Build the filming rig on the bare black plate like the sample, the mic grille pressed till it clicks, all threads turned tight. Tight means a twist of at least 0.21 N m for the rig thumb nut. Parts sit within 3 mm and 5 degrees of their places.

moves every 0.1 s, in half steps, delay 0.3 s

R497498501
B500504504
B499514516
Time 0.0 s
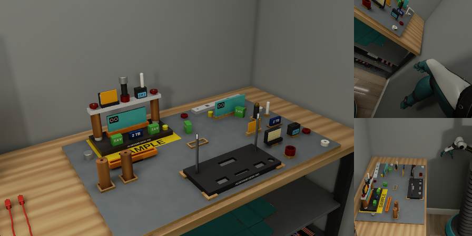C526 R685635455500600500463500593096t515488623i521606624m504606625r487607622l472604602e731618370

B497528531
B494540544
B493549553
B493554558
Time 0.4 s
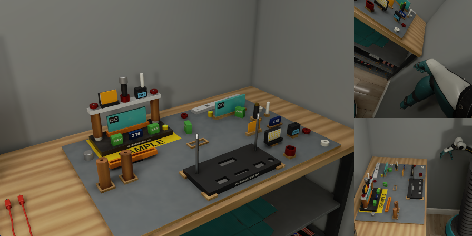C526 R676635454500600500459500591096t515488623i521606624m504606625r487607622l472604602e724619371

B493553558
B493548553
B494538543
B496528531
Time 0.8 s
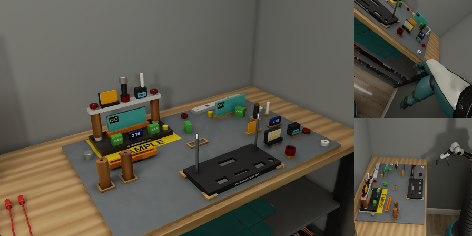C526 R636634444500600500444500583096t515488623i521606624m504606625r487607622l472604602e700619371

R504498501 B498513516
hold
hold
hold
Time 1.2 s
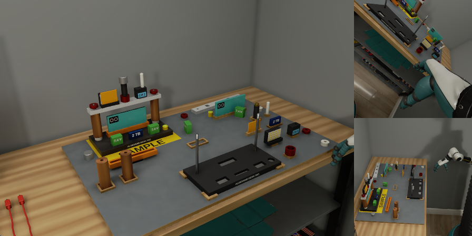C526 R616634436501600500436500577096t515488623i521606624m504606625r487607622l472604602e688618370

hold
hold
hold
hold
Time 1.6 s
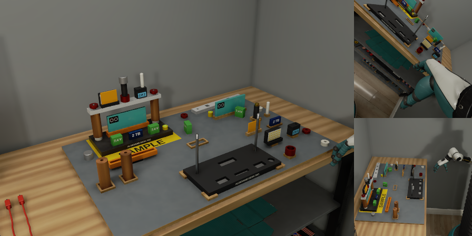C526 R618635437500600500437500577096t515488623i521606624m504606625r487607622l472604602e688618370

hold
hold
hold
hold
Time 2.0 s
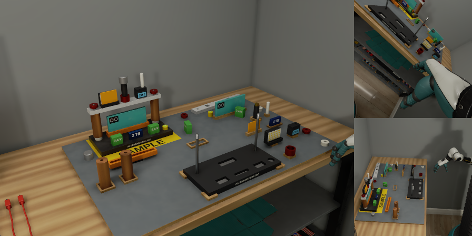C526 R617635437500600500437500577096t515488623i521606624m504606625r487607622l472604602e687618370

Ri499500500m500490500r500497501
Ri497500500m500466493r500476499l501488505
Ri495500500m501445471r501442481l504457504
Ri495500500m502451457r502440455l507437480
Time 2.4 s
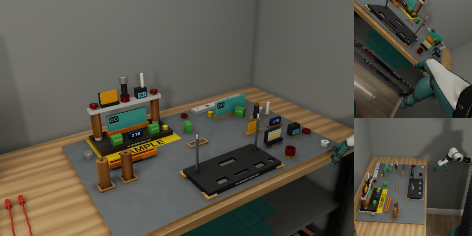C526 R617635437500600500437500577096t515488623i521606624m504604625r487606622l472604602e687618369

Rm502473461r503462450l506450456
Rm501492480l503478458
Rm501497492r501499489l500498476
Rm500500495r500500498l500501494
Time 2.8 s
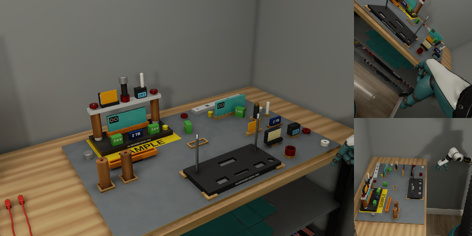C526 R617635437500600500437500577072t515488623i515605624m506545585r489541582l478540585e687618370

Rr500501496l500501496
R498498503t500509502i500485502
R499498516t500512502i500483502m500500499
R501498537498502503500t500512501i500485501
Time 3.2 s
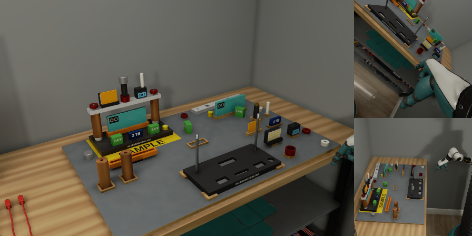C526 R617635437500600500437500577072t515488623i515605624m506544575r490540570l478539562e687618370

R503500563494504508500t500511500i500489500r500500499
R507500582490504510500t500509500i500489500
R508500598487508515500t500510500i500490500
R509500603486510520500t500510500i500496500
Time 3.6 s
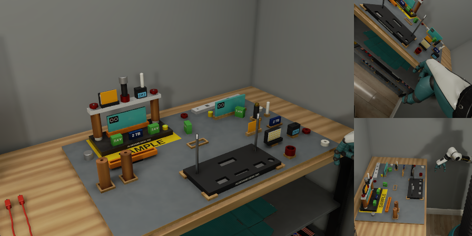C526 R617635444497600498437500578048t515502625i515586626m506544574r490540567l478539560e692613378

R510500606486512524500t500509500i500498500
R511500604486510524500t500506499i501489498m500500499l501500499
R511502604487510523500t500499500i500499500m500499500l501500500
R510504599489510519500t500508499i500492499m500500499
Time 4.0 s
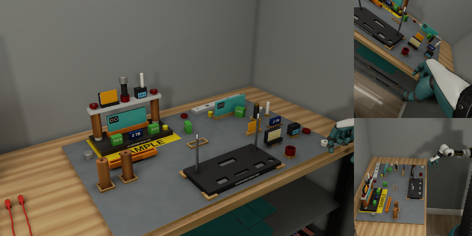C526 R619636465484598488442501582032t515514625i515578626m506544574r490540566l478539560e695603393

R505506584491508516500t499501500i499505501m500500501
R503508566495504511500t500501500
R502510540
R501510520
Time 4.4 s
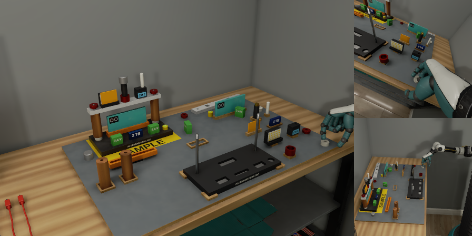C526 R621637486469593480448501585023t515519624i515572625m506543574r490540566l479539560e684601403

R501504506
hold
hold
hold
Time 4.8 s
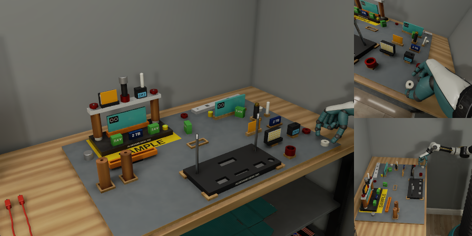C526 R621639493467592480448500585028t515517625i515576626m506543575r490540566l479539560e678601406

hold
R498494496
R497494493
hold
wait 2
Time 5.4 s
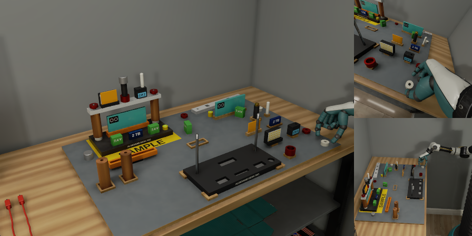C526 R621639492467592480448500586028t515517625i515576626m506543575r490540566l479539560e678601406

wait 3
R498506499t500506500i500494500
R500516500499502502500
R501520498i500493500
R501514498t500504500i500493500
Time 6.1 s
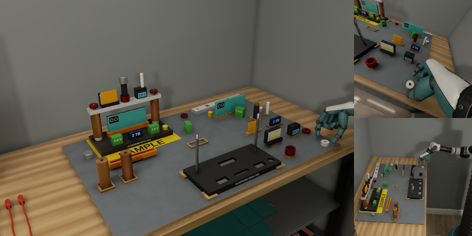C526 R621640492467592480448500586026t515518625i515576626m506543575r490540566l479539560e678601406

R499506497t500504500i500493500
Rt500504500i501493500
Rt500505500i501493500
Rt500505500i501493500
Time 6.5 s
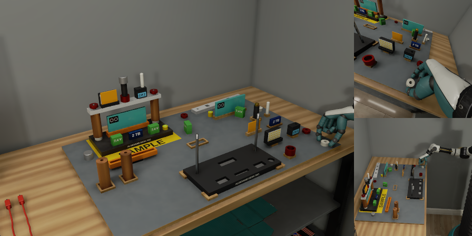C526 R621643492466592480449500586016t515524625i515567626m506543575r490540566l479539560e677602406

Rt500505499i500493498m500500499
R499498497t501513496i502486495m500500497r500500497l500500498
Rt501521493i503479491
Rt502523493m500500497r500500497l500500497
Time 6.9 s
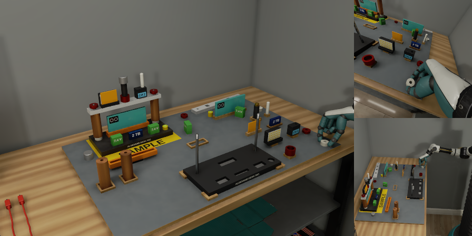C526 R621643492466592480449500586012t515526625i516562627m506543574r490540566l479539560e677602406

Rt502524492i504479492m500500497r500500497l501500497
Rm500500497r500500497
R498494496m500500497r500500497l501501498
R495484497t501523493m500500497r500500497l500500498
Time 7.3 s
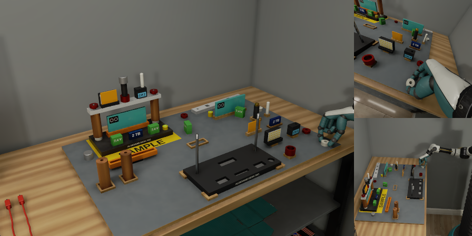C526 R621643492466592480449500586010t516527624i516560625m506544571r490540562l479539556e677602406

R489470495
R468456490502502501500t502522493i502478491m500500497r500501497l500500498
R447448485502506501500
R428440482500510500500m500500497
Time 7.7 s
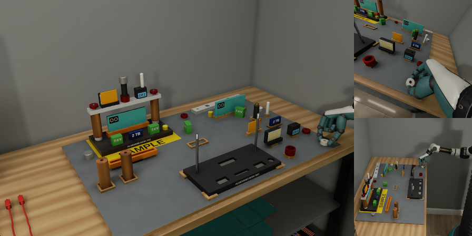C526 R620641492466592480449500586010t515528624i518561626m506544567r491540559l479540554e677602406

R417434479500514500500m500501498r499501499l500501499
R411432478500518500500
R412434476501520498500
R412436476501520498500t504523493m500501499r500501499l500501499
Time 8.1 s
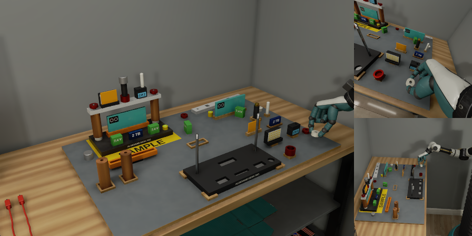C526 R606629489464592482455500589010t515528624i518561626m506544564r490541557l479540552e669605405

R412434476502520501500
R414436477502520501500
R411436478500520500500
R411438478500518500500
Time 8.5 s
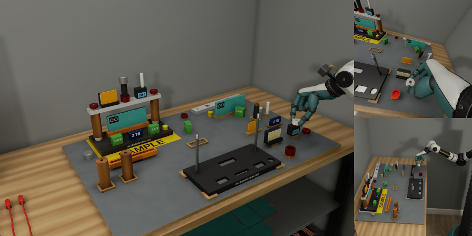C526 R588616485462592489469499595010t516528624i518561626m506545563r490542556l478541551e648609404

R415444478501516498500
R424460479501512498500
R438476481500508500500
R460498487
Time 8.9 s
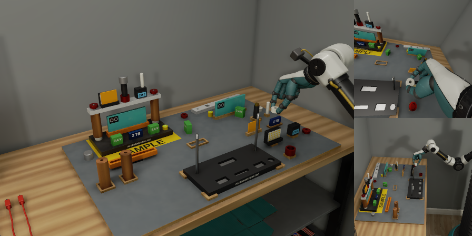C526 R569604481461592494482499598011t517528624i518561626m506546563r490542556l478542551e623605400

R480512494
R492512497
hold
hold
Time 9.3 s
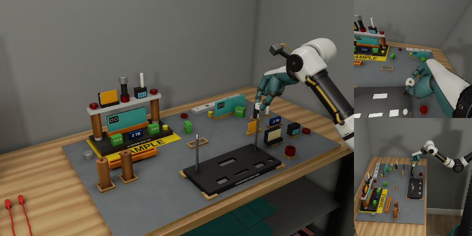C526 R560603478461592495486499599011t517528624i518561626m506546563r490542556l478542551e614603397

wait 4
R501498496501500498500
R501502496502500497500
R499504494503502495500
R499504494503502495500
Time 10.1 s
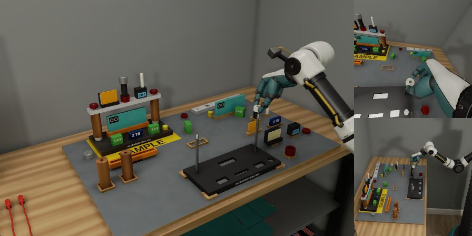C526 R559604478461592495486499599011t517528624i518561626m506546563r490542556l478542551e613603396

R501504496
R501506496
R501506498
R499504497
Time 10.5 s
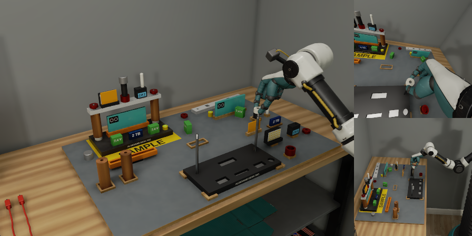C526 R559605478464593497486497599011t517528624i518561626m506546563r490542556l478542551e613604394

R499504497
R499506497t504523493r500501500
R499504497
hold
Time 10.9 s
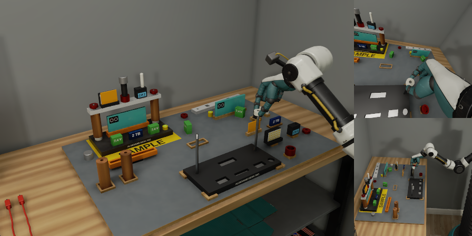C526 R560607478464593497486497599011t517528624i518561626m506546563r490542556l478542551e613605394

hold
Rt501522492
hold
hold
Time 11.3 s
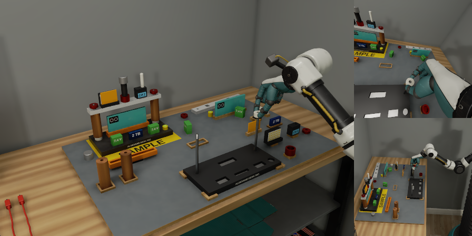C526 R560608478464593498486497599010t519528625i518561626m506546563r490543556l478542551e613605394

R498510496
R498524496
R499544497
R499554497
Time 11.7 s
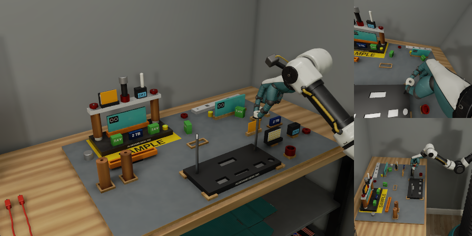C526 R560608478464593498486497599010t519528624i518561626m506546563r490543556l478542551e613605394

R498564496
R498564496
R498566496
R499560497500500500500
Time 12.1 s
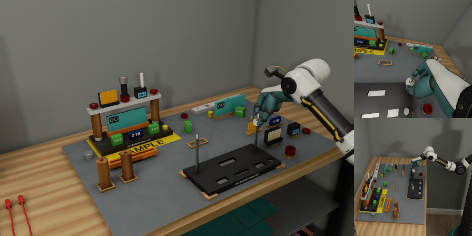C526 R560619478464593497486498599010t518528624i517561626m506546563r490543556l478542551e616609391

R499554497
R499542497
R498530496
R498520496
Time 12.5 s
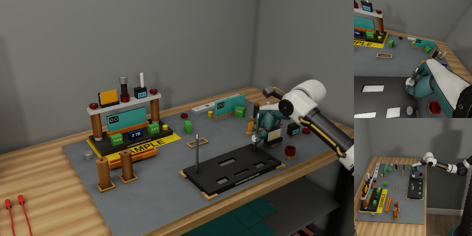C526 R560633478464593497486498599010t518528624i517561626m506546563r490543556l478542551e619612388

R499508497
hold
hold
R498496496t500516496i501483494
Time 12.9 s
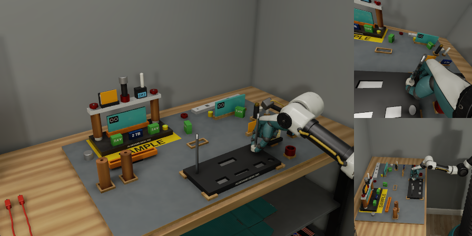C526 R560639478464593497486498599010t518528624i517561626m506546563r490543556l478542551e620613387

R498494496t500506499i500494498
Rt500499500i500501500
Rt501497500i501503500
Rt501495500i501504500
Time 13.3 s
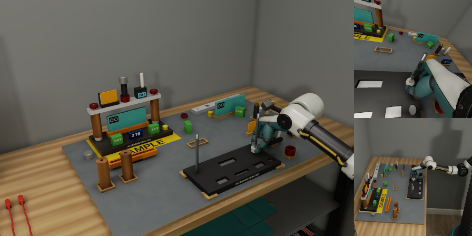C526 R560639478464593497486498599011t518528624i517562626m506546563r490543556l478542551e619613387

Rt499489500i500512499m500499505r500498503l500499504
Rt498493500i499510499m500499506r500497504l500499503
Rt497497500i498506500m500500506r500499505l501498506
R503496499t498501500i498501500m500500506r500499503l500500503
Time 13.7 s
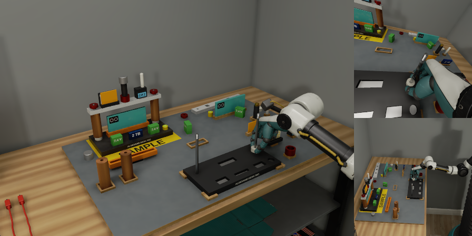C526 R559639478464593497486498599020t518522624i517568626m506545564r490543557l478541552e619613387

Rm500499505l500500503
Rt499502500m500499504r500500502l500500502
Rr500500502
Rt499501500m500500501r500500502
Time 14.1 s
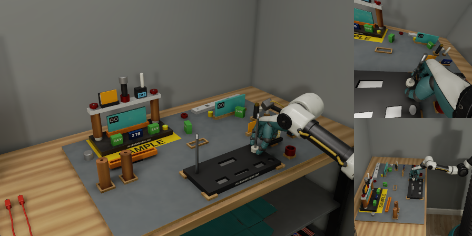C526 R560639478464593497486498599025t516519624i515574625m506544572r490540562l478540557e620613387

Rr500500502l501500501
R504492498t499500500r500500502
R513484499t498500500r500500502
R522476500t499500500l500499501
R529470500t500499500
R529468500
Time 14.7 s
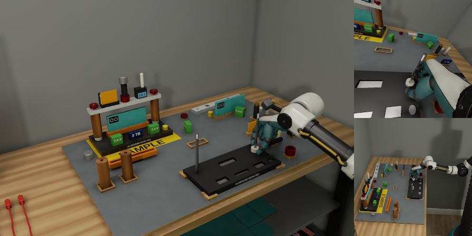C526 R560638478464593497486498599024t515520624i515574625m506544574r490540565l479540559e620613387

R529468500
R520468499
R510462500
R501460498
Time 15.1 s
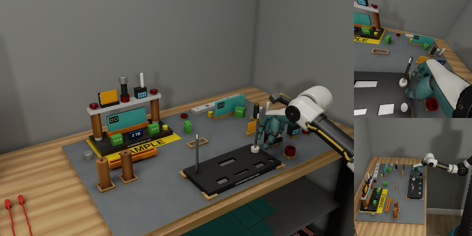C526 R567632479464593497486498599025t514519624i515574625m506544574r490540566l479539560e624614389

R499466497
R498478496
R499486497
hold
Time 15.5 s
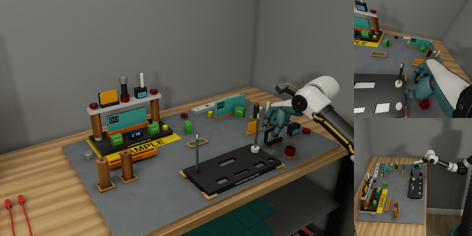C526 R568626479464593497486498599025t515519624i515574625m506544574r490540566l479539560e624613391

hold
hold
hold
hold
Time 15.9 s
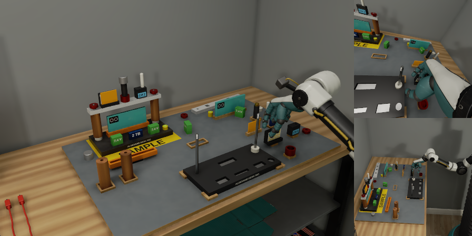C526 R568624479464593497486498599025t515519624i515574625m506544574r490540566l479539560e624612391

R498498496
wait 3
B502499500
B508494500
B516487500
R499500504498500499500 B525481500
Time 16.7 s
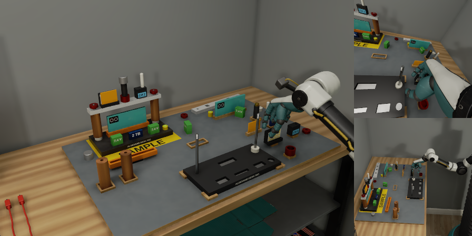C526 R568624479464593497486498599025t515519624i515574625m506544574r490540566l479539560e624612391

B533475500
B539471500
B543468501
B545466501
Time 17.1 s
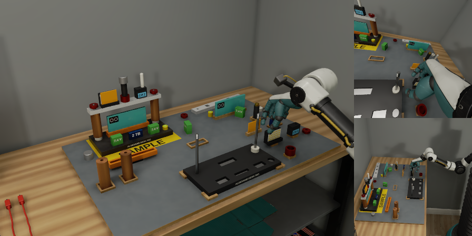C526 R568623488464593497486498599025t515519624i515574625m506544574r490540566l479539560e623612404

B545465500
B544467500
B541469500
B535473500
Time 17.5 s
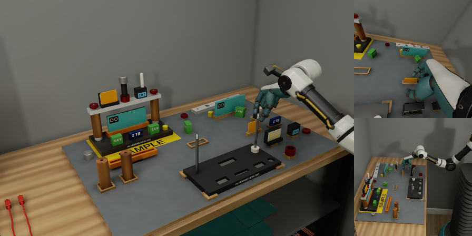C526 R567624512464593496486498599025t515519624i515574625m506544574r490540566l479539560e622612427

B529478500
B522484500
B513490500
hold
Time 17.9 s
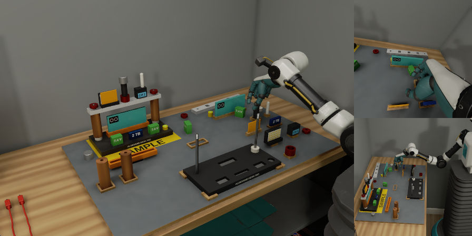C526 R566625533464593496486499599025t515519624i515574625m506544574r490540566l479539560e621612446

hold
hold
hold
hold
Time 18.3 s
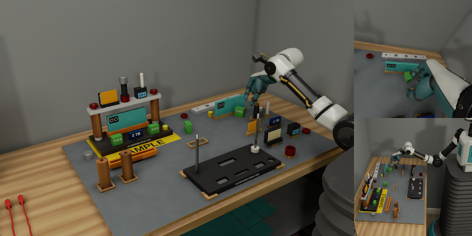C526 R566624539464593496486498599025t515519624i515574625m506544574r490540566l479539560e621612450

hold
hold
hold
hold
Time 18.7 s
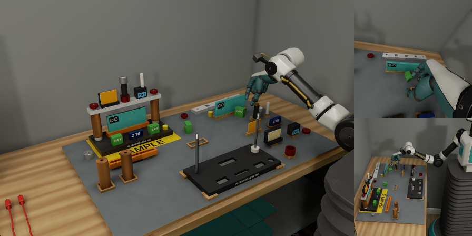C526 R566624538464593497486498599025t515519624i515574625m506544574r490540566l479539560e621612451

hold
R505486503t501498500i500502500
R510480514500496500500i500503500
R523482533500490500500t500498500
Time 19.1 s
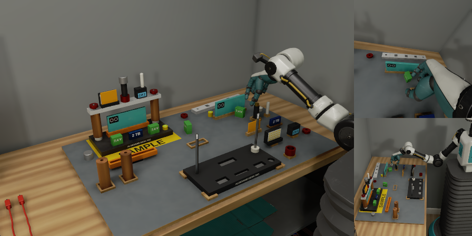C526 R566624538464593497486498599025t515519624i515574625m506544574r490540566l479539560e621612451

R537492552499482502500
R547504566498474503500
R551516571498468503500
R547530566499468502500
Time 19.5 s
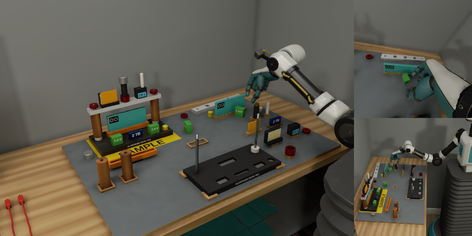C526 R569622543465593495481499598028t515517624i515577625m506544574r490540566l479539560e626609458

R539542556501470503500
R527552538501476503500
R517552521501482503500
R507542507500490500500
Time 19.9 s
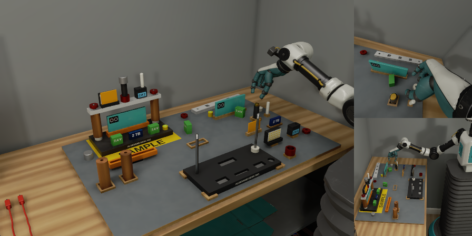C526 R579627558465593485460500591028t515517624i515577625m506544574r490540566l479539560e635599471

R503528499500496500500
R501512496
R501502496
R499496497
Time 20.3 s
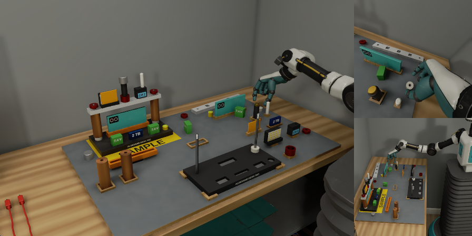C526 R582638563466592480449500586028t515517624i515577625m506544574r490540566l479539560e635595475

hold
hold
hold
hold
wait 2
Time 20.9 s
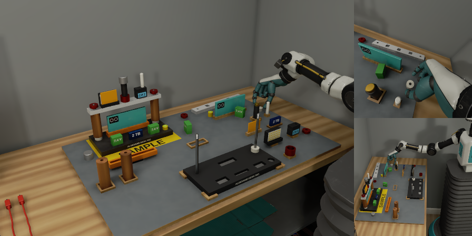C526 R582639563466592480449500586028t515517624i515577625m506544574r490540566l479539560e635595475

R499506497t500506500i500495500
R500516500501498498500
R500518500i500495500
R499512497t500505500i500495500
R501506496t500504500i500495500
Rt500504500i500495500
Rt500505500i500495500
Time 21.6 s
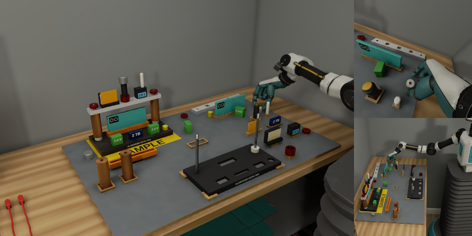C526 R582643563467592480448500586020t515523624i515572625m506544574r490540566l479539560e633594475

Rt500505500i500495500
Rt500505500i500495500
Rt500502499i500498499
Rt500510497i501491497m500500499r500500499l500500499
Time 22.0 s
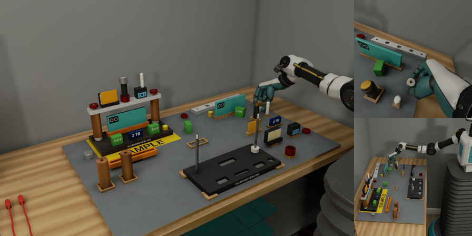C526 R582643563467592480449500586013t515527625i515566626m506544574r490540566l479539560e633594475

Rt501518494i502484494m500500497r500500497l501500497
Rt501522493i503480493
Rt501515496i503486496m500500497r500500497l501501497
Rt500508498i501492498m500500497r500500497l501500497
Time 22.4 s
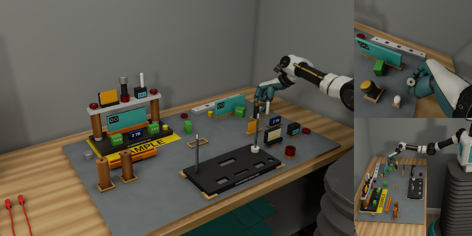C526 R582643563467592480449500586010t516529624i515564625m506544573r490540565l479539559e633594475

R501482496m500500497
R499466494m500500497r500500497l500500498
R501442488500502500500t500509498m500500497r500500497l500500498
R502426480500504500500
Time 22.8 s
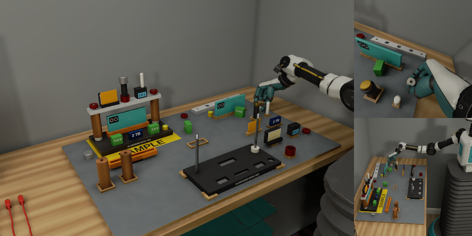C526 R582643563467592480449500586010t515529624i516564625m507544569r491540561l479539555e633594475

R507422461502506501500t500510497i501490497m500500497r499501498l500501498
R509430441502508501500t501512497i502488497m500500497
R513450421500510500500t501515496i502486496
R514466413499508502500t501516495i503484495m500501498r500501499l500501499
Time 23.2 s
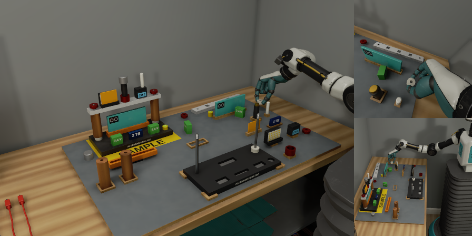C526 R583631561466592481451500587010t515529624i515564625m507544566r491540558l479539553e638599472

R513480414499506502500t501518494i503482493
R511486427t502520493i504480492r500501499l500501499
R509490445498502499500i503480493r500501499
R505494465
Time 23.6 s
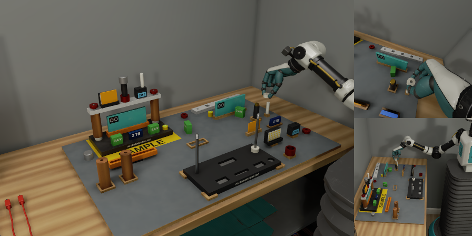C526 R586622545465592484456498590009t515530624i515564625m507545563r490541557l479541552e649609463

R501496481t501517495i502484495r500501499
Rt500510497i502489497
R499496497t500508498i501491498
hold
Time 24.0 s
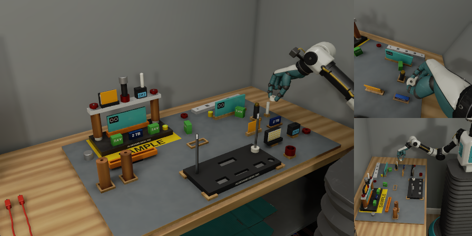C526 R587621535465592485458499591009t516530624i515563625m507545562r490542556l478541551e653612459

hold
B500501503
B500504512
B500508526
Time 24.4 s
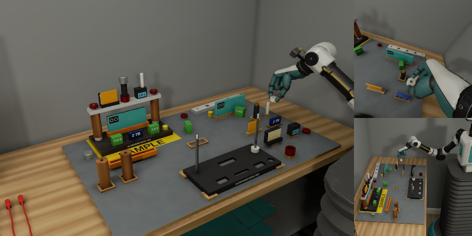C526 R587621535465592484458499591010t515529624i515564625m507545562r490543556l478541551e653612459

B500512540
B499515552
B499519562
B499521569
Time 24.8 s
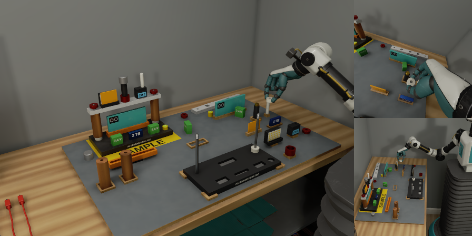C526 R578621532465592482453499588010t515529624i515564625m507545562r490543556l478541551e645612459

B498522574
B498522576
B498523576
B499522572
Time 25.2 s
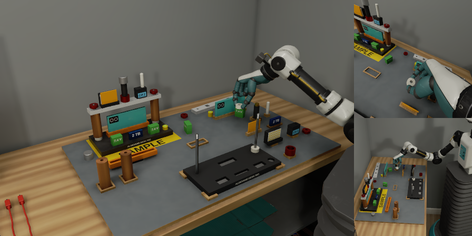C526 R543621516470592476437499578010t515529624i515564625m507545562r490543556l478541551e622612457

B499520566
B499517558
B499514548
B499511536
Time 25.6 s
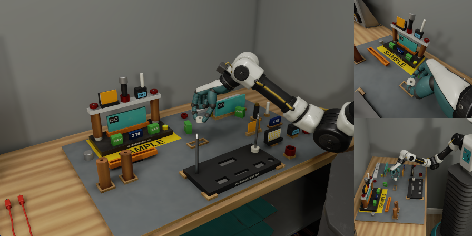C526 R509621489476592470422499562010t515529624i515564625m507545562r490543556l478541551e599612450

B500507522
R503498499499500502500
R501498498
hold
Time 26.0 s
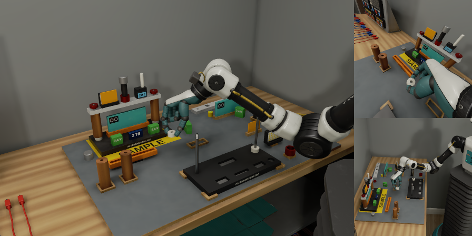C526 R491621471480592467414499552010t515529624i515564625m507545562r490543556l478541551e588612444

hold
hold
R502494494
R506482492
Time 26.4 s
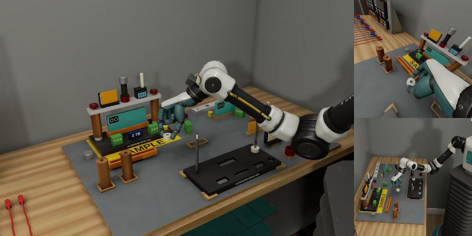C526 R490621470479592467414499551010t515529624i515564625m507545562r490543556l478541551e588612445

R513466487500502500500
R529450472503506499500
R546440454506508499500
R559436439507510500500t500510498i502489497
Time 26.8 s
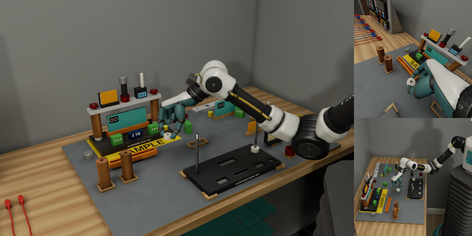C526 R491619469479592467414499551010t515529624i515564625m507545562r490543556l478541551e588612445

R564440432504512501500t500512497i502487496
R560454434504510501500t500514496i502485495
R553468444504508498500t501516495i503483494
R536488462t501519494i503482493
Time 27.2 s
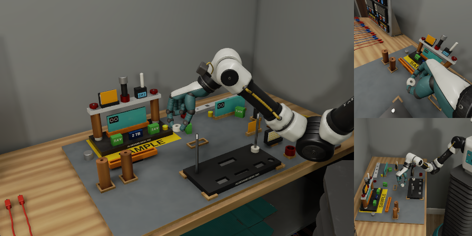C526 R501607460477593472418497557010t515529624i515564625m507545562r490543556l478541551e592615442

R520504478t501521493i503480492
R508508488500500500500t501517494i503483494
R502502494500500500500t501511497i502490497
Rt500509498i501492498
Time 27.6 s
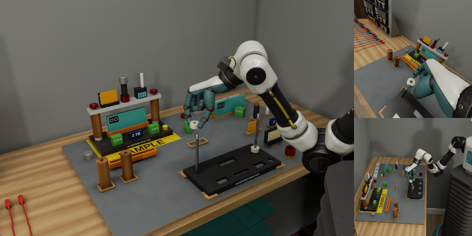C526 R511602450476594475421496561010t515529624i515563625m507545562r490543556l478541551e593619435

Rt501509498
hold
hold
hold
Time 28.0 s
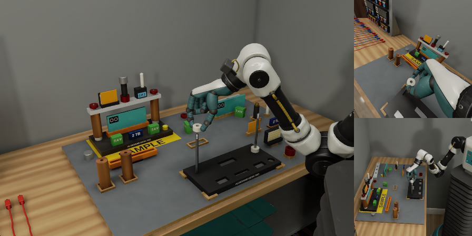C526 R511603450476594475421496561011t515529624i515563625m507545562r490543556l478541551e593620434

hold
R499498497
hold
hold
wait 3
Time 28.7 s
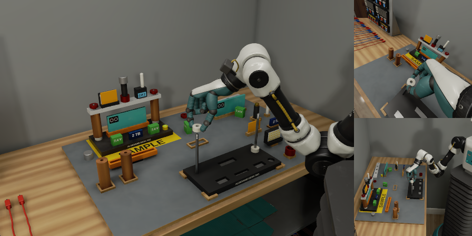C526 R511604450476594475421496561011t515529624i515563625m507545562r490543556l478541551e593620434

hold
R498498496
R499502494502500501500
R500506493
R500508493
R499506494
R501506496
R499506497
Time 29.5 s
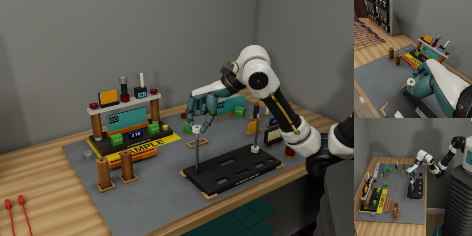C526 R511605449476594475421495561011t515529624i515563625m507545562r490543556l478541551e594621431

R499506497
R499506497
R499506497
R499504497
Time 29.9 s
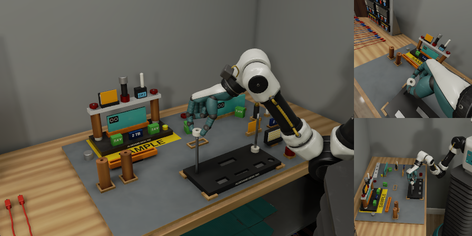C526 R511607449475594475421495561011t515529624i515563625m507545562r490543556l478541551e595622431

hold
hold
hold
R501510496
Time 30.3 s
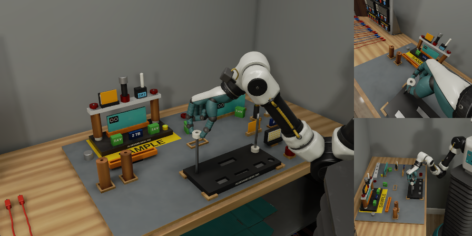C526 R511608449475594475421495561011t515529624i515564625m507545562r490543556l478541551e596622430

R501524496
R501542496
R499556497501500503500
R499562497t501510498i502489497
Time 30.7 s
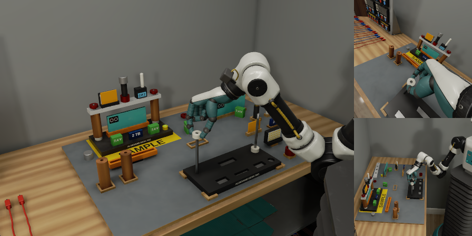C526 R511610449476594475421495561010t515529624i515564625m507545562r490543556l478541551e598623429

R501564496t502512497i502487496
R501564496500502500500t501509498i501491497
R499562497t501509498i501490497
R499556497t502511497i502487496
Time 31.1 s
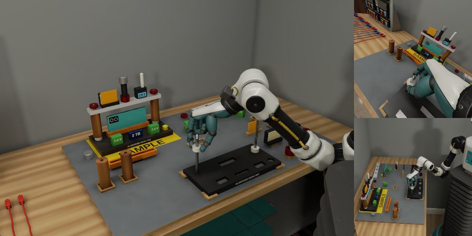C526 R511622449475594475421494561010t515529624i515564625m507545562r490543556l478541551e606625424

R499544497t502514496i503485495
R499530497t502512497i502487496
R499520497t502514496i502486495
R499510497t502516495i502483494
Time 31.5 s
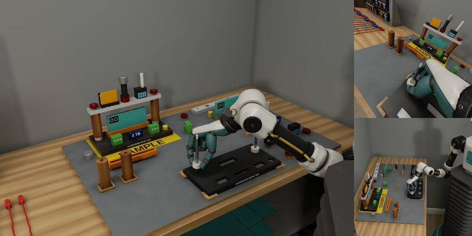C526 R511635449475594475421495561010t515529624i515564625m507545562r490543556l478541551e611627420

Rt502518495i503482494
Rt502520494i504480493
hold
R499500497t501515496i502484495
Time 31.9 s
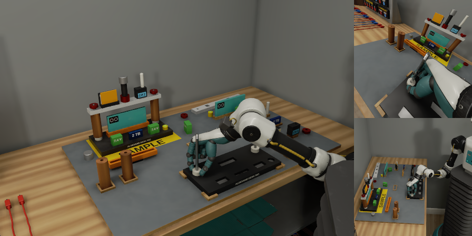C526 R511639449474593475421495561009t515530624i515564625m507545562r490543556l478541551e612627419

R499498497t500505499i499495499
Rt500498500i499501500
Rt500496500i500503500
R499498497t500494500i500504500
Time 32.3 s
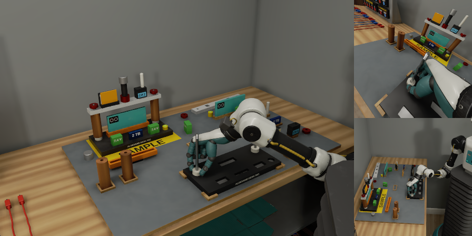C526 R511639449474593475421495561009t516530624i516564625m507545562r490543556l478541551e612627419

Rt499490500i500508500m500499505r500500503l500500503
Rt499489500m500498507r500499503l500499503
Rt499490500i500504500m500498508r500498507l501498506
R502494501t499493500m499500506r500499503l500499504
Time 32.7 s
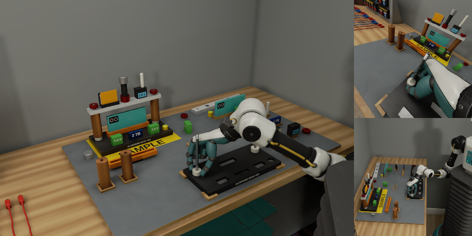C526 R511639449475594475421495561015t516527624i515568625m507545563r490543556l478541551e612627419

R507486507t499495500m499501505r500500502l500500503
R514476515t500499500r500500502l500500502
R521466522t500503500m500500502r500500503
R522464525t500504500r500500502
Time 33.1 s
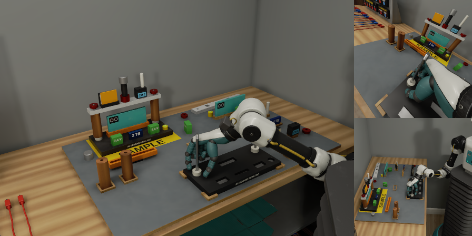C526 R511638449475594475421495561027t515516624i515574625m506543572r490541562l478540557e612627421

R518470520r500500502l501500501
R510480510t500502500
hold
R499496497r500499501l500499501
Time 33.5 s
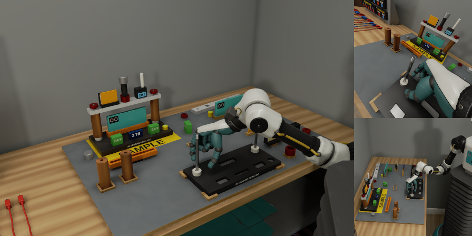C526 R516632454475594476421495561025t515518624i515574625m506543574r490541564l478540558e619622433

hold
hold
hold
hold
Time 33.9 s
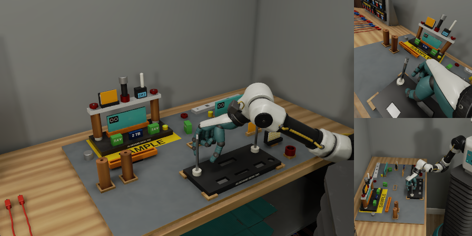C526 R517631455474594475421495561024t515519624i515574625m506543574r490540566l479539559e620621435

Ri500501500
Rt500494502i501508502m500501509
Rt500483502i502517502m499508530
Rt500474500i505525500m498535547
Rt500475497i505521497m500554539
Ri506514497m501551520
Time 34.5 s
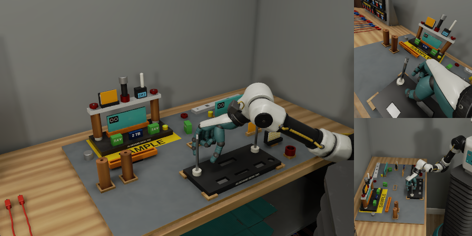C526 R517631455474594475421495561036t515513626i516583627m506544586r490540566l479539560e620621435

Ri504507498m502532503
Rm501514499
Rm500506500
Rt500502501i500499501m500498501
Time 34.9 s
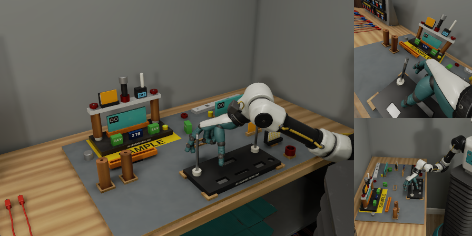C526 R517631455474594475421495561096t515489623i523605624m506601626r490540566l479539560e620621435

R498496506t500517501i500484501m500487500
R495496521500498500500i500485501m500488500
R491496542504492498500i500489500m500489500
R489496563506482495500t500511500i500490500m500488500
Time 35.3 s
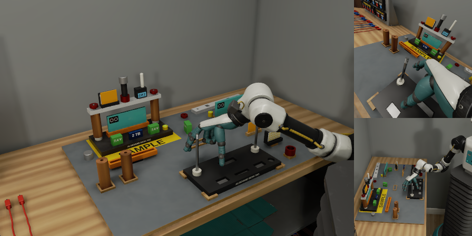C526 R517631455474594475421495561094t515492624i523601626m506601626r490540566l479539560e620621436

R486496573507474493500t500515500i500488500m500488500
R486494577509470494500i500489500m500488500
R486494570512468494500t500499500m500492500
R487492564512466494500t501504500m500496500l500500499
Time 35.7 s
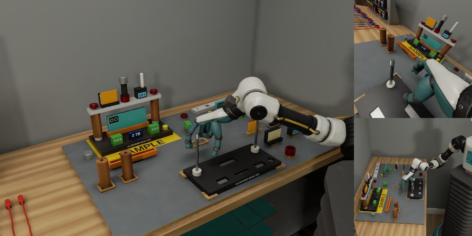C526 R515631468481595476414495551058t515511624i523584626m506585625r490540566l479539560e620611451

R488494560512466494500t500502500i500495500m500495500l500501500
R488494560512466496500
R489496558512466496500t500502500i500498500m500498500
R491494559514466497500t501511498i500495499m500494498r500500498l501500498
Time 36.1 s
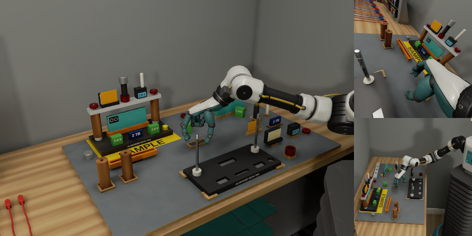C526 R512630482491598480404497529045t515518624i523577626m506577626r490540566l478539559e615603462

R491496559514466497500t500501500i500499500m500499500r499500500l500499500
R490496561514468497500r500500501
R487496564516468499500l500500501
R488496570516466499500m500501500
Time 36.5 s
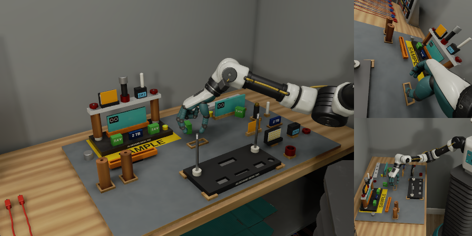C526 R510630496497599487400498504032t516524623i523572625m506571624r490540565l479539559e604598465

R490498571514470500500
R491502566512476501500
R494506554509484501500
R496508534504492501500
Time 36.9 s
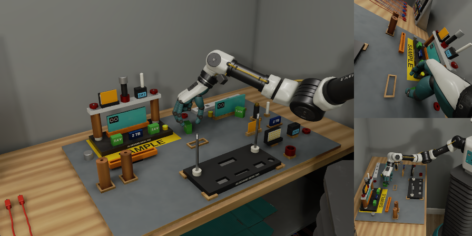C526 R507630511500600496402499481038t515520624i523573626m506573625r490540566l479539560e588592466

R501508516
hold
hold
hold
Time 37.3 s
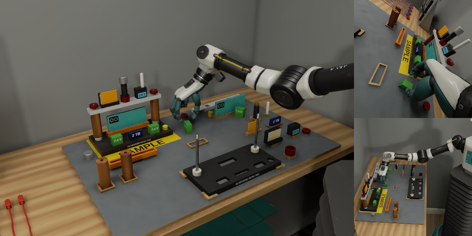C526 R506632520499600499404499473039t515520624i523573626m506574625r490540566l479539560e577584466

hold
hold
R503494495
hold
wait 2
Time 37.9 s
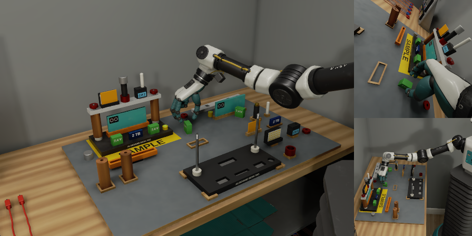C526 R506632520499600500404499473039t515520624i523573626m506574625r490540566l479539560e577584466

hold
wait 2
R503510495501498498500t500505500i500494500m500495500
R505522493
R503524492t500505500i500494500m500495500
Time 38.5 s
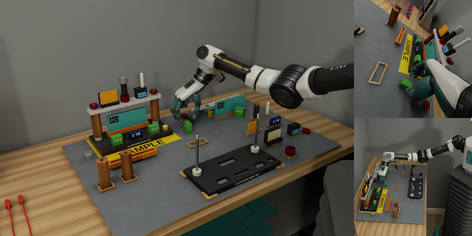C526 R506632520499600500404499473039t515520624i523573626m506574625r490540566l479539560e578584466

R503518495t500504500i500494500m500495500
R502508497t500504500i500494500m500495500
Rt500504500i500494500m500495500
Rt500504500i500494500m500495500
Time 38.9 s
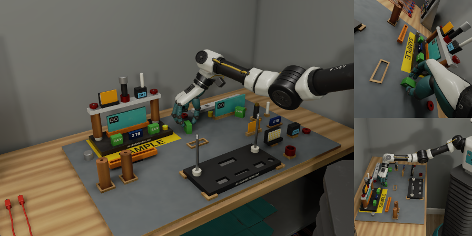C526 R507638520500600500404500472026t515525624i523566626m506567625r490540566l479539560e577585465

Rt500504500i500494500m500495500
Rt500499500i500499499m500495500
Rt500502500i500497499m500499500
Rt501511497i499494498m500497498r500500498l500500499
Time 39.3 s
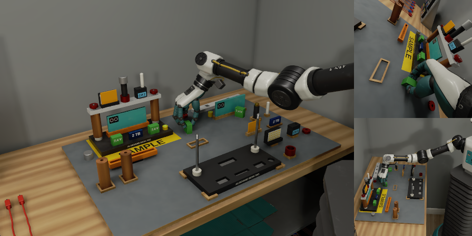C526 R506638520500600500404500472018t515528625i524560626m506562626r490540566l479539560e576585465

Rt502519495i499491498m500495497r500500497l500500497
Rt502523493i498489496m500492496l501500497
Rt502521493m499491496r500500497
R503494495t502521493i498487496m499490496r500500497l501501498
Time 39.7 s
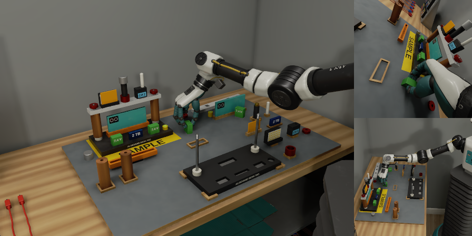C526 R507638520500600500404500472016t515529624i524559626m506561625r490540565l479539558e576585465

R505484493t503521493i498488496l500500498
R508476488500502500500r500500497l500500498
R514476476500510500500r500500497l500500498
R519482462500516500500
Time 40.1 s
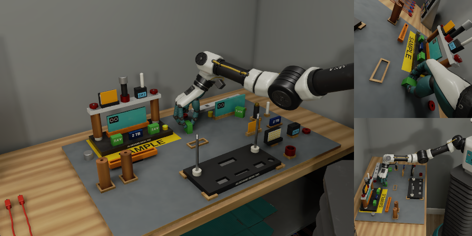C526 R507637520500600500404500472015t515530624i524558626m506560625r491540561l479540555e577585465

R525486454500520500500r500501498l500501498
R527488446499528502500
R531490441499536502500
R530490438499538502500r499501499l500501499
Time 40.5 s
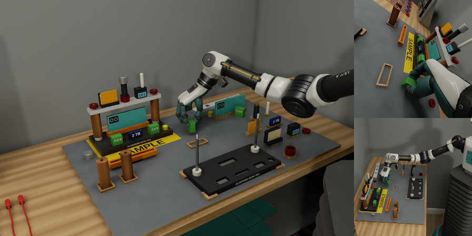C526 R510634513501600500402501482015t515530624i524559626m506560625r491540558l479540553e591594466

R528490439499536502500
R528490439499532502500
R525492447500526500500t503521493i497488495r500501499l500501499
R519494458500516500500
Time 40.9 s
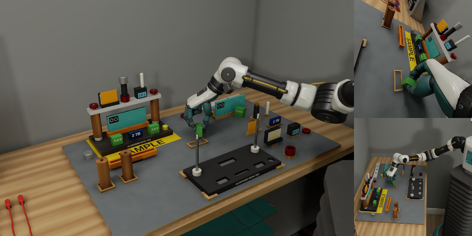C526 R517633501500600501400500509015t515530624i524558626m506560625r490541557l478541552e612598466

R513494467498508499500
R507496483498504499500
hold
hold
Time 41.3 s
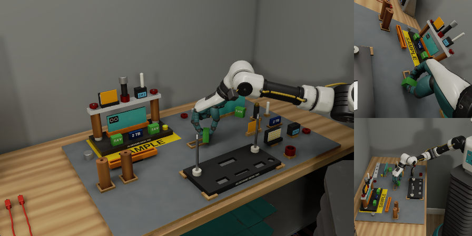C526 R521632492499600501402499522015t515530624i523559626m506560625r490542556l478542551e621598465

hold
R499496497
hold
hold
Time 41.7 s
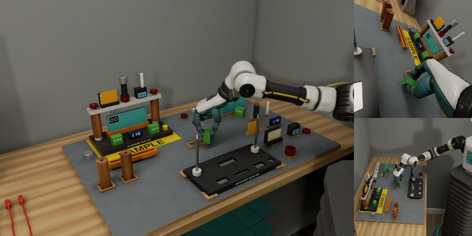C526 R521632492500600500403500522015t515530624i523559626m506560625r490542556l478542551e621598465

hold
R498498499
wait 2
R498496499
R498488499e502490501
R499474497e502476501
R499456497e502460501
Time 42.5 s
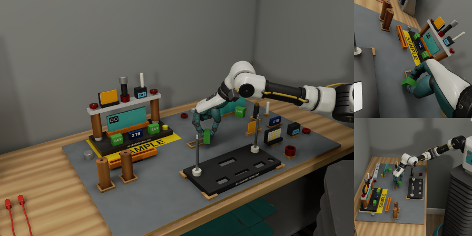C526 R521632492500600500403500522015t515530624i523559626m506560625r490542556l478542551e621598465

R499448497e502454501
R499450497e502454501
R501460498e501460498
R501474498e501468496
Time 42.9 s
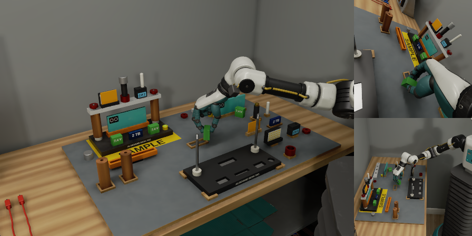C526 R521626492500600500403500522015t515530624i523559626m506560625r490542556l478542551e621591465

hold
hold
hold
hold
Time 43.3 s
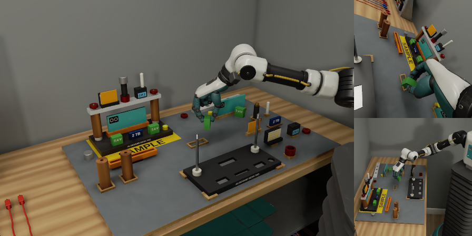C526 R521619492500600500403500522015t515530624i523559626m506560625r490542556l478542551e621585464

hold
B501502498
B504510492
B510522482
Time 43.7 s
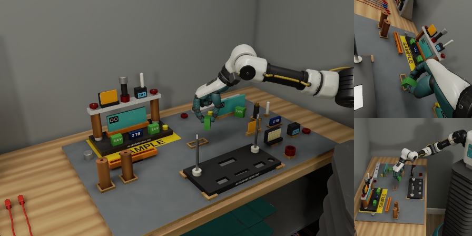C526 R521619492500600500403500522015t515530624i523559626m506560625r490542556l478542551e621586464

B516535472
B520544465
B524552459
B526556455
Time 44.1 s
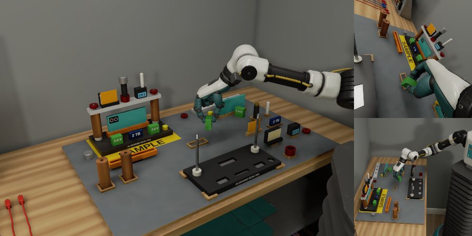C526 R523620491499600500403499526015t515530624i523559626m506560625r490542556l478542551e620586456

B527558453
B527557454
B525553457
B522546463
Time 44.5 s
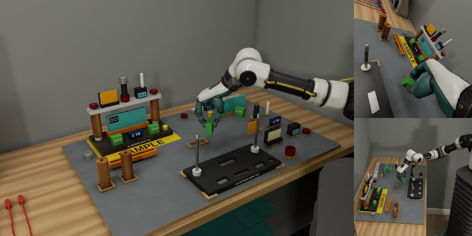C526 R522619480500600500407500538015t515530624i523559626m506560625r490542556l478542551e615586435

B517536471
R503498502 B512526479
B505513489
hold
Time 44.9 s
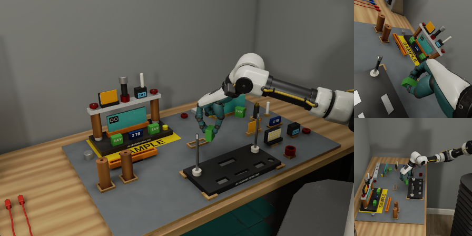C526 R521619471500600500412500548015t515530624i523559626m506560625r490542556l478542551e609585417

hold
hold
hold
hold
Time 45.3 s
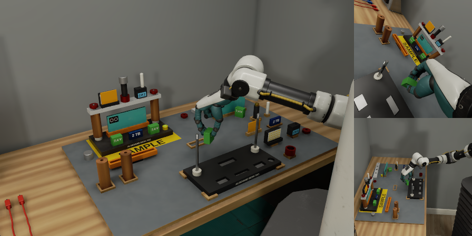C526 R521619470500600500414500551015t515530624i523559626m506560625r490542556l478542551e608585414

hold
hold
hold
R502498497
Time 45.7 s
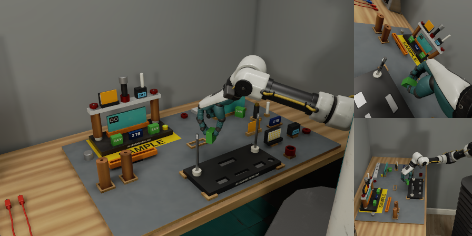C526 R521619470500600500414500551015t515530624i523559626m506560625r490542556l478542551e608586413

R502502482500504500500
R503506468500508500500
R507510451500518500500
R510514444500526500500
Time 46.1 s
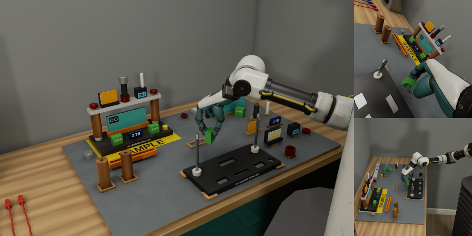C526 R522619469500600500414500551015t515530624i523559626m506560625r490542556l478542551e609586413

R510516439500534500500
R511516442500536500500
R510516444500538500500
R510518444500538500500
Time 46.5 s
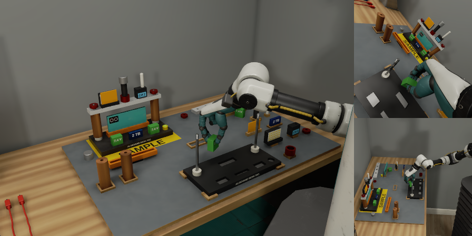C526 R524623458499600500425499566015t515530624i523559626m506560625r490542556l478542551e612592405

R509520445500534500500
R506520448500526500500
R506520460501518498500
R505518472501510498500
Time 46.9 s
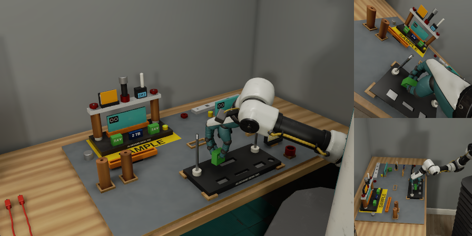C526 R526627448499600500443499582015t515530624i523559626m506560625r490542556l478542551e607605388

R502510487
hold
R498498499498500499500
hold
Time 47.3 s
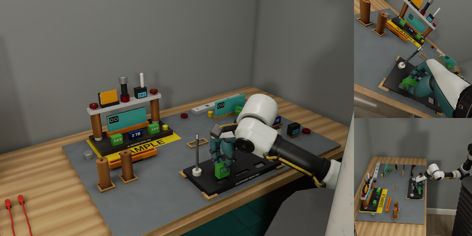C526 R528631440499600501453498588015t515530624i523559626m506560625r490542556l478542551e603610377

hold
hold
hold
R496498499
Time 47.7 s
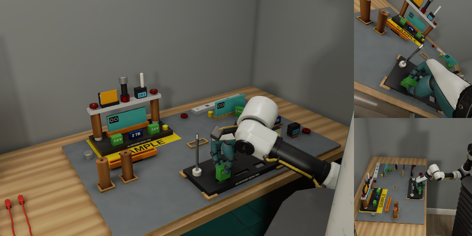C526 R528631440499600500453499589015t515530624i523559626m506560625r490542556l478542551e603610377

hold
hold
hold
hold
hold
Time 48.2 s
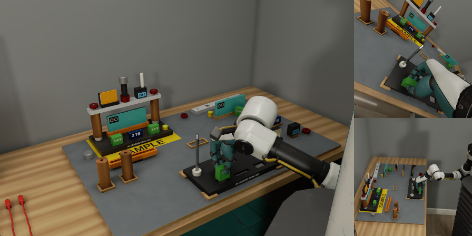C526 R527631440499600500453499588015t515530624i523559626m506560625r490542556l478542551e602610377

hold
R498498499
R500502500
R501506498
R501506498502500501500
R500506500
R500508500
R499508497
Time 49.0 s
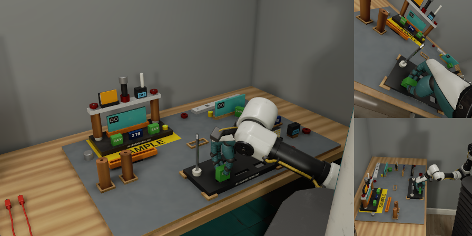C526 R528633441499600501453499588015t515530624i523559626m506560625r490542556l478542551e603610376

R498508496
R498508499
R498506499
R498504499
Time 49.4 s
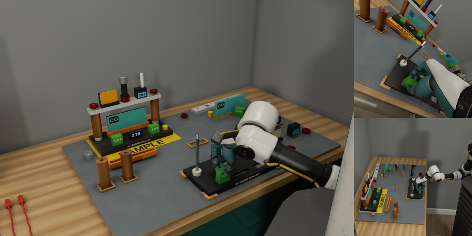C526 R528635440499600501453498588015t515530624i523559626m506560625r490542556l478542551e604610375

hold
hold
Rt501511497i499494498m500495498
R498498499t500499500i500499500m500499500
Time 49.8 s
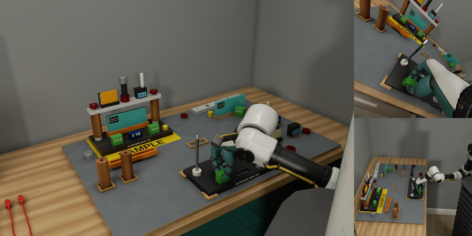C526 R528636441499600501453498588015t515530624i523559626m506560625r490542556l478542551e604610375

Rt500498500i500502500m500502500
Rt500496500i500504500m500504500
Rt500492500i500513500m500511500r500499502l500499501
Ri500512500r500497503l501498504
Rt500498500i500507500m500506500r500499506l500499503
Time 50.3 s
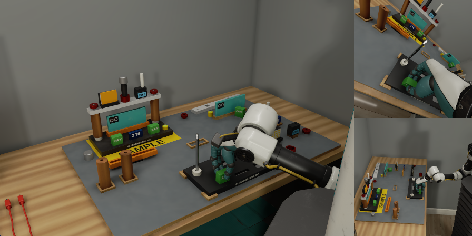C526 R528636441499600501453498588020t515527625i523561626m506562625r490542556l478542551e604610375

Rl501498505
R498494499t500497500i500504500m500504500r500499503l500500503
R498482499t500490500i500510500m500511500r500500502l500500503
R497466501r500500502l500500502
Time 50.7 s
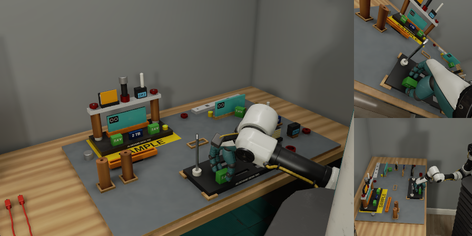C526 R528636441499600501453498588035t515522625i523572626m506571625r490540562l478540555e604610375

R490446508r500501503
R479432520498498499500r500500502
R455430534498494499500r500500502l500499501
R432434543501490498500
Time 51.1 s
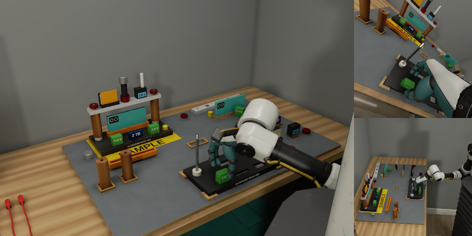C526 R527629441499600501453498588054t515513625i523581626m506581626r490540564l478540558e603610379

R410448533501486498500
R395462515498482499500l501500501
R386474504500480500500
R386482499500478500500
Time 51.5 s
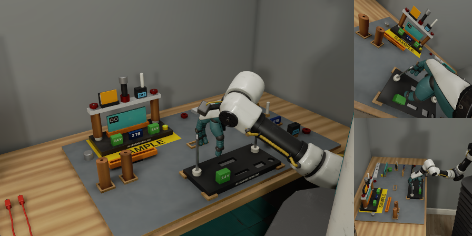C526 R515617449499600501448499585055t515512625i523581626m506582625r490540566l478539559e584609388

R386492499500476500500
R387498502500476500500
R388504503502478501500
R393506504502480501500
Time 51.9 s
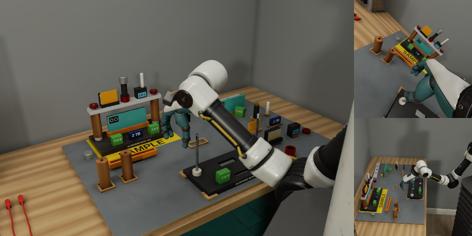C526 R491613450500600499435501576055t515512625i523581626m506582625r490540566l479539560e556606385

R406512503502482501500
R421516502502484501500
R448520501502488501500
R471518500
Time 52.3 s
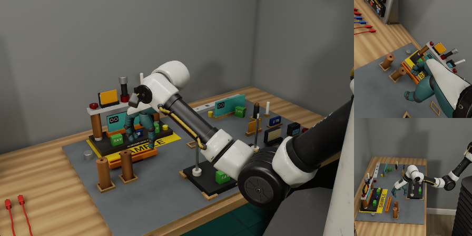C526 R468615451501600499424501564055t515512625i523581626m506582625r490540566l479539560e539598385

R490512500
hold
hold
R502498497500500500500
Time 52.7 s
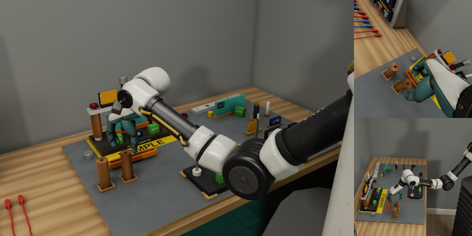C526 R460619451501600500420501560055t515512625i523581626m506582625r490540566l479539560e534595385

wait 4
R502494497
R504494498
hold
hold
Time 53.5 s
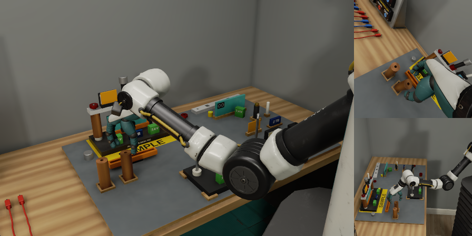C526 R460620451500600500420500560055t515512625i523581626m506582625r490540566l479539560e534595385

R501496496
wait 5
R499508497t500505500i500495500m500495500
R499518497
R501524496t500505500m500495500
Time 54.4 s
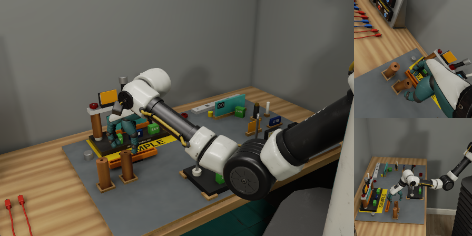C526 R460619451500600500420500560055t515512625i523581626m506582625r490540566l479539560e535595385

R501522496502498501500t500504500i500493500m500495500
R501516496t500504500i500493500m500495500
R501510498t500504500i500493500m500495500
R501504498t500505500i500492500m500495500
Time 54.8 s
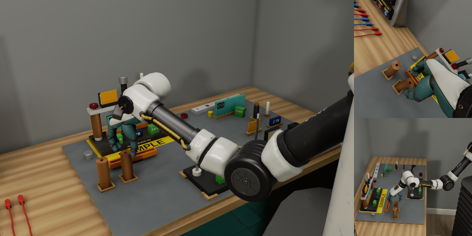C526 R460624451500600500420500560045t515517625i523577626m506577625r490540566l479539560e536596384

Rt500505500i500492500m500495500
Rt500505500i500492499m500495500
Rt500501500m500495500
Ri500498499m500495500
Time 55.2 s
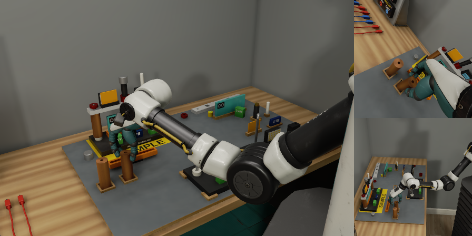C526 R460626451500600500420500559032t515522625i523567626m506570626r490540566l479539560e536597384

Rm500495499
Rm500494500
Rt501508499i499497499m500498499
Rt501516496i499493498m500496498r500500497l500500498
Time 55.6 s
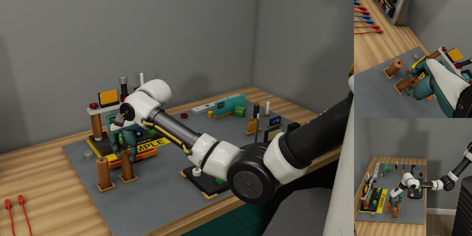C526 R460626451500600500420500559027t514521625i524563626m506564626r490540566l479539560e536597384

Rt502523494i499490497m500493496l500500497
R499494497i499489497m500491496r500500497l501500497
R499482497m500490496r500500497l501500497
R502468497i497488497r500500497
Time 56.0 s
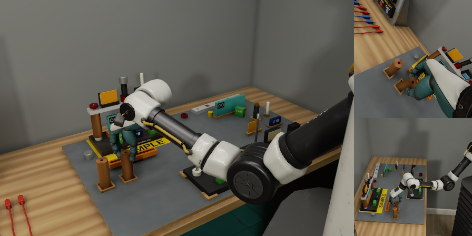C526 R460626451500600500420500559025t515524625i524563625m506563625r490540565l479539559e536597384

R505458496t502521494i497488496m499490496r500500497l500500498
R512452496r500500497l500500498
R532446495t502522494l500500498
R554442496r500501497l500501498
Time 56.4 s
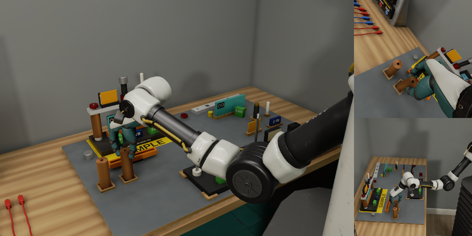C526 R460622451500600500420500559024t515524624i524563626m507563625r490540561l479539555e536596385

R569438494t503523494i498488496m500490496l500501498
R581432495
R585430493r499501499l500501499
R583432492
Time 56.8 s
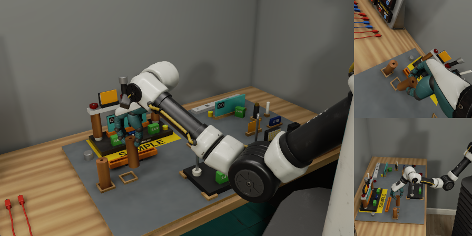C526 R468612451500600501420499560024t514524624i524562626m506563625r491540558l479540553e540598387

R583432492500502500500
R583434492r500501499l500501499
R583436492
R582442493
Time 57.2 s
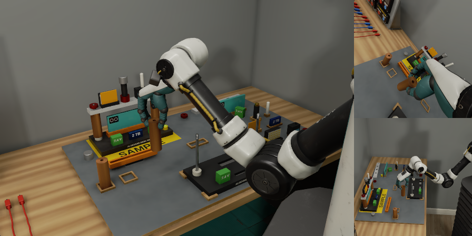C526 R486598450499600501420499560023t514524625i524562626m506563625r490541557l478541552e552600395

R574456495
R562474494
R539496493497500501500
R518510495
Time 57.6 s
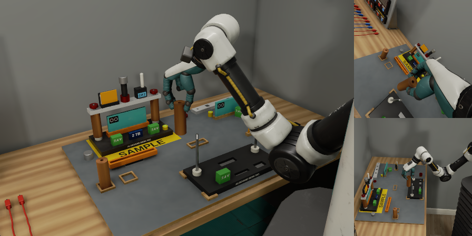C526 R503586449499600502420498560023t514524625i524562626m506563625r490542556l478542551e571596408

R503510495
R498502496
R497498498
hold
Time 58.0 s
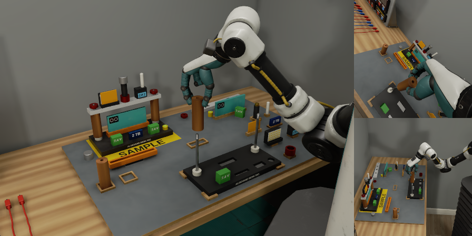C526 R511586449499600500420499560023t514524625i524562626m506563625r490542556l478542551e584593413

hold
hold
hold
hold
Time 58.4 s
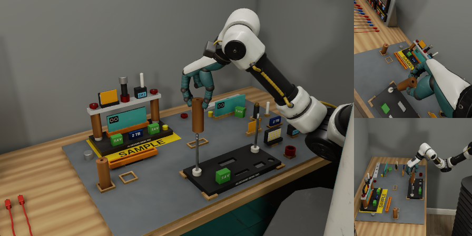C526 R511586449499600500420499560023t514524625i524562626m506563625r490542556l478542551e585593413

hold
R495496497
hold
hold
hold
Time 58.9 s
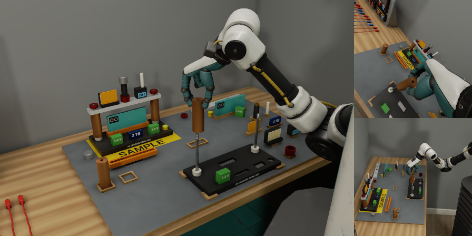C526 R511586449499600500420499560023t514524625i524562626m506563625r490542556l478542551e584593412

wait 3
R499500497
R499504497
R498506496497500501500
R497504498t504523494i498487496r500501500
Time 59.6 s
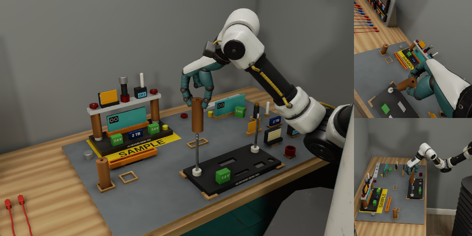C526 R511587449499600500420499560023t514524625i524562626m506563625r490542556l478542551e584593412

R498504499
R499506497
R499506497
R498506496
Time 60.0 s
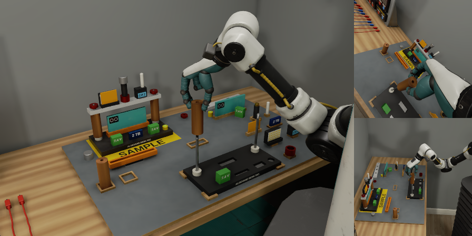C526 R510588449499600499420500560023t515524625i524563626m506563625r490543556l478542551e585593412

R498506496
R498506496
R499504497
hold
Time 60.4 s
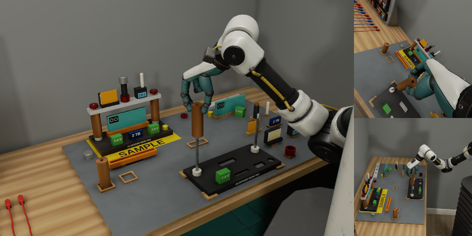C526 R510590449499600499420500560023t515524625i524563626m506563625r490543556l478542551e586594411

hold
hold
R498510496
R497528498500498500500
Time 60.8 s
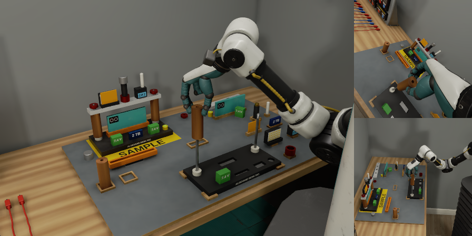C526 R511591449499600499420500560023t515524625i524563626m506563625r490543556l478542551e587595411

R497550498
R499570497498500499500
R501584498
R500586500
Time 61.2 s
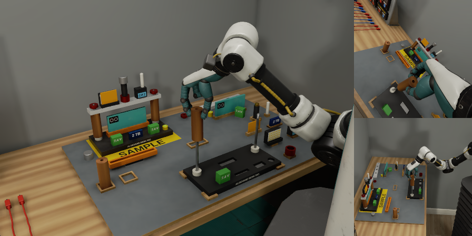C526 R510596449498600499420499560023t516524625i524562626m506562625r490543556l478542551e588596408

R498574499
R498554496t500522493i497487495
R499536494
R499524494
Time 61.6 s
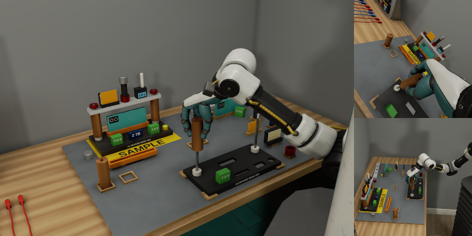C526 R510612449499600498420500560023t517524625i524562626m506563625r490543556l478542551e591602400

R499512497
hold
hold
hold
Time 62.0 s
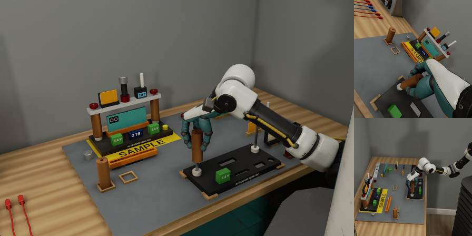C526 R510619449499600499420500560023t515524624i524561625m506563625r490543556l478542551e591604396

R499498497
R499502497
R499506497
R499508497
R499506497
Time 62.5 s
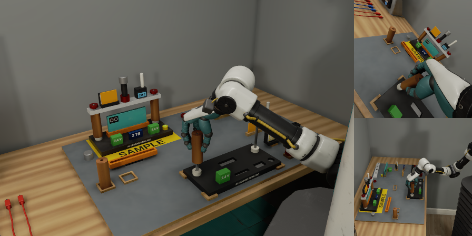C526 R510619449499600499420500560023t515524624i524561625m506563625r490543556l478542551e591605396

R499506497
R499506497
R499506497
R499506497
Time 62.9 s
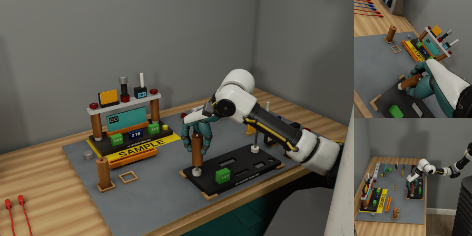C526 R510621449499600498420500560023t515524624i524561625m506563625r490543556l478542551e591605395

R499508497
R499508497
R499508497
R499506497
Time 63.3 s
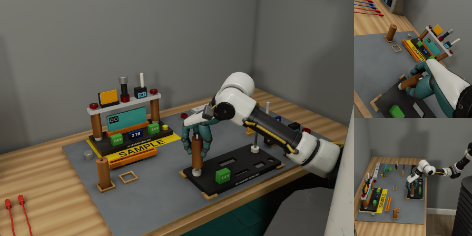C526 R510624449499600499420500560023t515524624i524561625m506563625r490543556l478542551e592606394

R499506497
R499506497
R499508497
R499506497
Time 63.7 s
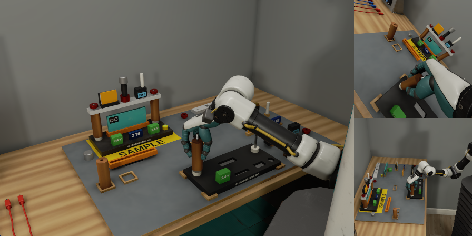C526 R510625449499600499420500560023t515524624i524561625m506563625r490543556l478542551e592606393

hold
hold
R499496497t501518496i498491497m500492497
Rt500507499i499496499m500497499
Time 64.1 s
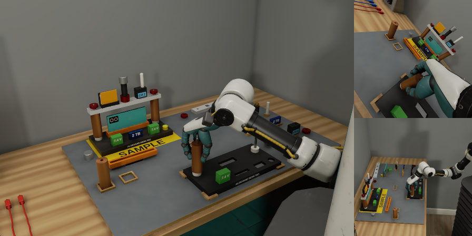C526 R510627449499600499420500560023t515524624i524561625m506563625r490543556l478542551e592607392

Rt500499500i500501500m500501500
Rt500497500i500503500m500503500
R499496497t500495500i500505500m500505500
Rt501489499i500515499m500513499r500499504l500499501
Rt501494500m500512500l501498505
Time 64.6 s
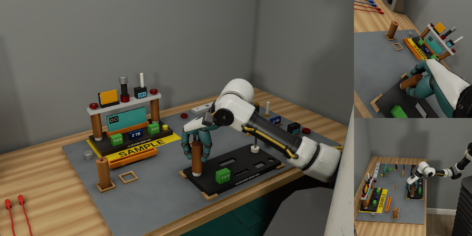C526 R510627449499600498420500560026t514523625i524563626m506565625r490543556l478542551e592607392

R498496499t500502500i500505500m500504500r500497504l500498504
R498488499t500502500i500502500m500502500r500499505l501498504
R498474499r500499505l500499505
R499458497
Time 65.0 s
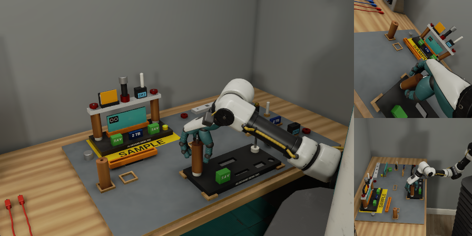C526 R510627448499600498420500560047t515514624i524577625m506577625r490542560l478540554e592607392

R499450497
R499446497r500500501
R498444499r500500501
R498444499
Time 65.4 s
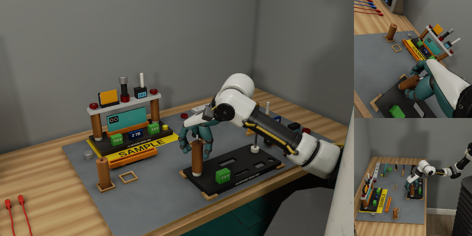C526 R510621448499600499420500560046t515517624i524577625m506577625r490540565l478539559e591605396

R498444499
R491450496
R478458497
R456482497500504500500
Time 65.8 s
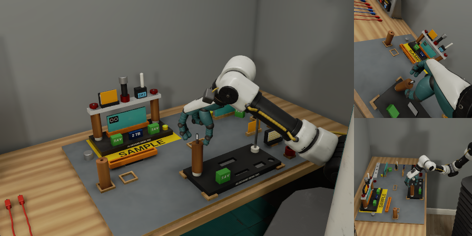C526 R510610449499600499420500560046t515517624i524577625m506578625r490540566l478539559e590601402

R432506497500510500500
R415528497500514500500
R406542499501518498500
R408550507502522497500
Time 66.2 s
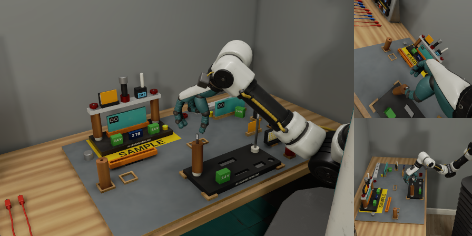C526 R504604449498600498421500562046t515517624i524577625m506578625r490540566l478539559e573604397

R412552519502524497500
R419552537503524499500
R428552552503524499500
R436554565503524499500
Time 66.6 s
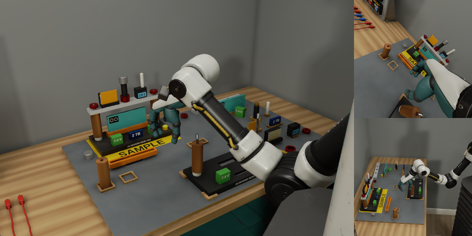C526 R485613449500600498431501572046t515517624i524577625m506578625r490540566l478539559e549604385

R444552571504522501500
R454548568503518502500
R463542557502514501500
R476536542
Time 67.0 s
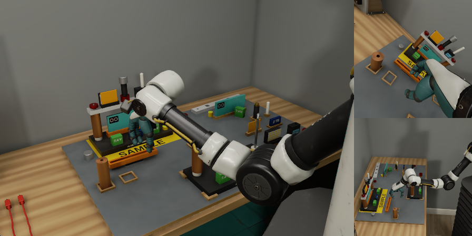C526 R470625461501600499443502582046t515517624i524577625m506578625r490540566l478539559e537595389

R486528527
R496516512
R501506503502502501500
hold
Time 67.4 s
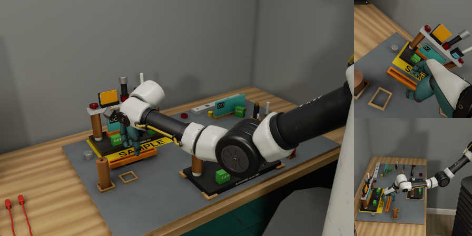C526 R462634472501600499450501586046t515517624i524577625m506578625r490540566l478539559e530586395

hold
R501496498
hold
hold
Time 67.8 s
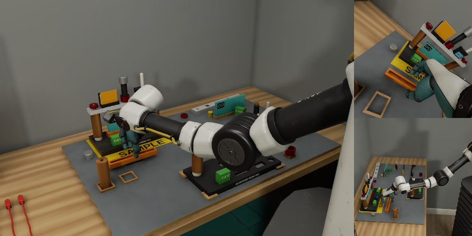C526 R461636473500600499451501587046t515517624i524577625m506578625r490540566l478539559e530585395

R503494499
hold
hold
hold
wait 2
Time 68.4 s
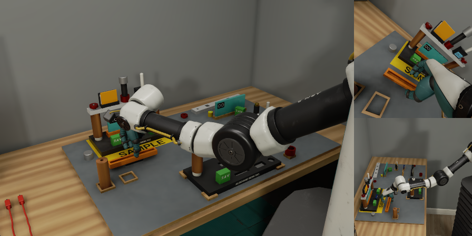C526 R462636474500600499451501587046t515517624i524577625m506578625r490540566l478539559e530585395

hold
hold
hold
R501496496
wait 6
R501510496502500501500t500505500i500496500m500496500
R502522494
R502526494i500496500m500496500
R501518496t500504500i500496500m500496500
R501508496i500496500m500496500
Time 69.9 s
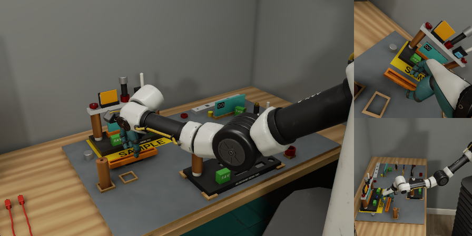C526 R462637473500600500451500587042t515519624i524575625m506576625r490540566l478539559e530586395

Rt500503500i500496500m500496500
Rt500504500i500496500m500496500
R501496498i500496500m500496500
Rt500504500i500496500m500496500
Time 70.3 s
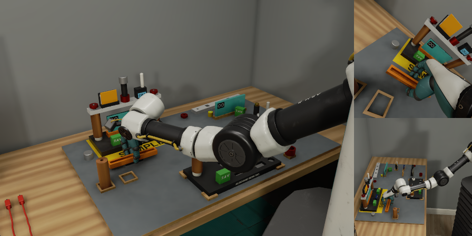C526 R462641473500600500451500587032t515523624i524570625m506571625r490540566l478539559e530586395

Rt500504500i500496500m500496500
Rt500504500i500496500m501496500
Rt500499500i500496500m501496500
Rt500504499i499499500m500499500
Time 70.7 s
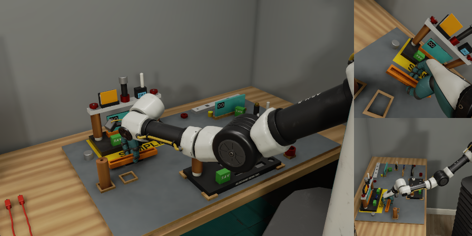C526 R462641473500600500450500587024t515527624i524565625m506566625r490540566l478539559e530586395

Rt501513497i499496499m499496498r500500498l501501498
R502494497t502522493i498493497m499493496r500500497
R502480497t502521493i499491497m500491496l501501497
R504466498t502521493i498489496m500489496r500500497
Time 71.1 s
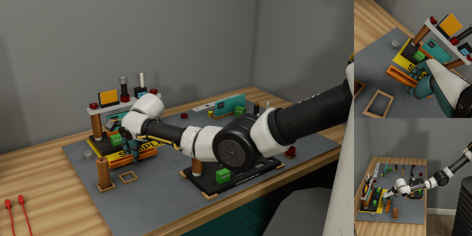C526 R462641473500600500451500587021t515527624i524563625m506564626r490540566l478539559e530586395

R522462496r500500497l500500498
R547466496r500500497l500500498
R577474494i499489497r500500497l500500498
R598480495
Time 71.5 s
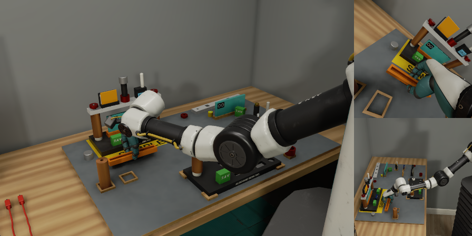C526 R462637473500600500451500587019t516530624i524564625m507564625r490540562l479540556e532588394

R609484493r500501497l500501498
R609486493
R609488493501500498500
R609490493r499501499l500501498
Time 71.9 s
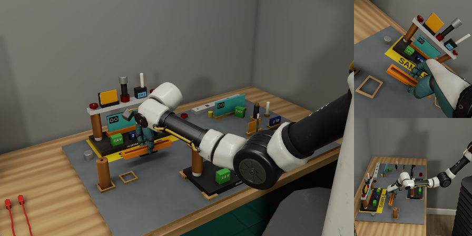C526 R480633472499600500451499587019t516530624i524564625m507564625r490540559l479540554e549599393

R610490488500500500500
R611492484
R610494478500498500500r500501499
R604498472
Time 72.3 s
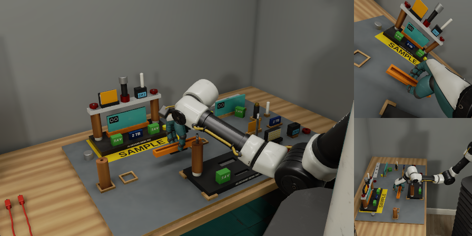C526 R503631471500600501451499587019t516530624i524564625m507564625r490541557l478542552e574605395

R590502467500498500500
R573506468500498500500
R547512474
R526514484500498500500
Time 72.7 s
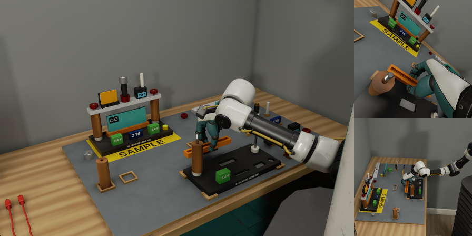C526 R526631467499600502450498586019t516530624i524564625m507564625r490542556l478542551e605599399

R510510492
hold
hold
hold
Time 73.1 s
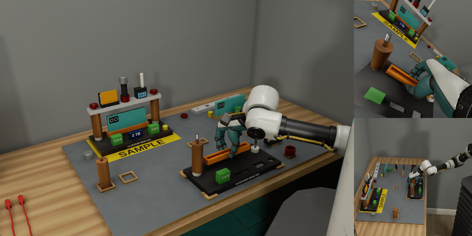C526 R535634463499600502448498586019t516530624i524564625m507564625r490542556l478542551e618593399

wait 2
R497498501
hold
R496498499
hold
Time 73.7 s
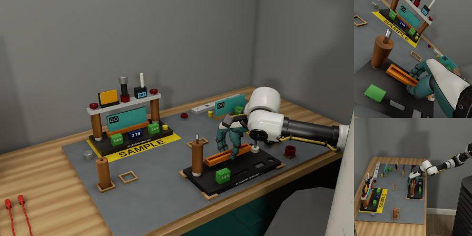C526 R535634463499600502448498586019t516530624i524564625m507564625r490542556l478542551e618593399

hold
hold
hold
hold
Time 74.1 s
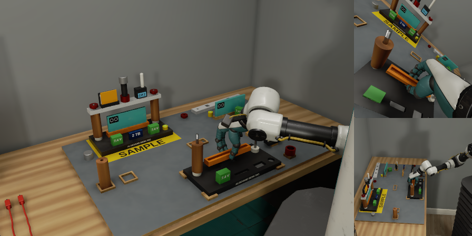C526 R535634463499600502448498586019t516530624i524564625m507564625r490542556l478542551e617593399

R498500499
R499502497502500501500
R499504497503500502500
R501504498503498502500
R498506499
R498506499502500501500
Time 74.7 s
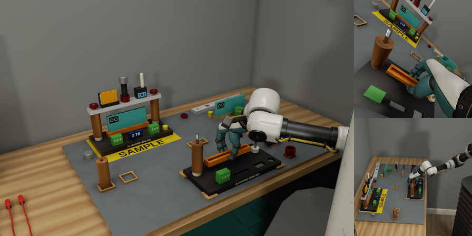C526 R535635463498600503448497586019t516530624i524564625m507564625r490542556l478542551e618594398

R498506499
R498506499
R498508499
R498508499
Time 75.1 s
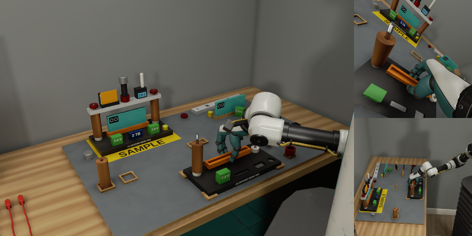C526 R535637463497600504448495585019t516530624i524564625m507564625r490542556l478542551e618595397

R500506500
R498502499
hold
hold
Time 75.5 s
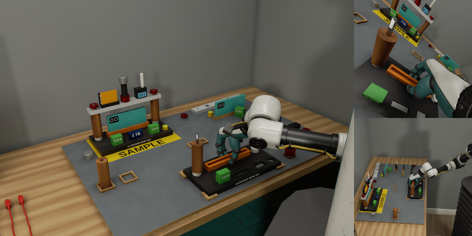C526 R535639463497600504448495585019t516530624i524564625m507564625r490542556l478542551e617596396

R498500499t500510498i499495499m499494498
R498498499t501500500i500499500m500499500
Rt500498500i500502500m500502500
R499498497t500496500i500504500m500504500
R499498497t500492500i500509500m500509500r500499502l500499501
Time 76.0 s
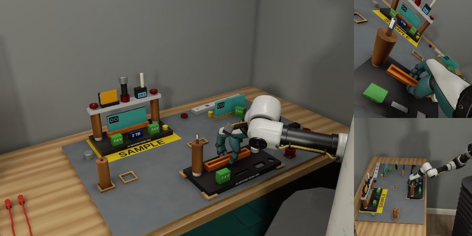C526 R535639463497600504448495585019t516530624i524564626m506564626r490542556l478542551e617596396

R499498497500500500500t499490500m500508499r500497503l501497503
R498498499t499490500i500504499m500505499r500498506l500499504
Rt499493500i500501500m500501500l500499503
R498492499t499495500r500500503l500501504
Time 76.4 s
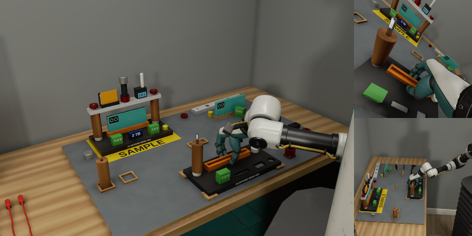C526 R535639463497600504448495585031t516525624i524571626m506571626r490542557l478541551e617596396

R498478499r500500502l501499504
R490464500500498500500t500501501r500500502l501499504
R472460505500492500500t500504501r500500502
R447460510500484500500t500504500r500500502
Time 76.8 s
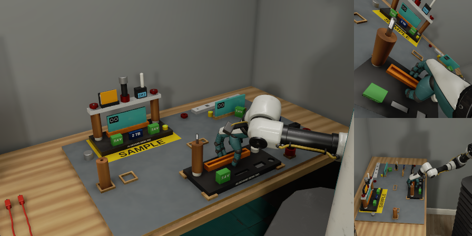C526 R535638463497600504448495585042t515517624i524573626m506573625r490540562l478540556e618594397

R422464512498476499500r500500502
R403466511498472499500
R392468508498470499500
R391470500501468498500
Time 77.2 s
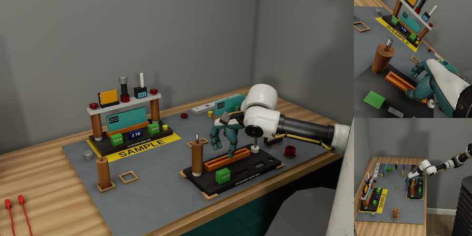C526 R528630465497600503441496581039t515520625i524573626m506573625r490540565l479539559e608597400

R392472491501470498500
R393474482500472500500
R395476476500474500500
R398478469501474498500
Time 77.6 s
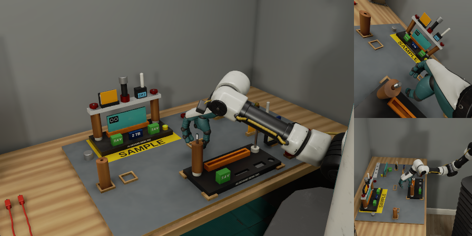C526 R506624466498600502425497566038t515520624i524573626m506573625r490540566l479539559e579603400

R397478463501476498500
R400482458498478499500
R402484455498478499500
R402484452500480500500
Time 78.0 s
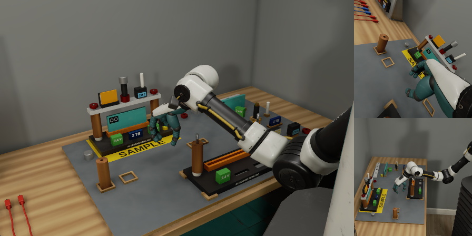C526 R483620460499600501413498550038t515520624i524573626m506573625r490540566l479539559e554600396

R403486450500480500500
R409490452500482500500
R420496457500484500500
R439502465502488501500
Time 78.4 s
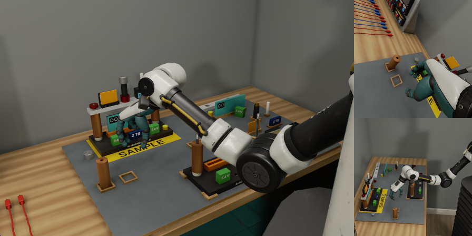C526 R462618451499600499407500536038t515520624i524573626m506573626r490540566l479539559e536593390

R463508477502492501500
R479508485
R493504493
R499498497500500500500
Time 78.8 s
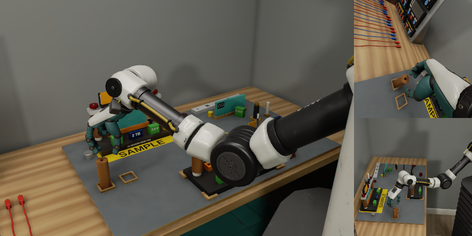C526 R447618443500600500403500526038t515520624i524573626m506573626r490540566l479539559e527587387

hold
hold
hold
hold
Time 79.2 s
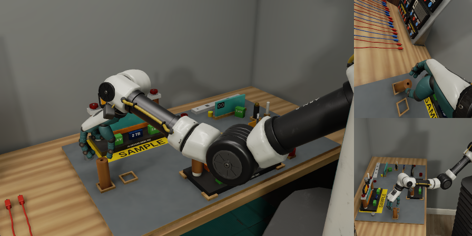C526 R445619442500600499403500525038t515520624i524573626m506573626r490540566l479539559e526587386

hold
R502496497
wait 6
Rt500492500i500508500m500509500
hold
hold
hold
hold
hold
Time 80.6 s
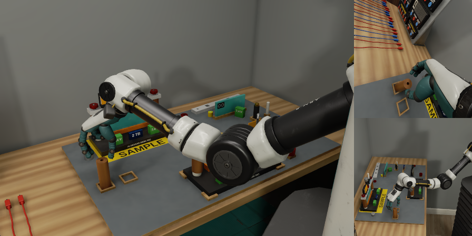C526 R445619442500600499403500525052t515514624i524580626m506581626r490540566l479539559e526587386

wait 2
R501506496t500506500i500495500m500495500
R502518494
R502524494i500494500m500495500
R502522497503500499500t500504500i500494500m500494500
R502518497t500504500i500494500m500494500
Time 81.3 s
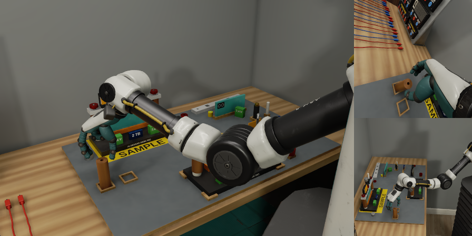C526 R445621442500600499403500525047t515516624i524578626m506579626r490540566l479539559e527588386

R501512496i500493500m500494500
R499502497t500504500i500493500m500494500
Rt500504500i500493500m500494500
Rt500504500i500493500m500494500
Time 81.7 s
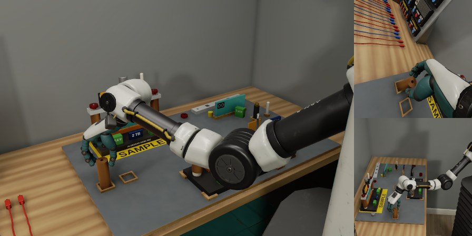C526 R445626442500600500403500525035t515521624i524570626m506572626r490540566l479539559e527589385

Rt500504500i499493500m500494500
Rt500499500i499498499m500494500
Rt501505499i499496499m500498499
Rt501514497i499493498m500496498r500501498l500501498
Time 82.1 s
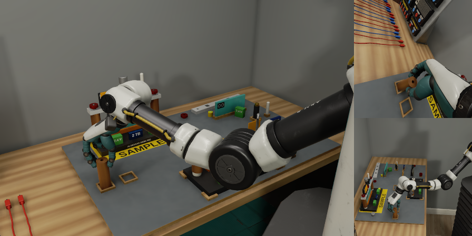C526 R445626442500600500403500525026t515523625i524563626m506565626r490540566l479539559e527589385

Rt502523494i499490497m499494496r500500497l501500497
Rt501518496i499491497m499494497r500500497l501500497
Ri498490497m500493497r500500497l501500497
Rr500500497
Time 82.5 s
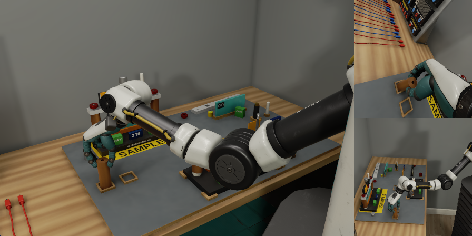C526 R445626442500600500403500525024t515524624i524563626m506564625r490540564l479539558e527589385

R502484497r500500497l500500498
R502470497r500500497l500500498
R499462497
R499466497t502517496r500501497l500501498
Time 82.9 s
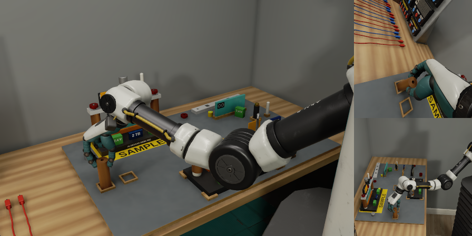C526 R445625442500600500403500525024t514524624i524562626m507564625r490540561l479539555e527589385

R499480497t502518496i498489497
Rt503519495m499492497
Rr499501499l500501499
Ri498489496
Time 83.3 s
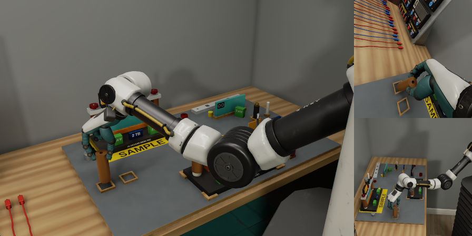C526 R445619442500600501403500525024t514524624i524562626m507564625r490541557l479540552e526588386

hold
Rr500502499l500501499
hold
B499496500
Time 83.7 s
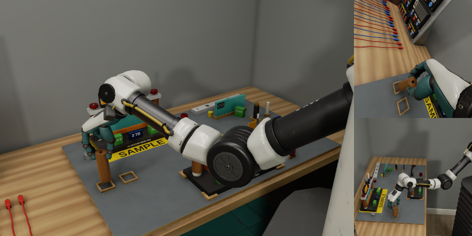C526 R445620442500600500403500525024t515524624i524562626m506563625r490541557l478541551e526588386

B497489500
B495480500
B493473501
R508496503499500502500 B491466501
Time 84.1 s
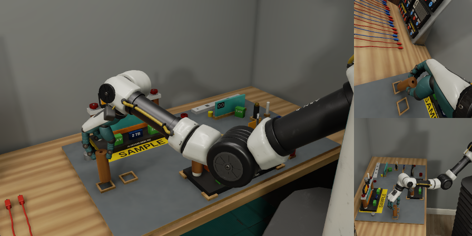C526 R446620442501600501403500525024t515524624i524562626m506563625r490543556l478542551e528588387

B490461500
B489457500
B488454501
B487453501
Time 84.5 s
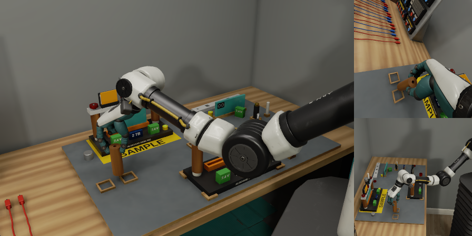C526 R457620452500600500403500524024t515524624i524562626m506563625r490543556l478542551e539588396

B488454501
B488455501
B489457501
B490462500
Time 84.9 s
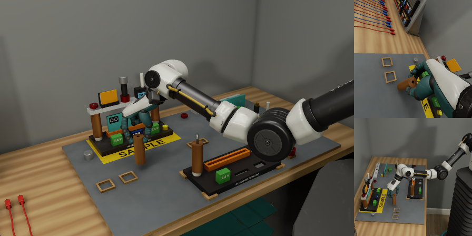C526 R472620466500600500403500524024t515524624i524562626m506563625r490543556l478542551e554588410

B492468500
Rt501519495 B493474500
B495482500
B497490500
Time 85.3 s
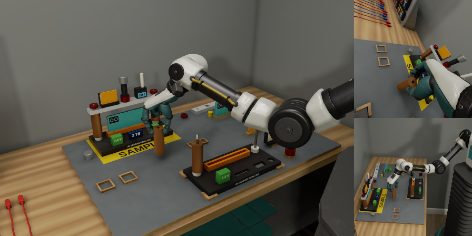C526 R485620477500600500403500524024t515524624i524562626m506563625r490543556l478542551e566588421

hold
hold
hold
hold
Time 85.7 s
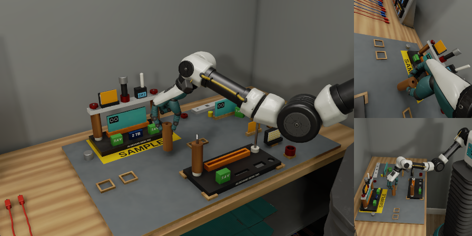C526 R489620480500600500403500524023t514524624i524562626m506563625r490543556l478542551e570588424

hold
hold
hold
hold
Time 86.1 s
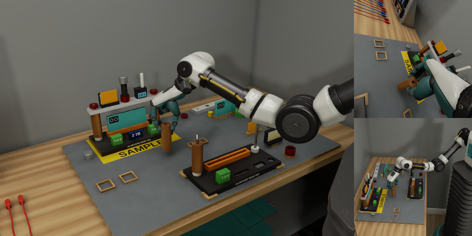C526 R488620480500600500403500524023t514524624i524562626m506563625r490543556l478542551e570588425

hold
R512488496
R529480496
R553470497500504500500
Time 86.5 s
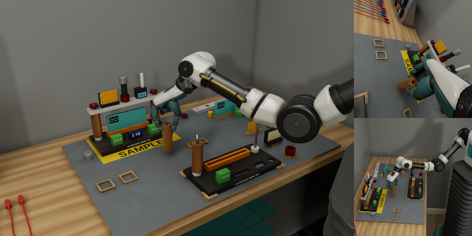C526 R489620480500600500403500524023t514524624i524562626m506563625r490543556l478542551e570588424

R569460494500508500500
R582452493500512500500t503520494i498488496
R588446492500516500500t503522494i498487496m500491497
R592444493498518499500t504523494
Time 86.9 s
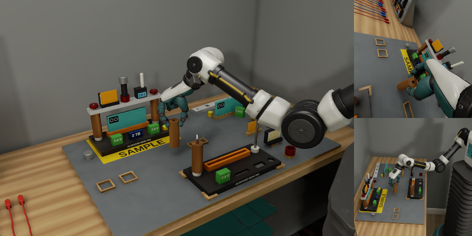C526 R498614480500600500404500527023t514524624i524562626m506563625r490543556l478542551e576593424

R592446493498518499500
R594446494498520499500i497486495
R594444494498522499500
R594444494498520499500
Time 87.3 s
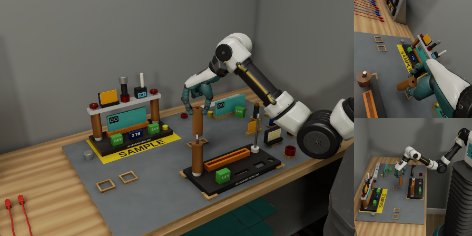C526 R517604479499600500408499538023t514525624i525562626m506564625r490543556l478542551e586600425

R592446493498518499500
R592448493498518499500
R592450493500516500500
R584460495500512500500
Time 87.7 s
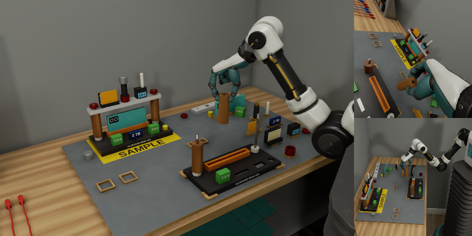C526 R537593478499600500414499551023t515525624i524562626m506563625r490543556l478542551e599602432

R571472495498508499500
R549490495498506499500
R529502493
R507504493
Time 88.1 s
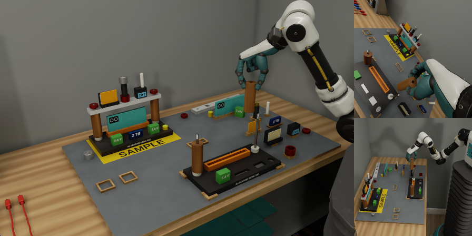C526 R555585478499600500419499559023t515525624i524562626m506563625r490543556l478542551e624597447

hold
hold
hold
R498498499
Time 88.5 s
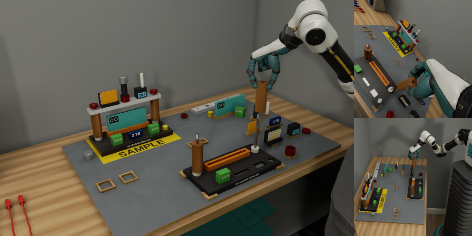C526 R559586477499600500420499560023t515525624i524562626m506563625r490543556l478542551e635593451

hold
hold
hold
hold
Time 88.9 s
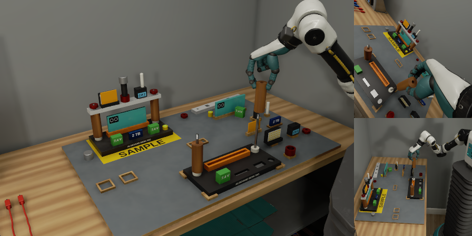C526 R559586478499600500420499560023t515525624i524562626m506563625r490543556l478542551e636593451

R495496497
R493496495
R493498495
hold
hold
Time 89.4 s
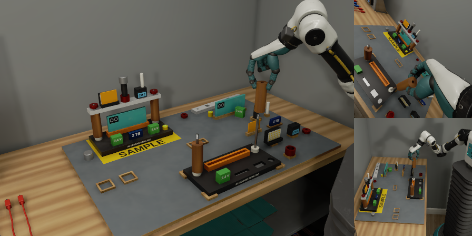C526 R559586477499600500420499560023t515525624i524562626m506563625r490543556l478542551e635593450

hold
hold
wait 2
R497498498
R497502498
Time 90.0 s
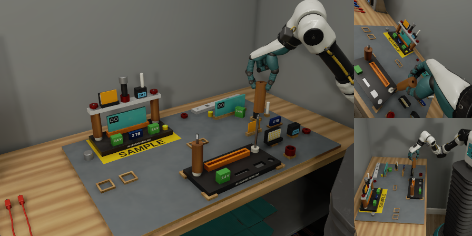C526 R558586477499600500420499560023t515525624i524562626m506563625r490543556l478542551e634594450

R497506498501500498500
R497508498
R495506497
R497506498
R497508498
R499508497
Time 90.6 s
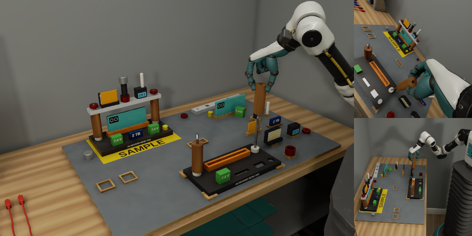C526 R558588478500600500420500560023t515525624i524562626m506563625r490543556l478542551e632596448

R498496496
R498496499
hold
hold
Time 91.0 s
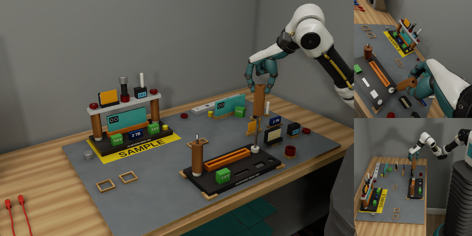C526 R558589477500600500420499560023t515525624i524562626m506563625r490543556l478542551e633596447

hold
hold
hold
R497494498
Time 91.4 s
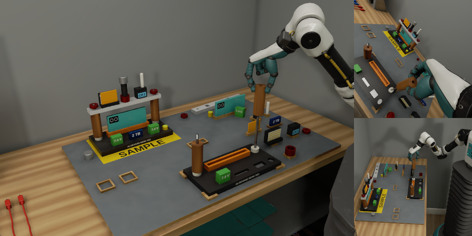C526 R558589478500600500420500560023t515524624i524562626m506563625r490543556l478542551e633596448

R497490498
R498492496503498499500
hold
R498500496503500499500
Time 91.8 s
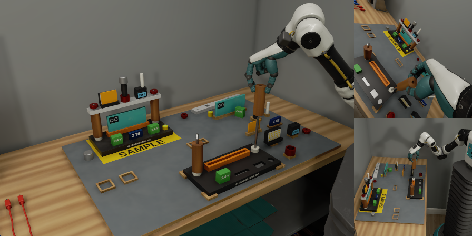C526 R558588478500600500420500560023t515524624i524562626m506563625r490543556l478542551e632596448

R498504496
R498508496
R497508498
R497508498
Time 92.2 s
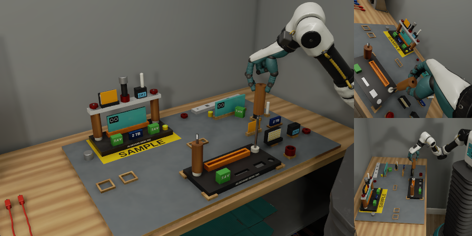C526 R558588477500600502420499560023t515524624i524562626m506563625r490543556l478542551e632597447

R498508496
R498508496
R497508498
R497508498t502523493
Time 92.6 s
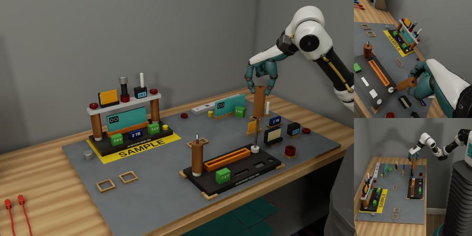C526 R558591478500600502420499560023t515524624i524562626m506563625r490543556l478542551e632598445

R498508496
hold
hold
hold
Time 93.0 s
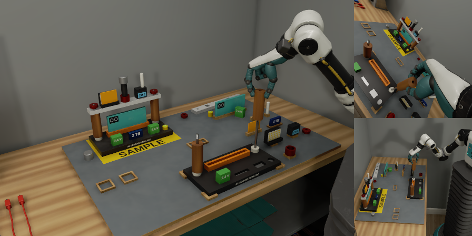C526 R558593477500600502420499560023t514525624i524562626m506563625r490543556l478542551e633600443

R497510498
R497526498
R498546496
R499558497
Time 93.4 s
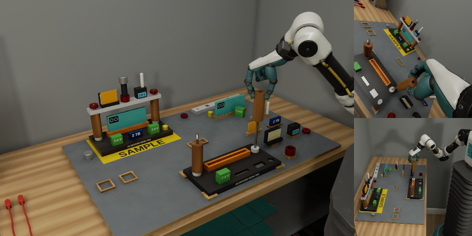C526 R558594477500600502420499560023t514525624i524562626m506564626r490543556l478542551e633600443

R499564497
R499566497
R498556499
R498546499
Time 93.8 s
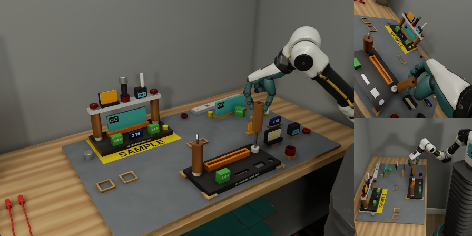C526 R558606477500600502420499560023t514525624i524562626m506564626r490543556l478542551e636605435

R498534496
R498522496t504523493
hold
R498502499
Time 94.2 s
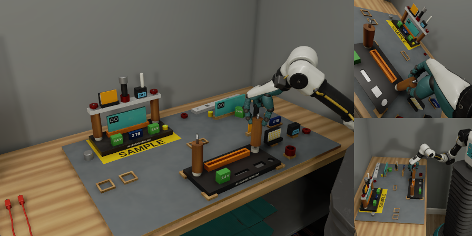C526 R558617477500600502420499560023t513525624i524562626m506564626r490543556l478542551e638608428

hold
hold
R498498496t503517496i498489497m500493498
R497496498t501506499i499496499m500498499
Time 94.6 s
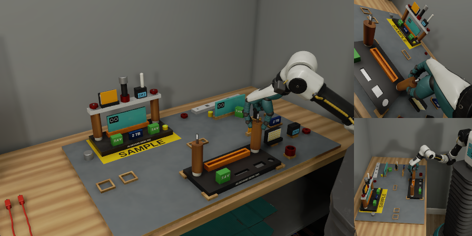C526 R558619477500600502420499560023t514525624i524562626m506564626r490543556l478542551e639608427

Rt500499500i500501500m500501500
Rt500497500i500503500m500503500
Rt500496500i500505500m500505500
R499496497t501489500i499516499m500514499r500498504l500498504
Rt501492500i499513499m500511499r500499504l500499503
Rt501498500i499508500m500507500r500498507l501498506
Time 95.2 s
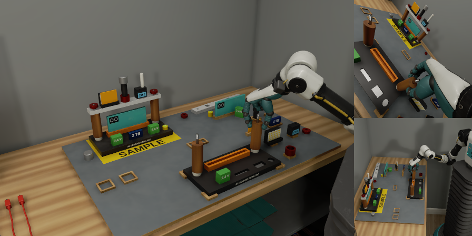C526 R558618477500600502420499560028t513522624i525564626m506566626r490543556l478542551e638608427

R498494499t501502500i500502500l500500503
R498482499r500500504l500500503
R497468498r500500502l500500502
R498456496r500500502
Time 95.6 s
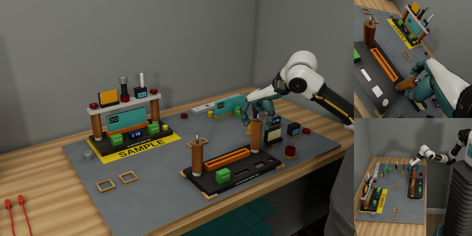C526 R558618477500600502420499560048t514515624i524578626m506578625r490541562l478540556e639608428

R499450497
R499452502r500500501l501500501
R500462507
R505480525501502498500
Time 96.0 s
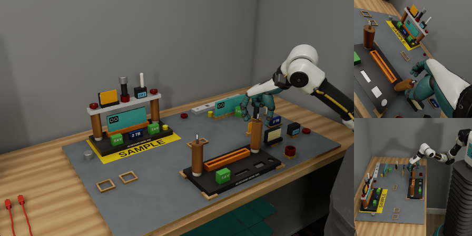C526 R558612477500600502420499560046t515516625i524578626m506578626r490541565l478540558e637606432

R513496545500504500500l500499501
R520508570500506500500
R525512587500510500500
R525514595500514500500
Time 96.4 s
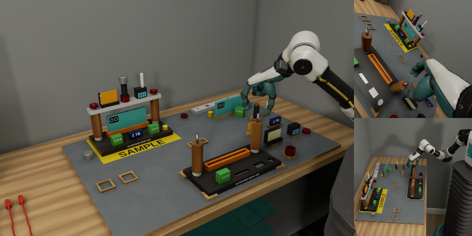C526 R559606481501600502420499561046t515516625i524578626m506578626r490541566l479540559e642599441

R521518597500516500500i500499500
R512518598500518500500
R505518603502518501500
R493520602502520501500
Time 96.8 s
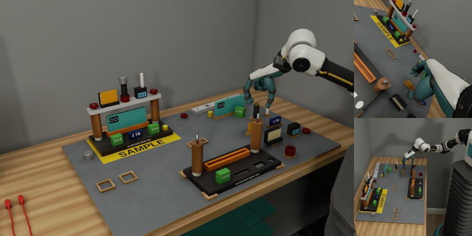C526 R564609500501600501425500567046t515516625i524578626m506578626r490541566l478539560e650587452

R483520602502520501500
R470518596500518500500
R463518593500518500500
R458518583503516499500
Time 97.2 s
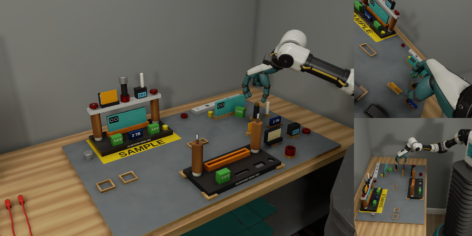C526 R565614522500600501435500576046t515516625i524577626m506578626r490541566l478539560e636590454

R458518575503512499500
R461518568503510499500
R466516559503508499500
R474516541
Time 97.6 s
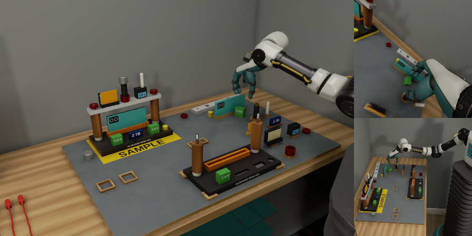C526 R558618542500600500445500584046t515516625i524577626m506578626r490541566l478539560e612586457

R481514524
R490508508
R496500499
hold
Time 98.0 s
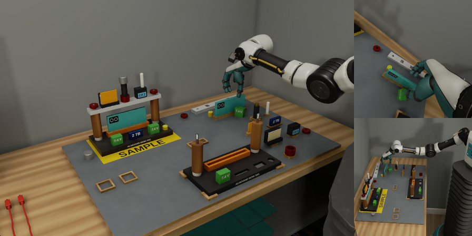C526 R551623554500600500449500586046t515516625i524577626m506578626r490541566l478539560e597575461

R499496494500500500500
hold
hold
hold
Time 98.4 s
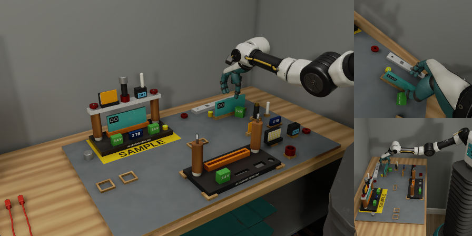C526 R551624555500600501449500586046t515516625i524577626m506578626r490541566l478539560e596574461

hold
R503494495
R506494495
hold
R503494495
hold
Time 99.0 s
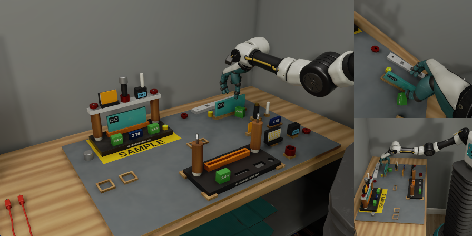C526 R551624555501600500449500586046t515516625i524577626m506578626r490541566l478539560e596574461

hold
hold
hold
hold
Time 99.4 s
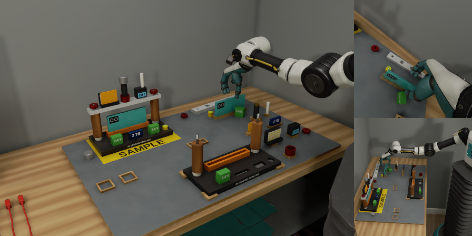C526 R551624555500600500449500586046t515516625i524577626m506578626r490541566l478539560e597575461

R498506496t500505500i500495500m500494500
R496516495
R496520492t500505500i500494500m500494500
R497518493t500504500i500494500m500494500
R499514494t500504500i500494500m500494500
R501508496t500505500i500494500m500494500
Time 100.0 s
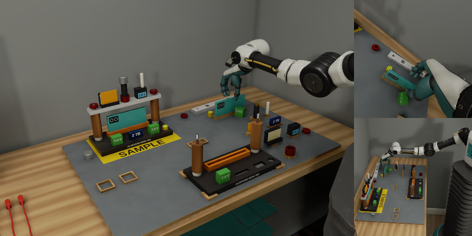C526 R550627554500600500449500586036t515521625i524572626m506572626r490541566l478539560e595574460

R502502497t500505500i500494500m500494500
Rt500505500i500494500m500494500
Rt500505500i500494500m500494500
Rt500505500i500494500m500494500
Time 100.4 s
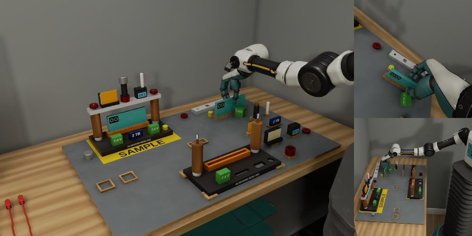C526 R550630554500600500449500586023t515526625i524564626m506564626r490541566l478539560e594573460

Rt500505500i500494500m500494500
R502496494t500505500i500494500m500494500
Rt500506500i500493500m500494500
Rt500502499i500497499m500498499
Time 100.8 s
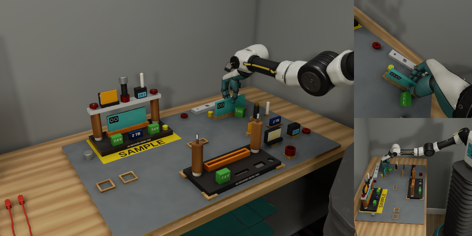C526 R550630554500600500449500586010t515532625i524557626m506557626r490541566l478539560e594573460

Rt501509497i499496498m500496497r500500499l500500499
Rt501517494i497492496m500493495r500500497l501500497
Rt502523491i498493495m500492495
Ri498493496r500500497l501501497
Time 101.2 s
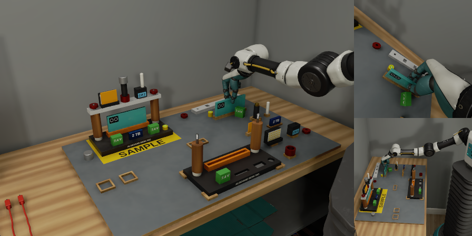C526 R550630554500600500449500586006t515532625i524552626m506554626r490541565l478539559e594573460

Rt503522492i498492495r500500497l501501497
Rt502520493
Rt502519493m498491496r500500497l500500498
hold
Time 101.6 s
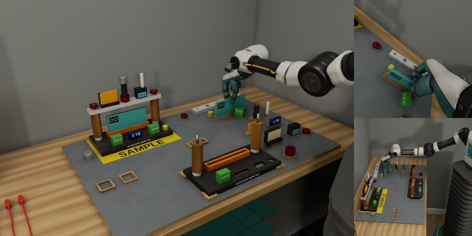C526 R550630554500600500449500586004t515535624i524554626m507554625r490541562l479540556e594574460

R501486496i498490496r500501497l500500498
R501474496
R501456496502500501500
R502442494503500502500t503519493r499501498l500501499
R500436486508504503500
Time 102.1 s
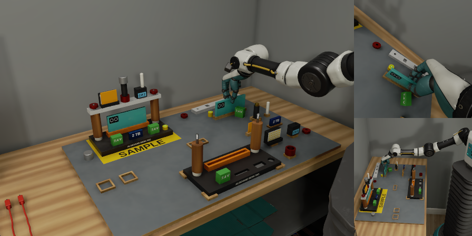C526 R550629554501600500449500586004t515535624i524554625m506554625r490541558l479540553e595574460

R497440473514508507500
R491450460520510509500r500501499l500501499
R484466445525510510500
R477484431528512509500
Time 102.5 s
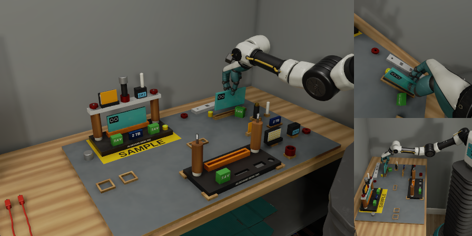C526 R550619553499600504451495587004t515535624i524554625m506554625r490542556l478541552e601581458

R478496426526512508500
R481500436520508506500
R485502451512504504500
R491502467506502502500
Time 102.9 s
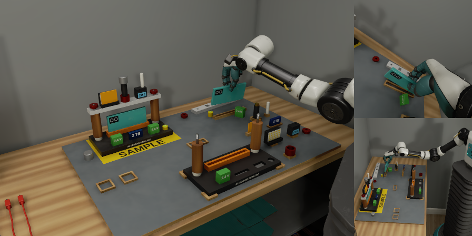C526 R546614542493597523459476588004t515535624i524554625m506554625r490543556l478542551e608595447

R496498485
hold
R499494497
hold
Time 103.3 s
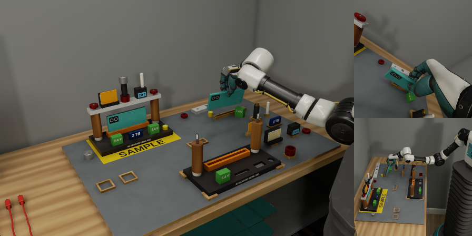C526 R543615534491595531463468587004t515535624i524554625m506554625r490543556l478542551e609600441

hold
hold
hold
hold
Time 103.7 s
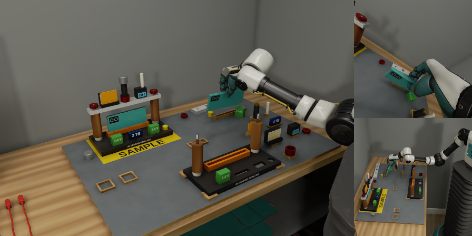C526 R543615533491595531463468587004t515535624i524554625m506554625r490543556l478542551e609600441

R498496499
hold
R499496497
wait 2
B499500501
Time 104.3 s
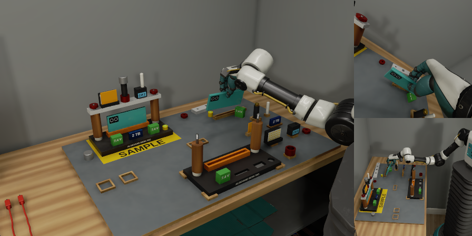C526 R543615534491595531463468587004t515535624i524554625m506554625r490543556l478542551e609600441

B492501507
B479503517
B464504529
B452505538
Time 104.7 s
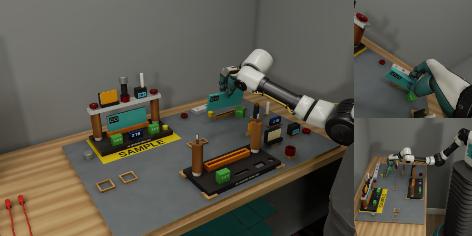C526 R541616532491595531461468587004t515535624i524554625m506554625r490543556l478542551e609600440

Rt503519493i497489495 B443505544
B439505547
B438505550
B441505548
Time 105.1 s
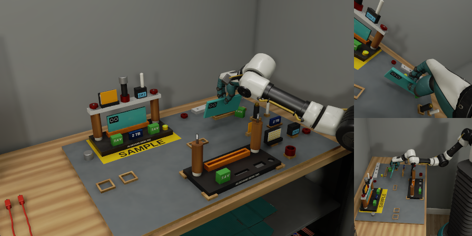C526 R539614513488595530453468582004t515535624i524554625m506554625r490543556l478542551e616600429

B449505542
B459504533
R496498499 B472503523
B486502512
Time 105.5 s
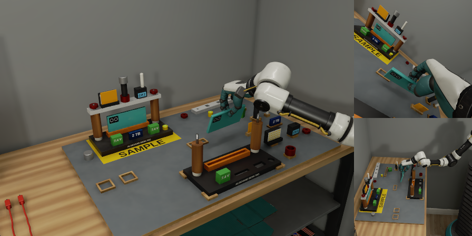C526 R538615488484595528442468575004t515535624i524554625m506554625r490543556l478542551e624600415

hold
hold
hold
hold
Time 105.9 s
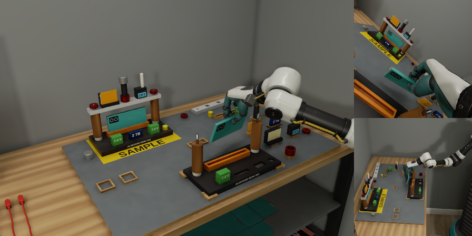C526 R539615480483595527439468572004t515535624i524554625m506554625r490543556l478542551e627600411

hold
R508480488502500501500
R502474480505502503500
R498476457513506506500
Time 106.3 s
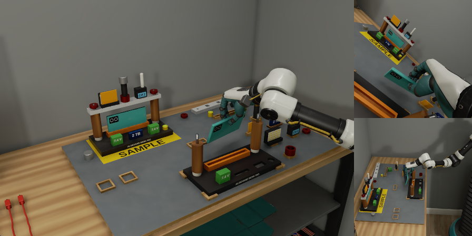C526 R537615481483595527439468572004t515535624i524554625m506554625r490543556l478542551e628600411

R501486435520508509500
R503498422525510513500
R503508422527510514500
R503524432524510511500
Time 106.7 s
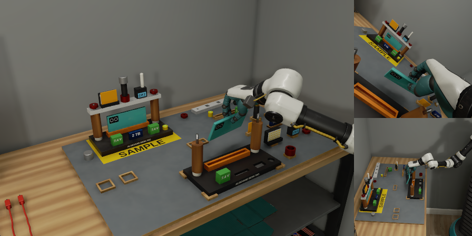C526 R538611473480591536443460572004t515535624i524554625m506554625r490543556l478542551e629604404

R503534446522508508500
R502534470514504505500
R500526486508502503500
R501512496
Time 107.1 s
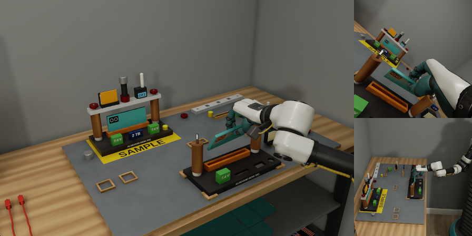C526 R538616460476582552452443567004t515535624i524554625m506554625r490543556l478542551e633611388

hold
hold
hold
hold
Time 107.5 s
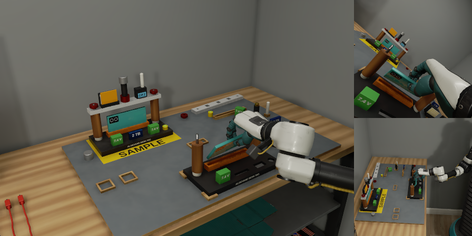C526 R538620459475580555453440565004t515535624i524554625m506554625r490543556l478542551e634611386

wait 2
R501496496
R503498492
R504500491
R504502491503502499500
R504500491
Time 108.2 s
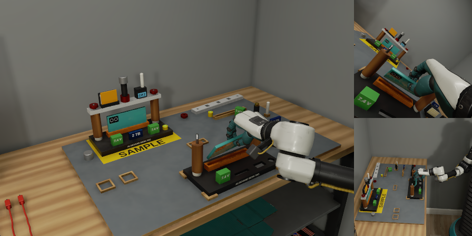C526 R538620458475580555453440565004t515535624i524554625m506554625r490543556l478542551e634612386

R504502491
R504500491
R504500491503500499500
R503502492
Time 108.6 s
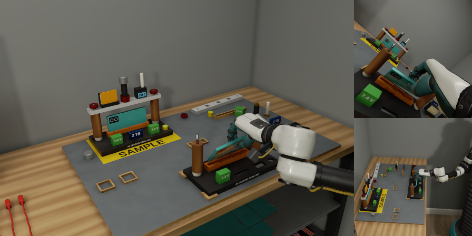C526 R539621457476579556454440565004t515535624i524554625m506554625r490543556l478542551e635612384

R502506494
R499504494
R496500492
R497498493498502503500
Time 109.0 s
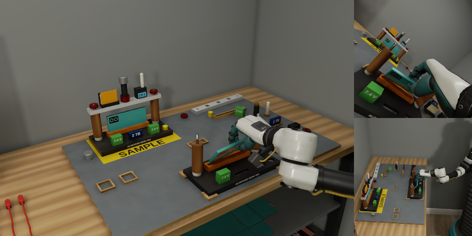C526 R539623456476579557454439564004t515535624i524554625m506554625r490543556l478542551e636612383

R501500496495502507500
R506502499496500509500
R507502500496498509500
R506500499494500505500
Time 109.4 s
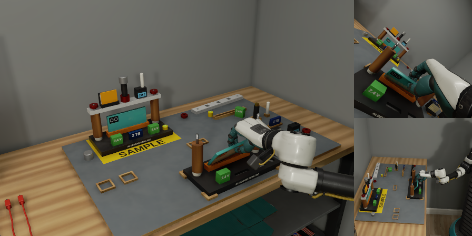C526 R539624455476579556455439566004t515535624i524554625m506554625r490543556l478542551e635612383

R503494499490500500500
R499492502489500495500
R497492505487500491500t504520492m500492496
R495490507485500490500
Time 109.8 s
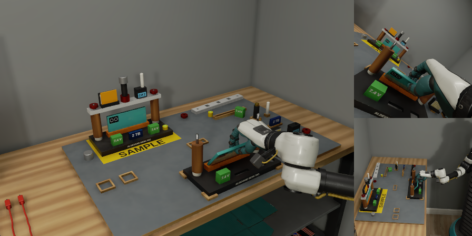C526 R540625455472580553458440568004t515535624i524554625m506554625r490543556l478542551e637613384

R495490507484500491500
R495492507484500491500
R497492505485500490500
R497492505484500489500
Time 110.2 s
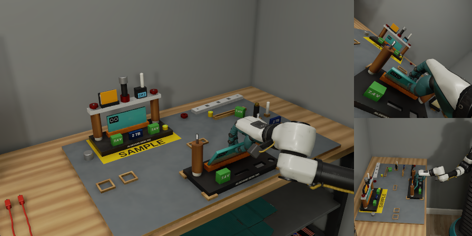C526 R539624456477587544454450574004t516535624i524554625m507554625r490543556l478542551e633611386

R494490505482500490500
R494492505484500491500
R495492507487500491500
R495494507485500490500
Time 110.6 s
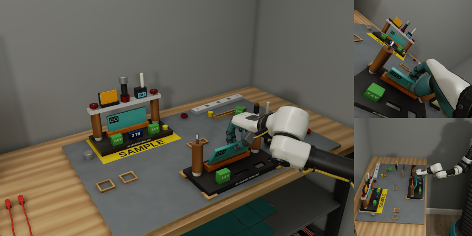C526 R538624458483593533451463579004t516535624i524554625m507554625r490543556l478542551e627608390

R495494507484500491500
R495494507484500491500
R495494507486500493500
R494496505487500491500
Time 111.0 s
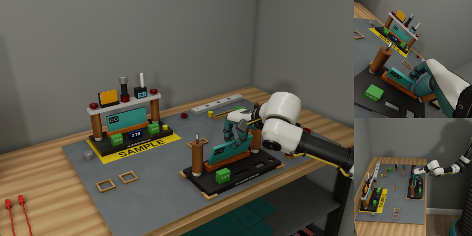C526 R537623460490597523449475582004t516535624i524554625m507554625r490543556l478542551e623605394

R493494507485500490500
R495496507487500494500
R498500503492500497500
R500504500
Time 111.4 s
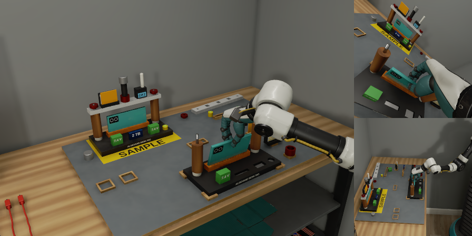C526 R536623461496599512448487584004t516535624i524554625m507554625r490543556l478542551e617601398

R498506499498500499500
R496508499
R497506501
R499500502498502499500
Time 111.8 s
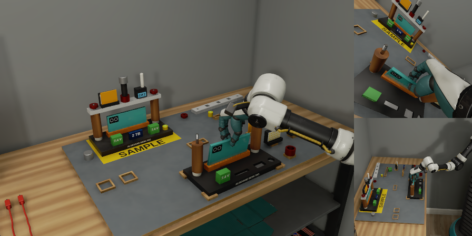C526 R536624463498600507447493585004t516535624i524554625m507554625r490543556l478542551e616600400

R503500499
R503500499500500500500
hold
hold
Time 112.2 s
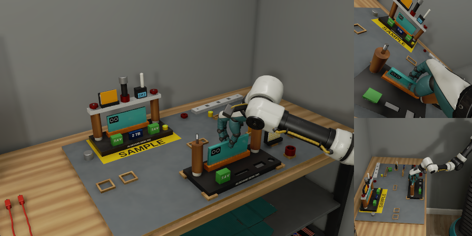C526 R535625463499600506448495585004t516535624i524554625m507554625r490543556l478542551e615599400

R502500497t502510497i498494498m499496498
R502498497t500499500i500499500m500499500
Rt500498500i500502500m500502500
Rt500496500i500504500m500504500
Rt500493500i501511500m500511500r500499502l500499501
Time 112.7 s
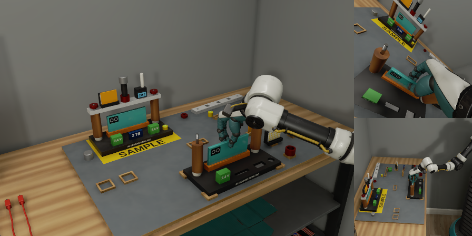C526 R535625463499600506448494585004t516535624i524554625m507554625r490543556l478542551e615599400

Rt500493500i500510500m500510500r500498506l501497503
Rt499498500r500499504l501498505
Ri499502500m500502500r500499503
Rr500499505l500500502
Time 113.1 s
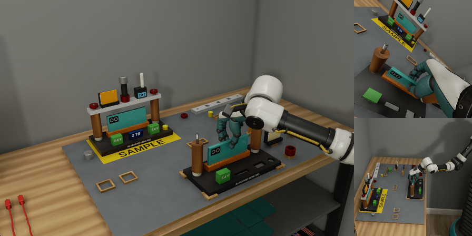C526 R535625463499600506448495585018t516529624i525561625m507561625r490542557l478541551e616599400

Rl500501503
R501488498t500497500i500503500m500503500r500500504
R501474498l500500502
R503460502l500500501
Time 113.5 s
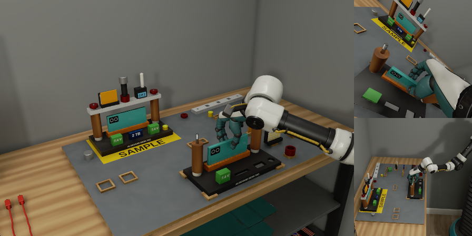C526 R535625463499600506448494585022t515528624i524565625m507566625r490540563l478539556e616599400

R505454506
R512458525l501500501
R521474554
R532490578498500499500
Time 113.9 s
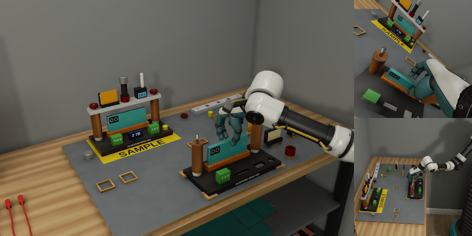C526 R535620463499600506448494585028t515525624i524568625m507568625r490540566l478540558e615598402

R535502590l500499501
R537508594497500501500
R543512593
R550516590
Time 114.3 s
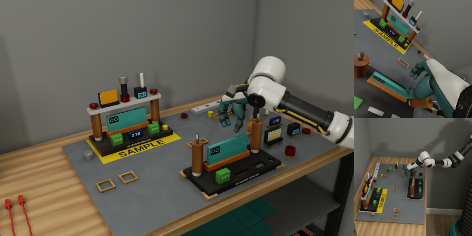C526 R540616476500600505448495585028t515525624i524568625m507568625r490540566l479540559e618593413

R556518585499502502500
R564516580497502501500
R573516574
R580518567498500499500
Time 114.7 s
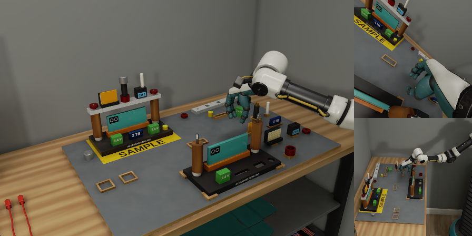C526 R549620496500600504448497585028t515525624i524568625m507568625r490540566l479539560e624588424

R585518561
R588516556
R590516550499500502500
R584516543497500501500
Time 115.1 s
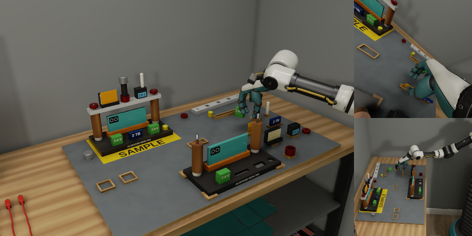C526 R566625514500600501448499585028t515525624i524568625m507568625r490540566l479539560e633584433

R572518537
R554518527
R535516517
R520512506
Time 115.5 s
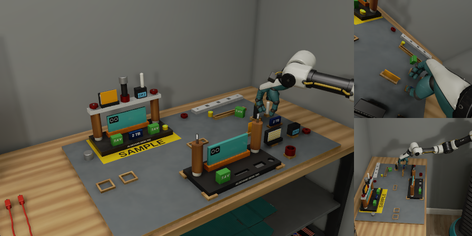C526 R582629524500600500448500585028t515525624i524568625m507568625r490540566l479539560e644580438

hold
hold
hold
hold
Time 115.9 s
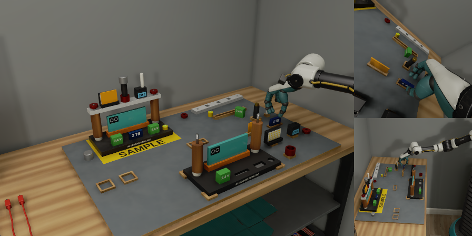C526 R588633527500600500448500585028t515525624i524568625m507568625r490540566l479539560e646579439

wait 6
R498508496t500504500i500495500m500495500
R497518498
R498520496i500495500m500495500
R502516497t500503500i500494500m500495500
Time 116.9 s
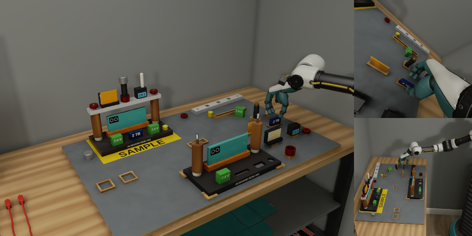C526 R588634527500600500448500586027t515526624i524568625m507568625r490540566l479539560e645580439

R502508497t500503500i500495500m500495500
Rt500503500i500494500m500495500
Rt500503500i499494500m500495500
Rt500503500i499494500m500495500
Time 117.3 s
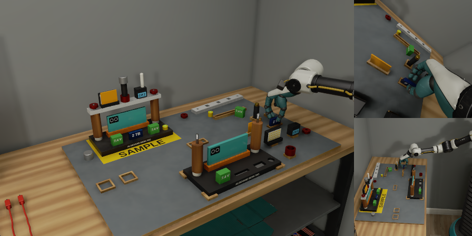C526 R588638528500600500448500585017t515530624i524561626m507562625r490540566l479539560e642580438

Rt500504500i500494500m500495500
Rt500499500i500498499m500495500
Rt500504499i499497499m499498499
Rt501511496i498495497m499497497r500500498l500501498
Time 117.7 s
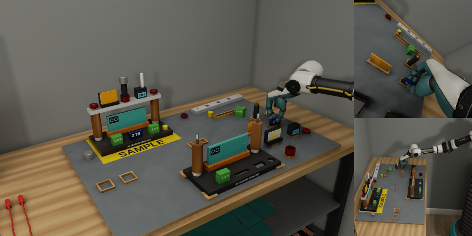C526 R588638528500600500448500585008t515532624i524555626m507556625r490540566l479539560e642580438

Rt502519494i498492497m499495496r500500497l501500497
Rt502518494m499493496l501501497
Ri498491497r500500497l501501497
Rr500500497
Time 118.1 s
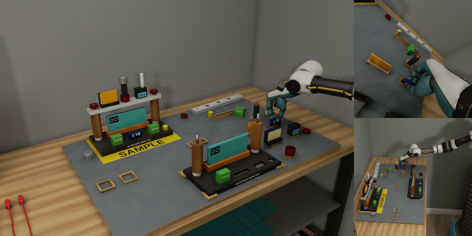C526 R588638528500600500448500585006t515533624i523554625m506554625r490540565l478539559e642580438

Rl500500498
R503494495m500493497r500500497l500500498
hold
Ri498490496r500501497l500501498
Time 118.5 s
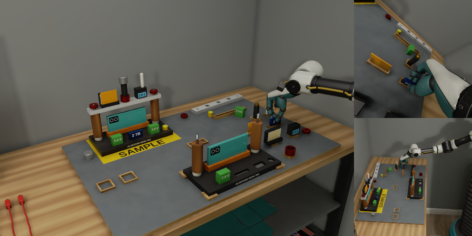C526 R588638528500600500448500585005t515534624i523554626m506554625r490540561l479540555e642580438

R502496497500502500500
hold
R503488495t501516495r500501499l500501498
R503472495
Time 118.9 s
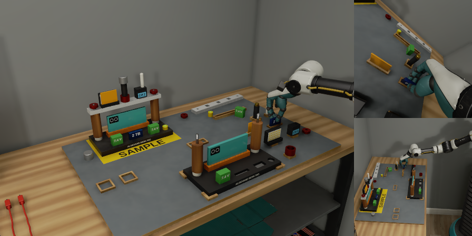C526 R588638528500600500448500586005t515534624i523554626m506554625r490541558l478541553e642580438

R503458492
R499450484i498491496r499501499
R497448466
R490452440
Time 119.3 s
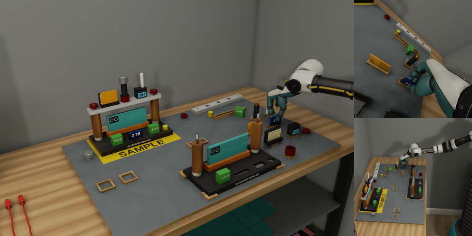C526 R588635528500600500449500586005t515534624i523553626m506554625r490542557l478542551e645580439

R486456418
R485460402
R483464398
R479468393
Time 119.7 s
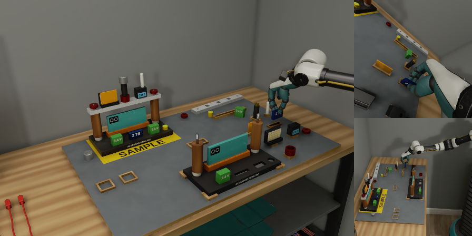C526 R586626519500600500449500586005t514534624i523553625m506554625r490542556l478542551e658580440

R473472394
R470478395
R468484395500500500500
R462488396
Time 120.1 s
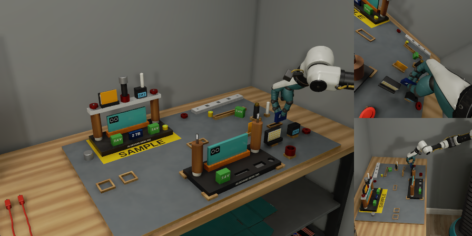C526 R583619498500600501449499586005t514534624i523553625m506554625r490542556l478542551e668579439

R456494402
R448500406
R438510411
R428518421500500500500
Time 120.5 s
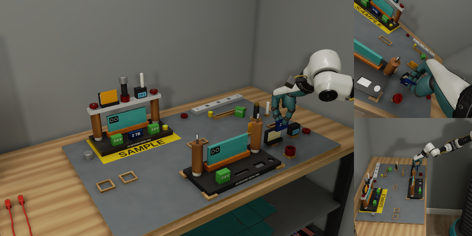C526 R576617476499600501449499586005t514534624i523553625m506554625r490542556l478542551e661593428

R422524434
R416530445
R419534456502498501500
R429536466
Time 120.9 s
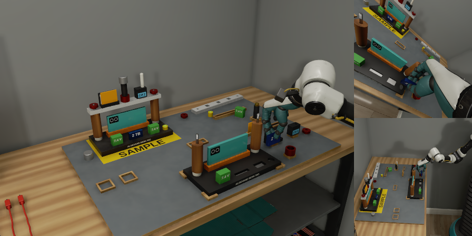C526 R562620459499600501449499586005t514534624i523553625m506554625r490542556l478542551e639606406

R448534476
R467528487
R486518493
R497506498
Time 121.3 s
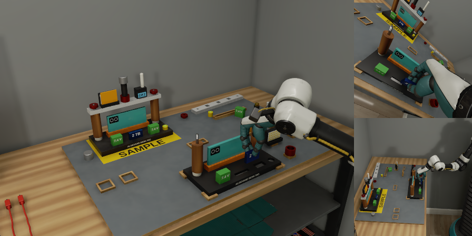C526 R546627450499600501448499586005t514534624i523553625m506554625r490542556l478542551e626607393

hold
hold
hold
hold
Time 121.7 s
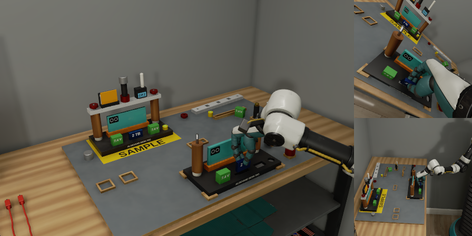C526 R543631449499600501448498586005t514534624i523553625m506554625r490542556l478542551e624607392

hold
R501496498
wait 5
R499498497502502497500
R497500498506504492500
R495502497506504487500
R493504495507504486500
R495504497507504490500
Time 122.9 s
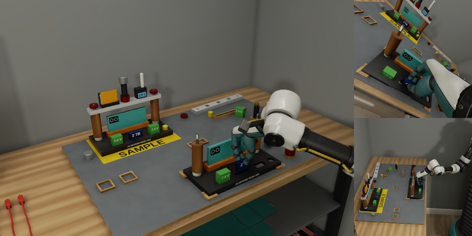C526 R543632450501600503449498586005t514534624i523553625m506554625r490542556l478542551e623606391

R501506496503502495500
R502502497
R499500497
R499498497497500508500t503517494r500501500
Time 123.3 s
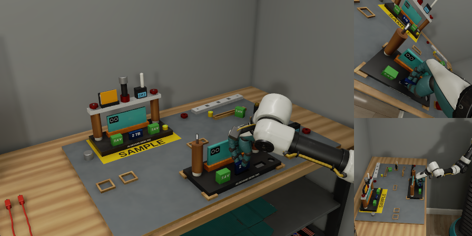C526 R542633449509599507452498587005t514534624i523553625m506554625r490542556l478542551e619605389

R504500498493500514500
R507502500491500516500
R504504501
R503504499
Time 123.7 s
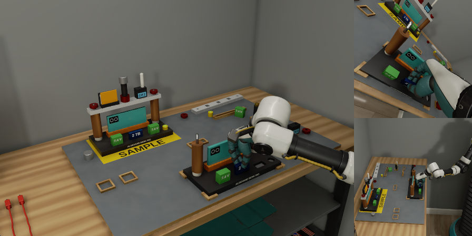C526 R542634449506600505452498587005t514534624i523553625m506554625r490543556l478542551e621606390

R502506497
hold
hold
R501498498
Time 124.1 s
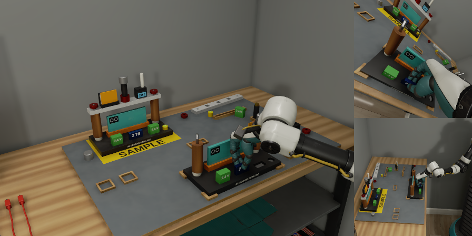C526 R542636450501600502452498588005t515534624i523554625m506554625r490543556l478542551e623607391

hold
hold
R501496498t501508497i499495498m500496498
Rt501500500i500499500m500499500
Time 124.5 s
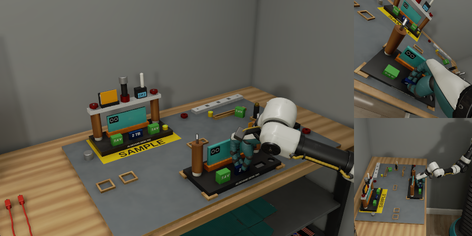C526 R542636450501600502452498588005t515534624i523554625m506554625r490543556l478542551e623607391

Rt500498500i500502500m500502500
R499494497t500497500i500504500m500505500
Rt500493500i501513500m500511500r500499502l500499501
Rt500493500i500511500r500500504l501497503
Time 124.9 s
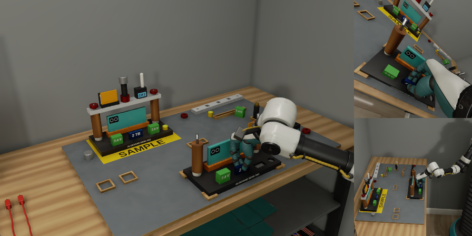C526 R542636450501600502452498588008t515532624i524554626m506555625r490543556l478542551e623607391

Rt500497500r500499504l500499504
R502494497t500501500r500497504l500499503
R502484497r500497504l501499505
R504470498r500499504
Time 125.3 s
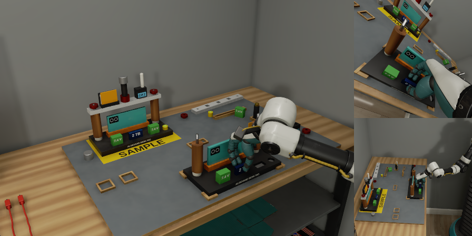C526 R542636450501600502452498588025t515526624i524566626m506566625r490543560l478540553e623606391

R513462502500502500500r500501503l501500504
R528460505500504500500r500500502l500500502
R551456511500512500500r500500502
R572452518500522500500
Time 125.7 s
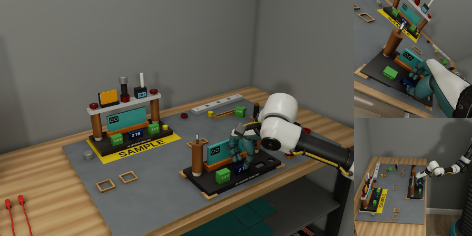C526 R543631450501600502452498588024t515527624i523567626m506566626r490540564l479539558e623606392

R581448524498530499500
R581448531498536499500
R567446544500538500500
R554446556500538500500
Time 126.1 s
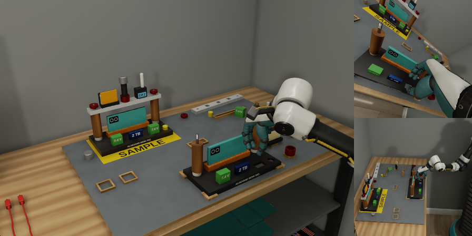C526 R557622454501600502465499594024t515528624i523567626m506566626r490540566l479539559e630607397

R536446571498536499500
R525448580498536499500
R514452578500530500500
R508458566500520500500
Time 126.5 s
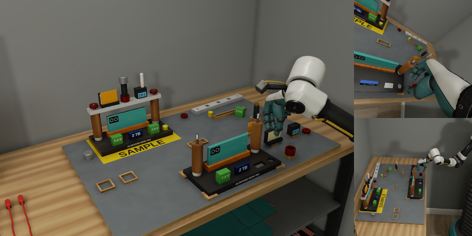C526 R568611466501600501492499600024t515528624i523567626m506566626r490540566l479539559e633602410

R505470545501510498500
R505478528
R503488514502502501500
hold
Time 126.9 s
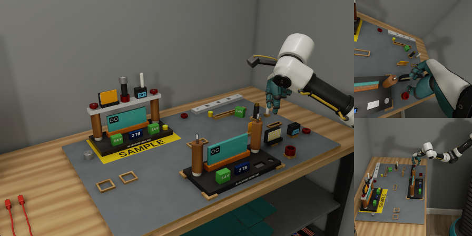C526 R570604480501600500508500600024t515528624i523567626m506566626r490540566l479539559e629594420

R501496498
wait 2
B503499500
B509496500
B517491500
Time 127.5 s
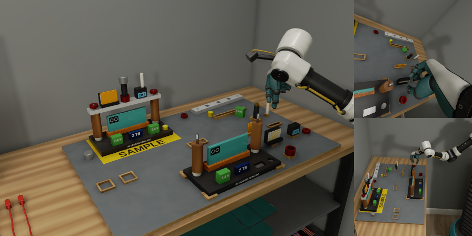C526 R570602483501600500509499600024t515528624i523567626m506566626r490540566l479539559e629593422

B526486500
B534482501
B541479501
B544478501
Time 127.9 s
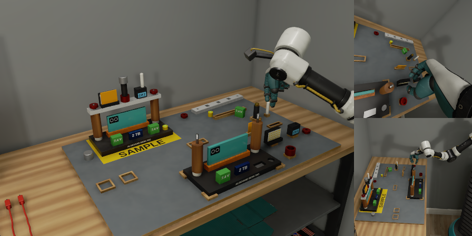C526 R568602485500600501509499600024t515528624i523567626m506566626r490540566l479539559e624593427

R498496496 B546477500
B544477500
B542478501
B538481501
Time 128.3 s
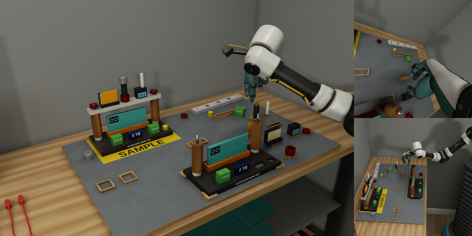C526 R552603500501600500508500600024t515528624i523567626m506566626r490540566l479539559e609593441

B532484501
B524488500
B516492500
hold
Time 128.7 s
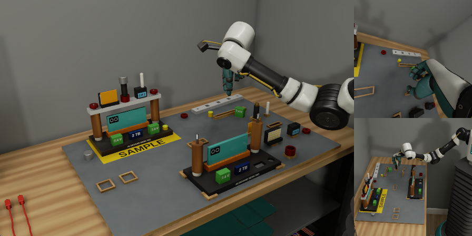C526 R538603513501600500508499600024t515528624i523567626m506566626r490540566l479539559e596593454

hold
hold
R510504507t500492500i500507500m500508500 B501500500
R513518523500504500500
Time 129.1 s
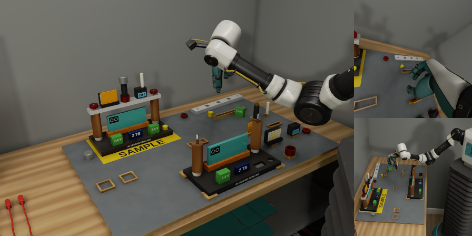C526 R533603517501600500508499600024t515528624i523567626m506566626r490540566l479539559e593593457

R523532540500512500500
R538540550500522500500
R549540553500530500500
R551540552500534500500
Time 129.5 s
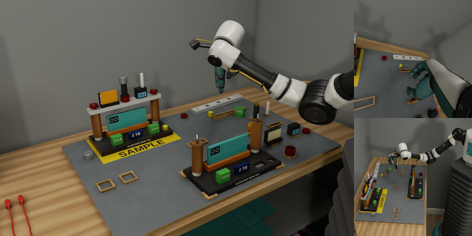C526 R536605520500600501510499599037t515521624i523573626m506573626r490540566l479539559e596592459

R550540551502536501500
R545542551502536501500
R546544553502536501500
R546546553500534500500
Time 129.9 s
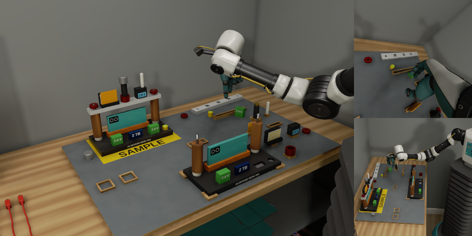C526 R546616534501600500535500594039t515520624i523573626m506574626r490540566l479539559e600590463

R544544549500530500500
R536540539502522501500
R525532527502512501500
R515522513
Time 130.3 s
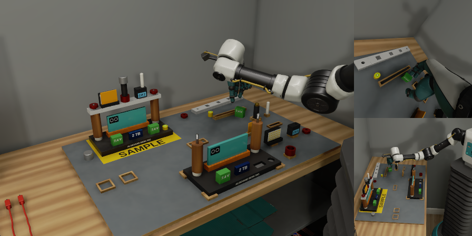C526 R555625544500600500555500584039t515520624i523573626m506574626r490540566l479539559e597587466

R508508503
R504500498
hold
hold
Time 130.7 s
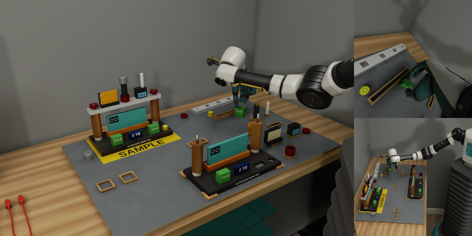C526 R559632550500600500561500579039t515520624i523573626m506574626r490540566l479539559e596585466

hold
R502496497500502500500
hold
hold
hold
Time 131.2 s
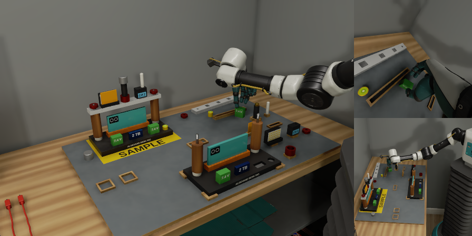C526 R559632550500600500561500579039t515520624i523573626m506574626r490540566l479539559e596585466

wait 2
R503510495t500505501i500495500m500494500
R503522495501498498500
R503526495t500505500i500494500m500494500
R501518496t500506500i500494500m500494500
R502508497500500500500t500506500i500494500m500494500
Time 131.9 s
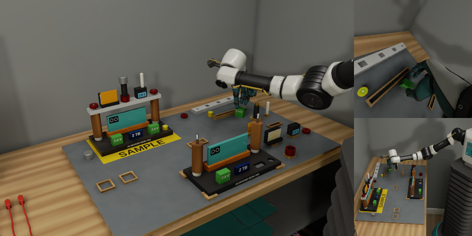C526 R560635550500600500561500579032t515523625i523570626m506570626r490540566l479539559e596586465

R502500497t500505500i500494500m500494500
Rt500505500i500494500m500494500
Rt500501500i500494500m500494500
Rt501505499i500498499m500498499
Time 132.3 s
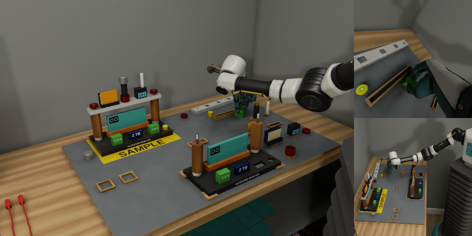C526 R560638549501600500561500579018t515529625i524562626m506562626r490540566l479539559e595586465

Rt501514496i499496498m500496497r500500498l500501498
Rt502522493i499493497m499493496r500500497l501500497
Rt502522492i498491496m499491495l501501497
Ri498489496m499489495r500500497l501501497
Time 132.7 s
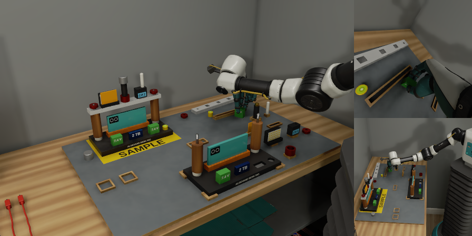C526 R560638549501600500561500579016t515529625i524561626m506561626r490540566l478539559e595586465

Rr500500497
R501494496l500500498
R500482493r500500497l500500498
R497468486500496500500
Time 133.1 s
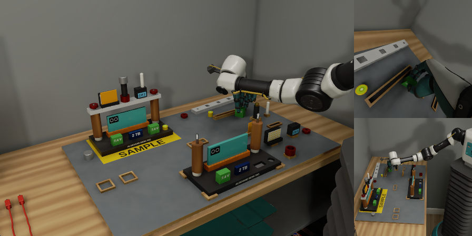C526 R560638549501600500561500579015t515531624i523561625m506561625r490540561l479540555e595586465

R491454464500486500500r500501497l500501498
R483452440500478500500
R476452418500470500500
R471452405500466500500m500490496r500501498l500501498
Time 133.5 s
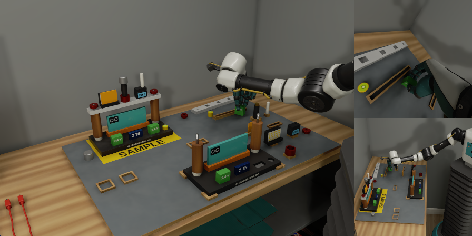C526 R558632545501600500556499583015t515531624i523561625m506561625r490541558l479541553e599588465

R469456401500464500500
R468458398500462500500
R471462398497462501500r499502499
R472462396497462501500
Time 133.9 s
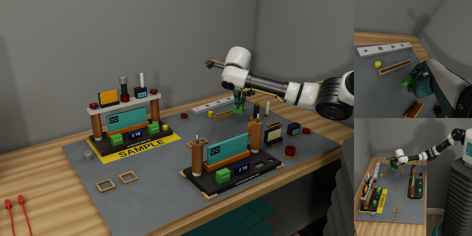C526 R552623525501600502534498594015t515531624i523561625m506561625r490542556l478542551e611594461

R475464395500462500500
R477466392500462500500
R482468393498462499500
R489472393500462500500
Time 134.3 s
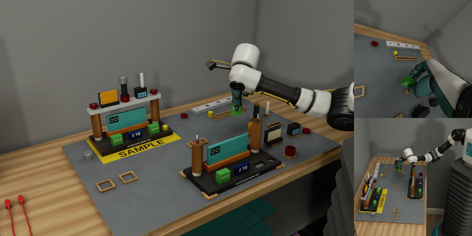C526 R548616507500600501510499599015t515531624i523561625m507561625r489543556l478542550e614600454

R499478392500462500500
R509486392500462500500
R523496397500462500500
R537512404500462500500
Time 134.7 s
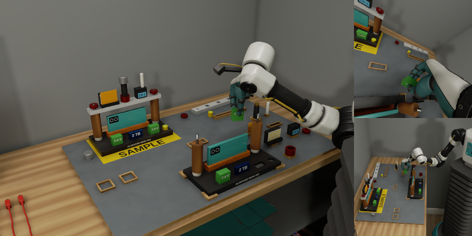C526 R546611484500600502483498598015t515531624i523561625m507561625r489543556l478542550e613609439

R547536418498466499500
R546558432498472499500
R535570456500482500500
R520572475499490502500
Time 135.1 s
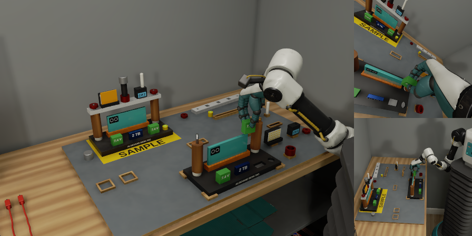C526 R553614465500600502457498590015t515531624i523561625m507561625r489543556l478542550e622615418

R505558489
R499540494500498500500
R497518498
hold
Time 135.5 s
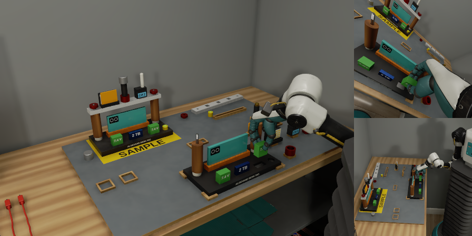C526 R558628458499600501449498586015t515531624i523561625m507561625r489543556l478542550e637614408

hold
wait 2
R496498499
hold
hold
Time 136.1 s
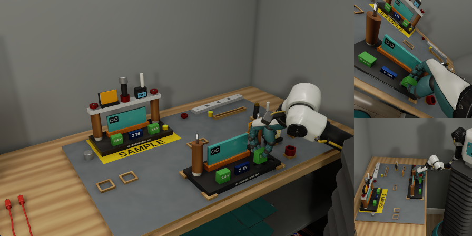C526 R558631458499600502448498586015t515531624i523561625m507561625r489543556l478542550e639614406

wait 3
Rt501520494
hold
hold
R498500499
R498504499
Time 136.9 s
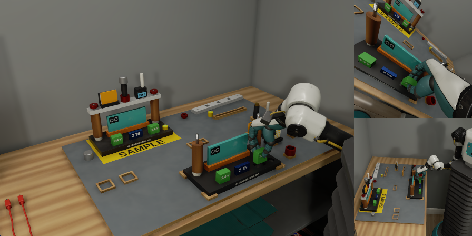C526 R558631459499600502448498586015t515531624i523561625m507561625r489543556l478542550e638614407

R499506497501500498500
R501508496503502499500
R499508497
R498506496
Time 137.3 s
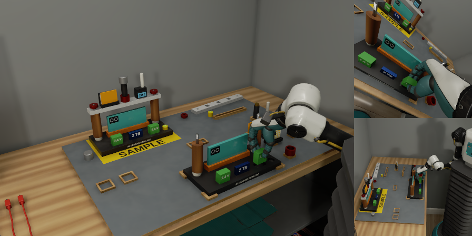C526 R558632459499600502448498586015t514531625i523561625m507561625r489543556l478542550e639614406

R498506499
R498508499
R498508499
R497506498
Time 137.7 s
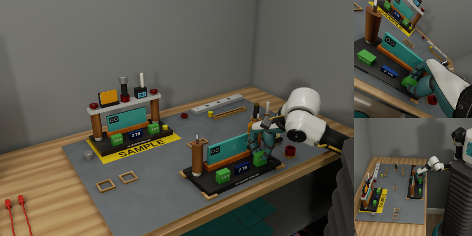C526 R558634458499600503449497586015t514531625i523561625m507561625r489543556l478542550e639613404

R497504498
hold
hold
Rt501510497i500495499m500494498
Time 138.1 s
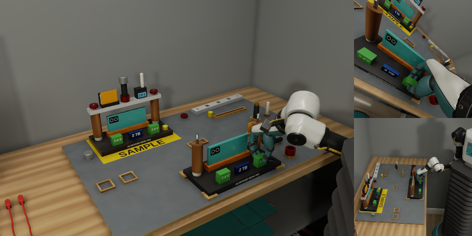C526 R558636458499600503449497586015t514531624i523561625m507561625r489543556l478542550e640613404

R498498499t501500500i500499500m500499500
Rt500498500i500502500m500502500
Rt500496500i499504500m500504500
Rt500492500i500510500m500510500r500499502l500499501
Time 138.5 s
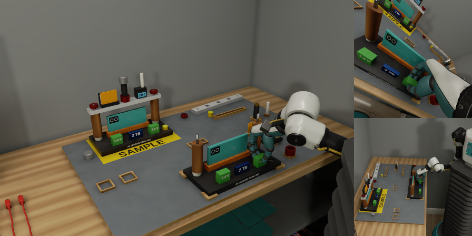C526 R558636458499600503449497586016t514530625i524561626m507561626r489543556l478542550e640613404

Rm500509500r501496504l501498505
Rt500496500i500505500m500505500r500499505l500499504
Ri500501500r500499503l501498504
R498494499t501498500i500503500m500502500r500501504l501499504
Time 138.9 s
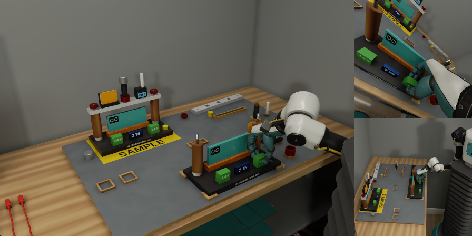C526 R558636458499600503449497586032t514523625i524570626m507570626r490542558l478541552e640613404

R498482499l501499504
R498464499r500501503
R494442501t500499500r500500502l500500502
R491426506500502500500
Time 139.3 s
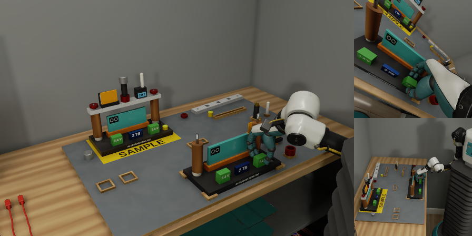C526 R558635458499600503449497586037t515521625i524573626m507573626r490541563l479539558e640613405

R479418524499508502500r500499501
R465420544498514503500r500499501
R454438568495520504500
R450462587495526504500
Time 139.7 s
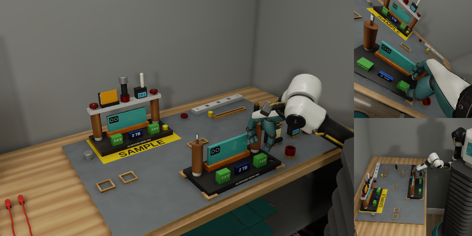C526 R556621461498600503451497587038t515520625i524574626m507573626r490541565l479539559e632615412

R452484601497528505500
R459498603497528508500
R467510601499528509500
R471518602499526509500
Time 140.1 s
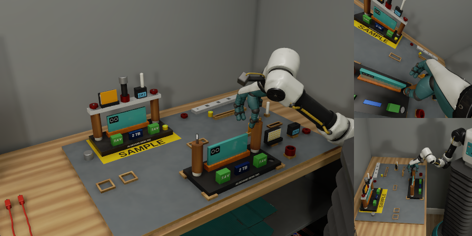C526 R546612478496600500467499594038t515520625i524574626m507573626r490540566l479539560e621609439

R476524602500526507500
R477528603500526507500
R479530602500524507500
R481532601500522507500
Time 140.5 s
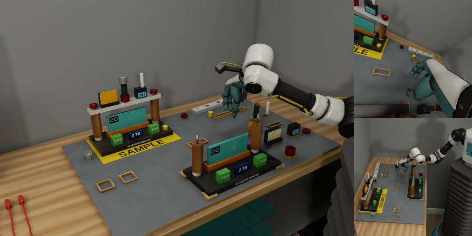C526 R540616501490600499486499599038t515520625i524574626m507573626r490540566l479539560e618601454

R483536602502524508500
R482538600503524507500
R482538597503522507500
R483540595503520507500
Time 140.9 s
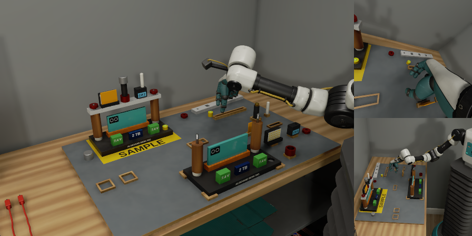C526 R536622524485599500505500600038t515520625i524574626m507573626r490540566l479539560e610596459

R485540585502518504500
R488538567502514504500
R489534544503508502500
R494528523503504502500
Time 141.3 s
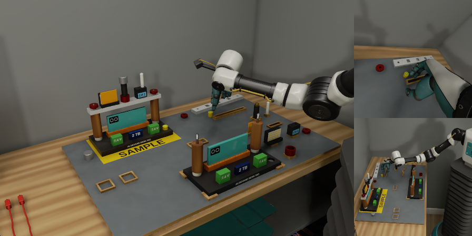C526 R532631544482598503520501598038t515520625i524574626m507573626r490540566l479539560e595590461

R497516505
hold
hold
hold
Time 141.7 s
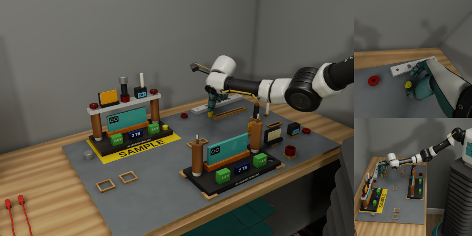C526 R531637552480598504525501597038t515520625i524574626m507573626r490540566l479539560e586585462

hold
hold
hold
R505494496
hold
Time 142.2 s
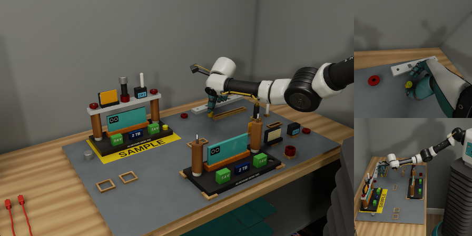C526 R530637551480598505524500597038t515520625i524574626m507573626r490540566l479539560e586585462

hold
hold
hold
hold
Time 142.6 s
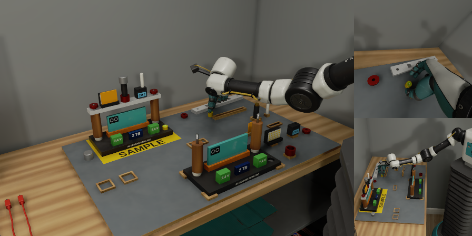C526 R531637551480598505524500597038t515520625i524574626m507573626r490540566l479539560e587585462

hold
R502506497500502500500t500506500i500494500m500494500
R503516495
R502518494t500506500i500494500m500494500
R502512497t500505500i500494500m500494500
R502506497t500505500i500494500m500494500
Rt500505500i500494500m500494500
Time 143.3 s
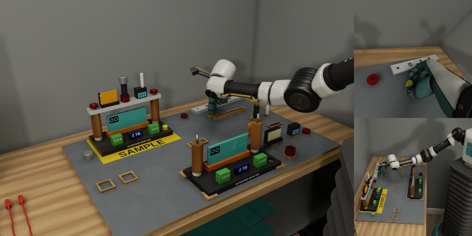C526 R531640551480598505525500597027t515526625i524568626m507568626r490540566l479539560e585585461

Rt500505500i500494500m500494500
Rt500505500i500494500m500494500
Rt500502499i500498499m499498499
Rt500508497i499497498m499496497l500500499
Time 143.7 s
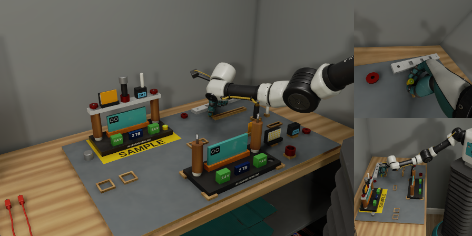C526 R531642551480598505525500597016t515531625i524561626m507561626r490540566l479539560e585585461

Rt501514496i499495498m499495497r500500497l501500497
Rt501517495i499493498m500493497
Rt501515495r500500497
Rm500492497r500500497l501500497
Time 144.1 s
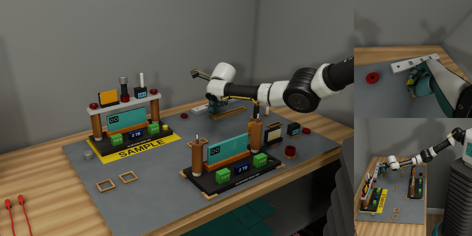C526 R531642551480598505525500597013t515532624i524560625m506560625r490540565l479539559e585585461

R502492497
R505482493t501514496r500500497
R509470487r500500497l500500498
R522466469
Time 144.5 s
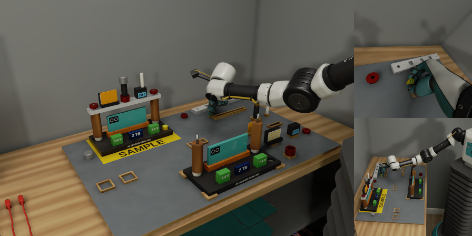C526 R531641551480598505525500597012t516533624i524560625m507560626r490540561l480539555e585585461

R532464454
R539466440500498500500r500501498l500501499
R545466427
R549468418500496500500
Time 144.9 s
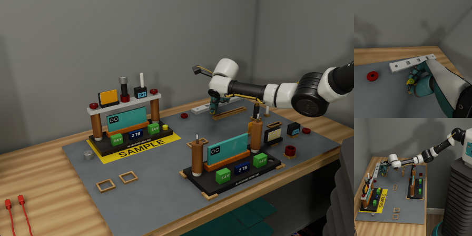C526 R535636546480598505525500597012t516532624i524560625m507560626r490540558l479539553e596591461

R555468414500496500500r499501499l500501499
R556470408500496500500
R556474408498494499500
R556478405498494499500r500502499l500501499
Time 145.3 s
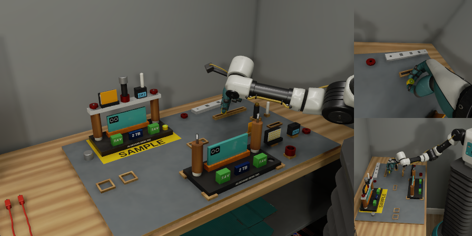C526 R545629530480598506523499597012t516533624i524560625m507560626r490541557l479540552e618595461

R555482406498492499500
R554484404498492499500
R551488404498490499500
R548494402498488499500
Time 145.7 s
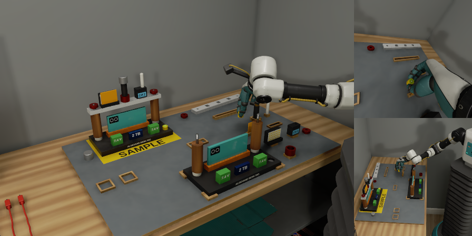C526 R557625510480598506519498598012t516533624i524560625m507560626r490543556l478542551e641588464

R541502397498486499500
R533508399498484499500
R518512420499486502500
R507514434500486500500
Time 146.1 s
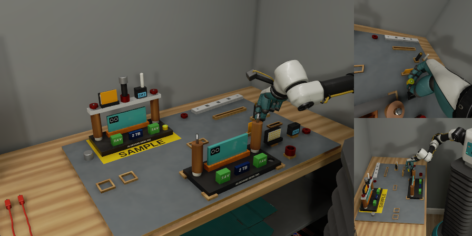C526 R568624490480598504510498599012t516533624i524560625m507560626r490543556l478542551e656574469

R501516442500486500500
R494520442500484500500
R487528438500480500500
R483532447500482500500
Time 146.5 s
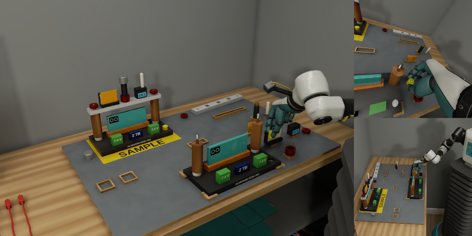C526 R572627474479598501499499600012t516533624i524560625m507560626r490543556l478542551e661594444

R486530464500486500500
R491520482
R496510492500498500500
hold
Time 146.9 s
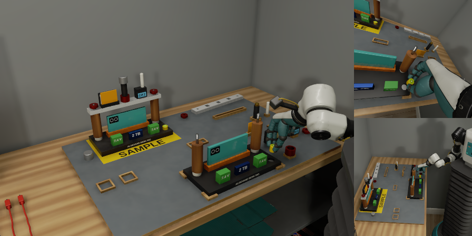C526 R569633465479598499488499599012t516533624i524560625m507560626r490543556l478542551e658605420

hold
hold
Ri498492497
hold
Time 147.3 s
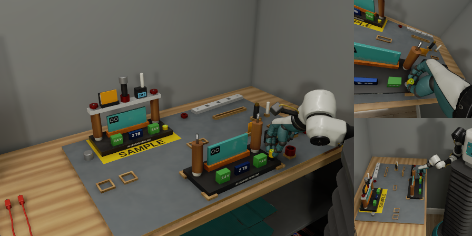C526 R569634464479598499487499599012t516533624i524560625m507560626r490543556l478542551e658606417

R496498499
R493498500
hold
hold
hold
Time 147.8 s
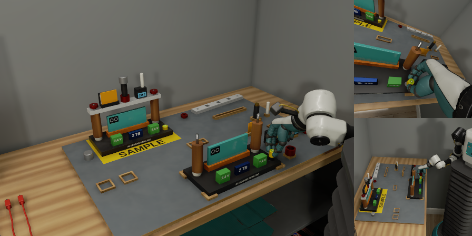C526 R569634464479598499487499599012t515532624i524559625m507559626r490543556l478542551e657606417

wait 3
R497502498
R497506498503500499500
R498508496504500498500
R498508496504500498500
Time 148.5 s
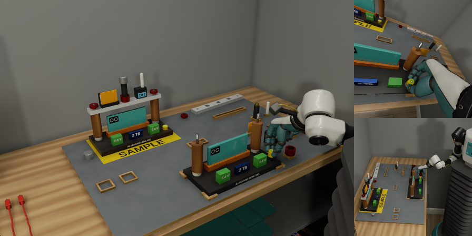C526 R569635464479598499487499599012t515532624i524559625m507559626r490543556l478542551e657606417

R498506496
R497508498501500498500
R498508499
R498506499
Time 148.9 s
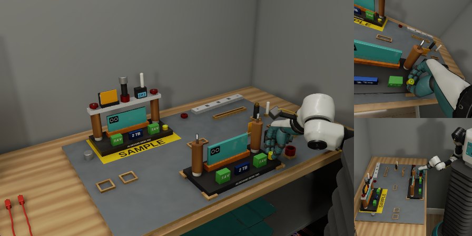C526 R569637464480598501487496599012t515532624i524559625m507559626r490543556l478542551e656607413

R498506499
R497506498
R497506498
hold
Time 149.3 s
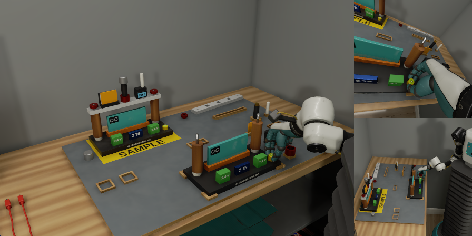C526 R569638464480598501487496599012t515532624i524559625m507559626r490543556l478542551e656607412

R498498499
hold
hold
hold
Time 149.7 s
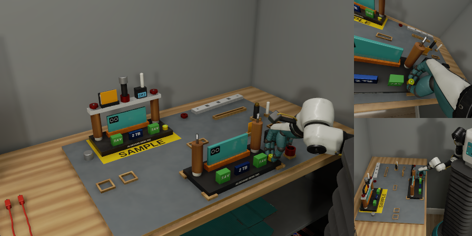C526 R569639464480598502487496599012t515532624i524559625m507559625r490543556l478542551e656607412

hold
R497498498
R497500498t500507498i499497499m500496498
Rt500499500i500499500m500499500
R497502498t500498500i500502500m500502500
Rt500496500i500504500m500505500
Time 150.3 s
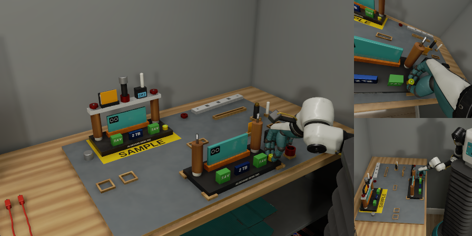C526 R569638464480598501487496599012t515532624i524559625m507559626r490543556l478542551e656607412

Rt500491500i500511500m500513500r500499502l500499501
Rt500490499i500510500m500514500r500497503l501498505
R498500499t500490500m500512500r500499505l500499504
Rt499493500i500502500r500499503l501498504
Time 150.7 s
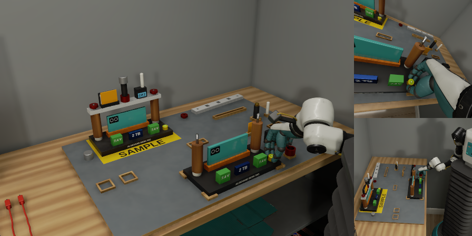C526 R569639464480598501487496599018t515529624i524562625m506561625r490543556l478542551e656607412

Rt500499500i500501500m500502500r500501505l501499504
R497486498t500503500m500500501r500499505l501499504
R498470499m500499501r500499505
R504454515501506498500m500497500r500500502
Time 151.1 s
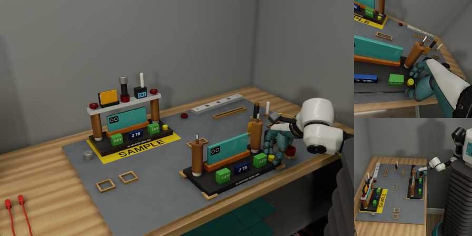C526 R569639464480598501487496599039t515519624i524571625m507575625r490541561l478539556e656607412

R512448535499512497500m500497500r500500501l500500501
R511456551499512494500
R507470561499512494500
R502478564499510494500
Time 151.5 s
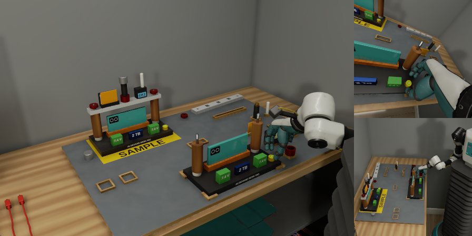C526 R570632466481598502490496599035t515522624i524571625m506573625r490540566l479539559e657605423

R490484568500508493500
R477490572500504493500
R466494578499500494500
R457496587499494494500
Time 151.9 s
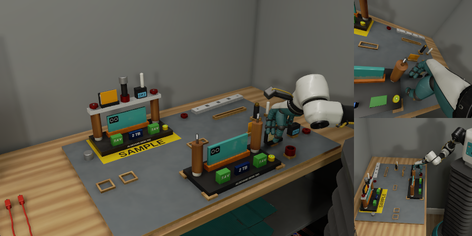C526 R572627480485599502497497600035t515522624i524571625m506572625r490540566l479539560e659588454

R449496591499490494500
R445496591501488496500
R443494590501484496500
R444494588501480496500
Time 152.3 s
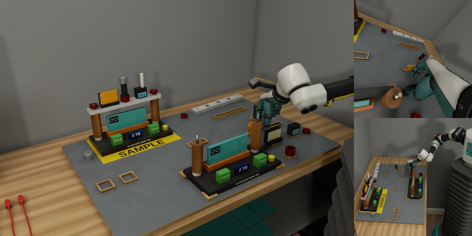C526 R565626498489599501496498600035t515522624i524571625m506572625r490540566l479539560e651573471

R445492591502478494500
R444490588503476495500
R444488588502474497500
R445488586502474497500
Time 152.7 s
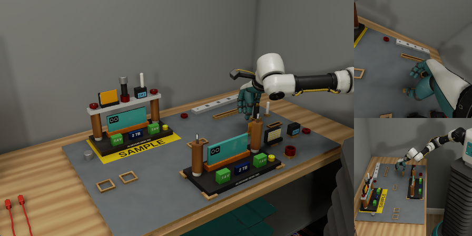C526 R553625517493600499484500599035t515522624i524571625m506572625r490540566l479539560e637583470

R445486586503472495500
R446486589503470495500
R449486584503470495500
R456488571505474496500
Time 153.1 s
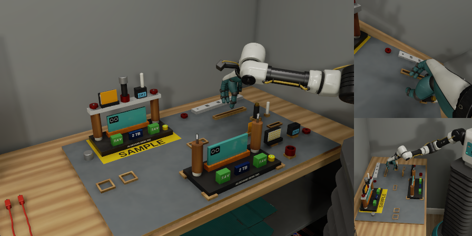C526 R542623537496600498467500594035t515522624i524571625m506572625r490540566l479539560e617586470

R461490556504478498500
R473492535504484498500
R483494518504488498500
R492496504
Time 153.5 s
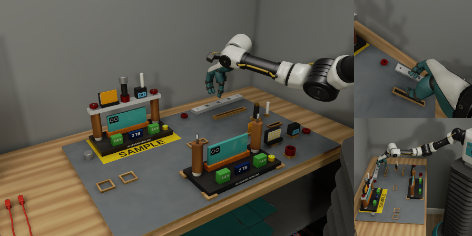C526 R533621555499600499450501586035t515522624i524571625m506572625r490540566l479539560e594578471

hold
hold
hold
hold
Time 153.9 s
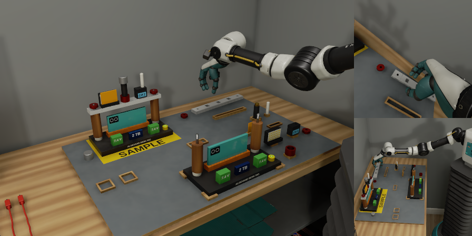C526 R530620559500600500444500583035t515522624i524571625m506572625r490540566l479539560e588573472

R503494495
R506494492
hold
hold
hold
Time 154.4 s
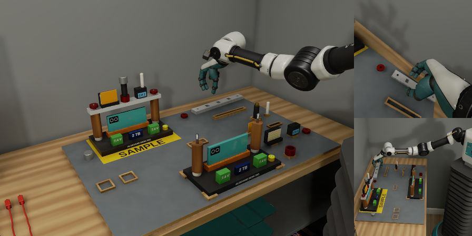C526 R530620559500600500444500583035t515522624i524571625m506572625r490540566l479539560e589574472

hold
B499497500
B497490500
B495481501
B493473501
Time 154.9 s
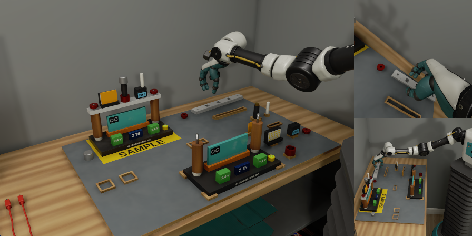C526 R530620558500600500444500583035t515522624i524571625m506572625r490540566l479539560e590574472

B491467501
B491465500
B491467500
B493474501
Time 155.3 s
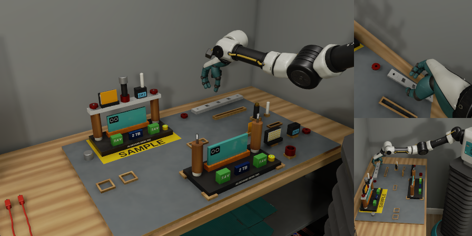C526 R534620566500600500444500583035t515522624i524571625m506572625r490540566l479539560e595574481

B495482501
B498491500
hold
hold
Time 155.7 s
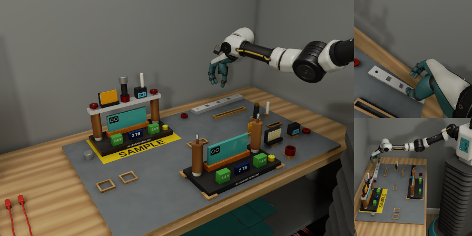C526 R541621578500600500444500583035t515522624i524571625m506572625r490540566l479539560e601574491

hold
hold
hold
hold
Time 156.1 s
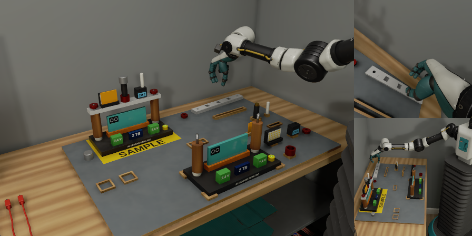C526 R541620578500600500444500583035t515522624i524571625m506572625r490540566l479539560e601574492

hold
hold
hold
hold
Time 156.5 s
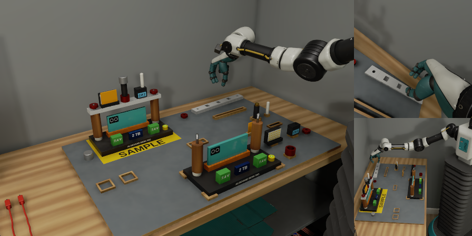C526 R542620579500600500444500583035t515522624i524571625m506572625r490540566l479539560e601574492

R502498497
R502510497e496510502
R502528497e499528502
R503546495e497544501
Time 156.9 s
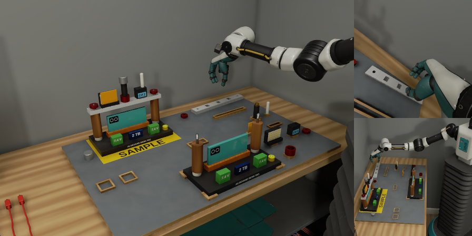C526 R542620578500600500444500583035t515522624i524571625m506572625r490540566l479539560e601574492

R502544497e499544502
R502536497e498542503
R502524497e501538506
hold
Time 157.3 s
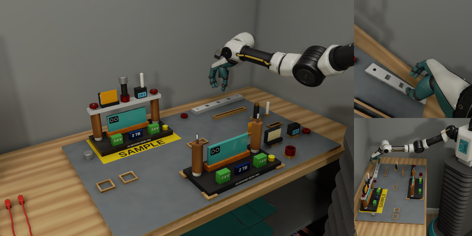C526 R542628578500600500444500583035t515522624i524571625m506572625r490540566l479539560e601582492

hold
hold
hold
hold
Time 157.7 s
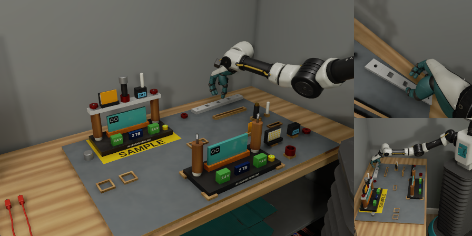C526 R542634578500600500444500583035t515522624i524571625m506572625r490540566l479539560e602588492

R501508496t500494500i500507500m500506500
R499518494t500491500i500509500m500509500
R500522493i500508500
R502518494
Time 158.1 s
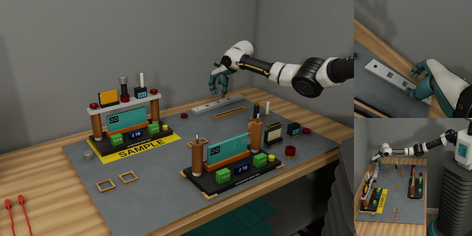C526 R542633578500600500444500583035t515522624i524572625m506572625r490540566l479539560e601587492

R502508497
hold
hold
R502496494
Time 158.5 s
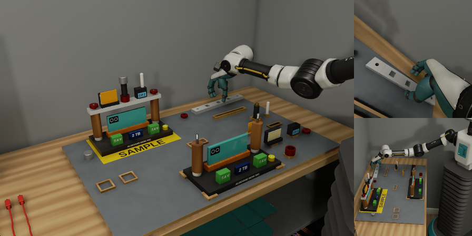C526 R541638578500600500444500583052t515513624i524580625m507580625r490540566l479539560e600588491

hold
hold
hold
hold
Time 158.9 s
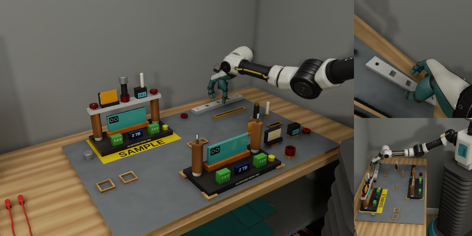C526 R541639578500600500444500583052t515513624i524581625m507581625r490540566l479539560e600588491

hold
hold
hold
R504494498
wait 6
R501506496t500506500i500495500m500495500
R501518496499500502500
R501520496t500506500i500495500m500495500
R501514496t500504500i500495500m500495500
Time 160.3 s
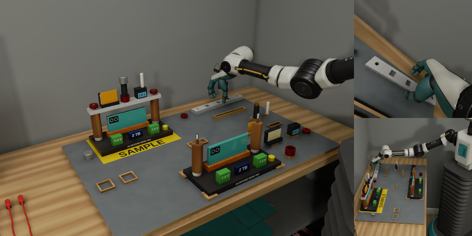C526 R541639578500600500444500583052t515513624i524581625m507580625r490540566l479539560e600588491

Rt500504500i500495500m500495500
R503500495i500495500m500495500
Rt500504500i500495500m500495500
Rt500499500i500495500m500495500
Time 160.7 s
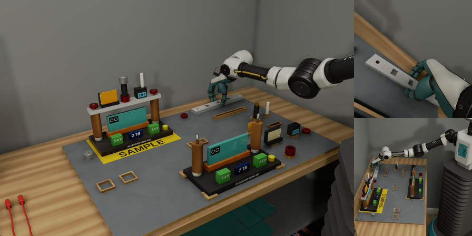C526 R541643578500600499444501583038t515520624i524574625m506573625r490540566l479539560e598587490

Ri500495500m500495500
Rt500506499i499498499m500497499
Rt501519496i499495498m499494497r500500498l500501498
Rt502529492i499490497m499490496r500500497l501500497
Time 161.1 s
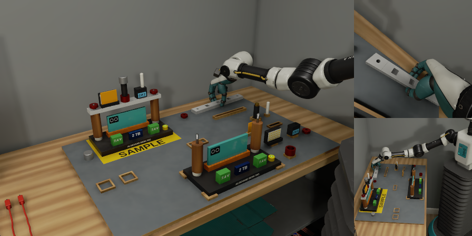C526 R541643578500600499444500583032t515521624i524568626m507568626r490540566l479539560e598587490

Rt503529491i499488497m499488495l501500497
Rt503528491i498486497m500486495r500500497l501501497
R501492496i498486496r500500497l501500497
R500482493t502528491l500500498
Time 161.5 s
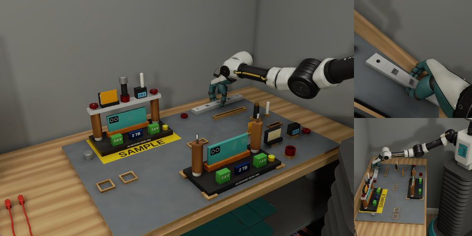C526 R541643578500600499444500583029t515524624i524568625m506568625r490540564l479539557e598587490

R496470488r500500497l500500498
R490456472502498501500
R481444450502496501500r500501497l500501498
R472440432500494500500
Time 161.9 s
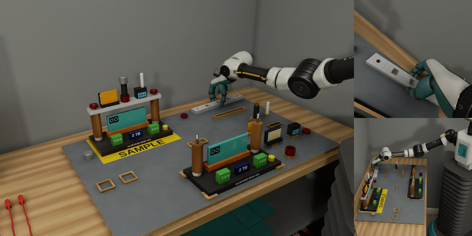C526 R541642578500600499444500583028t515524624i524567625m507567625r490540561l479539554e600589490

R464436425500492500500
R460436421500490500500r499501499l500501499
R459436418500488500500
R459438418500486500500
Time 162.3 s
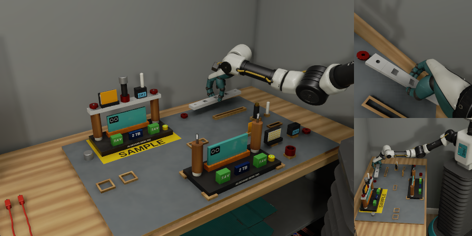C526 R536632567499600500441500581028t515524624i524567625m507568625r491541558l479540552e606595489

R459438418499486502500r500501499l500501499
R459436418499486502500
R461436420500488500500
R460438421500488500500
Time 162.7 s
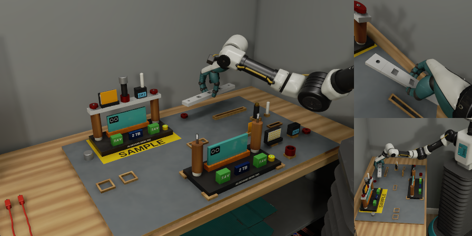C526 R527620551499600501434499575028t515524624i524567625m507568625r490542557l478541551e604598485

R461440422500490500500
R466444430500492500500
R474454443500494500500
R481466458
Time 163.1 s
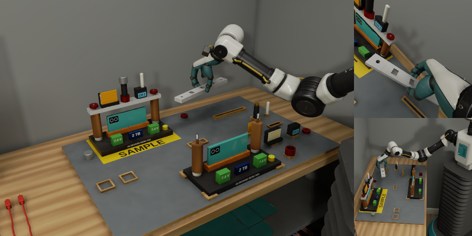C526 R519608534499600501428499569028t515524624i524567625m507568625r490542556l478542551e595599479

R488476472t504528490r500501500
R496486485
hold
R502494497
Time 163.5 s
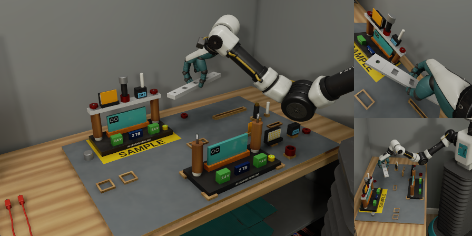C526 R513600524499600501425498567028t515524624i524567625m507568625r490542556l478542551e588599474

hold
hold
B500502499
B499508496
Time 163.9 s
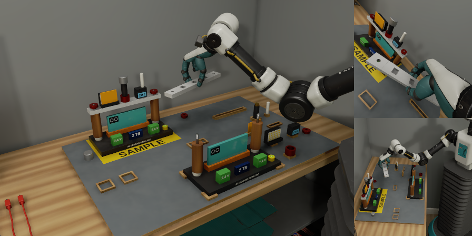C526 R513599523499600501425498567028t516524624i524568625m507568625r490543556l478542551e587599473

B497518491
B496528486
B495537482
B494544478
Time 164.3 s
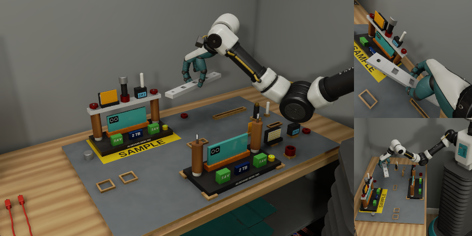C526 R514600522499600500426499568028t516525624i524568625m507568625r490543556l478542551e588599470

B493551474
R502496501 B493557471
B493561470
Rt502527491m499486494 B492564469
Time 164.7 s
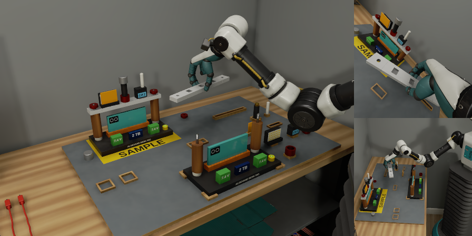C526 R520599509499600501431498572028t516524624i524568625m507568625r490543556l478542551e590599454

B492564468
B492564467
B493561469
B493559471
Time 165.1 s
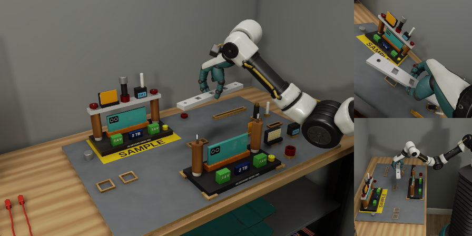C526 R527599491499600501438499578028t516524624i524568625m507568625r490543556l478542551e592599430

B493554473
B494548476
B495540480
B496531485
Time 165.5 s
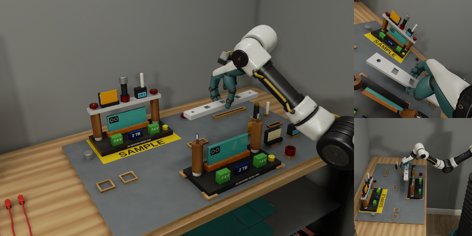C526 R533599474499600501445498583028t516524624i524568625m507567625r490543556l478542551e592598408

B496523488
B498513493
hold
hold
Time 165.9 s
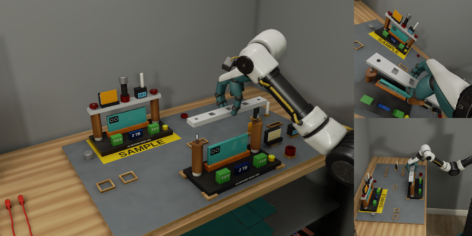C526 R535599464499600501449498586028t516524624i524568625m507567625r490543556l478542551e592598396

hold
hold
hold
hold
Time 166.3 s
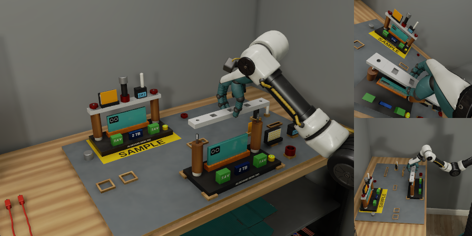C526 R536600465499600501449499586028t516524624i524568625m507567625r490543556l478542551e591598395

hold
hold
hold
hold
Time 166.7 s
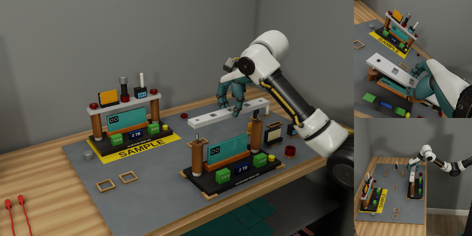C526 R535599464499600501449498586028t516524624i524568625m507567625r490543556l478542551e591599394

R499502494500498500500t501527491
R497510493499498502500
R497514493501496503500
R501512496
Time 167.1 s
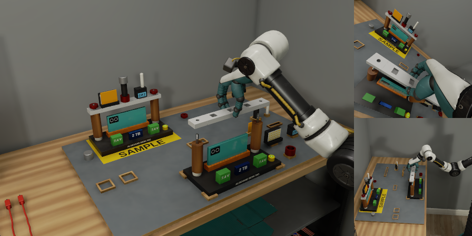C526 R535600464499600501449499586028t516524624i524568625m507567625r490543556l478542551e591599394

R501506496499498502500
hold
hold
hold
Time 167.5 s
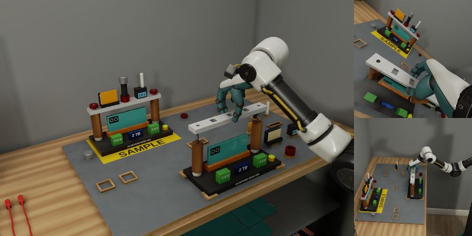C526 R535604463497600500447498585028t515524624i524567625m507568625r490543556l478542551e593601393

hold
hold
hold
R502496497
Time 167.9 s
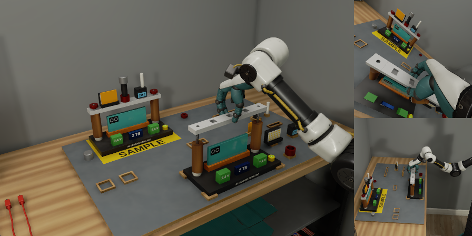C526 R535604463497600500447498585028t515524624i524567625m507568625r490543556l478542551e593600394

R501500496501502498500
R501502496
R499504494501504498500
R501504496
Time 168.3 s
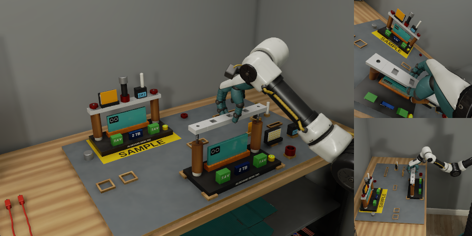C526 R535604463498600500448498585028t515524624i524567625m507568625r490543556l478542551e593601393

R501504496
R502502497
R501504496
R501504496
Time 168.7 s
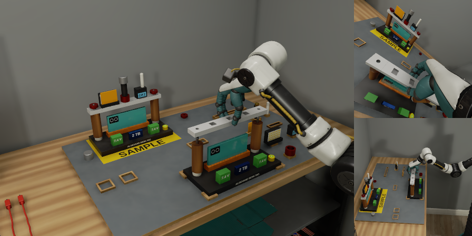C526 R535606463498600501449499586028t515524624i524567625m507568625r490543556l478542551e593602392

R499504497
R499504497
R501504496
R502504497
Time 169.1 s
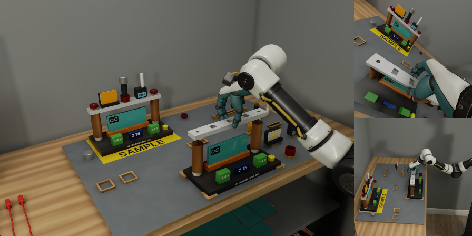C526 R535608463498600501449499586028t515524624i524567625m507568625r490543556l478542551e594603392

R501502498
R501504498
R501504496
R501504496
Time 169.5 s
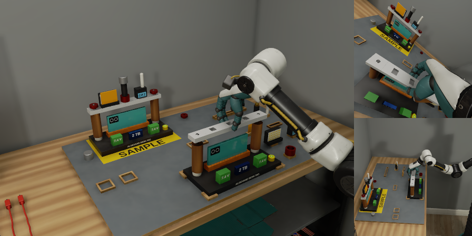C526 R535610463498600501449499586028t515524624i524567625m507568625r490543556l478542551e594603391

R501504496502500501500
R499504497
R499504497
hold
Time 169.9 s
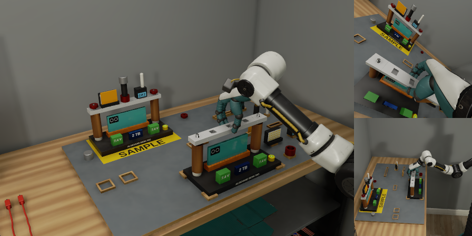C526 R535612463498600501449498586028t515524624i524567625m507568625r490543556l478542551e595604390

R501498496
hold
hold
R502500497t502521494i499490497m499489496
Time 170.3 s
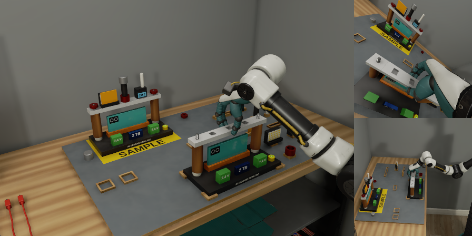C526 R535613463498600501449498586028t515525624i524568625m507568625r490543556l478542551e595605390

R502502497t501507499i500496499m500496499
Rt500499500i500501500m500501500
R499502497t500497500i500503500m500503500
Rt500495500i500505500m500505500
Rt500491500i500510500m500510500r500498503l500498503
Rt500493500i500507500m500507500r500499503l500499503
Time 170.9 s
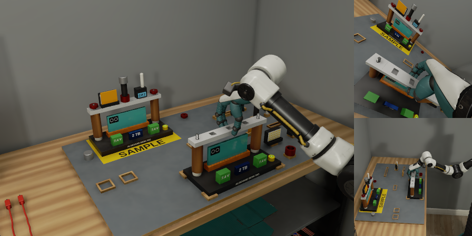C526 R535614463498600501449498586032t515522624i524569625m507570626r490543556l478542551e595605390

Rt500497500r500498507l501498506
R502494497r500500504l500499504
R502482497r500500504l500500503
R504468498r500500502l500500502
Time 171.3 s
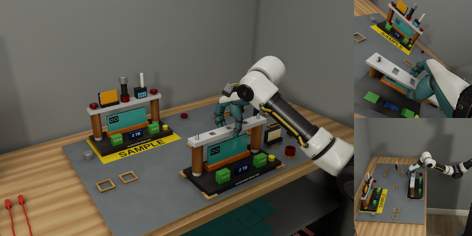C526 R535614463498600501449498586048t515515624i524578625m507578626r490542559l478541553e595605390

R519464508500502500500r500500502
R540466520500506500500
R568474535500510500500r500499501l501500501
R588482546500514500500r500499501
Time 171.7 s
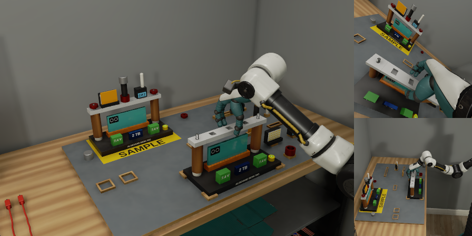C526 R535611463498600501449498586048t515515624i524578625m507578626r490541564l478540558e596603392

R597490552498514499500r500499501
R596498554498514499500l500499501
R596508554500514500500
R595514553501514498500
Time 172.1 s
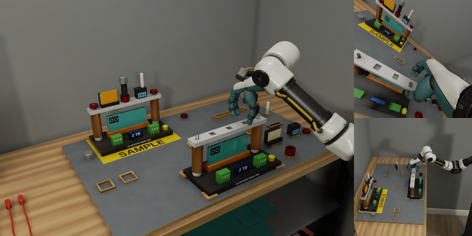C526 R550607472498600501456498590047t515515624i524578625m507578626r490540565l479540559e611599400

R594520555501514498500
R591526555500514500500
R591532555500514500500
R589536554500514500500
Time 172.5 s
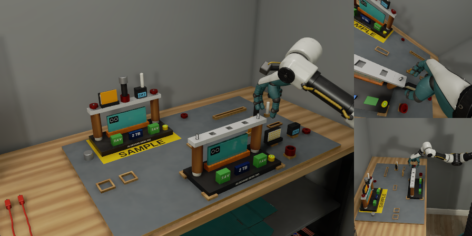C526 R570609484499600501465499594047t515515624i524578625m507578626r490540566l479539560e630592405

R587540553500514500500
R587544553501514498500
R581548551501512498500
R578552546501512498500
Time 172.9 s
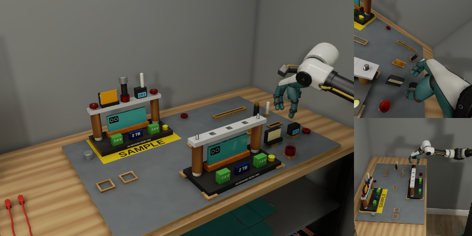C526 R589617497499600500475500597047t515515624i524578625m507578626r490540566l479539560e640585406

R566556538501510498500
R550554530501508498500
R530546516
R512534504
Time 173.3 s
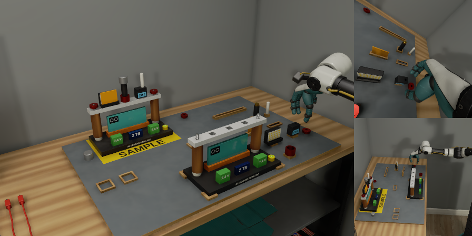C526 R607628508500600500484500599047t515515624i524578625m507578626r490540566l479539560e637585407

R502516497
R499504494
hold
hold
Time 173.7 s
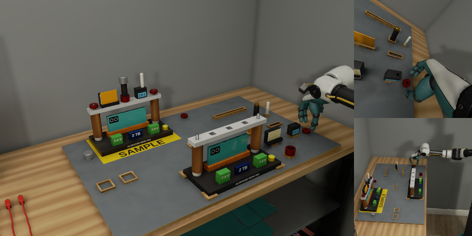C526 R613638512500600500486500599047t515515624i524578625m507578626r490540566l479539560e632586408

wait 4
R499494494
hold
hold
hold
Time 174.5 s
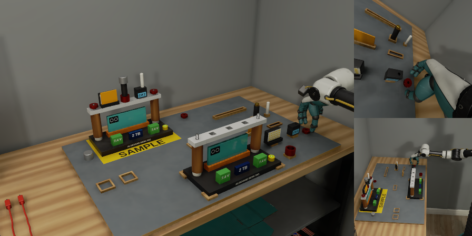C526 R612638512500600500486500599047t515515624i524578625m507578626r490540566l479539560e631586408

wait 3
R499506497500502500500t500505500i500495500m500494500
R498516499
R497520498t500505500i500495500m500494500
R498516496t500504500i500495500m500494500
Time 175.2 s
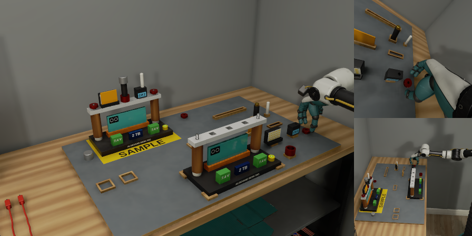C526 R613639512500600500487500599046t515516624i524577625m507577626r490540566l479539560e631586408

Rt500504500i500495500m500494500
R502498494i500495500m500494500
Rt500504500i500495500m500494500
Rt500504500i500495500m500494500
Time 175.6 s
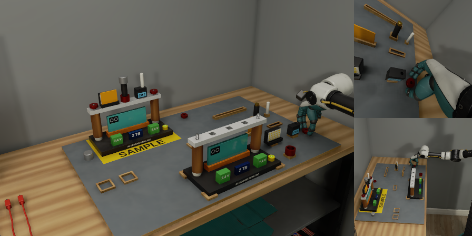C526 R612643512500600500487500599032t515522624i524570625m507568626r490540566l479539560e627587408

Rt500504500i500495500m500494500
Rt500499500i500495500m500499499
Ri500495500
Ri500495500
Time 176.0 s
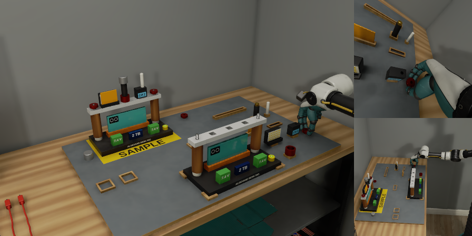C526 R612643512500600500487500599023t515525625i524564625m507563626r490540566l479539560e627587408

Rt500505499i499499499m500498499
Rt500511498i499498499m500496499r500500499l500501498
Rt501512498i499497499m499495499r500500497l501500497
Rt501511498i499495499l501501497
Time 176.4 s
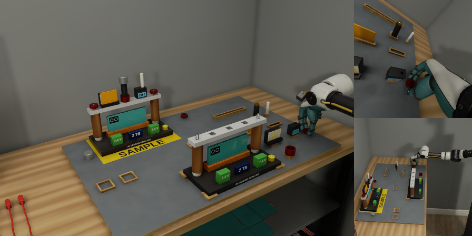C526 R612643512500600500487500599023t515523624i524560626m507562625r490540566l479539560e627587408

Rt501513497i499493498m499493498r500500497l501501497
Rt501514497m500493497r500500497
Rt501515497i499492498m500492497r500500497l500500498
Rr500500497l500500498
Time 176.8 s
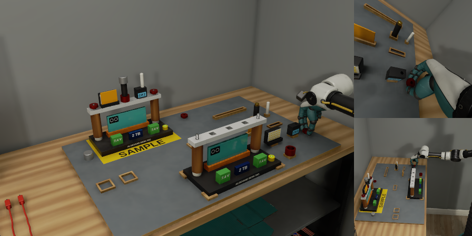C526 R612643512500600500487500599020t515526624i524561626m506562625r490540563l479540556e627587408

Rt501515496r500500497l500500498
hold
Rr500501498l500501498
hold
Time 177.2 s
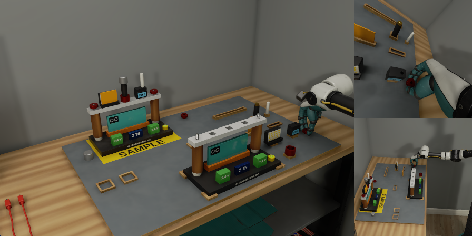C526 R612643512500600500487500599019t515526625i524560626m506561625r490540559l479540554e627587408

hold
R499482494m500492497r499501499l500501499
R497464493
R488438489502496501500
R474422482501492503500r500502499
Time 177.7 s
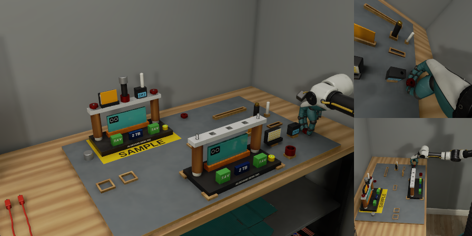C526 R612643512500600500487500599019t515526625i524560626m506561625r491541557l478541552e628587408

R453416473499486502500
R437422464500480500500t501517496i498492497m499491496
R425432458500476500500t501519495i498491497m499490496
R420440454500474500500t501521494i498490496m499489495
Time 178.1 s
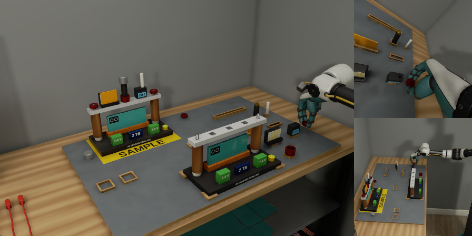C526 R607628509500600500482500598019t515526625i524560626m507561625r490543556l478542551e635585408

R415446454500474500500
R414452453499474502500
R412454452499472502500t501518495i499492497m500491496
R412456452500470500500t501515496i499494498m500492497
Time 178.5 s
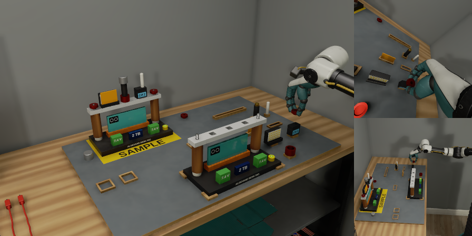C526 R592617502500600501466499594019t515526625i523559625m506561625r490543556l478542551e636584408

R411460449500470500500
R411464446499470502500
R411468446499470502500t500515496
R410470443500468500500
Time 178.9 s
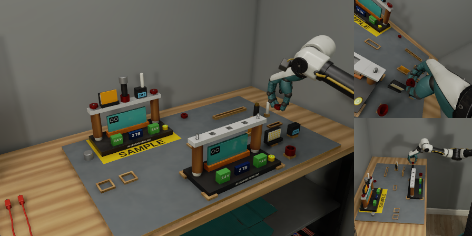C526 R574608492500600501448499585019t515526625i524560625m506561625r490543556l478542551e627587408

R410474440500468500500
R412478442502470501500
R413484440502470501500
R414488438499470502500
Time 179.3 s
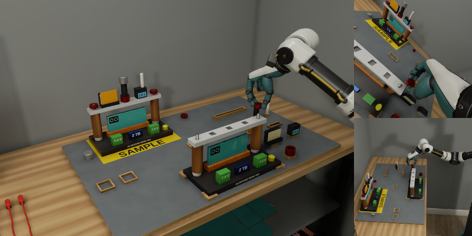C526 R555602480500600500430500571019t515526625i524560625m506561625r490543556l478542551e613591406

R415490437499470502500
R415492437500470500500
R414498434500470500500
R416500435500472500500
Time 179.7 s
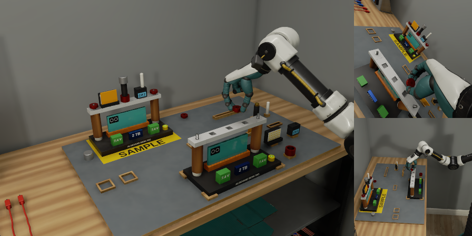C526 R536600468499600500416499554019t515526625i524560625m506561625r490543556l478542551e598593402

R426504442500474500500
R441506452501480503500
R461510466501486503500
R478510480500492500500
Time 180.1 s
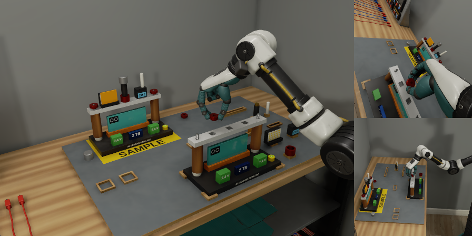C526 R518600455499600500406499535019t515526625i524560625m506561625r490543556l478542551e583593395

R489506488500496500500
hold
hold
hold
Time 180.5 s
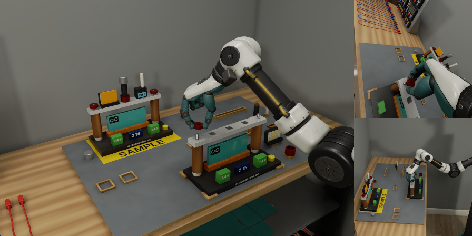C526 R510603449499600500403499526019t515526625i524560625m506561625r490543556l478542551e579594392

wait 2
R503496499
hold
Rt501515496m500491496
hold
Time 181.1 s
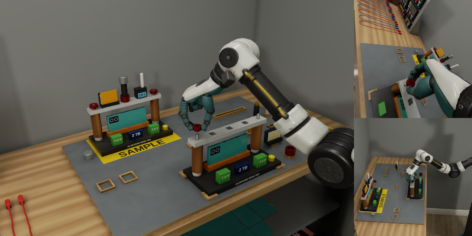C526 R510603449498600500403498526019t515526625i524560625m506561625r490543556l478542551e579594392

hold
hold
hold
hold
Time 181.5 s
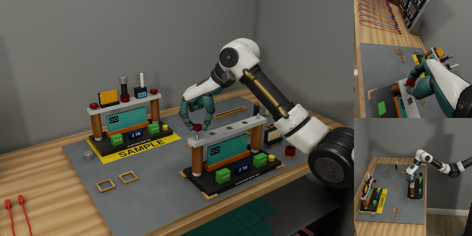C526 R510603449498600500403498526019t515526625i524560625m507561625r490543556l478542551e579594392

R501498496
R501502496
R501506496
R501506496501500498500
R501506496
R501504496
R501506496
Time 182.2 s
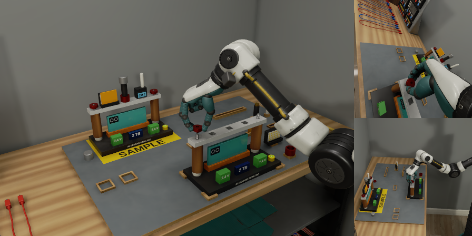C526 R510604449498600500403498526019t515526625i524560625m507561625r490543556l478542551e580594391

R499506497
R499506497
R501504496
R501504496
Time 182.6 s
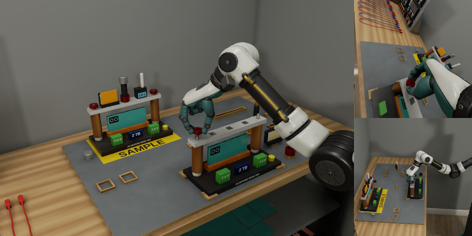C526 R510606449499600500403499526019t515526625i524560625m507561625r490543556l478542551e580595391

R502504497
R502504497
R502496497t502515496i499494498m499490495
Rt502517496i499493498m499489495
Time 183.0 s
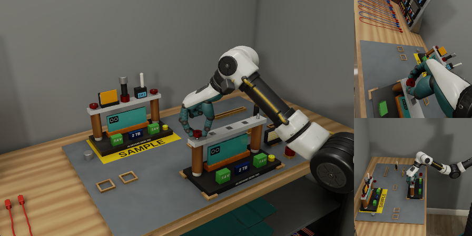C526 R510608449499600500403499526019t515526625i524560625m507561625r490543556l478542551e580596390

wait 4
Rt501516496
Rt501507498i499497499m499495498
R502498497t500499500i500501500m500501500
R502500497498500499500t500498500i500502500m500502500
R505498496t500496500i500504500m500504500
R520496492t500493500i500511500m500508500r500498502l500499502
R536496493501500498500t500497500i500511499m500509500r500499504l501498503
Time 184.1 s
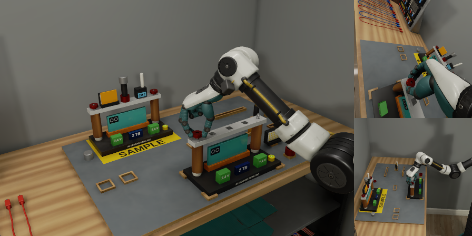C526 R510608448499600500403499526022t515525625i524562626m507563625r490543556l478542551e580596390

R538496519t500500499i499508499m500506499r500497504l501498506
R524496546t500502500r500499506l500499503
R482496544i498494499m500496499r500500504
R438496516i498492499m500497500r500500504l500500502
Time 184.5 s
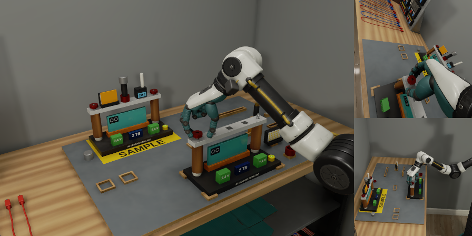C526 R514608448500600500403500525041t515520625i525577626m507577626r490542559l478540553e585597392

R430496457t500501500i500495500m500497500
R457494414r500500502
R512496411l500500502
R550496437t511510500r500500501
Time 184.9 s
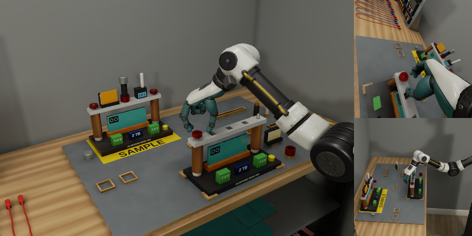C526 R509609455500600499403500526036t515522625i523573625m507572625r490540564l478540557e576591391

R557496498
R539498546t501501500l501499501
R523498572t499500500
R520500577m497491499
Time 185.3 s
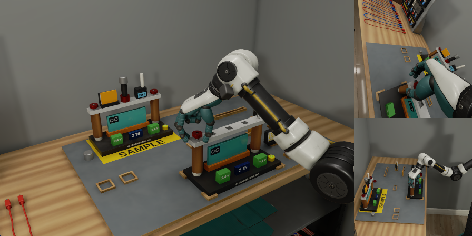C526 R513608441500600501403500526033t516523624i523571625m507571625r490540566l478540559e583601388

R484500555m498490498
R444496515i498491499m499497500
R432492454i500498500m500501500
R456492412
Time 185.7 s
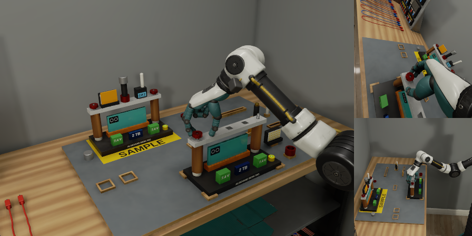C526 R516609454500600500403501525034t515523624i524574626m506571625r490540566l479539560e583593395

R510496412
R549496439t511509500i500501500
R559498499
R540498547t501501500
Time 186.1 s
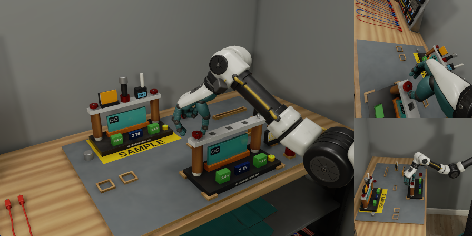C526 R507609446500600500403500526040t509516625i524570625m506571625r490540566l479539560e577597387

R526498571t499500500m500499500
R520498577m498491498
R484498552i498494499m498490498
R443496516i498491499m499497500
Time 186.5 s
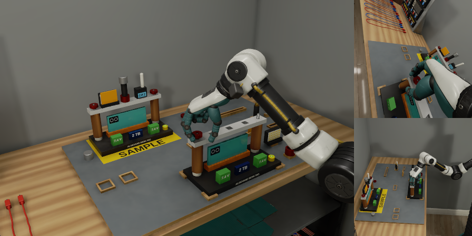C526 R514608448499600500403499524039t516523624i525576626m507578627r490540566l479539560e585597392

R433494456i500498500m500501500
R456494412
R512496411
R550496437t512509500
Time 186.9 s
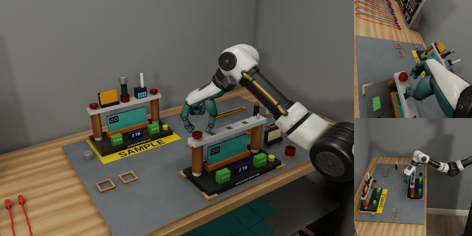C526 R508609453500600500403500526033t512522624i523570625m506570625r490540566l479539560e576591392

R557496498
R539498546t501501500
R524498570m500499500
R520500577m498492499
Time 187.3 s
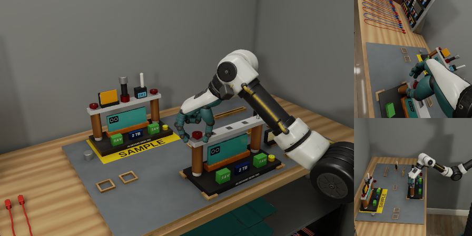C526 R513609441500600501403500526033t515523624i524570625m506571625r490540566l479539560e583601388

R486500556m498490498
R445496516t499500500i498491499m499497500
R434492455i499498500m500500501
R456494412m501501500
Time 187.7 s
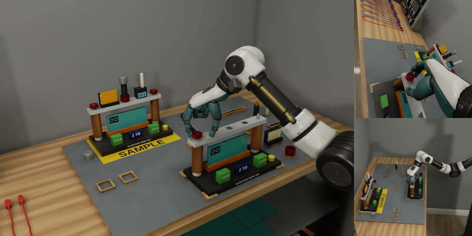C526 R515609454500600500403500525035t516523624i525574626m507571625r490540566l479539560e583593394

R511496413i500501500
R550496437t512509500
R559496499t505505500
R538498548t501501500
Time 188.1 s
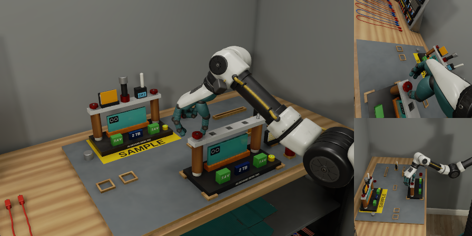C526 R507609446500600500403500526040t508515624i523570625m506570625r490540566l479539560e577597387

R524498570t499500500
R527500577
R525500551m498490498
Ri498491499m499498500
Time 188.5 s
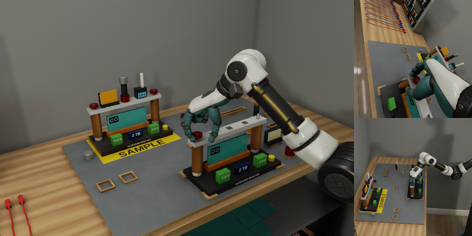C526 R514608448499600500403499524039t516523624i525575626m508578626r490540566l479539560e584598392

hold
Ri500499500
Ri500501500m500501500
hold
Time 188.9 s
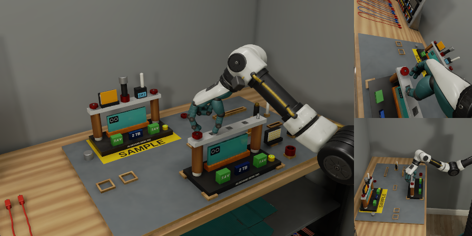C526 R518609455500600500403500526032t515523624i523570625m506570625r490540566l479539560e586595395

R498498499
R498498499
hold
hold
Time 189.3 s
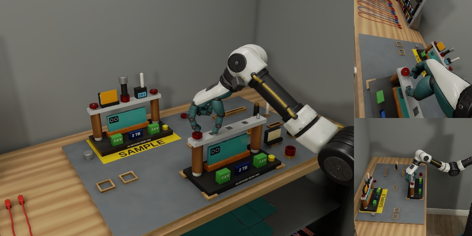C526 R517609455500600500403500526033t515523624i523571625m506571625r490540566l479539560e586595395

R461494500
R426496495
R429496456
R460496417
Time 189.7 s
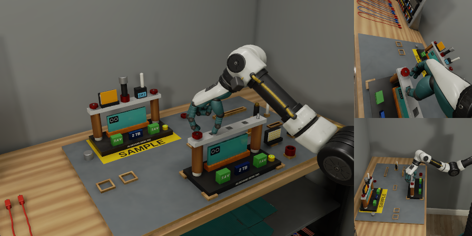C526 R517609455500600500403500526033t515523624i523571625m506571625r490540566l479539560e583593394

R516496414
R551496433t516510501
R555496494
R537498545t501502500
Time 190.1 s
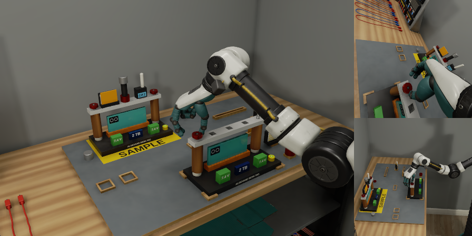C526 R506609446501600500403500526043t505513624i523571625m506571625r490540566l479539560e577597387

R525500573t499500500
R520500577
R484500552m499492499
R442496514i499493499m500498500
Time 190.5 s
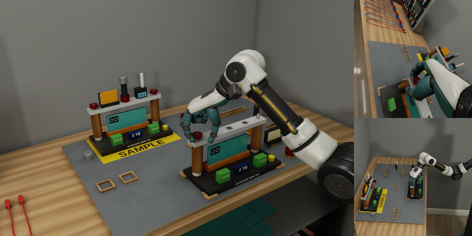C526 R514609446499600500403499525036t516524624i523571625m508578626r490540566l479539560e584597392

R434492455i500498500
R459494411m500501500
R512496411i500501500
R550496435t514509501
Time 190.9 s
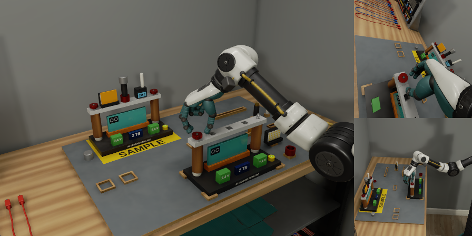C526 R508609455500600499403500526032t515523624i523570625m506570625r490540566l479539560e576591391

R556498497
R539500546t501501500
R524498570
R521500575t499500500
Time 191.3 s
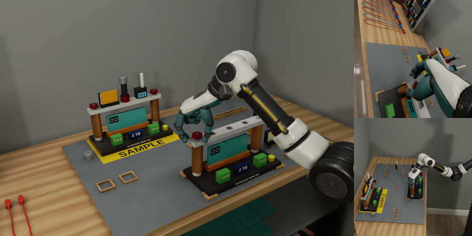C526 R512609441500600501403500526033t515522625i523571625m506571625r490540566l479539560e583601387

R484498552m499492499
R442496514i499493500m500498500
R434494455i500498500
R461494412m500501500
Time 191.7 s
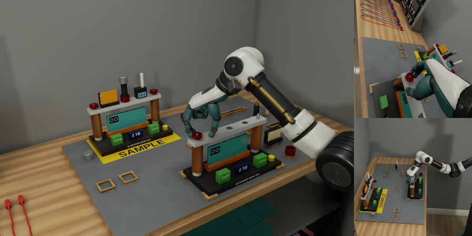C526 R515610454500600499403500526035t515523625i524574625m506571625r490540566l479539560e582593394

R512496411
R550496435t515509500i500501500
R556496497t506506499
R539498546t501501500
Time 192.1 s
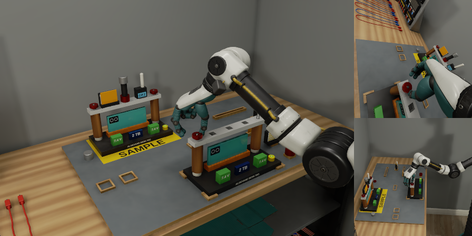C526 R507610446500600500403500526041t506514624i523570625m506570625r490540566l479539560e577598386

R524500570
R520500577
R484498555t499500500m499492498
R443494516i499493499m500498499
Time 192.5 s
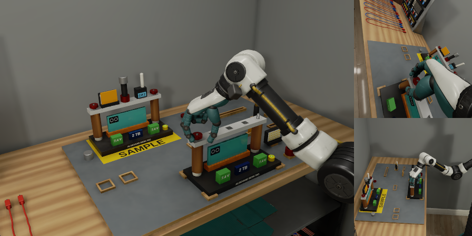C526 R514609446499600500403499524037t516523624i523571625m508579627r490540566l479539560e584598391

R434494455i500498500
R457494410m500501500
R514496410i500501500
R552496431t518503502
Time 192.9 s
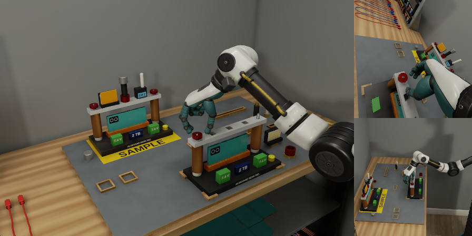C526 R508610455500600499403500526032t515523624i524570625m506570625r490540566l479539560e576591391

R554494489t516507500
R535498544t503502500
R525500573
R522500581t497499500m498495499
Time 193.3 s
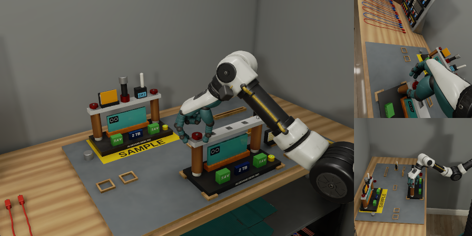C526 R512609441500600501403500525034t514522624i524571625m506571625r490540566l479539560e583601387

R485500557m498490499
R444496517i498492499m500497500
R434492455i500498500m500500501
R459492416m500501500
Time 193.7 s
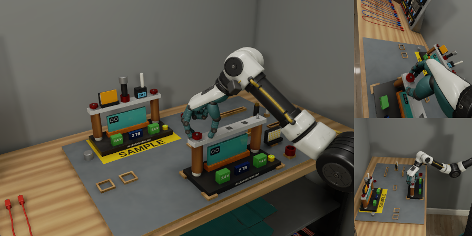C526 R515610454500600500403500525035t515523624i524574626m506572625r490540566l479539560e582593394

R504496445t504502500
R532496488t516508501
R533496513t513511500
R515498510t504505500
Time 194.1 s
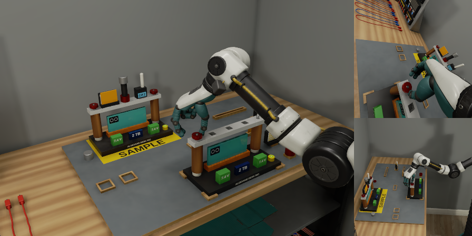C526 R506610448501600501403501526042t501514623i524570625m506570626r490540566l479539560e577596388

Rt499500500
hold
Rt497498500
hold
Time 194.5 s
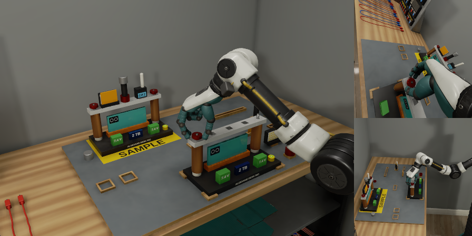C526 R510610448500600500403500526031t518525624i524570625m506570625r490540566l479539560e580596390

Rt499500500
hold
R504496498
hold
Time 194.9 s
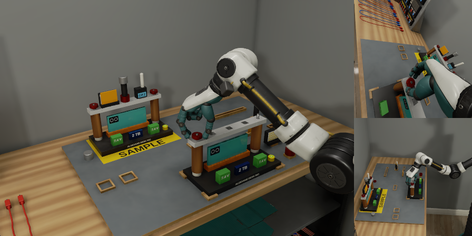C526 R510609448500600500403500526033t515523624i524570625m506570625r490540566l479539560e580596390

R504496498
R502496497
hold
hold
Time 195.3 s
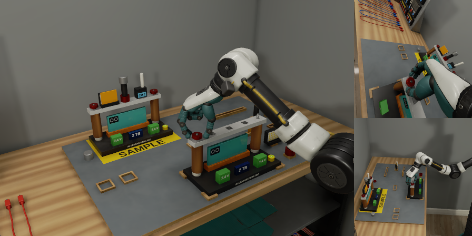C526 R511609449500600500403500526032t515523624i524570625m506570625r490540566l479539560e580596390

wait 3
R501498496t500505500i500495500m500495500
R499498494
Rt500505500i500495500m500495500
Rt500504500i500495500m500495500
Rt500499500i500495500m500495500
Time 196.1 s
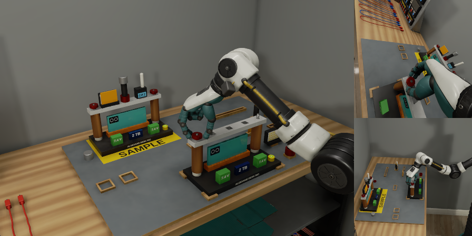C526 R511610448500600500403500526026t515526624i524567625m506567625r490540566l479539560e581596390

Rt500505499i499497499m500497499
Rt502517495i498493497m500493496r500500498l500501498
Rt503528490i498488496m499489494r500500497l501500497
Rt503529488i498487495m499488494l501500497
Rt503529489i498485495m499487494r500500497l501500497
Rt504528489r500500497
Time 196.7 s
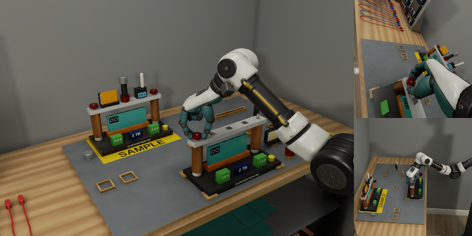C526 R511610448500600500403500526019t515529624i524564625m506564625r490540564l479539558e580596390

Rl500500498
Rr500500497l500500498
hold
R499494497r500501497l500501498
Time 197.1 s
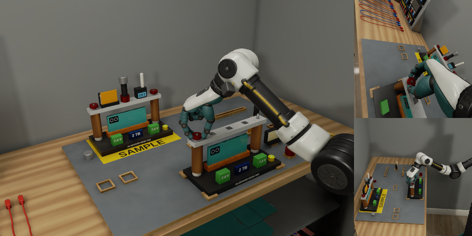C526 R511610448500600500403500526018t514530624i524564625m505563625r490540561l479539555e581596390

R499492497
hold
Rr499501498l500501499
hold
hold
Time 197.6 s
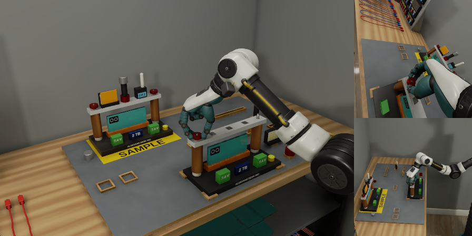C526 R511610448500600500403500526018t514530624i524563625m505563625r490541557l479541552e580596390

R499494497500514500500r500502499l500501499
R499494497500530500500
R499494497500536500500
R499494497500536500500
R499494497502536501500
R499494497502536501500
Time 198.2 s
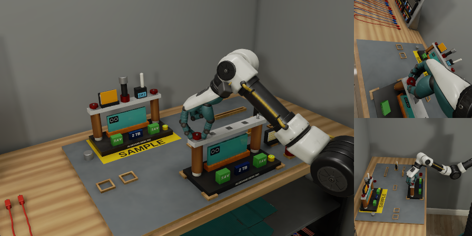C526 R511610448500600499408500538018t513530624i524563625m505563625r490543556l478542551e579598387

R499494497500536500500t510528489
R501494498501538498500
R501494498501538498500t513528489m500486494
R501494498501538498500
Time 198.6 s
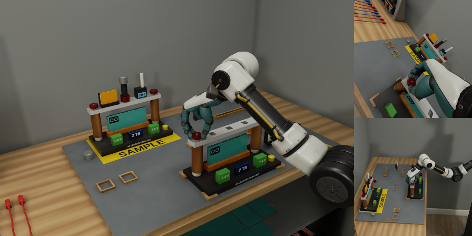C526 R511610448499600500420500560017t508530623i524562625m505564625r490543556l478542551e577600383

R501494498500536500500t514528489
R499494497500534500500
R499494497500526500500t516529488
R501494496500520500500
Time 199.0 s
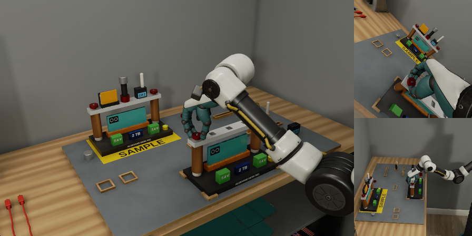C526 R511610448500600500439500579017t508530623i524562625m506564625r490543556l478542551e573601378

R501494496501514498500
R499494497501514498500
R501494498500514500500t518529488i497487495
R502494497500514500500
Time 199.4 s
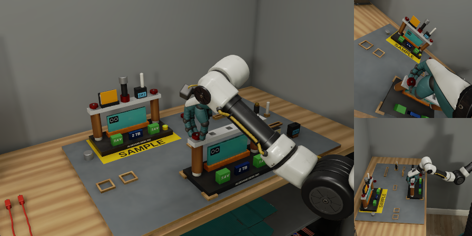C526 R511610448499600500453500588018t509530623i524562625m506564625r490543556l478542551e570600376

R501494498500514500500
R504494498500514500500t505526489m500484493
R507494497501512498500t497518493i498488495m500483492
R509496494499512497500t491508498i498490497m500485494
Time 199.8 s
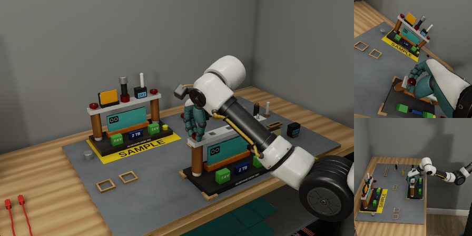C526 R510610448500600500461500592016t520532624i524561624m506565625r490543556l478542551e569600375

R508496491498512499500
R510496492500516500500t491507497i498490497m499485494
R509496494501522498500t492508497i499488496m498483493
R509498494499530497500
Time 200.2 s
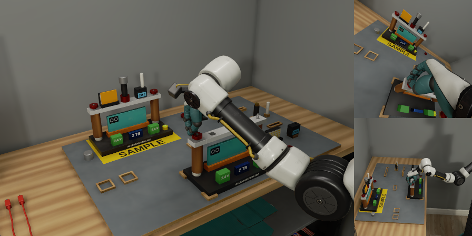C526 R509609449499600500469500595000t527551617i523557624m507562625r490543556l478542551e567599375

R510498492499536497500t492510496m499482493
R510500492499538497500i498488496m500481492
R510500492499536497500t493511494i497488495m499480491
R510500492497536498500t493512494i497487495
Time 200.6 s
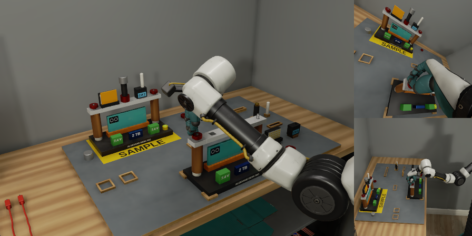C526 R509609449499600500485499599000t526551618i524556624m505563626r490543556l478542551e564597373

R513500492497528498500m497479491
R511500491499520497500m499478490
R511500491499516497500
R510500490498514496500
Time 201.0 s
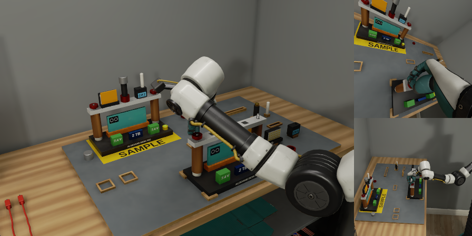C526 R509609449499600500510500599000t527550619i523556625m506564627r490543556l478542551e561593373

R506502487497512498500i497485494
R505502486497514498500t492512495
R505502486497522498500
R505502486498528499500t492512494i497484494
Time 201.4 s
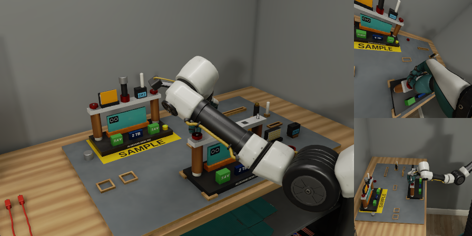C526 R510609449499600501520499598000t527551618i524557626m509561627r490543556l478542551e560591373

R505502486499520497500t492513494
Rm495480490
R505502486497502498500
Rt492513493
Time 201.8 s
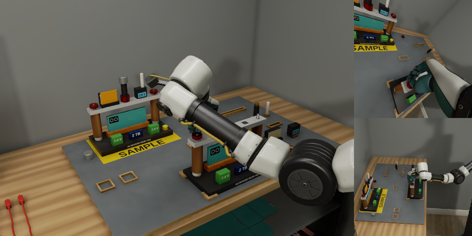C526 R510609449499600501535499594000t527551619i524558626m510562627r490543556l478542551e558588373

Ri496483493
Rt495512493i496484493
Rt493502499i497491496m504488494r500499502l500499501
R502502489t490483504i499504499m505503498r500499504l501499503
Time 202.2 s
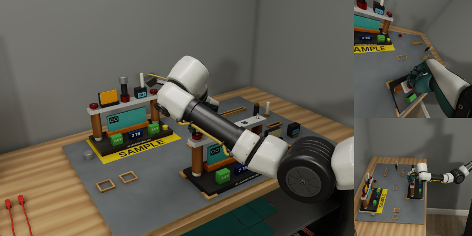C526 R510608449499600501537499593000t527551619i525558626m501560627r490543556l478542551e557588374

R500498490t488470506i501514500m503512499r500498508l501497506
R500494490t487466506i501515500m501514499r500499505l501498507
R502490489t485465505i499512500m502512500
R503486495498498499500t489480500m501505500r500500502
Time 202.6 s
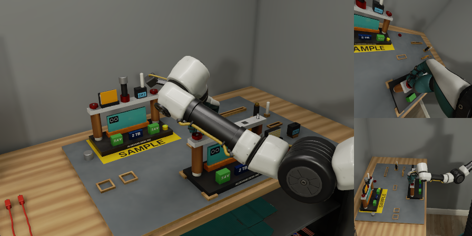C526 R510609449499600501537499593000t529549618i524560625m505562625r490542559l478541553e557587374

R501486498500488500500t497497500l500500501
R501494498500476500500t501505500m500499500r500500502l500500501
R501500498500470500500t503507500r500500502
R501496498500470500500
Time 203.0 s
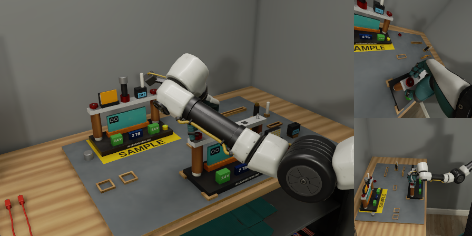C526 R510606448500600500536500593047t513513624i523574625m506575625r490541564l479539559e557587374

R501496496500468500500r500499501
R501496496500468500500
R501498496500470500500
R499496497500470500500
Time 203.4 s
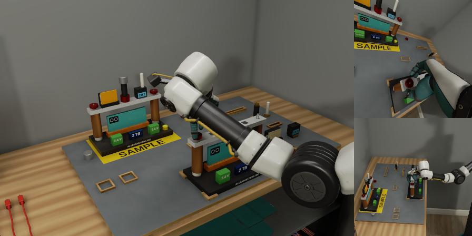C526 R510606449500600500515500599040t515519624i523574625m506574625r490541566l479539560e560592373

R499496497500470500500
R502496497500470500500
R502496497502470501500
R501496498502470501500
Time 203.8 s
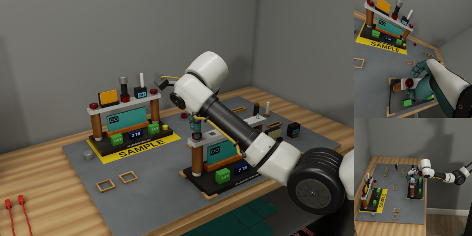C526 R510606448500600500492500600039t515520624i523574625m506574625r490540566l479539560e563595374

R499496497500470500500
R501496496500470500500
R501496496500470500500
R501496498500470500500
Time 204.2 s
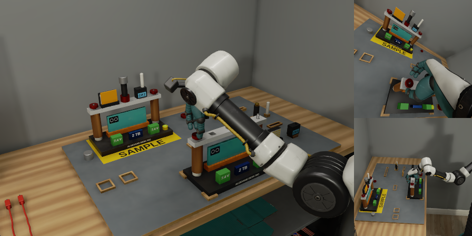C526 R510606448500600500470500596039t515520624i523574625m506574625r490540566l479539560e567597376

R499496497500470500500
R502496497500468500500
R502496497499468502500
R501496496499470502500
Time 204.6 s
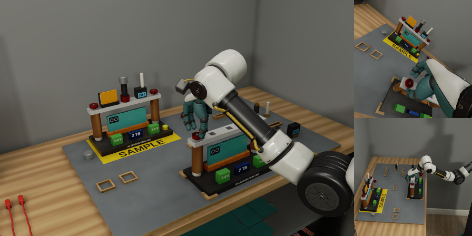C526 R510606448500600500450500587039t515520624i523574625m506574625r490540566l479539560e570599378

R499496497500470500500
R499496497500470500500
R501496498500470500500
R502496497502470501500
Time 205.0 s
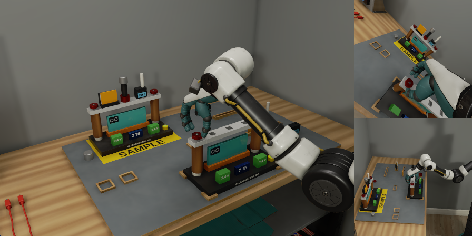C526 R510606448500600499431500573039t515520624i523574625m506574625r490540566l479539560e574599382

R502496497502470501500
R501496496500470500500
R499496497500470500500
R499496497499470502500
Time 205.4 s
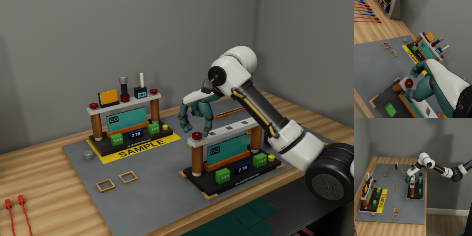C526 R510606448500600500417500556039t515520624i523574625m506574625r490540566l479539560e577598385

R501496498499470502500
R501494498500472500500
R501496496500482500500
R501496496
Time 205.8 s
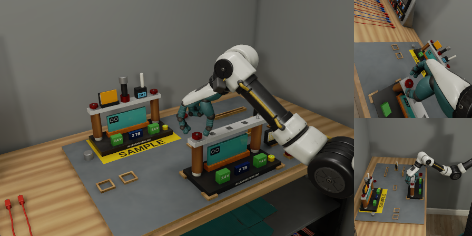C526 R510606448500600500407500536039t515520624i523574625m506574625r490540566l479539560e579596389

hold
hold
hold
hold
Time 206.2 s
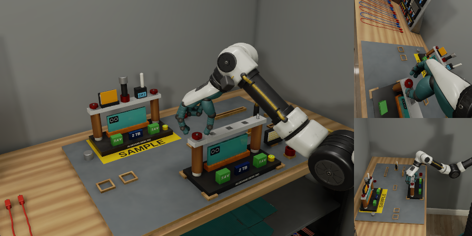C526 R510606448500600500403500525039t515520624i523574625m506574625r490540566l479539560e579595391

hold
R501498496
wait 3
R501502498
R504508498
R504512498
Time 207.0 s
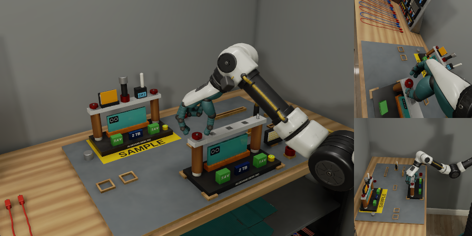C526 R510607448500600500403500526039t515520624i523574625m506574625r490540566l479539560e579595391

R502510497
R501504498503500499500
hold
hold
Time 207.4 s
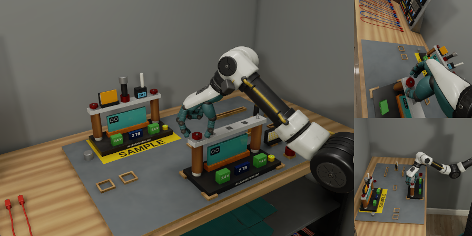C526 R511609448500600499403500526039t515520624i523574625m506574625r490540566l479539560e580596390

R501496496
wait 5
Rt500504500i500495500m500495500
R501498496499502502500
Ri500495500m500495500
R501496496500500500500t500503500i500495500m500495500
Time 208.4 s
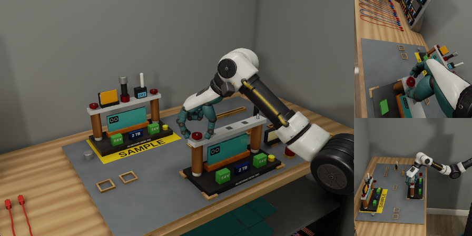C526 R511610448500600501403500525038t515520624i523573625m506573625r490540566l479539560e580596390

Rt500503500i500495500m500495500
R499496497t500503500i500495500m500495500
Rt500504500i500495500m500495500
Ri500495500m500501500
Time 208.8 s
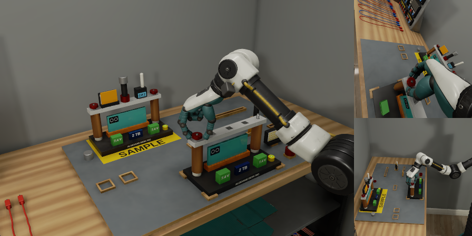C526 R511610448500600500403500526028t515524624i523567625m506567625r490540566l479539560e581597390

Rt500501500i500499500
Rt501509498i499495498m500494498r500500499l500500499
Rt501518494i499491496m500489496r500500497l501500497
Rt501512497i499493498m500492498
Rt501514496i499492498m499492497r500500497l501501497
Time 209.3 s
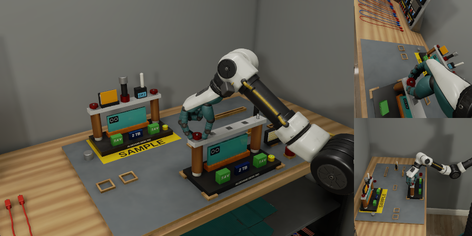C526 R511610448500600500403500526022t515527624i523563626m506565625r490540566l479539560e581597390

Rt501517495i498491497m499491496r500500497l501500497
R502496497500502500500t501518494m499490496r500500497
R502496497500514500500t501519494i498489497m500489496r500500497l500500498
R502496497500528500500t502522493i499488496m500488495r500500497l500500498
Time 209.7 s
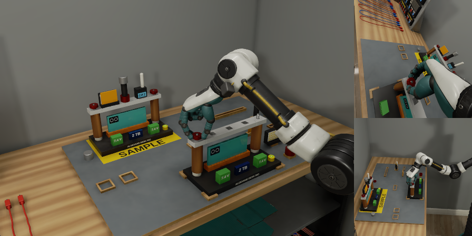C526 R511610448500600500403500526019t516529624i524562625m506563625r490540562l479540556e581597390

R501496498500534500500t502525491i498487495m499486494l500501498
R501496498500536500500t504527490i498486495m499484493r500501498l500501498
R504496498501536498500
R503496499501538498500t507528490r499501499l500501499
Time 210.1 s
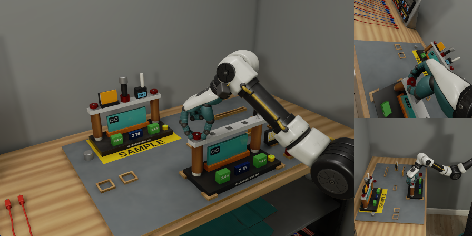C526 R511610448500600500409500541018t513529624i524560625m507564625r491540559l479540553e580599387

R503496499501538498500t509527490r499501499
R504496498500536500500
R504496498500536500500t512528490i497489496r500501499l500501499
R504496498501536498500
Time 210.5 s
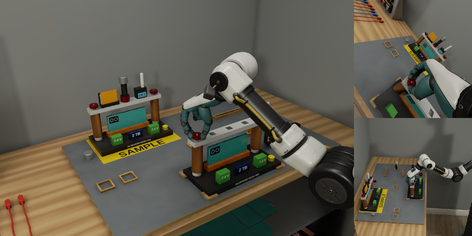C526 R510610448500600500423500563017t510529623i525559625m507564626r490541557l479541552e576600383

R504496498501528498500t515527490m498482492r500502499
R504496501501520498500
R504496501500514500500t517527489i496488495
R504496501500514500500
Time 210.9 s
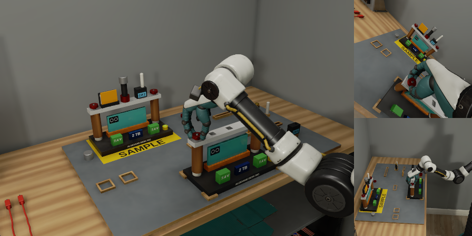C526 R510610448499600500440500580016t508531623i525559625m507565626r490543556l478542551e573601379

R504496501501514498500
R501496498500498500500t518527489
hold
hold
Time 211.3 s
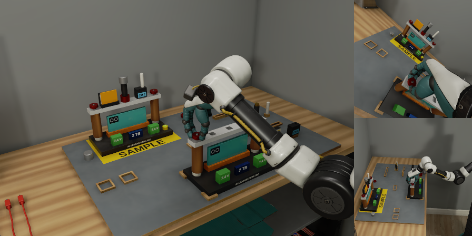C526 R510610448499600500446499584017t509530623i525559625m506565626r490543556l478542551e572601377

hold
Rt517528489i496487495
Rt515524491i497489496m499484493
R501498498t507510498i499495499m500493498
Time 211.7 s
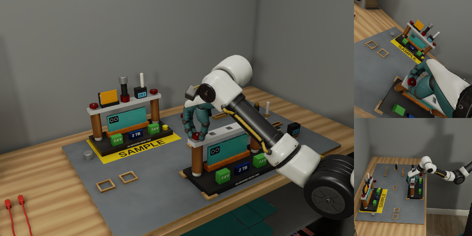C526 R510610448499600500442499582017t511530623i525559625m505565626r490543556l478542551e573601378

R501500498t500499500i500501500m500501500
Rt500497500i500503500m500503500
Rt501496500i500505500m500505500
Rt503489500i501515500m500511499r500498504l500499503
R502498497500502500500t504490500i500516499m501508499r500499503
Rt503494501i498513500r500498507l501498506
R499494494t502498500i498504500m500502500r500500504l500499504
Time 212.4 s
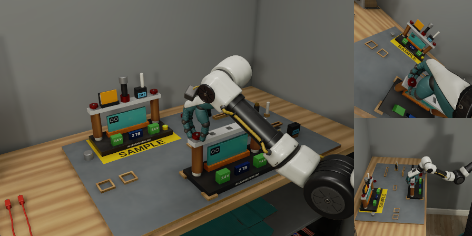C526 R510610448499600500443500582025t511526624i525563625m506569626r490543556l478542551e573601378

R499484494t501498500i499501500m500502500r500500504l500500503
R499474497t501498500r500500502l500500502
R499460497r500500502
R499450497
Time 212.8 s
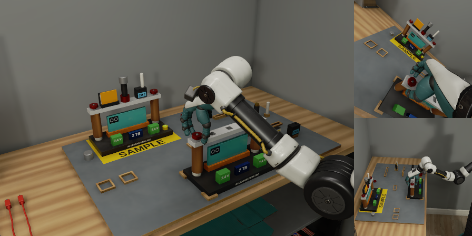C526 R510610448499600500444500583044t514518624i524578625m506576625r490541562l478540557e572601378

R501452496r500499501l501500501
R502464497r500499501
R501478498r500499501
Rl500499501
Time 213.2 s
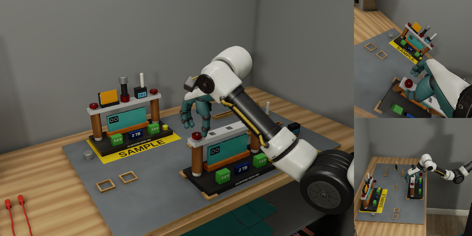C526 R510601448499600500444500583047t515515624i524578625m506578625r490541565l478540558e570597380

hold
R501496496
hold
hold
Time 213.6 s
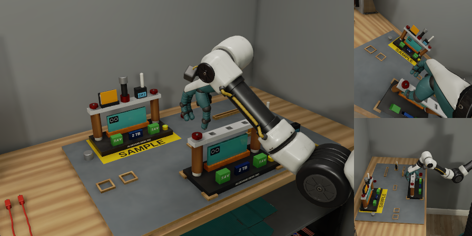C526 R510599448499600500444500583047t515515624i524578625m506578625r490540566l479539560e569596380

hold
B501496503
B504487508
B507476515
B510465521
B513456527
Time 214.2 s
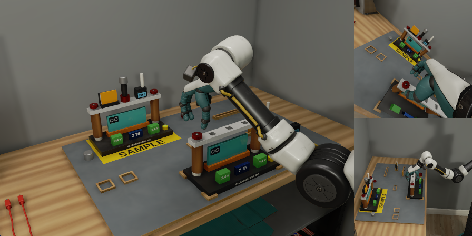C526 R509598448499600500443499582047t515515624i524578625m506578625r490540566l479539560e569596382

B516448531
B518443535
B519439537
B520436540
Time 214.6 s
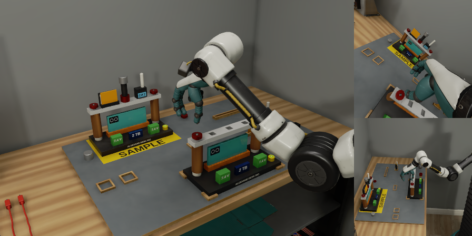C526 R504599459499600500437499578047t515515624i524578625m506578625r490540566l479539560e568596398

R499496497 B520437539
B520439538
B518444535
B516449532
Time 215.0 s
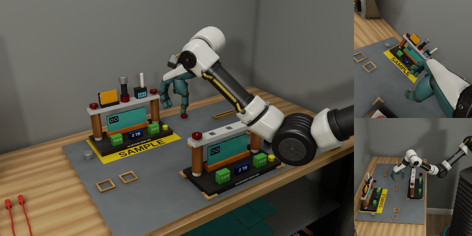C526 R493599475499600499428500570047t515515624i524578625m506578625r490540566l479539560e564596421

B514456527
B510465521
B507475515
B504486509
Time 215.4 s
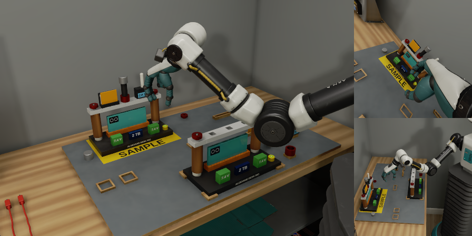C526 R483599487499600499422500563047t515515624i524578625m506578625r490540566l479539560e558596439

hold
hold
hold
hold
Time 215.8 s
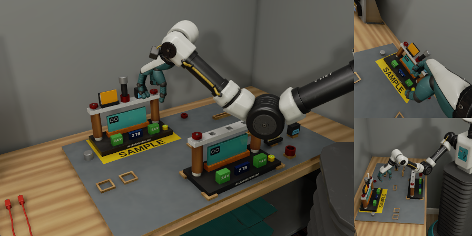C526 R479599491499600499420500560047t515515624i524578625m506578625r490540566l479539560e556596444

hold
hold
hold
hold
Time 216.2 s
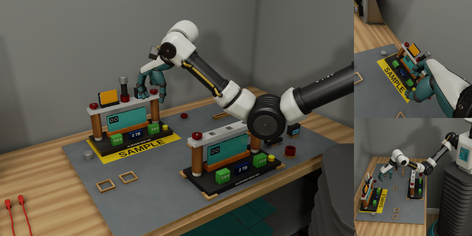C526 R479599490499600499420500560047t515515624i524578625m506578625r490540566l479539560e556596445

hold
hold
R505494513
R508492535
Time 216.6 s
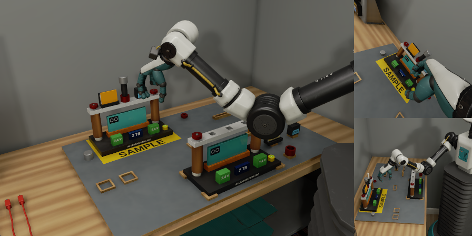C526 R479599490499600499420500560047t515515624i524578625m506578625r490540566l479539560e556596445

R516490562
R521492582
R528494597
R532498602500502500500
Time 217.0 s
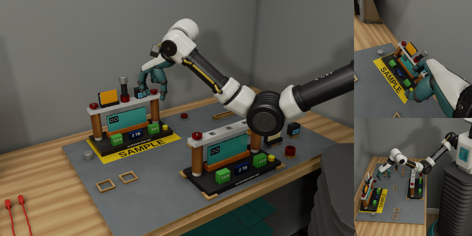C526 R481598498499600499420500560047t515515624i524578625m506578625r490540566l479539560e558594451

R537508601
R542520597
R550536590503500499500
R551548581
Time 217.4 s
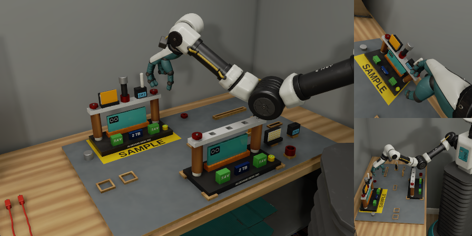C526 R487599519499600499421500561047t515515624i524578625m506578625r490540566l479539560e563589465

R551562574
R547572566
R541584553
R533590540
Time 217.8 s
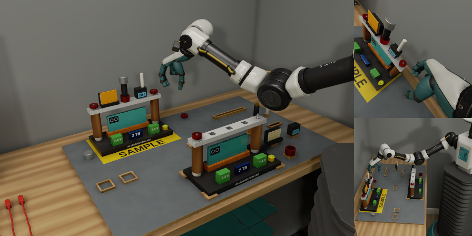C526 R497610538500600500421500561047t515515624i524578625m506578625r490540566l479539560e573589475

R522588525
R513576513
R507556505
R504538501
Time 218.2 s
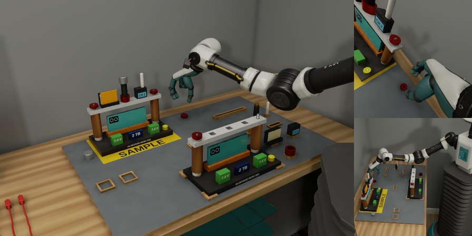C526 R503629548500600500421500561047t515515624i524578625m506578625r490540566l479539560e579591477

R502516497
hold
hold
hold
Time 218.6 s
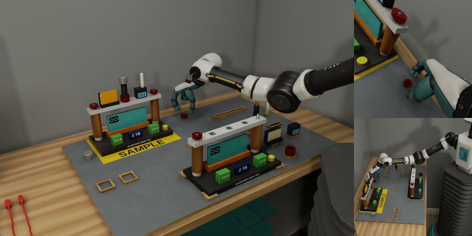C526 R504638549500600500421500561047t515515624i524578625m506578625r490540566l479539560e579593476

hold
hold
R501494496
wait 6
R503506499t500505500i500496500m500496500
R502518501
R502520501t500505500m500496500
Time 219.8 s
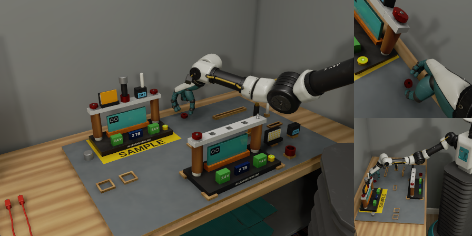C526 R504638549500600500421500561047t515515624i524578625m506578625r490540566l479539560e579593476

R501514498t500504500i500496500m500496500
R502506497t500504500m500496500
Rt500504500i500497500m500496500
Rt500504500i500497501m500496500
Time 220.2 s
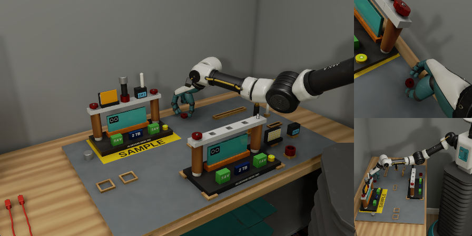C526 R504642549500600500421500561038t515520624i524574625m506573625r490540566l479539560e577592475

Rt500504500i500497501m500496500
Rt500504500i500496500m500496500
Rt500504500i500494500m500496500
Rt500504500i500494500m500496500
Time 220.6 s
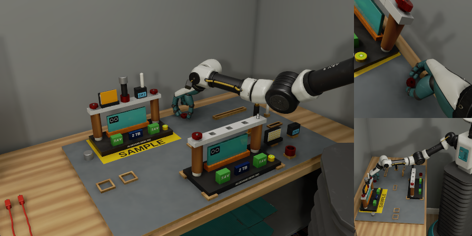C526 R504643549500600500421500561028t515525624i524570626m506568625r490540566l479539560e577592475

Rt500499500i500495500m500501500
Rt500501500i500499500m500499500
Rt500509498i499497499m500496499r500500499l500500499
Rt501517495i499494498m500492497r500500497l501500497
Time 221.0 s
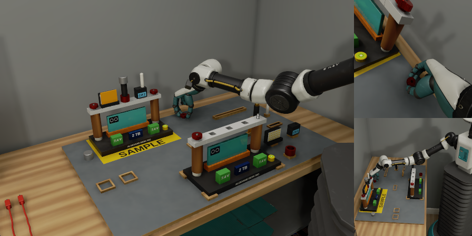C526 R504643549500600500421500561022t515527625i524564626m506565625r490540566l479539560e577592475

R502496497
R502494497i499493498r500500497l501501497
R502482497t501514496m499492497r500500497l501501497
R502464494
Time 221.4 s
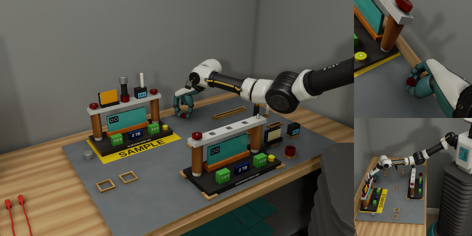C526 R504643549500600500421500561020t515529624i524564625m507564625r490540564l479539558e577592475

R497442483500496500500r500500497l500500498
R493426468500490500500
R487416455500484500500r500501497l500500498
R485414444500482500500t502515496i499492498l500501498
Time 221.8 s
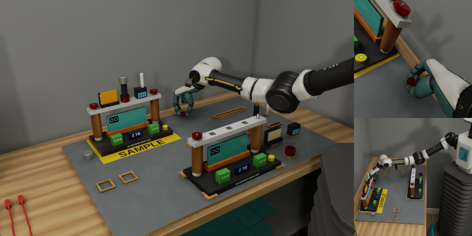C526 R504639549500600500421500561020t515529624i524563625m506565625r490540561l479540554e579593476

R485424444500484500500t502517495m500491496
R487438452500488500500t502519494i498491497m500490496r499501499l500501499
R489456463t502520494i498490497l500501499
R493468475t502514497i498493498m500492498r499501499
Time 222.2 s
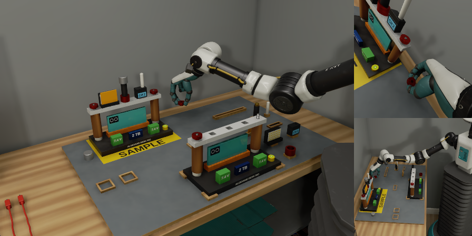C526 R501622540500600501414499552019t515529624i524563625m506564625r491541558l479540552e581594476

R497482486r500501499l500501499
R500492493500498500500t502514496
Rr500501499
R502496497
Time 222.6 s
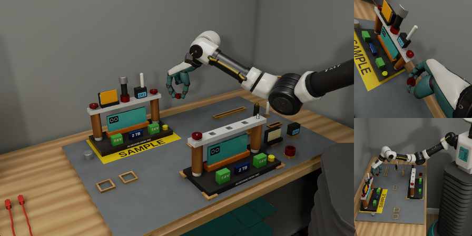C526 R499614533500600500413499549019t515529624i524563625m506564625r490542557l478541551e580594476

hold
hold
hold
B497504497
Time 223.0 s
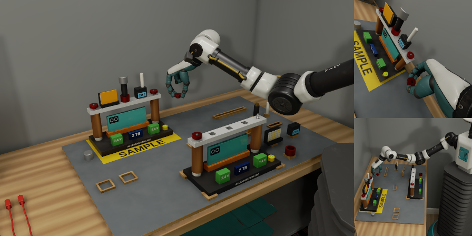C526 R499614533500600500412500548020t515529624i523563625m506564626r490543556l478542551e580594476

B491512490
B484521483
B479528477
B474535472
B470541467
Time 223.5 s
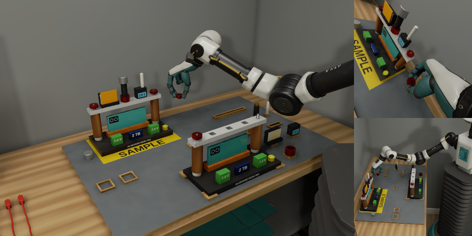C526 R503615532500600500413500549020t515529624i523563625m506564626r490543556l478542551e585594471

B467545464
B466548462
B465549461
B466547462
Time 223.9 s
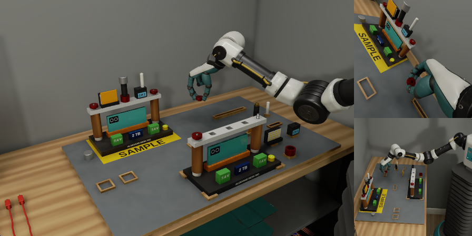C526 R524614521500600501418499557020t515529624i523563625m506564626r490543556l478542551e601594454

B468545464
B471541467
B474536471
B478529476
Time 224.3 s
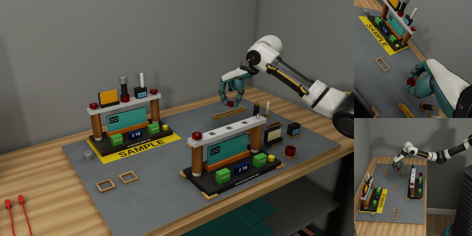C526 R549614506500600501425499566020t515529624i523563625m506564626r490543556l478542551e617594430

Rt500514496i500494498m499492496 B483522482
B490514489
hold
hold
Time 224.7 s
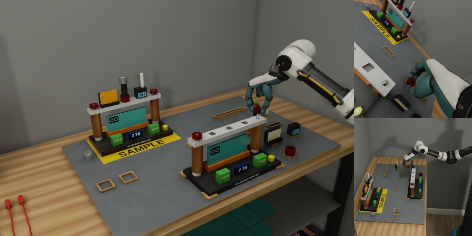C526 R566614494500600501430499572020t515529624i523563625m506564626r490543556l478542551e627594415

R496498502 B500500500
R495482494500498500500
R491460477502496501500
R481442458502490501500
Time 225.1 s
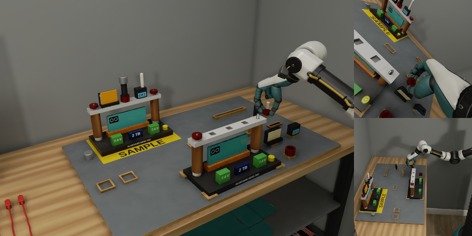C526 R569615492500600500431499572019t515529624i524563625m506564625r490543556l478542551e628594413

R471442444502484501500
R464454439502482501500
R466470443500484500500
R477492460500490500500t502516495i498493498
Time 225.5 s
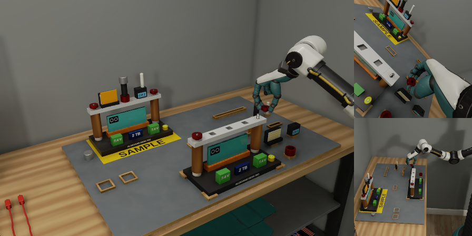C526 R566607487499600501428499569019t515529624i524563625m506564625r490543556l478542551e626593412

R487506477500494500500t502514496i498494498
R496508488
hold
hold
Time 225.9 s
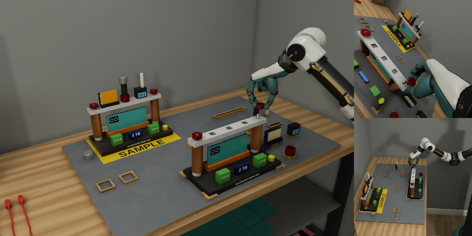C526 R560603477499600502421498562019t515529624i524563625m506564625r490543556l478542551e624596410

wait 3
R499498497
R498500499
R497502498
R497502498
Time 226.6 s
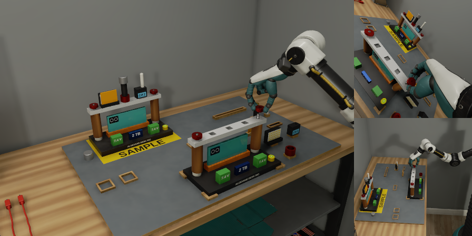C526 R559604477499600501421498561019t515529624i523563625m505564625r490543556l478542551e624596409

R497504498
R499504497
R501504498
R501504498t500514496
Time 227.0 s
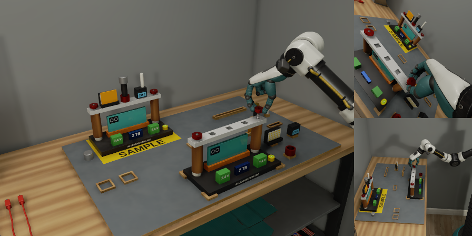C526 R559605477499600501421498561019t515529624i523563625m505564625r490543556l478542551e623596409

R502506497
R501506496
R499504497
R499504497
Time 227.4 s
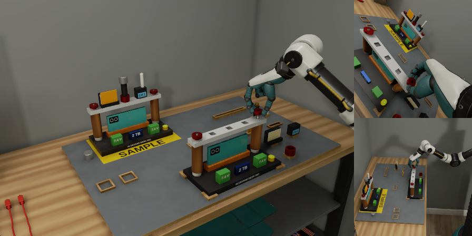C526 R559607477499600501421498561019t515529624i523563625m505564625r490543556l478542551e624597409

R501502496
R501500496
Rt501516495
R499496497t502519494i499492498m500490496
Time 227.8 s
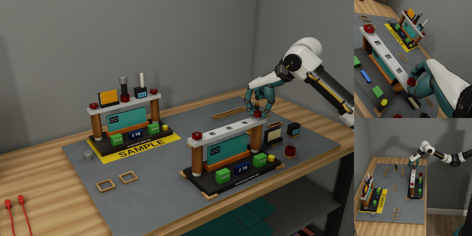C526 R559609477499600501421498561019t514529624i523563625m505564625r490543556l478542551e624598408

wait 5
R501498496t501511497i499495499m500495498
Rt500501500i500499500m500499500
R501498498498500499500t500498500i500502500m500502500
R503498495t500496500i500504500m500504500
R515498486498500499500t500495500i500507500m500506500r500499502l500499501
R531494483498500499500i500507500m500506500r500499504l500498504
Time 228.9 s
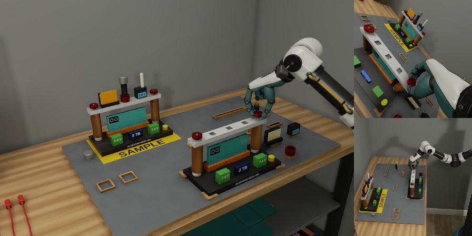C526 R559608477499600501421498561021t514528624i524563626m506565625r490543556l478542551e624597408

R544494506t501497500m501504500r500498508l501497504
R542496534t501499500m501498499r500499506l501499505
R502496550i498491499m501496499
R451496539i498489498m500497500r500500502l500500503
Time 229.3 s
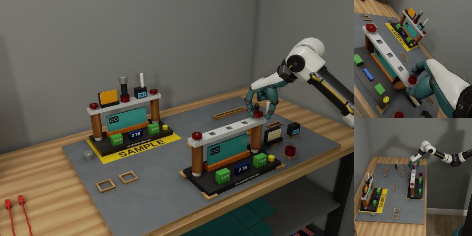C526 R562608475499600500421499561039t514523624i525577626m506577626r490541559l478540553e629598410

R421496487i500496499r500500502
R428494436i500499500r500500502l500500502
R477494414i500501501m500499500
R524494422t511510500l501500501
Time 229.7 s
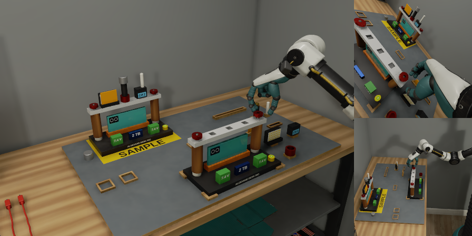C526 R559609484500600499421500561033t515523624i523570625m506572625r490540564l478539557e619593410

R555496477t503505500
R554496530t501501500
R551498557t499500500
R548500567m497493498
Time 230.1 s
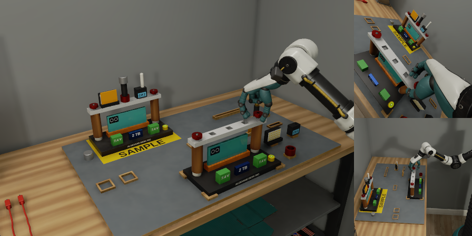C526 R557608469500600500421500561033t515523624i523571626m506571625r490540566l479539559e625601406

R508500559m497488497
R457494538i498490498m499496499
R422492483i500497499m500499500
R426494432i501500500m501501501
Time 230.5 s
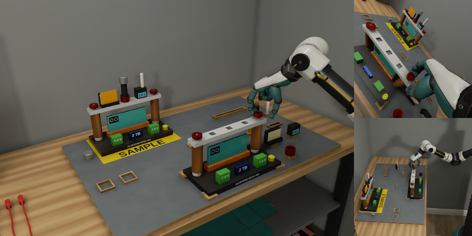C526 R565609481500600499421500561035t515523624i524575626m506572625r490540566l479539559e629595412

R475496413
R525494425t512509500i500501500
R554496479t504504500
R556498529t501501500
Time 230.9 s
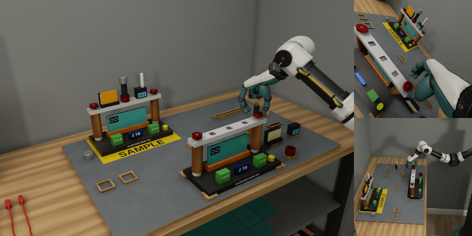C526 R554609476500600499421500561039t509516625i524570625m506570625r490541566l479539559e618598406

R551498557t499500500
R550498566
R508498559m497488497
R455496537i498490499m499497499
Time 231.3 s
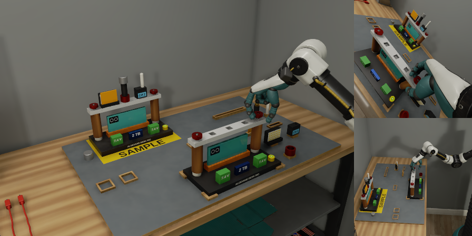C526 R561608473499600500420499560038t516523624i524571625m509581627r490541566l479539559e629598409

R423494481i500497500
R427494433i500500501m500501500
R477494414i500501500
R522494423t511509500i500501500
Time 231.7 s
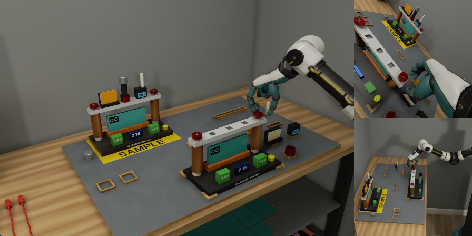C526 R560609484500600499421500561032t515523624i524570625m506569625r490541566l479539559e620593410

R555496477t504504500
R556498529t501501500
R551498557t499500500
R550500566
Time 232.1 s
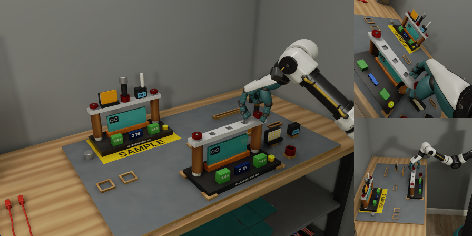C526 R557609469500600500421500561033t515523624i524571625m506570625r490540566l479539559e625601406

R508498559m498488498
R457496538i498490499m500497500
R422494483i499497500
R427494433m501502500
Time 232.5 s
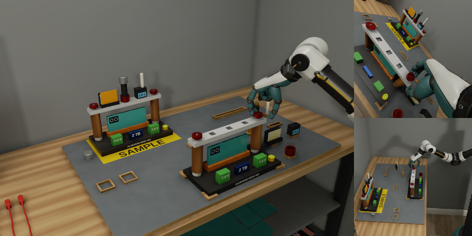C526 R565609481500600499421500561036t515523624i525576626m506571625r490541566l479539559e629595412

R477494414i500501500
R524494422t511509500m500501500
R555496477t504504500
R556498529t501501500
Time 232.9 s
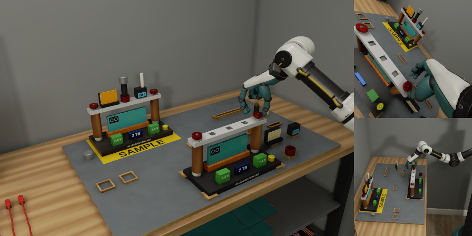C526 R554609476500600499421500561039t509516625i523570626m506570625r490541566l479539559e618598406

R549498556t499500500
R555500562m498492499
R542498538m498488498
R524496511i498489499m499496499
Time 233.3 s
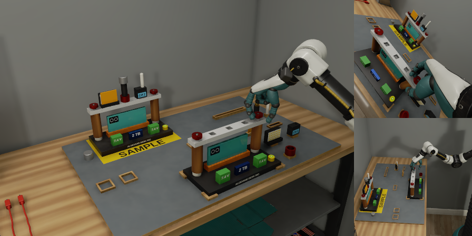C526 R561609473499600500420499560038t516523624i524571625m509581627r490541566l479539559e629598409

Ri499496500m500500499
Ri500499500m500502500
Ri500501500
R498496499
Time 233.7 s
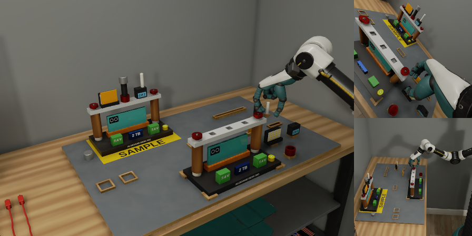C526 R568609481500600499421500561032t515523624i524570625m506569625r490541566l479539559e633596412

R499496502
R499496502
hold
hold
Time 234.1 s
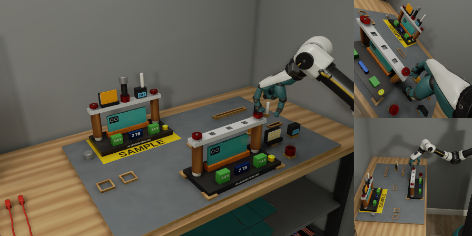C526 R567609480500600500421500561033t515523624i524571625m506571625r490541566l479539559e632596412

hold
R465496515
R431498526
R417496487
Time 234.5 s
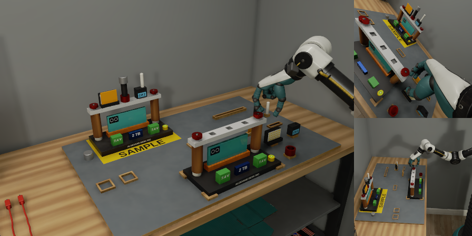C526 R567609481500600500421500561033t515523624i524571625m506571625r490540566l479539559e632596412

R432496436
R481496412
R523496417t517509501
R550496474t508507500
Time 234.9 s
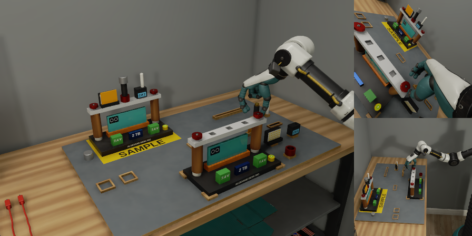C526 R554609480501600500421501561041t500515623i524571625m506571625r490541566l479539559e617594408

R551498528t502502500
R551498557t499500500
R548498564m498493499
R508498559m499490498
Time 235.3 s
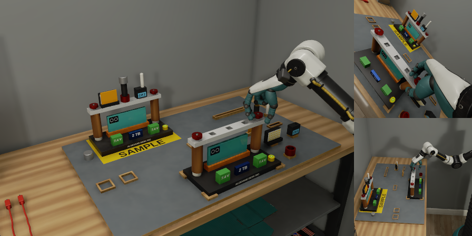C526 R560609473499600500420499560037t517524624i524571625m508580627r490541566l479539559e627600407

R455496537500502500500i498492499m500497500
R423494481i500498500m501500500
R428494431
R478496412i500501500m500501500
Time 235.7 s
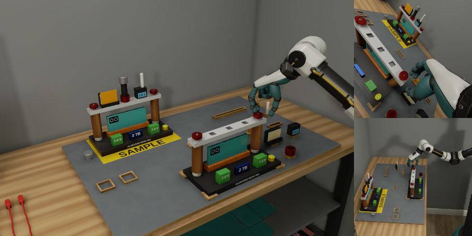C526 R561610485499600499421500561032t515523624i524571625m506569625r490541566l479539559e623593411

R523496421t514510501
R553498476t505506500
R553498529t501501500
R549498556t499500500
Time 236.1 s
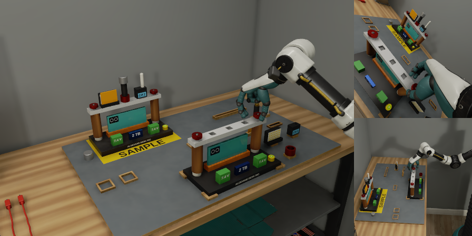C526 R556609470500600500421500561034t515522625i523571625m506571625r490540566l479539559e622600405

R549500563
R506498555m499491498
R453494536i499492499m500498500
R420494482i500498500
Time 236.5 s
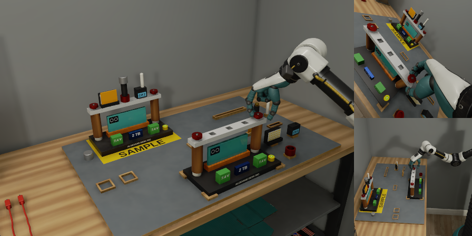C526 R564610479499600499421500561037t516523625i525577626m506572626r490541566l479539559e630597411

R427496433m500501500
R478496412
R523496421t515509500
R551498475t506506499
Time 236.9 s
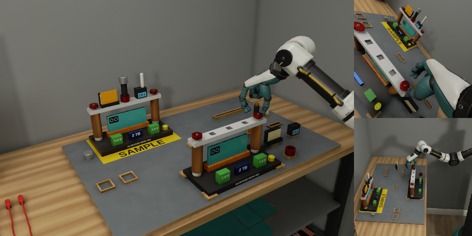C526 R555609479501600500421501562041t502514624i524570625m506570625r490540566l479539559e617594408

R554498527t501501500
R552498555t499500500
R548500564
R508498559t499500500m498489498
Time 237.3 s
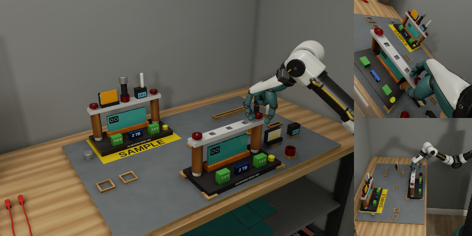C526 R559609472499600500420499561035t517524624i524570625m508578626r490540566l479539559e627600407

R456496540i497492499m500497500
R422494483i499498499
R427494433m500501500
R476496411i501501500
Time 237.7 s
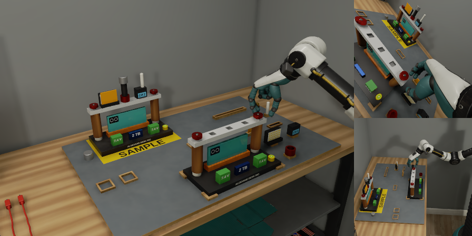C526 R561610485499600499421500561032t515523624i524571626m506570625r490540566l479539559e623593411

R522496415t518505502
R549496471t510506500
R552496526t502502500
R551498557t499500500
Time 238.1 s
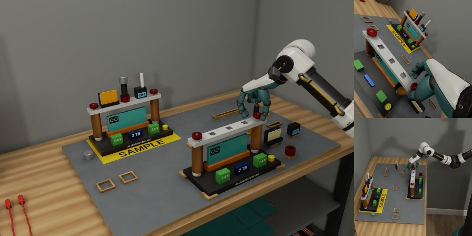C526 R556609471500600500421500561034t514521625i524571625m506570625r490540566l479539559e622600405

R550500566t498500500
R508498559m498490498
R456494540i497492499m500497500
R420494482i499498500
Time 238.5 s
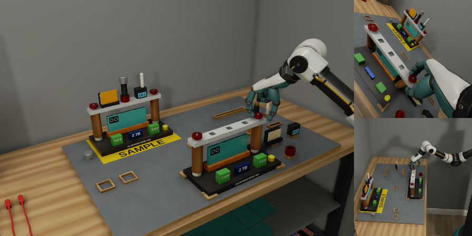C526 R564610479500600499421500561037t516523625i526578626m506573625r490540566l479539559e630597411

R427494437m500501500
R481496446m500501500
R524494473t517504501
R532494495t516510500
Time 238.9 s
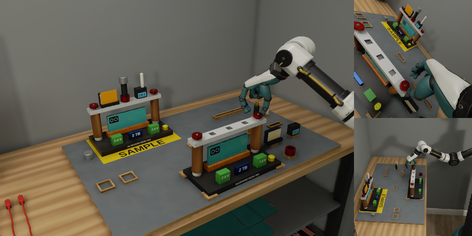C526 R555610481501600500421501562036t500519623i523571625m506570625r490540566l479539559e618594408

Rt506504500
Rt500501500
Rt497499500
hold
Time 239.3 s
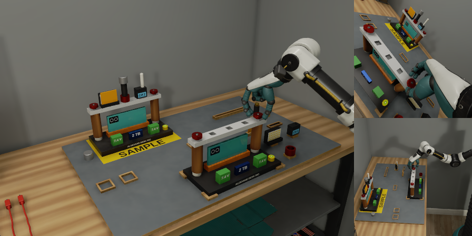C526 R558609477500600500421500561032t518524624i523571625m506571625r490540566l479539559e623597408

hold
hold
hold
R503496495
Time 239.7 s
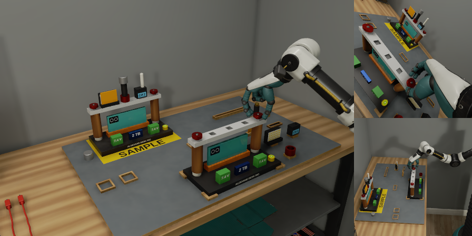C526 R558609477500600499421500561033t516523624i523571625m506571625r490540566l479539559e623597408

R505496496
R505496496
hold
hold
hold
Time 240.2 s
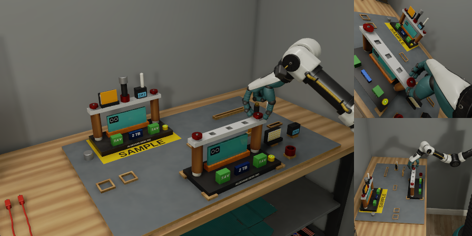C526 R559609477500600499421500561033t516523624i523571625m506571625r490540566l479539559e624597409

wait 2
R499496497t499504500i500495500m500495500
hold
Rt500504500i500495500m500495500
Rt500504500i500495500m500495500
Rt500504500i500499500m500499500
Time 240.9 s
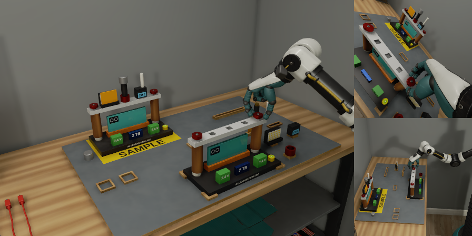C526 R559610477500600499421500561027t515525624i524567625m506567625r490540566l479539559e624597409

Rt500504500
Rt501509497i499494498m500494497r500500499
Rt502519493i498488496m500488495r500500497l500500498
R499498497t503527489i498483494m499484493
Rm499485494r500500497l501500497
Rr500500497
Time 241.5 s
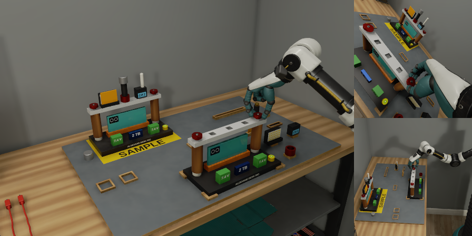C526 R559610477500600499421500561021t515529624i524565625m506565625r490540565l479539559e624597408

Ri497486496m500487495l501501498
Rr500500497l500500498
hold
R499496497501508498500i498486495r500501497l500500498
R499496497501522498500
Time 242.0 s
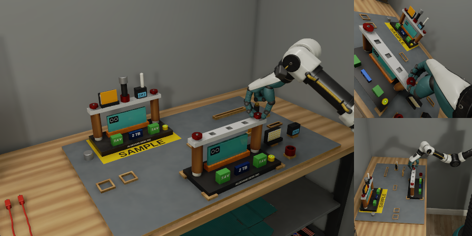C526 R559610477500600499421500561018t515530624i524563625m506563625r490540561l479540555e624597408

R501496496500532500500
R502496497500534500500t504527490r500501498l500501498
R501496498500536500500
R501496498501536498500
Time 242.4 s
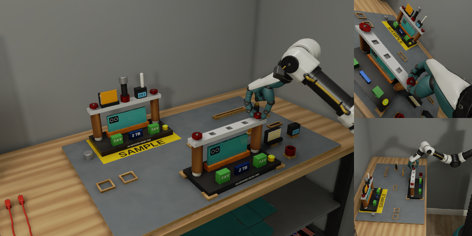C526 R559610477500600500428500569018t513530624i524562625m506564625r490541558l479540553e621598407

R501496498501536498500t509527490r499501499l500501499
R501496498500536500500
R501496498500536500500t512527490m499486494
R502496497501536498500
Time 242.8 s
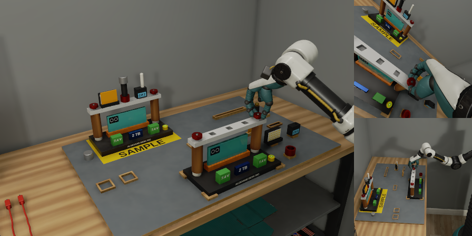C526 R558610477500600500448500585017t509531623i525562625m506564625r490542556l478541551e617600403

R501496496501530498500
R499496497500522500500t514527490i496486495r500501500
R499496497500516500500
R502496497500512500500
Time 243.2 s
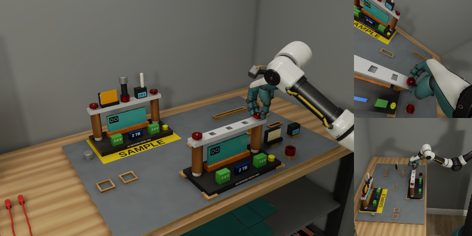C526 R559610477500600500471500596017t509531623i525562625m506563625r490543556l478542551e611600400

R502496497500512500500t515527489
R501496496500514500500
R501496496500514500500t516527489
R499496497500512500500
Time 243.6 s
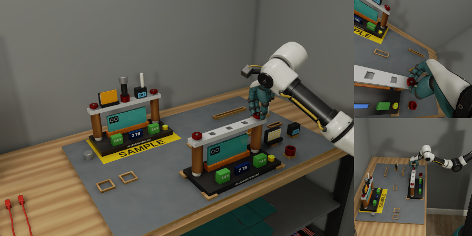C526 R559610477500600500481500598017t509531623i524562625m505563625r490543556l478542551e610599399

R499496497500512500500
R499496497501514498500
R499496497501514498500t517528489
R499496497500514500500
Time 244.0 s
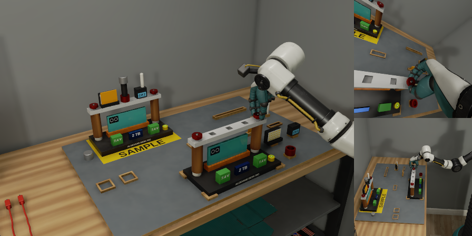C526 R559610477499600500489500599017t510530623i524562625m505563625r490543556l478542551e608598399

R499496497500512500500
R499496497500498500500
hold
Rt518528488i497485494
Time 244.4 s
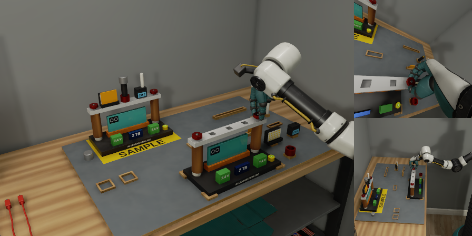C526 R559610477500600500498500600017t511530623i524563625m505563625r490543556l478542551e606598398

R499496497
hold
Rt514523492i498487496m500490496
R499498497t506509498i499495499m500496499
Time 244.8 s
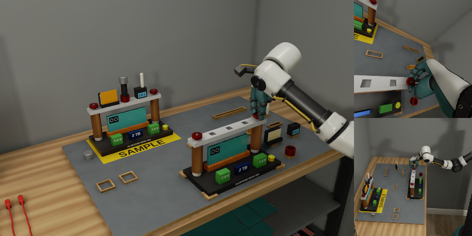C526 R559610477500600500495500600018t512530624i523563625m505562625r490543556l478542551e607598398

Rt500499500i500501500m500501500
R499500497t500497500i500503500m500503500
Rt501496500i500505500m500505500
Rt503489500i500512500m500512500r500500503l500499501
Rt504489500i500509500m500510500r500498506l501498505
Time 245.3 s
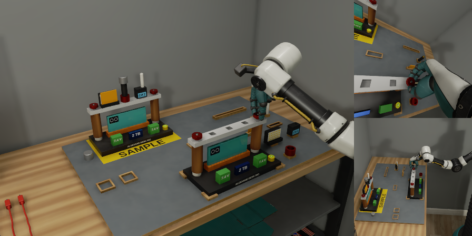C526 R559610477500600500496500600021t511528624i523564625m506564625r490543556l478542551e607598398

Rt503494500m501508500r500499504l500499504
Rr500498505l500499503
R501490496r500499504l501498503
R501476496m500499500r500498503l501498503
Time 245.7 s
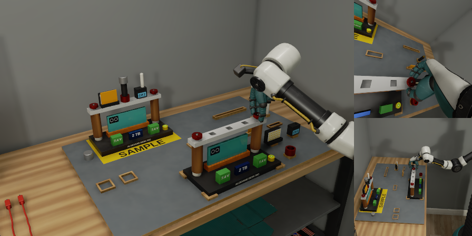C526 R559610477500600500496500600043t515517624i523575625m506575625r490542561l478540554e606598398

R503466499m500499500r500500502
R514466507r500500502l500500502
R529476518500494500500
R549498534500488500500l500501501
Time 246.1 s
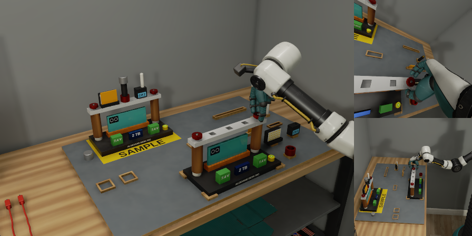C526 R559608477500600500496500600043t515518624i523575625m506576625r490540564l479538557e606597399

R566520545500480500500l500501501
R575536549500474500500
R577542550502470501500
R577548553502468501500
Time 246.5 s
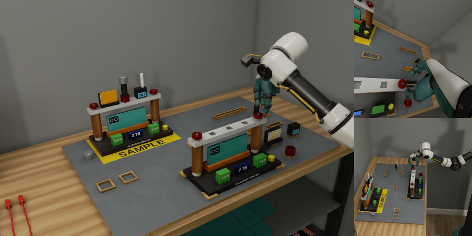C526 R566606483500600500490500600042t515518624i523575625m506575625r490540566l478539559e615597405

R576548552500468500500
R574548551500470500500
R569546548502472501500
R560542539502478501500
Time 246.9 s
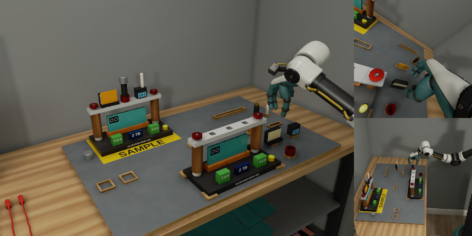C526 R582616495500600500468500595042t515518624i523575625m506575625r490540566l478539560e637597412

R546536529500486500500
R529530518500494500500
R516518509
R507508500
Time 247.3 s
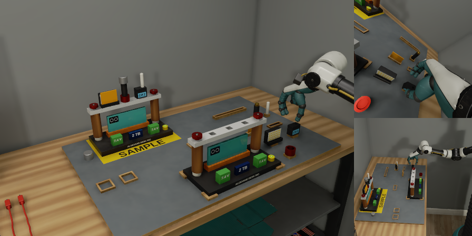C526 R596626505500600500451500587042t515518624i523575625m506575625r490540566l478539560e647593415

hold
hold
hold
hold
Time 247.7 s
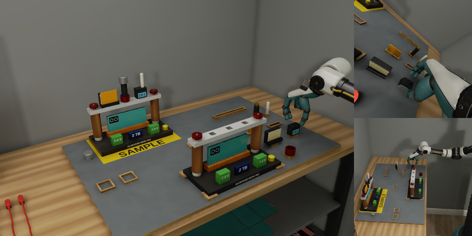C526 R599630507500600500450500587042t515518624i523575625m506575625r490540566l478539560e648593415

hold
R499494497
hold
hold
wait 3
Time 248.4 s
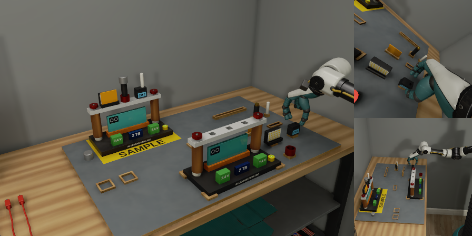C526 R599630507500600500450500587042t515518624i523575625m506575625r490540566l478539560e648593415

hold
R499508497500498500500t500504500i500495500m500495500
R498522496
R498524496i500495500m500495500
R499520497t500503500i500495500m500495500
Rt500503500i500495500m500495500
Ri500495500m500495500
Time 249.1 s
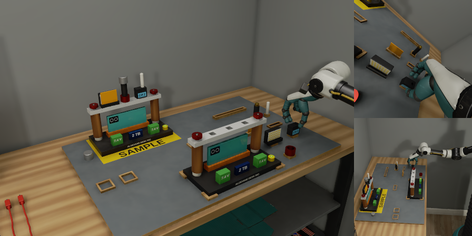C526 R598634507500600500449500586034t515521624i523570625m506570625r490540566l478539560e647594415

Rt500503500i500495500m500495500
R502496497t500503500i500495500m500495500
Rt500503500i500495500m500495500
Rt500504500i500495500m500495500
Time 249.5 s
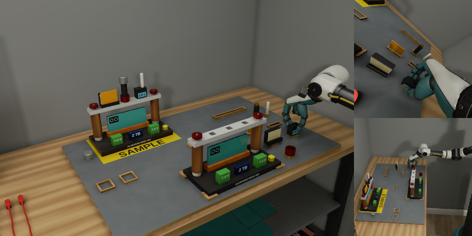C526 R598636507500600500449500586025t515524624i523564625m506564625r490540566l478539560e646595414

Rt500499500i500499500m500499500
Rt500506499i500497499m500497499r500500499l501500499
Rt501514497i499494498m499494497r500500497l501500497
Rt501519495i499492497m499492496
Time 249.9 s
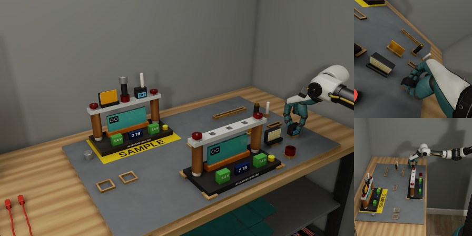C526 R598636507500600500449500586020t515526624i524560626m507561626r490540566l478539560e646595415

R499494497i499492497r500500497l501500497
R499480497t501519495i498489497m500490496r500500497l501500498
R498464496l501500498
R493454495r500500497l500500498
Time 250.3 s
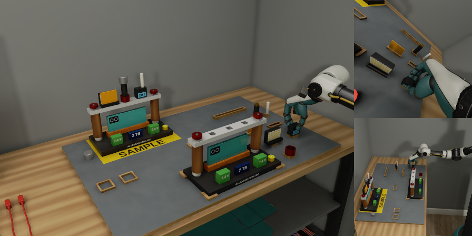C526 R599636507500600500449500586017t515528624i524560625m506560625r490540563l479539557e646595415

R483452493i499490496l500500498
R459448489
R433444485t502519494r500501497l500501498
R413440482
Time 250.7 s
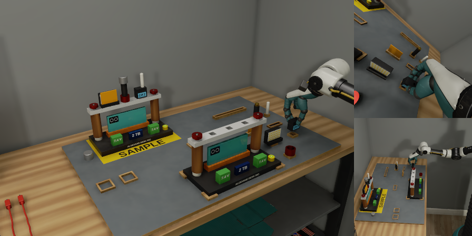C526 R597628507500600500449500586017t515528624i523559626m507560625r490540560l479539554e646593416

R407438480500498500500
R406436471
R411436463r500501499l500501499
R418436451502500501500
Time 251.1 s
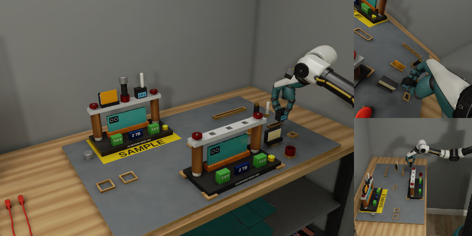C526 R580617504500600500449500586017t515528624i524559625m507560625r490541557l479540552e630590416

R426436442
R434436430r499501499l500501500
R441436420
R449448416
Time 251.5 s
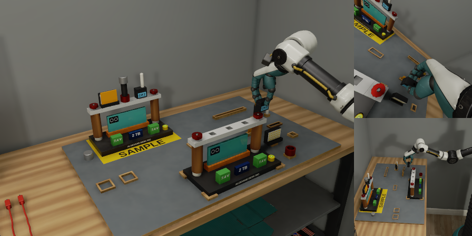C526 R563604495500600500449500586017t515528624i524559625m507560625r490542557l478541551e615588412

R455462418
R464490432
R473516447
R486530471
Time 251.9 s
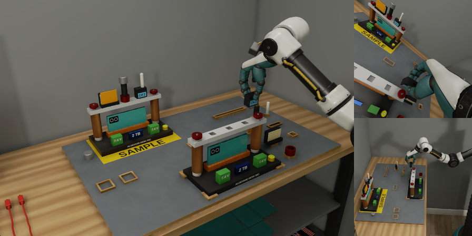C526 R551594478499600501449499586017t515528624i524559625m507560625r490542556l478542551e605590405

R495528487t503519494r500501500
R499516494
hold
hold
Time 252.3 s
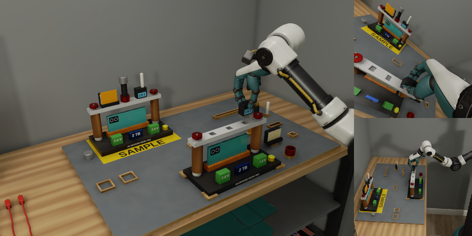C526 R547599471500600500449499586017t515528624i524559625m507560625r490543556l478542551e604594400

hold
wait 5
R501500498498500499500
R501504498497500498500
R500506500495500497500
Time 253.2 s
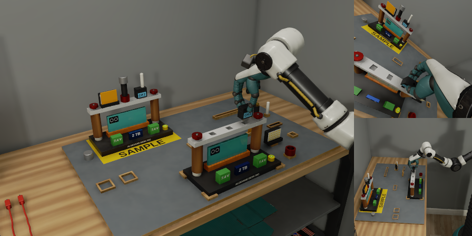C526 R547600471499600500449500586017t516528624i524559625m507560625r490543556l478542551e604595399

R500504500496502495500
R501504498
R499506497498500499500
R501508496
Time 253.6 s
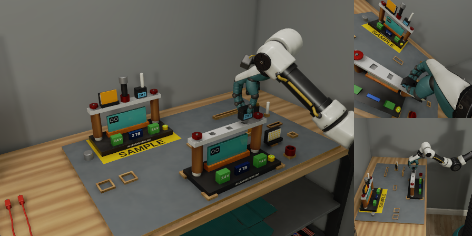C526 R547602471501600497449503586017t516528624i524559625m507560625r490543556l478542551e603593400

R502508497
R501508496
R499506497
R499502497
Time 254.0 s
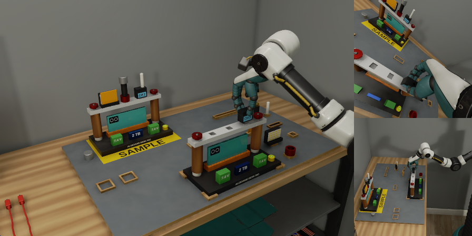C526 R547604471503600496449505586017t516528624i524559625m507560625r490543556l478542551e604594400

hold
hold
Rt501510497i499495498m499495498
R499496497t500499500i500499500m500499500
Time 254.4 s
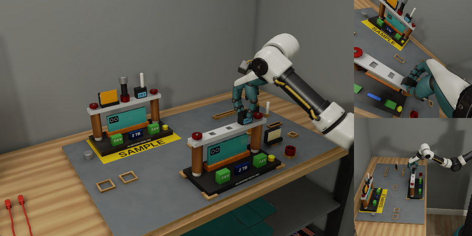C526 R547605471502600496449504586017t516528624i524559625m507559625r490543556l478542551e604594399

Rt500498500i500502500m500502500
Rt500497500i500504500m500505500
Rt500492500i500513500m500513500r500499502l500499501
Rr500500504l501498505
Rt500497500i500508500m500507500r500499504l500499503
R502494497t500499500i500505500m500505500l501499505
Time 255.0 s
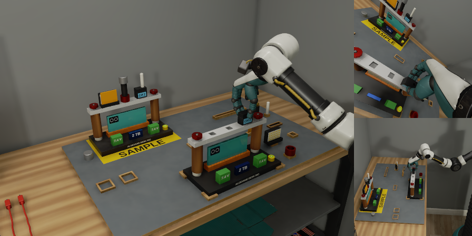C526 R547605471503600496449505586024t515524624i524562625m507563625r490543556l478542551e604594399

R502482497t500495500i500508500m500508500r500497504l501499504
R504470498r500498505
R514464505r500498503l500499502
R531474512r500500502l500500501
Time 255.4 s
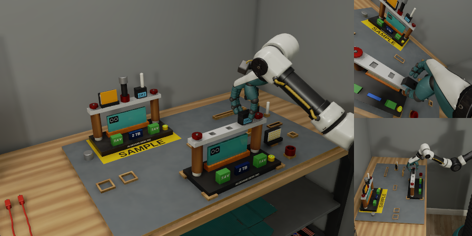C526 R547605471503600496449505586040t515519624i524574626m507574626r490542561l478540556e604594400

R556490521502500501500l500500501
R578508527r500501501
R591526524503500502500
R594540516r500500501
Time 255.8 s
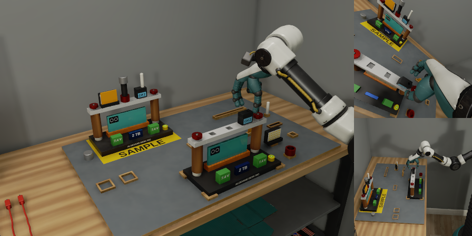C526 R551600473502600497449504586051t515514624i524580626m507580626r490540565l478539559e608593403

R585556503503500502500
R576566492
R567578483502500501500
R557578481502500501500
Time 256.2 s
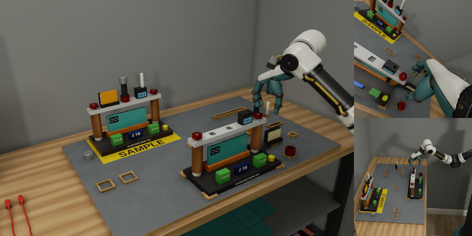C526 R570607479501600499449502586052t515513624i524580626m507580626r490540566l478539560e631601408

R541574482
R526566487
R513548492
R505534496
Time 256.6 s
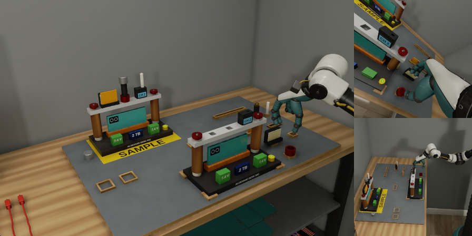C526 R584624476500600500449500586052t515513624i524580626m507580626r490540566l478539560e653606404

R499516497
hold
R499496497
hold
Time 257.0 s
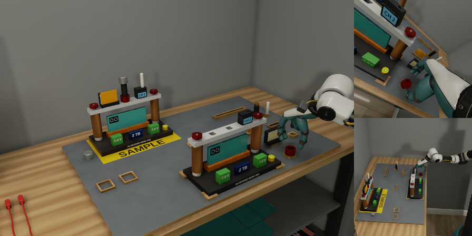C526 R586634475500600500449500586052t515513624i524580626m507580626r490540566l478539560e656608402

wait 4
R498510499t500505500i499495500m500494500
R497522501502500501500
R498526499t500505500i500495500m500494500
R501520498t500504500i500494500m500494500
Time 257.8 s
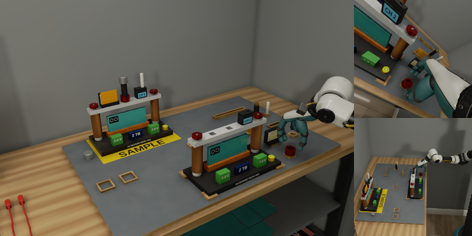C526 R586634475500600500449500586052t515513624i524580626m507580626r490540566l478539560e656608401

R501510498t500504500i500495500m500494500
Ri500494500m500494500
Rt499504500i500494500m500494500
Rt499504500i500494500m500494500
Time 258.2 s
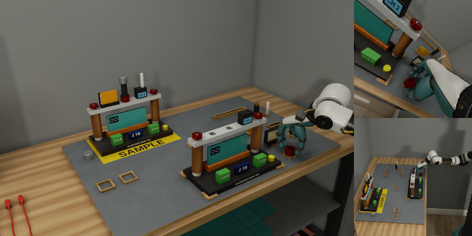C526 R586639475500600500449499586038t516519624i524572626m507572626r490540566l478539560e656610400

Rt500504500i500494500m500494500
Rt500499500i500494500m500499500
Rt500504499i500498499m499497498
Rt501513497i499495498m499494497r500500498l500500498
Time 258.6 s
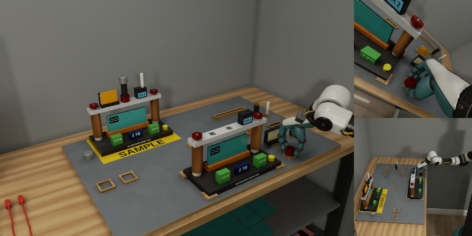C526 R586640475500600501449499586028t515523624i524566626m507565626r490540566l478539560e655610400

Rt502520495i499493497m499491496r500500497l501500497
Rt501516497i499494498m500493498
R499494497i499493498r500500497l501501497
R499482497t501515497r500500497
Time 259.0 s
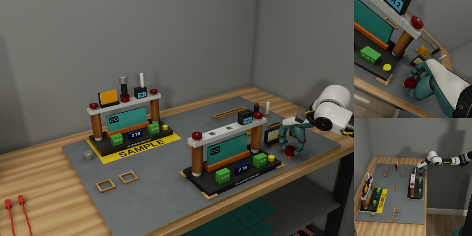C526 R586640475500600501449499586026t515523624i524564625m506564625r490540565l478539559e655610400

R499466497t501516496i499492498m500492497l500500498
R499450497r500500497l500500498
R496434495l500500498
R487418487t501517496r500501497l500501498
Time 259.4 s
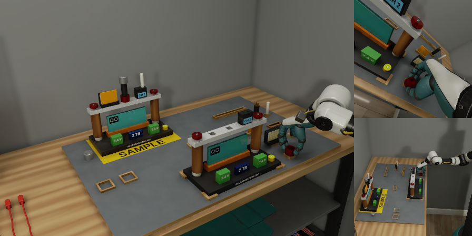C526 R586638475500600501449499586025t515524624i524564625m506564626r490540561l479540555e656609401

R477406477i498491497m499491496l500501498
R460410463t501518495r500501498l500501498
R446424451r500501498
R430436442t501519495l500501499
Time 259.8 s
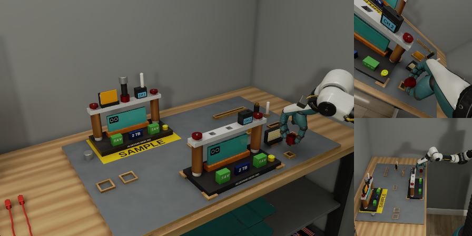C526 R584624474500600501449499586025t515524624i524564625m507564626r490540558l479540553e653605405

R423448442t501520494i499490497m500491496r499501499
R415452454r499502499
R411452468500502500500
R404450488
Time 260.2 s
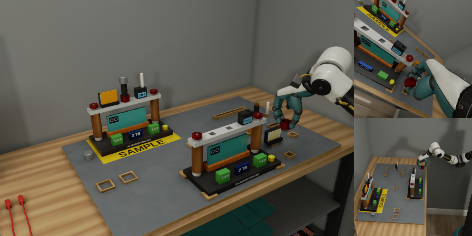C526 R572609464499600501449499586025t515524624i524564625m506563625r490541556l478542551e631608400

R405454505
R408466517
R415480522
R435506516
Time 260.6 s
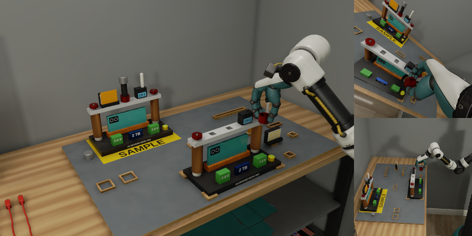C526 R553599459500600500450499587024t515524624i524564625m506564625r490543556l478542551e605601394

R456528511
R478538504
R492530502
R498516499
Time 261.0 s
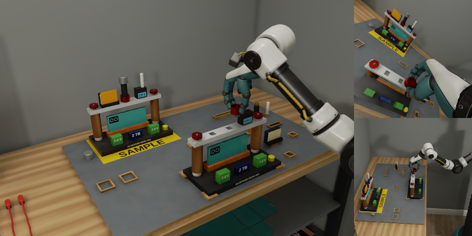C526 R536598463500600500450500587024t515524624i524564625m506564625r490543556l478542551e594592392

hold
hold
hold
hold
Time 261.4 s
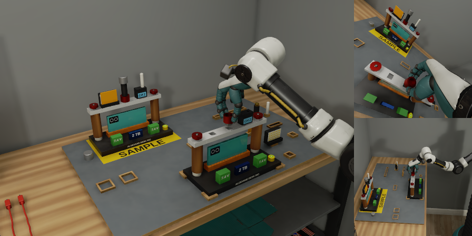C526 R534604464500600501450499587024t515524624i524564625m506564625r490543556l478542551e595594391

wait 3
R502496497
R503498495502500501500
R503502495
R502506494504498501500
R502506494
R502506494
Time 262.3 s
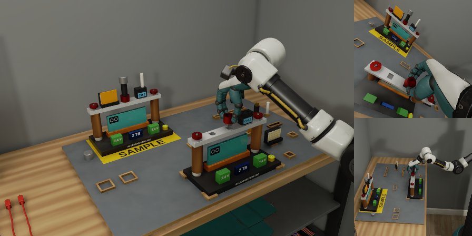C526 R535604463499600501450498587024t515524624i524564625m506564625r490543556l478542551e596595391

R501506496
R499508497
R501508498
R501506498
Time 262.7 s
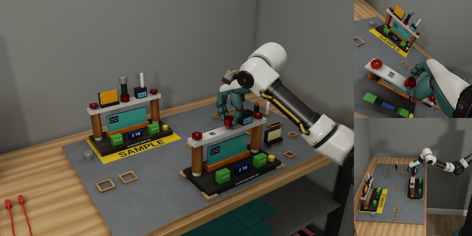C526 R535606463499600503449497586024t515524624i524564625m506564625r490543556l478542551e596597390

R501506496
R501502496
hold
hold
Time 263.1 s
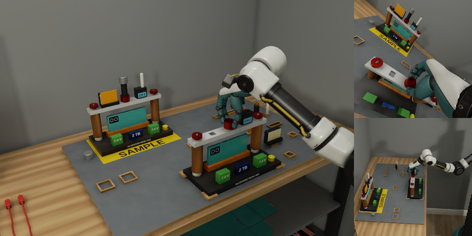C526 R535609463499600503449497586024t515524624i524564625m506564625r490543556l478542551e597597390

R499500497t501510498i499494499m500495499
R499502497t500499500i500499500m500499500
Rt500498500i500502500m500502500
Rt500496500i500504500m500504500
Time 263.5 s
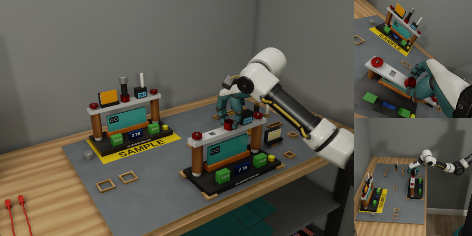C526 R535609463499600503449497586025t514524624i524564625m507564625r490543556l478542551e597597390

Rt500491500i500513500m500513500r500499502l500499501
Rt501491500r501497503l501498505
Rt501497500i500508499r500498506l500499503
Rm500502499r500499504l501499505
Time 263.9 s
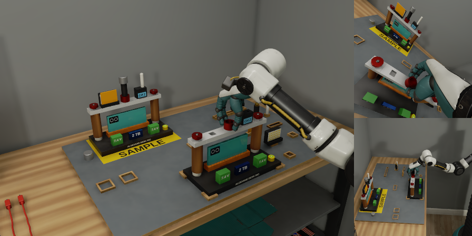C526 R535610463499600503449497586035t514519624i524570626m507569626r490543556l478542551e597598390

R502494497i499500500l501499504
R502482497r500500502
R504470498r500500502l500499502
R512460504r500500502l500500502
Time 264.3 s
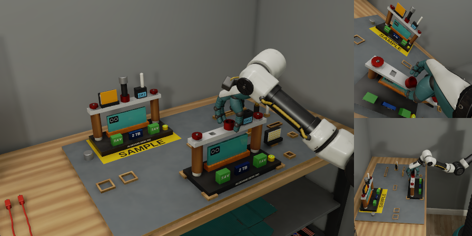C526 R535610463499600503449497586046t515516624i524577625m507577625r490541561l478540557e597598390

R525460510r500500502
R549462524m500500501r500500502
R569470538r500500502
R582486547498500499500
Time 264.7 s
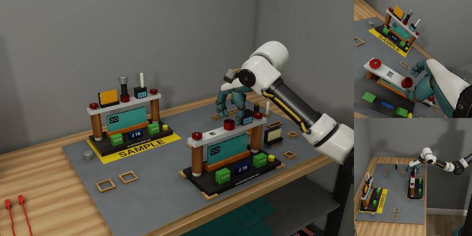C526 R537603464499600503449497586046t515516624i523577625m507577625r490540564l478539559e597596392

R584500551
R583516552
R576530552
R570544553498500499500
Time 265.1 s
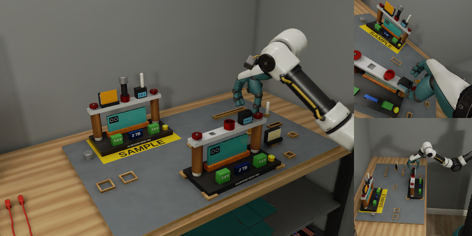C526 R553600474499600502449498586046t515516624i523577625m507577626r490540566l478539560e610596402

R565550554
R558556550
R550562544500500500500
R536562532
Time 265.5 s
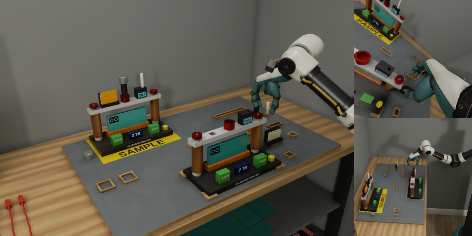C526 R570611488500600501449499586046t515516624i523577625m507577626r490540566l478539560e625597409

R524556521
R512544508500500500500
R506530502
R501512498
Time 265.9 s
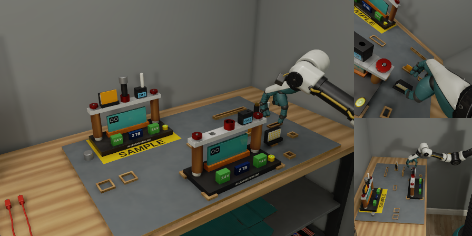C526 R576623495500600500449500586046t515516624i523577625m507577626r490540566l478539560e633598410

hold
R501496496
hold
hold
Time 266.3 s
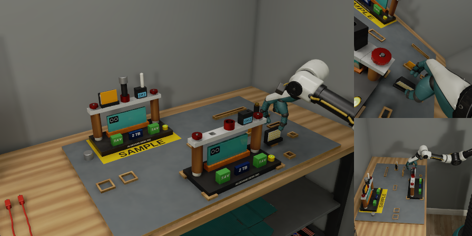C526 R577628495500600500449500586046t515516624i523577625m507577626r490540566l478539560e633599410

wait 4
R499508497t500505501i500495500m500494500
R498522499
R498526499t500505500i500495500m500494500
R499520497t500505500i500495500m500494500
Rt500505500i500495500m500494500
R501500496t500505500i500495500m500494500
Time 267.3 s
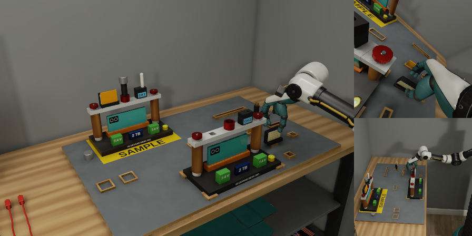C526 R577631495500600500449500586037t515520625i523573625m507572626r490540566l478539560e633600409

Rt500505500i500495500m500494500
Rt499505500i500495500m500494500
Rt499505500i500495500m500494500
Rt500505500i500495500m500494500
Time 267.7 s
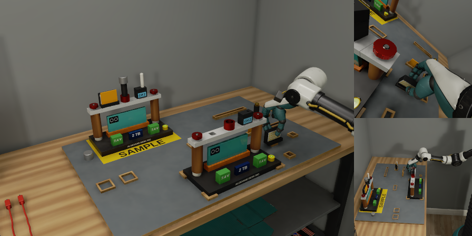C526 R577633495500600500449500586025t516526625i523567625m507565626r490540566l478539560e633600408

Rt500501500i500495500m500499500
Ri500494500m500499499
Rt500507498i500498499m499495498
Rt501516496i499495498m499491497r500500498l501500498
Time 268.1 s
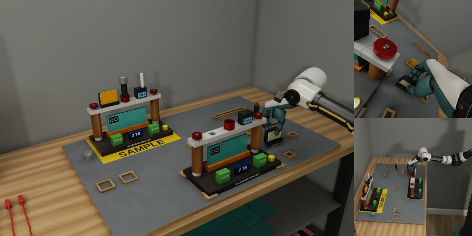C526 R577633495500600500449500586016t515530625i524560626m507560627r490540566l478539560e633600408

Rt502524492i498492496m499488495r500500497
Rt503526491i498489496m499487494l501500497
R502494497r500500497
R501480498t502525491r500500497l501500497
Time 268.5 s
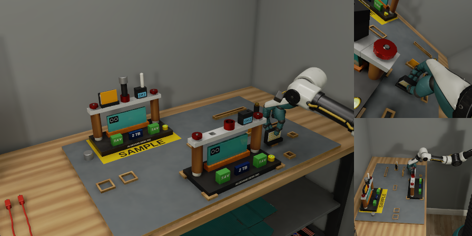C526 R577633495500600500449500586013t515531625i524559626m506559626r490540565l479539559e633600408

R499464497
R493446495r500500497l500500498
R485438494l500500498
R460430494
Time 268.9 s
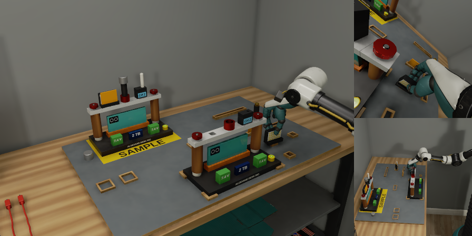C526 R577632495500600500449500586012t515532625i523559625m506559626r490540561l479539555e633600409

R434426491r500501498l500501498
R414428484
R409434476
R411438470r500501499l500501499
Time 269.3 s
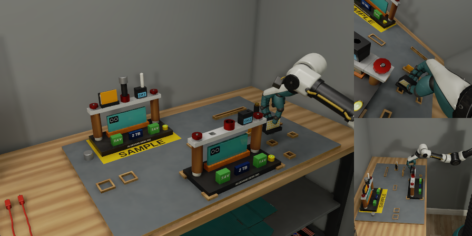C526 R571619495500600500449500586012t515532625i523559625m505559626r490540559l479540553e624595410

R414440463
R415442454
R418446446t501524491i498488496r499501499l500501499
R420450436
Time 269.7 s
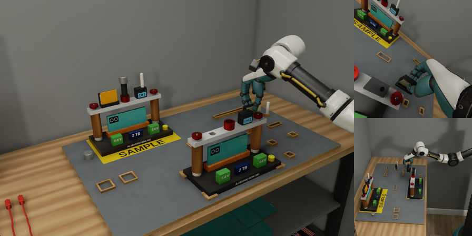C526 R552606490500600500449500586012t515532625i523559625m505559626r490541557l478541552e605586407

R425458426
R433470420
R441482413
R455498418
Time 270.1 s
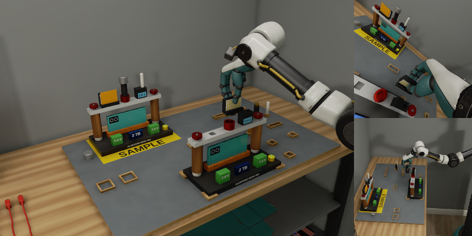C526 R535596478500600500449500586012t515532625i523559626m505559626r490542556l478542551e592580400

R467508429
R482516451
R492516470
R497510486
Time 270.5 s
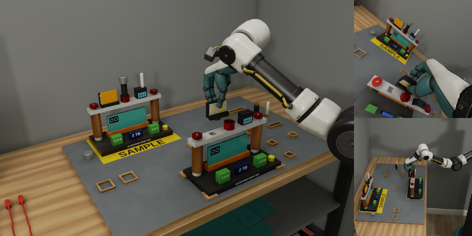C526 R523594461500600501449499586012t515532625i523559626m505559626r490542556l478542551e585584389

hold
hold
hold
hold
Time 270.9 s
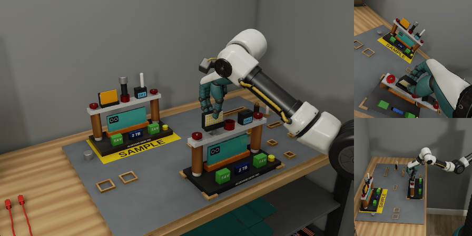C526 R521597456500600500449500586012t515532625i523559626m505559626r490542556l478542551e585586386

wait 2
R502498497502498501500
R501502496502496501500
R501504496502496501500
R501504496503496499500
R501504496
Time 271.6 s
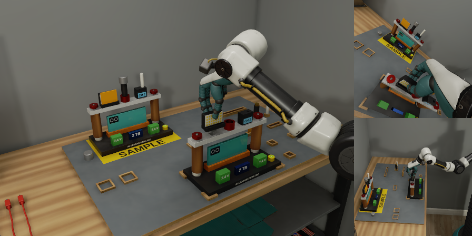C526 R521598456500600501448499585012t515532625i523559626m505559626r490542556l478542551e585587386

R499506494
R501508496
R501508496
R501506498
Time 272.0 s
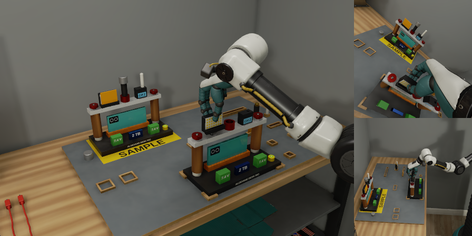C526 R521600456500600502446498584012t515532625i523559626m505559626r490542556l478542551e586588386

R501508498
R502506497
hold
hold
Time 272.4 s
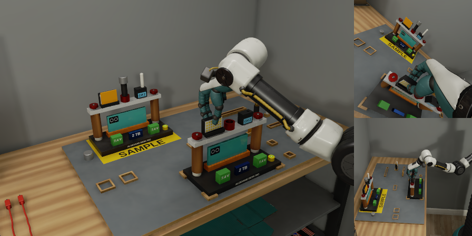C526 R521602456500600502446498584012t515532625i523559626m505559626r490542556l478542551e587589385

hold
R499498497t500512496i499494498m500493497
R499496497t501500500i500499500m500499500
Rt500498500i500502500m500502500
R501496496t500497500i500505500m500504500
Rt500491499i500511499m500512499r500499502l500499501
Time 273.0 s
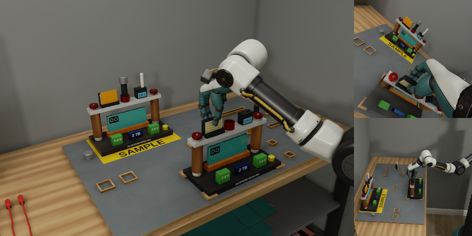C526 R521603456500600502446498584014t514530625i523559626m506559626r490542556l478542551e587589385

Rm500511499r501497503l501497503
Rt500496500i500506500m500507499r500499506l500499504
Rt500501500r500499504l501499506
R502488497t501500500i500502500m501501500r500500503l501499505
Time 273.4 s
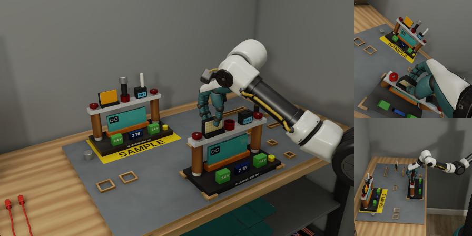C526 R521603456500600502446498584031t515523624i523569625m506569626r490541558l478541552e587589385

R501476498r500500502
R504468501t500499500r500500502l500500502
R511470502r500500502
R527474514r500500502l500500501
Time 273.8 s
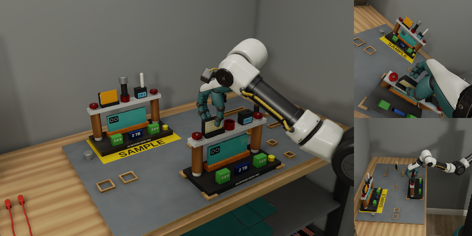C526 R521601456500600502446498584034t515522624i523572625m506571625r490540562l479539558e586588386

R548480528500502500500r500500502
R568486542500504500500
R580488550500508500500
R586490555500510500500
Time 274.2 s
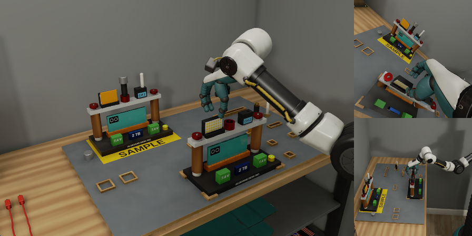C526 R526596460500600502447498585035t515522624i523572625m507572625r490540565l478539559e588588389

R587490553500510500500
R587492553500510500500
R589494554500510500500
R583504552500510500500
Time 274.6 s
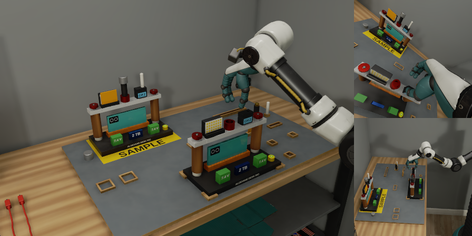C526 R544595471500600502452498588035t515522624i523572625m507572625r490540566l479539559e599591399

R576518548500510500500
R560534536500508500500
R543548525500506500500
R525548513
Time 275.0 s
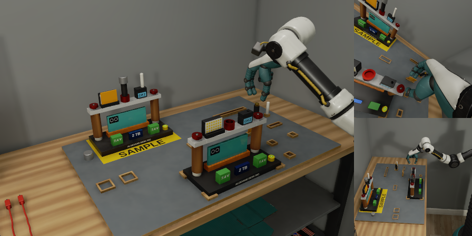C526 R561596483500600502459498591035t515522624i523572625m507572625r490540566l479539559e613592408

R512538504
R503520499
R499508497
hold
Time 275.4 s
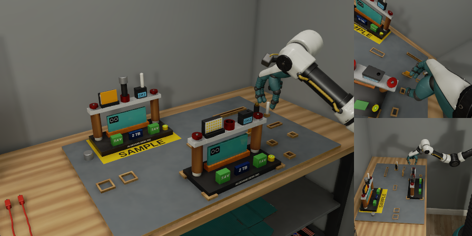C526 R568606487500600501461499592035t515522624i523572625m507572625r490540566l479539559e621596408

hold
hold
B500498501
B498493505
B496486512
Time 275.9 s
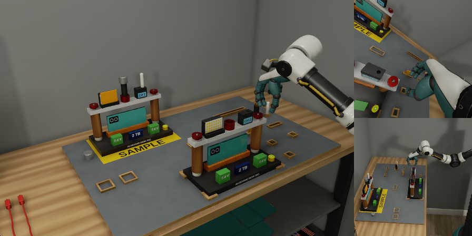C526 R568608487500600501461499592035t515522624i523572625m507572625r490540566l479539559e621597408

B495478518
B494471523
B492465527
B491461531
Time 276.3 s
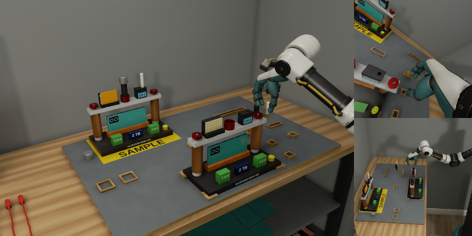C526 R566608489500600502458498591035t515522624i523572625m507572625r490540566l479539559e623596412

B491458533
B491456535
B490455536
B491457535
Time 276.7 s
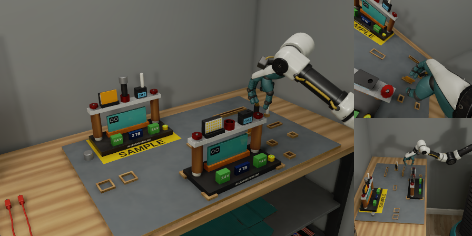C526 R562608496499600501449499586035t515522624i523572625m507572625r490540566l479539559e625596423

B491458533
B492463530
B493468526
B494474521
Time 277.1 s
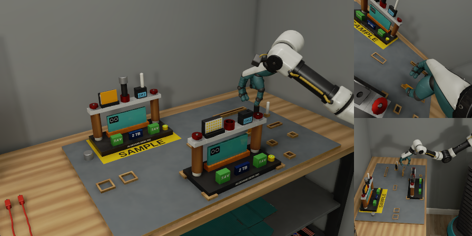C526 R557608502499600501442499581035t515522624i523572625m507572625r490540566l479539559e626597436

B495480515
B497488510
hold
hold
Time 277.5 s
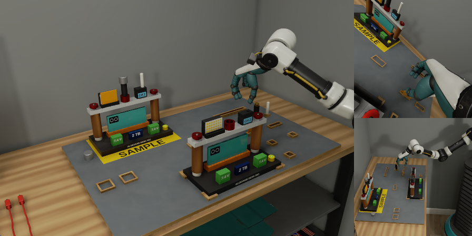C526 R552608505499600501437499577035t515522624i523572625m507572625r490540566l479539559e626597444

R502496497 B500500500
R510500510
R525506527
R539514546500504500500
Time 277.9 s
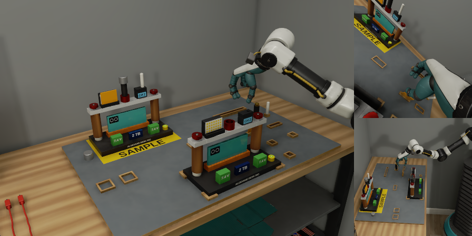C526 R552608505499600501436498577035t515522624i523572625m507572625r490540566l479539559e626597445

R550518558500506500500
R557520566500508500500
R562522572500510500500
R564524576500512500500
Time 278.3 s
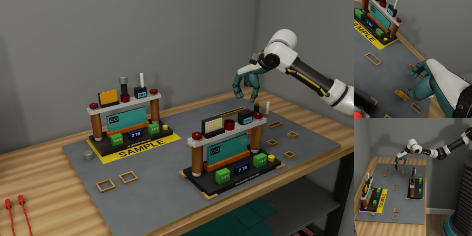C526 R559611514500600501438499578035t515522624i523572625m507572625r490540566l479539559e633596450

R564526576500514500500
R564526576500512500500
R563526575500510500500
R555524565500508500500
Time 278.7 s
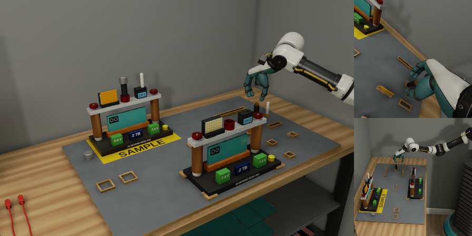C526 R572617531500600501444499583035t515522624i523572625m507572625r490540566l479539559e642593458

R544524549500506500500
R532520532
R519516518502502501500
R510506507
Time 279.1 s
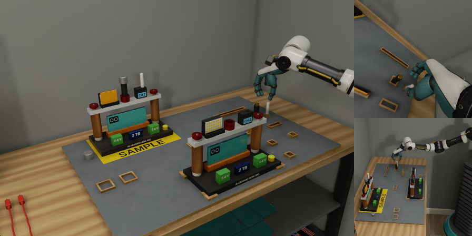C526 R583623545500600499449501586035t515522624i523572625m507572625r490540566l479539559e646588462

hold
hold
hold
hold
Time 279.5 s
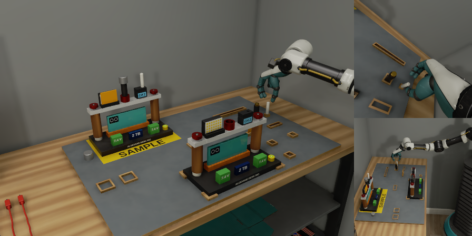C526 R585626548500600500450500587035t515522624i523572625m507572625r490540566l479539559e646588463

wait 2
R502506497t500505500i501496500m500495500
R503518495
R503522495501500498500m500495500
R503522495t500504500i500496500m500495500
R502516497t500504500i500496500m500495500
R503510495t500504500i500496500m500495500
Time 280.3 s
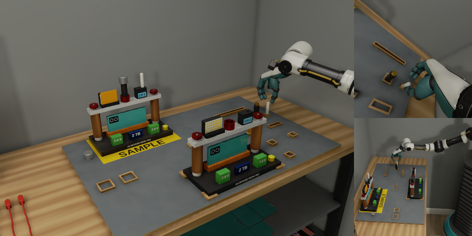C526 R585629548500600500450500587027t515526624i524569625m507567625r490540566l479539559e646589462

R502502497t500504500i500496500m500495500
Rt500504500i500496500m500495500
Rt500504500i500496500m500495500
Rt500504500i500496500m500494500
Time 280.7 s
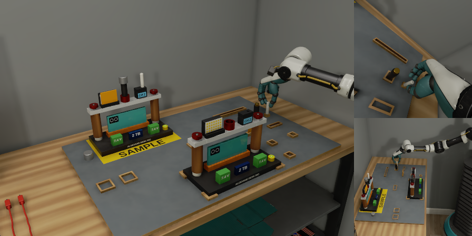C526 R586633548501600500450500587017t515531624i524564625m507561625r490540566l479539559e646590461

Rt500504500i500496500m500494500
Rt500499500i500496500m500499499
Ri500496500
Ri500496500
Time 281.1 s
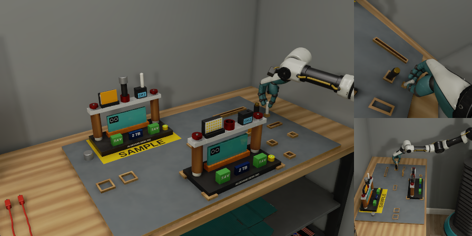C526 R586633548500600500450500587009t515534625i524560625m507556626r490540566l479539559e645589461

Ri500495500
Ri499495500
Rt500505499i499500500m500499500
Rt500509498i499499499m499497499r500501498l500500498
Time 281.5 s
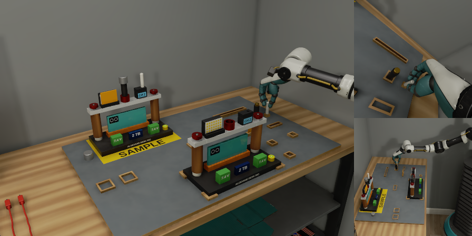C526 R586633548500600500450500587008t515533625i524555625m507556625r490540566l479539559e645589461

Rt501508498i499500499r500500497l501500497
Ri499497498m500496498
Rt500506498m500496498r500500497l501501497
Ri499496498m500495498r500500497
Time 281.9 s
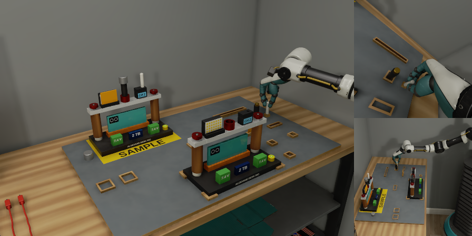C526 R586633548500600500450500587005t515535624i524554625m506556625r490540565l478539558e645589461

Ri500497499l500500498
R502494497t500507498r500500497l500500498
R502480497
R502464494
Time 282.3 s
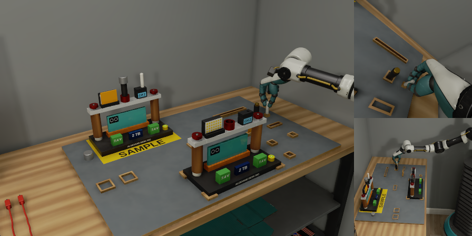C526 R586633548500600500450500587004t515535624i523553624m506555625r490540561l479540555e645589461

R498456489r500501498l500501498
R495454479
R483450457500498500500
R472446435500494500500r499501499l500501499
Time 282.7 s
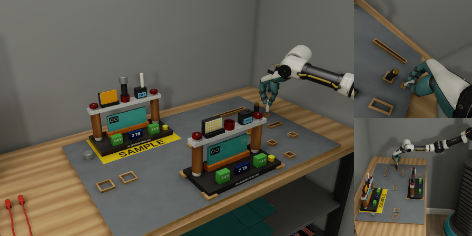C526 R586629548500600501450500587004t515535624i524553625m506555625r490540559l479540553e647589462

R463444419500490500500
R459444411498488499500t500509497m500494497r500502499
R457444407497486501500t500510497i499497499
R454442405499484502500r500501499
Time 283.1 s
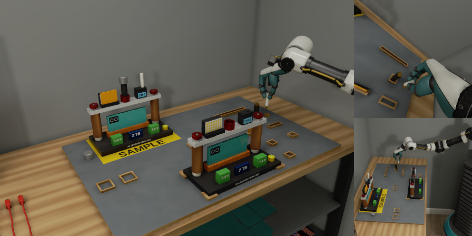C526 R581619538500600501448499585004t515535624i524553625m506555625r490541557l478541551e650591461

R455444406500482500500
R455444406498482499500
R457444407498482499500
R457444407500482500500
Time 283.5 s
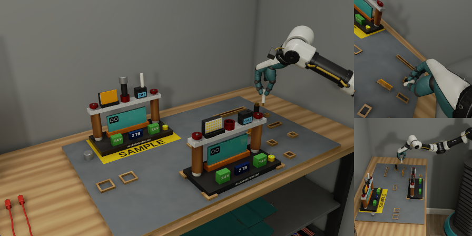C526 R572608519500600501439499579003t515536624i524553625m507555625r490543556l478542551e646595458

R455442406500482500500
R457444407500484500500
R457446407500486500500t499506499i499498500m499495498
R459452408500488500500
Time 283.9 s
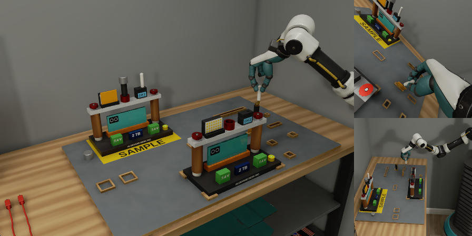C526 R563596499500600501429499571003t515536624i524553625m507555625r490543556l478542551e634597450

R460464417500490500500
R467482431500492500500t499507498
R480502452
R491516474
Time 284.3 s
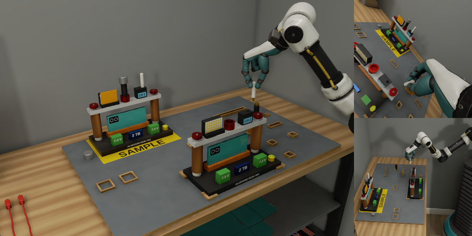C526 R553586480500600501423499563004t515535625i523553625m506555625r490543556l478542551e618596437

R498512489
hold
hold
hold
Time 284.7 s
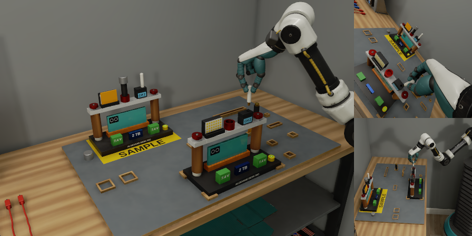C526 R549588472500600501421499561004t515535625i523553625m506555625r490543556l478542551e615598431

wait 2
R501498498
R502500497
R503504495502500501500
R502506494503500502500
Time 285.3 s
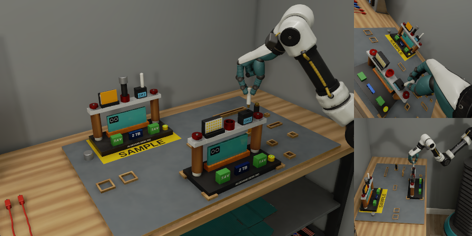C526 R549588472500600501421499561004t515535625i523553625m506555625r490543556l478542551e615598431

R500506493
R502506494502498501500
R502506497
R501506498
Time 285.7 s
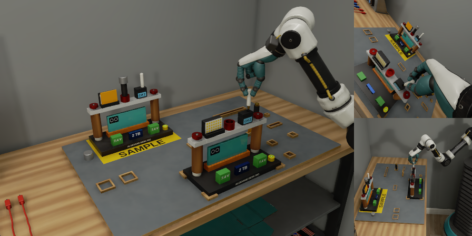C526 R549590471499600502421498561004t515535625i523553625m506555625r490543556l478542551e616600430

R501506498
R502506497
R502506497
R501506496
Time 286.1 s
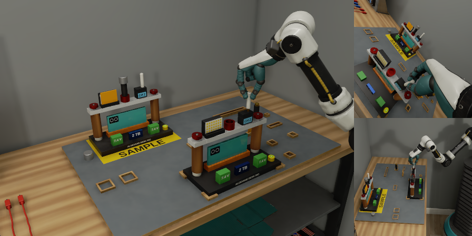C526 R549592471499600503421497561004t515535625i523553625m506555625r490543556l478542551e617601429

R499504497
R501502498
Ri500499499m500494497
R501496498t499508497i500498499
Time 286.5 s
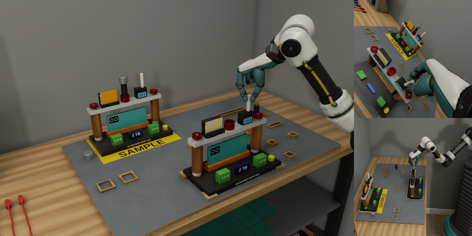C526 R549594471499600503421497561004t515535625i523553625m506555625r490543556l478542551e618602429

Rt499510497m499493497
hold
hold
Rm500493496
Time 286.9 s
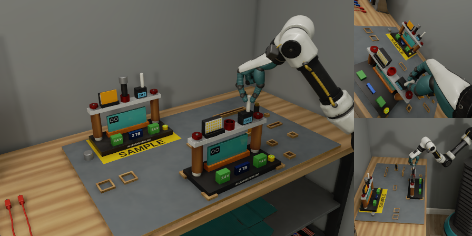C526 R549594471499600503421497561004t515535624i524553625m507555625r490543556l478542551e618602429

hold
Rt500508497
R501498496t500504499i500499500m500497499
R501500496t500499500i500501500m499500500
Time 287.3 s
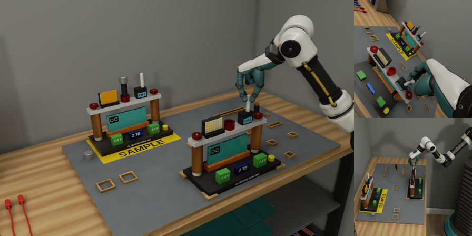C526 R549594471499600503421497561003t514536624i524553625m506555625r490543556l478542551e618602429

Rt500498500i500503500m499503500
R502500497t500496500i500505500m500505500
Rt500490500i500512500m500511500r500499502l500499502
Rt500492500i500511500m501510500r500499504l500499503
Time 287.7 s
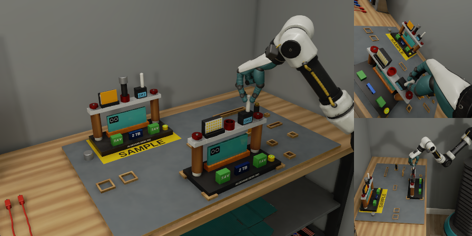C526 R549594471499600503421497561005t515534624i524553625m505556625r490543556l478542551e618602429

Rt500496500m501506500r500497505l501497504
Rt500501500m501501500r500499506l501499505
R502486497t501491500i500511500m500509500r500500504
R501472498r500500504l500500503
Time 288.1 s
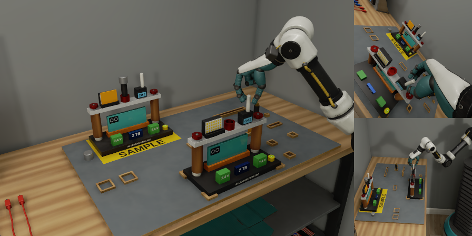C526 R549594471499600503421497561024t514526624i524565625m506566625r490542559l478541553e618603429

R502464501r500500502
R505470506t500497500r500500502l500500502
R512488525500502500500
R519508547500504500500r500500501
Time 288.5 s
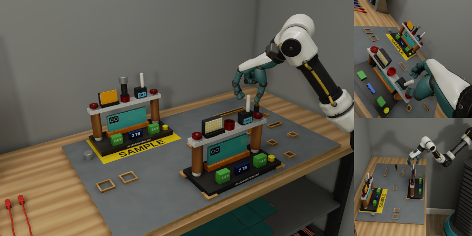C526 R549590472499600503421497561042t515518624i524576625m506575625r490540565l478539558e616600430

R527526570500508500500
R534538584499512502500
R536542593499516502500
R535544594500520500500
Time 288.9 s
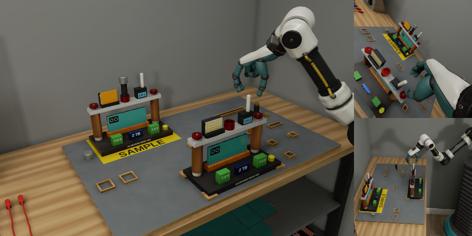C526 R552591479499600503422497562044t515517624i524576625m506576625r490541566l478539559e622599438

R534542591500522500500
R534544591498522499500
R536542593500520500500
R536544593500520500500
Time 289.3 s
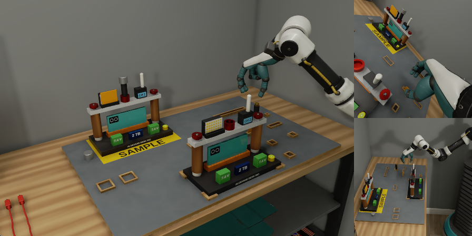C526 R559600499499600502430498572044t515517624i524576625m506576625r490541566l478539559e634598449

R537546594500520500500
R536544593500518500500
R533542583502514501500
R526538571502512501500
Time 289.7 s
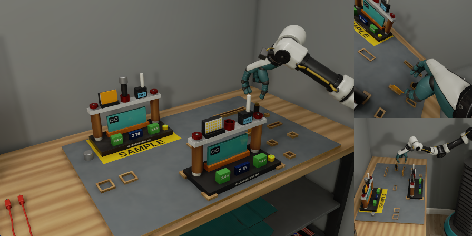C526 R567612522500600500443500582044t515517624i524576625m506576625r490541566l478539559e639594455

R521532551
R513526531
R507516515
hold
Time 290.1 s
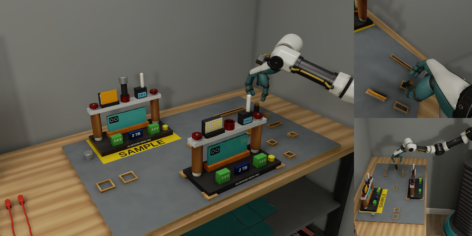C526 R572621538499600499451500587044t515517624i524576625m506576625r490541566l478539559e638589458

hold
hold
hold
hold
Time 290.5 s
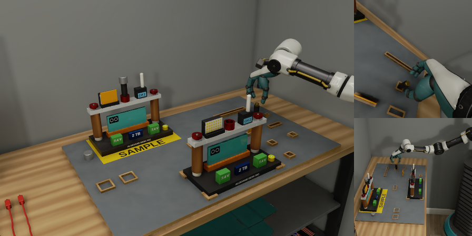C526 R573624540499600500450500587044t515517624i524576625m506576625r490541566l478539559e637589458

hold
R501508496t500505500i500496500m500496500
R501520496498502499500
R502528497t500505500i500496500m500496500
R501524498t500505500i500496500m500496500
R502520497i500496500m500496500
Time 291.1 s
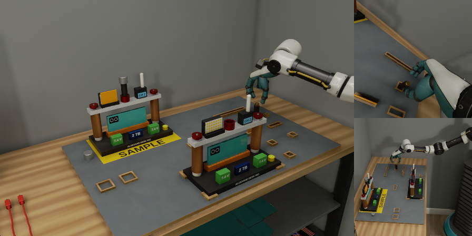C526 R573625540500600500450500587040t515519625i524575625m506574625r490541566l478539559e637589458

R502512497t500504500i500496501m500496501
R502504497t500505500i500496501m500496501
Ri500495500m500495500
Rt500505500i500493500m500494500
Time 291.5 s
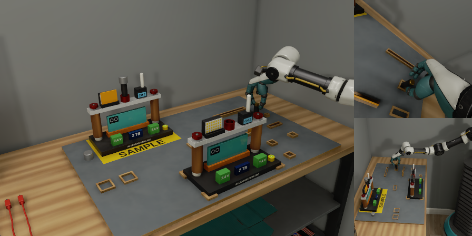C526 R573631540500600499451501587029t515525625i524569625m506569625r490541566l478539559e636590457

Rt500505500i500493500m500494500
Ri500494500m500495500
Rt499500500i500493500m500499500
Rt500505499i500497499m500498499
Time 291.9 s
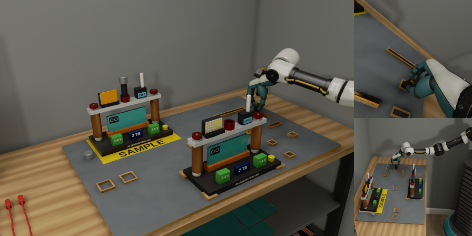C526 R573632540500600499451501587018t515530625i524563626m506563626r490541566l478539559e636590457

Rt501512497i499496498m500495498r500500498l501500498
Rt502515496i499496498m500494498r500500497
Rm500494497l501500497
R502492497i499493498m500493497r500500497
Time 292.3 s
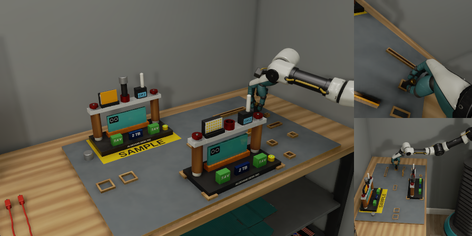C526 R573632540500600499451501587015t515530625i524559626m506561626r490541566l478539559e636590457

R502480497r500500497l501500498
R502468497t501513496l500500498
R497458493r500500497l500500498
R492456487t501514496m499492497l500500498
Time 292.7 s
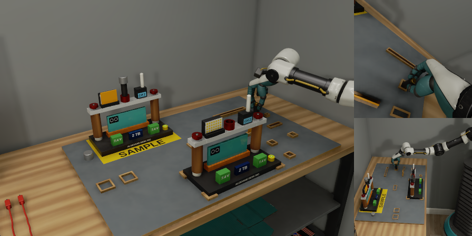C526 R573631540500600499451501587013t515532625i524559626m506561626r490540562l479539556e636590457

R478454472500498500500t501516495i498492497r500501497l500501498
R460454456500496500500t502517494i498491497m500491496l500501498
R442452440500492500500m500491496r500501498l500501498
R433452432500490500500
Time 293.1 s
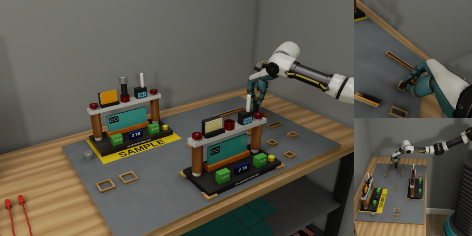C526 R572624539500600499451501587013t515532625i525559626m506560626r490540559l479540554e635589457

R432452429500488500500r499501499l500501499
R433452427500486500500
R438450424500484500500
R443452420500484500500r500501499
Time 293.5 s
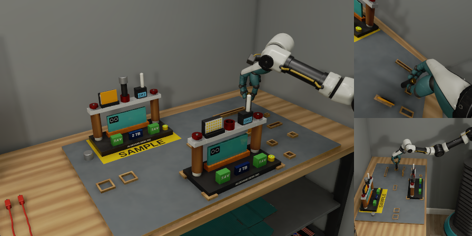C526 R559615527500600500446500584012t516532624i525559626m506560626r490541557l478541552e627589452

R450452417500484500500
R456452412500482500500
R463450409500482500500
R470452406500484500500
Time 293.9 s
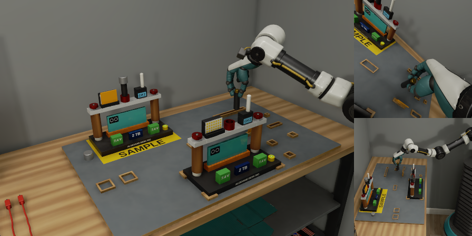C526 R546605511500600500437500578012t516532624i525559626m506560626r490542556l478542551e617589444

R476452404500486500500
R483452401500486500500
R486456400500486500500
R488462402500488500500
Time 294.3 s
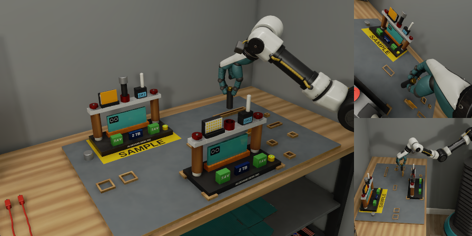C526 R538596492500600500428500569012t516532624i525559626m506560626r490543556l478542551e611590435

R490476413500492500500
R493490429500494500500
R496508453
R498516474
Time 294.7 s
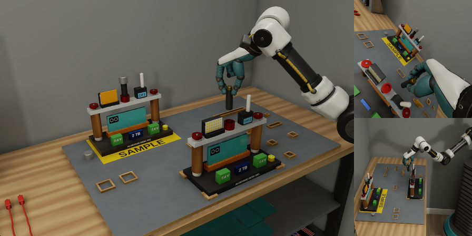C526 R535588471500600501422499563012t516532624i525559626m506560626r490543556l478542551e605592424

R501512488
hold
hold
hold
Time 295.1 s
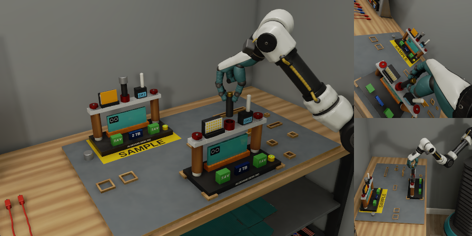C526 R534590463500600501421500561012t516532624i525559626m506560626r490543556l478542551e605594419

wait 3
R502498497
R502502497501500503500
R503506495502500504500
R505506493
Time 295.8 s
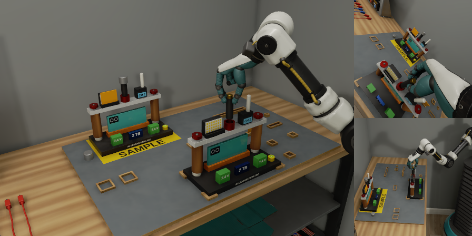C526 R534590463500600500421500561012t516532624i525559626m506560626r490543556l478542551e605594419

R505506493503500502500
R503504495
R502506497t503517495i497491497
R501506498
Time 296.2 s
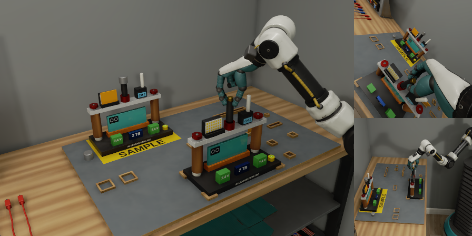C526 R535592462498600502421497561012t516532624i525559626m506560626r490543556l478542551e607597418

R501506498
R501506498
R501506496
R501506496
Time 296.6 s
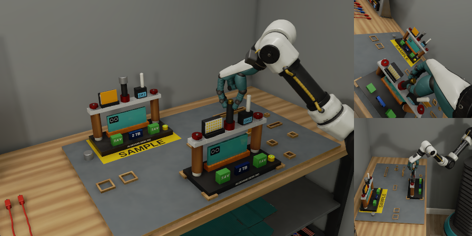C526 R535595462498600502421497561013t516532625i523559626m506560625r490543556l478542551e608598417

R502504497
R502506497
R502504497
hold
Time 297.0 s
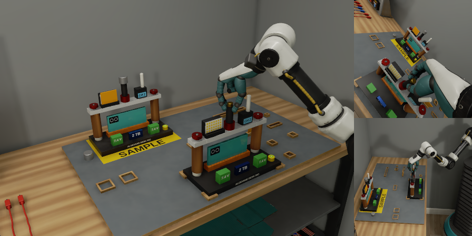C526 R535597462498600502421497561013t517532625i523559626m506560625r490543556l478542551e608599417

hold
hold
R501498498t500509498i499495499m500496499
R501496498t501500500i500499500m500499500
Rt500498500i500502500m500502500
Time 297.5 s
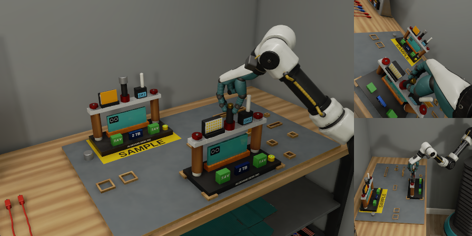C526 R535597462497600502421497561013t517532625i523559626m506560625r490543556l478542551e609600417

Rt500496500i500504500m500504500
Rt499491499i500512499m500511499r500499502l500499501
Rt499490499i500512499m500511499r500497503l500499504
Rt499495500i500508500m500507500r500498506l500499503
Ri500502500r500499504l501499505
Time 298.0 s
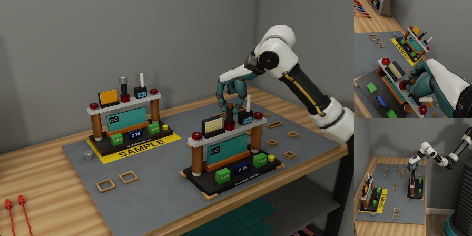C526 R535597462498600502421497561019t516528625i524563626m506563626r490543556l478542551e609600417

R502488497r500500503
R502474497r500500502l500500503
R501458498r500500502l500500502
R501452503r500500502
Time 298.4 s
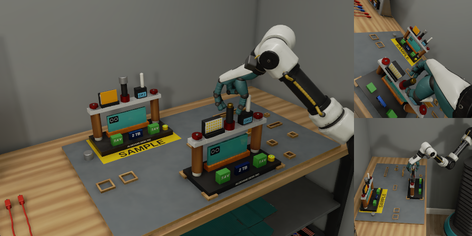C526 R535597462498600502421497561036t515522625i524572626m506572625r490540562l478540556e609599417

R503460517500502500500r500500502
R504484539500504500500r500500502l501500501
R507510563500506500500
R509534582498510499500r500500501l500499501
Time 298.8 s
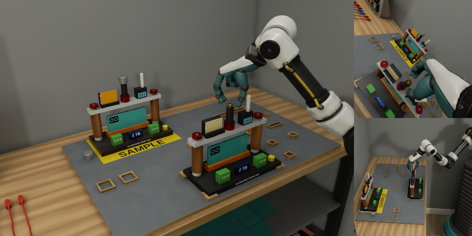C526 R535589463498600502421497561035t515522625i524572625m506572626r490540564l478540558e606595419

R514548590498514499500
R518556587500518500500
R527558581500520500500
R539558578500520500500
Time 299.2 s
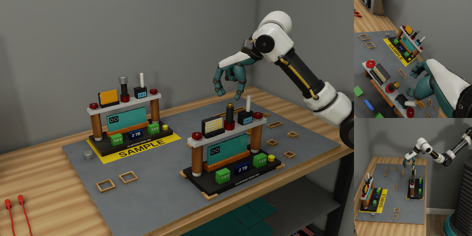C526 R536594478499600501425498566035t515522625i524572625m506572626r490540566l479539560e610594430

R551558571500520500500
R563560563500520500500
R570558553500518500500
R577556550500516500500
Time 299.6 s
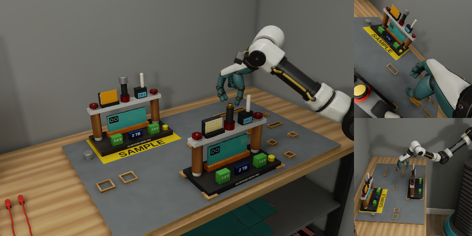C526 R542607496499600501435499576035t515522625i524572625m506572626r490540566l478539560e619596438

R571552542500514500500
R563550536498512499500
R546540525
R529530515
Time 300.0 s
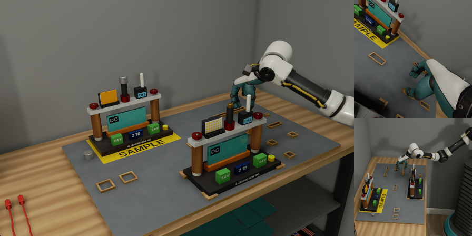C526 R557620508499600500445500583035t515522625i524572625m506572626r490540566l478539560e634602445

R515518506
hold
hold
hold
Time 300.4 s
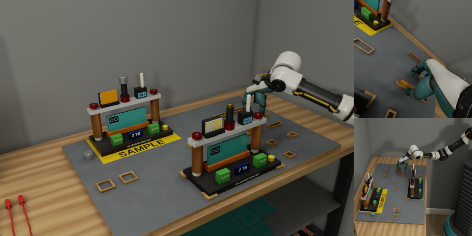C526 R565628513500600499448500585035t515522625i524572625m506572626r490540566l478539560e641603448

hold
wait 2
R501510498502502501500t500506500i500495500m500495500
R500520500
R500524500t500506500i500495500m500494500
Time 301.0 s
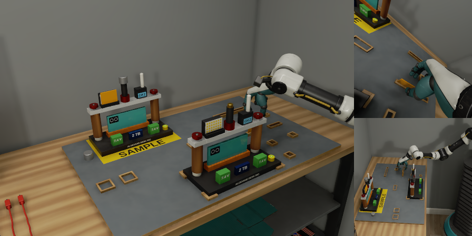C526 R566629514500600500448500585035t515522625i524572625m506572626r490540566l478539560e642603448

R501516498501500498500t500505500i500495500m500494500
Rt499505500i500495500m500494500
Rt499505500i500494500m500494500
R501496498t500505500i500494500m500494500
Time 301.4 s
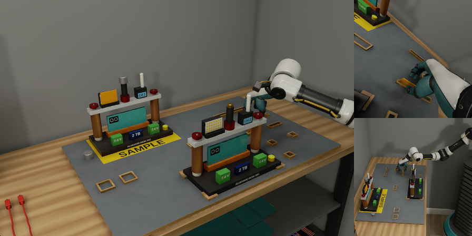C526 R565634514500600500449500586022t516529625i524566626m506565626r490540566l478539560e642605447

Rt500505500i500494500m500494500
Rt500506500i500494500m500494500
Rt500506500i500494500m500494500
Rt500506500i500494500m500495500
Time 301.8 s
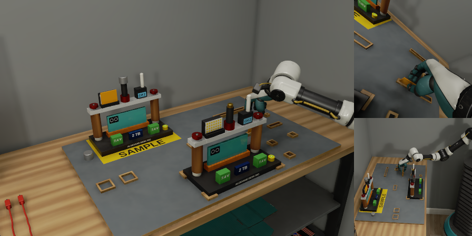C526 R565634514500600500449500586008t515535625i524559626m506558626r490540566l478539560e641605446

Rt500503499i500498499m500498499
Rt501508496i499497498m500497497r500500499l501500499
Rt501513494i498496497m500495496r500500497l501500497
Rt501514495i498495498m499494497
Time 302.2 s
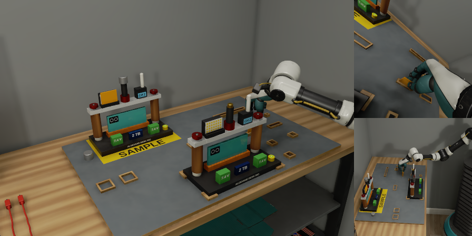C526 R565634514500600500449500586000t515538626i524553626m506553626r490540566l478539560e641605446

Rt501512496r500500497l501500497
Rr500500497l501501497
Ri499494498m500494497
R502494497r500500497l500500498
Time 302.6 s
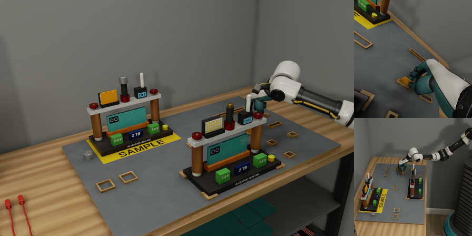C526 R565634514500600500449500586000t515540624i523554625m506554625r490540563l479539557e641605446

R502480497r500501497l500500498
R501466498
R499448497
R498436496r500501498l500501498
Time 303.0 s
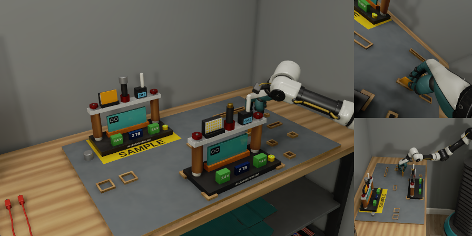C526 R566633514500600500449500586000t515540624i523554625m506553625r490540559l479539554e642605447

R491416492
R483406486
R468402476r499501499l500501499
R453408465
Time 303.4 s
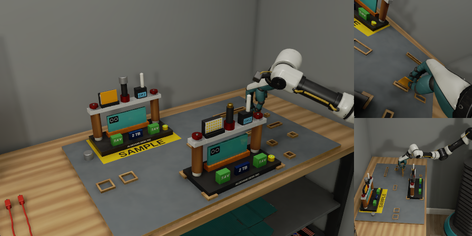C526 R565621514500600500449500586000t515540624i523554625m506553625r490541557l479540552e639601449

R439420458500502500500
R429432451
R424444445
R425452439502500501500
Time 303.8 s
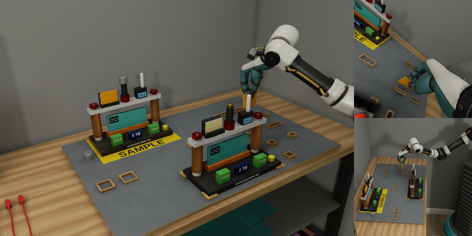C526 R555602508500600500449500586000t515540624i523554625m506553625r490542556l478541551e624594446

R430452432
R435452426
R445452418
R454454412
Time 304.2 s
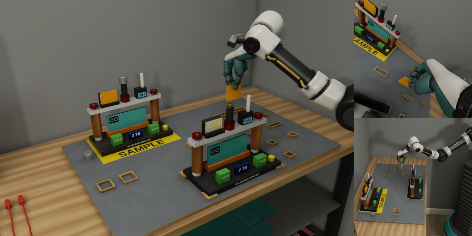C526 R539592495500600501450499586000t515540624i523554625m506553625r490542556l478541551e608586435

R464456407
R469458404502502501500
R477470406
R481484412
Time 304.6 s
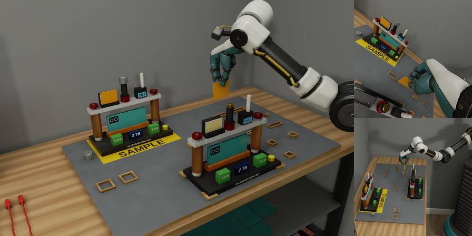C526 R529583477500600501450499586000t515540624i523554625m506553625r490542556l478541551e598580422

R485514427
R488538440
R492556458
R495562475
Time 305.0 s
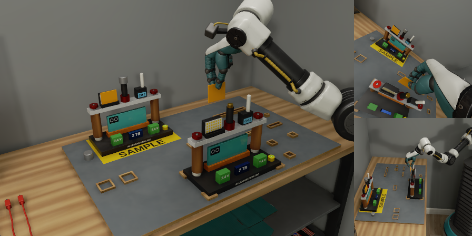C526 R524581460499600502451498587000t515540624i523554625m506553625r490542556l478541551e594581410

R500550490
R500536493
R501520496
R501510496
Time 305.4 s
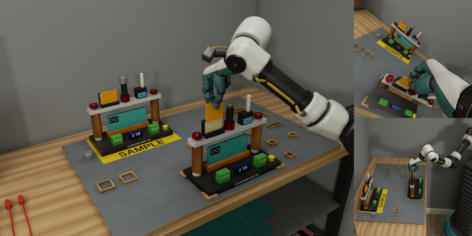C526 R523593454499600502451498587000t515540624i523554625m506553625r490542556l478541551e597588404

hold
hold
hold
hold
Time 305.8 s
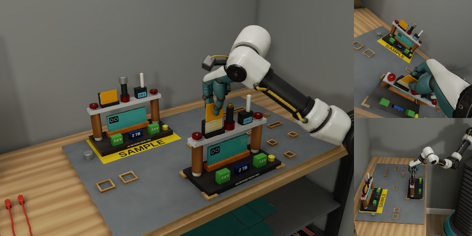C526 R523595454499600502451498587000t515540624i523554625m506553625r490542556l478541551e597589404

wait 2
R502504497496498499500
R502506497491496499500
R502510497485496497500
R501512496482494498500
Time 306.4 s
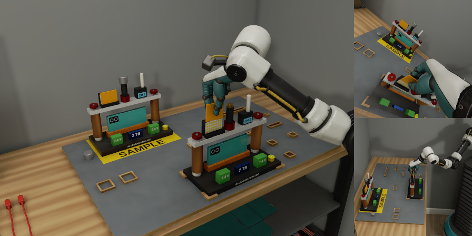C526 R523595454499600501450499587000t515540624i523554625m506553625r490542556l478541551e597589404

R501512496484494499500
R501514496487496498500
hold
hold
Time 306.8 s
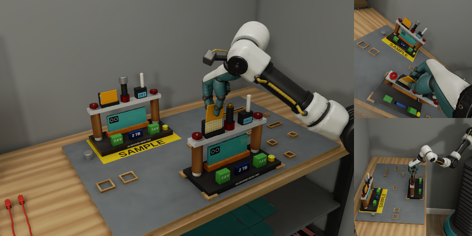C526 R523596453500600490447508584000t515540624i523553625m506553625r490542556l478541551e597588408

hold
hold
hold
hold
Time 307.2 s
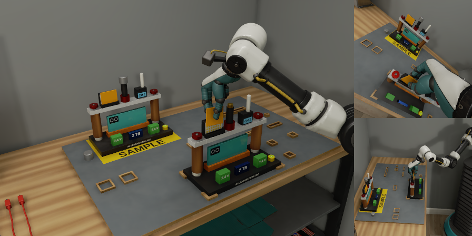C526 R523597453500599487447511584000t515540624i523553625m506553625r490542556l478541551e597588408

hold
hold
hold
hold
hold
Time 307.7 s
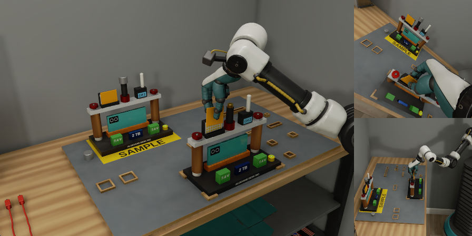C526 R523597453500599487447511584000t515540624i523553625m506553625r490542556l478541551e597588408

R501496498498498496500
R498498499493498493500
R498500499493498493500
R499506497496500495500
R501504496
R499500494500500500500
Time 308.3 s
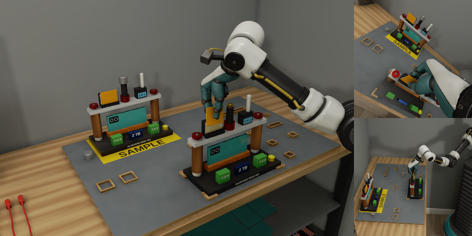C526 R522597453504599484446516583000t515540624i523553625m506553625r490542556l478541551e596585410

R501500496497500505500
R506502499492500512500
R509504501494500513500
R507508500
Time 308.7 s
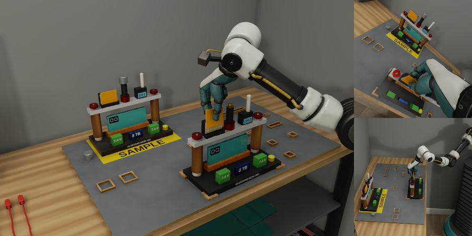C526 R522598453504598482446517583000t515540624i523553625m506553625r490542556l478541551e596585410

R501496498501500498500
R499496497499500497500
hold
hold
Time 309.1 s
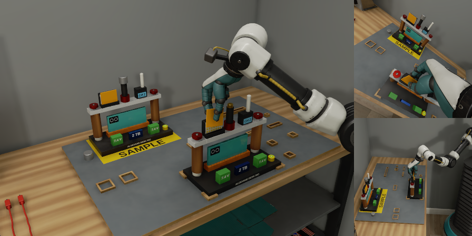C526 R523598453499598480446516582000t515539624i523553625m506553625r490542556l478541551e598587411

hold
hold
R505492496499500502500
R507488497
R506488499
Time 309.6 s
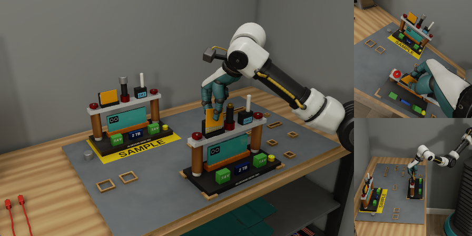C526 R522598453499598479446517582000t515539624i523553625m506553625r490542556l478541551e598587411

hold
hold
hold
hold
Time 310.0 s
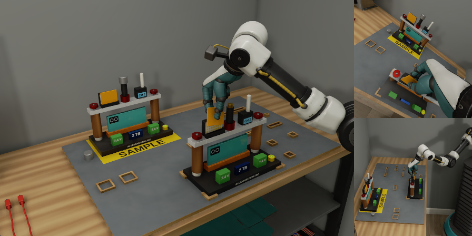C526 R523597453499598479446517582000t515540624i523553625m506553625r490542556l478541551e598587412

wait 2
R501496496501498498500
R498496496503498492500
R496498495504498488500
R496498495505500486500
R498500496504500491500
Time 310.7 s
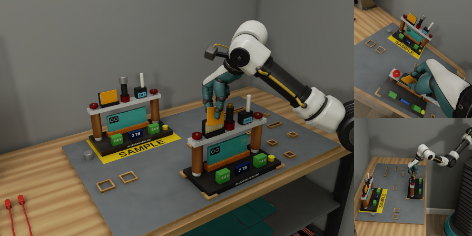C526 R523597453501598480445518582000t515540624i523553625m506553625r490542556l478541551e597586412

R501502498502500494500
R501504498
R499500497
R501498496498500506500
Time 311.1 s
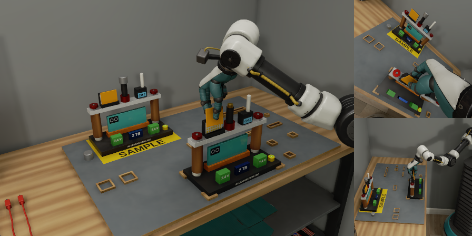C526 R522598453509598482446520582000t515540624i523553625m506553625r490542556l478541551e595583411

R506502499494500513500
R509504501494500513500
R501496498500500500500
hold
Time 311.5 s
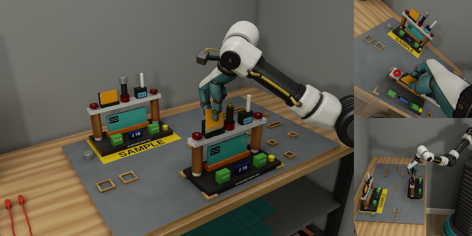C526 R522598453504598480445519582000t515539624i523553625m506553625r490542556l478541551e597585411

hold
hold
hold
hold
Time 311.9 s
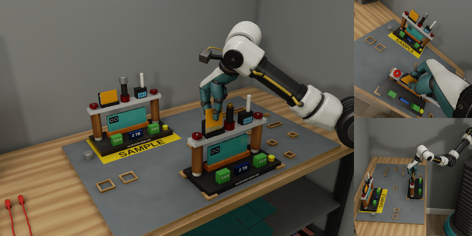C526 R522598453505598480445520581000t515539624i523553625m506553625r490542556l478541551e596584411

hold
R502492497
R504488498499500502500
R506488499498500503500
R507492500498500503500
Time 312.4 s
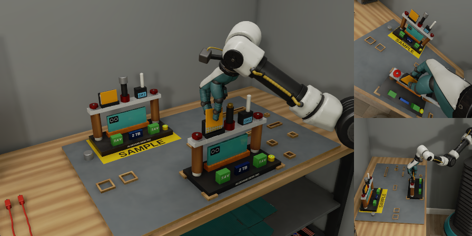C526 R522598453504598480445520582000t515540624i523553625m506553625r490542556l478541551e596585411

hold
R502496497499500502500
hold
hold
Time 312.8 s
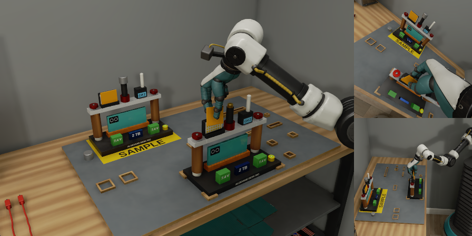C526 R523597453503598478445520581000t515540624i523553625m506553625r490542556l478541551e597585412

R502496497
hold
hold
hold
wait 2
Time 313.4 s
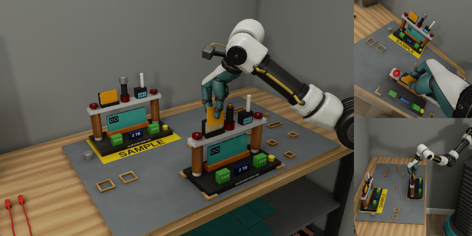C526 R523597453502597478445520581000t515540624i523553625m506553625r490542556l478541551e597585412

hold
R499496497503500495500
R498498496508502488500
R496500495508502488500
R499504494
R501502496
R501500496
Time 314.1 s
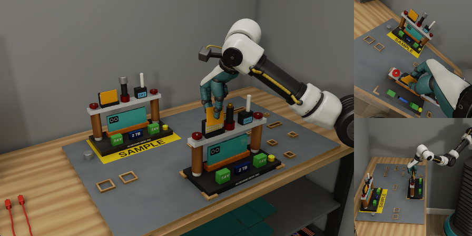C526 R522598453508598481447520582000t515540624i523553625m506553625r490542556l478541551e595583411

R501500498499500504500
R504502501495500511500
R507504500494500513500
R507508500495500507500
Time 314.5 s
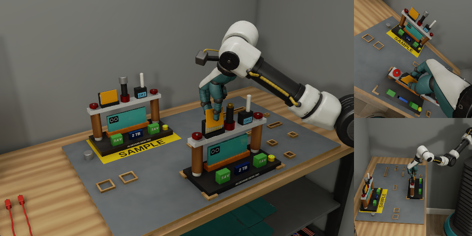C526 R522598453507598482447519582000t515539624i523553625m506553625r490542556l478541551e596583411

R501496498501500498500
Ri500496498m499496498r500501500
R499496497500500500500
hold
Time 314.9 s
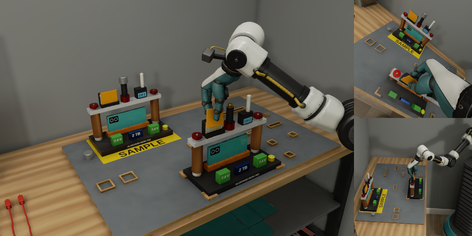C526 R523598453502598479446519582000t515539624i523553625m506553625r490542556l478541551e597586412

R504496498500500500500
hold
R502496497499500502500
R505490496498498503500
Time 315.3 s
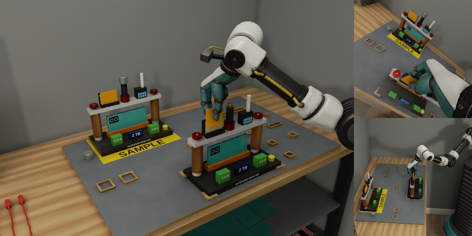C526 R523598453503598479446519582000t515540624i524553625m506553625r490543556l478541551e597586412

R507488497496498502500
R504490498
hold
hold
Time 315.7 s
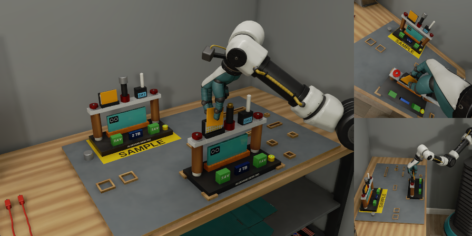C526 R523597453502597477445520581000t515540624i524554625m506553625r490543556l478541551e597586412

hold
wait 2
R501496496503502495500
R496496495509502487500
R495498494510502485500
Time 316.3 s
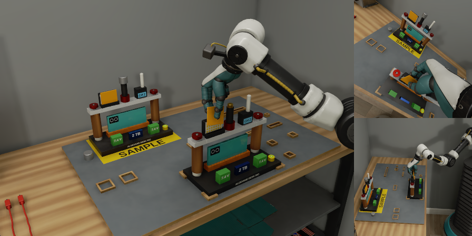C526 R523597453502597477445520581000t515540624i524554625m506553625r490543556l478541551e597586413

R497502493
R501504496
R499502497
R501500498497500505500
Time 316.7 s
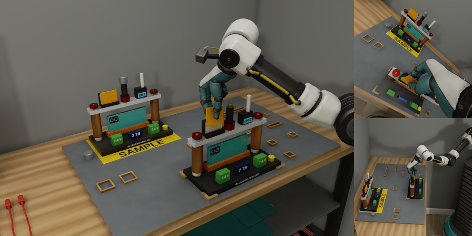C526 R522598453509598482448520583000t515540624i524554625m506553625r490543556l478541551e595582411

R507500500492500512500
R509504501492500512500
R507506500
R501496496501500498500t502512496m500496499
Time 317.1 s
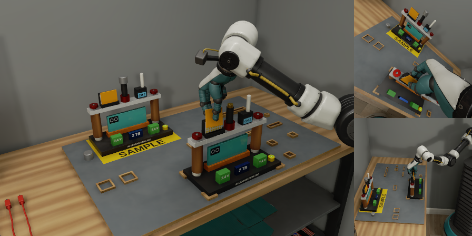C526 R522598453505598479447520582000t515540624i524553625m506553625r490543556l478541551e596584411

R501496496501500498500
hold
hold
hold
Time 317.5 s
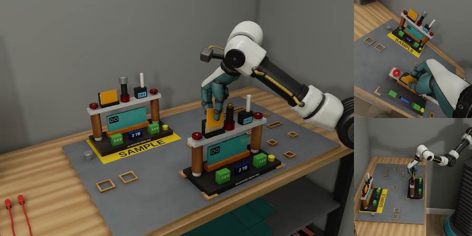C526 R523598453503598478447520582000t515540624i524554625m506553625r490543556l478541551e597585412

hold
R501492498499500502500
R503488499
R503488499499500502500
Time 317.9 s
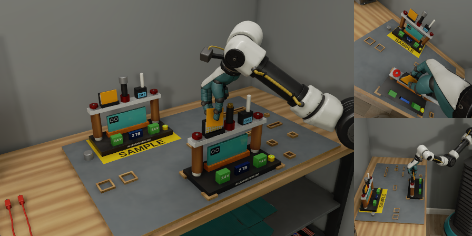C526 R523598453503598478447520582000t515540624i524554625m506553625r490543556l478541551e597585412

hold
hold
hold
hold
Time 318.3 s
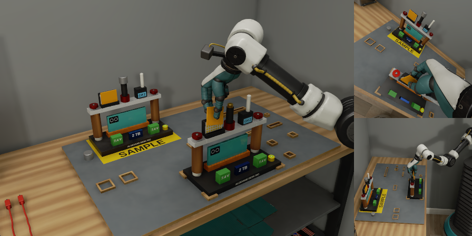C526 R523597453502597477446521582000t515540624i524554625m506554626r490543556l478541551e597585413

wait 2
R501496496501500498500
R499496494505500493500
R497496493510500490500
R499496494511500488500
R499498494507500490500
R501502496
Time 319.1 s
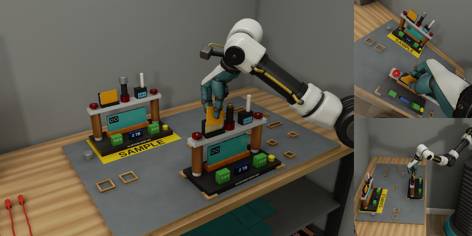C526 R523597453505598479447520582000t515540624i524554625m506554626r490543556l478541551e596583411

R501504498
R499502497
R502500497498500506500
R507500497494500513500
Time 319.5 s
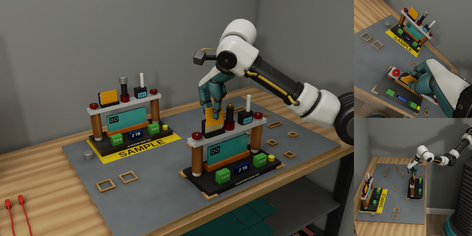C526 R522598453511598483448520583000t515540624i524554625m506554626r490543556l478541551e595582410

R509502501494500513500i498495498m500494497
R506506502
R501496498500500500500
hold
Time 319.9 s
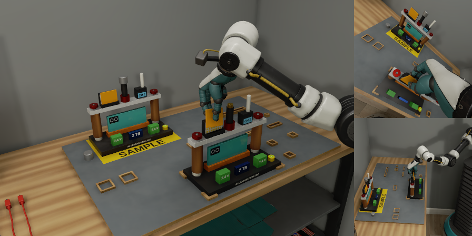C526 R523598453505598480447519583000t515540624i524554625m506553625r490543556l478541551e597585411

hold
hold
hold
hold
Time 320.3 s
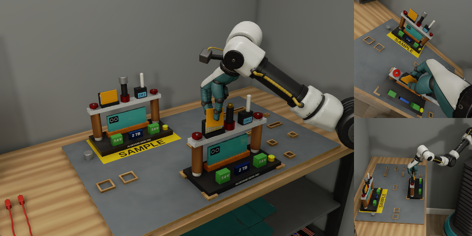C526 R523598453504598480447519582000t515540624i523554625m507553625r490543556l478541551e597585411

R504490498499500502500
R506486499
R506488499
hold
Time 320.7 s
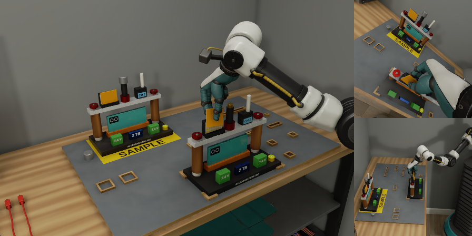C526 R523598453504598480447519582000t515540624i523554625m507553625r490543556l478541551e597585411

hold
hold
hold
hold
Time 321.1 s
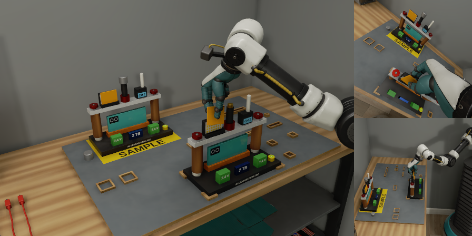C526 R523597453504598479447519582000t515540624i523554625m507553625r490543556l478541551e597585412

hold
R501494496503500499500
R501492496507500500500
R501490496507500500500
R502492497508502498500
R502492497508500498500
R501492496510500500500
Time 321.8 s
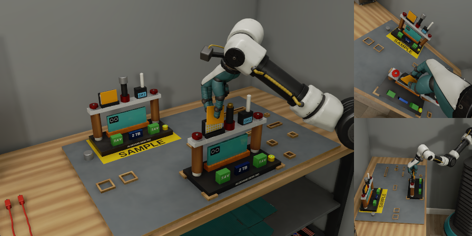C526 R523596453504598483447516583000t515540624i523554625m507553625r490543556l478541551e596585410

R501490496510500500500
R502490494511500498500
R503490495513500499500
R501492496513500499500
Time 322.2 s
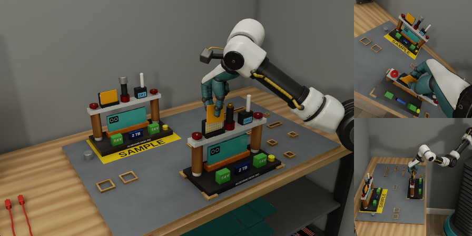C526 R523595453505599489447512584000t515540624i523554625m507553625r490543556l478541551e596585408

R501490496513498499500
R501490496512498496500
R501492496512500496500
R501492496511500498500
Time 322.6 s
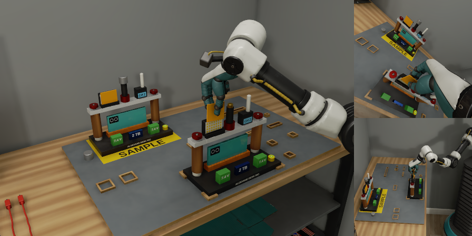C526 R523594453506600498447504585000t515540624i523554625m507553625r490543556l478541551e596586405

R499492497513498499500
R499492502513498499500
R495496507
R493500510503500499500
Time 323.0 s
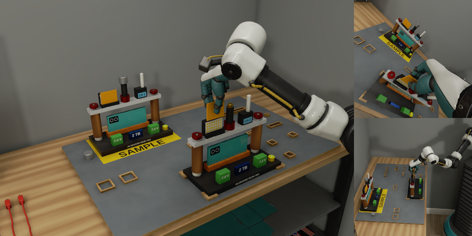C526 R523593453507599507446498584000t515540624i523554625m507553625r490543556l478541551e596586403

R495498507
R499498502502500501500
hold
hold
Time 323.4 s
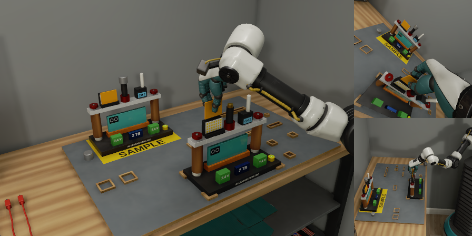C526 R521593455508599510446496584000t515540624i523554625m507553625r490543556l478541551e595585403

Rt501512496i500496499
hold
hold
hold
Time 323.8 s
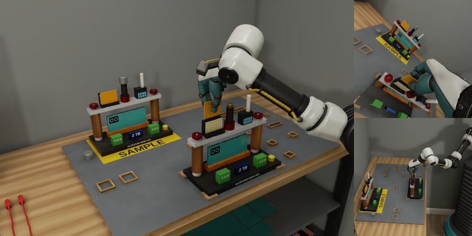C526 R521593455507599511446495584000t515540624i524554625m507553625r490543556l478541551e595585403

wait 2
R502496497497500501500
R503498499494500501500
R503500499493502503500
R503502499492502504500
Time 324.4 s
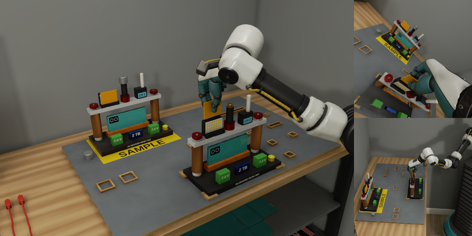C526 R521593455507599510446495584000t515540624i525554625m507553625r490543556l478541551e595585404

R504502498493500503500
R504504498
R502504497
hold
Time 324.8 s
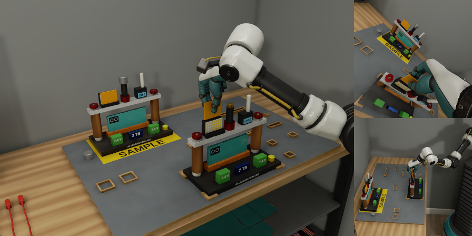C526 R521594456505600505447498585000t515540624i525554625m507553625r490543556l478541551e596586405

R502496497
hold
hold
hold
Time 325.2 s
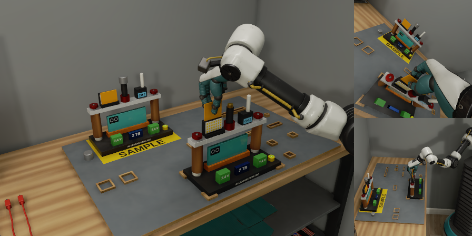C526 R522594456505600505446499584000t515540624i525554625m507553625r490543556l478541551e596586405

hold
hold
R499498497t500506498i499497499m499497499
Rt500501500i500499500m500499500
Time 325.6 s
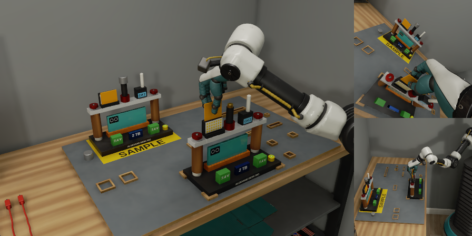C526 R522594456506600505446499584000t515540624i525554625m507553625r490543556l478541551e596586405

Rt500498500i500502500m500502500
R502498497t500496500i500504500m500504500
R502488497498502503500i500504500m500504500
R502476497495504507500i500503500m500504500
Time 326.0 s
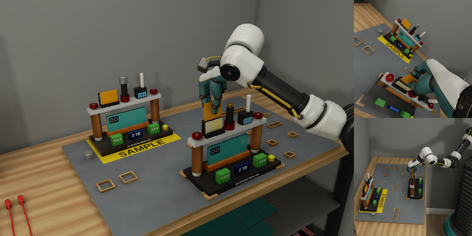C526 R522594456505600505446499584000t515539625i525555626m506554626r490543556l478541551e596586405

R504468498494504508500r500498503l501498503
R504470498494504508500t500499500r500498507l500498505
R504478498i499500500r500500505l500499504
Rr500500503l500499505
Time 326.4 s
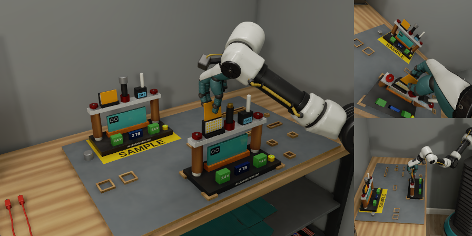C526 R522592455503600502448500585008t515536624i525559626m506558625r490543556l478541551e596585406

Rr500500502
Rl501500503
Rr500500502l501500502
Rr500500502
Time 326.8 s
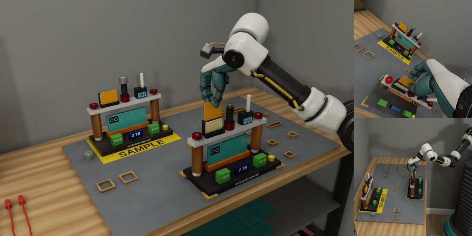C526 R522589455500600500449500586009t515535624i524559626m506559625r490541562l478539557e595584406

Rt500505500i500495500m500495500r500499502
Rr500499502
Rt500505500i500494500m500494500
Rt500505500i500495500m500495500
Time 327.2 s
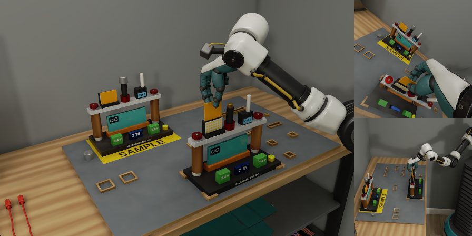C526 R522589455500600500449500586007t515536624i524558626m506558626r490541565l479539559e595584406

Rt500504499i500498499m500498499
R502498494t501509497i499496498m499497498r500501498l500501498
Rt501514494i498495497m499495496r500500497l501500497
Rr500500497l501500497
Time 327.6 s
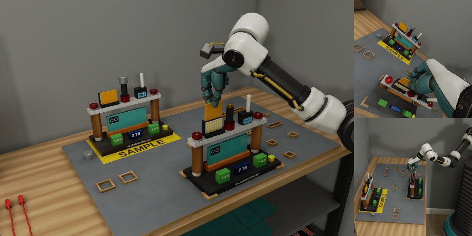C526 R522589455500600500449500586000t515539625i524553626m507554626r490540566l479539560e595584407

R501496498t501513495i498492497m500493497r500500497l501500497
Rr500500497
Rr500500497l500500498
Rr500500497l500500498
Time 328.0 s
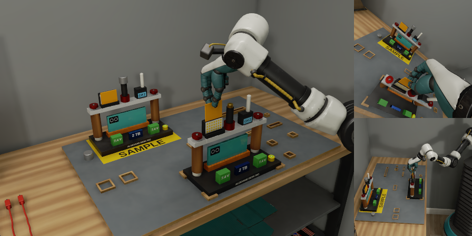C526 R522589455500600500449500586000t515540624i523554625m506554625r490540563l479539556e595584406

R505490493502502501500
R507486490i499493498r500501497l500501498
R509490484502502501500
R510496482
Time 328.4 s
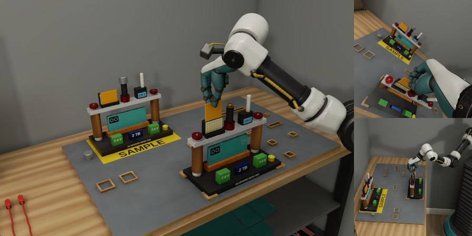C526 R522589455500600500450499586000t515540624i524553625m507554626r490540559l479539554e595584406

R507498486i498493497r499501499l500501499
hold
hold
Rt502513495r500501499l500501499
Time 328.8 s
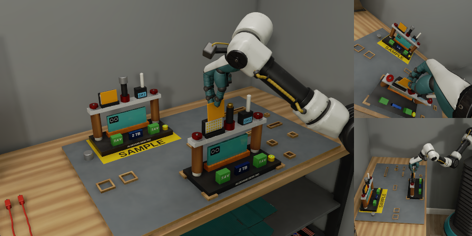C526 R523588453499600501450499587000t515540624i524553626m507554626r490541557l479540552e596586404

hold
hold
hold
hold
hold
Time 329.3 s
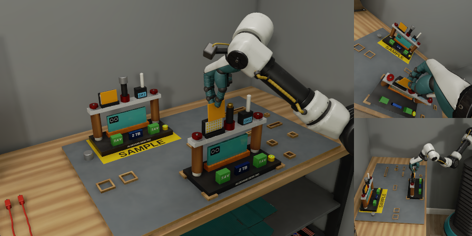C526 R523588452499600501450499587000t515540624i524553625m507553626r490542556l478542551e596586404

R502504497502500501500
R502514497503502502500
R501522496504502505500
R501522496504502505500
R502522497505502503500
R501518498
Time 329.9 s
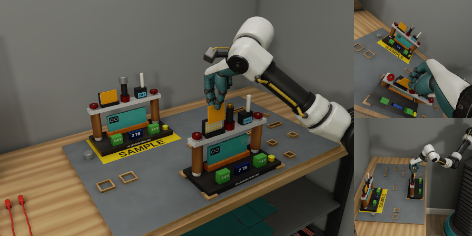C526 R523591452497600503451496587000t515540624i524553625m507553626r490542556l478542551e597588403

R501510498502500501500
hold
R502496497
hold
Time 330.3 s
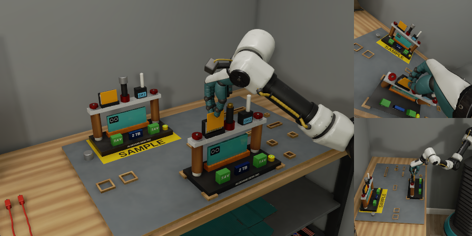C526 R523596453496600505452494587000t515540624i524553625m507553626r490542556l478542551e599591402

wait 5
R499496497503500499500
R498498496506502495500
R498502496508502491500t503513495m499493496r500501500
R496502495508502491500
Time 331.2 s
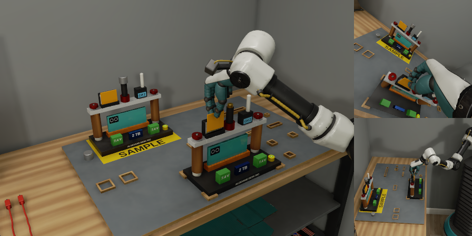C526 R523596453496600505452493587000t515540624i524553625m507553626r490542556l478542551e599592401

R499504494506502492500
R501504496
R501504498
R499502497501500503500
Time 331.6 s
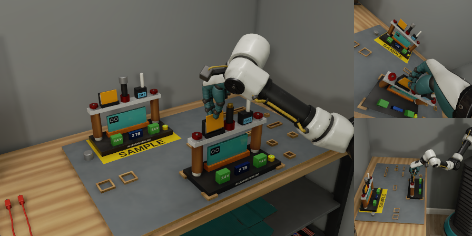C526 R522597452502599511453492588000t516540624i524553625m507553625r490543556l478542551e598590400

R502500497498500506500
R506500499494500513500
R509502501492500512500
R506504502495500507500
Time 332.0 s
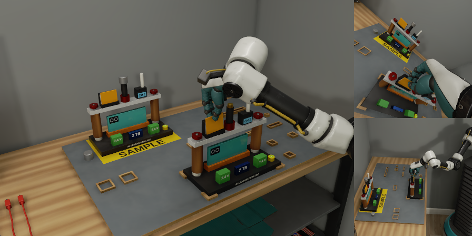C526 R522598452501599510453491588000t516540624i524553625m507553625r490543556l478542551e598591400

R503504499
hold
R501496496
hold
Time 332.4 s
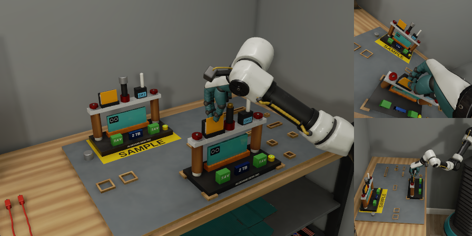C526 R523599453495600507454492588000t516540624i524553625m507553625r490543556l478542551e600593401

hold
hold
hold
hold
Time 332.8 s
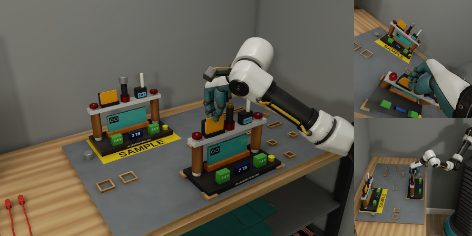C526 R523599453495600507454492588000t516540624i524553625m507553625r490543556l478542551e600593401

Rt501510497i499495498m499495498
Rt500503499i500498499m500498499
Rt500499500i500501500m500501500
Rt500497500i500503500m500503500
Rt500495500i500505500m500505500
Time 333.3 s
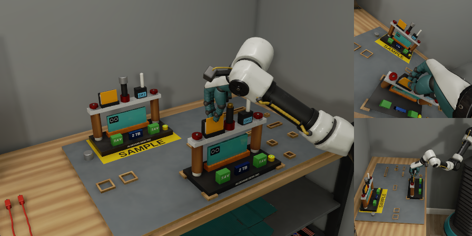C526 R523599453495600507454492588000t516539624i524553625m507553625r490543556l478542551e600593401

Rt500494500i499508500m500507500r500498503l500498504
Rt500497500i499506500m500505500r500497504l500499503
Ri500503500r500498506l501498506
Rl501500503
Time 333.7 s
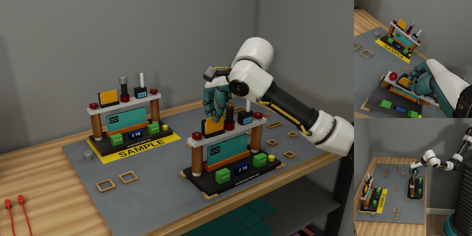C526 R523599453496600507454492588009t515534624i524558625m507558625r490542557l478541552e600593401

R502488497r500500502l500500503
R502482497r500500502l500500502
R502484497r500500502
Rr500500502
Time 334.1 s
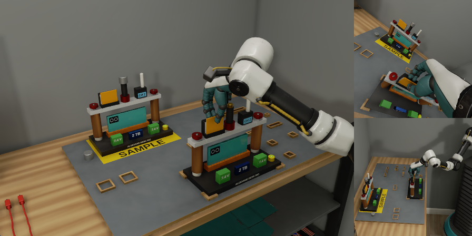C526 R523599453496600507454492588013t515533624i524561625m507561625r490540562l479540557e600593401

Rr500500502l501500501
Rr500500502
Rt500504500i500495500m500495500l500499501
hold
Rt500504500i499495500m500495500
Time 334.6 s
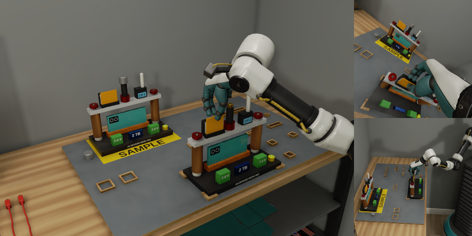C526 R523597453495600507453492588013t515533624i524561625m507561625r490540565l479540559e599592401

Rt500504500i499494500m500495500
Rt499504500i500495500m500495500
Rt499504500i500495500m500495500
R502498497t500502499i500498499m499499499
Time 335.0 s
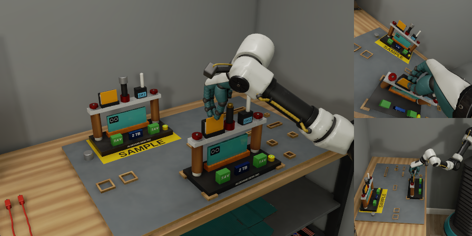C526 R523597453495600507454492588002t516538624i524555626m507555625r490540566l478539559e599592401

R502502497t501507497i499496498m499497498r500500498l501501499
R502508497i499497498r500500497l501501498
R501512498t501509498i499496499m500496499l501500497
R501514498t501508498r500500497l500500498
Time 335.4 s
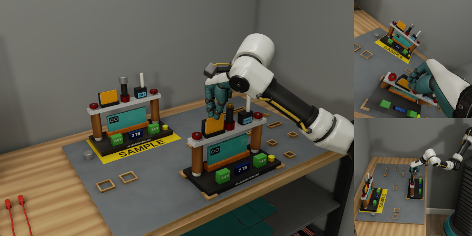C526 R523597452495600507454492588000t515539624i524552625m506552625r490540566l478539559e599592401

R501516498i499495499r500501498l500500498
R501520496
R501516496
R501516496
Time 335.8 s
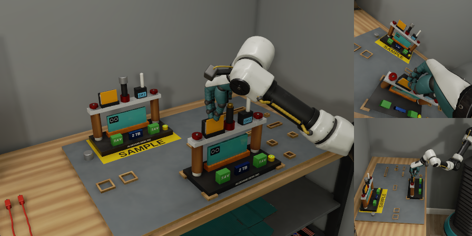C526 R523598453495600507454491588000t515540624i524552626m507552625r490540562l479540556e600593401

Rt501510497i498495498m499495498r500500499
Rt501511497i498494498l500501499
Rt501512496i498493497m499494497r500501498l500501498
Rt502513495
hold
R499508497t502515495i498492497m500493497r499501498l500500499
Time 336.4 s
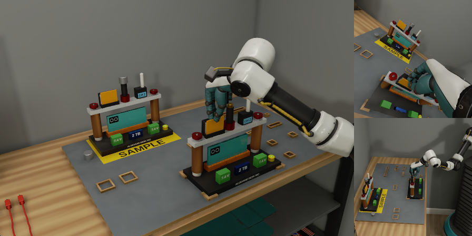C526 R523598453494600507454491588000t515540624i524552626m506552625r490541561l478540555e600593401

R499502497t502516494l500501498
R499494497
R501490496t502512496i498493497m499494497r500500498
Rt501507498i499495498m499497498r500499500l501500501
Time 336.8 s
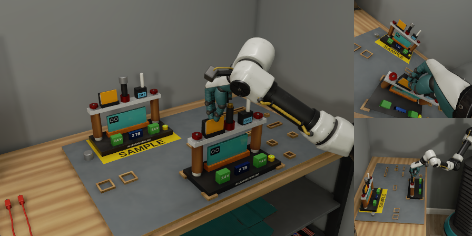C526 R523598453495600507454492588000t515540624i524551626m507552625r490542558l478541553e600593401

R503494495i499497499r500499502l501499502
Rm500497499
R502496497t501506498i499496499
Rt501507497i499495498m500496498
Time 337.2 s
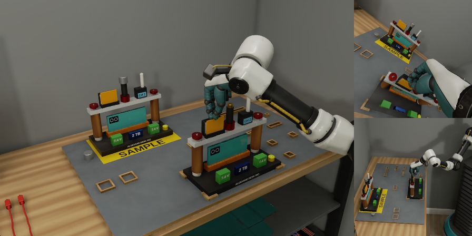C526 R523597453496600507454492588000t515543623i524550625m506551625r490542558l479541553e599592401

R501492498t501506498i499497498m500498498
R501480498t500495500i501507500m500508500r500500502l500500502
R501468498t500480501i502522502m501520501r500498503
R502464497t500473501i501525501m500523501r500498504l501498503
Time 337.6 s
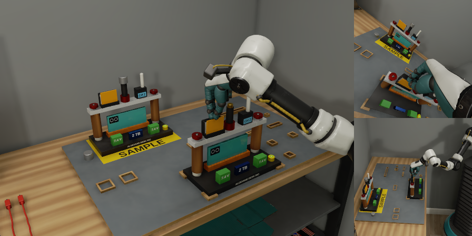C526 R523597452496600507453492588000t515543623i524550625m506550625r490542560l479541554e599592401

R502470497t500477501i500521500m500521501r500498503l501498503
Rt500488500i498511499m499511500r500500502
Rr500500502l500500502
Rr500501501
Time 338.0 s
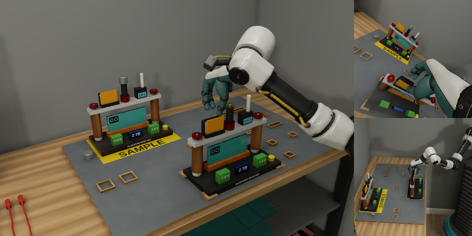C526 R523591453495600507454492588040t515519625i525574626m507574626r490539564l479539557e598589401

Rr500501501
hold
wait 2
B504502500
B509504500
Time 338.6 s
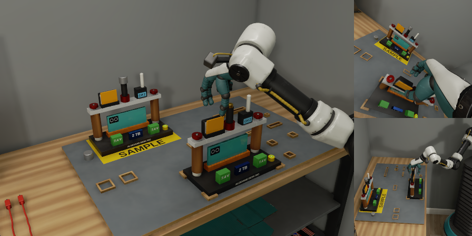C526 R523591453495600507454492588049t515515624i523579626m506578625r490540566l479539559e597589401

B514506500
B518509500
B524511500
B529513500
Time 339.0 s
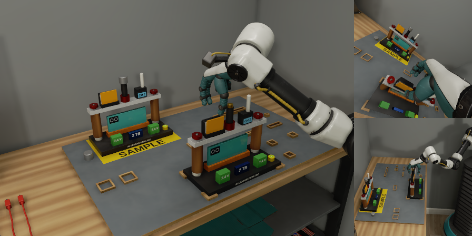C526 R520591452495600507454492588049t515515624i523579626m506578625r490540566l479539559e594589401

B533515500
B536517500
B539518500
B542519500
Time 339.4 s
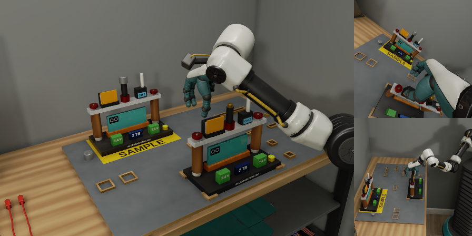C526 R507591450495600507453492588049t515515624i523579626m506578625r490540566l479539559e581589399

B544521500
B547522500
B548522500
B550522500
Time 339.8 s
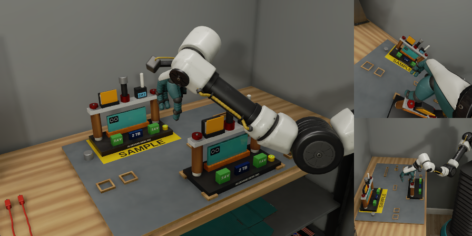C526 R488591447495600507454492588049t515515624i523579626m506578625r490540566l479539559e562589396

B549523500
B549523500
B548522500
B547521500
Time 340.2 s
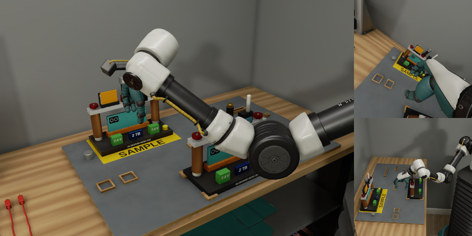C526 R465591444496600507454492588049t515515624i523579626m506578625r490540566l479539559e540589393

B545521500
B543520500
B540518500
B536516500
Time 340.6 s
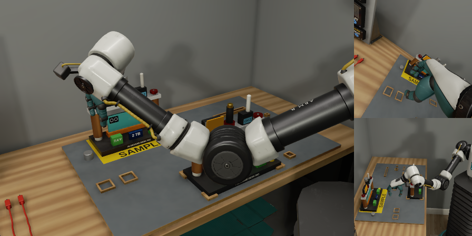C526 R443591441495600507454492588049t515515624i523579626m506578625r490540566l479539559e518589390

R504494498 B532515500
B528513500
B525512500
B520509500
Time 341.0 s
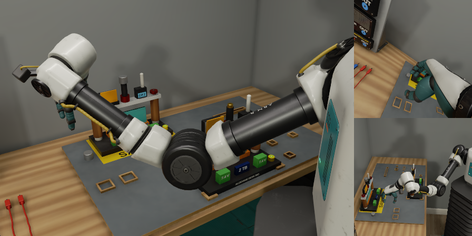C526 R424591438496600507454492588049t515515624i523579626m506578625r490540566l479539559e501589387

B515507500
B510505500
hold
hold
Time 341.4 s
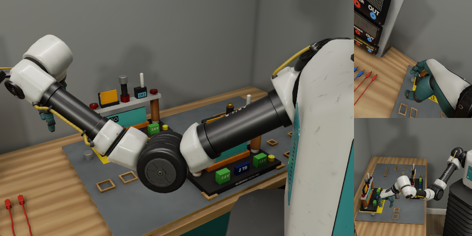C526 R416591437496600507454492588049t515515624i523579626m506578625r490540566l479539559e491589386

hold
hold
hold
hold
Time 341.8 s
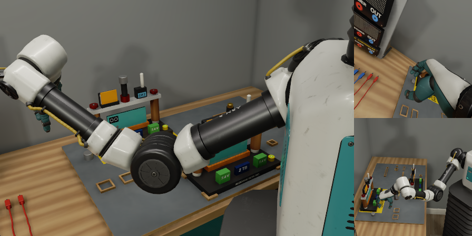C526 R416591437495600507454492588049t515515624i523579626m506578625r490540566l479539559e490589385

hold
hold
hold
hold
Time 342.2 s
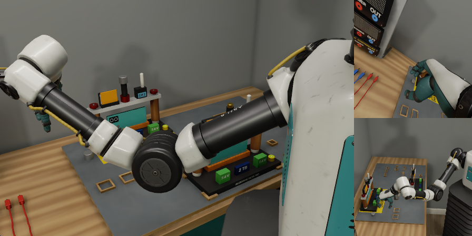C526 R415591437496600507454492588049t515515624i523579626m506578625r490540566l479539559e489589385

hold
R503506507
R506518519500496500500
R512534535500488500500
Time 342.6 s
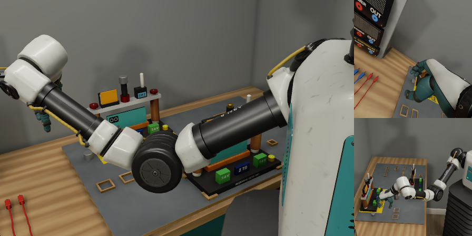C526 R415591437495600507454492588049t515515624i523579626m506578625r490540566l479539559e489589385

R515546549498480499500
R516552555498472499500
R515552556498468499500
R514550553498466499500
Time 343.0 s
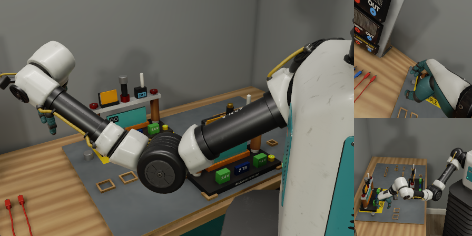C526 R417598444496600506447493584049t515515624i523579626m506578625r490540566l479539559e493594391

R513546548497466498500
R514546546497464498500
R513544548498464499500
R513546548499466497500
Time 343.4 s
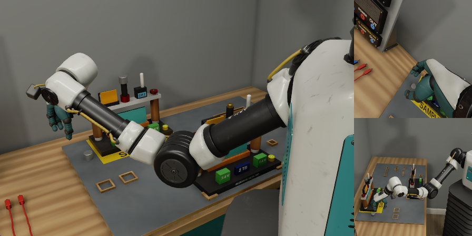C526 R419610456496600503428496569049t515515624i523579626m506578625r490540566l479539559e501599403

R513548548499466497500
R514552551499466497500
R516554555499466497500
R515550549500472500500
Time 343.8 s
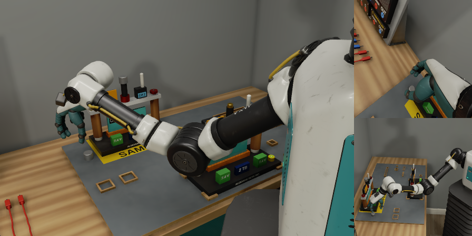C526 R422620466498600501412498548049t515515624i523579626m506578625r490540566l479539559e507599414

R512546540500480500500
R509538526500490500500
R505524513500496500500
R502508504
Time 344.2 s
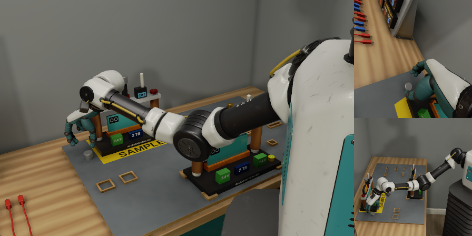C526 R424632477500600500404500529049t515515624i523579626m506578625r490540566l479539559e510595423

hold
R502496497
hold
hold
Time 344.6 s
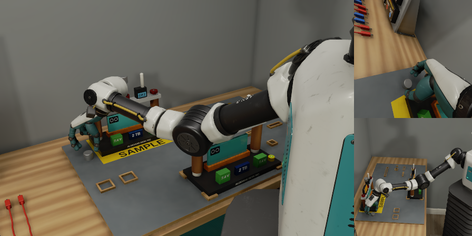C526 R425636479500600500404500527049t515515624i523579626m506578625r490540566l479539559e510594424

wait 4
R501510498t500505500i500495500m500495500
R499524497
R501526496t500505500i500494500m500495500
R502518497502500501500t500504500i500493500m500495500
R502510497t500504500i500493500m500495500
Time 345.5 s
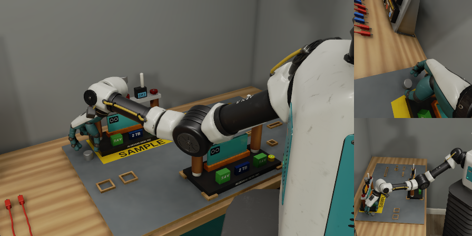C526 R425638480500600500404500527044t515517624i523577626m506576625r490540566l479539559e509594423

Rt500504500i500493500m500495500
Rt500504500i500493500m500495500
Rt500504500i500493500m500495500
Rt500505500i500493500m500495500
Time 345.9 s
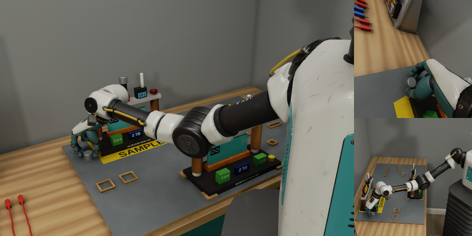C526 R425642479500600500404500527032t515522624i523568626m506570625r490540566l479539559e510595423

Rt500500499i500498499m500495500
Rm500497500
Rt501510498i499493498m500497498
Rt501518497i499490498m500496498r500500497l501500498
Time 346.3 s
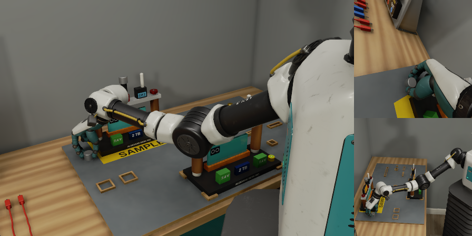C526 R425642479500600500404500527025t515524625i524563627m506564626r490540566l479539559e510595423

Rm500495498
R501494498r500500497l501501497
R501484498i498491497m500494497r500500497l501500497
R501468498t502515496
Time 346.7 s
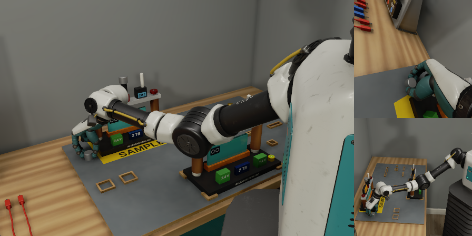C526 R425642479500600500404500527023t514525625i524562626m506563626r490540564l479539558e510595423

R502446497r500500497l500500498
R502428497
R502410497t503515496r500501497l500500498
R502402497
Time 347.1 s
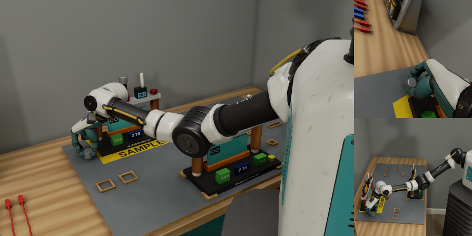C526 R424638479500600500404500527023t514525625i524562626m506563625r490540561l479539555e510594424

R501402498r500501498l500501498
R501404498
R502416497r500501498
R502430497
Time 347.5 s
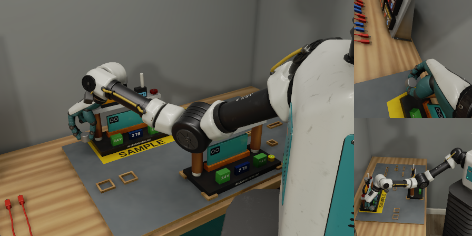C526 R425620479499600500404499527023t515525624i524562626m506563625r490541558l479539553e508590426

R502448497t502516496i498490497r499501499l500501499
R501464498r499501499
R501480498t502517496m500494498l500501499
hold
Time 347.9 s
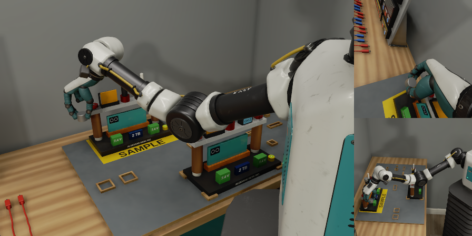C526 R425604479500600500404500527023t515525624i524562626m506563625r490542556l478540552e506585428

R502496497m499493498r500501500
Rt503518495i498489496m499493497
hold
Rm500493497
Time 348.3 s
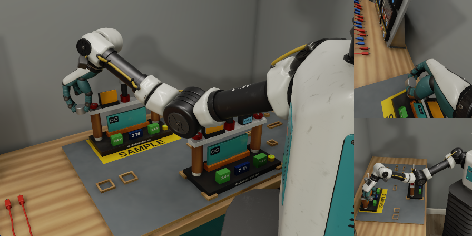C526 R425601480500600500404500527022t515525624i524562626m507563625r490542556l478542551e505584428

Rt503519495
B494500500
Rt502520495i498488496m500493497 B483499500
B471498500
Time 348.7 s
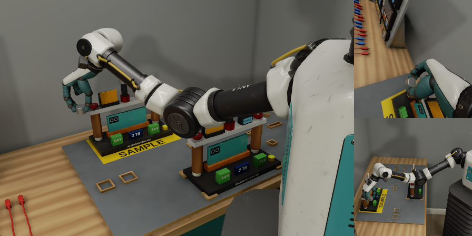C526 R425601480500600500404500527022t515525624i524562626m506563625r490543556l478542551e505584428

Rm500492497 B461498500
B451498500
B442497500
B436496500
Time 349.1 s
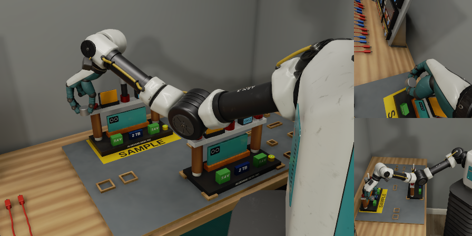C526 R432602478500600500404500527022t515525625i525561626m506563625r490543556l478542551e516584426

B433496500
B433496500
B434497500
B437497500
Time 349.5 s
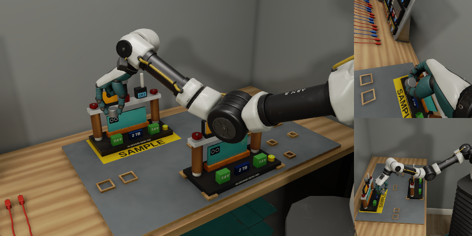C526 R457601472500600500404500527022t515525625i525561626m506563625r490543556l478542551e541584419

B443497500
B452497500
B460498500
B471499500
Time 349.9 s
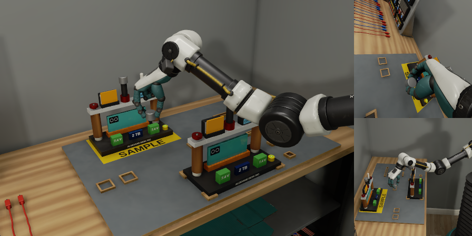C526 R484601465500600500404499527022t515525625i525561626m506563625r490543556l478542551e567584413

B483499500
hold
hold
hold
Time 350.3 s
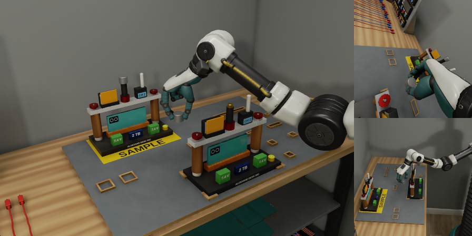C526 R500601462499600500404499527022t515525625i525561626m506563625r490543556l478542551e580583410

hold
hold
Rt503521494
hold
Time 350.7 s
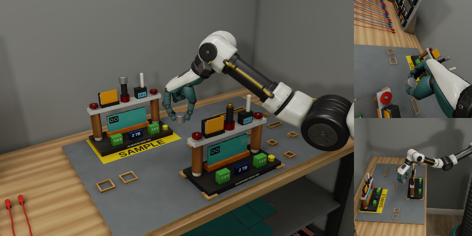C526 R499602462500600500404500527022t515525625i525561626m506563625r490543556l478542551e580584410

hold
hold
hold
R507484497
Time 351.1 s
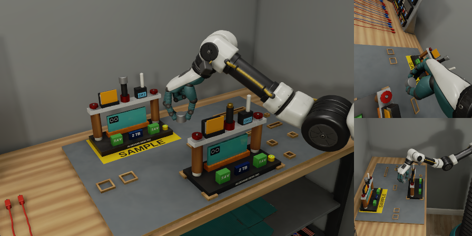C526 R500601462500600500404500527022t515525624i525561626m506563625r490543556l478542551e580584410

R517470497500504500500
R537460499500510500500
R556456497500518500500
R573454499500526500500
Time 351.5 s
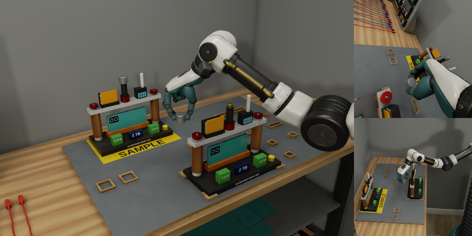C526 R500600462500600500404500527022t515525624i525561626m506563625r490543556l478542551e580584411

R583454499497530501500
R588458500497532501500
R586464498498532499500
R579474498498526499500
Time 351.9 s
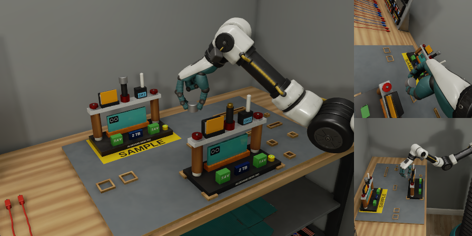C526 R512591462499600500409499541022t515525624i525561626m506563625r490543556l478542551e590589415

R564486498498518499500
R544498499498510499500
R526508498
R511506498
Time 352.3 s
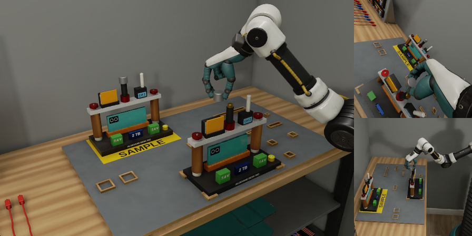C526 R529585463499600500419499559022t515525624i525561626m506563625r490543556l478542551e603591422

hold
hold
R501496496500502500500
R502496497
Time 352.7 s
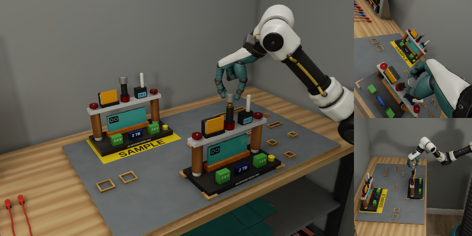C526 R534587463499600499421500561022t515525624i525561626m506563625r490543556l478542551e609592425

hold
R501496498
hold
hold
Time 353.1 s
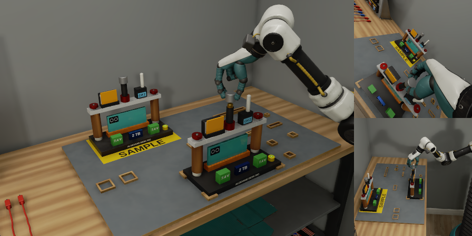C526 R534587463499600499422500562022t515525624i525561626m506563625r490543556l478542551e609592425

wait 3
R502498497
R501502498
R501504498
R501506498
R502506497
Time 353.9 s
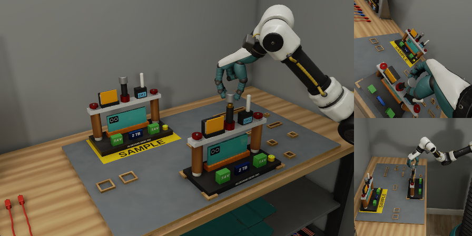C526 R534587463499600499421500562022t515525624i525561626m506563625r490543556l478542551e609592425

R502506497
R499506497
R499508497
R501508496
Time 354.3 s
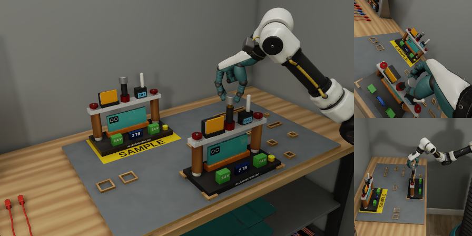C526 R534589463499600499421500562022t515525624i525561626m506563625r490543556l478542551e610593424

R502508497
R502504497
hold
R501496498
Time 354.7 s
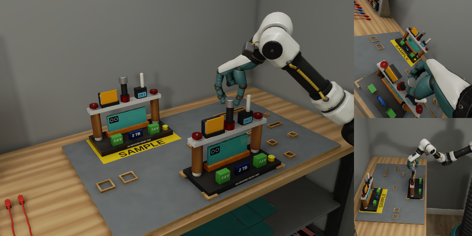C526 R534592463499600499422500562022t515525624i525561626m506563625r490543556l478542551e611594424

hold
hold
hold
hold
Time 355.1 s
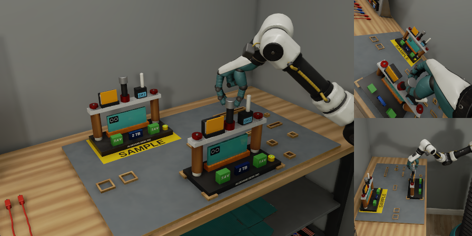C526 R534592463499600499422500562022t515525624i525561626m506563625r490543556l478542551e612594424

hold
R501498496t502513497i498492498m500495498
R501500496t500502500i500499500m500499500
Rt500498500i500502500m500502500
Rt500496500i500504500m500504500
Rt500493499i500511499m500509499r500499501l500499501
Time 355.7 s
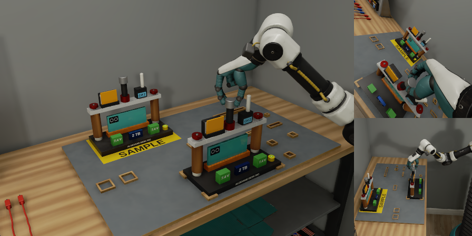C526 R534592463499600499422500562023t515525625i525562626m506563625r490543556l478542551e612594424

Rt500490500i499515499m500512500r500500503
Rt500496500i499510499m500509500r500498506l501498505
R501488498i499504500m500504501r500499504l501499504
R501474498t500502500r500498506
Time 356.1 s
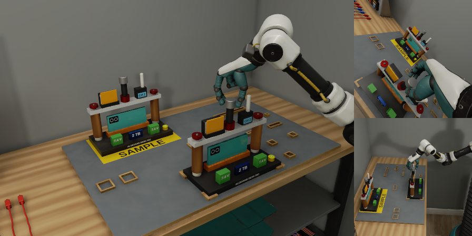C526 R534592463499600499422500562040t515518624i525572626m506572625r490542557l478541551e612594424

R494466501t500502500i500499500r500499505l501499503
R485472507r500499503
R478482514501500498500r500500502l501499503
R476492517
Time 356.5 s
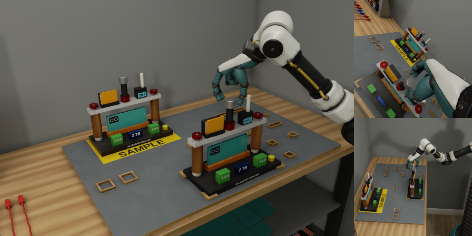C526 R534589463499600499422500562044t515517624i524576625m506576626r490540564l478539556e609592424

R481496514
Rl500501501
R500496500503500499500
hold
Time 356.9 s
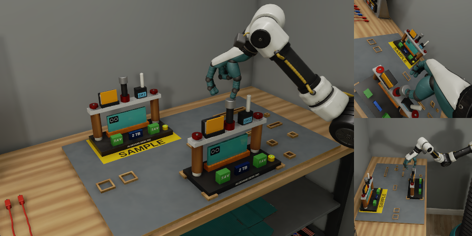C526 R529587467500600499421501562043t515518625i524576625m506576626r490540566l479538559e601590422

hold
R501502496
R501506496
R502510497
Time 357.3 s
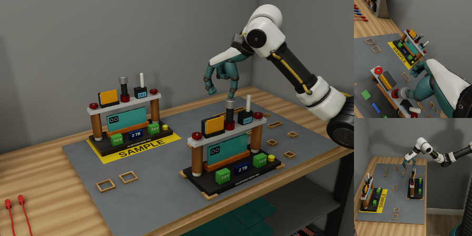C526 R529587467500600500421500562043t515518625i524576625m506576626r490540566l479539559e600590422

R501516498
R501520498
R501526498t499500500
R500530500
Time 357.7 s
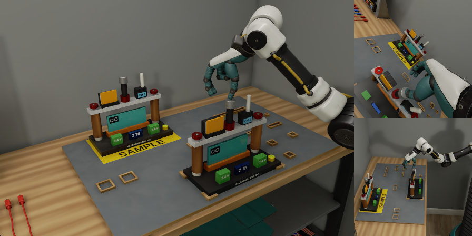C526 R529588467500600500422500562043t516518624i524576625m506576626r490540566l479539559e601591422

R500534500
hold
hold
R497522501t498498501
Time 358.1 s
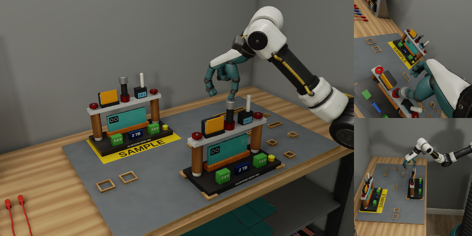C526 R529588467500600500422500562042t516519624i524576625m506576626r490540566l479539559e601591422

R497512501
R496500499
R498490499t498498501
R499490497t498499501
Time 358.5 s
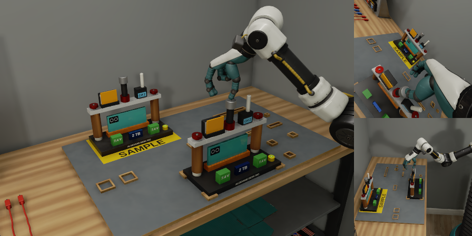C526 R529588467501600499421501562043t516518624i524576625m506576626r490540566l479539559e601590422

R502490494t499500501
Rt501501500
hold
R501494498t501501499
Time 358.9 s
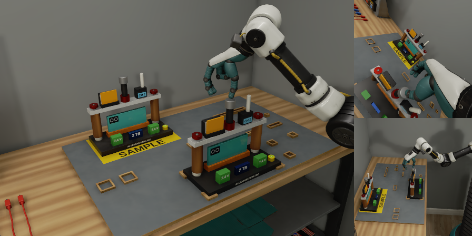C526 R529587468501600500422501562045t514516625i524576625m506576626r490540566l479539559e600590422

R502482497
R506468492
R520454478
R538450463
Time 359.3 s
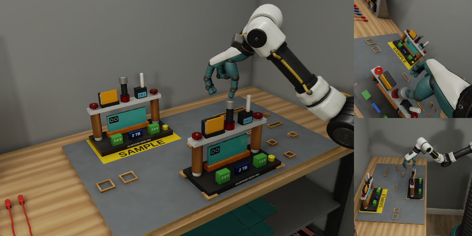C526 R529586467500600500422500562043t515518624i524576625m506576626r490540566l479539559e600590422

R549452454
R549462454
R539474461
R525482474
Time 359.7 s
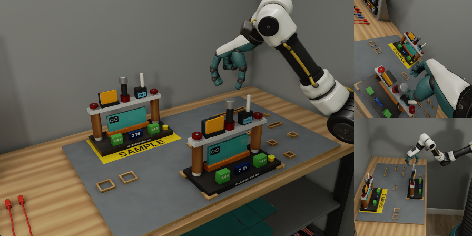C526 R535577461500600500422500562043t515518624i524576625m506576626r490540566l479539559e604588425

R512490486
hold
hold
R499496497
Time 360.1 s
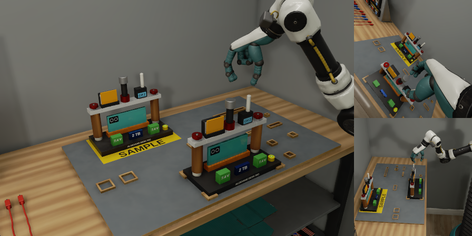C526 R541573456500600500422500562043t515518624i524576625m506576626r490540566l479539559e609587428

hold
hold
hold
hold
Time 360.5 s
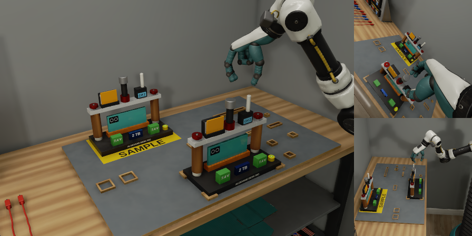C526 R541573456500600500421500562043t515518624i524576625m506576626r490540566l479539559e609587428

hold
hold
hold
hold
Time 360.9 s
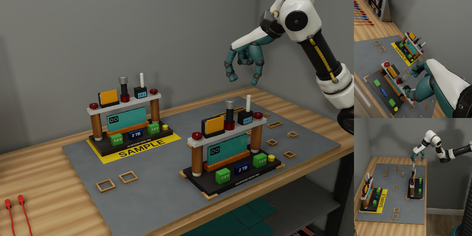C526 R541573456500600500421500562043t515518624i524576625m506576626r490540566l479539559e609587428

hold
hold
hold
hold
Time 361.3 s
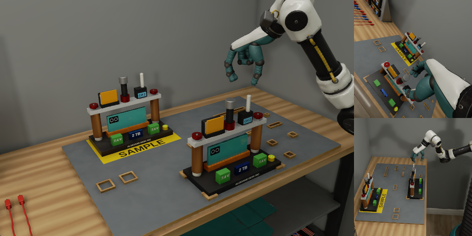C526 R541573456500600500421500562043t515518624i524576625m506576626r490540566l479539559e609587428

done
